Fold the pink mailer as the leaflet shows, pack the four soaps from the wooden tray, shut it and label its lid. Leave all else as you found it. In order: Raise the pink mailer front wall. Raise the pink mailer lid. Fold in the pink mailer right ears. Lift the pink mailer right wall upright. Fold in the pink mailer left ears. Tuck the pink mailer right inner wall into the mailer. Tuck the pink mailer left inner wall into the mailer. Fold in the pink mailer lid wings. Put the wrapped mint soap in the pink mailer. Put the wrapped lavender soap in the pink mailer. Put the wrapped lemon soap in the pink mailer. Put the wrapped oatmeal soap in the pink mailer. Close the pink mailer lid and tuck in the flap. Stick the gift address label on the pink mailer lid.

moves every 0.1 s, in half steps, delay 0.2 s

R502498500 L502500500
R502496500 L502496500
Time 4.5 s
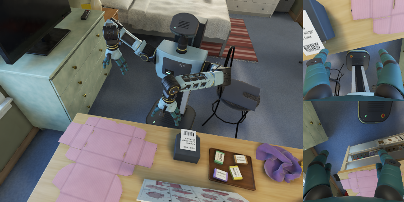C549 R454670463500600500591500459112t519434631i519566631m481566631r481434631e445644533 L525688389500600500409500541112t519566631i519434631m481434631r481566631e593647423

R502488500e500490498 L502488500e498492500
R504478501e500478498 L503478503e500480500
R503464503e500464498 L503464503e500466500
R503452503e500454498 L504452501e498456500
R501440502e501446496 L504442501e496448501
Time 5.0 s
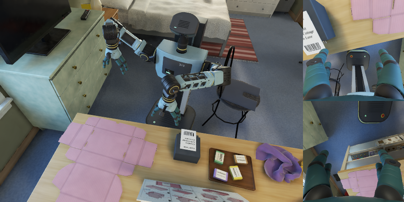C549 R453668462500600500591500459112t519434631i519566631m481566631r481434631e445641533 L525686389500600500409500541112t519566631i519434631m481434631r481566631e593644423

R502434500e503440495 L502434500e494446501
R502434500e503440495 L502434500e496444501
R504438501e501440496 L502438500e496444501
R504442501e500442498 L501442502e498444500
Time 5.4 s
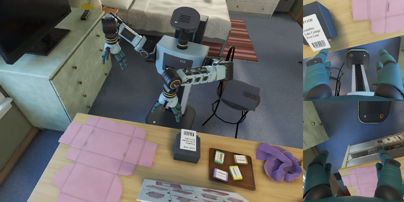C549 R453658462500600500591500459112t519434631i519566631m481566631r481434631e445632533 L526676389500600500409500541112t519566631i519434631m481434631r481566631e592636423

R503442503e500442498 L501444502e498444500
R501442502e500442498 L503442503e498444500
R501440502e500442498 L504442501e498444500
R502444500e500444498 L504444501e498444500
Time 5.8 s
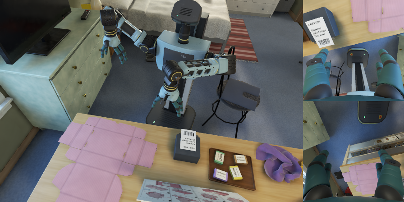C549 R454649463500600500591500459112t519434631i519566631m481566631r481434631e445622533 L525667389500600500409500541112t519566631i519434631m481434631r481566631e592626423

R504444501e500444498 L502444500e498446500
R504442501e501444496 L502442500e498446500
R504444501e500444498 L501444502e498446500
R502444500e500444498 L503444503e498446500
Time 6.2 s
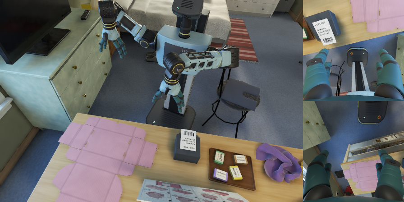C549 R454640462500600500591500459112t519434631i519566631m481566631r481434631e445613533 L525657389500600500409500541112t519566631i519434631m481434631r481566631e592617423

R501444502e500444498 L503446503e498448500
R501444502e500446498 L504444501e498448500
R503446503e499446498 L504446501e498448500
R504444501e500444498 L502444500e498448500
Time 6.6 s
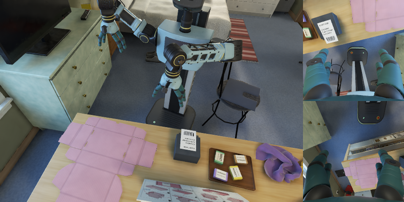C549 R453630463500600500591500459112t519434631i519566631m481566631r481434631e445604533 L525648389500600500409500541112t519566631i519434631m481434631r481566631e592608423

R504444501e499444498 L502446500e498446500
R504442501e501442496 L502442500e498444500
R504444501e499444498 L504444501e498444500
R502450500e498446500 L503450503e500446498
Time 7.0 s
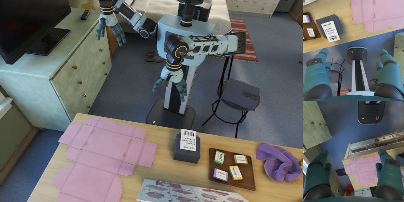C549 R454621462500600500591500459112t519434631i519566631m481566631r481434631e445595533 L525640388500600500409500541112t519566631i519434631m481434631r481566631e592599423

R501460502e498454500 L503462503e501454496
R501474502e498468500 L503474503e501470496
hold
hold
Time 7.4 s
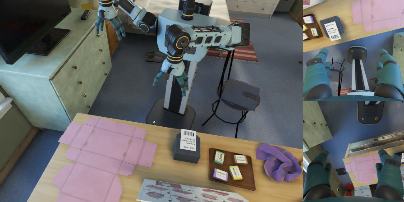C549 R453614463500600500591500459112t519434631i519566631m481566631r481434631e445587533 L525632389500600500409500541112t519566631i519434631m481434631r481566631e593591423

R504496501
R504496501
hold
hold
hold
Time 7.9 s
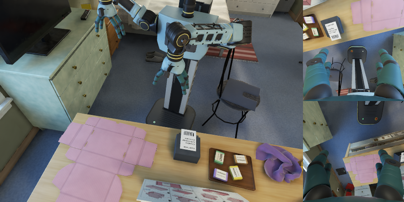C549 R453613463500600500591500459112t519434631i519566631m481566631r481434631e445587533 L525631389500600500409500541112t519566631i519434631m481434631r481566631e593590423

B503497501
B508491503
B514484505
B521477506
B527470508
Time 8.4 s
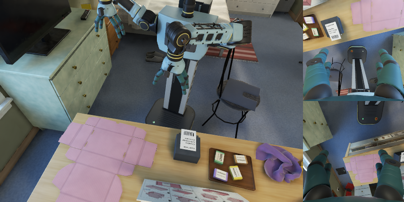C549 R452612461500600500591500459112t519434631i519566631m481566631r481434631e440586530 L524631388500600500409500541112t519566631i519434631m481434631r481566631e589590421

B532464511
L498498501 B537459512
B541455513
B543452514
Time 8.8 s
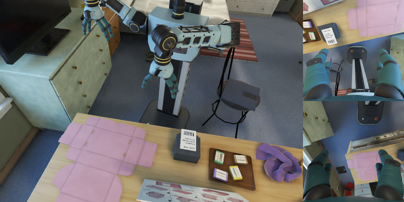C549 R435613452500600500592500462112t519434631i519566631m481566631r481434631e421586520 L509631381500600500408500538112t519566631i519434631m481434631r481566631e572590416

B545451515
B546450515
B546450514
B544451514
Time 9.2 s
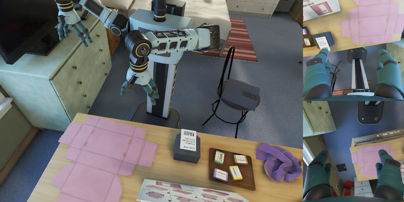C549 R411613438500600500594500466112t519434631i519566631m481566631r481434631e393587505 L488631370500600500406500534112t519566631i519434631m481434631r481566631e550590407

B542454514
B538457513
B534462511
B530467509
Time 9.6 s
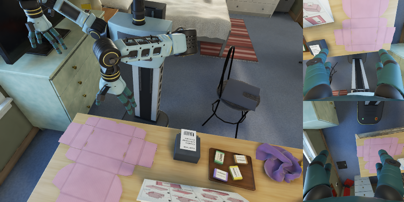C549 R390613424500600500595500469112t519434631i519566631m481566631r481434631e373587493 L470631359500600500405500530112t519566631i519434631m481434631r481566631e533590401

B524473508
B518480506
B511487504
B505494502
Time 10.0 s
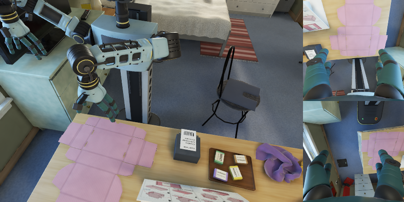C549 R372613412500600500596500472112t519434631i519566631m481566631r481434631e353586480 L454631349500600500404500527112t519566631i519434631m481434631r481566631e516590393

hold
hold
hold
hold
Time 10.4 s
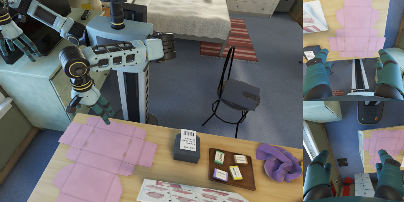C549 R371613411500600500596500473112t519434631i519566631m481566631r481434631e351586479 L453631349500600500404500527112t519566631i519434631m481434631r481566631e515590392

hold
hold
hold
hold
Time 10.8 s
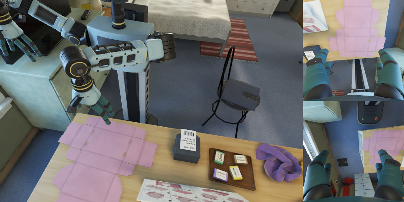C549 R370613410500600500596500473112t519434631i519566631m481566631r481434631e351587479 L453631348500600500404500527112t519566631i519434631m481434631r481566631e514590392

hold
hold
hold
R504500501
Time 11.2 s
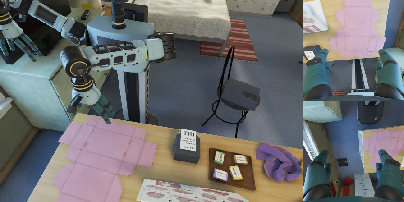C549 R371613411500600500596500473112t519434631i519566631m481566631r481434631e351587479 L453631348500600500404500527112t519566631i519434631m481434631r481566631e514590392

R514504495499498496500
R529512482497494487500
R552522465494490474500e501502480
R574530448491486459500e501502469
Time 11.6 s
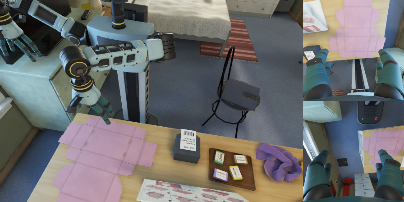C549 R371613410501600500596499473112t519434631i519566631m481566631r481434631e351587478 L453631348500600500404500527112t519566631i519434631m481434631r481566631e514590392

R601536430489486444500e501506461
R626538415486490431500e500510451
R644534399483496418500e498518442
R653524385480508405500e497526436
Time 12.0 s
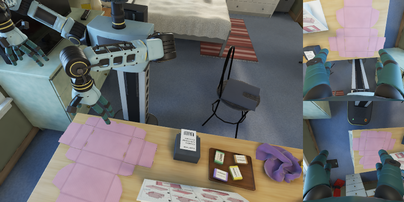C549 R382618403520598497596480480112t519434631i519566631m481566631r481434631e352587475 L453631348500600500404500527112t519566631i519434631m481434631r481566631e514590392

R650514366480524396500e497534429
R632508345483544391500e496544425
R601514323489566392500e497554421
R557536306495586400500e499564419
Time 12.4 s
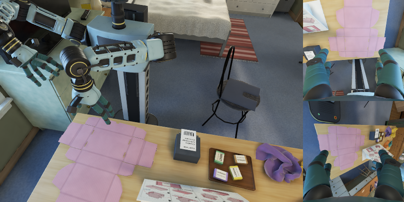C549 R406622384563577489575436483112t519434631i519566631m481566631r481434631e352589464 L453631348500600500404500527112t519566631i519434631m481434631r481566631e514590392

R521562301500600416500e502570422
R507576319495600445500e510564426
R511582352488592481500e519552430
R523590395488580518500e528542435
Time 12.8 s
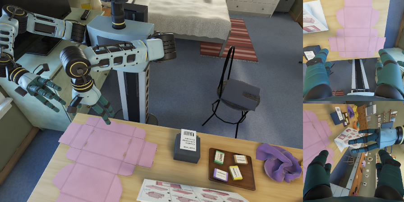C549 R421626349582529451513407466112t519434631i519566631m481566631r481434631e353600447 L453631348500600500404500527112t519566631i519434631m481434631r481566631e514590392

R532596438496566549500e533532440
R528594476511552566500e536524447
R498594500538548565500e532524454
R451600515566554543500e523530462
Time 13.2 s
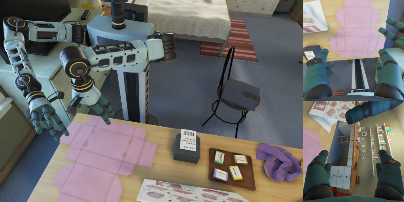C549 R423640330551530419506405469112t519434631i519566631m481566631r481434631e358605438 L453631348500600500404500527112t519566631i519434631m481434631r481566631e514590392

R416604531586562517500e515534471
R413602555595562498500e510538476
R430592578597554489500e506534483
R453574592592542485500e506532485
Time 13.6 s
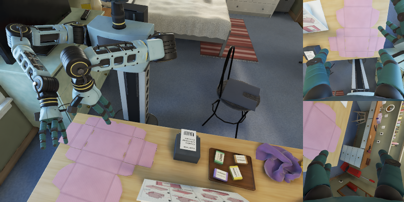C549 R414657331517565426510424436112t519434631i519566631m481566631r481434631e360610433 L453631348500600500404500527112t519566631i519434631m481434631r481566631e514590392

R469558593582530483500e506530485
R466548580570526482500e503530488
R454544561555526485500e498534493
R449536539540524489500e494534499
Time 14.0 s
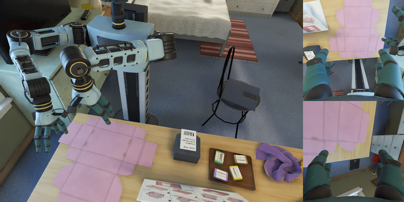C549 R406670345510592462487464408112t519434631i519566631m481566631r481434631e360615432 L453631348500600500404500527112t519566631i519434631m481434631r481566631e515590392

R462524522e496524499
hold
R494504507504504499500
hold
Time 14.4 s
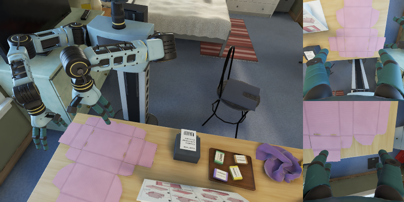C549 R399676352513597481474485405112t519434631i519566631m481566631r481434631e359619432 L453631348500600500404500527112t519566631i519434631m481434631r481566631e514590392

R501500502
hold
R500504502t500506500i500494500m500494500r500506500 L504506501500504500500t500494500i500506500m500506500r500494500
R501530502t500512500i500488500m500488500r500512500 L521538491496528499500t500488500i500512500m500512500r500488500
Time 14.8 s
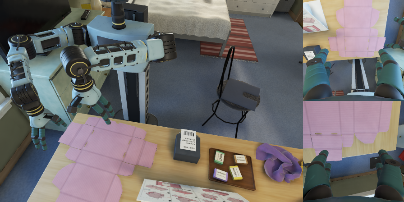C549 R398676352513597482473486405112t519434631i519566631m481566631r481434631e359619432 L453631348500600500404500527112t519566631i519434631m481434631r481566631e514590392

R501562502t500512500i500488500m500488500r500512500 L540574479492554498500t500488500i500512500m500512500r500488500
R501586502t500511500i500489500m500489500r500511500 L557600470490576500500t500489500i500511500m500511500r500489500
R501596502500500502500t500511500i500489500m500489500r500511500 L564614466488584499500t500489500i500511500m500511500r500489500e573544479
R501598502t500511500i500489500m500489500r500511500 L564616466487588501500t500489500i500511500m500511500r500489500e576548483
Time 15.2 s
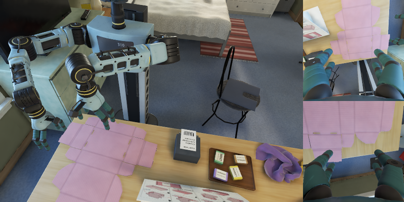C549 R398684352513598482473487405091t519447631i519554631m481554631r481446631e359623431 L458640345501600497413502549091t519553631i519446631m481446631r481554631e521594390

R501594504t500511500i500489500m500489500r500511500 L563618468487588501500t500489500i500511500m500511500r500489500e573552487
R501568504t500511500i500489500m500489500r500511500 L563618468487588503500t500489500i500511500m500511500r500489500e573558489
Rt500511500i500489500m500489500r500511500 L564618466488588505500t500489500i500511500m500511500r500489500e570562492
Rt500511500i500489500m500489500r500511500 L564618466488588507500t500489500i500511500m500511500r500489500
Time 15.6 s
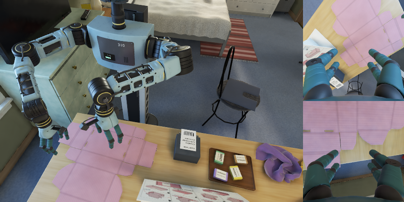C549 R398699352513598482473486405065t519461631i519542631m481542631r481458631e360629430 L468660339497599490447506584065t519539631i519458631m481458631r481542631e533602387

Rt500505500i500490500m500490500r500510500 L563620468490588508500t500495500i500510500m500510500r500490500
Rt500505500i500495500m500495500r500505500 L559622469489588510500t500495500i500505500m500505500r500495500
Rt500502499i500498499m500498499r500502499 L557624470492586508500t500498499i500502499m500502499r500498499
Rt500509498i500490498m500490498r500510498 L552626471494568509500t500491498i500511497m500511497r500489497e523570497
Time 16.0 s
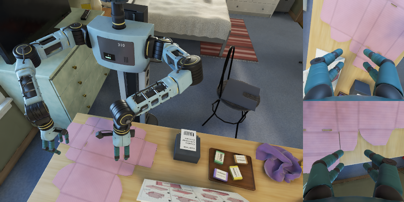C549 R398701352513598482473486405045t519470631i519531632m481531632r481469632e360630430 L477679333487599489493510599045t519530631i519469632m481469632r481531632e544613387

Rt500501500i500498500m500498500r500502500 L549622475495548505500t500499500i500502500m500502500r500498500e509558496
Ri500499500m500499500r500501500 L535588484497528503500t500494499i500510498m500510498r500490498e501542496
L518548492t500503501i500497501m500497501r500503501
L507516498
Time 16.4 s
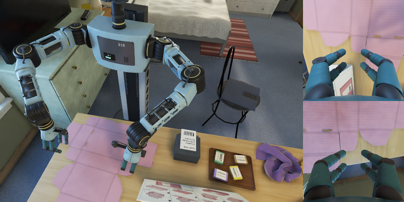C549 R398701352513598482473486405037t519474631i519527631m481527631r481473631e360630430 L485699329480598492525513596034t519525631i519475630m481475630r481525630e547623386

Lt500504501
hold
hold
hold
hold
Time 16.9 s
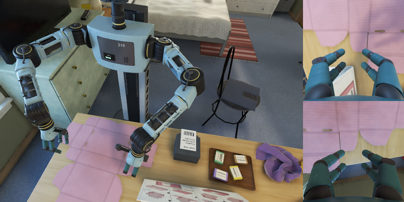C549 R398701352513598482473486405039t519472631i519528631m481528631r481472631e360630430 L486701328480598492527514595039t519528631i519472631m481472631r481528631e547624386

L499496504
R499498504
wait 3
R504544501500498500500e513514491 L504544501
R506584499 L506584501
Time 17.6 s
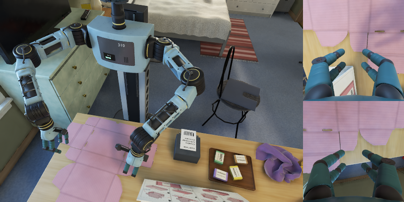C549 R398701352513598482473486405039t519472631i519528631m481528631r481472631e360630430 L486701328480598492526514595039t519528631i519472631m481472631r481528631e547624386

R506592501 L507592504
R504570507 L506568510
R506536524 L506536524
R509514539 L509514539
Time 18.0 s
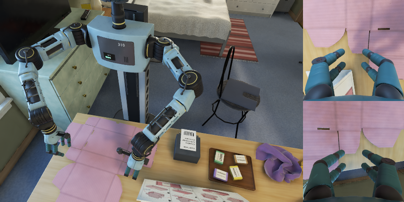C549 R399712352513598483474487404039t519472631i519528631m481528631r481472631e362635429 L487712328480598492527513596039t519528631i519472631m481472631r481528631e545630386

R512504550 L511504548
R514504551r500497501 L514502553
R514504551r500495501 L514502553r500504501
R514502553 L514502553r500505501
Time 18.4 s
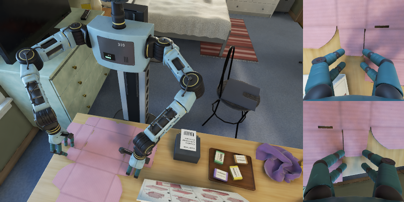C549 R401715358512598482474486404039t519472631i519528631m481528631r481476630e359635432 L488715333480598491527514595039t519528631i519472631m481472631r481525630e550629388

R514502553r500492502e478490522 L514502553r500507502e531490516
R514496551500500498500r500491502 L512496552r500508502e527490517
R519464540500500492500r500490502 L507464549r500509502e528476519
R530432528500500482500r500490502 L497432547500500500500
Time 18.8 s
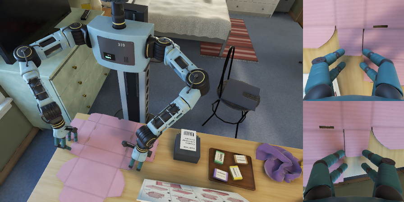C549 R403715365512598482474486404039t519472631i519528631m481528631r481476630e355633435 L490715341480598491527514595039t519528631i519472631m481472631r481524630e556628391

R558430522498498465500r500496501 L485428569496498499500r500504500
R589450524498496450500r500502500 L473448596493498496500r500498500
R613476527498496440500r500504499e492532515 L465474619489498495500r500497499
R623492528497496436500r500504499e500544508 L461490628487498495500r500497499
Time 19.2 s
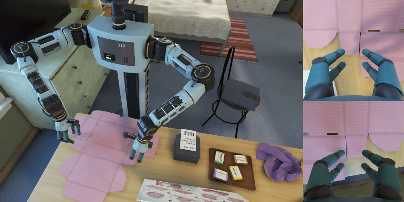C549 R410707370524595481473488404039t519472631i519528631m481528631r481468632e352632439 L490706350480597490526515595040t519528631i519472631m481472631r481532632e561623395

R627500527498496434500e504556507 L460498630487498495500
R621502525497496436500e509564506 L460500632487498495500r500499500
R588500519497498452500 L460500632487498495500
R549498512 L460500632487498493500
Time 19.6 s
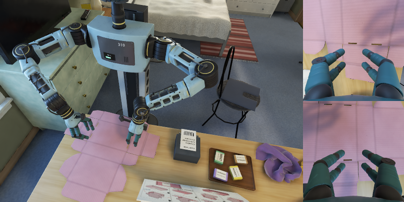C549 R430705374555581482473497404039t519472631i519528631m481528631r481471631e352640440 L484705370484597482526522594040t519528631i519472631m481472631r481529631e561622395

R519498507 L458500632494496484500
L458502632498494475500
L458502630495492470500e326510435
L460502624490492473500
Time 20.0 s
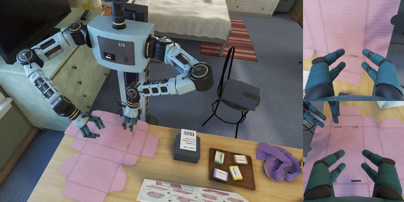C549 R439705376567572481473500404039t519472631i519528631m481528631r481472631e353644441 L478705389488596476525526593040t519528631i519472631m481472631r481528631e554622390

L472500592490494483500
hold
L497498522497498497500
hold
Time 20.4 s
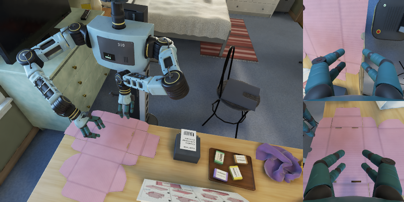C549 R439705376568571481473500404039t519472631i519528631m481528631r481472631e353644441 L472705409505596471525527593040t519528631i519472631m481472631r481528631e524625381

L501500502
hold
hold
R501528496 L502516500495500503500
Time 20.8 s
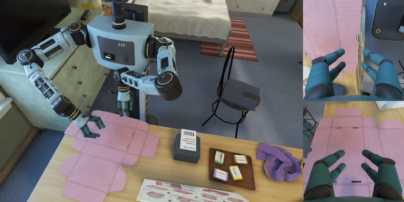C549 R439705376568571481473500404039t519472631i519528631m481528631r481472631e353644441 L472705411506595470525527593040t519528631i519472631m481472631r481528631e522626381

R502552492 L502534499488502505500
R502558492 L504546499482502508500
R501544496 L504550499476504513500
R500528500 L504552501475506519500
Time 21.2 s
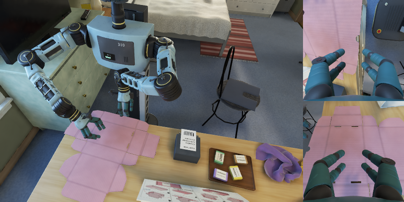C549 R439710375568571481473500404039t519472631i519528631m481528631r481472631e354647440 L472708410504594467525531592040t519528631i519472631m481472631r481528631e520629381

R501518502 L502548499476508523500e481530502
L497534477485508521500
L490516454494508517500e541492500
Rm500500501r500500501 L489494450506506508500e565482501
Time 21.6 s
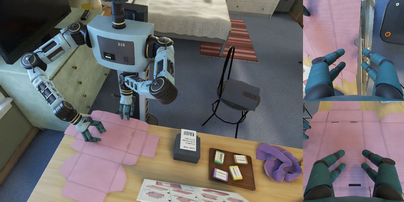C549 R439713374568571481473500404039t519472631i519528631m481528631r481472630e355649440 L472717410494589454524546586040t519528631i519472631m481472631r481528631e517634381

L493476461518502500500e571470503
L493458471526502496500
L493448471529500493500
L488444464529500493500t500497499i500502500m500502500
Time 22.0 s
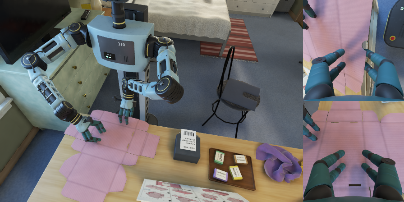C549 R439713374568571481473500404039t519472631i519528631m481528631r481472630e355649440 L470716403489590458524543587042t519530632i519472631m481472631r481531631e528629381

Rr500500502 L486444455531500493500t500490498i500511498m500511498r500487498
Rr500499502 L483452444531500493500t500483496i500521494m500521494r500476494
L480460438531500493500t500478493i500528489m500528489r500469489
Rm500499501 L478474431529498493500t500489497i500514495m500514495r500482494e511480505
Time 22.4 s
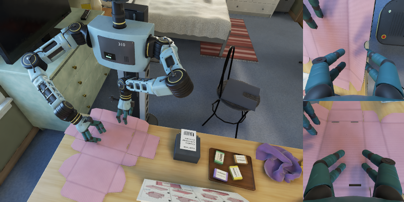C549 R439713374568571480472500404039t519472631i519528631m481529631r481473631e355649440 L469708398493596474526527593035t519529631i519477630m481477630r481529631e536621383

L478486431526500494500t500493499i500505499m500505499r500489497e496490501
Rr500498501 L479496435524500495500t500500502i500496504m500496504r500498501
Rm500499501 L482506440519500496500t500501502i500494504m500495504r500501502
L483512451513500497500i500494503m500495503
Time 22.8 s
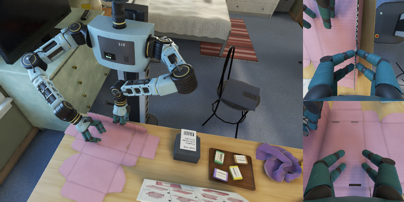C549 R439713374568571481472500404039t519472631i519528631m481528631r481473631e355649440 L466704388498599489527511596004t519515628i519495625m481495625r481514628e536619383

L487514460t500499501i500495503m500495503
Rr500498501 L491514471t500499500i500496502m500496502r500499500
L493512478t500499500i500497502m500496502r500499500
Li500497501m500497501r500500501
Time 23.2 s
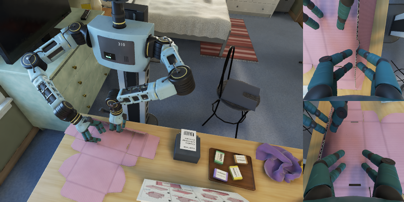C549 R439713374568571480472500404039t519472631i519528631m481528631r481472631e355649440 L464706381499600496527504596013t519518631i519489629m481489629r481517630e534621382

Lm500497501r500499500
Lt500497500i500498501
Rm500499500
Rr500497500
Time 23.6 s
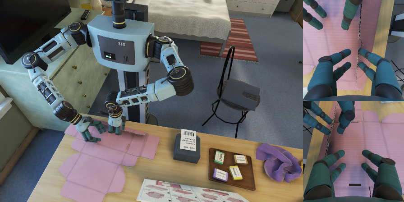C549 R439713374568571481473500404039t519472631i519528631m481528632r481473632e355649440 L464707379499600497527503596020t519522631i519486630m481486630r481521631e534622382

Li500499500m500499500
hold
Lr500497500
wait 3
Rr500497500
hold
L500506498499500504500
L505498512496500516500
L510490525491500529500
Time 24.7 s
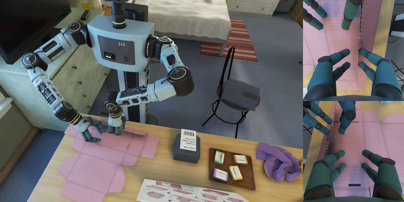C549 R439713374568571481473500404039t519472631i519528631m481528631r481472631e355649440 L464706379499600497527503596022t518522632i519484631m481484630r481522631e534622382

Rm500500501 L514488534489502536500
Rm500501501 L515490541490504541500
L515494541491506539500t500504500i500493501m500493501r500504500
L513498538493506539500t500510500i500488501m500488501r500511500e582520543
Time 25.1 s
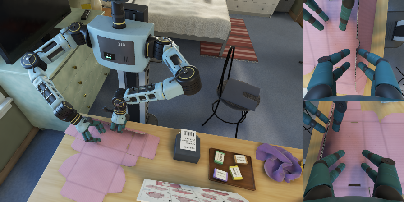C549 R439713374568571480472500404039t519472631i519528631m481527631r481471631e355649440 L465705383482598492527513595018t518518631i519484631m481484630r481519631e546622386

Rr500498501 L512502534493508539500r500512500e581522546
Rm500501501 L511506531493508539500r500510500
L511510530493508539500r500506500
L512510528493510539500t500495500i500506500m500506500
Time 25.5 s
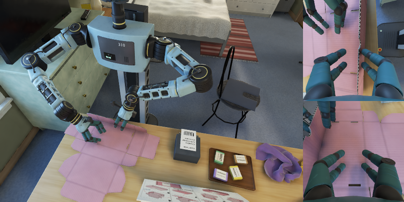C549 R439713374568571480472500404039t519472631i519528631m481528631r481472630e355649440 L467705389460591488526523594038t518528631i519474632m481474631r481531631e559626393

Rr500498502 L515510524493510535500t500499500i500506500m500506500r500501500
L521510517494510532500i500506500e564528567
Rm500501501 L525510514495508528500t500502500i500506500m500506500e556524567
Rm500501501 L526510510494508525500i500506500m500506500e548522565
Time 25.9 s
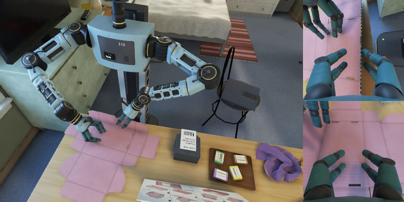C549 R439713374568571480472500404039t519472631i519528631m481528631r481472631e355648440 L469706392442581488526532591032t518526631i519478632m481478631r481533631e570631403

L518508509i500506500m500506500e534516547
L511508507i500506500m500506500
L505506505i500506500m500506500
L501504504500500502500i500506500m500506500
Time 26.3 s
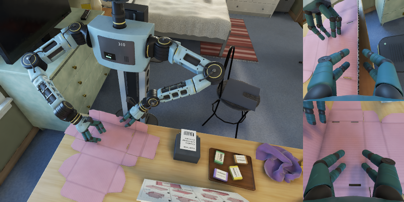C549 R439713374568571481473500404039t519472631i519528631m481528631r481473631e355649440 L472707394433574488525537589027t518527631i519485632m481485631r481533631e577634411

Rr500497501 L501504506i500506500m500506500
L502504509i500506500m500506500
L502504509i500506500m500506500
L502504509t500494499i500508497m500508497r500491499
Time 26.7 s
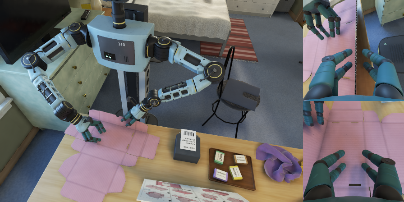C549 R439713374568571481473500404039t519472631i519528631m481528631r481472631e355649440 L473708395433573488525538589021t518527631i519490632m481490631r481533631e577634412

Rr500496501 L502504509t500483495i500521488m500521488r500475494
L502504511t500474490i500531477m500531477r500462485
L502504511t500477490i500528477m500530476r500465484
L502504511i500521483m500527478r500479489
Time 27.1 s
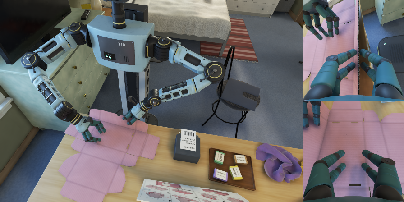C549 R439713374568571481473500404039t519472631i519528631m481528631r481472631e355649440 L473709396433573487525538589000t518518629i519505626m481501628r481515628e578635413

L502502509t500481491i500520484r500480490
Li500519485
hold
Rm500502501
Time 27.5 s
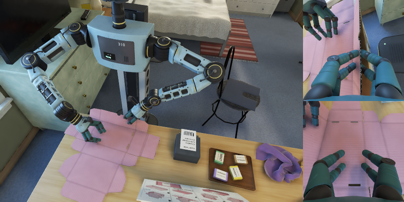C549 R439713374568571481473500404039t519472631i519528631m481528631r481472631e355648440 L473709397433573487525539589000t518518629i519505625m481501628r481514627e578635413

Rr500498502
Rm500503501
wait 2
R490488506505504497500t500503499i500496499m500496499r500504499
R482460508512510493500t500511497i500484496m500483496r500517496
R474440506522516485500t500519494i500472490m500471489r500529489 Li500518486m500527477
R470432505529520480500t500521492i500469487m500468486r500532486
R465440500534524477500t500493503i500510503m500510503r500490503
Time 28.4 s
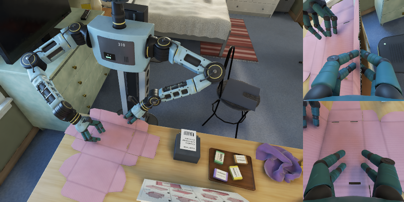C549 R438711375568571482471503404032t519476630i519524630m481524631r481476631e354648441 L473709397433573487525539589000t518518629i519505625m481501628r481514627e578635414

R461450493536526478500e487486513
R454458487539526476500
R448466483539526476500t500494501r500490502
R445470481537526476500m500504501
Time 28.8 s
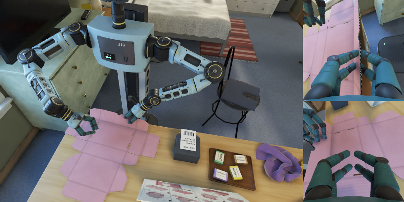C549 R431700374575565485459526412024t519478631i519518629m481518630r481481630e350645445 L473709397433573488525538589000t518518629i519505625m481501627r481514627e578635414

R446474479536526478500
R446478479536526478500
R446478479536526478500m500501500 Li500518487m500526478r500479489
R444480478536526478500
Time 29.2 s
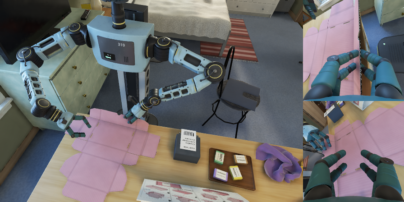C549 R423695371581558486452549427033t519475631i519525631m481524631r481475631e349645447 L473709397433573488525538589000t518518629i519505625m481501627r481514627e578635414

R444478476537526476500
R444478476537526476500
R446478477536526478500
R446480479538526478500e506516499
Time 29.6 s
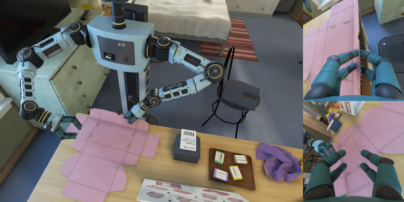C549 R413692367586550486451569447034t519475631i519525631m481525631r481475631e349646447 L473709397433573488525538589000t518518629i519505626m481501627r481514627e578635414

R446480479538528478500e506520499 L501500502501500502500
R446482475536528478500e511528497 L508490502505500512500
R450486469536526478500e517526490 L514478501510500525500
R463494464534524479500e526528479 L517468498510500533500
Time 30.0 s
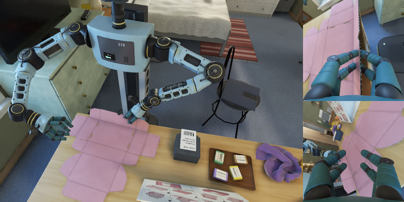C549 R406689363589543483454583468034t519475631i519525631m481525631r481475631e350647447 L473709397433573488525538589000t518518629i519505626m481501627r481514627e578635414

R478502462531522481500e531528473 L520466495510500535500
R494512457529522482500e539530466 L518468492508498535500
R505524452527520484500e547528458 L519472490508498533500
R514530452522518487500 L517474490507496531500
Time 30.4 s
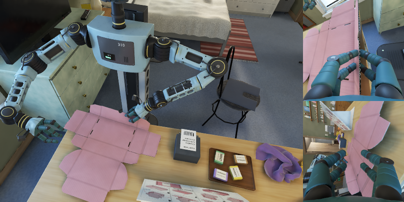C549 R398687357591535478463593494034t519475631i519525631m481525631r481475631e354653443 L476704398421562493520536591000t518517628i519504626m481502627r481515627e583633423

R515524464514512491500 L512478493505498524500
hold
hold
hold
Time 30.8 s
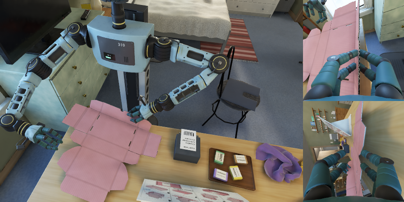C549 R400691349591531474470595508034t519475631i519525631m481525631r481475631e361656438 L479700396413550494513535593000t518517628i519504627m481502627r481515627e585633428

hold
hold
Li500520485m500525480
hold
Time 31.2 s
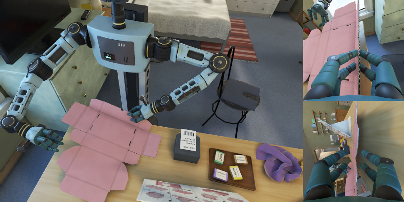C549 R400692349591531473470595509034t519475631i519525631m481525631r481475631e361656437 L479700396413548494513535593000t518517628i519504627m481502627r481515627e585633428

hold
L499496504
hold
hold
L499496504500500502500
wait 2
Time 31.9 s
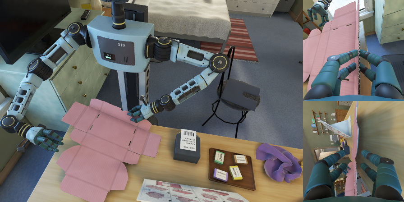C549 R400692349591531473470595508034t519475631i519525631m481525631r481475631e361656437 L479700396413548494513535593000t518517628i519504627m481502627r481515627e585633428

R504502501 L500498502
R526516502501500496500
R553532501502500492500t500505500i500496500m500495500r500505500
R582540493
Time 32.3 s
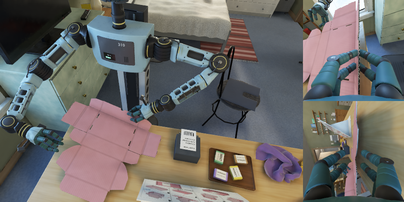C549 R401692349591531473470595509034t519475631i519525631m481525631r481475631e361656437 L479700396412548494513535593000t518517628i519504627m481502627r481515627e585633428

R598540485t500505500i500496500m500495500r500505500
R600534479499500498500t500505500i500496500m500494500r500505500
R590528478t500505500i500496500m500495500r500505500
R561516486t500505500i500496500m500495500r500505500
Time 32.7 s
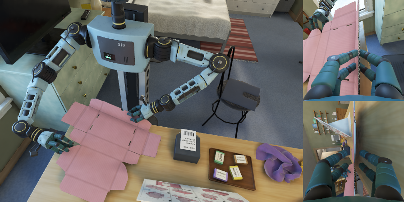C549 R415699347592528474474596509024t519481631i519521631m481520631r481480631e368661434 L479700396412548494513535593000t518517628i519504627m481502627r481515627e585633428

R532508493t500505500i500496500m500495500r500505500
Rt500505500i500496500m500495500r500505500
Rt500505500i500496500m500495500r500505500
Rt500505500i500496500m500495500r500505500
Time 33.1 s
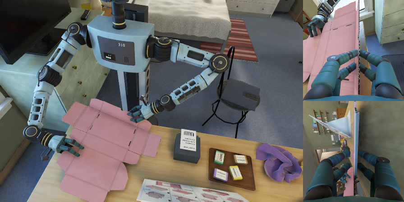C549 R423701344592528474474596509013t519487631i519516631m481514631r481486631e372662432 L479700396412548494513535593000t518517628i519504627m481502627r481515627e585633428

Rt500505500i500496500m500495500r500505500
Rt500505500i500496500m500495500r500505500
R500496502t500504500i500501500m500494500r500505500
R501492504493498502500t500501500i500499500m500497499r500501500
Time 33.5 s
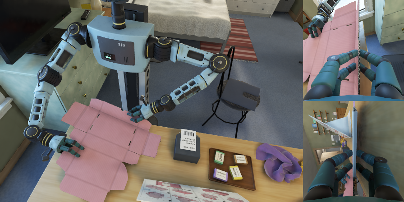C549 R423701344592528473474596509003t519493631i519512631m481509632r481491631e372662432 L479700396412548494513535593000t518517628i519504627m481502627r481515627e585633428

R505486505485496504500t500509495i500486493m500483491r500514492
R507482506478494507500t500518489i500472484m500470480r500527482 L497498503500500498500
R506478508474492506500t500523484i500466476m500464472r500535473 L495502505499500496500
R506478508474492506500t500521486i500467478r500534475 L488508505497500489500
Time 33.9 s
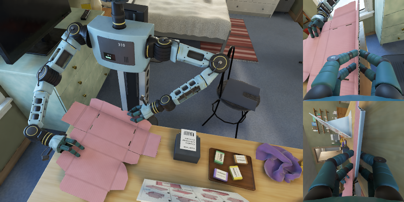C549 R424699345592528473471596502000t519496630i519509630m481507631r481493630e371662433 L479700396413548494513535593000t518517628i519504627m481502627r481515627e585633428

R508480510474492504500m500466474 L484514506494500482500
R507480512474492504500 L482520508494500476500i499520484m499524481r499478489
R507482514475492502500 L480522507493500471500
R504484515473492502500 L478526507491500469500e478510454
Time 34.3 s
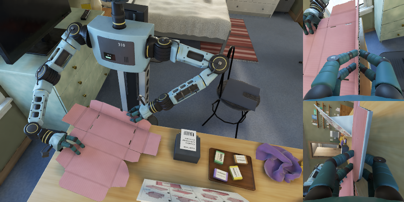C549 R425697345592527473469594489000t519496629i519509630m481506631r481494630e370662434 L477702397416554493516535592000t518517628i519504627m481502627r481515627e584633426

R504490517471494499500 L478528505489498469500
R504494519469494499500 L481526502490498473500
R503494521467494498500 L486520499491498479500
R503498523467492498500 L490514498
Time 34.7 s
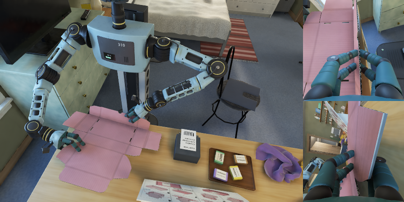C549 R425694348593523472469590471000t519497629i519509630m481507631r481495630e367664438 L474707398428569491523536590000t518517628i519504626m481502627r481515627e581635418

R500502527466492496500 L496508499i499521484m499522483r499476488
R501508529464492495500t500519489i500467477m500464473r500532476
R503512532464492495500 L497506497498500500500
R504514534462492497500t500520488m500465474 L497506497
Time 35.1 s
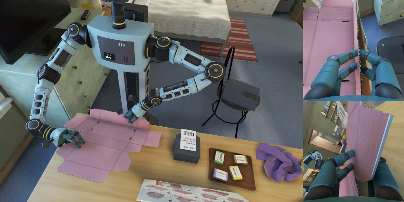C549 R424693351594516471471583453000t519497629i519509630m481507631r481495630e367667441 L474708398432573489525537590000t518517628i519504626m481503626r481516627e579636416

R507516539462492497500 Lt500483493i500523481m500524481
R510516544459492498500
R512516544459492498500
R510512544459494500500
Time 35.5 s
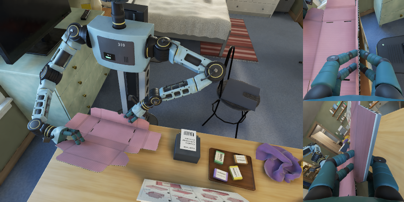C549 R423694354595509470473573437000t519497629i519509630m481508631r481495630e367671444 L474708398432573489525537590000t518517628i519504626m481503626r481516627e579636416

R509508541458494502500
R509504541458496504500
R507500541460496505500
R505500532470496503500
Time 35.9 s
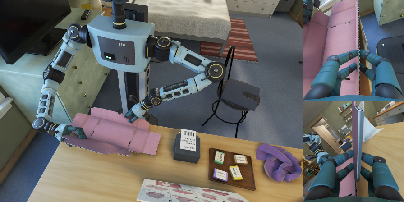C549 R425696361596503471474552419000t519496629i519509629m481508631r481496629e367676451 L474708398432573489525537590000t518517628i519504626m481503626r481516627e579636416

hold
Rt500521486i500468478m500464473r500530477
hold
hold
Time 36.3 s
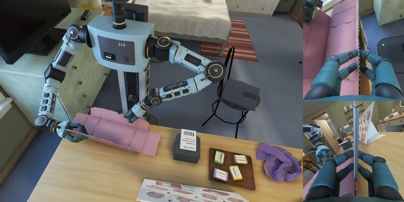C549 R425696364596501471474540412000t519496630i519508629m481508631r481496629e366677454 L474708398432573489525537590000t518517628i519504626m481503626r481516627e579636415

R504500517487500503500
R507498529473500508500e488504526
R511496538465498510500
R512496542460498511500
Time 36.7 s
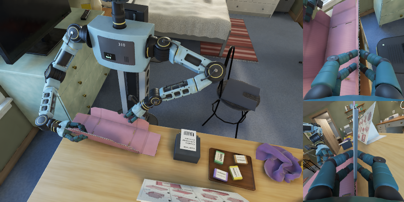C549 R426695366596501471473533410000t519496629i519508629m481508631r481496629e366678456 L474708398432572489525537590000t518517628i519504626m481503626r481516627e579636415

R512500544456498512500
R512502544454498513500
R512504544452498513500
R512506544452498513500
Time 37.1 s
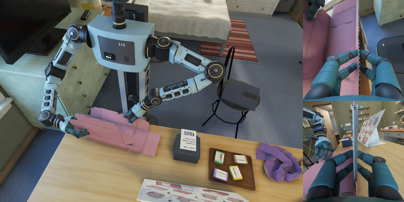C549 R428694372596501471471508405000t519496629i519508629m481508631r481496629e364679462 L474708398432572489525537589000t518517628i519504626m481503626r481516627e579636415

R512510542452498513500t500522485i500469479
R513514540454498513500
R511518540454498511500e503508532
R511518538456498512500
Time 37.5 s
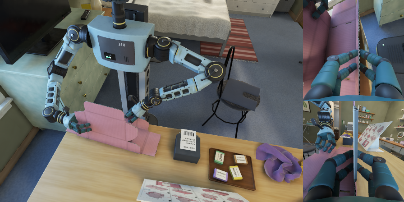C549 R429695379596501471472479406000t519496629i519508629m481508631r481496630e364681469 L474708398432573489525537589000t518517628i519504626m481503626r481516627e579636415

R510520533458498512500
R509520531462498511500
R508520527465498510500
R506520526465498510500
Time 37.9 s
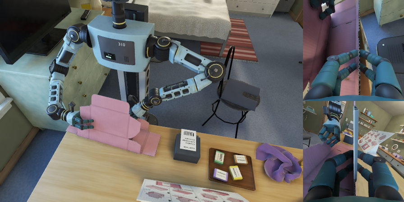C549 R431698384596501471475455415000t519496629i519508629m481508631r481496630e365682474 L474708398432572489525537589000t518517628i519504626m481503627r481516627e579636415

R506524524465498510500
R506526526465498510500
R506522518473498508500
R503514511
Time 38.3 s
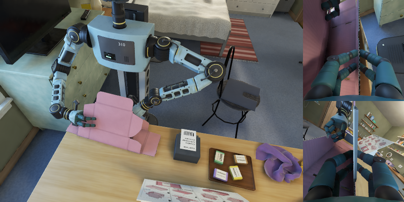C549 R432701388596500471478436426000t519496629i519508629m481508631r481496630e367684477 L474708398432572489525537589000t518517628i519504626m481503627r481516627e579636415

hold
Lt500482492i500522482m500524480r500477489
hold
hold
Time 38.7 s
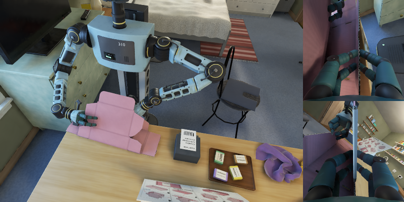C549 R433702390596501472480431431000t519496629i519508629m481508631r481496630e367685478 L474708398432572489525537589000t518517628i519504626m481503627r481516627e579636415

hold
hold
hold
hold
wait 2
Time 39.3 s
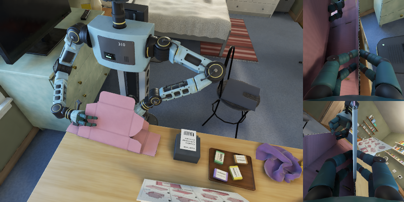C549 R433702390596501472480431431000t519496629i519508629m481508631r481496629e367685478 L474708398432572489525537589000t518517628i519504626m481503627r481516627e579636415

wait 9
R498496493514500495500
R496488485525500492500
R495482478533500490500 L498506493507500498500
R494480476538498489500t500523484i499469479m499465474r499530477 L497506489516500494500
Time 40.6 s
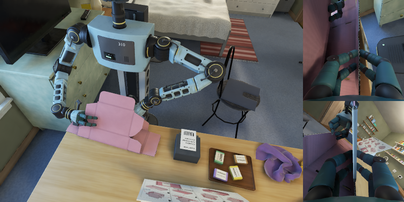C549 R432702389596500471479433429000t519496629i519508629m481508631r481496630e367684478 L474708398432572489525537589000t518517628i519504626m481503627r481516627e579636415

R493480471540498489500 L496506483527500490500
R492478467544498488500 L495504478536498488500
R490478465546500487500 L493506478540498487500
R489480462546500487500e488484464 L493506478542500488500i500521483
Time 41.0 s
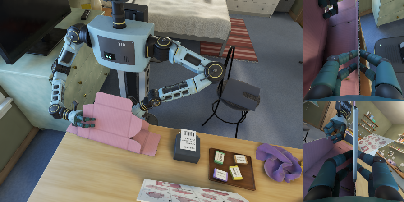C549 R431698385596500472476450417000t519496629i519508629m481508631r481496630e366683473 L473708397435576496526528592000t518517628i519504626m481503627r481516627e577635412

R489482460545500486500 L495506480540500489500
R489484460544500488500 L494506482535500490500
R487488460542500488500i499469479m499465475r499531477 L495506486529500493500
R489488460542500488500t500518489i499476486m499472483r499525484 L496506491520500495500
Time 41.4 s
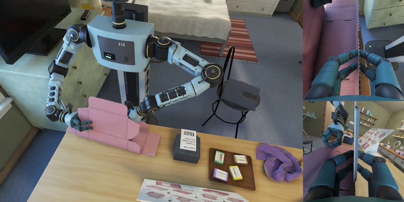C549 R429695379596500472473474407000t519496629i519508629m481508631r481495630e364681467 L472708394440579514527504596000t518517628i519504626m481503627r481516627e572634405

R489492462540500489500t500506497i500491496m500490496r500509496 L498506493511500497500
R490496465538500489500t500499500i500501500m500501500r500499500
R490498465535500490500t500497500i500503500m500503500r500497500
R490500465535502490500t500495500i500505500m500505500r500496500
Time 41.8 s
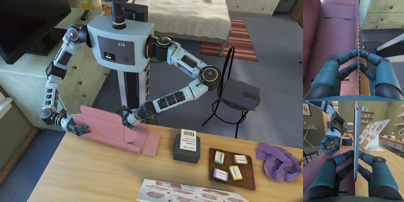C549 R428694372596501472472498404000t519495629i519509630m481508631r481494630e365679461 L472708393443579523527492596000t518517628i519504626m481503626r481516627e570634402

R489502462540502489500t500481501i500517501m500517500r500482500
R489506462542502488500i500519500r500482500
R490508467540500489500t500487501i500512501m500511500r500486501
R492508473533500492500i500503500r500494500
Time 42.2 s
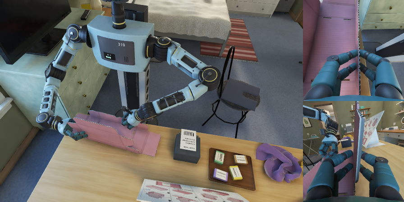C549 R426694366596500472473520406019t519483630i519519631m481518631r481485631e367678455 L472708393443579523527491596000t518517628i519504626m481503626r481516627e570634402

R496506485522500495500
R491502494i500498500
R466500506
R434500519502502500500e471486516
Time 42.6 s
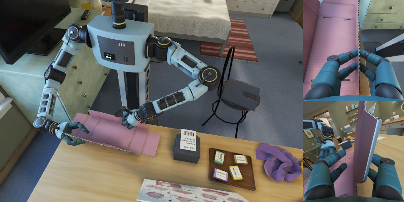C549 R425695362596500472474538411035t519475631i519526631m481525631r481475631e368677451 L472708393443579523527491596000t518517628i519504626m481503626r481516627e570634402

R402500530e459480525
R386498536500500502500 L498504501500500500500
R398498537495494511500 L496504501
R417498537492488523500 L491504502
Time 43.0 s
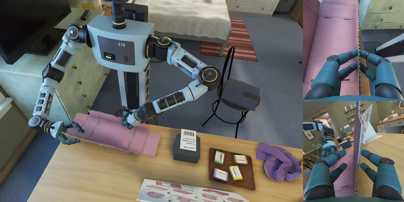C549 R414695365596501471473539412034t519475631i519525631m481525631r481475631e362674455 L472708393443579523527491596000t518517628i519504626m481503626r481516627e570634402

R431498539490484533500 L483504502
R434502542489482538500 L475504502
R436510544488482540500 L465504502e468496470
R437518547486482540500 L456504502e463500466
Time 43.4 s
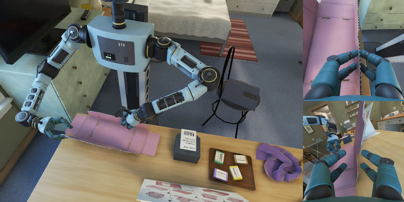C549 R400695371597512477474532409034t519475631i519525631m481525631r481475631e356669458 L470708393443579523527491596000t518517628i519504626m481503626r481516627e568634401

R442526546486480540500 L452504503e456498462
R444530544488480540500 L450504504e457500465
R448532543488480540500 L448504504i500520485e455504466
R453534542489482538500 L450504504
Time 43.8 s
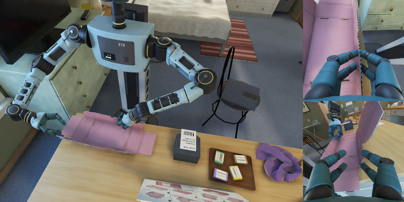C549 R390699378593532484478519404034t519475631i519525631m481525631r481475631e351664461 L464708393443579524527491596000t518517628i519505626m481503626r481516627e562634395

R461534542489482538500 L456504504
R469534542489482538500 L462504503
R478536542488482540500 L470504503
R486534540489482538500 L479504501
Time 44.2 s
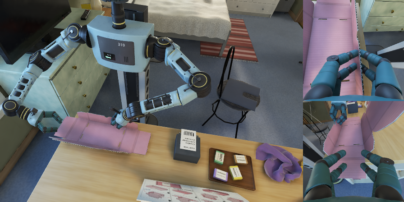C549 R382705385586551491484509402034t519475631i519525631m481525631r481475631e348660465 L456708393443579524527491596000t518517628i519505626m481503626r481516627e556635391

R493524529491488527500
L495504503
R501504506499498506500
R501500502500498502500
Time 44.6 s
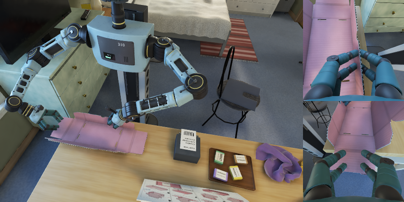C549 R379710391575566494492500400034t519475631i519525631m481525631r481475631e345658469 L453708393443579523527491596000t518517628i519505626m481503626r481516627e554635390

hold
hold
Rt500496501i500504501m500504501r500496501
Rt500478503i500521503m500522502r500478503
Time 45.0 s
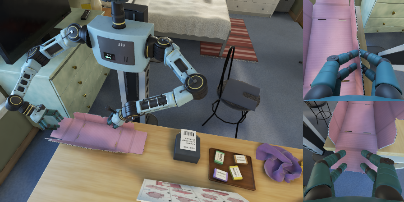C549 R379711391574567495493500400034t519475631i519525631m481525631r481475631e345658469 L452708393443579523527491596000t518517628i519505626m481503626r481516627e554635390

Rt500456498i500547497m500547496r500453497
Rt500441485i500559486m500557487r500441486
Rt500454481i500551479m500551479r500449479
Rt500472482i500531481
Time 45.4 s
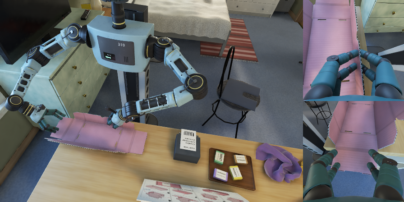C549 R379711391574567495493500400112t519434631i519563631m481563631r481437631e345658469 L452708393443579523527491596000t518517628i519505626m481503626r481516627e554635390

hold
Rt500495496r500494495
hold
R512508486500496500500 L500506500504500499500
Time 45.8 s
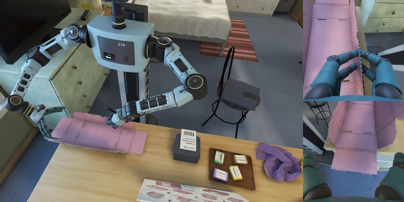C549 R379711391574567495493500400112t519408615i519592615m481593614r481407614e345658469 L452708393443579523527491596000t518517628i519505626m481503626r481516627e554635390

R530524462500486500500 L499506496513500499500i500519486r500476488
R552530449500482500500 L499508494519500496500
R564524456 L498510491521500497500
R561512478 L499510494517500498500
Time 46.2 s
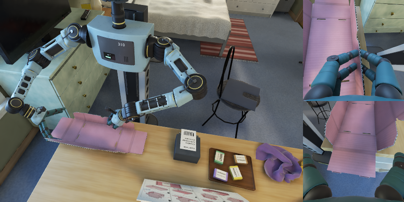C549 R383714387575567499498500400112t519405613i519592615m481593614r481405613e349661462 L452708393443578527527486595000t518517628i519505626m481503626r481516627e553636390

R548504505500502502500e496500507
R536500521500512502500e484494533
R531500526500522500500i500503498
R530492522500528500500t500513509i500500501m500488508r500513509
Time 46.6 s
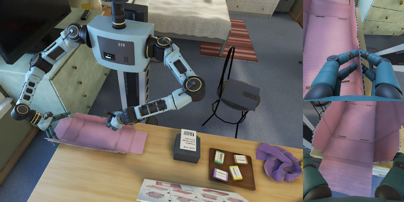C549 R391715385574567499499500400112t519406613i519592614m481593614r481405613e350662461 L452709392444576533527479594000t518517628i519505626m481503626r481516627e552638389

R531480516500528500500t500504503i500492506m500493505r500506505
R529474509500522500500i500490508r500505504
R524480502t500501501i500487509m500495504r500504503
R519490498
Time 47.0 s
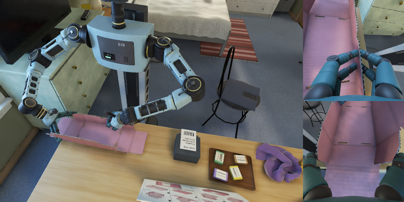C549 R396713388573568488483500401112t519411617i519590617m481586619r481412618e347660469 L452709392444576533527479594000t518517628i519505626m481503626r481516627e552638389

R515496497i500493504m500496503r500504503
R513498499t500502501i500495503m500497502r500503502
R508500500500500500500t500502501
Rt500502501i500496502m500498501r500502501
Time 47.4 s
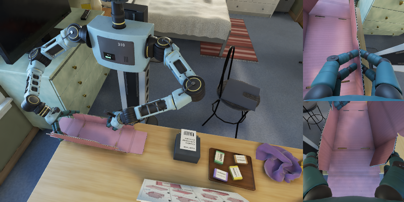C549 R399712387573567486481500402112t519414619i519582621m481582622r481416621e346660469 L452709392444576533527479594000t518517628i519505626m481503626r481516627e552638389

Rt500502501i500496502m500497501r500503501
Rt500502501i500496502m500497501r500503501
Rt500505502i500493503m500495502r500506502
Rt500506503i500493504m500494503r500506503 Lt500481491i500518487m500523481r500475487
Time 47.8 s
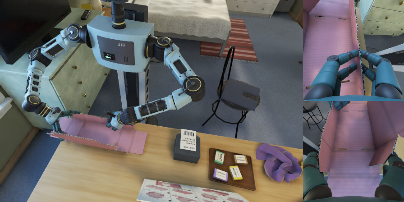C549 R399712387573567486481500402112t519416620i519580623m481579623r481419622e347660469 L452709392444576533527479594000t518517628i519505626m481503626r481516627e552638389

Rt500507504i500490505m500492504r500508504
Rt500508504i500489505m500490504r500510504
Rt500508504i500489505m500490504r500511505
Rt500508504i500489505m500490504r500511505
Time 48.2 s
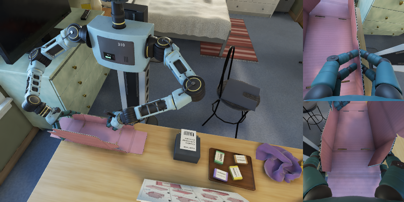C549 R399712387573567486481500402112t519423624i519573626m481571627r481426626e347660469 L452709392444576533527479594000t518517628i519505626m481503626r481516627e552638389

Rt500511506i500483507m500485506r500515507
Rt500515507i500479507m500483506r500518506
Rt500517506i500477506m500481505r500520505
Rt500518504i500477503m500481502r500519503
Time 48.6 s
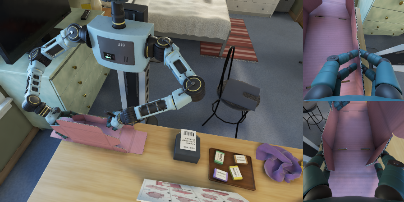C549 R399712387573567486481500402111t519434630i519561632m481557633r481441632e347660469 L452709392444576533527479594000t518517628i519505626m481503626r481516627e552638389

Ri500484501m500487500 L499506504500500500500
Rt500504501i500494500m500501499r500500499
Rt500501499i500499499m500507498r500494498
Ri500499499m500507498
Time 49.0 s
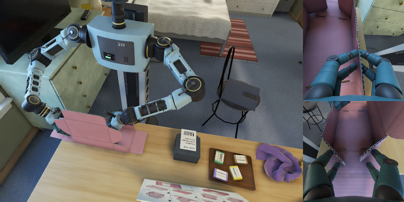C549 R399712387573567486481500402087t519446633i519549634m481541635r481458635e347660469 L452709392444576533527479594000t518517628i519505626m481503626r481516627e552637389

hold
Rt500503500i500496499m500500499r500500499
Rt500504500i500495499m500499499r500502499
Ri500496499m500500499r500500499
Rt500503500i500498500m500501499
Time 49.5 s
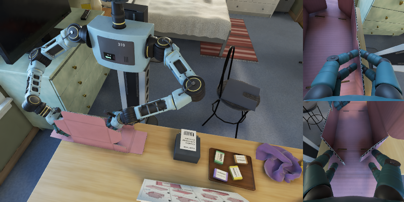C549 R399712387573567486481500402088t519445632i519550632m481547633r481452633e347660469 L452709392444576533527479594000t518517628i519505626m481503626r481516627e552637389

Rm500502499r500497499
Rt500501500i500499500m500503499r500497499
R502498500i500499500m500502500
R513498499i500499500m500500501r500501500 Li500517488
R526498496t500499500i500501500r500501501
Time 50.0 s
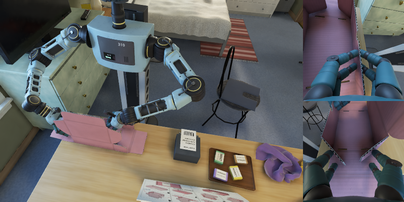C549 R399712387573567486481500402088t519446631i519550631m481549632r481450632e347660469 L452709392444576533527479594000t518517628i519505626m481503626r481516627e552637389

R539500493t500497500i500502500m500501500r500499501
R549500491t500495500i500505500m500504500r500496501
R558500489t500492500i500511500m500511499r500491500
R563500486t501493500i500511500m500511499r500491499
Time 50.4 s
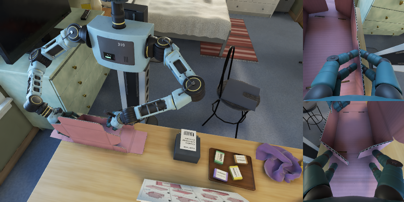C549 R403712386573567486481500402094t518442631i519553631m481549632r481449633e347661468 L452709392445576533527479594000t518517628i519505626m481503626r481516627e552637389

R569502488t502495500i500510499 L498506501t500482492i500521482r500476488
R569502488r500496499
R558502489t507501502i500502500
R545502494t508506503i500495502m500497501r500504501 L485506503t501480492i500518486m500522483
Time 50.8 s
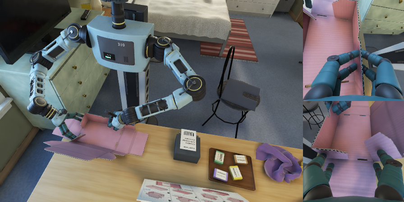C549 R410711384573568489485500401112t511427627i519564631m481559632r481441632e350663464 L454709392445577534528479594000t518519629i519507623m481504625r481516627e553637390

Rt504513504i500473504m500478503r500523503
R507504504t501523504i500456502m500460501r500540501
R501502502t500526504i500455498m500459498r500542498
Rt500516502i500477498m500479499r500521499 Li500519484
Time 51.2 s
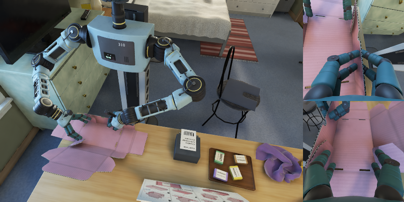C549 R415711383573567487482500402082t519446634i519544635m481542634r481458635e351664463 L453709392445576533527479594000t518519629i519507624m481504625r481517627e552638389

Rt500502499i500504500m500505501r500495501
R498500501t500491498i500521502m500521502r500479502
R474500506t500487498i500525501m500525501r500475501
R445500513t500487498i500523499m500521499r500479499
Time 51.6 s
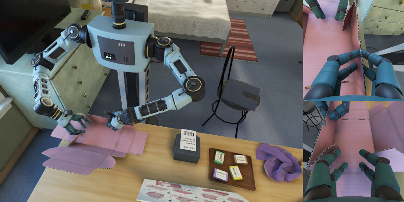C549 R415712383573567486481500402053t518459635i519528634m481529634r481471635e351664463 L453709392445576533527479594000t518519629i519507624m481504625r481517627e552638389

R415500521t500490498i500518498m500516498r500484498
R400500523t500492498i500513498m500511498r500489498
R420498518i500509498m500509498r500491498
Rt500493499i500511498m500510498r500490498
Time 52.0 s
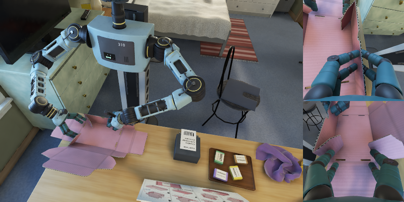C549 R404712386572567486481500402089t518445633i519550633m481551633r481449634e348662468 L453709392445576533527479594000t518519629i519507624m481504625r481517627e552638389

R482500506t500495499m500508498r500492498
hold
hold
hold
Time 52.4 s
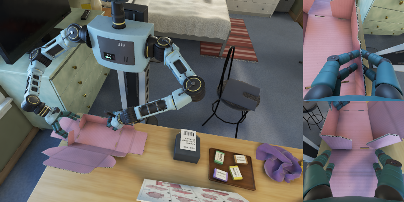C549 R398712387573567486481500402105t518439631i519560632m481560631r481440632e347661469 L452709392445576533527479594000t518519629i519507624m481504625r481517627e552638389

hold
hold
R465496508t500510500i500490500m500489500r500510500
R428492516499500498500t500511500i500489500m500488500r500512500 Li501520483r501475488
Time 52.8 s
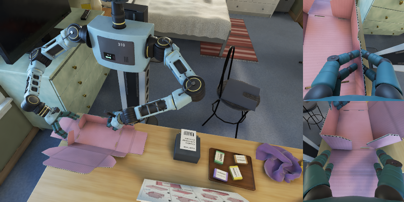C549 R398712387573567486481500402106t518439631i519561631m481561631r481439631e347661469 L452709392445576533527479594000t518519629i519507624m481504625r481517627e552638389

R398488523t500511500i500489500m500488500r500511500e482472522
R389488525t500511500i500490500m500489500r500510500e483472519
R385490524500500498500t500511500i500490500m500488500r500511500e487476513
R389500525501500496500t500511500i500490500m500488500r500511500e492486506
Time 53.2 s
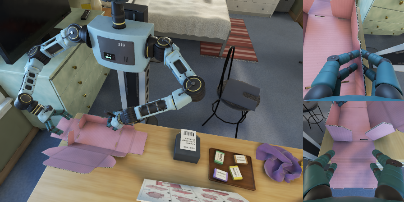C549 R384710390573567485481500402081t518452631i519549632m481548631r481451631e344657473 L452709392445576533527479594000t518519629i519507624m481504625r481517627e552638389

R402528522t500511500i500490500m500488500r500511500
R426558517t500511500i500490500m500488500r500511500
R458586510500500498500t500512500i500489500m500488500r500512500
R491598504t500512500i500489500m500488500r500512500
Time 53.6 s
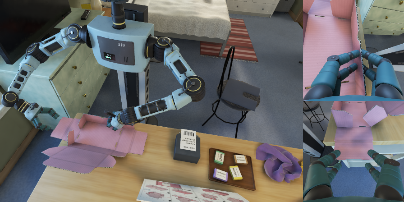C549 R368713393575565485481500402056t518466632i519538632m481534631r481464632e344656473 L452709392445576533527479594000t518519629i519507624m481504625r481517627e552638389

R525578498500502500500t500506500i500488500m500493500r500512500
R547540493t500506499i500489499m500494499r500506499
R547490493498500500500i500493499m500496499r500505499
R536450494499500498500t500504499i500495499m500495499r500505499
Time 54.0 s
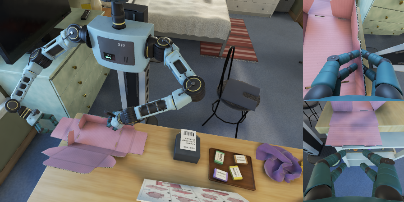C549 R368725393575564485480500402035t519476632i519527632m481524631r481476632e347661470 L452709392445576533527479594000t518519629i519507624m481504625r481517627e552638389

R526424496499500496500t500510497i500486495m500485495r500516495
R524418495499500494500t500512496i500483494m500482494r500519493
R530432495498500489500t500508498i500489497m500489497r500512497
R536448494497500487500t500502500m500497500r500503500
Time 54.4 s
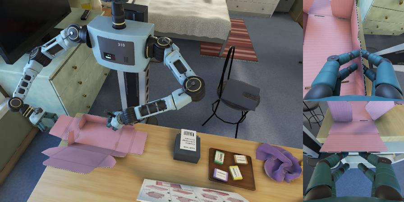C549 R374718392576563485480500402017t519484629i519516629m481515629r481485629e346660472 L452709392445576533527479594000t518519629i519507624m481504625r481517627e552638389

R543450494497500489500t500490504i500512505m500513505r500486505e493486502
R547440493t500488504i500513504e491482502
R545442492500500498500t500488503i500514504 Li501520483m501521484r501475488
R532460495t500492501i500510502r500495501
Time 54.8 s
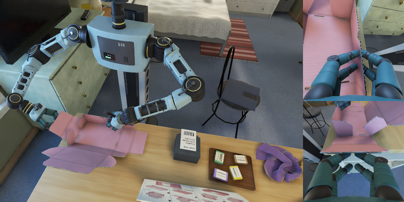C549 R380707391579559484480500402017t518482631i519515630m481516630r481485630e344657474 L452709392445576533527479594000t518519629i519507624m481504625r481517627e552638389

Ri500508501 Li501520483m501521484r501475488
Rt500498500i500502500 Li501520482m501521484r501475488
Ri500498500 Li501520482m501521484r501475488
Rt500501500i500496500 Li501520483m501521484r501475488
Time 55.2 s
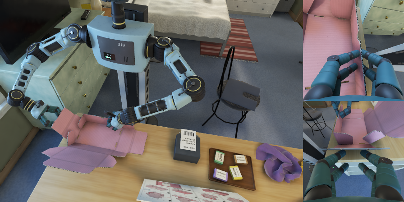C549 R384702390579559484480500402034t518475632i519525632m481520631r481480631e343655474 L452709392445576533527479594000t518519629i519507624m481504625r481517627e552638389

Rt501502500 L502500500i501520483m501521484r501475488
Rt501503500i500496499 Li501520483m501521484r501475488
Rt501503500 Li501520483m501521484r502475488
Rt500503500i500499500 Li501520483m501521484r502475488
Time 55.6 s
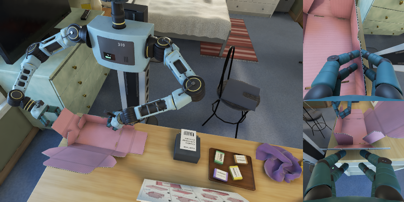C549 R384702390580558484480500402028t519477632i519521631m481520631r481480631e343655474 L452709392445577533527479594000t518519629i519507624m481504625r481517628e552637389

Li501520483m501521484r502475488
L500502502501500502500i501520483m501521484r502475488
Rt500501499 L500504500504500501500i501520483m501521484r502475488
R504494499500500502500t500500499 L500506498506500499500i501520483m502521484r502475488
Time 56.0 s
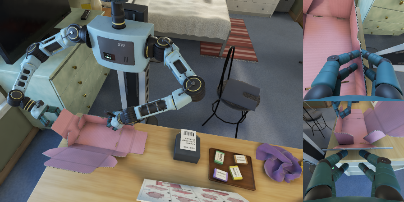C549 R384702390580558484480500402024t519480632i519520631m481520631r481480631e343655474 L452709392445576533527479594000t518519629i519507624m481504625r481517628e552638389

R519482490499498504500 L500508498506500499500i501520483m502521484r502475488
R535468482501496504500 L500510500i501520483m502521484r502475487
R556458481501496506500 Li501520483m502521484r502475487
R570456482502498509500 Li502520483m502521484r502475487
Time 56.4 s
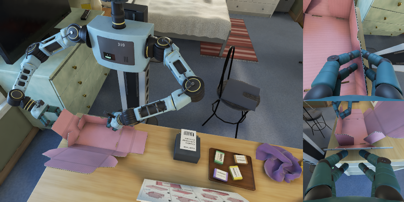C549 R386700389579560485481500402024t519480631i519520631m481520631r481480631e344655473 L452709391445576535527476593000t518519629i519507623m481504625r481517628e551638389

R580460484502500511500 Lt499481492i502520483m502521484r502475487
R579472486502500509500 Li502520483m502521484r502475487
R566492489t500500501 Li502520483m502521484r502475487
R549510491 Li502520483m502521484r502475487
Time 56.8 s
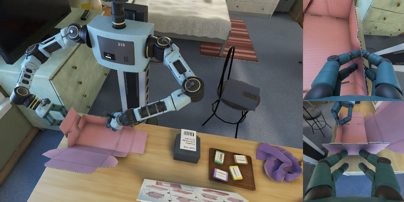C549 R396694386576563486482500402025t519480631i519520631m481520631r481480631e344655470 L452709391445576536527475593000t518519629i519507623m481504625r481517628e551638389

R539526493501500504500 Li502520483m502521484r502474487
R534530494502500511500 Li502520483m502521484r502474487
R532526495503500523500 Li502520483m502520484r502474487
R528518496505500532500t500499500 Li502520483m502520484r502474487
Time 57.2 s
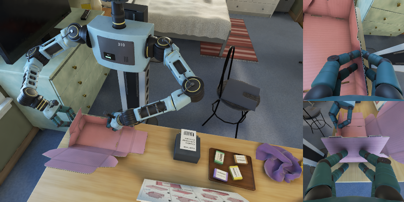C549 R405696385575565487482500402024t519480631i519520631m481520631r481480631e346657467 L452709391445576536527475593000t518519629i519507623m481504625r481517628e551638389

R523514497505500538500 Li502520483m502520484r502474487
R519512496507500539500 Li502520483m502520485r502474487
R517510498507500539500 Li502520483m502520485r502474487
R513510499506500534500i500501500 Li502520483m502520485r502474487
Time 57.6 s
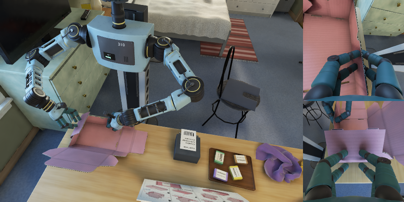C549 R408699384561579489482500402024t519480631i519520631m481520631r481480631e347657461 L452709391445576536527475593000t518519629i519507623m481504625r481517628e551638389

R508508500505500524500 Li502520483m502520485r502474487
R502504500502500509500t500498500 Li502520483m502520485r502474487
R489496503499500487500 Li502520483m502520485r502474487
R468484507494500472500 Li502520483m502520485r502474487
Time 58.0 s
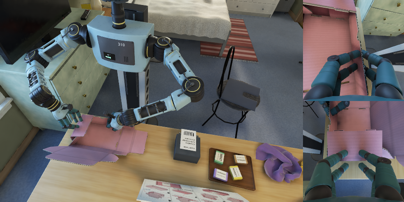C549 R409700384549587491482500402024t519480631i519520631m481520631r481480631e348656457 L452709391445576536527475593000t518519629i519507623m481504625r481517628e551638389

R429468514493502461500 Li502520483m502520485r502474487
R397456518491502459500i500502500e466470572 Li502520483m502520485r502474487
R384448521492500463500i500501500 Li502520483m502520485r502474487
R394438520494500472500t500500501 Li502520483m502520485r502474487
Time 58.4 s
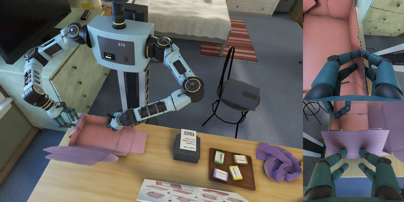C549 R403697385561578489482501402026t519478631i519520631m481520631r481480631e346656462 L452709391445575536527475593000t518519629i519507623m481504625r481517628e551639389

R424424515496500483500t500501500i500499500 Li502520483m502520485r502474487
R455420508 Li502519483m502520485r502474487
R481440504 Li502519483m502520485r502474487
R493468502 Li502519484m502520486r502474487
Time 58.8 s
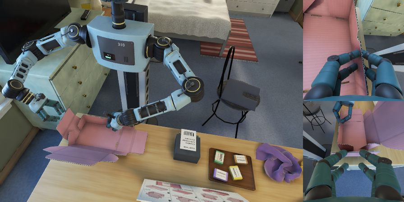C549 R387684388572568486482500402026t519479631i519521631m481520631r481480631e341649472 L452709391445576536527475593000t518519629i519508623m481504625r481517628e551639389

R498488501 Li502519484m502520486r502474487
Li502519484m502520486r502474487
Li502519484m502520485r502474487
Li502519484m502520485r502474487
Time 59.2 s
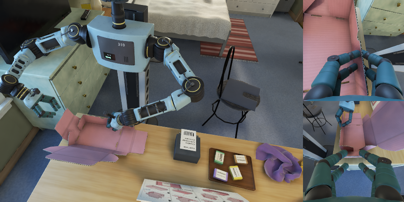C549 R386680388573567486482500402025t519479631i519520631m481520631r481480631e341648472 L452709391445576536527475593000t518519629i519508623m481504625r481517628e551638389

Li502519484m502520485r502474487
Li502519484m502520485r502474487
R502500499 Li502519484m502520485r502474487
Li502519484m502520485r502474486
Li502519484m502520485r502474486
Li502519484m502520485r502474486
Li502519484m502520485r502474486
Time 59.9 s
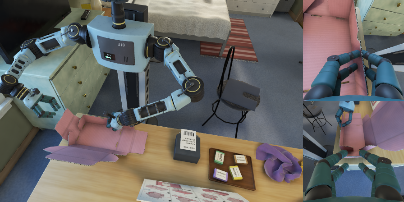C549 R386680388573567487482500402025t519479631i519520631m481520631r481480631e341648471 L452709391445576536527475593000t518519629i519508623m481504625r481517628e551638389

Li502519484m502520485r502474486
Rt500498500i500503500m500503500r500497500 Li502519484m502520485r502474486
R532498512497500503500 Li502519484m502520485r502474486
R572496528496500509500m500502500 Li502519484m502520485r502474486
R607496540493498513500i500501500 Li502519484m502520485r502474486
R626496547492498515500 Li502519484m502520485r502474486
R629510544492498517500 Li502519484m502520485r502474486
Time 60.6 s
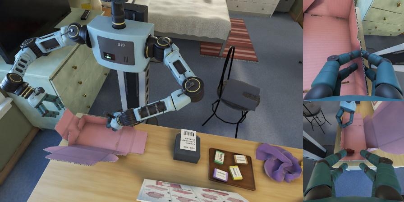C549 R395680391570570485482497402030t519477631i519523631m481523631r481477631e340647474 L452709391445576536527475593000t518519629i519508623m481504625r481517628e551638389

R629530537492500517500 Li501519484m502520485r502474486
R623554528492500517500 Li501519484m502520485r502474486
R615572520490500514500 Li501519484m502520485r502474486
R589594513491498510500e524548469 Li501519485m502520486r502474487
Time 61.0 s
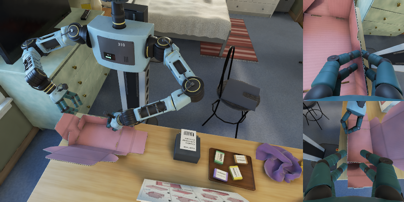C549 R413683396563575483483492402030t519477631i519523631m481523631r481477631e341648473 L452709391445576536527475593000t518519629i519508623m481504625r481517628e551639389

R558612508t500502500i500498500m500497500r500502500 Li501519485m502520486r502474487
R530606505497500503500t500505500i500495500m500494500r500505500 Li501519484m502520485r502474486
R512586503 Li501519484m502520485r502474486
R504554501t500505500i500495500m500494500r500505500 Li501519484m502520485r502474486
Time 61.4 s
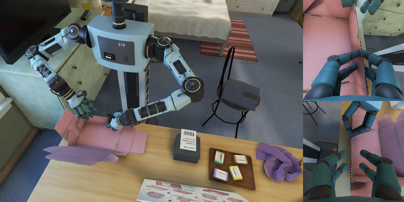C549 R427701398559578480484487402027t519479631i519522631m481521631r481478631e345657468 L452709391445576536527475593000t518519629i519507623m481504625r481517628e551639389

Rt500505500i500495500m500494500r500505500 Li501519484m502520485r502474486
Rt500505500i500495500m500494500r500505500 Li501519484m502520485r502474486
Rt500505500i500495500m500494500r500505500 Li501519484m502520485r502474486
Rt500505500i500495500m500494500r500505500 L501506502i501519484m502520485r502474486
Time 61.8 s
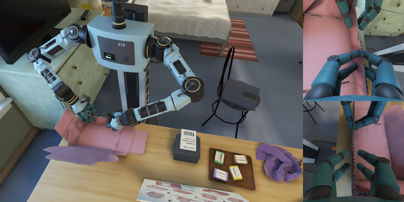C549 R427708398559578480484487402014t519485631i519516631m481514631r481484631e346660468 L452709391445576536527475593000t518519629i519507623m481504625r481517628e551639389

Rt500505500i500495500m500494500r500505500 L501502502i501519484m502520486r502474486
Rt500505500i500495500m500494500r500505500 L501500502i501519484m502520485r502474486
Rt500505500i500495500m500495500r500505500 Li501519484m502520485r502474486
Rt500505500i500495500r500500499 Li501519484m502520485r502474486
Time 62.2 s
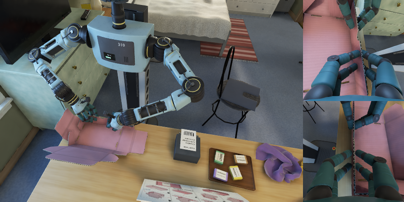C549 R427708398559578480484487402003t519491631i519510631m481507631r481489631e346660468 L452709391445576536527475593000t517519629i519507623m481504626r481517628e551638389

Rt500502499i500498499m500496498r500504498 Lt501481492i501519484m502520485r502474486
R501500502t500511494i500483491m500481490r500518491 Li501519484m502520485r502474486
Rt500520487i500471480m500469478r500531481 Li501519484m502520485r502474486
Rt500524484i500465474m500464472r500536475 L502502500500500500500t500483494i501515488m502516489r502478490
Rt500523485i500466475 Lt500498501i501500501m502500501r502491499
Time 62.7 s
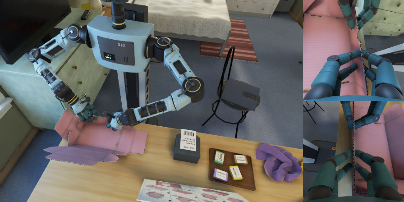C549 R427708398559578480484487402000t519493631i519508631m481505631r481491631e346660468 L452709391445576536527476593000t518519629i519507623m481504626r481517628e551638389

Rt500522486 Lt500530506i501456514m501457512r501529507
Rr500534476 Lt500561494i500423505m500423502r500560497
Lt500568483i500408489m500408484r500573485
Lt500544482r500551483
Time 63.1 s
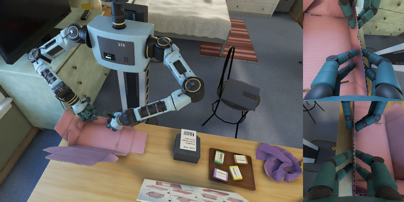C549 R427708398558579480484487402000t519495630i519507630m481505631r481492630e346660468 L452709391445576536527476593053t518546635i519477636m481473637r481538634e551638389

L501500502t501520487m500460477r500528484
Lt501509493i500482487m500484488r500513490
Lm500494495r500508493
L506488501500500502500t500492504i500504501m500509505r500494503
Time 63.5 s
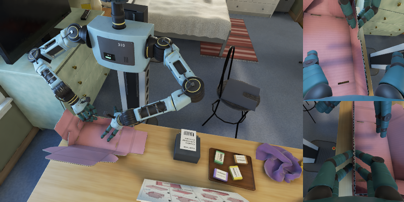C549 R427708398558579480484487402000t519495630i519507630m481505631r481492630e346660468 L452709391445576536527476593112t518591616i519412619m481408615r481589618e551638389

L523452497499500506500t500498502i500502502m500504504r500497502
R500500500502500499500 L542418490496500509500t500501499i500499499m500501500r500500499
R500502498507500498500 L558398481494500515500t500496502i500503501m500504502r500497502
R499504496511500497500 L568404467493502519500t500491505i500508504m500508504r500495503
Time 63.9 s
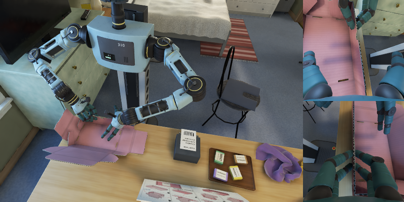C549 R427708398559579480484487402000t519495630i519507630m481505631r481492630e346660468 L454705391444575535527476593112t519590617i519410617m481410617r481589617e553638390

R499504494515500497500 L577438445494502523500t500494504m500504503
R499506496515500497500 L582474423494502523500t500496502i500504502m500504503r500495503e551496545
L584504407492502523500t500495503i500506504m500508505r500493505
R500508498 L584520399492502523500t500500499i500499500m500500499r500499500
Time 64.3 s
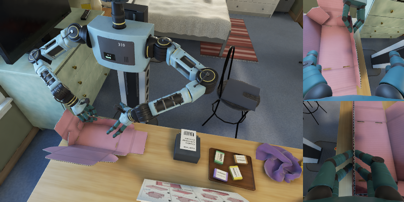C549 R427708397560579486484494401000t519494630i519507630m481505631r481492630e347660466 L467691383435569532530484594112t519584620i519417620m481415620r481585620e567634400

L585526397492500523500t500496502i500508504m500505503r500493504
L583530397492500523500t500501499i500499499m500498499r500501499
L579536396490500522500
L559544399490500522500
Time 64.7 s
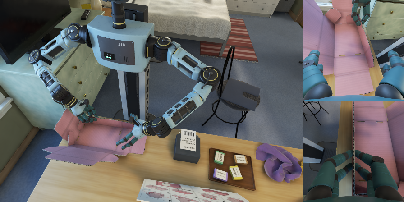C549 R427708397560579487484496401000t519494630i519507630m481505631r481492630e348661465 L478694368428562531532491594112t519581621i519420623m481419622r481580622e569635402

L514554417491500518500
L461558441495500513500m500500499
L413544475
L398518504
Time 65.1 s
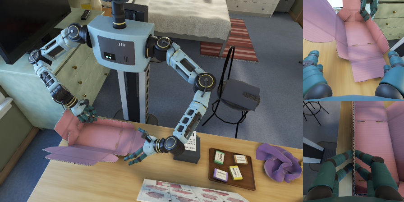C549 R427708397560579487484496401000t519494630i519506630m481505631r481492630e348661465 L486701353421554529533499594112t519582621i519418621m481417621r481582621e565641399

L424484533
L462460555498496500500
L488448573498490500500
L497450588500484500500
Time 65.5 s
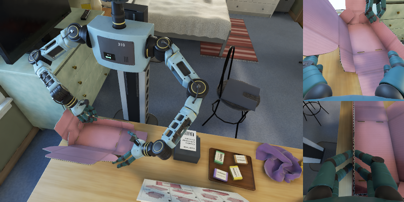C549 R427708397560579487484496401000t519494630i519507630m481504631r481492630e348661465 L472703354420553528533500594112t519582621i519418621m481418621r481582621e559645396

L499458598500482500500
L498476594502482500500
L495506573501482502500
Rm500465471 L491536545500484500500
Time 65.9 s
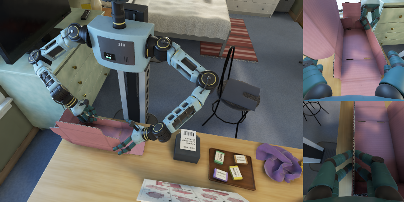C549 R427708397560579487484496401000t519494630i519506630m481505631r481492630e348661465 L472696368418554519523500597112t519582621i519417621m481418621r481582621e571640405

L490556522
L492566508499496496500
L491570502
L486564499499500494500
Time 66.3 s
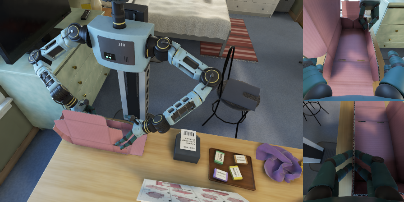C549 R427708397560579487484496401000t519494630i519506630m481504631r481492630e348661465 L471703374417554513516500599112t519582621i519416620m481417621r481582621e573641407

L478550499499500494500e472516473
L469534501499500494500
L467518502
L468510503t500498502i500502502m500503502r500499501
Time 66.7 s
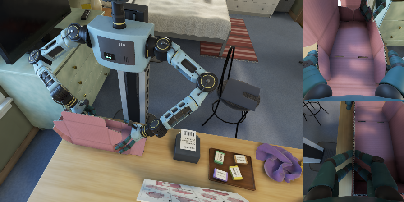C549 R427708397560579487484496401000t519494630i519506630m481504631r481492630e348661465 L469711373418556513516500599112t519582621i519416620m481418621r481583621e570644405

L474502504t500494504i500508505m500509505r500493504
L483498502
hold
L491498504t500497501r500498501
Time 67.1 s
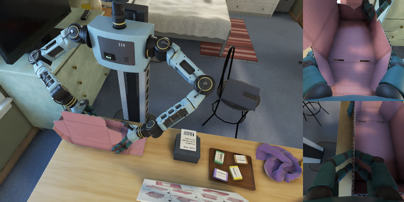C549 R427708397560579487484496401000t519494630i519507630m481504631r481492630e348661465 L465713373419557513516500599112t519579623i519416620m481424624r481579623e566645402

L491498504r500501500
hold
Li500509505m500502501r500501499
Rt499520488i500469478m500467475r500531479
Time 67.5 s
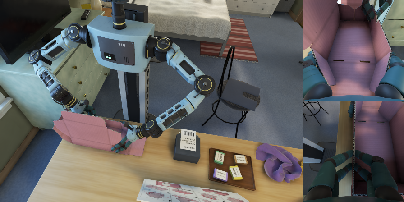C549 R427708397560579487483497401000t519494630i519507630m481504631r481492630e348661465 L464713373418557513515500599112t518578623i519417620m481426625r481578623e566645402

R501504502t500509496i500485492m500484491r500515493
R501502502t500499500i500501500m500501500r500499500
R501500502t500498500i500503500m500503500r500498500
Rt500496500i500504500m500504500r500496500
Rt500488500i500512500m500515500r500489500
R501498502t500486500i500512500m500515500r500487500
R501468502t500490500i500509500m500511500r500491500 Li500507504
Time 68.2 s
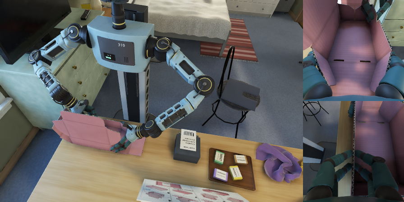C549 R427708397560579487484497401002t519491630i519509630m481507631r481489631e348661465 L464713373419557513516500599112t519578623i519418621m481426625r481578623e566646401

R499426504t500497501i500504501r500497500
R475400502500500498500r500501500
R440394500500500492500
R412400499499500487500
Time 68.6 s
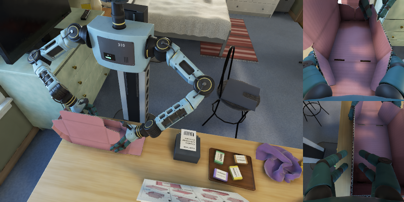C549 R427702397560579487484496401025t519479631i519520631m481520631r481478631e346658465 L463713373419557513516500599112t519578623i519418621m481427626r481578623e566645401

R394406497500502484500 Lt500497502i500506503r500497502
R381424490500502484500
R373444480500502484500
R366466468500500484500 Li500505503r500500501
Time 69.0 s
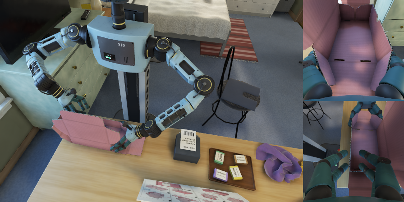C549 R413685396565575487483497402025t519480631i519521631m481521631r481479631e341649472 L463713373419557513516500599112t519578623i519419621m481427626r481577624e566645401

R361480460498500483500 Lr500501499
R364506465498502483500
R372536475497502485500e504508491 Lt500498501i500503502m500498499
R386570493499502485500 Lt500499500i500502501m500497498r500502499
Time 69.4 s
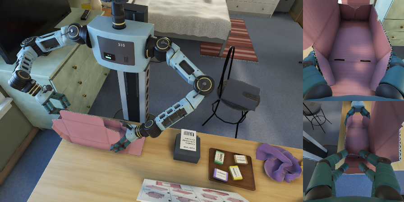C549 R391680391571569486482499402025t519480631i519521631m481521631r481479631e340647474 L463713373419557513516500599112t519578623i519419621m481427626r481577624e566645401

R402596505499502485500 Lt500499501
R430586510 Lt500497502i500504503m500500501r500500501
R461558509499502494500 Lt500496502i500505503m500502501r500496502
Lt500494503i500508504m500505503r500493503
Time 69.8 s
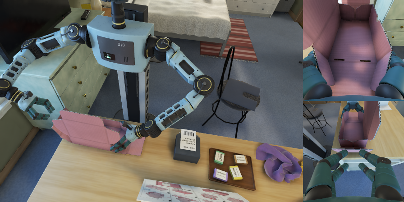C549 R373690389577562485481500402025t519480631i519521631m481521631r481479631e342650473 L463713373419557513516500599112t519579623i519418621m481424624r481578623e566645401

Li500508504m500505502
Lm500503502r500498501
R500500502500500502500 Lt500497502i500505503m500499500r500502499
R504506501 Lt500498501i500503502m500499500r500502499
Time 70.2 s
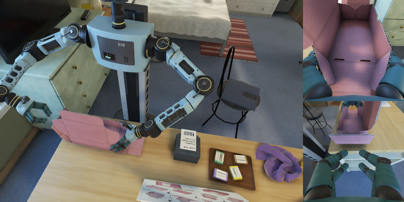C549 R370695390578560485481500402025t519480631i519521631m481521631r481479631e342651473 L463713373419557513516500599112t519577624i519419621m481428626r481573626e566645401

R516524502500500498500 L500498498t500499500i500501500m500501500r500499500
R528546503499500496500 L501500496t500501499i500499499m500499499r500500499
R536560503499502496500 Lt500502499i500499499r500501499
R543562500498502493500
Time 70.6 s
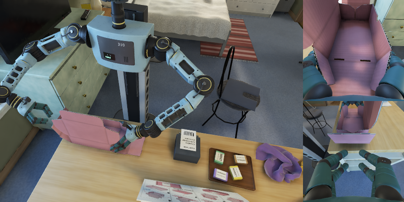C549 R372699390579560485481500402025t519480631i519521631m481521631r481479631e343653473 L463713373419557513516500599112t519578623i519419621m481427626r481573625e566645401

R559552494498502491500 Lr500501500
R566538491498500491500 L500498502i500498499
R551522492 Lt500499501
R530510497 Li500498499
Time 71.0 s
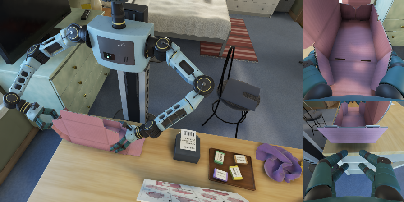C549 R380708389581556484480500402025t519480631i519521631m481521631r481479631e345658472 L463713373419557513516500599112t519580622i519419621m481426625r481575624e566645401

Lt500498501i500498499
hold
Lt500499500
hold
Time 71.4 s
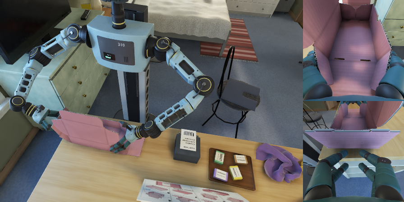C549 R384709388582555484480500402025t519480631i519521631m481521631r481479631e346659471 L463713373419557513516500599112t519579623i519416620m481426625r481575625e565645401

Lr500499500
L502500500i500501500
hold
L502500500
L502500500
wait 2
R482462506501502506500
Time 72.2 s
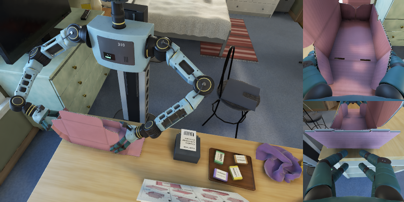C549 R384709388582555484480500402025t519480631i519521631m481521631r481479631e346659472 L463713373419557513516500599112t519579623i519418621m481426625r481574625e565645401

R465424508503502513500
R467392500504502519500 Lr500501500
R486386490504502519500e478448497 Li500498499
R521416480
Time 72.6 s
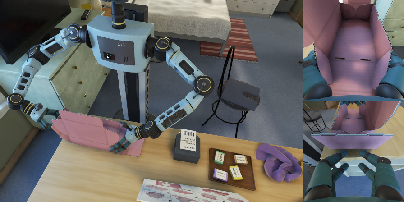C549 R380702389579559483479500402025t519480631i519521631m481521631r481479631e343654474 L463713372419557513516500599112t519579622i519418621m481426625r481574625e565645401

R553456476502500507500
R573480472 Li500499499
R577484469
R556486464
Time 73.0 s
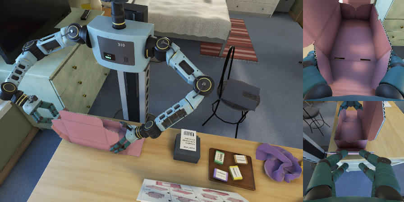C549 R384690386575565484479500402025t519480631i519521631m481521631r481479631e342651470 L463713373419557513516500599112t519579622i519417620m481426625r481575624e566646401

R533488465 Lr500499501
R521492474
R519492490
R521492505 Lr500499500
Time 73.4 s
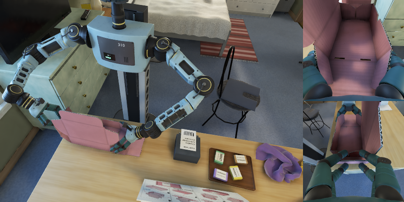C549 R392688381575565484479501402025t519480631i519521631m481521631r481479631e344653466 L464713372419557513516500599112t519579622i519418621m481426625r481575624e566646401

R525492516
R531494526499500498500
R534494531 Lt500501500
R526496527499500498500
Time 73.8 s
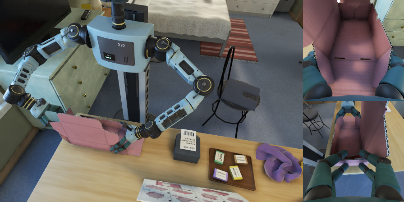C549 R395687380575565484479500402025t519480631i519521631m481521631r481480631e344654465 L464713372419557513516500599112t519579623i519418621m481426625r481574625e566646401

hold
R506498508
Lt500499501
Rr500499501 Li500498499
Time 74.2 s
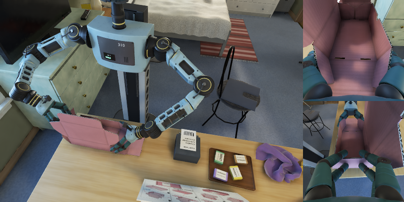C549 R400687384575564483479500402025t519480631i519521631m481521631r481480631e343653468 L464713373419557513516500599112t519580622i519418621m481426625r481574625e566646401

Lt500498500i500498498
R510498500499500494500 Lt500496502i500500499m500502501r500499501
R525496498496496483500 Lt500496502i500501500
R540494495494496474500 Lt500499500i500501501m500498499r500504498
R551498494493496469500 Lt500498501i500506504m500503502r500499501
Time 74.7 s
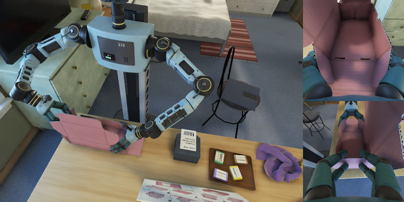C549 R400686384576563483479500402025t519480631i519521631m481521631r481479632e343653468 L464713372419557513516500599112t519579623i519418621m481426625r481574625e566646401

R536512496494498474500 Lt500495502i500511506m500508504r500494503
R504536501496500483500 Lr500491504
R478554507500500498500r500500499 Lt500496502i500507503m500505502r500495502
R467562510504500517500e498496501 Lt500498501i500504502m500501500r500500501
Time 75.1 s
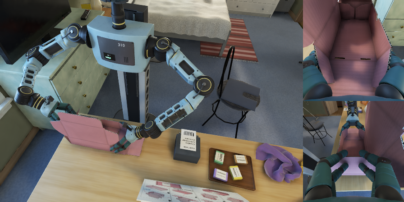C549 R407687382585549483481500402025t519480631i519521631m481521631r481479632e346659467 L464713372419557513516500599112t519577624i519421623m481430628r481572626e566646401

R475552508507500531500 Lt500499501i500502501m500498499r500504499
R493538502507500539500 Lt500500501i500501501m500497499r500504498
R510526500508500543500 Li500499500m500497499r500504498
R519526498508500543500 Lt500501500
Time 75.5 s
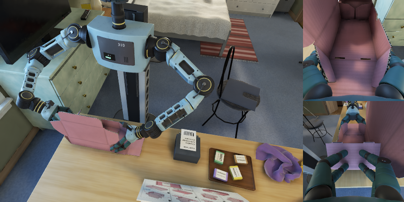C549 R403695383581556484481500402025t519480631i519521631m481520631r481480630e345657467 L464713372419557513516500599112t519577624i519421623m481429627r481572627e566646401

R521524497508502537500m500500501r500499502 Lm500498499
Lt500502499m500498499r500502499
Lm500498499
Rr500498503 Lm500498499r500502499
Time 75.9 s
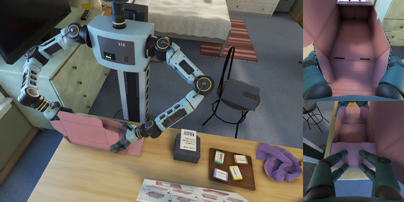C549 R404697383566574487481500402025t519480631i519521631m481520630r481480629e345655463 L464713373419557513516500599112t519578624i519419622m481427626r481575625e565646401

Rm500500502 Lr500502499
hold
R508514500r500498504
R504502501m500501501
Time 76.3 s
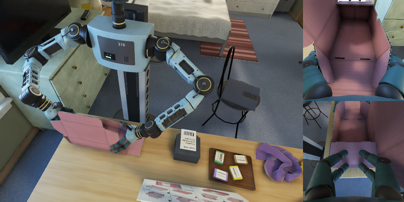C549 R404697383563576487481500402025t519480631i519521631m481520631r481480630e346655463 L464713373419557513516500599112t519579623i519419622m481425626r481577624e565646401

R495488505500500498500
R480484505500500502500 L500500500
R465486510499500504500r500498501
R452502513499500496500 Lt500499500
R445522515496500483500m500500499r500500499 Li500501500
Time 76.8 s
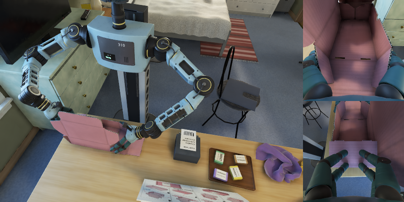C549 R402696383563577488481500402025t519480631i519521631m481520632r481479633e345654464 L464713372419557513516500599112t519580623i519419622m481425625r481577624e566646401

R450542512492500463500r500501498
R461554509490500448500
R483552504487502435500
R504542501486502431500i500500499
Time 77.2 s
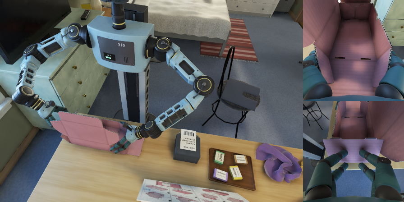C549 R394699385572569487481500402025t519480631i519521631m481520631r481479632e344656469 L464713373419557513516500599112t519579623i519420622m481425625r481577624e566646401

R523522497487502435500
R534502496490502448500
R540490495494500474500e516520492
R541482493499500498500
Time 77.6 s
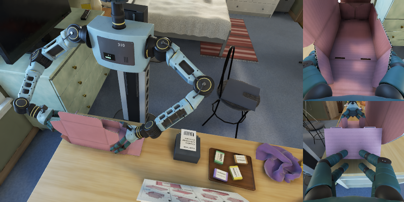C549 R394704385591537482481500402024t519480631i519520631m481520631r481480631e349665469 L464713373419557513516500599112t519579623i519420622m481425625r481577624e566646401

R543482494502500517500
R538484495505500524500i500500501
R530486497504500519500 Li500501501r500501499
R519490498
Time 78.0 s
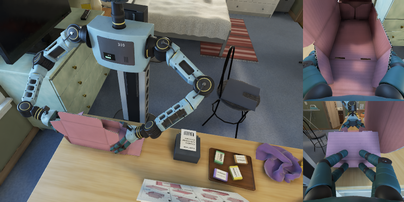C549 R401702384592535482481500402025t519480631i519520630m481520631r481480631e349664468 L464713372419557513516500599112t519579623i519419621m481425625r481577624e566645401

hold
Lt500498501i500504502m500501500r500498501
Lt500497502i500506503m500503502r500495503
Lt500496502m500505502r500494503
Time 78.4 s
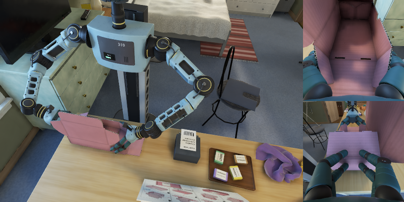C549 R404701383590541483481500402025t519480631i519521631m481520631r481480631e348663468 L464713372419557513516500599112t519579622i519419621m481425625r481578623e566645401

Li500506504r500495503
Lt500498501i500504502m500502500r500499500
Lt500499501i500503502m500499500r500503499
Rm500501501 Li500502501m500497499r500505497
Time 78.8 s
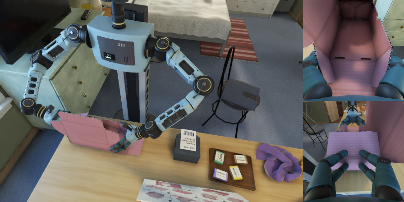C549 R404701383589541483481500402025t519480631i519521631m481520631r481480631e348663468 L464713372419557513516500599112t519577623i519421622m481429627r481573626e566645401

R501498502479490503500 Lt500500501i500501501m500497499r500503499
R501496502442474511500 Lm500497499r500502499
R501494502407458519500 Li500500501m500498499
R502494500386448522500 Lt500499500i500501501
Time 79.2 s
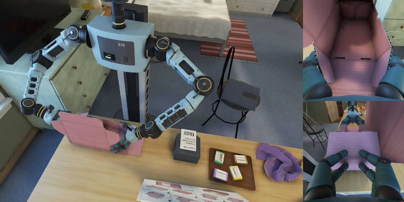C549 R404701383589541482483495402025t519480631i519521631m481520631r481480631e349663468 L464713372419557513516500599112t519579623i519420622m481427626r481577624e566645401

R502494500377442524500e511516498 Lt500499500m500499499
R502496500375440523500
R502494500375440523500
R500498502375442523500t499498500m500501500 Li500502501
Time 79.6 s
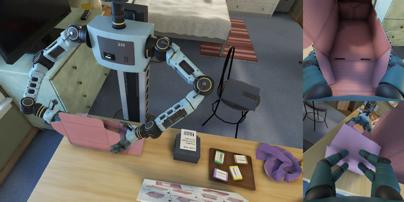C549 R404700383589541482513438423024t519481631i519521631m481520631r481480631e350666469 L464713373419557513516500599112t519579623i519418622m481425625r481577624e566646401

R502498500398450531500t499496501
R511498498442464546500
R515496499479480561500e481464477
R519498498502492568500t500499500m500499500
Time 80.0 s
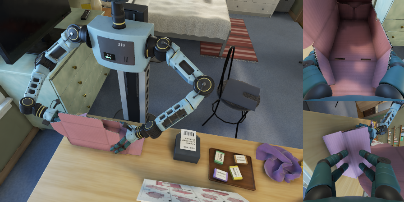C549 R404699383588544483541411482025t518479631i519520631m481521632r481480631e351667469 L464713372419557513516500599112t519579623i519419622m481425625r481577624e566645401

R517500498510498570500 Lr500501499
R515502497512502569500 Lt500501500m500499500
R513502499511502566500t500501500
R511504498510502560500
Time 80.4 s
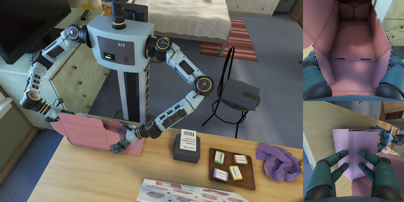C549 R406700383567573488572432487026t518478631i519520631m481521632r481479631e349661462 L464713372419557513516500599112t519579623i519419622m481425625r481578624e566646401

R511508498510500554500m500500499 Lt500499500
R511514498511500550500
R508520500509500549500
R508534500509500549500
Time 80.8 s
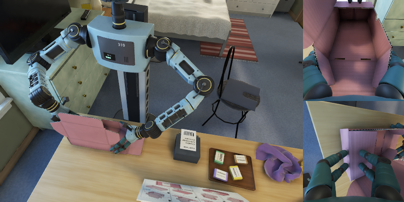C549 R407701383543590492589457483025t518479631i519520631m481521631r481479631e350659456 L464713372419557513516500599112t519580623i519419622m481424625r481578623e566646401

R508548500509502547500i500500501 Lt500499501i500503502m500502501r500499501
R506564499511502548500m500500501 Lt500501500i500503502m500497498r500501500
R502576500510500542500t500501500i500500503m500499502r500501500
R496474493495498486500i500503501m500503501r500502499 Lr500502499
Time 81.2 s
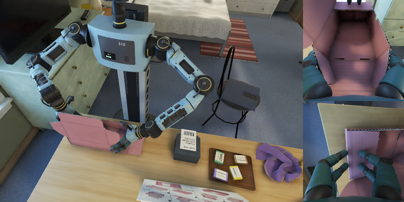C549 R408700382519598495596480482024t518479631i519519628m481520629r481479631e355658447 L464713373419557513516500599112t519579623i519418621m481424625r481578623e565646401

Rt500505498i500498499m500498499r500506498 Li500503502
R495444505492500475500m500497499 Lt500499500m500499499
Rt500504499i500495499m500495499 L499498506i500503502
R502494500
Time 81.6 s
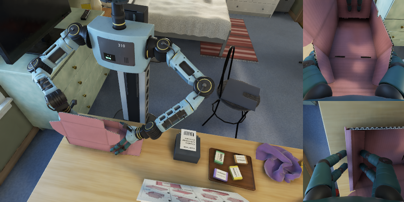C549 R408702381516599496597484482027t518479631i519522631m481523630r481479631e355658446 L464713372419557513516500599112t519580622i519419622m481421623r481580623e566645401

Rt500508498i500487496m500487496r500513496 Lt500499501
R500504500501498502500t500510497i500485495m500485495r500515495 Li500503501
R496516501503496513500t500511497i500485495m500485495r500516495
R496530501505496520500t500508498i500493498m500492498r500512497 Lt500498501
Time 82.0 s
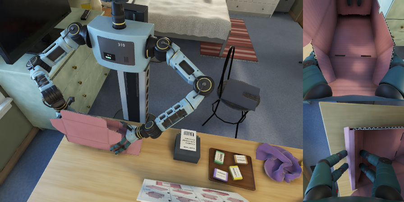C549 R408701381518598496597482482020t518482631i519518630m481518630r481482630e355658446 L464713372419557513516500599112t519580622i519420623m481421623r481580623e566646401

R498538501505496522500t500504499i500498500m500498500r500507498
R500538502504498519500t500502500i500500501m500500501r500504499
R501530502503500515500t500501500i500502501m500501501r500503499
R500522502502500511500t500504499i500495498m500496499r500508497 Li500502502
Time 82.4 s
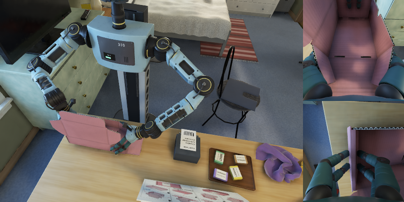C549 R407706381508600499598492483015t518484630i519515629m481515629r481485631e358659443 L464713372419557513516500599112t519579623i519421622m481421623r481580623e565646401

R497518503t500509496i500487494m500487494r500516493
R495520503501500504500t500512494i500481491m500481491r500520490
R493522504r500520491
R491522504
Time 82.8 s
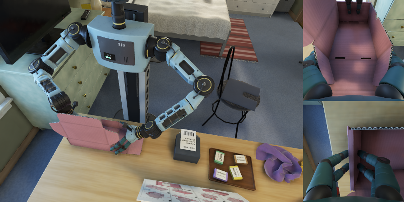C549 R407709381503600499599497483013t518486630i519515629m481515629r481486630e359659442 L464713372419557513516500599112t519579623i519420623m481421623r481580623e565646401

R489522503t500511496i500483493m500483493r500520491
R486520505
R486520505501500502500 Lt500500501
Lt500501500
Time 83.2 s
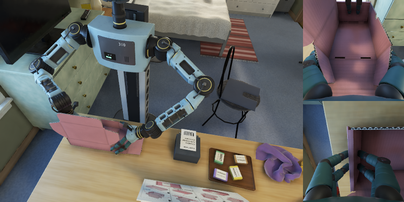C549 R407709381502600499599498483013t518486629i519515629m481515628r481487629e359659442 L464713373419557513516500599112t519579623i519420623m481421623r481580623e565646401

Li500503501
hold
Lt500499500
hold
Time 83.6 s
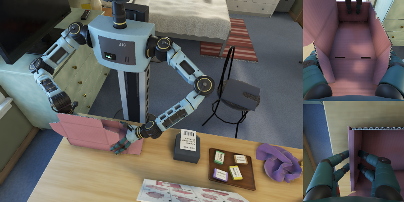C549 R407709381502600499599498484013t518487629i519516629m481516629r481487629e359659442 L464713372419557513516500599112t519580623i519421623m481421623r481580623e565646401

Li500502501
hold
hold
Li500501501
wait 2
R496512501t500513495i500478491m500478491r500522489
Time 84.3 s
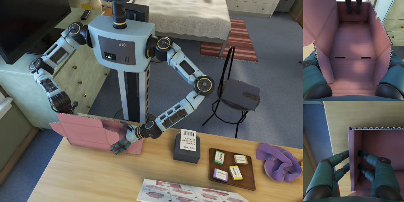C549 R407709382502600499599498484013t518487629i519516629m481516629r481487629e359659443 L464713372419557513516500599112t519579623i519421623m481421623r481580623e565646401

R500504498t500514494i500475489m500475489r500524487
R502496499t500515493i500475488m500475488r500525486
R500490498
R500488500
R501488502500498500500
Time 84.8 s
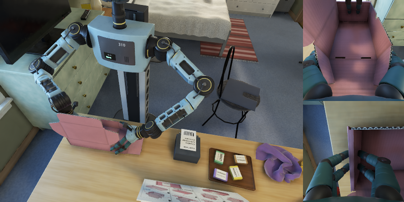C549 R407709381501600500599499483012t518487629i519515629m481515628r481487629e359659442 L464713372419557513516500599112t519579622i519421623m481421623r481580623e565646401

hold
hold
hold
hold
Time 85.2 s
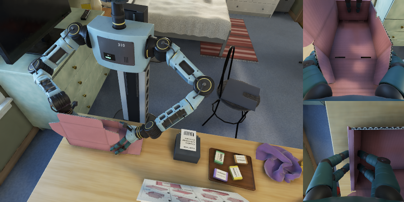C549 R407707381501600500599499484011t518487629i519515628m481515628r481487629e359659441 L464713372419557513516500599112t519579622i519420623m481421623r481580623e566646401

Ri500478489m500478489r500526485
hold
Ri500482491m500481491 Lt500499501
Lt500499501
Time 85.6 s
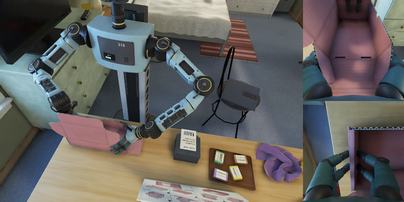C549 R407707381501600500599499484008t518488629i519512628m481512628r481488629e359659441 L464713372419557513516500599112t519580622i519420623m481421623r481580623e566646401

hold
hold
R502506500t500512494i500486493m500486493r500521488
R502512499500498500500t500511495i500488495m500487494r500520489
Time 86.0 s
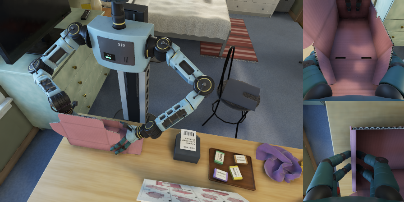C549 R407707381501600500599499484004t518490628i519509627m481510627r481490628e359659441 L464713372419557513516500599112t519580623i519420623m481421623r481580623e566646401

R500516500t501510495i500489495m500488495r500519490
R500514500m500489495r500518490
R500510502t500509496i500490496r500518491
Rm500490496r500517491
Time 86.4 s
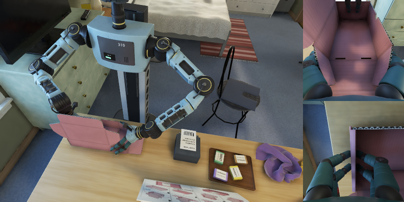C549 R407709381501600500599499485004t519490628i519510627m481510627r481490628e360659441 L464713372419557513516500599112t519580623i519420622m481421623r481580623e566646401

Li500503502
hold
hold
hold
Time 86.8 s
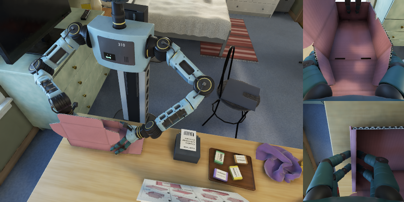C549 R407709381501600500599499485004t518490628i519510628m481510628r481490628e360659441 L464713372419557513516500599112t519580623i519420622m481421623r481580623e566646401

Li500504502
hold
Rt500504499i500495498m500494498r500508497
R502506499t500499500i500499500m500499500r500499500 Li500504502
R504506499t500498500i500502500m500502500r500498500
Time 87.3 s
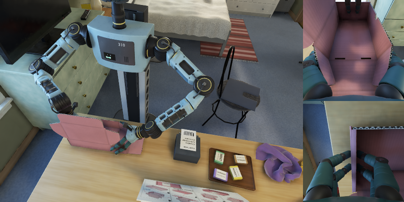C549 R407709381501600500599499485004t518490628i519510628m481511628r481490628e360659441 L464713372419557513516500599112t519580623i519420622m481421623r481580623e566646401

Rt500496500i500504500m500504500r500496500
Rt500493501i500509501m500509501r500492501
Rt500490502i500509502m500509502r500490502
R500490502498500491500t500489502i500508502m500508502r500489502
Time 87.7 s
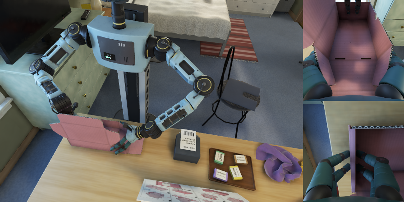C549 R407710380501600500599499485011t518486628i519513628m481513628r481486629e360659441 L464713372419557513516500599112t519580623i519421622m481421623r481580623e566646401

R497472503497500479500t500494502i500506502m500506502r500494502
R493454502495500468500t500498501r500497501
R493440504495500462500 Li500503502
R481440504493500461500
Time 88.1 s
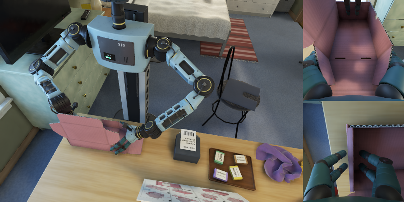C549 R407708380508600499599492485030t518475631i519522630m481522630r481476631e358659443 L464713372419557513516500599112t519580623i519421623m481421623r481580623e565646401

R461452507494500466500
R455468508496500474500 Li500503502
R466482506
hold
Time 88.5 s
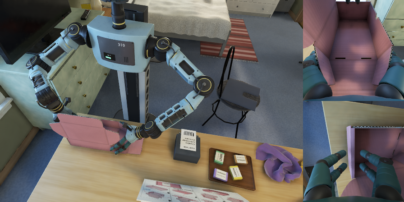C549 R404699381527596496595472485031t518476631i519523631m481523631r481476631e352657451 L464713372419557513516500599112t519580623i519421623m481421623r481580623e565646401

Lt500498500
hold
hold
hold
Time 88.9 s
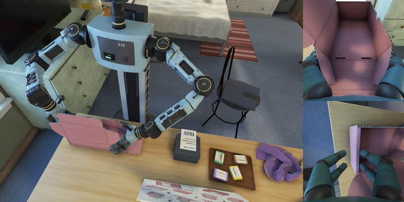C549 R401697381532595495594468486031t518476631i519523631m481523631r481476631e351657452 L464713372419557513516500599112t519580623i519421623m481421623r481580623e565646401

Lt500499501
R499498504 Li500502501
hold
Lt500499501
R499500504
hold
Lt500499501
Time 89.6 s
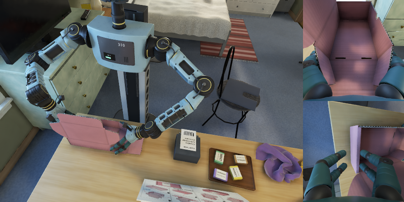C549 R401697381532595495594468485031t518476631i519523631m481523631r481476631e351657452 L464713372419557513516500599112t519580623i519421623m481421623r481580623e565646401

hold
R501502502
R501514506 Lt500499501i500501501
R500526508500500502500
R498528508
R499524506
R499516504
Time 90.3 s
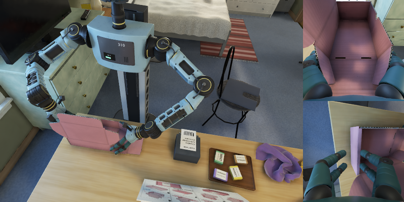C549 R401700382531595495594468485031t518476631i519523631m481523631r481476631e351658453 L464713372419557513516500599112t519580623i519420623m481421623r481580623e565646401

R499514504i500501501m500501501
hold
R500510502
R500490502e497490495
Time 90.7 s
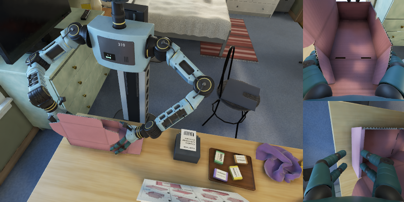C549 R401701382531595495594468486033t518476631i519525631m481525631r481476631e351658454 L464713373419557513516500599112t519579623i519420623m481421623r481580623e565646401

R501470502502504500500i500500501r500501500
R512466509509522496500t500505499i500493498m500493498r500507498
R522470518519544488500t500510497i500485495m500485495r500516495 Lt500499500i500502500
R531480524527560482500t501500500i500499500m500499500r500500501
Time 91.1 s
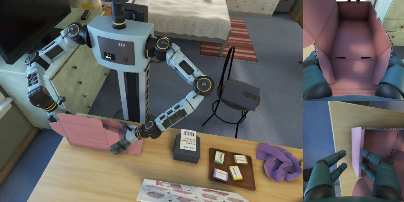C549 R400700382532595495594468485033t518476631i519525631m481525631r481476631e350657454 L464713372419557513516500599112t519579623i519420623m481421623r481580623e565646401

R533488524532568479500t500497501r500496501
R533492524532572477500r500492502
R533492524532572477500
R535492525532572477500
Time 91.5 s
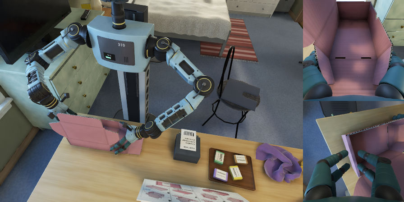C549 R406696385539592497579465450026t519478631i519521631m481520630r481480631e350658455 L464713372419557513516500599112t519579623i519421622m481421623r481580623e565646401

R535490525532570477500
R535492527532572477500 Li500501501
R535492527530572476500
R537492527530572476500
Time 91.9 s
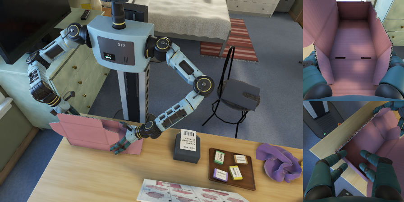C549 R411695389548588496552467421029t518477631i519523631m481522631r481477631e349659458 L464713372419557513516500599112t519579623i519421622m481421623r481580623e565646401

R537490527530570476500
R542488531530564476500 Li500502502
R543488533526556479500 Lt500500501
R535492525518538486500
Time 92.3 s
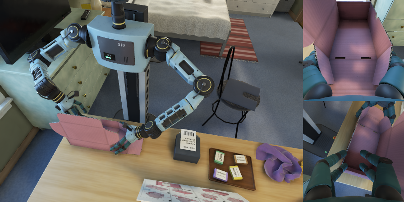C549 R417693393557581488507481402029t518477631i519523631m481522631r481477631e347660465 L464713372419557513516500599112t519579623i519420622m481421623r481580623e565646401

hold
Lt500499500
hold
hold
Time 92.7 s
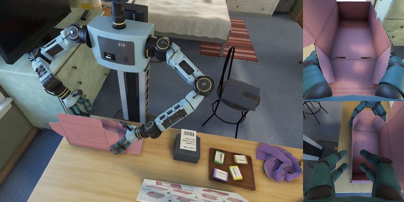C549 R423692396560578484485491402029t518477631i519523631m481522631r481477631e347661468 L464713372419557513516500599112t519580623i519421623m481421623r481580623e565646401

hold
R501498504500502500500
R499524504 Li500501500
R499566504
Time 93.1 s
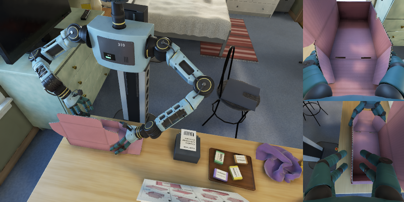C549 R423692396560578484485491402029t518477631i519523631m481522631r481477631e347661468 L464713372419557513516500599112t519579623i519421623m481421623r481580623e565646401

R499592504t500505500i500495500m500495500r500504500
R499584504
R499558504t500505500i500495500m500495500r500504500
R499530504t500505500i500495500m500495500r500504500
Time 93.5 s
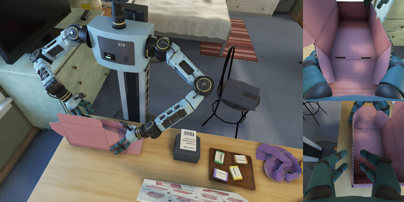C549 R423702397560578484484491402025t518480631i519521631m481521631r481479631e348664470 L464713372419557513516500599112t519579623i519421623m481421623r481580623e565646401

Rt500505500i500495500m500495500r500504500
R500504502t500505500i500495500m500495500r500504500
Rt500505500i500495500m500495500r500504500
Rt500505500i500495500m500495500r500504500
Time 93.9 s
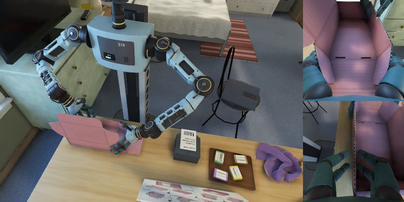C549 R423708397560578483484491402013t518486631i519515631m481515631r481483631e349665471 L464713372419557513516500599112t519579623i519421623m481421623r481580623e565646401

Rt500505500i500495500m500495500r500504500 Lt500507496i500494497m500494497r500506497
Rt500505500i500495500m500495500r500504500 Lt500508495i500493496m500494496
Rt500505500i500494500m500495500r500504500 Lt500508495i500492496m500495497
Rt501500500i500499500m500495500r500504501 Lt500503498i500495496
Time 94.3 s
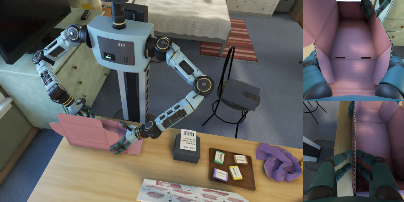C549 R422708397560578483484491402002t518492631i519510631m481509631r481488631e349665471 L464713372419557513516500599112t519583621i519418621m481418622r481583621e565646401

Rt500501500i500497499m500499500r500501500 L504500501501500496500t500499500r500500499
Rt500511494i500483491m500486492r500514493 L511500497498500491500i500499499
Rt500520488i500470481m500473482r500527483 L522502493497500485500i500501500
Rt500525483i500463472m500466473r500534474 L537504492497500479500i500501501
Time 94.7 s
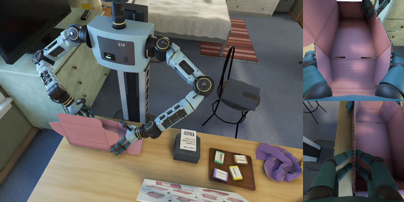C549 R422708397560578483484491402000t519493632i519509632m481507632r481490632e349665471 L464713372419558513516500599112t519585619i519413618m481415619r481586619e565645401

Rt500524485m500467475r500533476 L543500494496500481500t500496503i500506504m500506504r500494504
R501502502t500523486 L540490495t500494503i500508505m500509505r500491505
R501504502r500532477 L528484496t500493504i500509506m500510506r500490506
R501506502e499496498 L512486501t500492504i500511505m500511505r500489505
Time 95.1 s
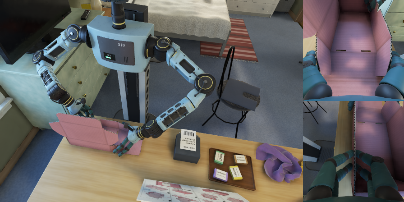C549 R422708397560578483484491402000t519495630i519508631m481505630r481492630e349665471 L469714371425565512516500599112t519583620i519415619m481415620r481584620e567642401

L498492501500502498500t500491506i500506504m500510506r500491506
L491498502t500491506i500512507m500510506r500491506
L489500502t500492506m500508505r500493505
L493500502500500500500t500506497i500511504m500509503r500491503
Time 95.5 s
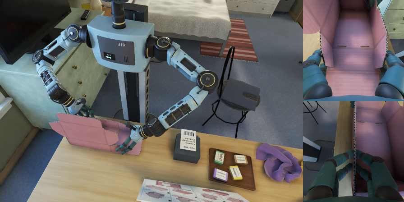C549 R423708397560578483484491402000t519495630i519508631m481505630r481492630e349664471 L471712371427567512516500599112t519572627i519426626m481429627r481571627e568640402

Lt500496501i500506502m500506502r500493502
Lt500484504i500521505m500522505r500476505
Lt500468507i500536505m500538503r500461503
Lt500471506i500540504m500540502r500460502
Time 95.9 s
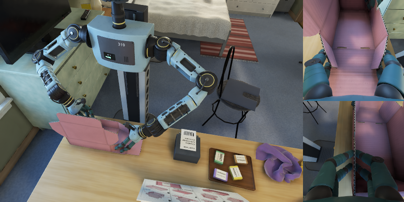C549 R423708397560578483484491402000t519495630i519507631m481505630r481492630e349664471 L471712371427567512516500599112t519572628i519434630m481437631r481563631e568640402

Lt500472502i500537500m500533497r500467496
Lt500484498i500525494m500516494r500483493
Lt500500498i500497499m500489500r500512500
Lt500514499i500482500m500476501r500525502
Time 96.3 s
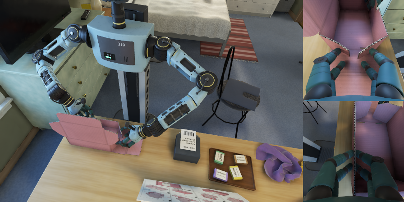C549 R423708397560578483484491402000t519495630i519507631m481505630r481492630e349664471 L471712371427567512516500599050t518538635i519472635m481479634r481520634e568640402

Lt500520499i500471501m500468501r500533502
Lt500517499i500475499m500475499r500526499
Lt500486500i500517497m500516498r500485498
Lt500464497i500533495m500533495r500466495
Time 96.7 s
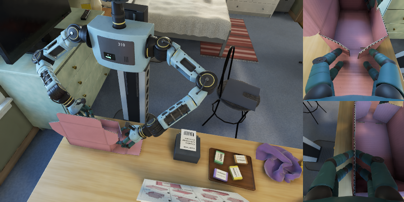C549 R423708397560578483484491402000t519495630i519508631m481505630r481492630e349664471 L471712371427567512516500599078t518550633i519456634m481457634r481543635e568640402

L498498501t500474499i500525498m500524498r500475498
R500506502 L494498501t500507501i500493501m500492501r500507501
R500508502 L488498499500502500500t500529501i500473502m500472502r500528502
L485500501t500527500i500472502m500472502r500529502
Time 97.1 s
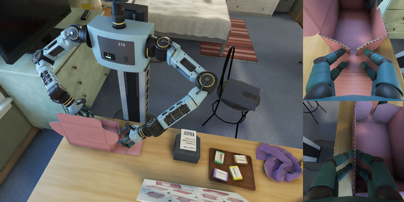C549 R423708397560578483484491402000t519495630i519508631m481505630r481492630e349664471 L471712371427567512516500599034t518526632i519476632m481477632r481522632e568640402

L483500502t500503499i500502498m500503498r500499498
L481500504t500483498i500515497m500515497r500486497
L476500505t500487499i500512498m500510498r500490498
L470500505t500504499i500494500m500490500r500510500
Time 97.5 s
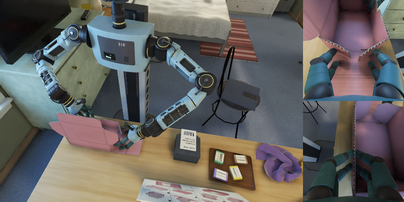C549 R423708397560578483484491402000t519495630i519507631m481505630r481492630e349664471 L469712371427567513517500598084t518553633i519453635m481454635r481546635e566641400

L464500506t501516500i500483501m500482501r500517501
L453500507t501519500i500480501e471496475
L446500510t501515499i500483499
L444498509t501511498i500486498
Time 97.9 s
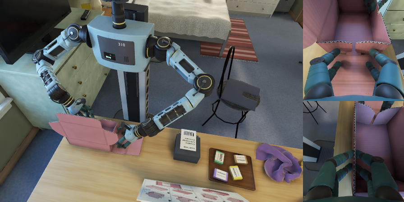C549 R423708397560578483484491402000t519495630i519507631m481505630r481492630e348664471 L464712371427567513517500598078t518550633i519456634m481454634r481546634e563641397

Rt499522487 L449498508t501507498
L464498506t500504499i500494499
Lt500503499i500495498m500495498r500506498
L491500504t500497501i500504501m500502500r500498500
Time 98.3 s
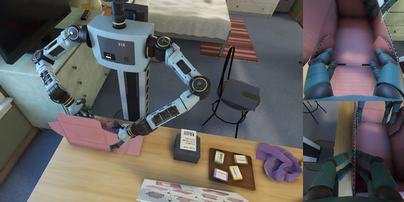C549 R423708397560578483484491402000t518495630i519507631m481505630r481492630e348664471 L456712372427567513517500598099t519560632i519444634m481449634r481551634e558641393

Lt500491501i500513501m500511501r500489501
Lt500490502i500515502m500514502r500486502
Lt500494501i500510501m500509501r500492501
L500500500t500500499i500499499m500498500r500502500
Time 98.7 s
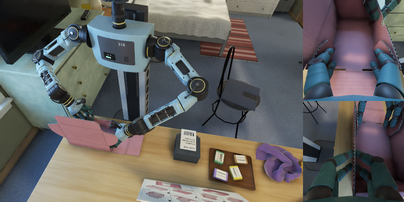C549 R423708397560578483484491402000t518495630i519507631m481505630r481492630e349664471 L454712373427567513517500598092t518556633i519448634m481450633r481550634e557641393

L506500499t500504498i500492498m500492499r500508499
L530500497t500506498i500489498m500489498r500510498
L560500492t500506498i500489498m500490498r500510498
L587500488t500506499i500491498m500492498r500508498
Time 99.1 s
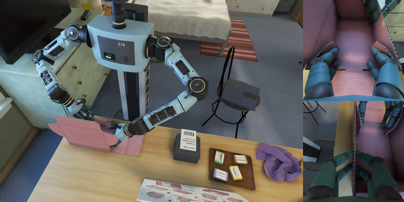C549 R423708397560578483484491402000t518495630i519507631m481505630r481492630e349664471 L454712373427567513517500598081t518551633i519454634m481453634r481547634e558641394

L600500485i500493499m500494499r500506499
L577500490t500504499i500494499m500495499r500505499
L545498494t500504499i500493499m500494499r500506499
hold
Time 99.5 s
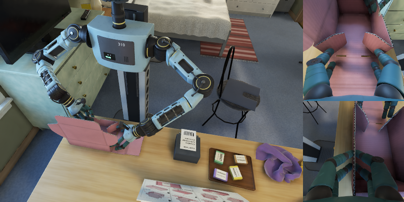C549 R423708397560578483484491402000t518495630i519507631m481505630r481492630e349664471 L468712371427567513517500599097t518558632i519445633m481444632r481555633e567641401

hold
L500500500i500499499r500502499
hold
hold
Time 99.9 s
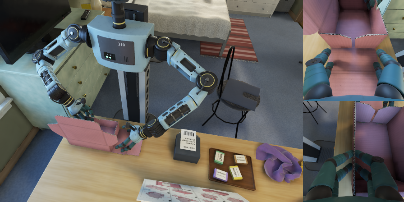C549 R423708397560578483484491402000t518495630i519507631m481505630r481492630e349664471 L471712370427567513517500599106t518561631i519439632m481440631r481560632e568641402

hold
L498500500
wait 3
L517494498t500494500i500506500m500505500r500494500
L536486494t500488500i500512500m500511500r500488500
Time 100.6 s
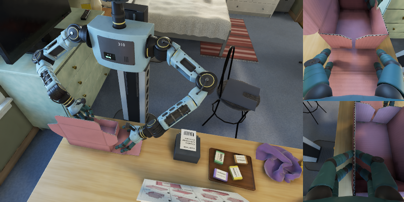C549 R423708397560578483484491402000t518495630i519507631m481505630r481492630e349664471 L471712370427567513517500598105t518561631i519439631m481439631r481561631e568641402

L553480492t500488500i500512500m500511500r500488500
L560480492t500489500i500511500m500510500r500488500
L560480490t500488500i500511500m500510500r500488500
L558478489t500488500i500512500m500511500r500488500
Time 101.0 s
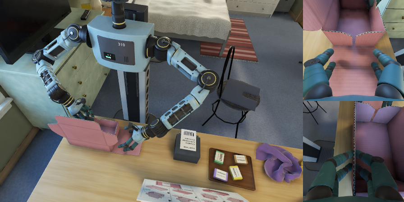C549 R423708397560578483484491402000t518495630i519507631m481505630r481492630e349664471 L477710369427567513517500599084t518550631i519450631m481449632r481551631e571639405

L558478489500502498500t500488500i500511500m500510500r500488500
L560478490t500488500i500512500m500511500r500488500
L560480490t500488500i500512500m500511500r500488500
L560482490t500488500i500512500m500511500r500488500
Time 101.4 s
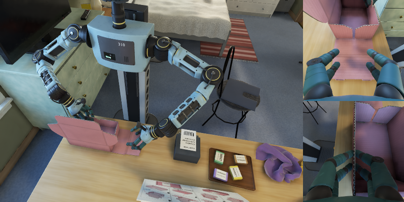C549 R423708397560578483484491402000t518495630i519507631m481505630r481492630e349664471 L487707367427567513517500598057t518535631i519462631m481460632r481537631e576637410

L560486490t500495500i500512500m500512500r500488500
R500508502500500500500 L560490490t500494500i500506500m500511500r500495500
R496502501500500492500 L556508491t500497500i500505500m500506500r500495500
R491494502498500483500 L545524492t500497499i500504499m500505499r500496499
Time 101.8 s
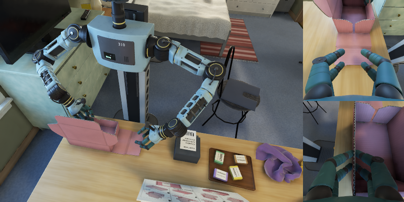C549 R423708397560578483484491402000t518495630i519507631m481505630r481492630e349664471 L497704365427567513518500598032t518524631i519476631m481473632r481524631e579635414

R485488503495500476500 L532542495499500498500t500490497i500516495m500514495r500484495e496504493
R485482504494500474500 L515550499t500499500i500501500m500502500r500499500e491504486
R488486505495500478500 L488540505500500502500t500502501e488510483
L465522508500500508500m500495502e486510480
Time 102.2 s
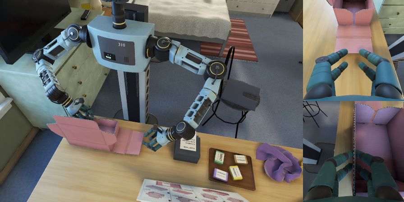C549 R422707397565574482484491402000t518495630i519507631m481505630r481492630e348663473 L504707364427567513518500598021t518519630i519481630m481480631r481518630e579635415

R498496501 L448510512501500513500e484514480
R500500502500500500500 L441502513503500515500m500499500
R504506501502500509500 L443494513503500515500
R508512500504500517500 L448484512503500515500
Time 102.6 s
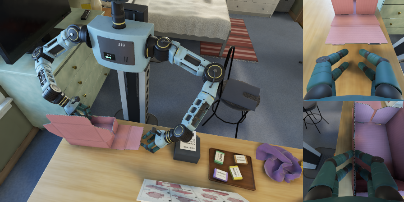C549 R420705397572567481483491402000t518495630i519507631m481505630r481492630e347662476 L499712365425564514518500598025t518521631i519480631m481480631r481520631e576637411

R513518499504500526500 L452462511
R515520499504500528500 L452444511
L448432512500500500500
R504512501502500511500 L441432513499500496500
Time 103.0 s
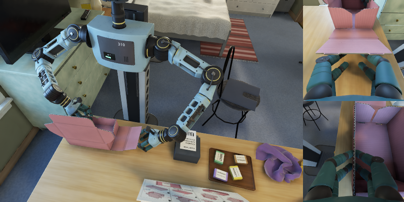C549 R422707397565574482484491402000t518495630i519507631m481505630r481492630e348663472 L490709366420558515518500598025t518521631i519479631m481480631r481520631e575638410

L433436513499500494500
L425444513498500491500
L418456515498500491500
L418468515
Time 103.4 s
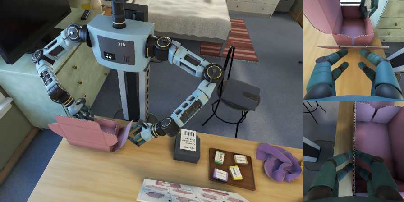C549 R422708397560578483484491402000t518495630i519507631m481505630r481492630e349664471 L480698368422560514518500598025t518521631i519479631m481480631r481520631e574636408

L437494514501500504500
L461520509503500515500e483518484
L478540505505500524500e487532493
L483546504503500530500e488540497
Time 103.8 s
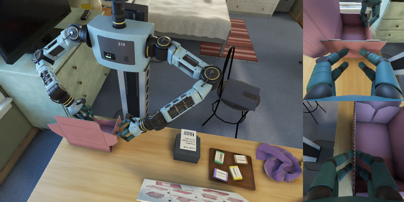C549 R422708397560578483484491402000t518495630i519507631m481505630r481492630e349664471 L469694370423562514518500598025t518521631i519479631m481480631r481520631e570636404

L478536505505500532500
L471522507505500532500
L476510506505498524500
L483504504
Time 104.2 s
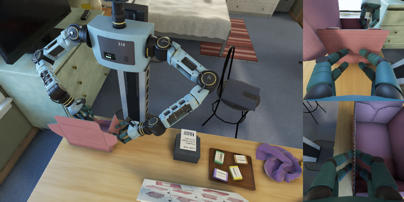C549 R422708397560578483484491402000t518495630i519507631m481505630r481492630e349664471 L465700371414548516519500598025t518521631i519480631m481480631r481520631e568643403

hold
hold
R501508502
hold
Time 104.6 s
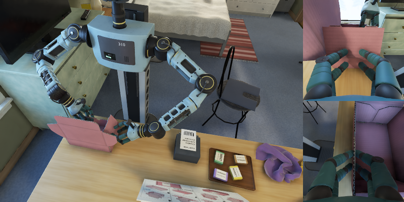C549 R422708397560578483484491402000t518495630i519507631m481505630r481492630e348664471 L463701371410541516518500598025t518520631i519479631m481480631r481520631e568645403

hold
L489494502495502476500
L484490500490504454500
L481488502488504438500
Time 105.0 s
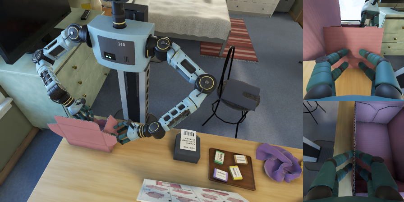C549 R422708397560578483484491402000t518495630i519507631m481505630r481492630e348664471 L463701371410541516518500598025t518520631i519479631m481480631r481520631e568645403

L481490502483506436500t501502501
L487492501457528459500
L494496499432556484500
L498498500415582504500
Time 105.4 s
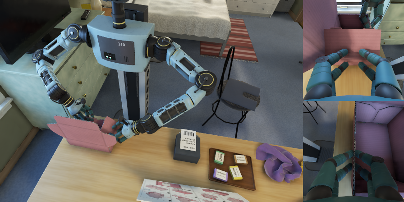C549 R422708397560578483483491402000t518495630i519507631m481504630r481492630e349664471 L461700371427567516522501598024t519520631i519480631m481480631r481520631e563635396

L498500500408596513500
Rt500521487i501464472m501468475r501533476 L498502501406600516500
L498504501406602516500t499504501m500497501e501512502
L498504501405602518500t499504501
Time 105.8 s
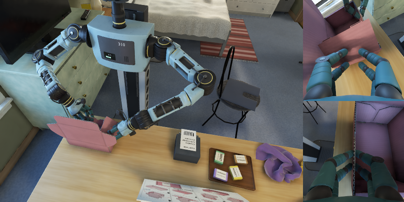C549 R422708397560578483483491402000t518495630i519507631m481505630r481492630e348664471 L461699371433573513554536576023t520518631i519479631m481482630r481520631e563635396

L498504501410598513500t499505501m500497501
L491504504433572498500t499501500m500496501
L486506505460542480500t500499500e471482475
L485506504479518468500i500501500m500495502
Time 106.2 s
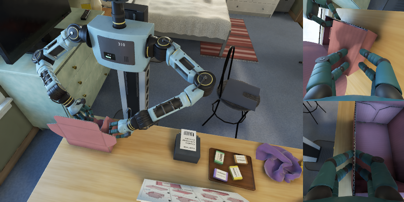C549 R422708397560578483484491402000t518495630i519507631m481504630r481492630e348664471 L461699371433573513574567502027t519523632i519479631m481482630r481520631e563637396

L487506503489506462500m500496501
L489508502490502458500
L491508502490500456500
L491514502490500454500m500500501
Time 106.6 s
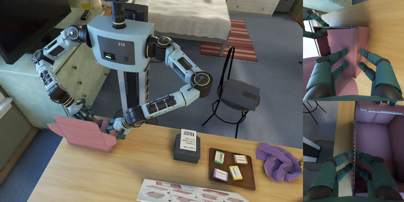C549 R422708397560578483484491402000t518495630i519507631m481504630r481492630e349664471 L459700372447584511583554484025t519521632i519480631m481478631r481520631e556633391

L492518500489500452500m500502500
L492524500489500450500
L494530501489500452500i500499500m500502499e407482467
L494534501489498454500e408482472
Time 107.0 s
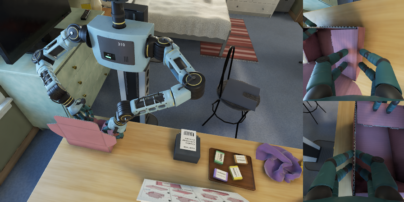C549 R422708397560578483484491402000t518495630i519507631m481504630r481492630e349664471 L458703372469595507593531482025t519521632i519480631m481478632r481520631e544630385

L498540500490498458500t500494500m500501500r500495500
L500536498492498467500m500500501r500498500
L503530497495500478500t500498499m500501500
L504520499497500489500t500494497i500511497m500511496r500491496
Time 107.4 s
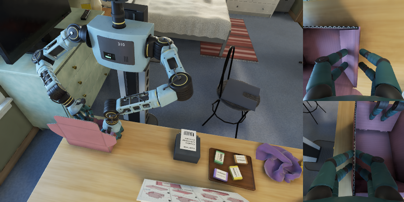C549 R422708397560578483484491402000t519495630i519507631m481504630r481492630e349664471 L457708372493600502598507481024t519519632i519479631m481479631r481519631e531628382

L507514498t500489495i500520493m500521492r500482493
L509506498t500485494i500524490m500525489r500477489
L509504498m500522491
L509504498
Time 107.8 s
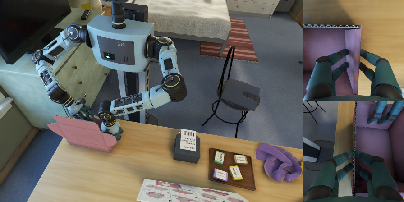C549 R422708397560578483484491402000t519495630i519507631m481504630r481492630e349664471 L457711372499600501598501481017t519516630i519483630m481483630r481516630e529629381

Li500520491m500520491r500480491
Lt500488495
hold
hold
hold
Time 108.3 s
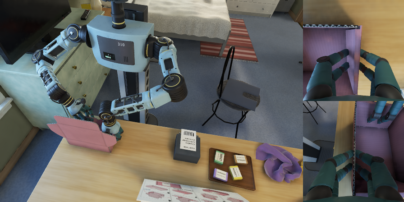C549 R422708397560578483484491402000t519495630i519507631m481504630r481492630e349664471 L458711372499600501598501481015t519515630i519483630m481483630r481515630e529629381

hold
hold
Rt499521488i501463471m501468475r501533475
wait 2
L505498497t500485493i500526487m500526487r500475487
L505494497t500484493i500527486m500527486r500474487
L503490495r500474486
L503486497m500524487
Li500516491m500517491r500479488
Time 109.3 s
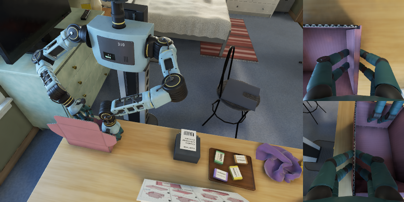C549 R422708397560578483484491402000t518495630i519507631m481504630r481492630e349664471 L458711372499600501598501481012t519514629i519486629m481486629r481514629e529629381

hold
hold
Ri501464472m501468476r501533476 Li500517491
hold
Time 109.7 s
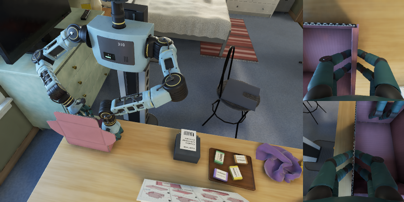C549 R422708397560578483484491402000t518495630i519507630m481504630r481492630e348664471 L458710371500600500598500481004t519511628i519491627m481491627r481510628e529628381

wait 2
L502504500t500489495i500515492m500516492r500481490
L502510500t500490495i500514493m500514493r500482491
L502516500t500491496i500513494m500513494r500483492
L502516500i500512494r500484492
Lm500512494
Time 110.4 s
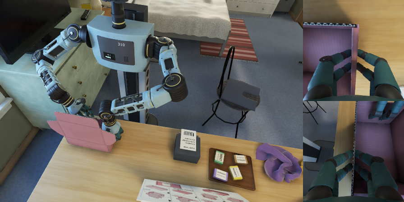C549 R422708397560578483484491402000t518495630i519507630m481504630r481492630e348664471 L458711371500600500598500481004t519511628i519491627m481491627r481510628e529629381

Lt500492497i500511495r500485493
Lm500512495
hold
hold
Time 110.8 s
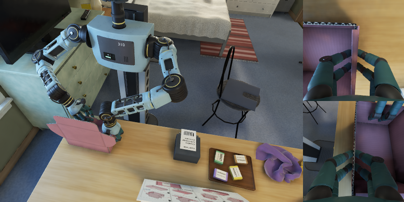C549 R422708397560578483484491402000t518495630i519507630m481504630r481492630e349664471 L458712371500600500598500481004t519511628i519491627m481490628r481510628e529629381

L500510500497502487500
L496512499494504474500
L497512497493504469500
L497512497494504474500
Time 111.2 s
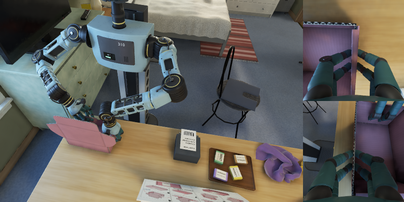C549 R422708397560578483484491402000t518495630i519507630m481504630r481492630e349664471 L458712371503600500598497480004t519511628i519491627m481490628r481510628e526629381

L499512498496502485500
Li500510496m500510495
hold
hold
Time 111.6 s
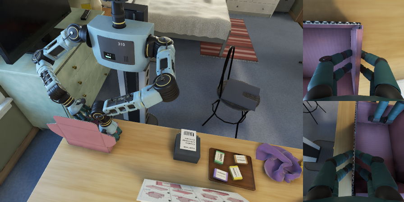C549 R422708397560578482484491402000t518495630i519507630m481504630r481492630e349664471 L458712371516599497596484479004t519512629i519492627m481491627r481511629e519629381

Lt500494497i500507497m500507497r500487494
L500512498500500502500t500498499i500502499m500502499r500496498
Lt500501500i500499500m500499500r500501500
Lt500503500i500497500m500497500r500503500
L502508499t500504500i500495501m500495501r500504500
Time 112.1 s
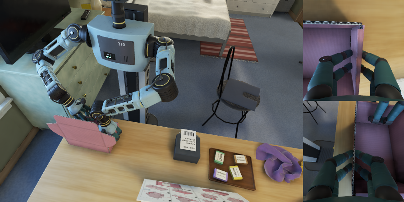C549 R422708397560578483484491402000t518495630i519507630m481504630r481492630e349664471 L458712371516599496596484479006t519513629i519491626m481491627r481513629e519629381

L502500500501500504500t500508501i500489503m500489502r500509501
L504484501504500515500t500508502i500489504m500489503
L506470501507500531500i500491503m500491503r500507502
L506454499509500541500t500503501i500494502m500494502e589486507
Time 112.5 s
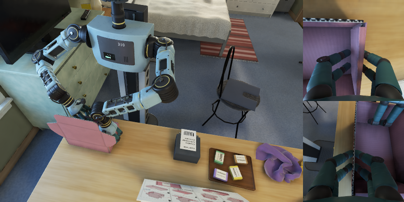C549 R422708397560578483484491402000t518495630i519507630m481504630r481492630e349664471 L458713370515599497597485479018t519519629i519484628m481484628r481518629e519630381

L506446499510500546500t500502501e598488513
L504442499510500546500e594492519
L509444498510500544500e591500522
L528454494507500539500e592502528
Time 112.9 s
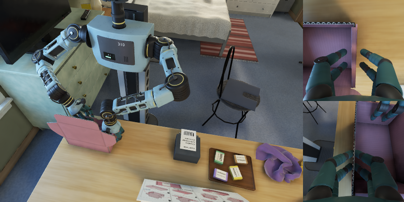C549 R422708397560578483484491402000t518495630i519507630m481504630r481492630e349664471 L458705370490599502597511479031t519524631i519477631m481477631r481524631e536627382

L543468492507500531500
Ri501464472m501468476r501533475 L541492493505500520500
L524514495
L509524498
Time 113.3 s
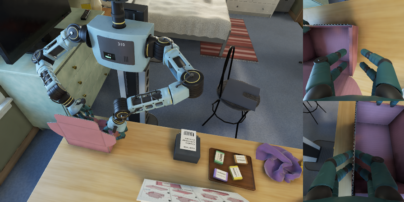C549 R422708397560578483484491402000t518495630i519507630m481504630r481492630e349664471 L463699369471596506593529480031t519524631i519477631m481476631r481524631e550628387

L502524500
L500518502
hold
L501514502i500500501m500500501
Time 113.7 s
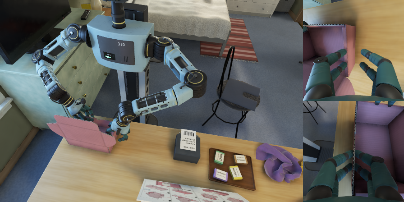C549 R422708397560578483484491402000t518495630i519507630m481504630r481492630e349664471 L464701369469595507593532480032t519524631i519476631m481476631r481524631e551629388

L501510502
L501490502
L504470501500498498500t500504500i500496501m500497501r500504500
L524462495510484500500m500496501
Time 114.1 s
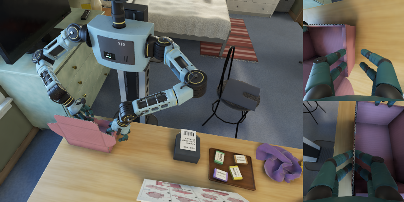C549 R422708397560578483484491402000t518495630i519507630m481504630r481492630e349664471 L464701369469595507593532480033t519524631i519475631m481475631r481524631e551630388

L548464489524468504500i500496500m500496500r500504500
L565474485535452507500i500498500m500498500
L568482483543444510500
L564486481547438511500e549502535
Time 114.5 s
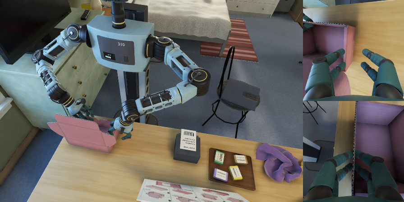C549 R422708397560578483484491402000t518495630i519507630m481504630r481492630e349664471 L470696368466593512594535497040t519528631i519472632m481472632r481528631e557629392

L560486473547436511500
L549486460547436511500
L535490451549436512500
L518494443549434512500
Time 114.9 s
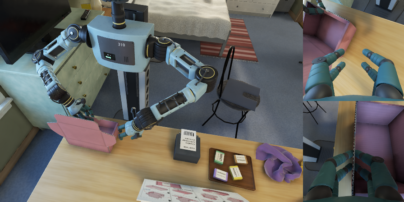C549 R422708397560578483484491402000t518495630i519507630m481504630r481492630e348664471 L479693364454586521585536539040t519528631i519472632m481472632r481528631e564629397

L503496437546434513500
L493498437547434511500
L486500437547434511500
L484500437547434511500e476514482
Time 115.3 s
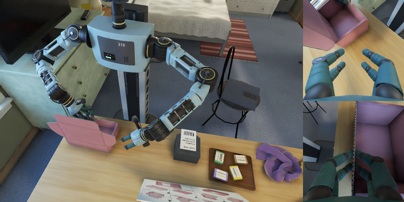C549 R422708397560578483484491402000t518495630i519507630m481504630r481492630e348664471 L481692354440576524562525575040t519528631i519472632m481472632r481528631e563632396

L483502434544436513500e474512481
L480502423535448510500
L477500418525462508500
L481500436
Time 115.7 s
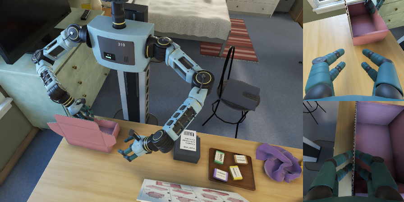C549 R422708397560578483484491402000t518495630i519507630m481504630r481492630e349664471 L478692343428567519530505595040t519528631i519472632m481472632r481528631e559634393

L486500464506490501500
hold
hold
hold
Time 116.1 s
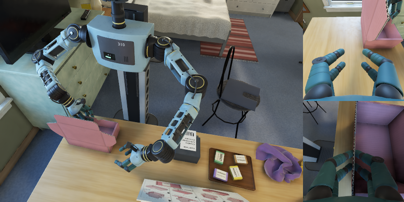C549 R422708397560578483484491402000t518495630i519507630m481504630r481492630e349664471 L475692335425564517522499598040t519528631i519472632m481472632r481528631e553636390

hold
L463500516
L432500535
L437498557
L469498571e531488516
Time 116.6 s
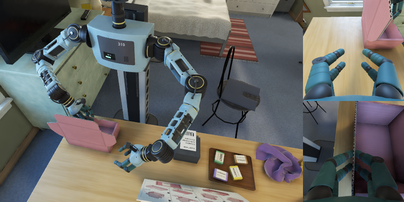C549 R422708397560578483484491402000t518495630i519507630m481504630r481492630e349664471 L474692335425564516521500598040t519528631i519472632m481472632r481528631e552636389

L490498576e542484522
L490500576
L473500570
Ri501465473m501469476r501534474 L457500559t500499500i500502499m500502499r500499500
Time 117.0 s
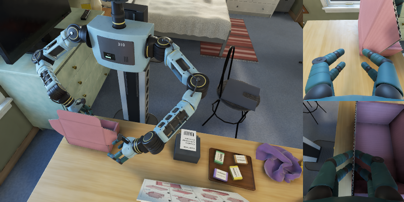C549 R422708397560578483484491402000t518495630i519507630m481504630r481492630e348664471 L466692346425564516521500598040t519527631i519472632m481472632r481528631e557634392

L447500547500500500500t500495499i500511497m500511497r500490498
L440500535t500489497i500521494m500521494r500480494
L439500522t500483494i500531488m500531488r500469488
L439500512t500483494i500529487m500529487r500471487
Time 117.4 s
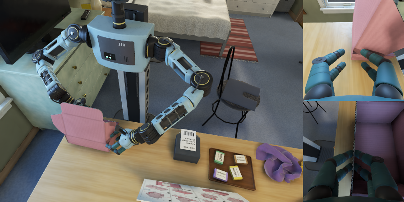C549 R422708397560578483484491402000t518494630i519507630m481504630r481492630e348664471 L462692354425564516521500598032t518522630i519474631m481474631r481526631e558634393

Ri501464473m501469477r501534474 L447500506i500519491m500519491r500481491
Rt500522487i501465473m501470478 L453502507t500511506i500489506m500488507r500512507
Ri501465473m501472479r501536473 L461504507t501508505i500496504m500495504r500504504
Ri501465474m501473481r501536473 L468506507
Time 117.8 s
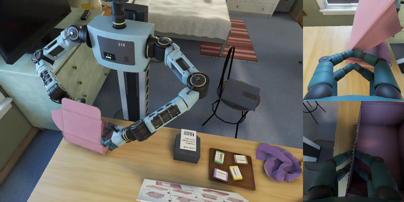C549 R422708397560578483483491402000t518494630i519507630m481503629r481490630e348664471 L452691356425564515520500598000t518507625i519493625m481495625r481506625e553634389

L477506503i500504500m500501500
L481506502i500507499
Ri501465474 L485506501t500501500
Ri501465474m501475483
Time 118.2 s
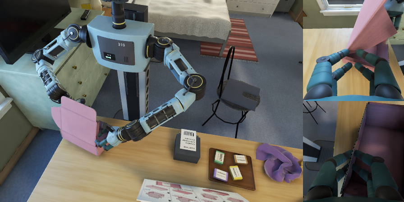C549 R422708397559578483483491402000t518494630i519507630m481501628r481489630e348664471 L448691355424564515520500598015t519513629i519482630m481490629r481510629e551634388

hold
L493504504
Ri501464474m501475483r501538472
hold
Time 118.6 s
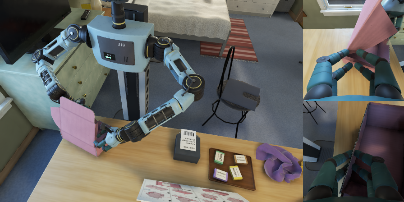C549 R422708397559578483482491402000t518494630i519507630m481501628r481489630e348664471 L448692355425564515520500598015t518514629i519483630m481491629r481510629e550634388

L496504509
L497504512e495494497
L503504513i500505499m500498500r500502500
Ri501465474m501476484 L511504513t500504502i500501500m500492502r500507502
L522506510t500506502i500498501m500489502r500510502
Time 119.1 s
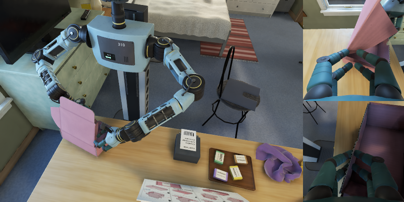C549 R422708397559578483482492402000t518494631i519507630m481501628r481489630e348664471 L448691355424564515520501598015t518514629i519483630m481491629r481510629e550634388

L532504506t500509502i500496500m500488502r500511502
L541504502t500509501i500497500r500508501
Rt500523486i501465474m501475483r501538470 L548502499t500510501i500495500m500493501r500507501
L557500493t500508500i500496500m500495500r500505500
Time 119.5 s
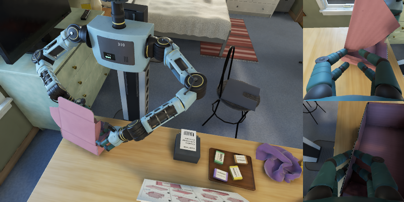C549 R422708397560578483483491402000t518494631i519507630m481502629r481489630e348664471 L452692356425564516521500598028t518522631i519478631m481479631r481520631e553634390

L569500486t501508500i500495500m500494500r500506500
Ri501465475m501475484r501538471 L583500479t500502500e537498525
L588500484t500495500i500503500m500502500r500498500e542492531
L572498524497500495500t500495500
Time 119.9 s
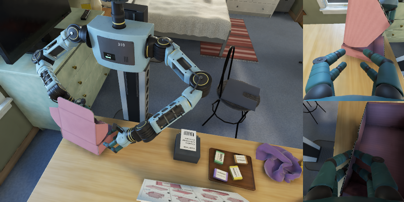C549 R422708397560578483483491402000t519494631i519507630m481502629r481489630e348664471 L463692354425564516521500598042t519531631i519473631m481473631r481527631e559634394

L550496574494500490500t500495500
L529494610491500487500t500496499i500505499m500505499r500495499
L513492625489500487500t500489497i500516495m500516495r500484495
L483494621489500485500t500496499i500506499m500506499r500494499
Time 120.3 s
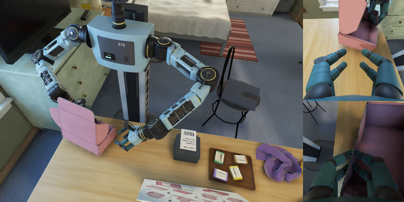C549 R422708397559578483483491402000t519494631i519507630m481502629r481489630e348664471 L473692362428568513520503598031t519524631i519477631m481477631r481523631e569631401

L451496610489500485500t500501501i500497501m500497501r500503501
L418498593491500486500e465482459
Ri501465475m501475484r501538470 L397500578491500487500r500507502e434476433
L387502569492500490500
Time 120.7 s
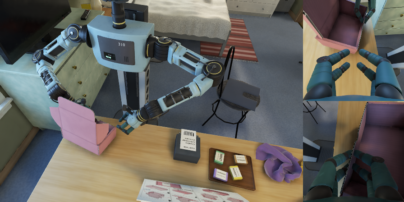C549 R422708397559579483483491402000t519494631i519507630m481502629r481489630e349664471 L467692380434574508520507598025t519522631i519480630m481480630r481519630e571629404

L390502562492500492500
Rt499523485i501465475m501476484r501538470 L419500546i500499500
hold
hold
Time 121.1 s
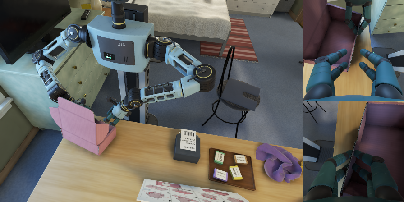C549 R422708397560578483483491402000t519494631i519507630m481502629r481489630e349664471 L450692390438579505521510597029t519523631i519478631m481478631r481523631e557626392

hold
L500500502
hold
Ri501466475m501476485r501538470
R500504500502498499500 L505496497501504496500t500512500i500488500m500488500r500512500
R500502498509498496500 L514488493501512486500t500515500i500485500m500484500r500515500
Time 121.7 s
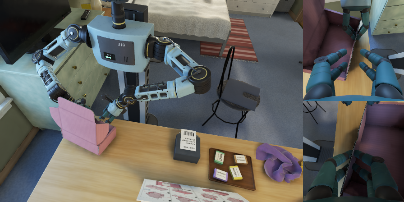C549 R422708397559578483483491402000t518494631i519507630m481502629r481490630e349664471 L448692391438578505521511597029t519523631i519477631m481478631r481523631e555626390

R497500495516498492500 L524480487501520478500m500486500
R496500491523498489500 L528474486503524472500
R497500489526498486500t500524485i501466475m501476484r501538469 L530472487503526470500
R497502489526498486500 L528472486505526470500t500501500
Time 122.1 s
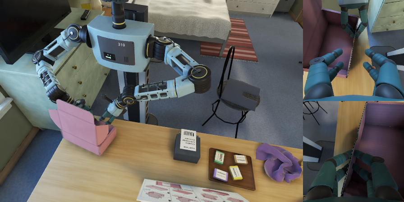C549 R422708396561578487483497401000t518494630i519507630m481502629r481490630e349665469 L451690390445583509528508596056t519536631i519464631m481464631r481536631e554623390

R498502491521498489500i501466475m501474483r501537470 L523476489504522476500r500501500
L516484494
hold
R500500500
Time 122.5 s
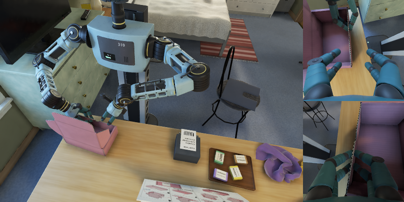C549 R422708395567575498485511402000t518494630i519507630m481504630r481491629e352666464 L455687388459590517541501591059t519538631i519463631m481462631r481537631e551620389

Ri501466476m501473483r501536471 L500498500500502498500
Ri501466476m501473482r501536471
hold
hold
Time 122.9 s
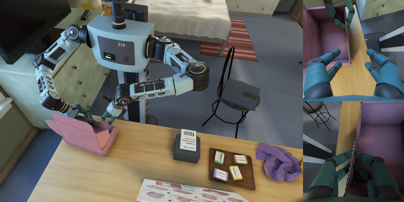C549 R421708394567574499485513402000t518494631i519507630m481504630r481492629e352666464 L456686387462590518543500590059t519538631i519463631m481462631r481538631e551620389

Ri501466476m501473483r501536471 L501500502
hold
L503500503
hold
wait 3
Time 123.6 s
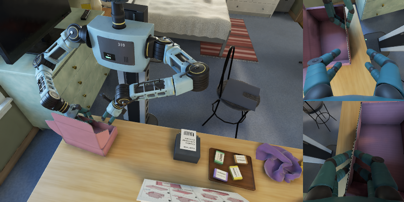C549 R421708394567574499485513402000t518494631i519507630m481504630r481492629e352666464 L456686387462591519543500590059t519538631i519463631m481462631r481538631e551620389

R508502502 L511498497495520495500t500510500i500489500m500490500r500511500e491494496
R516502500 L523498489493542488500e483492492
R529502499502496499500 L530498485489558485500i500491500m500491500e476488490
R541500500502494499500 L533500481488564483500
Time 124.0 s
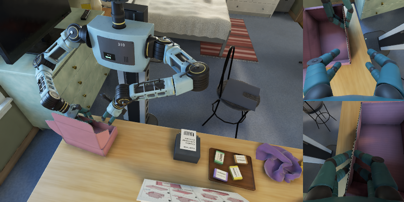C549 R422708394567574499485513402000t518494631i519507630m481504630r481492629e352666464 L458686387466592520551500586073t519545632i519456631m481456631r481544632e550619388

R554500499500492498500 L533500481485566484500
R564500499500492498500 L536500480483566484500
R570500499500492498500 L534500479481566485500
R575500498500490498500 L532500477481564487500
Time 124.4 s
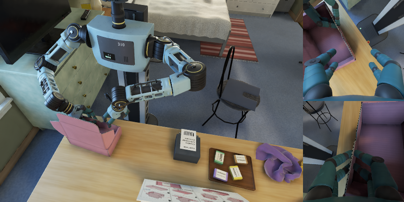C549 R430708394567574502488513402000t518494631i519507630m481504630r481491629e355669460 L463686383482596522578500562079t519548631i519452631m481452631r481548631e547618387

R575500498500490498500 L530502476480566491500
R573500497500490498500 L527504474479566493500e488492497
R568500498500492498500 L524508471477566492500e492490498
R562500499500492498500 L520508468477566494500e494494499
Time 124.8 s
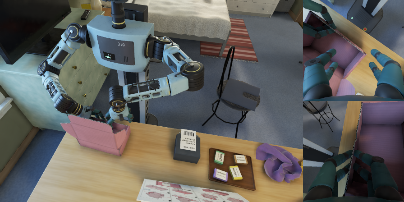C549 R441708393567574506493513401000t518494631i519507630m481504630r481491629e361672453 L469687379494599516596501529079t519548631i519452631m481452631r481548631e545617386

R552500498500494500500 L518508467476564496500e500498500
R541500500500494500500 L516508469480562499500e503496503
L511506478485544501500e505496503
R514500501 Le504502501
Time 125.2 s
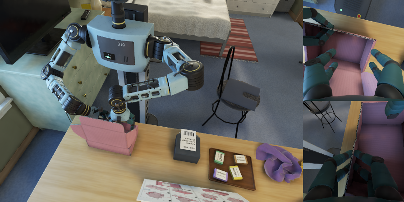C549 R450708393566575508497513401000t518494631i519507630m481504630r481491629e367673448 L472688373500600504600500492079t519548631i519452631m481452631r481548631e545616386

L503500497496510501500
hold
hold
Rt499524484i501466476m501473483r501536471
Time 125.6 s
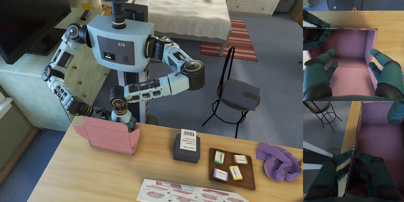C549 R452708392566575509498513401000t518494631i519507630m481504630r481491629e368673447 L473689372500600500598500481079t519548631i519452631m481452631r481548631e546616387

Rt500513493i501481490m501486493r501521488
Rt501500500i500501500m500500501r500499500
Rt500498500i500502500m500502500r500498500
Rt500496500i500504500m500504500r500496500
Rt500489499i500510500m500512500r500490500
Rt500486499i500514500m500516500r500486500
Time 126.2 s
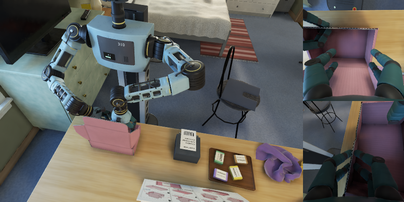C549 R452708392566574509498513401002t518491631i519509631m481507630r481488630e368673447 L473689371500600500598500481079t519548631i519452631m481452631r481548631e546616387

Rt500490500i500510500m500514500r500491501
Rt500496501m500507501r500498501
Ri500501501m500502501
hold
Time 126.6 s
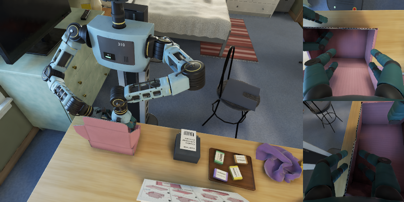C549 R452708392566574509498514401026t518479631i519521631m481521630r481478631e368673447 L473689372500600500598500481079t519548631i519452631m481452631r481548631e546616387

Rm500499500
hold
R500476502 L495504503
R500434502 L485516503500502500500
R479412503t500493500i500507500m500507500r500492500 L478528505
R441418506499502498500 L476538505
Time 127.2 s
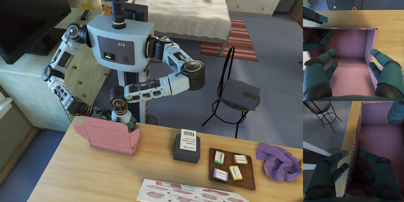C549 R452706392567574509498514401026t518479631i519521632m481521631r481480631e367673447 L472689372500600500598500481079t519548631i519452631m481452631r481548631e545617386

R406440504497504495500 L480552505498502500500
R385458499493506494500i500503499r500497500 L486566505e474522490
R377474489494508492500e439470555 L491578504
R376486478492510492500 L498584501
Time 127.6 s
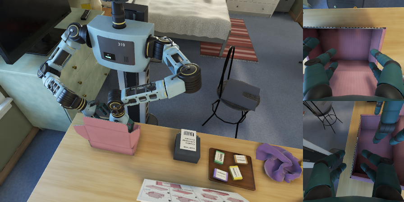C549 R442694393568573507496512401039t518472631i519527632m481527631r481472631e359668451 L469696372500600500598500480079t519548631i519452631m481452631r481548631e540620384

R377496464492510492500 L500578502
R382502453492512492500 L501570502
R396502436492512492500 L501554502
R415502418489512493500 L501540502
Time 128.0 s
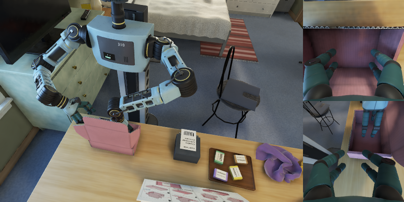C549 R422692388571570499492508401040t518472631i519528631m481528631r481472631e352664458 L468709372500600500598500480079t519548631i519452631m481452631r481548631e537625383

R438500399489512493500 L501528502
R457502387489512493500 L503520503
R472500378491510494500 L501514502
R479500375493510496500
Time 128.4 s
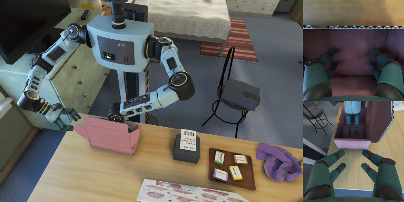C549 R408692374574566491485503401040t518472631i519528631m481528631r481472631e355663453 L468716372500600500598500480079t519548631i519452631m481452631r481548631e536628383

R487498394
R494498433
hold
R500500490 Lt500501500i500499500r500499500
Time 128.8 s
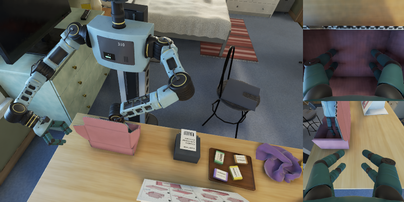C549 R404692356576563486482501402040t518472631i519528631m481528631r481472631e363661439 L468716372500600500598500480079t519548631i519453631m481452631r481549631e536628383

hold
hold
R544500496 L504510501
R581500497 L504512501
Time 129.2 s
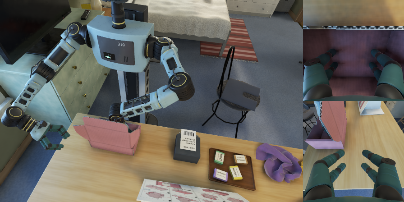C549 R404692353575564485481500402040t518472631i519528631m481528631r481472631e364660438 L468716372500600500598500480079t519548631i519453631m481452631r481549631e536628383

R584500520500500502500 Li500498501
R559500547e481520537 Lm500499501
R542500564e469520550 Lr500499500
R542500566e472518549 L501512502500500500500
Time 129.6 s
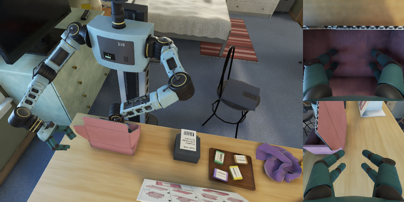C549 R414692354575565485480500402040t518472631i519528631m481528631r481472631e364663439 L468716372500600500598500480079t519548631i519452631m481452631r481548631e536628383

R553500552e486516534 Lm500499500
R563500538t500501500r500501500 Li500498500
R567500520t500505499i500492499m500492499r500508499
R568500506t500510497i500483496m500483495r500517495
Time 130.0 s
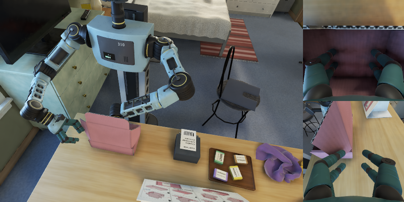C549 R421692364574565484480499402037t518475631i519528631m481528631r481472631e361666446 L468716372499600500598501480079t519548631i519453631m481452631r481549631e536628383

R565500495t501517494i500472490m500471489r500528489 Li500497500
R557500487t501518493i500472488m500471487r500529487 Lm500498500
R553498484i500478490m500481491r500520491 Lr500498500
R545498486t500514495i500479491m500486494r500515494
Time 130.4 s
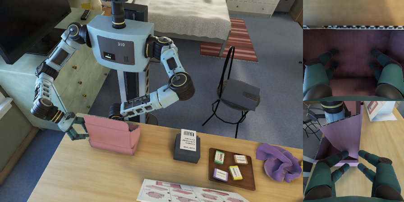C549 R430692365575565485480500402017t518483628i519516628m481513627r481487627e363667444 L468716372500600500598500480079t519548631i519453631m481453631r481549631e536628383

R538498487m500484493r500516493
R531498489t500511497i500481491m500482491r500517491 Li500495499
R523500489t500512496i500478489m500480489r500519489 Lt500498500i500492499m500497499
R516500492t500513494i500476487m500479487r500521487 L501512502i500490500r500497501
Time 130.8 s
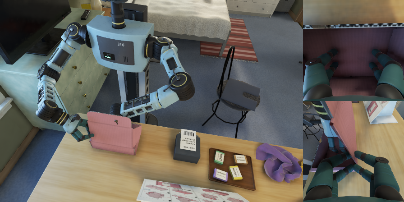C549 R436692362575564485480500402000t518493626i519508626m481505626r481495626e367667440 L468716372499600500598501480078t519550631i519457631m481452631r481549631e537628383

R512500493t501514493i500474485m500478486r500523486 Lt500496501
R510500492t501515492i500473484m500477485r500524485 Li500500501
Lt499495501i500503500r500496501
Lt500496501i500502501m500498501
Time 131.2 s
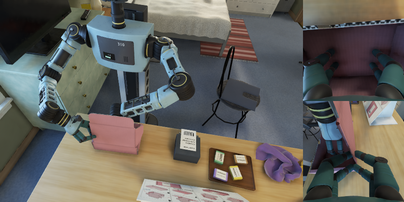C549 R438692361575564485480500402000t518493627i519508627m481505626r481495626e369667439 L468716372500600499598500480087t519551631i519448631m481454630r481550631e536628383

Rt500516492i500473483m500476484r500524484 Lt500492501i500510501m500508501r500489501
Lt500487500i500518501m500517500r500481500
Lt500483500i500524500m500524499r500475499
Lm500519499r500479499
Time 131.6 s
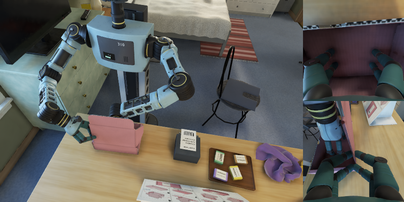C549 R438692360575564485480500402000t518493627i519508627m481505626r481495627e369667439 L468716372500600500598500480085t519550631i519449631m481453631r481549631e536628383

R505502495500494502500t500508496i500485492m500487493r500513493 Lt500497500i500512500m500503500r500493500
R503502488500484502500t500499500i500499500m500501500r500501500 Lt500503500i500505500m500492501r500504500
R501502488500482500500t500498500i500502500m500502500r500498500 Lt500505500i500501500m500488501r500509501
R501502496500486500500t500497500i500503500m500503500r500497500 Lt500506500i500498500m500489501r500510501
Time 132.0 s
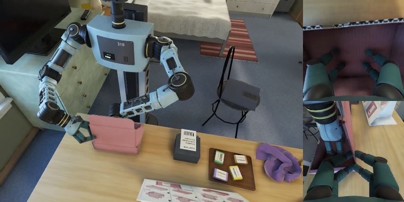C549 R438692360575564486482500402000t518493627i519508627m481506627r481495627e370666438 L467716372500600500598500480062t519538631i519459631m481471631r481531631e536628383

R497502505t500499500i500501500m500500499r500499500 Lt500506500i500497500m500492500r500511501
R491502512t500498500i500502500m500502500r500497500 Lt500506500i500496500m500492500r500512501
R478502515t500490502i500509501m500510502r500489502 Li500496500r500513501
R466500514t500485503i500513502m500513503r500486503 Li500496500m500493500
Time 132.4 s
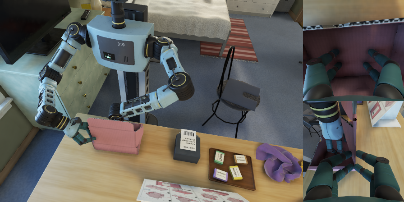C549 R438692360576564491489500401007t518489627i519513628m481508627r481492627e371666436 L468716372500600500598500480067t519543631i519459631m481462631r481532631e536628383

R443500513t501481503i500516502m500516503r500484503 L503504503t500502500m500493500
R423500512t500490502i500510502m500512503r500488502 L503488505i500496500
R422498533t500490501i500510501m500514502r500486501 L504456509
R442492570500498502500t500486500i500515500m500520501r500480501 L503414513t500499500i500499500m500499500r500506500
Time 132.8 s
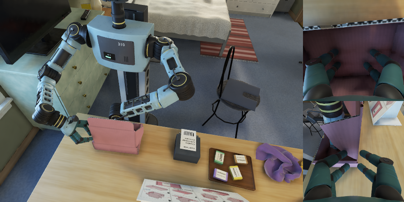C549 R431692362576564491489499401037t519473631i519526630m481521630r481479630e366666440 L468716372500600499598500480073t519546631i519457631m481457631r481536631e536628383

R468486597500486508500e447492559 L507386522t500488500i500512500m500512500r500490499
R492486603501464521500i500510500e465480525 L513382532m500512500r500490499
R512488594501442531500 L526400535506490499500t500488500i500512500m500512500r500489500
R530490579497432538500 L545428536517470498500t500488500i500512500m500512500r500488500e548472522
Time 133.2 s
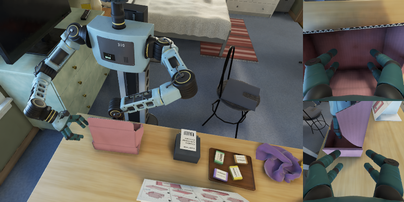C549 R422691372575566493492499400065t518459631i519540631m481540631r481460631e358665449 L468703374500600499598500480065t519540631i519459631m481459631r481540631e541621384

R545490570494426540500 L559452535527452498500t500498500i500502500m500502500r500498500e557482528
R556490567490426541500 L567470537533442498500t500492499i500512498m500512498r500488498e568496533
R566490557486426540500 L573480538535438500500t500495500i500505500m500505500r500495500
R576490545481426537500 L578486535534436504500t500495500i500505500m500505500
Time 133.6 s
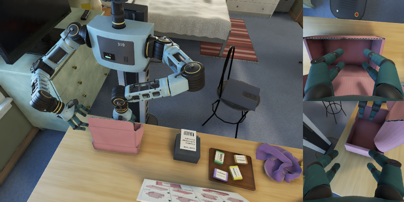C549 R426690386558580516529499404069t519457631i519543631m481543631r481457631e360661442 L475692380499600508600501497044t519530631i519470631m481470631r481530631e550618389

R585492525477426534500e570458416 L582490528535436507500t500495499i500508498m500509498r500492498
R587494507474426533500e578446414 L584494518535436510500t500485495i500523492m500524492r500477492
R587496490472426530500e586440418 L585498506534436512500t500500501i500500501m500500501r500500501
R585498481469426525500e586432426 L585502498531436516500t500504502i500494502m500493502r500506502
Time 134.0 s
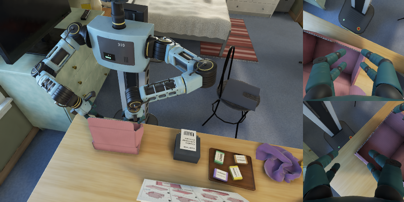C549 R438689392531592526565499424069t519457631i519543631m481543631r481457631e370655429 L488689385490596525595501532028t519523630i519478630m481479630r481522630e565621398

R581502472466428523500e587438439 L585504490529436517500
R573506462463428518500e581450454 L582506483526436521500m500493501
R562512447464434512500e576462465 L573506470523436522500t500501500
R552518430467442508500 L557508452523436524500m500499500
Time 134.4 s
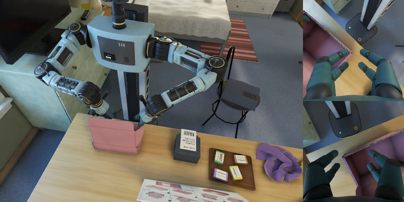C549 R452689388507598517591501457069t519457631i519543631m481543631r481457631e385646418 L501689384470589535577501564030t519524631i519478631m481477631r481522631e578626413

R538540429474458504500 L534508438520436528500
R521576446 L514508427516436529500
R508600467 L499508426513436530500
R499606487 L492508424509436531500
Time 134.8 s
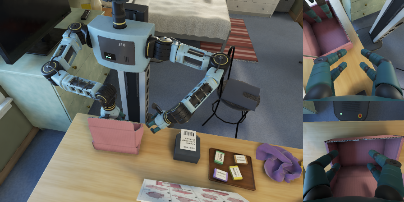C549 R459692379499600503599501485069t519457631i519543631m481543631r481457631e393642415 L509690378449580532553500585032t519524631i519476631m481476631r481524631e582629420

R497594497 L487508419506444526500
R498578501 L485508410504460519500
R498558501 L484506420
R498542501 L487504445499490504500
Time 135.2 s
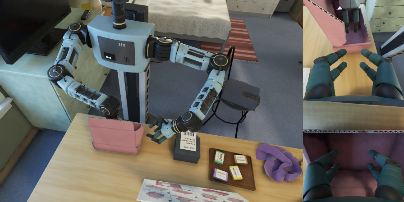C549 R461710375499600500599501490069t519457631i519543631m481543631r481457631e397650417 L508692363427567514518499598032t519524631i519476631m481476631r481524631e581630419

R497528503 L490500475498496501500
R499518504
R497516503
R499516504
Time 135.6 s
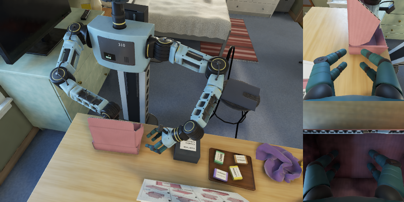C549 R460716374500600499599500489069t519457631i519543631m481543631r481457631e397652418 L506692354424564509511499599032t519524631i519476631m481476631r481524631e579630414

hold
hold
Rt500500501i500501501
hold
Rm500501501 L498498500
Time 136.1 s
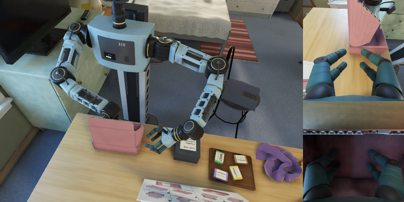C549 R461716374500600499599500489069t519457631i519543631m481542631r481457631e398652418 L506692354424564508511500599032t519524631i519476631m481476631r481524631e579630414

hold
Rm500502501
Ri500502501
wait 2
Rt500499500 L481498502
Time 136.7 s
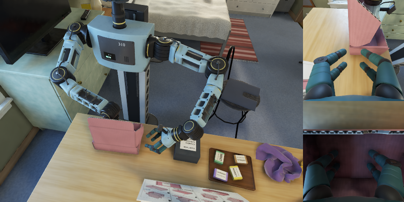C549 R461716374500600499599500489069t519457631i519543631m481542631r481457631e398652417 L506692354424564508511500599032t519524631i519476631m481476631r481524631e579630414

L462498503
L448500504
Rm500503500 L445500505e485494476
Ri500503501e505510503 L445500505e485492478
L445498507
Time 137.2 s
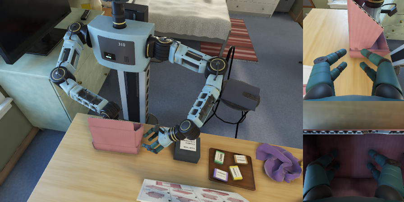C549 R461716374500600499599499489069t518457631i519542631m481542631r481457631e398652418 L500692354424564508511500599032t519524631i519476631m481476631r481524631e577629411

L445500507
L445498505
L447500506
Rr500501500 L452498505t500496500i500504500m500504500r500496500
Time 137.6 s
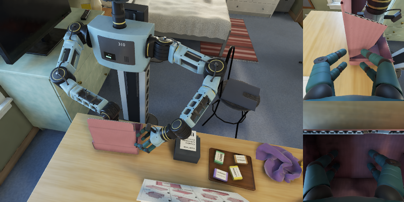C549 R461716374501600500599499489069t518457631i519542631m481543631r481457631e398653418 L493692355424564509511500599031t519524631i519476631m481476631r481524631e575629409

L463500501t500494498i500509498m500509498r500491498
L473500500i500508498
Ri500504501 L486500497t500494499i500508498m500508498r500492498
Rm500501500 L491498496t500495499i500507498m500507498r500493498
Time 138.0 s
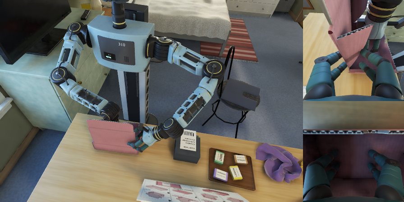C549 R461716374501600500599499489069t518457631i519542631m481544631r481457631e398653418 L485692355424564509511500599024t518520630i519480630m481480630r481519630e572628405

Ri500504501 L495498495t500494499i500508498m500508498r500494498
Ri500505500m500500499 L496498493t500493499i500509498m500509498r500493498
L498498493t500493498i500509497m500509497r500493498
Rm500499500 Lt500492498i500509497m500510497r500493498
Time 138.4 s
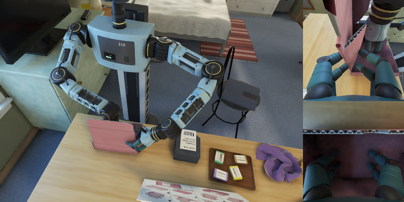C549 R461716374501600500599499489069t518457631i519542631m481544631r481456631e398653418 L484692355424564508511500599016t518517630i519485629m481485629r481512628e572628404

Rr500501500 L499498498t500491497i500510497m500510497r500493498
Li500510497m500510497r500492497
Lt500492497i500511496m500512495r500489495
Rm500499500r500501500 Li500512495m500512495r500488494
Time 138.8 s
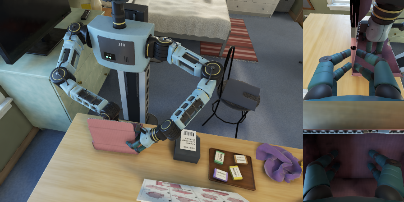C549 R461716374500600500599500489069t518457631i519543631m481544631r481457631e398653418 L483692354424564509511500599004t518511629i519490628m481490628r481507627e571629403

Lt500491497m500513494r500487494
Lt500493497i500510495m500511495r500490495
Ri500505500 L500498502t500498499i500503499m500504499r500497499
Rm500498500 L501498504t500501500i500499500m500499500r500501500
Rt501499501i500506501 L504498507t500503500i500497500m500497500r500503500
Rm500498501 L510498509t500500499i500500499m500500499r500500499
L520500509t500501500i500499500m500499500r500502500
L531500508t500505500i500495500m500495500r500507501
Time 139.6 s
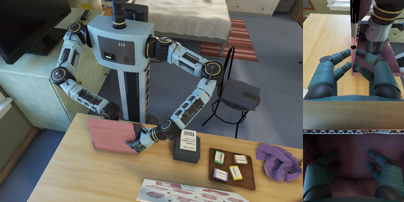C549 R461716374500600500599500489069t519457631i519543631m481544631r481457631e398653418 L484692354424564508511500599010t518513629i519488629m481487630r481508628e572629404

Rr500499500 L542500506t500512501i500489501m500489501r500514503
Rt500498500 L551500502i500490501r500511503
L558500498t500514501i500486501m500489501r500513503
Ri500506500 L565500493t500508500i500493500m500494500r500509501
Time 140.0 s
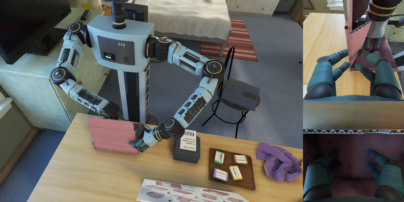C549 R461716374500600500599500490069t519457632i519543631m481543631r481457631e398653418 L489692355424564508511500599025t518522630i519480630m481480630r481516629e575629408

Rm500499500 L580500493t500503500i500496500m500496500
L586500492t500498500r500504500
Ri500507500 L567500496
Rt500499500 L538500497
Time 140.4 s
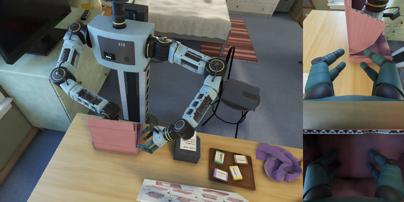C549 R461716374500600500599500490069t519457631i519542631m481543631r481457631e398653418 L501692354424564508511500599043t518531630i519472631m481472631r481526631e578630413

hold
hold
Rm500499500
Ri500507500
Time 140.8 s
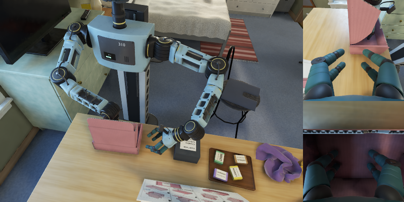C549 R461716374500600500599499489069t519457631i519542631m481543631r481457631e398653418 L507692353424564508511500599041t518529631i519472631m481472631r481527631e579630414

R497506503 L510496500499510496500t500506500i500494500m500494500r500507500
R497484503e502504500 L527488500497526487500e487486478
R499452506t500498500i500507500e493482494 L541482500495544478500
R500410510t500499500i500503500 L546478499493558471500
R498380518t500504500i500490500m500495500r500505500 L545480501489566469500
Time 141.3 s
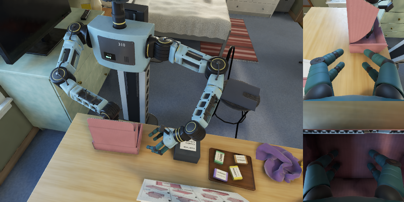C549 R460715374500600500599500489074t519456631i519547631m481543631r481457631e397653418 L510692353427567514519500598050t518533631i519468631m481468631r481532631e577629412

R491368529 L544482498485570468500
R474376541504510499500t500505500i500489500m500495500r500505500 L542486496481572469500
R446398553513526499500t500505500i500496500m500496500r500505500e441468506 L543488494478572470500
R419422561522546495500t500501500m500498500r500502500e416466517 L541492491476572472500
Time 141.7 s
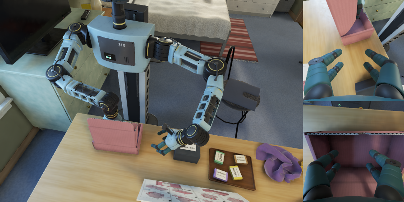C549 R460697377500600499599500489065t519459631i519541631m481539631r481460631e393645416 L518689353447579532552501585052t518534631i519466631m481466631r481534631e572625405

R400440566529564493500t500508499i500489499m500487499r500513499e398476531 L542494490473572475500
R388452563532574487500t500501500i500499500m500499500r500501500 L542496490473572477500
R380460555533580483500t500511499i500485498m500485498r500515498 L544498490470572480500
R373466541533582481500t500499500i500503500m500505500r500496500 L544500490467572484500
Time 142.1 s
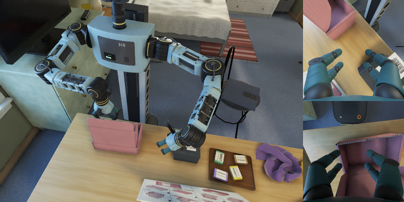C549 R450685385503600507595499469058t519463631i519537631m481535631r481464631e382642418 L525688352470588536578501562052t518534631i519466631m481466631r481534631e569623402

R367470530530582476500t500498500 L544502488466572488500e513490515
R364472518527582474500 L544502488465572492500
R363476512524582471500 L544502488465570493500
R362478508520582470500 L544502490466570498500
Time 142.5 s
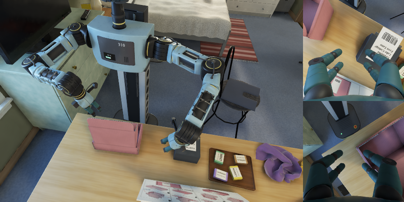C549 R428679393523595519568498426052t519466631i519533631m481533631r481467631e358644435 L534689349493597525598501521052t518534631i519466631m481466631r481534631e571622404

R363478506516582467500 L544502488465570502500
R363478506512582466500 L546502489466570504500
R363478506508582465500 L546504489467570508500
R363478506504574468500 L539502491471558507500
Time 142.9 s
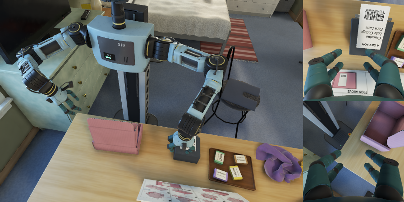C549 R406675393548587512527499404055t519464631i519536631m481536631r481465631e344644456 L541689346500600507598501481052t518534631i519466631m481466631r481534631e577624411

R363478506500564473500 L526502496482536506500
R386482503498546481500
R427488503498528489500
L502500500498502500500
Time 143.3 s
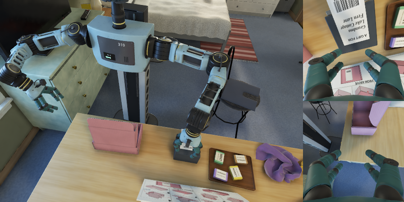C549 R385671394563577491486500401055t519464631i519536631m481536631r481465631e338639475 L547690344496600493588500453052t518534631i519466631m481466631r481534631e581626418

hold
hold
L500498502
R500500502
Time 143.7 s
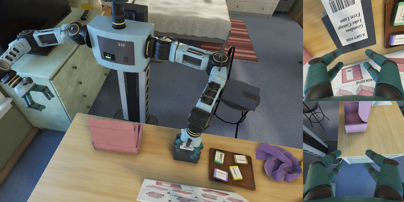C549 R378670394565575485478500403055t519464631i519536631m481536631r481465631e338638478 L547690344496600492588500452052t518534631i519466631m481466631r481534631e581626418

hold
B500504502
B500515507
B499530515
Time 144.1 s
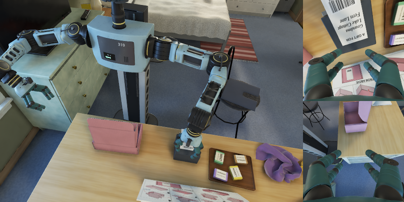C549 R378670393565575485478500402055t519464631i519536631m481536631r481465631e338638478 L547690344496600492588500452052t518534631i519466631m481466631r481534631e581626418

B499542521
B499549524
B498550525
B498545522
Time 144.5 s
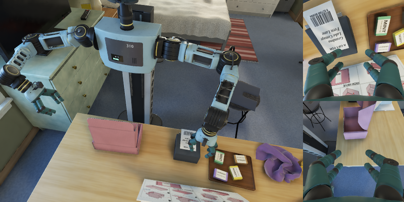C549 R400670384565575489484500401055t519464631i519536631m481536631r481465631e355638466 L572690345496600492590500457052t518534631i519466631m481466631r481534631e601626421

B499534517
B500519510
hold
hold
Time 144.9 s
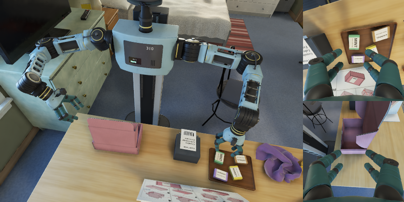C549 R421669377566575492489500401055t519464631i519536631m481536631r481465631e371638457 L594690347496600492592500462052t518534631i519466631m481466631r481534631e619626424

hold
hold
hold
hold
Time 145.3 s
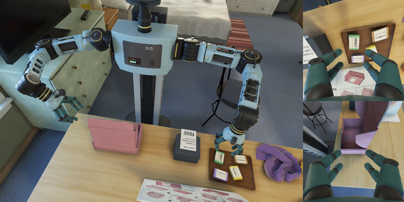C549 R419670378566575492489500401055t519464631i519536631m481536631r481465631e371638457 L592689347497600492592500462052t518534631i519466631m481466631r481534631e619626424

hold
hold
L497532505
L499570506
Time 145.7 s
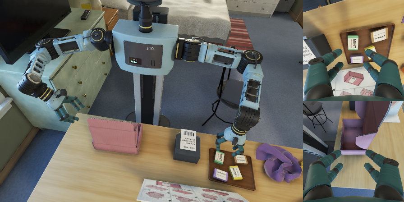C549 R420670377566575492489500401055t519464631i519536631m481536631r481465631e371638457 L593690347497600492592500462052t518534631i519466631m481466631r481534631e619626424

L498598508
L498604508
L498592508
L499574506
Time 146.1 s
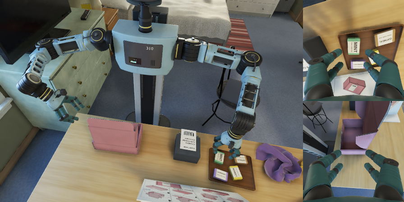C549 R420670377566575492489500401055t519464631i519536631m481536631r481465631e371638457 L593703348497600492592500462052t518534631i519466631m481466631r481534631e618628422

L499550504
L499532504
L500516502
hold
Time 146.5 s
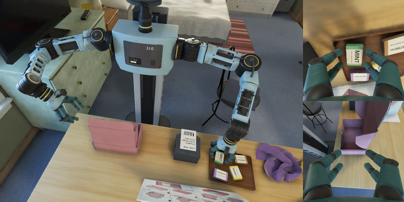C549 R420670377566575492489500401055t519464631i519536631m481536631r481465631e371638457 L592713348497600492592500462052t518534631i519466631m481466631r481534631e617629420

hold
Lt500494500i500506500m500506500r500494500
Lt500499500i500502500m500502500r500498500
Lt500495500i500509499m500509499r500491499
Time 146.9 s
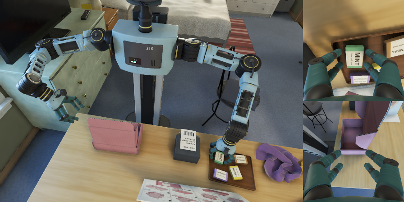C549 R420670377566575492489500401055t519464631i519536631m481536631r481465631e371638457 L592714348497600492592500462051t518533631i519467631m481467631r481533631e617629420

Lt500496500i500504500m500505500r500495500
Li500504500
Lt500496501i500504501m500499501r500501501
Lt500499500i500501500m500501500r500499500
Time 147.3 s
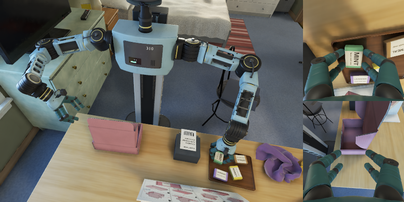C549 R420670377566575492489500401055t519464631i519536631m481536631r481465631e371638457 L592714348497600492592500462040t518529631i519472631m481472631r481528631e617629420

Lt500495499i500508499m500510498r500490498
Lt500490497i500516496m500517496r500483496
Lt500487496i500520494m500520494r500480494
hold
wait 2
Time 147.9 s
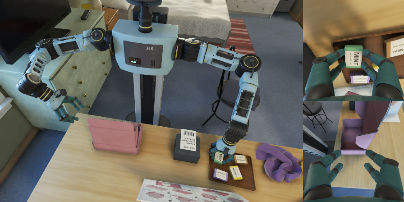C549 R420670377566575492489500401055t519464631i519536631m481536631r481465631e371638457 L592714348497600492592500462037t518527630i519474631m481473631r481526631e617629420

hold
hold
hold
L501498504
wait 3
L501478502
L500452502
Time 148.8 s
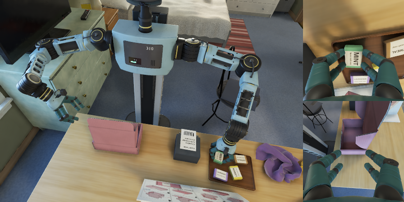C549 R420670377566575492489500401055t519464631i519536631m481536631r481465631e371638457 L593714348497600492592500462036t518527630i519474631m481473631r481526631e617629420

L500416502
L495392505
L472388514500496500500
L442400525500494500500
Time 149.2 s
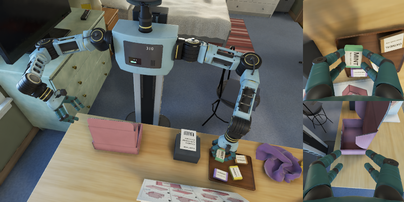C549 R420670377566575492489500401055t519464631i519536631m481536631r481465631e371638457 L593703349497600491592500462036t518527630i519474631m481473631r481526631e618628424

L412432538500492500500
L390462547500492502500
L378484553498490501500
Re500502498 L373494556498490501500e488486472
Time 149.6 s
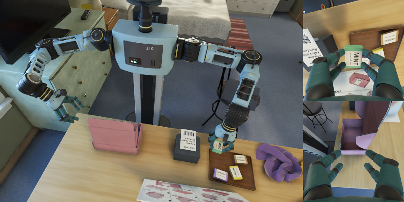C549 R420670377566575492489500401055t519464631i519536631m481536631r481465631e371638457 L583691352497600491594499465036t518527630i519474631m481473631r481526631e619628426

L371496557498490501500e483482461
L371496557500490502500e477478449
L371498557500488502500e471480440
L373498558499488504500e459478430
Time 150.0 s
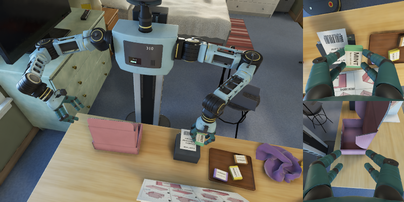C549 R420670377566575492489500401055t519464631i519536631m481536631r481465631e371638457 L560690362498599488596499471036t518527630i519474631m481473631r481526631e617625420

L371500557497488503500e449472422
L370498559497490503500
L370498559497490503500
L370498559500490502500i500520493
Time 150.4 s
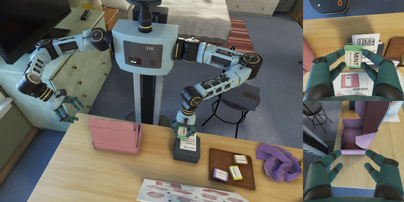C549 R420670377566575492489500401055t519464631i519536631m481536631r481465631e371638457 L539689370498599487597499478036t518527630i519474631m481473631r481526631e609621408

L369498555499490504500
L369500548499490504500e381480414
L365500537497490503500e369482421
L363500529497490503500e360486431
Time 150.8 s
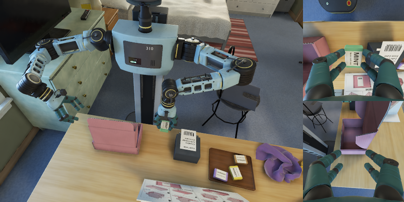C549 R420670377566575492489500401055t519464631i519536631m481536631r481465631e371638457 L519689379499599486599499483036t518527630i519474631m481473631r481526631e594617393

L361500520
L359500513500496502500
L361502503
L365504490
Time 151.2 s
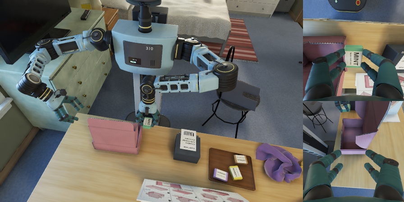C549 R419670377566575492489500401055t519464631i519536631m481536631r481465631e371638457 L496689382499599484599499488036t518527630i519474631m481474631r481526631e570615383

L384512460
L409518435e418524497
L445516439499500504500e449516500
L472510462
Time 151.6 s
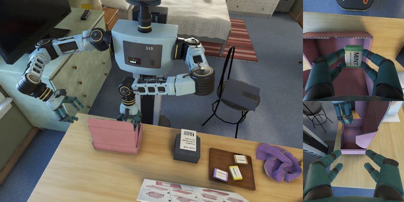C549 R419670378566575492489500401055t519464631i519536631m481536631r481465631e371638457 L477691377500599485599498488036t518527630i519474631m481474631r481526631e551619381

hold
hold
hold
hold
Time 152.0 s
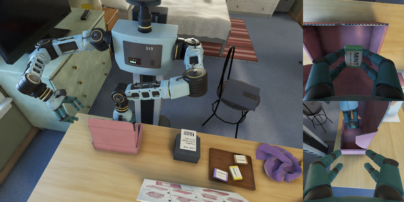C549 R419670378566575492489500401055t519464631i519536631m481536631r481465631e371638457 L473692372499599485599499488036t518527630i519474631m481474631r481526631e548620381

L498536475
L495572452
L496598448
L498602458
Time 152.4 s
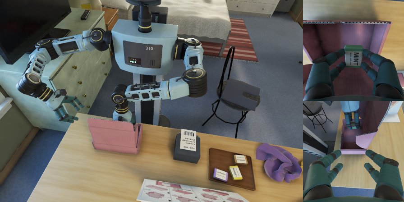C549 R419670378566575492489500401055t519464631i519536631m481536631r481465631e371638457 L473695370499599484599500488036t518527630i519474631m481474631r481526631e548620381

L501584478
L502560492
L502534499e491512502
L502518500t500492498i500515495m500514496r500486496e496508501
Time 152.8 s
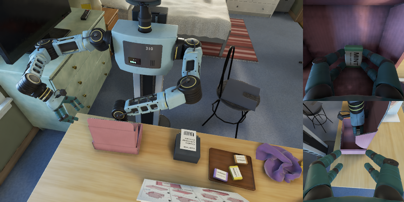C549 R419670377566575492489500401055t519464631i519536631m481536631r481465631e371638457 L472711363499599485599499488036t518527630i519474631m481474631r481526631e544631381

L502510500t500497500i500505499m500505499r500495499e496502501
Lt500501500i500499500m500499500r500501500
Lt500503500i500497500m500497500r500503500
Lt500505500i500495500m500495500r500505500
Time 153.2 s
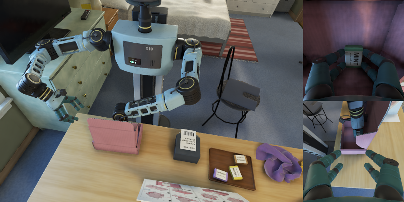C549 R419670377566575492489500401055t519464631i519536631m481536631r481465631e371638457 L472714363498599484599500488039t518528631i519473631m481473631r481527631e544632381

Lt500506500i500493500m500494500r500507500
L501498502t500504500r500505500
Li500497500
hold
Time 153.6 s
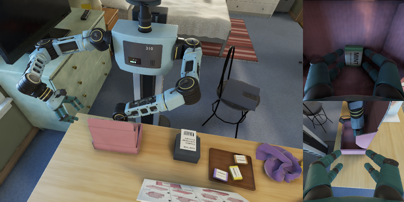C549 R419670378566575492489500401055t519464631i519536631m481536631r481465631e371638457 L472714363498599484599500488050t518534631i519467631m481467631r481533631e544632381

hold
hold
hold
L504498501
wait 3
L503474505
L504446509
L504412519
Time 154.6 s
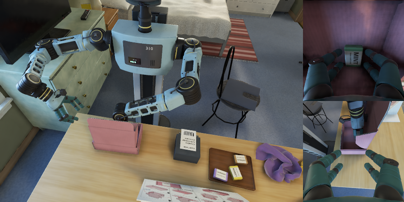C549 R419670377566575492489500401055t519464631i519536631m481536631r481465631e371638457 L472714363498599484599500488051t518534630i519466631m481466631r481534631e544631381

L508394533
L518400562e527442500
L533420586e539446501
L557442594e553454503
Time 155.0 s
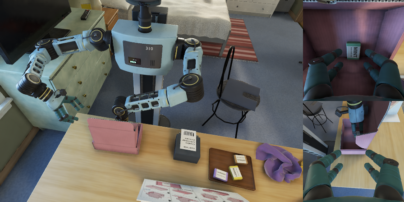C549 R419670377566575492489500401055t519464631i519536631m481536631r481465631e371638457 L472700366498599484599500488051t518534630i519466631m481466631r481534631e548623380

L585456584e573462505
L610472557
L626484531
L637494513502492499500
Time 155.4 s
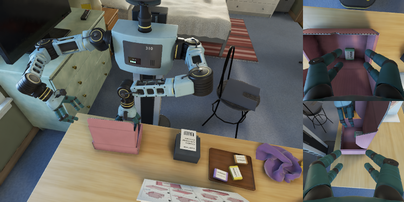C549 R419670378566575492489500401055t519464631i519536631m481536631r481465631e371638457 L482690380498599483599500488051t518534630i519466631m481466631r481534631e559616381

L640498501502484499500
L639500488502470499500e628504548
L636500475504460499500e618502557
L630502455505452497500
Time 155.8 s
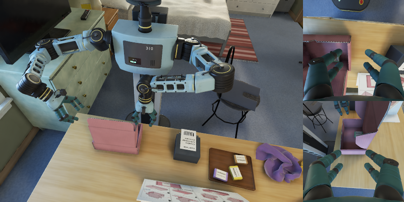C549 R419670377566575492489500401055t519464631i519536631m481536631r481465631e371638457 L503689382498599484600501493051t518534630i519466631m481466631r481534631e581616386

L624502439504448499500
L620502428504446499500
L617502423502446499500
L616502421502446499500
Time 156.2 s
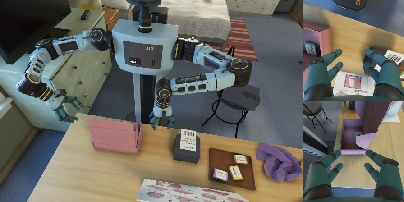C549 R419670378566575492489500401055t519464631i519536631m481536631r481465631e371638457 L521689375501599486599501515051t518534630i519466631m481466631r481534631e594617394

L616500421502446499500
L616500421502446499500e533506535
L616500421502446500500
L616500419500446500500
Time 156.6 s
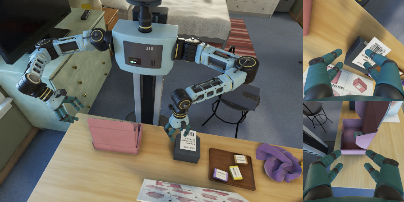C549 R420670377566575492489500401055t519464631i519536631m481536631r481465631e371638457 L542689361505599489588500547051t518534630i519466631m481466631r481534631e606620404

L618502420500446500500
L618502420500446500500
L616504419500446500500
L614514421500446500500
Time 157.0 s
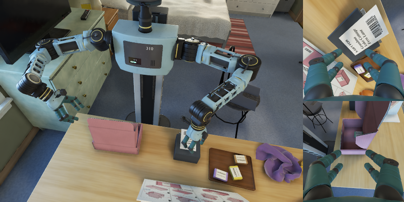C549 R420670377566575492489500401055t519464631i519536631m481536631r481465631e371638457 L561689348507599493571500571051t518534630i519466631m481466631r481534631e609622407

L611528424500446500500e481508475
L606548427500454500500e475510469
L598558435498464500500
L570548455498478500500
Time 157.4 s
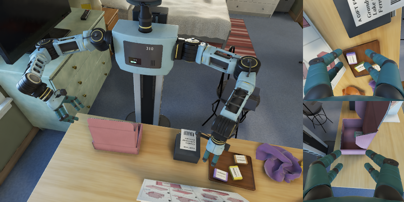C549 R420670377566575492489500401055t519464631i519536631m481536631r481465631e371638457 L576691336508600496550500587051t518534630i519466631m481466631r481534631e607623405

hold
L516510492
hold
hold
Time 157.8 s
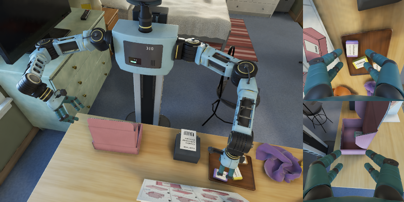C549 R420670377566575492489500401055t519464631i519536631m481536631r481465631e371638457 L589699328508600498535500594051t518534630i519466631m481466631r481534631e604625401

hold
L500534498
L501564496500500502500
L501576496
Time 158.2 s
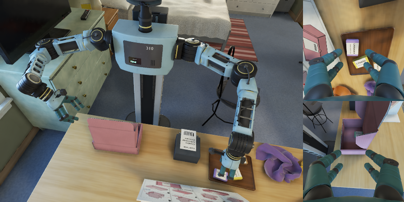C549 R420670377566575492489500401055t519464631i519536631m481536631r481465631e371638457 L589700327508600497535500594051t518534630i519466631m481466631r481534631e604625401

L500566498
L501548502
L501530506
L503518513
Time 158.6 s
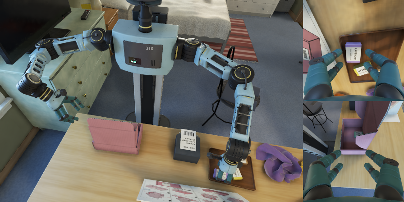C549 R420670377566575492489500401055t519464631i519536631m481536631r481465631e371638457 L589711326507600497535500594051t518534630i519466631m481466631r481534631e601630398

L506510518
L506508518
hold
Lt500500501i500504501
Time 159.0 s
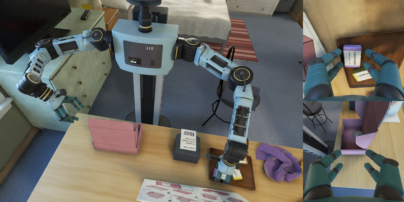C549 R419670378566575492489500401055t519464631i519536631m481536631r481465631e371638457 L590714328507600496535501594055t518534630i519463631m481466631r481534631e603630400

Lt500494501i500507501m500506500r500494500
Lt500489500i500513500m500511500r500489500
Lt500493500i500512500
Lt500495500i500512500m500505500r500495500
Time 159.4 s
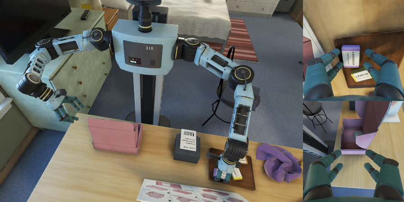C549 R419670378566575492489500401055t519464631i519536631m481536631r481465631e371638457 L590714328506600496535502594054t518531631i519462631m481468631r481532631e603630400

Lt500497500i500512500m500499500r500501500
Lt500499500i500500499m500503500r500498500
Lt500494499i500505499m500511498r500489498
Lt500489497i500513497m500519495r500481495
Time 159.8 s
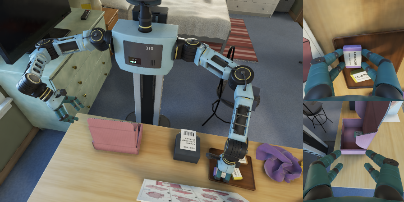C549 R420670377566575492489500401055t519464631i519536631m481536631r481465631e371638457 L590714329507600496535501594039t518525631i519470631m481471631r481528631e603631400

Lt500487496i500519496m500523493r500478493
hold
Lr500480493
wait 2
L500478502
L499454504
Re501504496 L492416508e515466514
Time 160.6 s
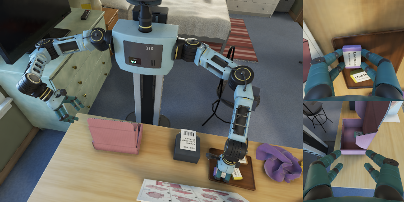C549 R420670377566575492489500401055t519464631i519536631m481536631r481465631e371638457 L590714329507600497535500594037t518523631i519470631m481472631r481525631e603631400

L481390518500502500500e520460521
L459386535500510500500e524460528
L434400550500520498500e524470530
L412432565500534498500e519478525
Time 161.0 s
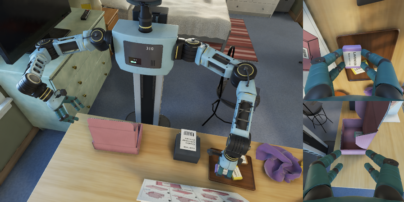C549 R420670377566575492489500401055t519464631i519536631m481536631r481465631e371638457 L588701330507600496536501593037t518523631i519470631m481472631r481525631e607625404

L395462575500544498500
L386484581502550499500
L383494585500552498500
L381496584500554498500
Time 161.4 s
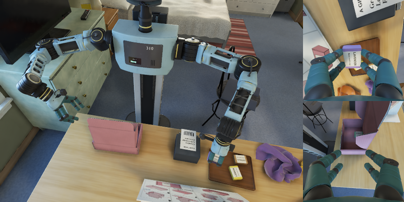C549 R420670378566575492489500401055t519464631i519536631m481536631r481465631e371638457 L577691338508600494549501587037t518523631i519470631m481472631r481525631e609622408

L381498584500554498500e486492482
L380498586500554498500e479488474
L380500586500554498500e471482466
L380500586500556500500
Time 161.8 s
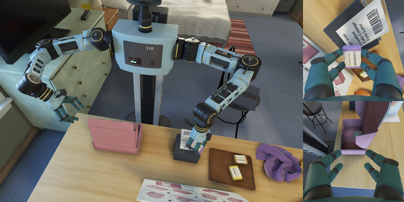C549 R420670377566575492489500401055t519464631i519536631m481536631r481465631e371638457 L557690351507599492573500569037t518523631i519470631m481472631r481525631e609622407

L381500584500556500500
L381500584500554500500
L381500584500554500500
L378500579500554500500e414482438
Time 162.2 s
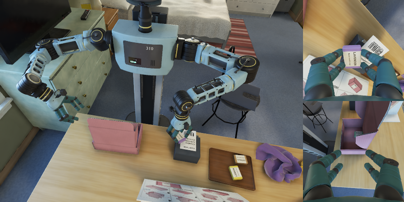C549 R420670377566575492489500401055t519464631i519536631m481536631r481465631e371638457 L538690365506599489590500543037t518523631i519470631m481472631r481525631e603619401

L375498573500556502500
L369500557498556501500
L363500541498552501500
L358500525500540502500
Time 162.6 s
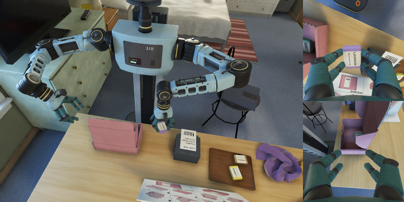C549 R420670377566575492489500401055t519464631i519536631m481536631r481465631e371638457 L516690378503599486599499511037t518523631i519470631m481472631r481525631e586616389

L356500519500526502500e363502461
L357500515e356504473
L356500510e360508485
L358504499e365514496
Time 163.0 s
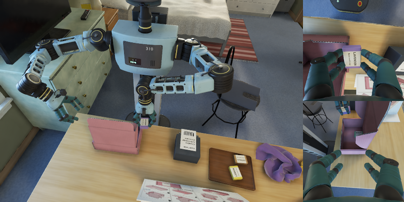C549 R419670377566575492489500401055t519464631i519536631m481536631r481465631e371638457 L493690382500599485599498490037t518523631i519470631m481472631r481525631e563616382

L360508483
L368514460
L382518445
L419514454
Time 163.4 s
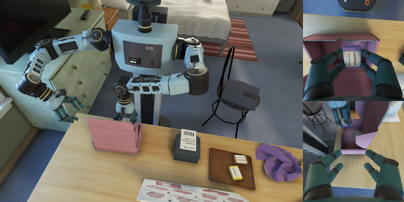C549 R419670378566575492489500401055t519464631i519536631m481536631r481465631e371638457 L470691380500599486599498489037t518523631i519470631m481472631r481525631e541619382

hold
hold
hold
hold
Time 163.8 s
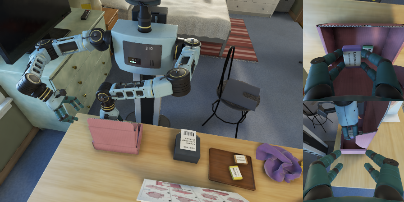C549 R419670377566575492489500401055t519464631i519536631m481536631r481465631e371638457 L457693374500599486599498489037t518523631i519470631m481472631r481525631e532623384

hold
hold
L496534474
L494570449
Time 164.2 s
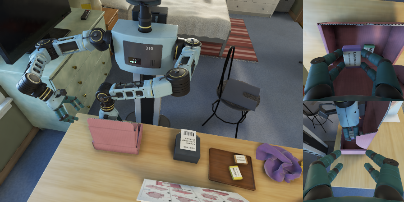C549 R419670377566575492489500401055t519464631i519536631m481536631r481465631e371638457 L457693373499599485599499488037t518523631i519470631m481472631r481525631e532623384

L495596445
L498602456e477560511
L502584476e481544510
L502560490
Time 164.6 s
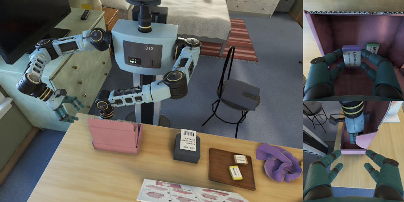C549 R419670378566575492489500401055t519464631i519536631m481536631r481465631e371638457 L455702368499599486599499488037t518523631i519470631m481472631r481525631e530629385

L502534499
L502518500t500492498i500514497m500517495r500485496
Lt500497499i500505499m500506499r500495499
Lt500501500i500499500m500499500r500501500
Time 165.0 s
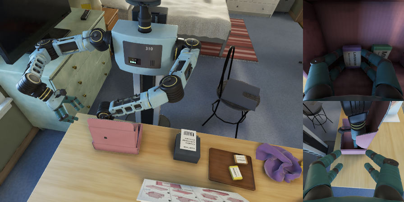C549 R419670378566575492489500401055t519464631i519536631m481536631r481465631e371638457 L455714364499599485599499488037t518523631i519470631m481472631r481525631e527635386

Lt500503500i500497500m500497500r500503500
Lt500505500i500495500m500495500r500505500
Lt500510500i500492500m500492500r500508500
Li500495500m500495500r500506500
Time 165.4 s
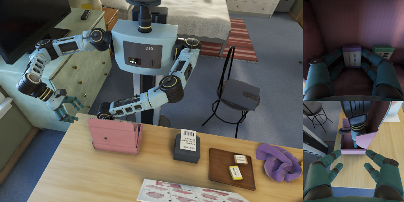C549 R419670377566575492489500401055t519464631i519536631m481536631r481465631e371638457 L455715364499599485599499488041t518526631i519468631m481470631r481528631e527635386

Lt500505500i500500501m500498500
Li500503500
hold
hold
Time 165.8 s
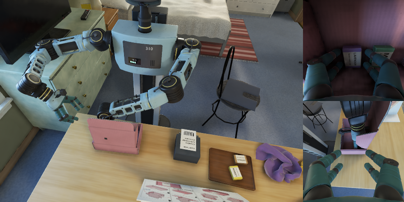C549 R419670378566575492489500401055t519464631i519536631m481536631r481465631e371638457 L455715364499599485599499488054t518534631i519464631m481465631r481534631e527635386

L503474505
L504446509
L504412519
Re500500498 L509394531e521440491
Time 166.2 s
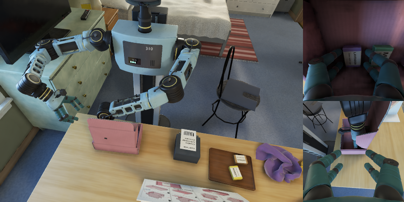C549 R419670377566575492489500401055t519464631i519536631m481536631r481465631e371638457 L455712365499599485599499488052t518534631i519466631m481465631r481534631e528633385

L532402555e543440486
L560422576e564444483
L586444585e580450482
L606458579e592458485
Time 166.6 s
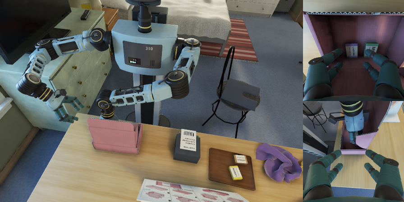C549 R419670378566575492489500401055t519464631i519536631m481536631r481465631e371638457 L459696372498599485599500488052t518534631i519466631m481465631r481534631e535624383

L622470558e608466489
L633482536e618474496
L642490518
L645496506
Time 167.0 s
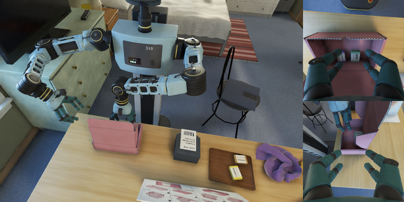C549 R419670378566575492489500401055t519464631i519536631m481536631r481465631e371638457 L477691382498599484599500488052t518534631i519466631m481465631r481534631e552617381

L644498500505498497500
L645500496505496497500
L643500487505494497500e640500550
L641500477505494497500e633504563
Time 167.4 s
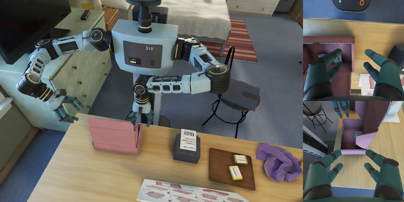C549 R419670377566575492489500401055t519464631i519536631m481536631r481465631e371638457 L500690382498599485599500489052t518534631i519466631m481465631r481534631e575616384

L637500461505494497500e623508571
L632500450507492498500e608514573
L630500439507492498500
L629500435504492499500
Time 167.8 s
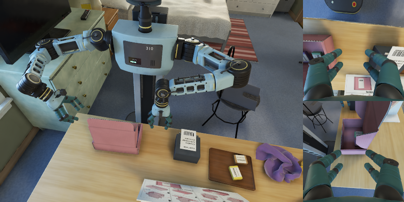C549 R419670378566575492489500401055t519464631i519536631m481536631r481465631e371638457 L522690376499599488600500492052t518534631i519466631m481465631r481534631e596618395

L628500432504492499500
L628500432505492497500
L628500432505492497500
L628500432505492497500
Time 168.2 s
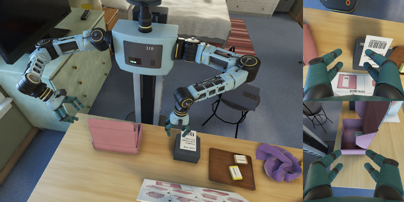C549 R420670378566575492489500401055t519464631i519536631m481536631r481465631e371638457 L542690365499600491600500496052t518534631i519466631m481465631r481534631e609621407

L628500432504492499500
L630500433504492499500e516504527
L628500432504494499500
L628500432502494499500
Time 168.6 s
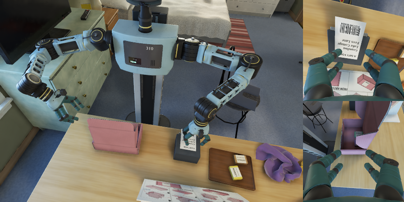C549 R420670377566575492489500401055t519464631i519536631m481536631r481465631e371638457 L562690354500600495600500501052t518534631i519466631m481465631r481534631e613623414

L628502432503492497500
L628504432503492497500
L625516434504492499500
L623530435504494499500
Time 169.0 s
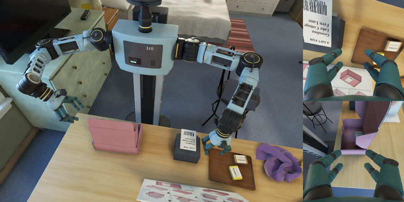C549 R420670377566575492489500401055t519464631i519536631m481536631r481465631e371638457 L583690343500600497600500504052t518534631i519466631m481465631r481534631e613624414

L618546436502494499500e465508448
L607556441e460510445
L578544459e469514458
Le483512477
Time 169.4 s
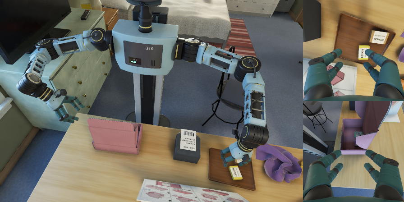C549 R420670377566575492489500401055t519464631i519536631m481536631r481465631e371638457 L601697332499600501600501508052t518534631i519466631m481465631r481534631e609625407

hold
hold
hold
hold
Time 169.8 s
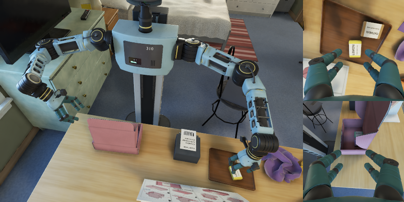C549 R420670378566575492489500401055t519464631i519536631m481536631r481465631e371638457 L607700329500600500600500508052t518534631i519466631m481465631r481534631e607626404

hold
hold
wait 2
L501532504500498500500
L503564505
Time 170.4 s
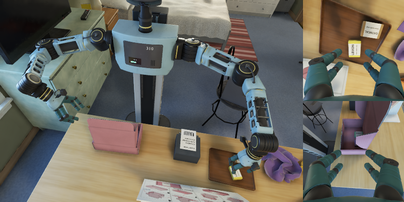C549 R420670377566575492489500401055t519464631i519536631m481536631r481465631e371638457 L607700329500600499600500508052t518534631i519466631m481465631r481534631e607626404

L503578505
L503568503
L501548502
L500530502
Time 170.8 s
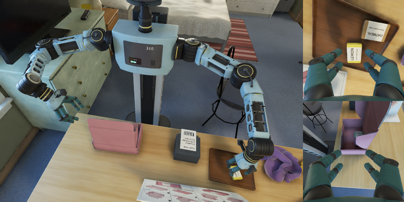C549 R420670377566575492489500401055t519464631i519536631m481536631r481465631e371638457 L608710329500600500600500509052t518534631i519466631m481465631r481534631e605630402

hold
hold
hold
Lt500494500i500506500m500506500r500494500
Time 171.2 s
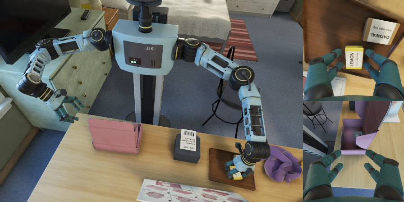C549 R420670377566575492489500401055t519464631i519536631m481536631r481465631e371638457 L608714329500600499600500509052t518534631i519466631m481465631r481534631e604632402

Lt500499500i500502500m500502499r500498499
Lt500494499i500509499m500509498r500491498
Lt500495500i500505500m500505500r500495500
Lt500496500m500505500
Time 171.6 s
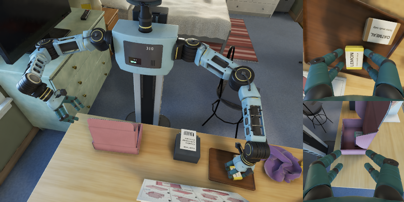C549 R420670377566575492489500401055t519464631i519536631m481536631r481465631e371638457 L608714329500600499600500509045t518531631i519469631m481469631r481530631e604632402

Lt500501501i500500501m500499501r500501501
Lt500497500i500507499m500507499r500493499
Lt500491498i500515496m500515496r500485496
Lt500487496i500520494m500521494r500480494
Lm500519494
hold
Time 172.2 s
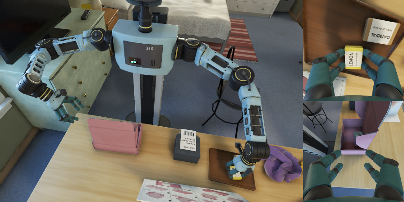C549 R420670377566575492489500401055t519464631i519536631m481536631r481465631e371638457 L608714329500600499600500509037t518527631i519474631m481473631r481526631e604632402

hold
hold
L499478504
L499452504
Re501502496 L491416510e518464519
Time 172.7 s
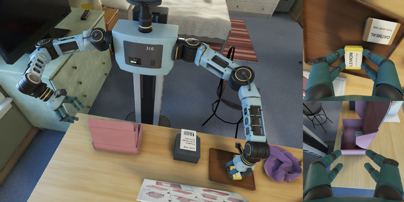C549 R420670377566575492489500401055t519464631i519536631m481536631r481465631e371638457 L608714329500600499600500509037t518527630i519474631m481473631r481526631e604632402

L482392516e524456528
L458388529
L436400542502502500500
L411430554502504500500
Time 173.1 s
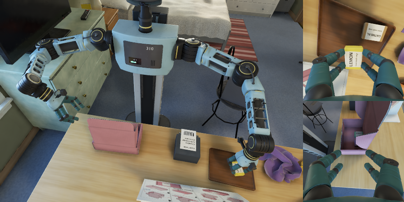C549 R420670377566575492489500401055t519464631i519536631m481536631r481465631e371638457 L605699331501600499600500509037t518527630i519474631m481473631r481526631e609626407

L394460563502506500500
L383480566502508500500
L378490569502508500500
L376496571501508502500e501492504
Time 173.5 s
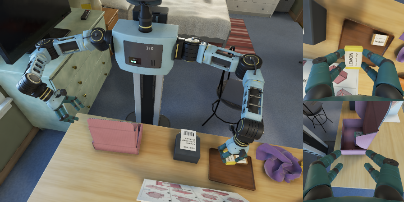C549 R420670377566575492489500401055t519464631i519536631m481536631r481465631e371638457 L589690340501600499600499506036t518527630i519474631m481473631r481526631e613624413

L376498571501506502500
L376498571501506502500
L376498571501506502500
L376498571501508502500
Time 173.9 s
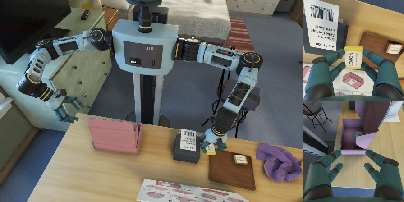C549 R420670377566575492489500401055t519464631i519536631m481536631r481465631e371638457 L569690351501600499600499502036t518527630i519474631m481473631r481526631e613623413

L376498571501508502500
L376500571501508502500e462482452
L376498571501508502500
L376498571501508502500
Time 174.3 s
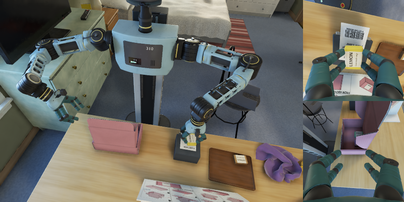C549 R420670377566575492489500401055t519464631i519536631m481536631r481465631e371638457 L549690362501600499600499498036t518527630i519474631m481473631r481526631e609621408

L376498571
L376498569501506502500
L375498566502508500500e410478431
L370500559501508502500
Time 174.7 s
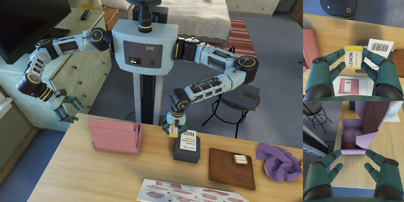C549 R420670377566575492489500401055t519464631i519536631m481536631r481465631e371638457 L529689373501600499600499495036t518527630i519474631m481473631r481526631e600618398

L367500548501508502500
L364500533501506502500
L361498522
L359500513e361498460
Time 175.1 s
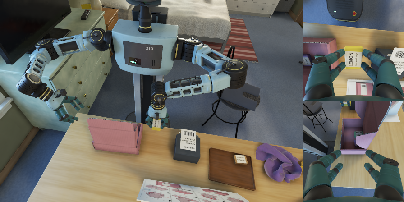C549 R419670377566575492489500401055t519464631i519536631m481536631r481465631e371638457 L508689380501600499600499490036t518527630i519474631m481473631r481526631e581615387

L359502505
L361512497
L371520489
L408518490
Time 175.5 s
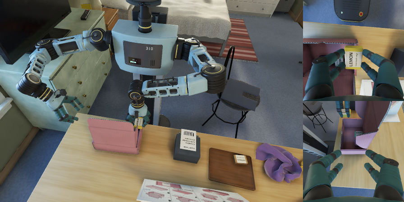C549 R419670377566575492489500401055t519464631i519536631m481536631r481465631e371638457 L485690381502600500599498490036t518527630i519474631m481473631r481526631e559616381

L450512496
hold
hold
hold
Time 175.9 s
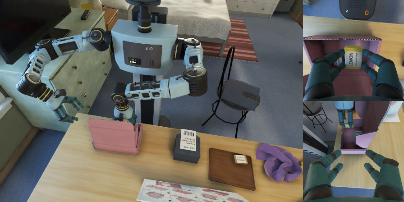C549 R419670377566575492489500401055t519464631i519536631m481536631r481465631e371638457 L474692379501600500599499490036t518527630i519474631m481473631r481526631e548619381

hold
L500536500
L500574500
L502598500e484546498
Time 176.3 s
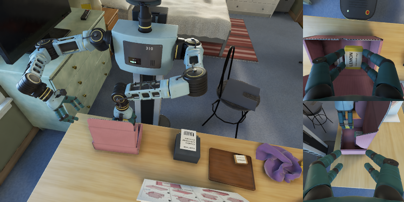C549 R419670378566575492489500401055t519464631i519536631m481536631r481465631e371638457 L473692380500600500599500490036t518527630i519474631m481473631r481526631e548619381

L504600501e482546500
L504582501
L502558500
L501534494
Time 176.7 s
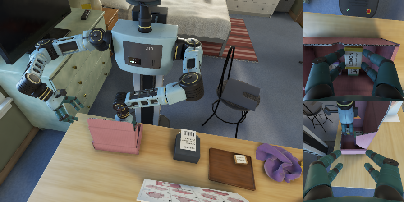C549 R419670377566575492489500401055t519464631i519536631m481536631r481465631e371638457 L473707379501600500599499490036t518527630i519474631m481473631r481526631e546625381

L501518488
L500510490
L501506494t500492499i500514496m500514496r500486496
L502504499t500497500i500505499m500505499r500495499
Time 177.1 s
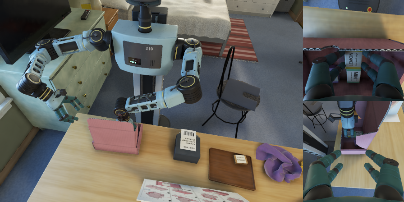C549 R419670377566575492489500401055t519464631i519536631m481536631r481465631e371638457 L473714378500600500599500490036t518527630i519474631m481473631r481526631e544630381

L502502500t500501500i500499500m500499500r500501500
Lt500503500i500497500m500497500r500503500
Lt500505500i500495500m500495500r500505500
L501500502500502500500t500506500i500493500m500494500r500507500
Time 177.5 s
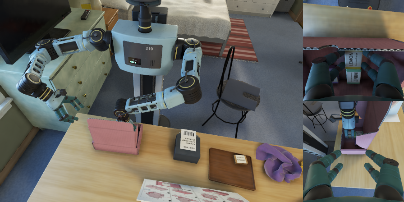C549 R419670378566575492489500401055t519464631i519536631m481536631r481465631e371638457 L473714377500600500599500490040t518529631i519472631m481471631r481528631e544630381

Lt500504500i500495500r500505500
Lm500497500
Lm500499500
hold
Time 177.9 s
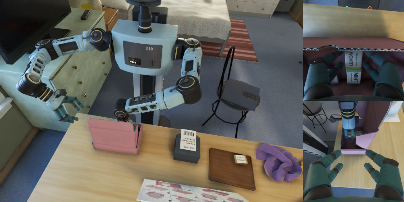C549 R419670377566575492489500401055t519464631i519536631m481536631r481465631e371638457 L473714377500600500599500489051t518534631i519466631m481466631r481534631e544630381

L502498500
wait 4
L504498501
hold
hold
hold
L503470503
L503440503
L502408500e515450499
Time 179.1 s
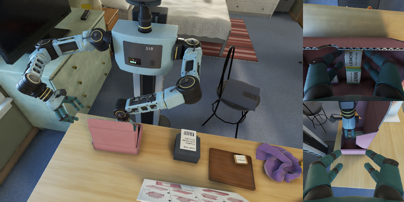C549 R419670377566575492489500401055t519464631i519536631m481536631r481465631e371638457 L473713377500600500599500489051t518534631i519466631m481466631r481534631e544630381

L507390504
L537392515
L573406528
L608434528
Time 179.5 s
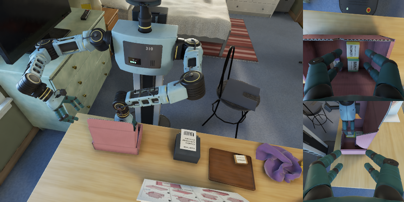C549 R419670378566575492489500401055t519464631i519536631m481536631r481465631e371638457 L475698378500600499599500489051t518534631i519466631m481466631r481534631e549621381

L633460520500498498500e624470516
L644482510500492498500e632480526
L647494505502484499500e637490537
L649498497502468499500e638500550
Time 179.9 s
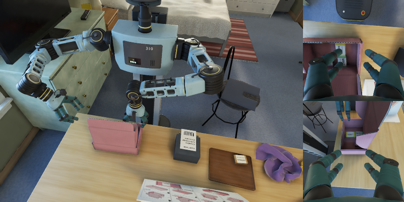C549 R419670378566575492489500401055t519464631i519536631m481536631r481465631e371638457 L491689381499600499599500489051t518534631i519466631m481466631r481534631e563616381

L649500489502456499500e635506562
L647500478502448499500e627510572
L645502469502444499500
L643502463500442498500
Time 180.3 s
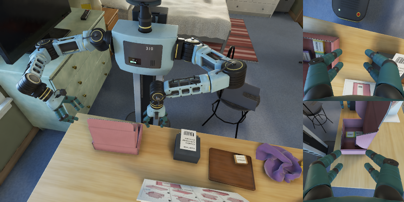C549 R419670378566575492489500401055t519464631i519536631m481536631r481465631e371638457 L517689379499600499599501510051t518534631i519466631m481466631r481534631e591616392

L642502456500440498500
L644502457501440496500
L644502457501440496500
L644502457500442498500
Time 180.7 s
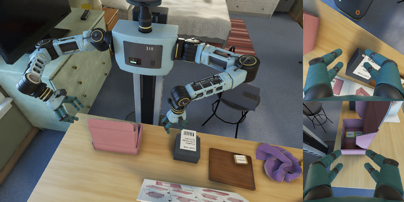C549 R420670377566575492489500401055t519464631i519536631m481536631r481465631e371638457 L540689372499600500591501542051t518534631i519466631m481466631r481534631e608620406

L642502456500442498500
L642502456500442498500
L644502457500440498500
L644502457500440498500
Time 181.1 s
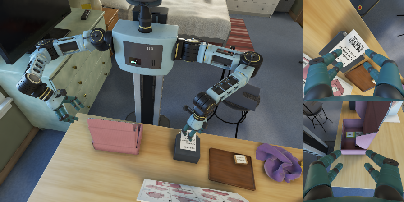C549 R420670378566575492489500401055t519464631i519536631m481536631r481465631e371638457 L563689365499600500573501569051t518534631i519466631m481466631r481534631e616625419

L644502457500440498500
L642502456501442496500
L642504456499442498500
L640516456499440498500e499498498
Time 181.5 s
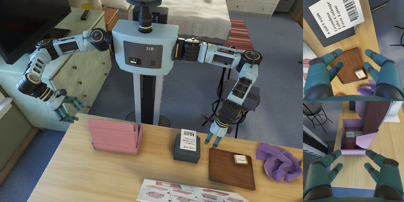C549 R420670377566575492489500401055t519464631i519536631m481536631r481465631e371638457 L585689357499600501547500589051t518534631i519466631m481466631r481534631e619627425

L638532457499442498500e495496486
L634548458499450498500e488494472
L624558464499462496500e484498463
L589546474499476496500e485500470
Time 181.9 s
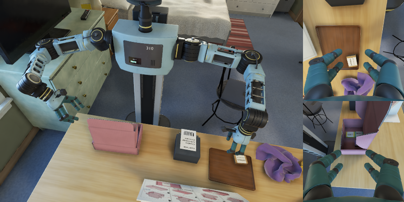C549 R420670377566575492489500401055t519464631i519536631m481536631r481465631e371638457 L607694349498600501517499599051t518534631i519466631m481466631r481534631e619627424

L550526488e490502481
Le497502495
hold
hold
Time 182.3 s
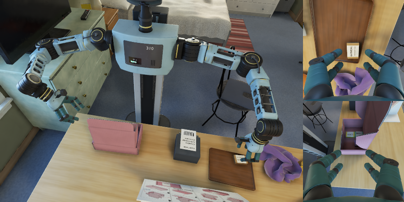C549 R420670377566575492489500401055t519464631i519536631m481536631r481465631e371638457 L618700346499600501506499600051t518534631i519466631m481466631r481534631e617627420

hold
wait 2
L498500501
hold
hold
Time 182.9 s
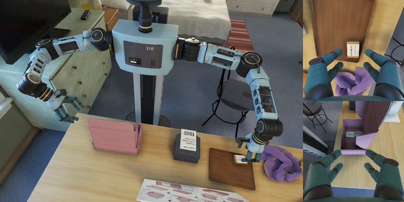C549 R420670377566575492489500401055t519464631i519536631m481536631r481465631e371638457 L619700346500600500506500600051t518534631i519466631m481466631r481534631e617627421

hold
L500530500
L502560499498500501500
L502574499
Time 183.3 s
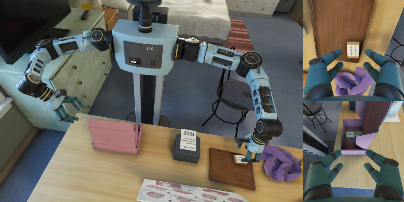C549 R420670377566575492489500401055t519464631i519536631m481536631r481465631e371638457 L618701346500600501506499600051t518534631i519466631m481466631r481534631e617627420

L502564500
L500546500
L499528496
L497516487
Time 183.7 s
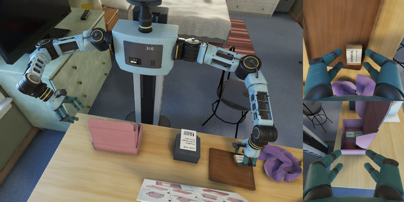C549 R420670377566575492489500401055t519464631i519536631m481536631r481465631e371638457 L619712345500600500506500600051t518534631i519466631m481466631r481534631e615629417

L498510483e484496471
L497506485
hold
hold
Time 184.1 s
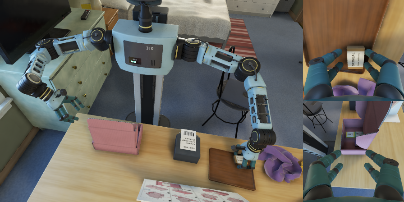C549 R420670378566575492489500401055t519464631i519536631m481536631r481465631e371637457 L619714343499600500506500600051t518534631i519466631m481466631r481536631e613629414

Lt500494500i500506500m500506500r500494500
Lt500489500i500511500m500511500r500488500
hold
Lt500496500i500505500m500505500r500490500
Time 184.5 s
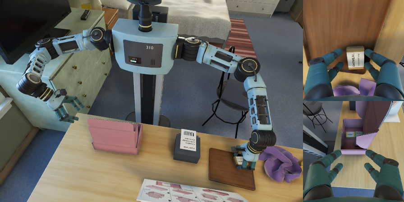C549 R420670378566575492489500401055t519464631i519536631m481536631r481465631e371637457 L618714342500600500506500600043t518529631i519470631m481470631r481534631e613629413

Li500504499r500498500
Lt500494498i500512497m500509497r500491498
Lt500489497i500520494m500517495r500483496
Lt500487496i500522493m500519493r500480494
Lm500518495r500481495
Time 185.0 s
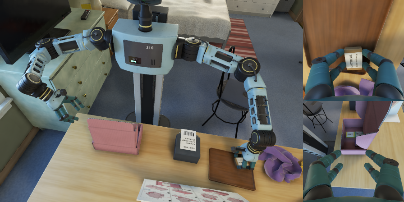C549 R420670377566575492489500401055t519464631i519536631m481536631r481465631e371637457 L618714342500600500506500600037t518526630i519473631m481475631r481529631e613629413

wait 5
L501498502
hold
hold
hold
L501476504
L499452504
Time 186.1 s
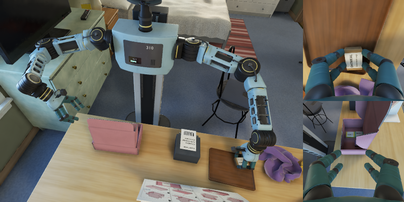C549 R420670377566575492489500401055t519464631i519536631m481536631r481465631e371637457 L619714342500600500506500600037t518525630i519473631m481475631r481528631e613629413

L491416510
L480394516
L457388527500506500500
L434398533500514500500
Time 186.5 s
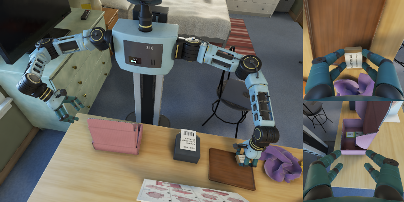C549 R420670377566575492489500401055t519464631i519536631m481536631r481465631e371637457 L618704344500600499506501600037t518525630i519473631m481475631r481528631e616627418

L408428541502528499500
L388458545502540499500
L376480546502548500500
L371492549502552500500
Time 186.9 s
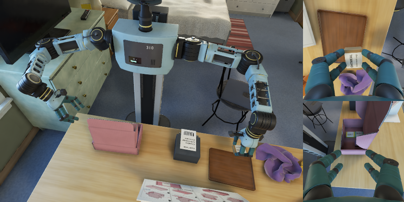C549 R420670378566575492489500401055t519464631i519536631m481536631r481465631e371637457 L605691349500600499519501598036t518525630i519473631m481475631r481528631e619626425

L367496548501554502500
L366498550501554502500
L366498550501554502500
L366498550502554500500e482486465
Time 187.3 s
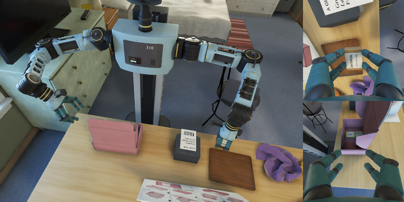C549 R420670377566575492489500401055t519464631i519536631m481536631r481465631e371637457 L584690356501600499546501589036t518525630i519473631m481475631r481528631e619626425

L368498550502554500500e480480456
L368498550501554502500e472474446
L368498550501554502500
L368498550501554502500
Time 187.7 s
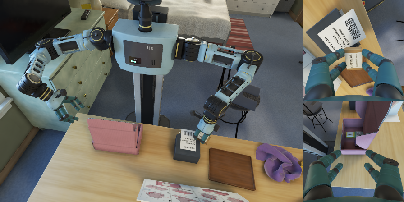C549 R420670377566575492489500401055t519464631i519536631m481536631r481465631e371638457 L562690364501600499570500571036t518525630i519473631m481475631r481528631e616624418

L368498550501554502500
L368498550501554502500
L368498550501554502500e423470418
L368498550501554502500
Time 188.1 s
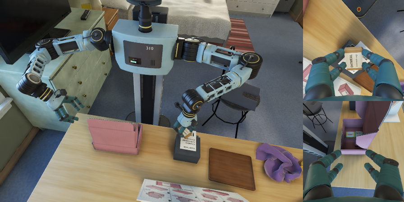C549 R420670377566575492489500401055t519464631i519536631m481536631r481465631e371638457 L541689372501600499588500547036t518525630i519473631m481475631r481528631e608620406

L367500548500554500500
L366500544501554502500
L364500535501554502500
L362500526501552502500e375492437
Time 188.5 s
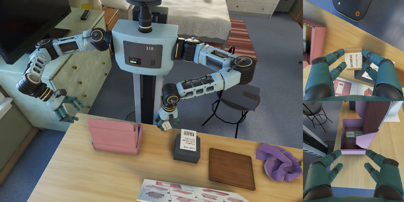C549 R420670377566575492489500401055t519464631i519536631m481536631r481465631e371638457 L520689379501600499598499519036t518525630i519473631m481475631r481528631e592615393

L362500518501544502500e367494447
L359498511500534502500e362498458
L360500507e365506469
L361502505e367512480
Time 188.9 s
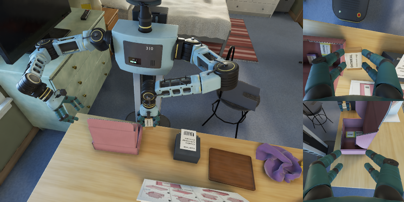C549 R419670377566575492489500401055t519464631i519536631m481536631r481465631e371638457 L498689381501600500600499494036t518525630i519473631m481475631r481528631e571614384

L361506505e368518491
L361510503499502504500e368522501
L361514503e363526512
L368514503
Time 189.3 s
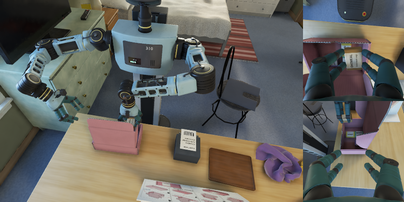C549 R419670377566575492489500401055t519464631i519536631m481536631r481465631e371638457 L475690381501600500599499490036t518525630i519473631m481475631r481528631e549616381

L404510504
hold
hold
hold
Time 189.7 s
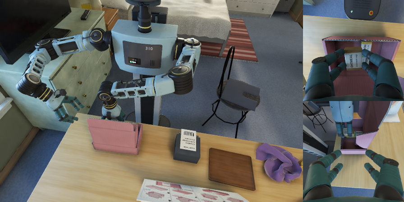C549 R419670378566575492489500401055t519464631i519536631m481536631r481465631e371638457 L458692381501600500599499489036t518525630i519473631m481475631r481528631e533620384

hold
hold
L497538505
L496574507
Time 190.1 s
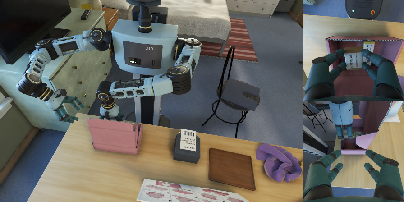C549 R420670377566575492489500401055t519464631i519536631m481536631r481465631e371638457 L458692381500600499599500489036t518525630i519473631m481475631r481528631e533620384

L499600506
L500600502e482548506
L501582502
L502558500
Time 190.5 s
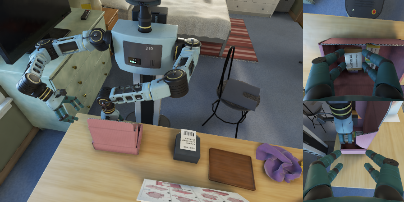C549 R419670377566575492489500401055t519464631i519536631m481536631r481465631e371638457 L457705382500600500599500489036t518525630i519473631m481475631r481528631e530627384

L501534494
L501516488
L500508490
L501508494t500491498i500516496m500514496r500485496
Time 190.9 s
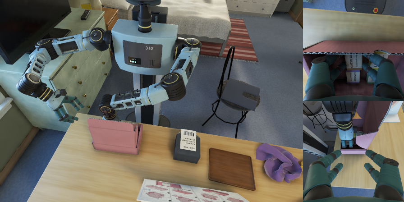C549 R419670378566575492489500401055t519464631i519536631m481536631r481465631e371638457 L457713381500600500599500489036t518525630i519473631m481475631r481528631e529631385

Lt500497499i500506499m500505499r500495499
Lt500501500i500499500m500499500r500501500
Lt500503500i500497500m500497500r500503500
Lt500505500i500495500m500495500r500505500
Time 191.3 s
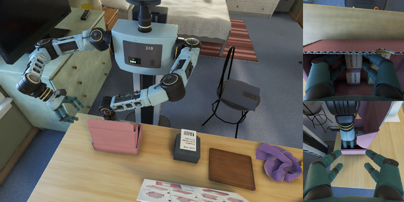C549 R419670378566575492489500401055t519464631i519536631m481536631r481465631e371638457 L456714380500600499599500489039t518527630i519472631m481474631r481529631e528632385

Lt500507500i500494500m500492500r500506500
Li500496500r500504500
Lt500503501r500501500
Lm500498500
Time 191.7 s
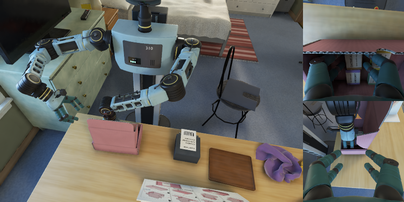C549 R419670377566575492489500401055t519464631i519536631m481536631r481465631e371638457 L456714380500600499599500489050t518533630i519467631m481468631r481534631e528632385

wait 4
L504498501
hold
hold
hold
L502472500
L501442502
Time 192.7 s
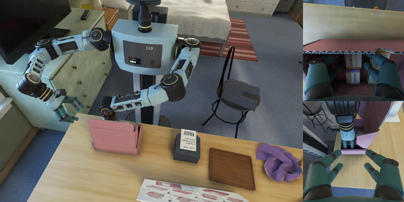C549 R419670377566575492489500401055t519464631i519536631m481536631r481465631e371638457 L457714380500600499599500489052t518534631i519466631m481466631r481534631e528632385

L503408503
L505384505502498500500t500494500i500506500m500506500r500494500e514442495
L518378509508482500500t500498500i500502500m500502500r500498500e531440493
L530380513518464500500t500494499i500509499m500509499r500491499e541448491
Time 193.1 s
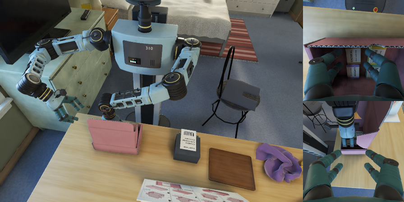C549 R419670377566575492489500401055t519464631i519536631m481536631r481465631e371638457 L457705380500600499599500489052t518534631i519466631m481466631r481534631e531626384

L540386512526444502500t500495500i500505500m500505500r500495500e556458489
L545390509534432504500i500505500m500505500e566464489
L546392505537424509500t500495500i500504500m500504500r500496500
L545394503538420513500t500498500
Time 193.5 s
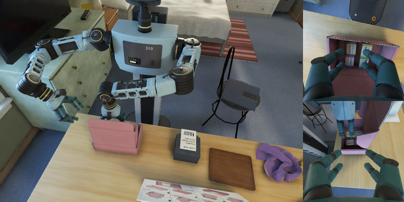C549 R419670378566575492489500401055t519464631i519536631m481536631r481465631e371638457 L461685382497600508599502510038t518527631i519473631m481473631r481527631e540617382

L543394500537418517500t500493498i500511498m500511498r500489498
L542394496536418521500t500498500i500502500m500502500r500498500
L541394485533418524500t500493498i500509498m500509498r500491498
L537398474530418528500t500502501i500497501m500497501r500503501e605484515
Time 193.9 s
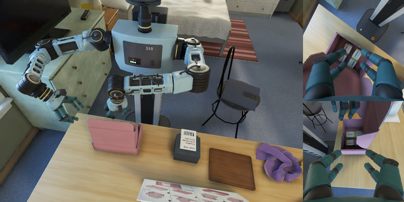C549 R419670377566575492489500401055t519464631i519536631m481536631r481465631e371638457 L467668382482595524585503552026t518522630i519479630m481479630r481521630e555614381

L530404460525418531500e600484522
L523410446523418534500
L515422431516418537500
L510436418512422536500
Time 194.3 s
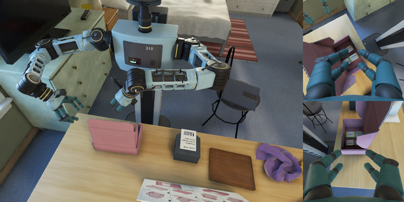C549 R419670377566575492489500401055t519464631i519536631m481536631r481465631e371638457 L472652378456587523552503585027t518522631i519479631m481479631r481521630e572611384

L504466400507444529500
L498494390504468517500e492518492
L496510413e480514489
hold
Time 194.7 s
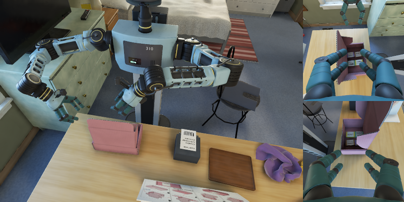C549 R419670378566575492489500401055t519464631i519536631m481536631r481465631e371638457 L473643366436576509517503599029t518523631i519478631m481478631r481523631e579612387

hold
hold
hold
hold
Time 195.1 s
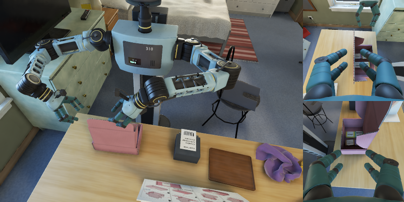C549 R419670377566575492489500401055t519464631i519536631m481536631r481465631e371638457 L472644354433574506511502599029t518523631i519478631m481478631r481523631e577613385

L502526500498500500500
L502554500
L501574502
L501576502498500501500t500495500i500505500m500505500r500496500
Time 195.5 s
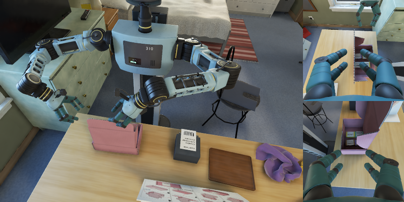C549 R419670377566575492489500401055t519464631i519536631m481536631r481465631e371638457 L472646354433574505511503599029t518523631i519478631m481478631r481523631e577614385

L503556503
L503532503t500495500r500496500
Lt500495500i500505500m500505500r500496500
Lt500495500i500505500m500504500r500496500
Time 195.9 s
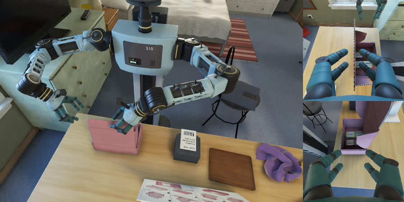C549 R419670377566575492489500401055t519464631i519536631m481536631r481465631e371638457 L472657354433574504511504599022t518519631i519481631m481481631r481520631e578619385

Lt500495500m500504500r500496500
Lt500495500i500505500m500505500r500496500
Lt500495500i500505500r500496500
Lt500495500m500504500r500496500
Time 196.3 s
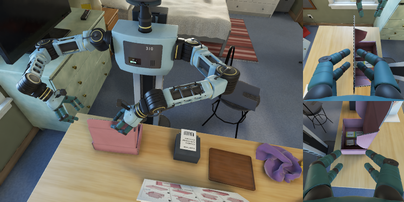C549 R419670378566575492489500401055t519464631i519536631m481536631r481465631e371638457 L472658354433574504511504599012t518514631i519486631m481485631r481516631e578619385

Lt500495500i500505500m500505500r500496500
Lt500495500i500505500r500496500
Lt500499500i500505500m500505500r500496500
Li500500499m500502500r500501500
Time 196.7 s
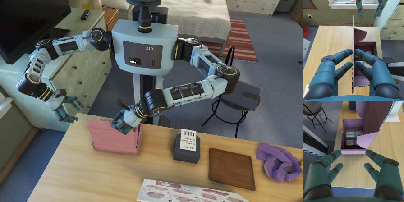C549 R419670377566575492489500401055t519464631i519536631m481536631r481465631e371638457 L472658354433574504511504599001t518508631i519491631m481491631r481511631e578619385

Lt500489494i500514492m500513493r500488494
Lt500479488i500527483m500526484r500475485
Lt500473483i500535474m500534474r500466476
Lt501475484i500534475m500533476r500468478
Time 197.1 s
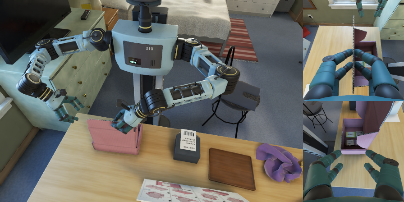C549 R419670377566575492489500401055t519464631i519536631m481536631r481465631e371638457 L472658354433574504511504599000t518506631i519493630m481494630r481508630e578619385

Lr500469478
hold
Lt500476485
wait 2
L503498503496500499500
L504502507483500502500
L505506514468500503500
L505506520456500504500e529478515
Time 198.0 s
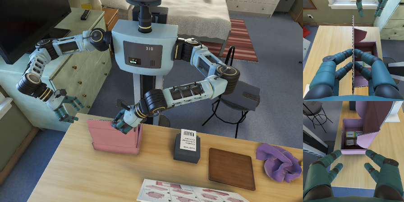C549 R419670377566575492489500401055t519464631i519536631m481536631r481465631e371638457 L472658354433574504511505599000t518505630i519493630m481494630r481507629e579619385

L505508522452500505500e529472517
L505510522449500506500
L505512522449502506500
L505514522448502504500
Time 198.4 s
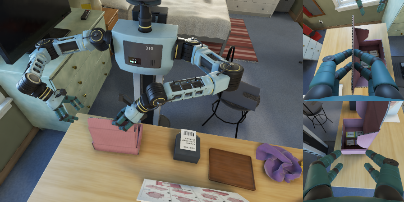C549 R419670378566575492489500401055t519464631i519536631m481536631r481465631e371638457 L472658356431571486510529595000t519505630i519493630m481495630r481507629e583615388

L505516520448502504500
L504518519448502504500
L504520517449502506500t500479486i500536474
L504522515449502506500
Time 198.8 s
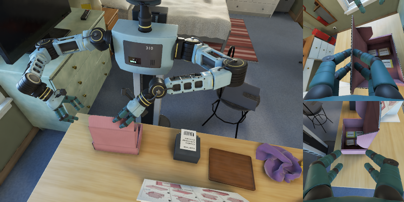C549 R419670378566575492489500401055t519464631i519536631m481536631r481465631e371638457 L472659359430564469509552585000t519504630i519491631m481495630r481507629e586614389

L503522513447500506500
L503522511447500506500
L503524511449500506500
L504524509449500506500e500564500
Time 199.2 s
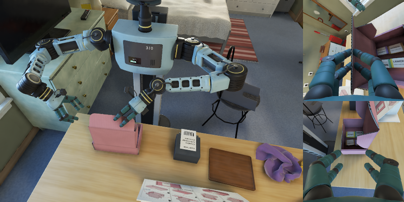C549 R419670378566575492489500401055t519464631i519536631m481536631r481465631e371638457 L472661362427548451507577564000t519504630i519492631m481494630r481507629e588624389

L504524509451500507500
L502520507464500504500t499479487m500533475
L503512503483500502500t500484490i500529482m500526482r500476485
L502502499502500499500t500494497i500511495m500510495r500491496
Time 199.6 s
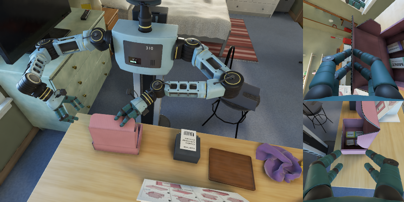C549 R419670378566575492489500401055t519464631i519536631m481536631r481465631e371638457 L473663363426532441505591542000t519504630i519492631m481494630r481506629e588632389

L503494497519500498500t500501500i500499500m500499500r500501500
L503488495532500495500t500503500i500497500m500497500r500503500
R500498498 L501484496542500496500t500505500i500496500m500496500r500505500
R496492481506500501500 L500480498547500495500t500519501i500484500m500483500r500519501
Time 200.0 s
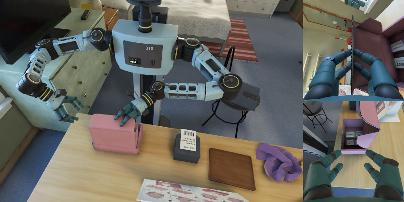C549 R419670378566575492489500401055t519464631i519536631m481536631r481465631e371638457 L473664363426529440504592538000t519505630i519490631m481492631r481507629e588633389

R490486458512500501500 L501472502548500495500t500508501i500493499m500492500r500513501e500430502
R487480443518500500500 L503456511549500493500t500516501i500482498m500484500r500518501e501420506
R489478436520500501500 L505440522549500493500t500517500i500483499m500483500r500517500e499412512
R495478435520500501500 L505424530547500495500t500517500i500488500r500513500e500414518
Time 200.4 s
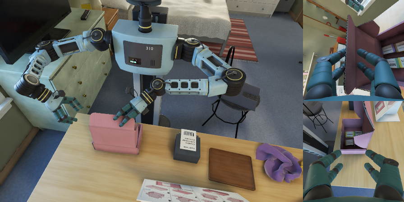C549 R418669375566575494489502401055t519464631i519536631m481536631r481465631e372639453 L473661362427544448507580559024t519518631i519478632m481481631r481520630e589625389

R503476435520500503500 L507418529545500494500
R517476438520500503500 L526438496556498491500
R529476439522500503500 L547462458569498488500
R542478444522500503500 L563482427581500487500
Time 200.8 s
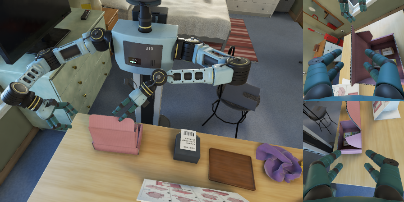C549 R417665363566575505489516402055t519464631i519536631m481536631r481465631e380641433 L474650366429560464509559580054t519535631i519465631m481466631r481535631e589609392

R551480451520500503500 L570492414587502488500
R559486461520500503500 L563514417589502489500
R564490472520500503500 L549538425589502489500
R570496484520500503500 L529568441590502487500
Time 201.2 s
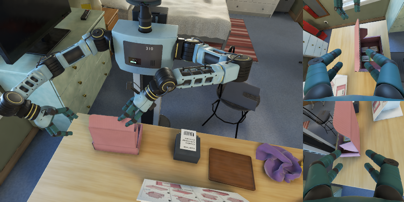C549 R423662354566574514490528404055t519464631i519536631m481536631r481465631e390638420 L484647355435576493511518598055t519536631i519464631m481465631r481536631e587613390

R567500494518500502500 L511586455584500485500
R549500500514500501500 L500570475560500490500
R526500502 L498542491532500493500
L500518502
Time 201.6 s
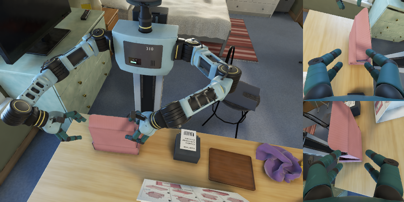C549 R434661351565573523489538408055t519464631i519536631m481536631r481465631e397637413 L488657345441574531511469594055t519536631i519464631m481465631r481536631e573621383

R505498505
hold
hold
hold
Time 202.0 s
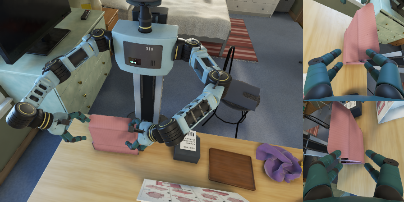C549 R436661351565572525489540409055t519464631i519536631m481536631r481465631e398637413 L488661345442572538511460591055t519536631i519464631m481465631r481536631e570623382

hold
R501498502 L500500502
hold
hold
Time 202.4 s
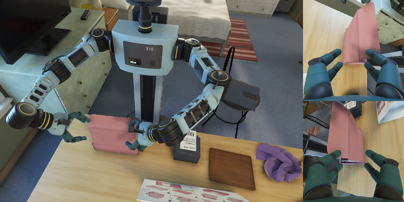C549 R436661351565572525489540409055t519464631i519536631m481536631r481465631e398637413 L488661345442572538510460591055t519536631i519464631m481465631r481536631e570623382

L501500502
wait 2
R507502520e487502511 L505502522500498500500e513496505
R511508538500498500500 L507508539502498500500e533498510
R512516554 L509516556e542498512
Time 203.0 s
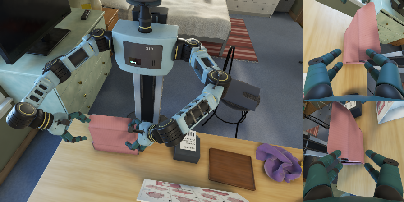C549 R436661351565572524489540409055t519464631i519536631m481536631r481465631e397637413 L488661345442572538510460591055t519536631i519464631m481465631r481536631e571623382

R509524564 L509524564e542506512
R509534572 L510534570
R509544574502500499500 L509544572502500499500
R508554570 L508554570
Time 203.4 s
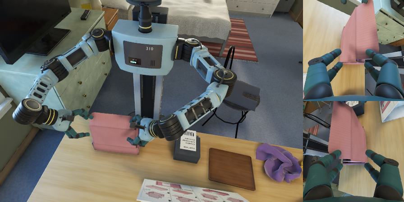C549 R438664359564572525490540409055t519464631i519536631m481536631r481465631e390642421 L489664353442572538509460591055t519536631i519464631m481465631r481536631e579623385

R507560563 L508558562
R506558545504498499500 L506556543504500501500
R504550528507498498500 L504548526506500501500
R502542511514500495500 L502540509516500502500
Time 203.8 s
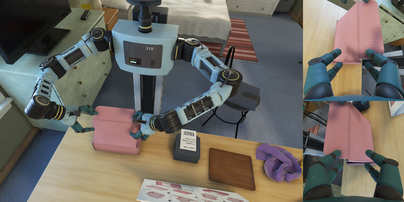C549 R439673369565572525490541409056t519463631i519536631m481536631r481465631e384647430 L490673364442572538509459591055t519536631i519464631m481465631r481536631e585626387

R501536502518504492500 L500536502521498505500
R502532509507506489500t499502500 L500532508510494511500
R502528517489506487500 L502528517492492515500e529512515
R504518519483506492500t499503500 L503516521485494511500e529502515
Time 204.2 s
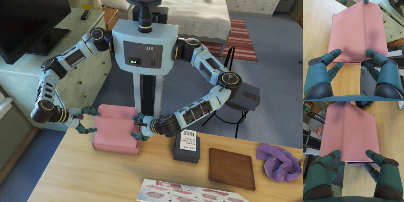C549 R439680371567567530491548413057t519463631i519536631m481536631r481465631e385650430 L490680365441568544509452587055t519536631i519464631m481465631r481536631e584631387

hold
hold
R500502502498500500500 L502502500
hold
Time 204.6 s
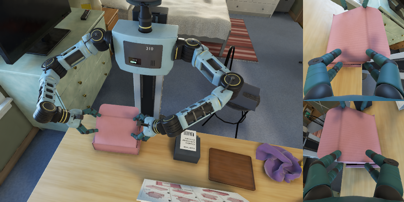C549 R439682374571566524490543410054t518465631i519536631m481536631r481465631e382651435 L490682368436566538509457590055t519536631i519464631m481465631r481536631e588631389

hold
Rt501501500
R501494494496500501500 L519490498
R501486480491500504500 L552474490t500499500
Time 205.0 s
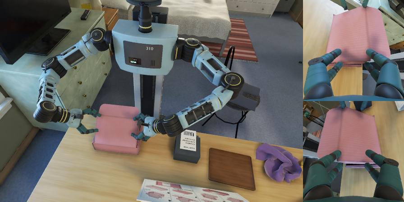C549 R439683374571566524490543410055t518464631i519536631m481536631r481465631e382651435 L490683368436566538509458590056t519536631i519464631m481465631r481536631e588631389

R502476466488498505500t500501501 L570444492487500503500t500488500i500512500m500512500r500488500
R501470455 L566412500468500505500
R500468449t499504500 L542390514445502505500t500492500i500508500m500508500r500492500
R497470444t499505500 L514380528427502505500t500493498i500511497m500511497r500489498e562442558
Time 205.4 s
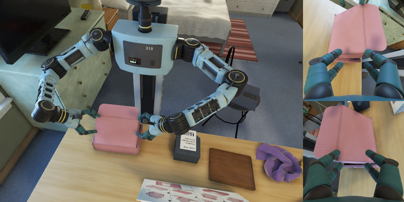C549 R439680369570568521491539408058t519461632i519536631m481536631r481465631e384650432 L499675366435568533509464593040t519528631i519471631m481472631r481529631e596629394

R496474441498502501500t500506499 L484382539416502506500t500497500i500503500m500503500r500497500
R494480439t500508499 L460390548414500508500t500491498i500513497m500513497r500487497
R481482442496502501500 L434410550412500507500t500501501i500499501m500499501r500501501
R458482453491502502500t499509499 L411436546412502507500t500502501
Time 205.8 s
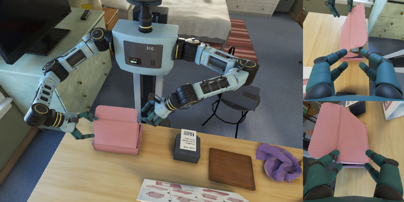C549 R438675360570568521491538408059t519461631i519536631m481536631r481465631e389648423 L499657371433574501510507599026t519521630i519479630m481480630r481521630e605620402

R436476476489502503500e496468493 L392462540418502509500
R420466507487502503500t498509500 L374486535430504508500
R426466523487500503500 L388498530451504509500
R454474522t500499500 L426500523471502507500
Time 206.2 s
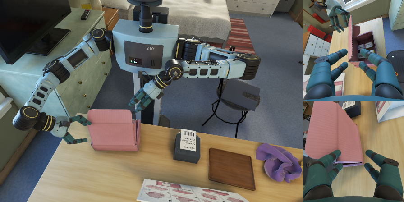C549 R430671354570570518490534407052t518468631i519536631m481536631r481465631e390643421 L483649376431565469509551586029t519523631i519478631m481478631r481522631e597612397

R480486514t501495500 L468500513
hold
R503496503t500497500 L502500500498500501500
Rt500498500
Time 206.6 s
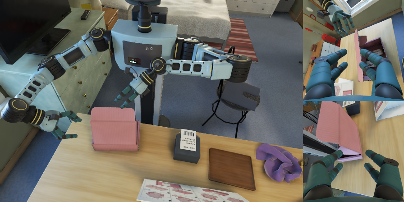C549 R424668357569571515490530405054t519466631i519536631m481536631r481465631e387642424 L474649378429559462508561578030t519523631i519477631m481478631r481523631e589611392

hold
hold
hold
L489510512492494500500
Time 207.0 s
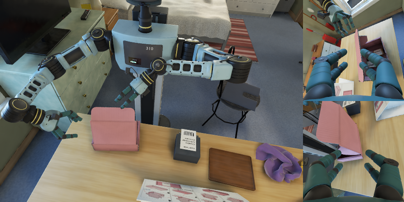C549 R424668357569571515490530405055t519464631i519536631m481536631r481465631e387642424 L473649378429558461508562578030t519523631i519477631m481478631r481523631e589611392

L474520523484488500500
L459526533479484501500e417502459
L455528532477484503500e405506460
L463534508483488504500e429514470
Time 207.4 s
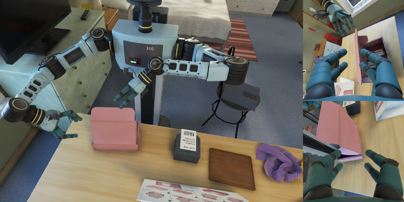C549 R424668357569571515490530405055t519464631i519536631m481536631r481465631e387642424 L470652380431556454505567574030t519523631i519477631m481478631r481523631e582611388

L476542482
L485548459
L491550453
L496536464
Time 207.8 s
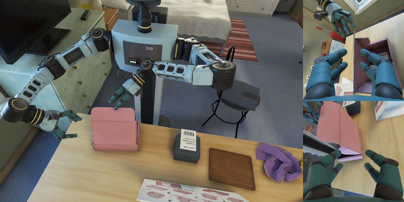C549 R424668357569571515490530405055t519464631i519536631m481536631r481465631e387642424 L465658379433551447500572569030t519523631i519477631m481478631r481523631e573615384

hold
L501506494
Lt500494499i500504500m500504500r500495500
hold
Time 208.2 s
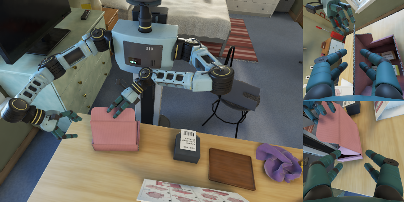C549 R424668357569571515490530405055t519464631i519536631m481536631r481465631e387642424 L464663374433551447500572569030t519523631i519477631m481478631r481523631e573618383

Lt500495500i500504500m500504500
Lt500496500i500504500m500504500r500495500
Lt500496500i500504500m500504500r500496500
Lt500495500i500504500m500504500r500496500
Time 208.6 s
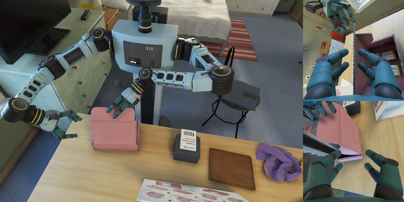C549 R424668357569571515490530405055t519464631i519536631m481536631r481465631e387642424 L464663374433551447500572569020t519518631i519481631m481481631r481518631e573618383

Lt500496500i500504500m500504500r500496500
Lt500496500i500504500m500504500r500496500
Lt500496500i500504500m500504500r500496500
Lt500496500i500504500m500504500r500496500
Lt500496500i500504500m500504500r500496500
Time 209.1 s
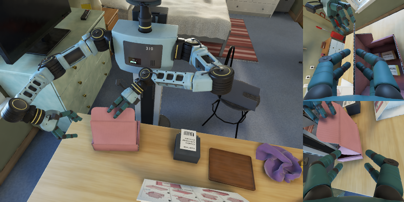C549 R424668357569571515490530405055t519464631i519536631m481536631r481465631e387642424 L464663374433551447500572569009t519511631i519487631m481487631r481513631e573618383

Lt500495500i500504500m500504500r500496500
Li500499500m500504500r500496500
Lt500501500m500504500r500495500
Lt500495498i500509497m500508497r500493497
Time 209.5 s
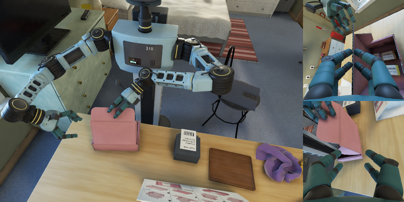C549 R424668357569571515490530405055t519464631i519536631m481536631r481465631e387642424 L464663374433551447500572569001t519507631i519490631m481491631r481508631e573618383

Lt500486492i500523488m500522487r500479488
Lt500477486i500534478m500533477r500468477
Lt500477484i500534475m500534474r500466473
Lt500478485i500534476m500533475r500467474
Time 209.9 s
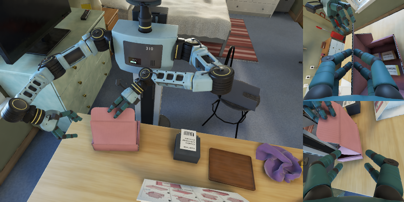C549 R424668357569571515490530405055t519464631i519536631m481536631r481465631e387642424 L464663374433551447500572569000t519506631i519491631m481492631r481507631e573618383

Lt500478486r500467475
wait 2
L501500502496500499500
L502504500486500499500
L502508499471500499500
L503512495461500501500e481520493
L502512492457500500500
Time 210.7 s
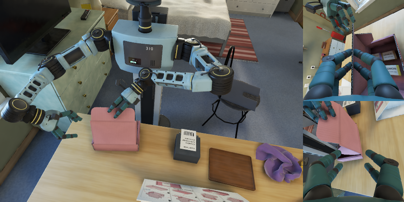C549 R424668357569571515490530405055t519464631i519536631m481536631r481465631e387642424 L464663374433549445500575566000t519504630i519492630m481493630r481506630e572619383

L502514492454500501500
L501512494452500501500
L501514494452500501500e469524492
L502514492453498499500e469526492
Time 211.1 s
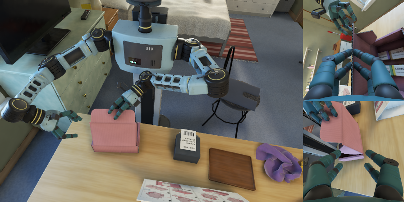C549 R424668357569571515490530405055t519464631i519536631m481536631r481465631e387642424 L464665372433534435500588547000t519504629i519492630m481493630r481506630e568623382

L502514492453498499500e469522492
L502514490453500499500
L502514490453500499500
L503514488452500501500t500479487i500535475r500467475
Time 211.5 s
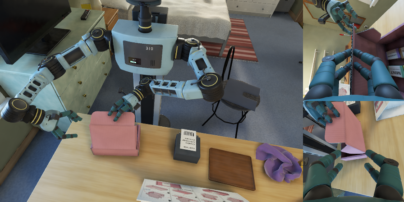C549 R424668357569571515490530405055t519464631i519536631m481536631r481465631e387642424 L464667371433519428500597526000t519504629i519492630m481493630r481506630e565626381

L501514486452500501500e467524498
L501516486453500499500
L502516484453500499500e477530501
L502516482453500499500e491546504
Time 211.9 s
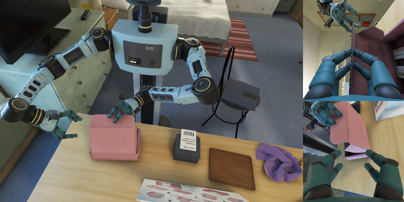C549 R424668357569571515490530405055t519464631i519536631m481536631r481465631e387642424 L464669368433499426499600500000t519504629i519492630m481494630r481506630e560631380

L503516480453498499500e501554506
L504518483455498499500e500556508
L503512488467500500500e501538506
L503508497482500500500e501522504
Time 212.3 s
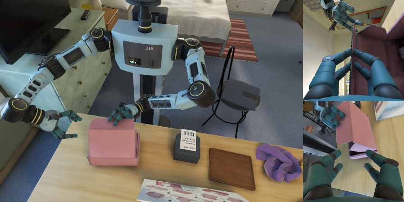C549 R424668357569571515490530405055t519464631i519536631m481536631r481465631e387642424 L464671365433478429499596471000t519504629i519492630m481494630r481506630e558639381

hold
Li500535473m500532476
L502498500
hold
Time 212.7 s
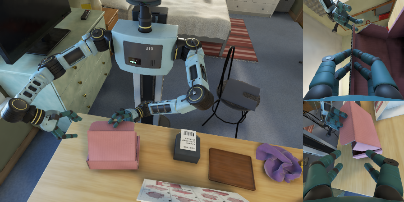C549 R424668357569571515490530405055t519464631i519536631m481536631r481465631e387642424 L464673364433471432499592461000t519504629i519492630m481494630r481506630e558642382

hold
hold
L504496501
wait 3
R497510503495500497500t500494500i500506500m500506500r500494500
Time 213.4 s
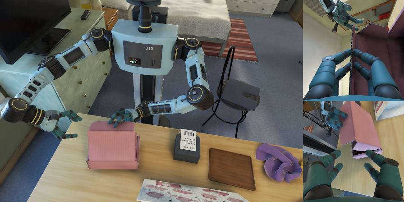C549 R424668357569571515490530405055t519464631i519536631m481536631r481465631e387642424 L464672363433471432499592462000t519504629i519492630m481494630r481506630e558642382

R490524506487498493500t500482500i500518500m500518500r500482500
R484534508482498489500t500472500i500529500m500529500r500471500
R482538508481498487500t500465493i500536493m500536493r500463493 Lt500480488i500536473m500532477
R482538508481498487500t500462484i500540484m500540484r500459484
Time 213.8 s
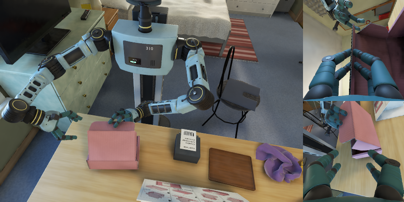C549 R422671357571569512492526404086t519448632i519550632m481550632r481450632e385644427 L464672363433471432499592462000t519504629i519492630m481494630r481506630e558642382

R484538506481496487500t500469482i500534481m500534481r500466481
R487540503480496489500m500522486r500478486
R491542502480498489500i500511492
R498544500478498489500
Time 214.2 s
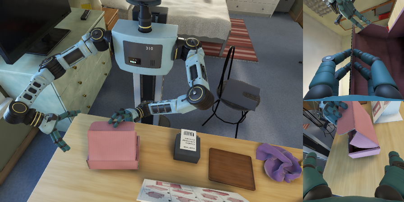C549 R420677358575565507494517402112t519411617i519588618m481588618r481412618e384647430 L464672363433471432499592461000t519504629i519492630m481494630r481506630e558642382

R502542499478498489500
R507542496480498489500
R510540492480498489500
R514540491480496489500
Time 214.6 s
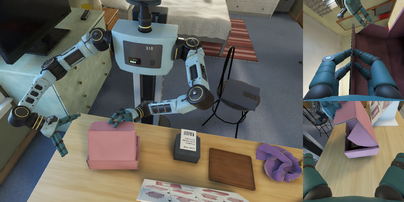C549 R419684357580561500497505400112t519408615i519595613m481594613r481405613e383651433 L464672363433471432499592461000t519504629i519492630m481494630r481506630e558642382

R519538490480496489500
R521536489481498487500 Li500536472
R523536489481498487500
R523536489480498489500
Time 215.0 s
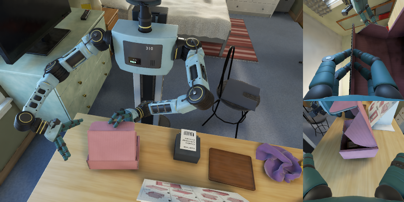C549 R422691355584554495499493400112t519408615i519595613m481594613r481405613e385656434 L464672363433471432499592461000t519504629i519492630m481494630r481506630e558642382

R523536489480498489500
R523536489485498492500
R524536487
R523536489
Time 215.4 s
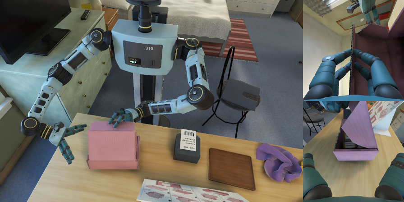C549 R425697353587548491499482402112t519408615i519595613m481594613r481405613e388660433 L464672363433471432499592461000t519504629i519492630m481494630r481506630e558642382

R523536489
R521536489
R523534489
R535530492
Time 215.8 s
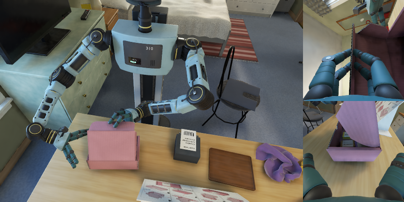C549 R428703350588547491500481402112t519408615i519595613m481594613r481405613e392662430 L464672363433471432499592461000t519504629i519492630m481494630r481506630e558642382

R547524495
R552518498e511510498 Lt500481489i500537471m500531478
R547512501e506508499
R533506502
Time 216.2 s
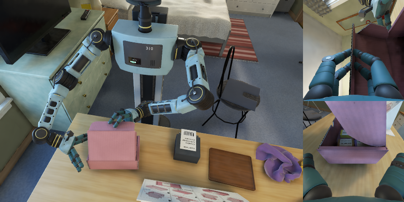C549 R435708349588547491500481402112t519408615i519595613m481594613r481405613e395664428 L464672363433471432499592461000t519504629i519492630m481494630r481506630e558642382

hold
Rt500497497
hold
Rt500499500m500493505r500507505
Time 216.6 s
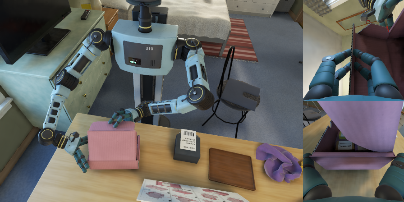C549 R438709349588547491500481402112t519408615i519595612m481594613r481405613e395665428 L464672363433471432499592461000t519504630i519492630m481494630r481506630e558642382

Rm500487509r500514509
hold
Rt500500499m500488507r500511506
Rt500502501i500496503m500500501r500499499
Rt500504503i500493506m500499501r500500501
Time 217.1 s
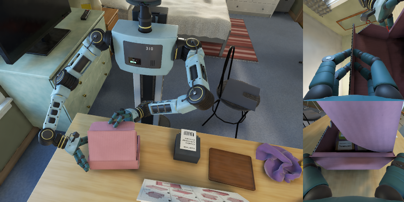C549 R438709349588547491500481402112t518406613i519595612m481585620r481416620e395665428 L464672363433471432499592461000t519504630i519492630m481494630r481506630e558642382

hold
Rt500505504i500491507m500494503r500506503
Ri500492506
Rt500505504i500493505
Ri500495504
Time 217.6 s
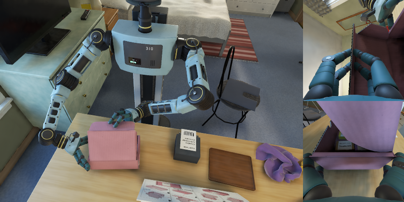C549 R438709349588547491500481402112t518409616i519591616m481580623r481419622e395665428 L464672363433471432499592461000t519504630i519492630m481494630r481506630e558642382

Rr500503502
Ri500496503m500497501 Li500537470
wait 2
R502500509500502500500 L501498502498502500500
R502500517502502500500 L501496502e510506502
R499502529506504501500t500502502i500497503m500496503r500504503 L501496502498504500500e516510504
R497502536508506502500 L501496504498506501500e519514505
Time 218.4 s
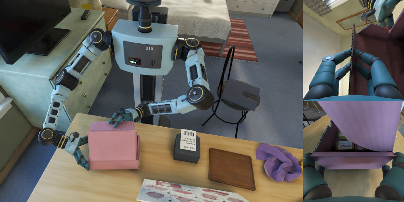C549 R438709349588547490499482402112t518411617i519591616m481578623r481421623e395665429 L464672364433471432499592461000t519504630i519492630m481494630r481506630e559642382

R497504545510506502500m500495503 L499496504498508501500e517512504
R494504550512508503500t500501501i500496503r500503501 L497496503498508501500
R495506554514506503500t500505503i500490507m500496501r500503501 L498498501498510501500e513512505
R494506558514508503500 L498502501497510503500
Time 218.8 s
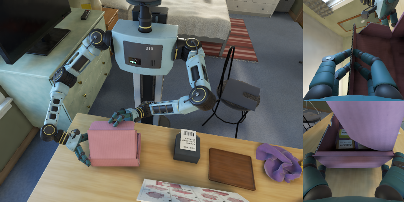C549 R437710355587548490495488401112t518412618i519591616m481577625r481423625e390666436 L464672364431470434497592461000t519504630i519492630m481493630r481506630e562644382

R494506560514508501500 L496504501497510503500
R494504560514508501500r500503501 L494504501497510503500
R494504558510506500500t500501501i500493505 L493504504495508503500
R494502558506506501500i500492505 L489504510491508502500
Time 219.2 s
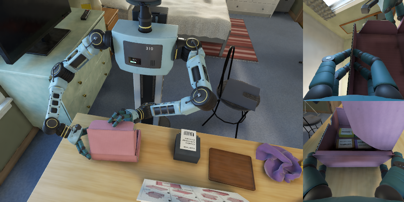C549 R436711365586551489490496401112t518415620i519589617m481574625r481424625e384664445 L463672364428468439493592460000t519504630i519492630m481493630r481506630e563645383

R495502554504504501500i500491506m500499501r500501500 L488506514489508502500e495514503
R496502550502504500500t500502501i500491506m500499501 L488506516490506500500e497520505
R498502543502502499500 L490504514492506500500e501522506
R502502535502502499500 L491504510492504500500e502520507
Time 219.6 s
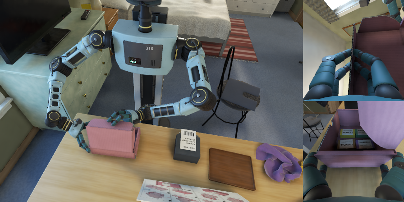C549 R434711372585551487486498401112t518415620i519589617m481574625r481426625e381662452 L462672366426465443490590457000t519504630i519492630m481493631r481505630e562646383

R503502523
hold
Rm500498501
hold
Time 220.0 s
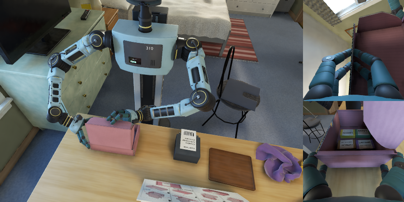C549 R434711377585551485483499401112t518417621i519589617m481575625r481426625e378660457 L461673367424462446489588453000t519504630i519492630m481493631r481505630e563649384

Li500537469m501533476r501468476
hold
L500498502509498496500
Rt501500500 L499492504521498491500
L502486511536498488500
L502482519548500489500
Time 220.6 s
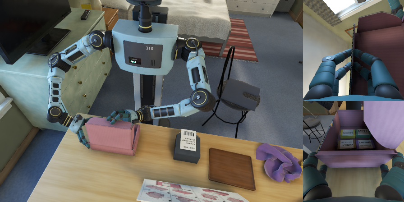C549 R434711377585551485483499401112t518417621i519589617m481575625r481426625e378660457 L461673367424464445490589455000t519505630i519492630m481493631r481505630e564649384

L504480526556500489500t500490495i500521487m500518490r500482490e530468497
Rt499500500i500493505 L503480530562500488500t500499500i500499500m500499500r500499500e526464496
L502478527564500489500t500502500i500498500m500498500r500502500e524456494
L503478523566502489500t500504500i500496500m500496500r500504500e519452496
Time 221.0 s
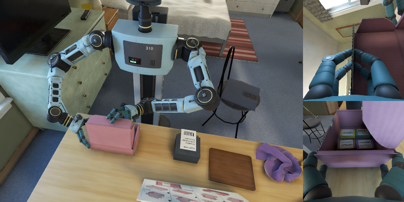C549 R434711377585551485484499401112t519416621i519588617m481574625r481426625e378660458 L461670370423484438496598480000t519505630i519492630m481493631r481506630e569644384

Rt500501501 L501476521568500490500t500512500i500491500m500491500r500511500e520446495
Rt500503502i500492506m500497502r500502502 L504476519571498488500t500525501i500476500m500478500r500526500e517442496
Ri500492505m500498501 L504474526573494487500t500526501i500474500m500476500r500527500e505434495
Rt500503502m500498501r500502501e503502497 L506472534578490484500i500483500m500482500r500520500e499426496
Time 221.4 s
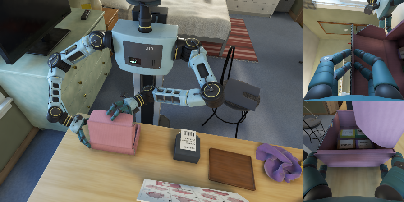C549 R434712377585551486484499401112t518416621i519585620m481574626r481426625e378660457 L461668373423513437503598517012t519513630i519485630m481486631r481512630e572636383

Rt500504502m500498501r500502501e502502499 L508470543579486478500r500509500e486420497
Ri500494503 L508470553580482474500e476418496
L510458542575478463500
Rt500505503i500493504m500498501r500502501 L511438513566472450500
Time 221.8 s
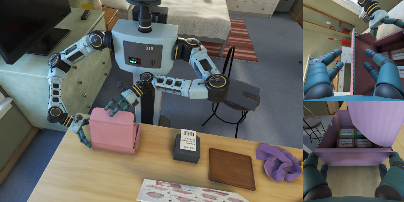C549 R434712377585551486484499401112t518417621i519584621m481572627r481428627e378660457 L462664377428541444508585552054t519535631i519465631m481466631r481535631e572627382

Rr500502501 L510430474558472438500
Rm500498501 L508442440556472431500
L506470415556472429500
L501498402554472429500
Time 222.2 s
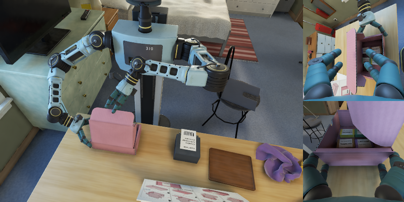C549 R434712377585551486484499401112t518418621i519583620m481570628r481430628e378660457 L464656378455579459516553584055t519536631i519464631m481465631r481535631e561610383

L499512418545478441500
L500512451527486463500
hold
hold
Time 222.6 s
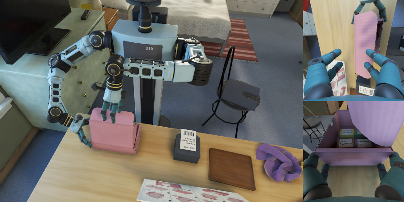C549 R434712377585551486484499401112t518418622i519583621m481569628r481430628e378660457 L464656364493598481517520597055t519536631i519464631m481465631r481535631e543608384

L504500499500498498500
Rt500503501i500495502m500502499r500498499
Rt500502501i500497502m500504498r500497499 L502500500
Ri500498501m500505498r500496498
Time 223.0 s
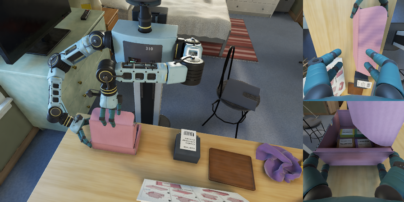C549 R434712377585551486484499401112t518418622i519583621m481569628r481430628e378660457 L465656362497599484515516598055t519536631i519464631m481465631r481535631e541609384

Rt500505503i500494504m500499501r500502501
Ri500493504m500497501
Rt500506503i500492505m500495502r500504502 L503500503
hold
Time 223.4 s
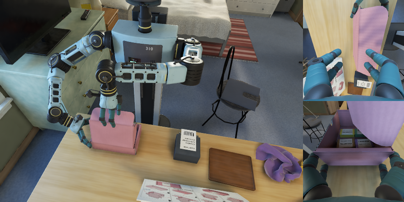C549 R434712377585551486484499401112t518418621i519583620m481571628r481428627e378660457 L464656362498599485515516598055t519536631i519464631m481465631r481535631e541609384

Rr500502501
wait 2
Ri500493504m500501500r500499500 L488510516502500499500
Rt500503502i500495503m500503499r500497499 L476520529506500499500
Rt500502501i500496502m500504498r500496498 L480536549508500500500
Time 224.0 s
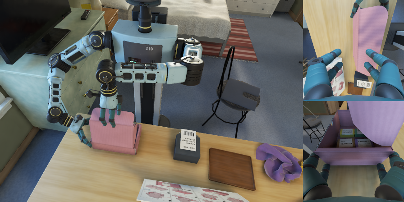C549 R434712377585551486484499401112t518419622i519583620m481568629r481432629e378660457 L464657363498599485515515598055t519536631i519464631m481465631r481535631e541609384

Ri500497502m500504498r500496498 L493548562508500500500
Rt500503502i500495503m500501499r500499499 L507560572
Rt500505503i500492504m500496501r500504501 L513566573e512518493
Ri500492505m500496502 L513570565500500500500
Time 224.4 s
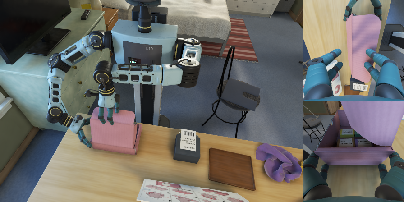C549 R434712377585551486484499401112t518419621i519583620m481571627r481428627e378660457 L462664371498599489515511598055t519536631i519464631m481465631r481535631e539612384

Rt500506503i500491505m500496502r500504502 L512572554498500501500
Ri500492504 L509570539496500501500
L506562524494500501500
L502550507492500500500
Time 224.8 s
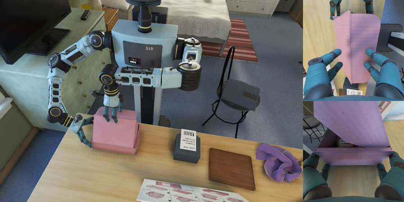C549 R434712377585551486484499401112t518420622i519583621m481567629r481432629e378660457 L463674380498599488515512598055t519536631i519464631m481465631r481535631e541614383

Rt500504503i500494504m500501500r500499500 L501538494491500502500
Rt500503502i500496503m500503499r500497499 L500532484498500501500
Ri500496502m500504498r500496498 L500532482504500501500
Rt500502501i500496502m500505498r500495498 L501530486506500499500
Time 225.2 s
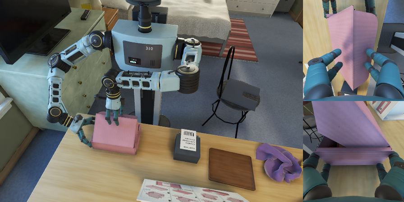C549 R434712377585551486484499401112t518420622i519583620m481568629r481432629e378660457 L463683381498599484515516598056t519536631i519464631m481465631r481536631e540618382

Rm500504498r500496498 L502528492502500500500
Ri500495503m500501499r500499499 L502526500496500501500t500498500
Rt500505503i500491505m500495502r500505502 L502522507489500503500
Rr500505502 L502516507i500502500m500502500
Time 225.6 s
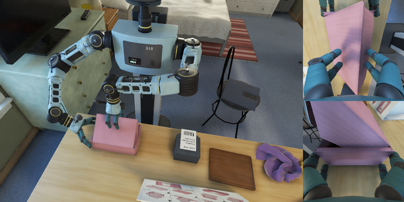C549 R434712377585551486484499401112t518419622i519583620m481572627r481428627e378660457 L463687379498599486515514598057t519537631i519464631m481465631r481537631e540621382

Lt500494499i500509499m500509499r500491499
L502504500496500501500r500490499
Lt500493499i500509499m500509498r500490499
Lt500494500m500507499r500491500
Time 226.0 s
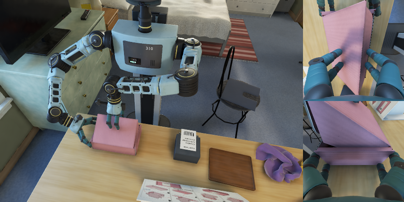C549 R434712377585551486484499401112t518420622i519583620m481567629r481432629e378660457 L463689380497598482515518597049t519535630i519470630m481469631r481535631e540621382

Rt500503502i500492505m500501500r500499500
Rt500502501i500494504m500503499r500497499 Lt500497500i500503500m500503500r500495500
Ri500495503m500504498r500496498 Lt500499500i500501500m500501500r500497500
Rt500501500i500495503m500504498r500496498 Lt500501500i500500501r500499499
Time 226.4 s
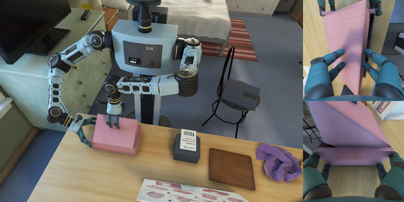C549 R434712377585551486484499401112t518420622i519583620m481568629r481431629e378660457 L463689380497598481515519597045t518532631i519471630m481471630r481532631e540621382

Ri500496502m500504498r500496498 L502504500496500501500i500499500m500499500r500500499
Rt500503502i500491505m500498501r500502501 L503512503489500502500i500499500e498492501
Rt500504503i500490506m500496502r500505502 L505520505483500502500i500499500r500499500
L504522507481500504500t500499500i500498500m500499500
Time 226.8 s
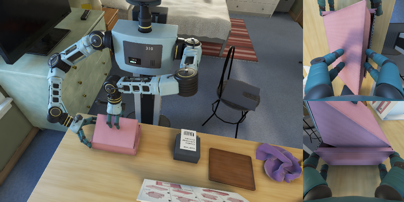C549 R434712377585551486484499401112t518420622i519584620m481571627r481428627e378660457 L463690380497598480515520597048t518534631i519470631m481470631r481534630e540621382

Rt500504502 L504522509483500502500
L504520509487500503500t500499500
Rt500501501i500495503r500500501 L504518507498500501500
Rt500499500i500499500m500501500r500499500 L503516505513500499500r500498500
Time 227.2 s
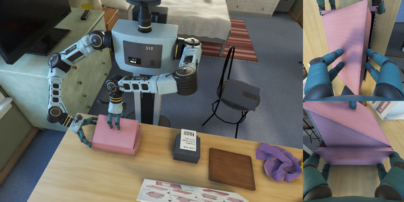C549 R434712377585551486484499401112t518421623i519583620m481568629r481432629e378660457 L463693381496596471515529594050t518535631i519469630m481469631r481535631e539620382

Rt500498498i500503498m500503499r500497499 L503514505526500496500r500498500
Rt500496497i500505497m500505498r500495498 L503512505532500495500
Rt500489493i500511492m500514491r500486492 L502512507532500495500
Rt500492496i500512491m500517489r500483489 L502512507528500496500
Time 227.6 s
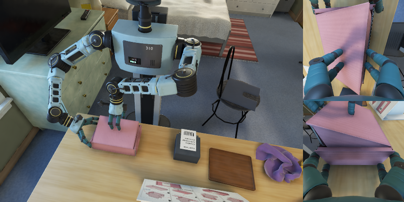C549 R434712377585551486484499401112t518419622i519584620m481569629r481431629e378660457 L464696382496597477515523596051t518536631i519468630m481468630r481535631e539622382

Rt500499500i500506496m500513492r500487492 L504514509523500497500t500500501i500497500m500497500r500500501
Ri500498502 L503514511519500496500
Rt500504502i500491506m500502499r500498499 L504512509515500497500t500501500i500497501m500497501r500502500
Ri500491506 L502510507511500498500i500498501m500498501
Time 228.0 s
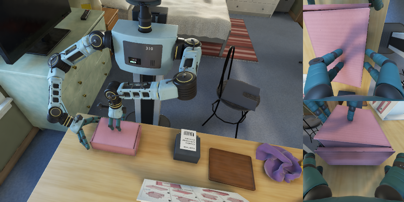C549 R434712377585551486484499401112t518413619i519594613m481585619r481415619e378660457 L464698383499600494516507599053t518535631i519466630m481466630r481534631e539626382

L503508505i500499501
hold
hold
hold
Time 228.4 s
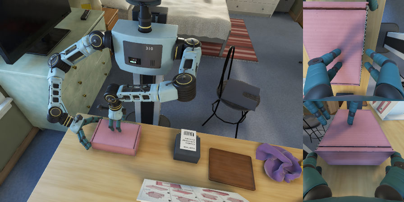C549 R434712377585551486484499401112t518415619i519586619m481585619r481415619e378660457 L464699384500600498516502599056t518535631i519463631m481463631r481536631e539628382

L502496500m500501500
R500498502i500499501 L502486500t500507500i500494500m500495500r500506500
R482492506 L501468502t500509500i500491500m500492500r500508500
R461482509500500502500 L508450502i500493500m500493500e506470499
R450472511501500506500 L542438498498500500500
R450464511502500509500 L580436491496500501500
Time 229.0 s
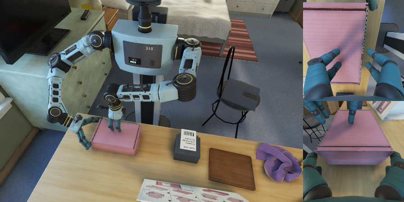C549 R432711377585551486484499401112t518415619i519585620m481585619r481415619e377659458 L464696384500600498516502599068t518542631i519458631m481459631r481541631e540626382

R456458510501500513500 L613448484494500501500
R461454509503500513500 L632464481494500501500
R463452508503500515500i500500499 L641480481494500501500e637482511
R463450508503500513500 L644490481494500499500e641486522
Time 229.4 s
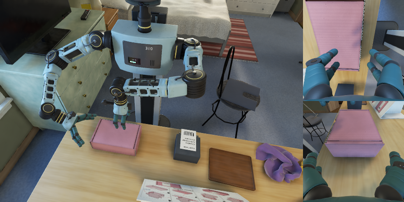C549 R424706379582555486484499401112t518415619i519585620m481585619r481415619e374653460 L476687382499600495516505599072t518544631i519456631m481456631r481544631e556620380

R466446506503500513500 L644494481494500499500e640492534
R470444505503502513500 L644496483494500499500e635496547
R472442506503502515500i500502499e488462505 L644498483494500499500
R474444506503500515500 L644496481494500499500
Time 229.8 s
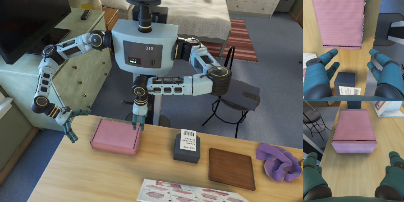C549 R418698380578562487484500401112t518415619i519583620m481585619r481415619e372647462 L499685379498600492516509598072t518544631i519456631m481456631r481544631e579618385

R472442504503500515500 L644498483494500499500
R474446504503500513500 L644498481494500499500
R483460504 L644500481494500499500
L644502481494500499500
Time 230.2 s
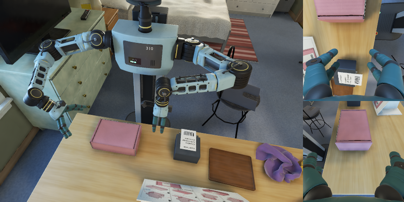C549 R413689380572568488483500401112t518415619i519585619m481585619r481415619e371641463 L522685375497599488516513598072t518544631i519456631m481456631r481544631e601620398

L644504481492500498500
L638508482492500498500
R500498500 L601508490
hold
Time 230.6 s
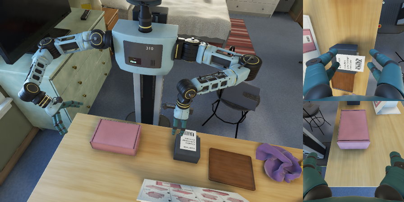C549 R411685381570570488483500401112t518415619i519585619m481585619r481415619e370640464 L545685372496599484516516597072t518544631i519456631m481456631r481544631e616625418

L523502499
hold
L502498500500500500500
hold
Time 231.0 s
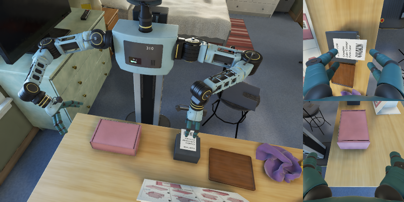C549 R411685380570570488483500401112t518415619i519585619m481585619r481415619e370640463 L554686370497598483517518597072t518544631i519456631m481456631r481544631e619627424

hold
hold
L502500500
L502506500
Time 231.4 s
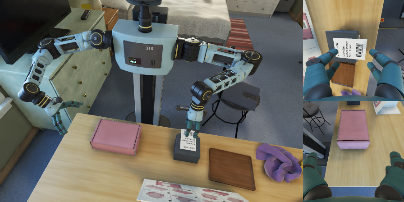C549 R411685380570570488483500401112t518415619i519585619m481585619r481415619e370640463 L555686370497598483516518597072t518544631i519456631m481456631r481544631e619627424

L500534502
L499564504
L499576504
L501566502
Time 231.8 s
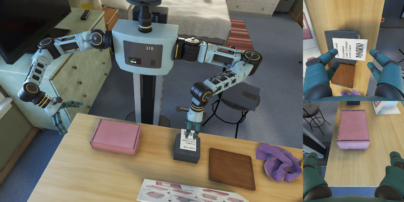C549 R411685380570570488483500401112t518415619i519585619m481585619r481415619e370640463 L554690370497598483517518597072t518544631i519456631m481456631r481544631e618628424

L501540502500502500500
hold
L499506504
Lt500496500i500504500m500504500r500496500
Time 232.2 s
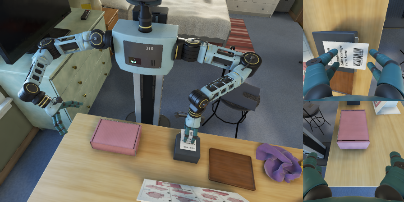C549 R411685380570570488483500401112t518415619i519585619m481585619r481415619e370640463 L555699370497598483517517597072t518544631i519456631m481456631r481544631e618629422

Lt500495500i500506500m500507500r500493500
Lt500496500i500504500m500503500r500497500
Lt500494500i500509500m500509500r500490500
Lt500496500i500504500m500503500r500499500
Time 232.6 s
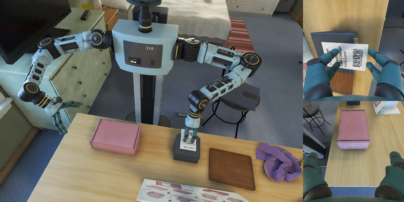C549 R411685380570570488483500401112t518415619i519585619m481585619r481415619e370640463 L554699370497598483517517597064t518540631i519460631m481461631r481540631e618629422

Lt500494499i500508499m500509499r500490499
L501498502t500487498i500519496m500519496r500481496
Lt500500501i500499500m500499500r500501500
Lt500504501r500505501
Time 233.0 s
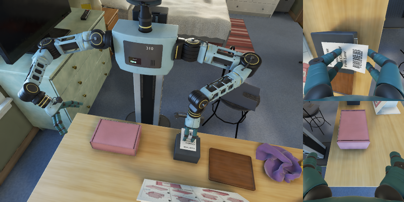C549 R411685380570570488483500401112t518415619i519585619m481585619r481415619e370640463 L554699370497598483517517597047t518533630i519469631m481470631r481531630e618629422

L501500502t500507501
hold
Lr500502500
Lt500499500i500501500m500501500r500499500
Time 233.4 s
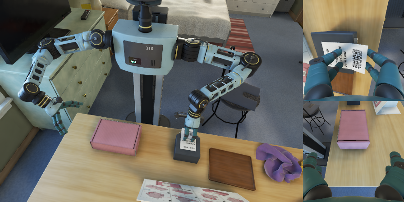C549 R411685380570570488483500401112t518415619i519585619m481585619r481415619e370640463 L554699371497598483517517597055t518536631i519465631m481465631r481535631e618629423

Lt500495499i500508499m500508499r500492499
Lt500496500i500504500m500504500r500497500
Lt500494499i500509499m500509499r500491499
Lt500496500i500503500m500503500r500497500
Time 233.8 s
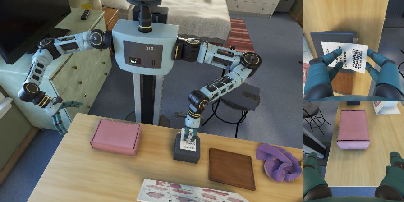C549 R411685380570570488483500401112t518415619i519585619m481585619r481415619e370640463 L554699371497598483517517597048t518533631i519469631m481469631r481531631e618629423

L501498502i500505499m500505499r500495499
L501496504t500492499i500512498m500512498r500488498
L501492504t500496500i500504500m500504500r500496500
L501490504t500496501i500503501m500503501r500497501
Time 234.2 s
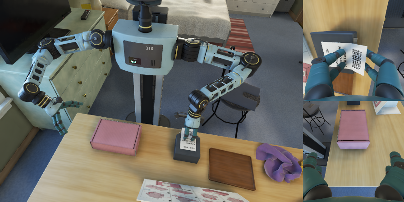C549 R411685380570570488483500401112t518415619i519585619m481585619r481415619e370640463 L555699371497598483517517597037t518528630i519475630m481475630r481525630e618629423

L501486502t500497501i500502501m500501501r500499501
L501486502t500494501i500503501m500503501r500497501
L500484502t500495500i500504500m500504500r500496500
L501486502t500495500i500504500m500504500r500496500
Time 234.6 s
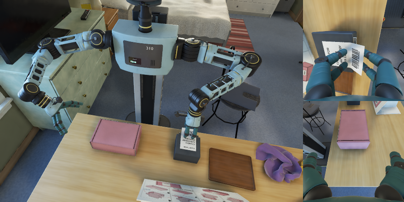C549 R411685380570570488483500401112t518415619i519585619m481585619r481415619e370640463 L555697371497598483517517597028t518523631i519479631m481478631r481522631e618629423

L501486504t500494500i500505500m500505500r500495500
L501488504i500505500
L501490504t500495500i500505500m500504500r500496500
Lt500494500i500505500m500505500r500496500
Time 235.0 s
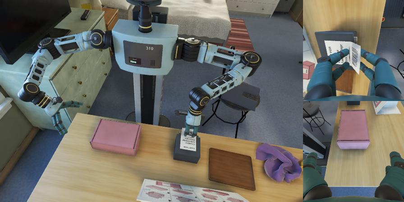C549 R411685380570570488483500401112t518415619i519585619m481585619r481415619e370640463 L555695371497598483517517597017t518516631i519483631m481483631r481517631e618629424

Lt500494500i500505500r500496500
L500494502t500494500i500505500m500505500r500496500
L500486498t500494500i500505500m500505500r500496500
L499474494i500505500m500505500r500496500
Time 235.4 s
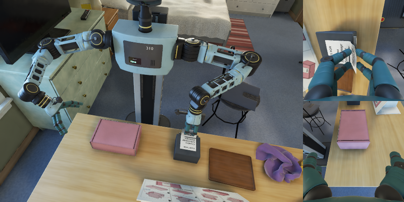C549 R411685380570570488483500401112t518415619i519585619m481585619r481415619e370640463 L555694372497598483517517597003t518509631i519490631m481488631r481512631e619628424

L499460487i500505500m500505500r500496500
L496450483i500500499m500505500r500496500
L496438474i500500499r500495500
L493430468t500492496i500510495m500508496r500493496e488476474
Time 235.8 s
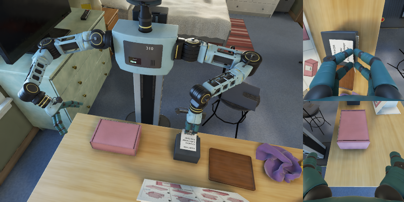C549 R411685380570570488483500401112t518415619i519585619m481585619r481415619e370640463 L554688370497598483517517597000t518506632i519492632m481493631r481508631e618627423

L492416463t500487493i500520491m500516491r500484492e483470469
L493410461t500483490i500526486m500523485r500478486
L496430472t500484491i500525486m500522486
Lm500521487
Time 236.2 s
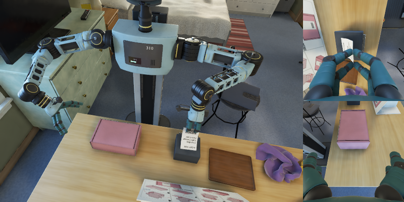C549 R411685380570570488483500401112t518415619i519585619m481585619r481415619e370640463 L553676364497598483517517597000t518504631i519493631m481495631r481507630e616623419

hold
Lr500479488
hold
hold
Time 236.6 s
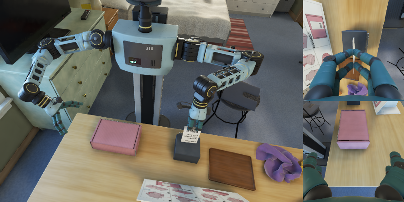C549 R411685380570570488483500401112t518415619i519585619m481585619r481415619e370640463 L553671362497598483517517597000t518504631i519493631m481495630r481506630e615622418

hold
hold
L498500501
hold
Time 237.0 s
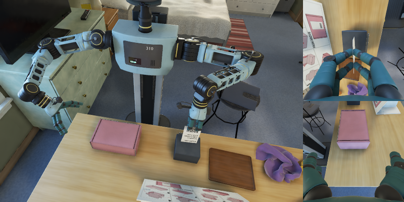C549 R411685380570570488483500401112t518415619i519585619m481585619r481415619e370640463 L553671362497598483517517597000t518504631i519493631m481495630r481506630e615622418

hold
hold
hold
L459498507494500501500
L420498509489500502500
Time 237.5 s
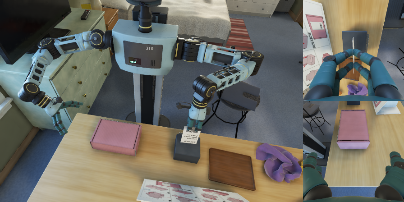C549 R411685380570570488483500401112t518415619i519585619m481585619r481415619e370640463 L552671362497598483517517597000t518504631i519493631m481495630r481506630e615622417

L386498512485500503500
R500500502 L373498513483500502500
L369498514483500504500e427466419
L369500516483500504500
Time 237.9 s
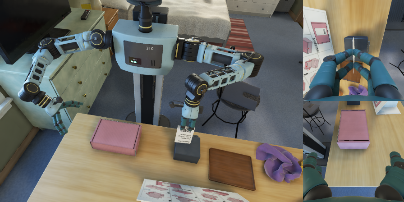C549 R411685380570570488483500401112t518415619i519585619m481585619r481415619e370640463 L540671362497597477517523596000t518504631i519493631m481495630r481506630e609619408

L371500514482500506500
L371498514482500506500
L369498514482500506500
L369498514483502504500e381478438
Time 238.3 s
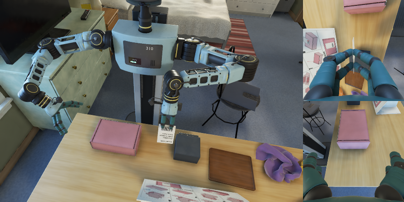C549 R411685380570570488483500401112t518415619i519585619m481585619r481415619e370640463 L519671364496595468516532593000t518504631i519493631m481495630r481506630e594614394

L369498516483502504500e373478449
L369498516482502506500
L371502514482500506500
L371506514482500506500
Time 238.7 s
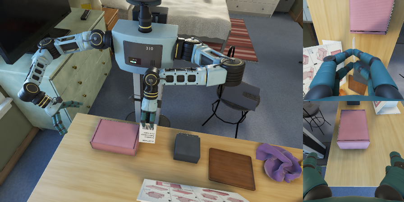C549 R411685380570570488483500401112t518415619i519585619m481585619r481415619e370640463 L500671365495592461516540590000t518504631i519493631m481495630r481506630e579611387

L371514514482500506500e365502488
L372518512482502506500
L373524513482502506500t500485492
L382524513483502504500
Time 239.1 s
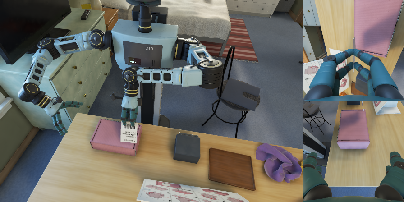C549 R411685380570570488483500401112t518415619i519585619m481585619r481415619e370640463 L476672367493587451515549586000t518504631i519493631m481495630r481506630e552610382

L415518510486502505500
L453510507
hold
L500498502498500501500
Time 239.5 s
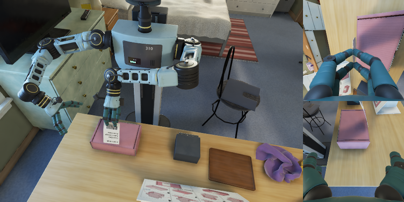C549 R411685380570570488483500401112t518415619i519585619m481585619r481415619e370640463 L458676369491583445515556581000t518504631i519493631m481495630r481506630e536613384

L502498500
hold
hold
L505504512500506502500
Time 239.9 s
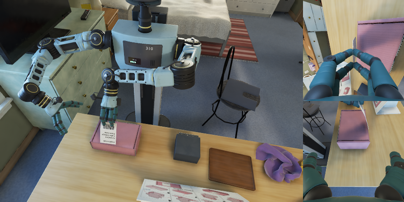C549 R411685380570570488483500401112t518415619i519585619m481585619r481415619e370640463 L457676369490582443514557581000t518504631i519493631m481495630r481506630e535614384

L507510520500510502500
L508516518500510502500
L507518514
L506520518t500486493i500525485e496500501
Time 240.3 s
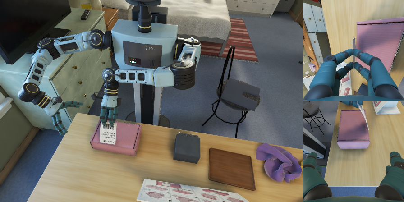C549 R411685380570570488483500401112t518415619i519585619m481585619r481415619e370640463 L457677371488582444517558580000t518504631i519493631m481495630r481506630e536614384

L506522526e491502502
L508526535
L509530539
L509536537
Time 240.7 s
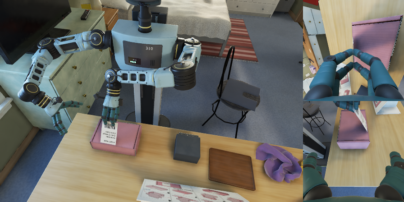C549 R411685380570570488483500401112t518415619i519585619m481585619r481415619e370640463 L458680373487582444518558580000t518504631i519494631m481495630r481506630e536614384

L508540535
L507542531
L506544526
L505544520
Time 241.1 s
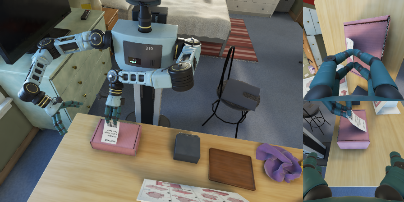C549 R411685380570570488483500401112t518415619i519585619m481585619r481415619e370640463 L459687379487582444518558580000t518504631i519494631m481495630r481506630e533618384

L504542517
L505538512
L504530509e491512502
L503520505e489506503
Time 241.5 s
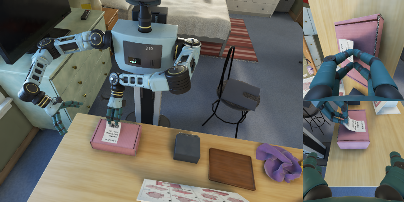C549 R411685380570570488483500401112t518415619i519585619m481585619r481415619e370640463 L459694382487582444518558580000t518504631i519494631m481495630r481506630e531621384

hold
hold
hold
hold
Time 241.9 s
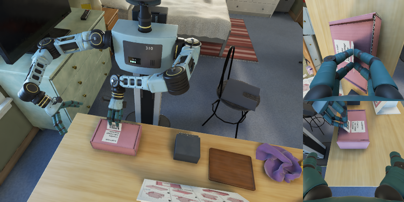C549 R411685381570570488483500401112t518415619i519585619m481585619r481415619e370640463 L459697383487581443518558579000t518504631i519494631m481495630r481506630e530622385

hold
L501502496526496494500t500492497i500513494m500511495r500489495
L499502494552494488500t501500500i500499500m500500501r500500499
L498502489574494485500t500502500i500498500m500498500r500502500
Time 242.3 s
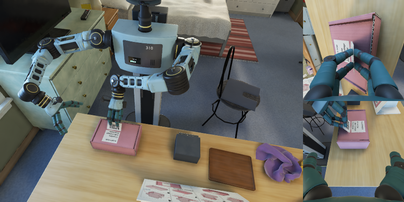C549 R411685381570570488483500401112t518415619i519585619m481585619r481415619e370640463 L460697383487582444518558580000t518504631i519494631m481495630r481506630e530622385

L497502485582496485500t500500499i500499500m500499500r500500499
L498504483586498486500t500501499i500498500m500498499r500501499
L498506483583498487500t500499499i500499500m500499500r500499499
L500510490568500492500t500512499i500486500m500485500r500511499
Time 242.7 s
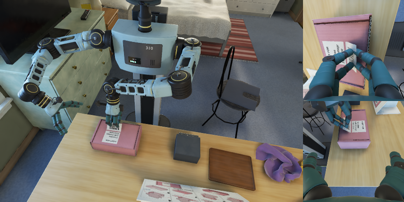C549 R411685380570570488483500401112t518415619i519585619m481585619r481415619e370640463 L459698382499599484519516597001t519509632i519492630m481494630r481511631e535628383

L501512496549500493500t500507498i500490500m500488501r500506499
L501510502528500496500t500515498i500482500m500479501r500515499
L504502509m500491501
L503498513t500515499i500483500m500492501r500515499
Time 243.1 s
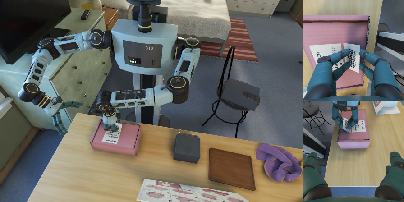C549 R411685380570570488483500401112t518415619i519585619m481585619r481415619e370640463 L459699381503599516518484597020t519518630i519482630m481482630r481519630e533634384

L505500514t500514499i500482500m500490501r500516499
L503500511t500512499i500482501m500488501r500515499
L504500509t500512500i500481501m500485501r500515500
L504500507t500501501i500483501m500486501r500504501
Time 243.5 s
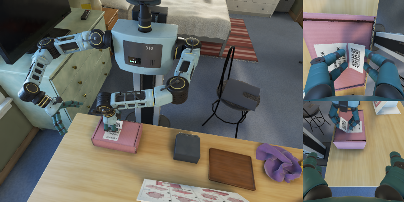C549 R411685380570570488483500401112t518415619i519585619m481585619r481415619e370640464 L459699383503598517518483597046t519533629i519471629m481476630r481533629e533634384

L504502507t500498502i500490502m500488501r500497502
L504502507m500490501r500494502
Lt500498501i500495502r500495501
L503504505i500497502
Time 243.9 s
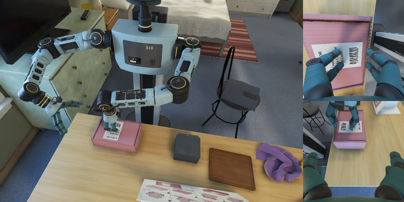C549 R411685381570570488483500401112t518415619i519585619m481585619r481415619e370640463 L460698385503599517518483597056t519535631i519462630m481466631r481537631e533634384

L503504503i500498502
Li500500502
Li500501501m500498501
Li500502501m500500501
Li500502501m500501501
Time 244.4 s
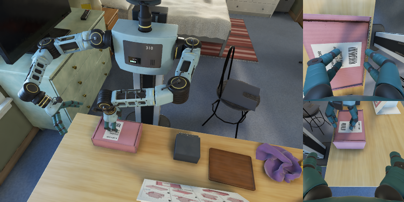C549 R411685380570570488483500401112t518415619i519585619m481585619r481415619e370640463 L460698385503599516518484597056t519534631i519462632m481462631r481534631e534634383

L503502503t500498500i500504500m500504500r500497500
L503494503
L501490496494500501500t500498500i500505499m500505499r500498500e498486500
L496494481474496504500i500505500m500505500e500474498
L494504476466494506500t500496499i500506499m500506499r500493499
L496518483t500499500i500501500m500501500r500499500
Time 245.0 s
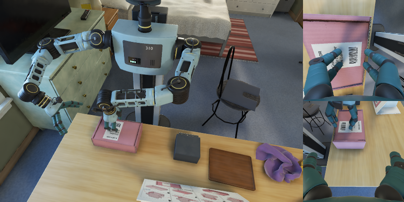C549 R411685380570570488483500401112t518415619i519585619m481585619r481415619e370640463 L460697384503599516518484597051t519532631i519465631m481465631r481532631e534634383

L498520491487498503500i500501500m500501500r500501500
L500516498r500503500
L502502499t500501500
L501492496i500499500m500499500
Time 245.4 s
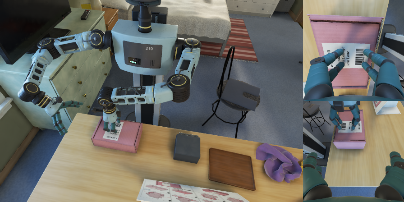C549 R411685380570570488483500401112t518415619i519585619m481585619r481415619e370640464 L458699381501600501516498599045t519531631i519469631m481469631r481530631e534631383

L499488487i500498500
L497488477
L498498475i500499500
L500512482
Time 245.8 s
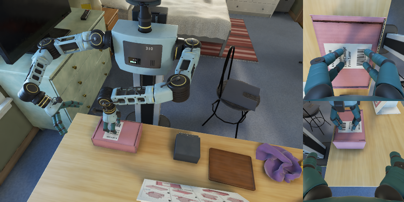C549 R411685380570570488483500401112t518415619i519585619m481585619r481415619e370640463 L458698379500600501516499599047t519531631i519469631m481469631r481532631e533631383

L502516492
L502512499
L502504499
L501492494
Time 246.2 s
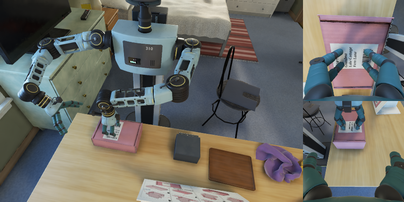C549 R411685380570570488483500401112t518415619i519585619m481585619r481415619e370640464 L458699376500600501516499599046t519531631i519469630m481469631r481532631e533632384

L499488487i500499501m500499501
L497490477
L497498477
L500510484
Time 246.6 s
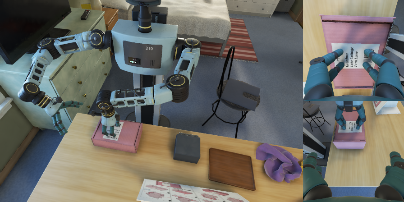C549 R411685380570570488483500401112t518415619i519585619m481585619r481415619e370640463 L457698375500600501516499599047t519531631i519468631m481469631r481532631e532631384

L500514492
L501512496
Lm500499500
hold
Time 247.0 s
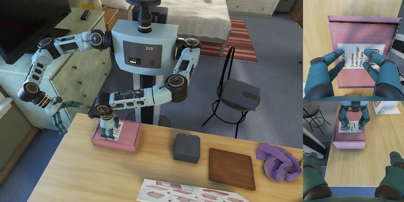C549 R411685381570570488483500401112t518415619i519585619m481585619r481415619e370640463 L457699372500600500516499599046t519531631i519469631m481470631r481532631e531632384

Lm500498500
hold
Li500497501m500497501
Lm500496501
L503506503t500506500i500490501m500490501r500506500
L501490502t500518500i500475500m500475500r500518500
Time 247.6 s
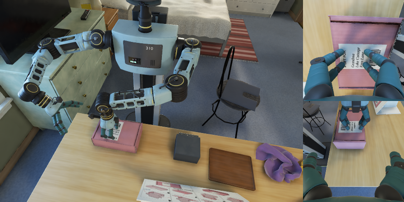C549 R411685381570570488483500401112t518415619i519585619m481585619r481415619e370641463 L457699372500600500516500599045t519531631i519470630m481471630r481532631e531632384

L506468499503500503500t500505500i500485501m500484501r500505500
L522434495505500514500t500512500i500479499m500477498r500512500e545470484
Re500500498 L545408494506500526500t500518500i500482499m500481499r500519500e592462477
L574412491506502536500t500523500i500481500m500481500r500524500e638472476
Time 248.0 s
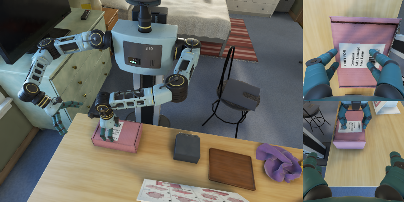C549 R411685380570570488483500401112t518415619i519585619m481585619r481415619e370640463 L457695371498600501516499599073t519542631i519453631m481452631r481542631e534630383

R505498503500500502500 L599428489507502541500t500517499i500487500m500488500e664492484
L617452485509502541500m500495500r500510499e680510503
L627470484509502541500e684522522
Re500502498 L631482484509502541500t500501500e681532544
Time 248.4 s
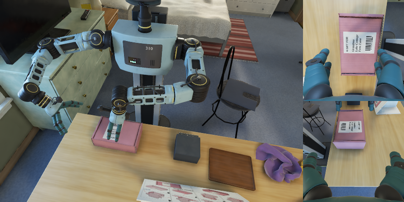C549 R411685380570570488483500401112t518415619i519585619m481585619r481415619e370640464 L468684370480598503517500599112t519565631i519435631m481434631r481564632e551627380

L633486485509500541500e672532562
L635486485510500542500
L635490485508500543500
L636490483508502543500
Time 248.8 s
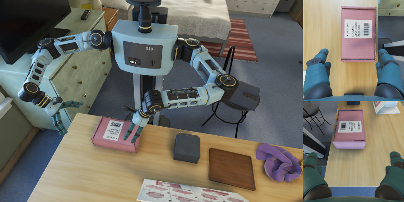C549 R411685380570570488483500401112t518415619i519585619m481585619r481415619e370640464 L488680367458590508517500598112t519566631i519434631m481434631r481566631e581631385

L627490484507502541500
L593494490506502528500
L553496494
L521498499
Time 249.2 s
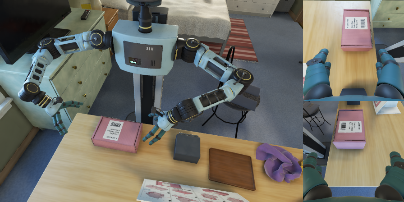C549 R411685380570570488483500401112t518415619i519585619m481585619r481415619e370640464 L510678364436576512518500598112t519566631i519434631m481434631r481566631e606636404

L506500501501500502500
hold
hold
hold
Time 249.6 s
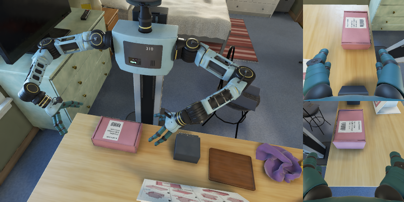C549 R411685380570570488483500401112t518415619i519585619m481585619r481415619e370640463 L512678363434574513518499598112t519566631i519434631m481434631r481566631e607636406

hold
L454506503494498482500
L408514506489498462500e423486420
L370520510482498448500e378478390
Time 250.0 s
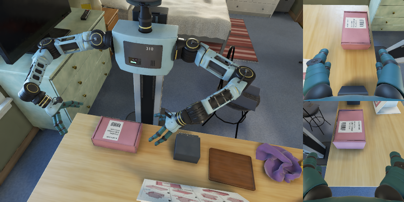C549 R411685380570571488483500401112t518415619i519585619m481585619r481415619e370640463 L511678364436575512518499598112t519566631i519434631m481434631r481566631e607636405

R498500501 L356522508479496443500e342468386
L352522509477496441500e313460395
L353524512477496441500
L355530512475496441500
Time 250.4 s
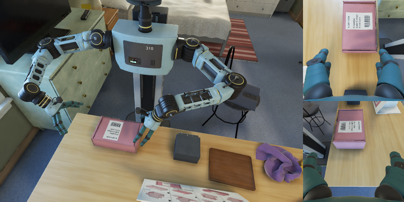C549 R411685380570571488483500401112t518415619i519585619m481585619r481415619e370640463 L490682364461592505518502598112t519566631i519434631m481434631r481566631e584632387

L358536515476496445500
L366550519480498456500
L379560522485498470500
L417556519
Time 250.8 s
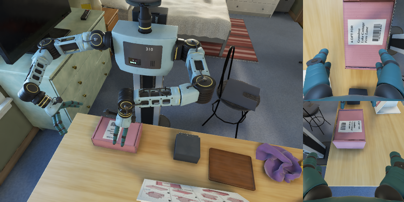C549 R411685380570571488483500401112t518415619i519585619m481585619r481415619e370641464 L467689366491599494518507598112t519566631i519434631m481434631r481566631e548628380

L455546514e436518517
L484532506e473510510
L497522503
L501514502
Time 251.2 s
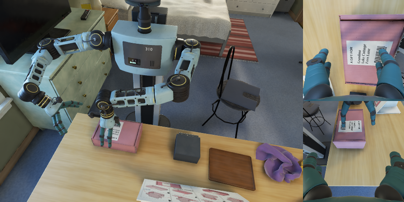C549 R411685380570571488483500401112t518415619i519585619m481585619r481415619e370640464 L457697368499600490518510598112t519566631i519434631m481434631r481566631e533631383

L501506502
L503492505
L503484511
L507484522
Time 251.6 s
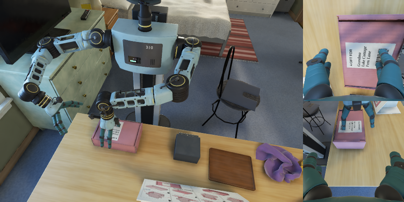C549 R411685380570570488483500401112t518415619i519585619m481585619r481415619e370639463 L457698368499599490518510598112t519566631i519434631m481434631r481566631e533631384

L507490531
L508504527
L506516518
L504516509
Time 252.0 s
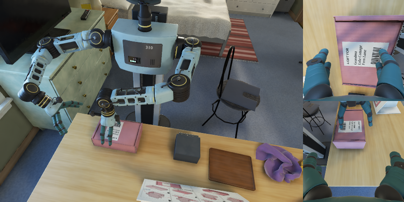C549 R411685380570570488483500401112t518415619i519585619m481585619r481415619e370639463 L457697372498599490518511598112t519566631i519434631m481434631r481566631e534631383

hold
hold
hold
L501504502
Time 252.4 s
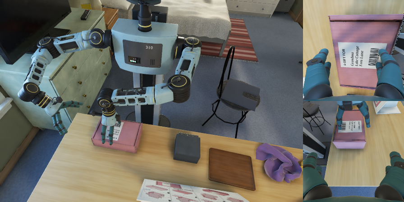C549 R411685380570571488483500401112t518415619i519585619m481585619r481415619e370639463 L458699373498599490518510598112t519566631i519434631m481434631r481566631e534632383

L501506502
hold
hold
hold
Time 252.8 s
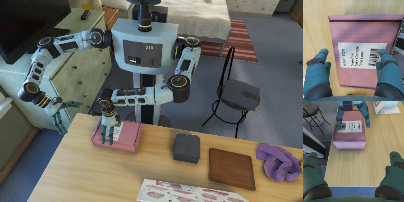C549 R411685380570571488483500401112t518415619i519585619m481585619r481415619e370639463 L457699373498600491518510598112t519566631i519434631m481434631r481566631e534632383

L501482502
L506458501500500502500t500499500
L521426499503500513500
L543408494506502526500
L573412489510502535500t500501500
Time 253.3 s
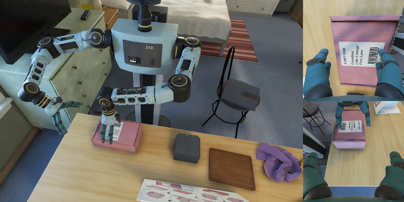C549 R411685380570570488483500401112t518415619i519585619m481585619r481415619e370639463 L458694373497600491518510598112t519565631i519434631m481434631r481566631e536630382

L598430485513502540500t500501500e661494490
L615454483515502541500
L624472481515502541500
L630484482515502541500
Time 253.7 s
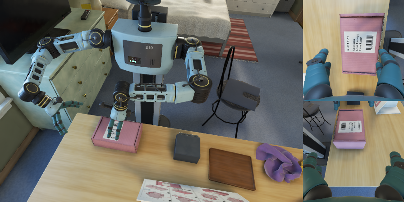C549 R411685380570570488483500401112t518415619i519585619m481585619r481415619e370640464 L471682370476597497517508598112t519566631i519434631m481434631r481566631e561628380

L632490483515502541500
L632490483515502541500e657528583
L632492481515502541500e640518594
L632492481515502541500
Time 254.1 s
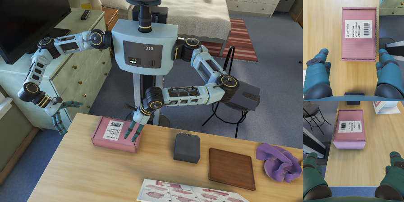C549 R411685380570570488483500401112t518415619i519585619m481585619r481415619e370640464 L488679368457590504517504598112t519566631i519434631m481434631r481566631e582632386

L626494481513502538500
L592494485507502529500
L553496492
hold
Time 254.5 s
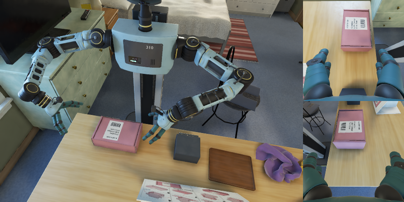C549 R411685380570570488483500401112t518415619i519585619m481585619r481415619e370639463 L510677364436576511518501598112t519566631i519434631m481434631r481566631e606635404

hold
L502500500502500500500
hold
hold
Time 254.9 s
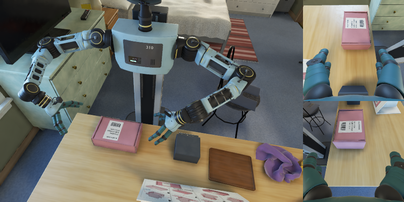C549 R411685380570570488483500401112t518415619i519585619m481585619r481415619e370639463 L512677364434575512518501598112t519566631i519434631m481434631r481566631e608635406

hold
hold
hold
hold
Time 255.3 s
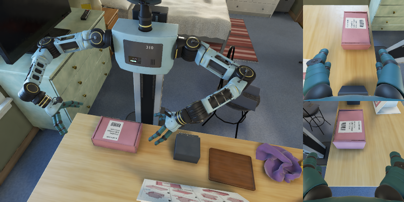C549 R411685380570571488483500401112t518415619i519585619m481585619r481415619e370639463 L513677364434574512518500598112t519566631i519434631m481434631r481566631e608635406

hold
hold
hold
hold
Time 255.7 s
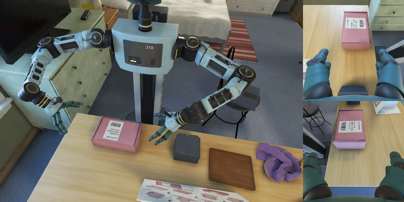C549 R411685380570571488483500401112t518415619i519585619m481585619r481415619e370639463 L513677364434574512518500598112t519566631i519434631m481434631r481566631e608635406

done
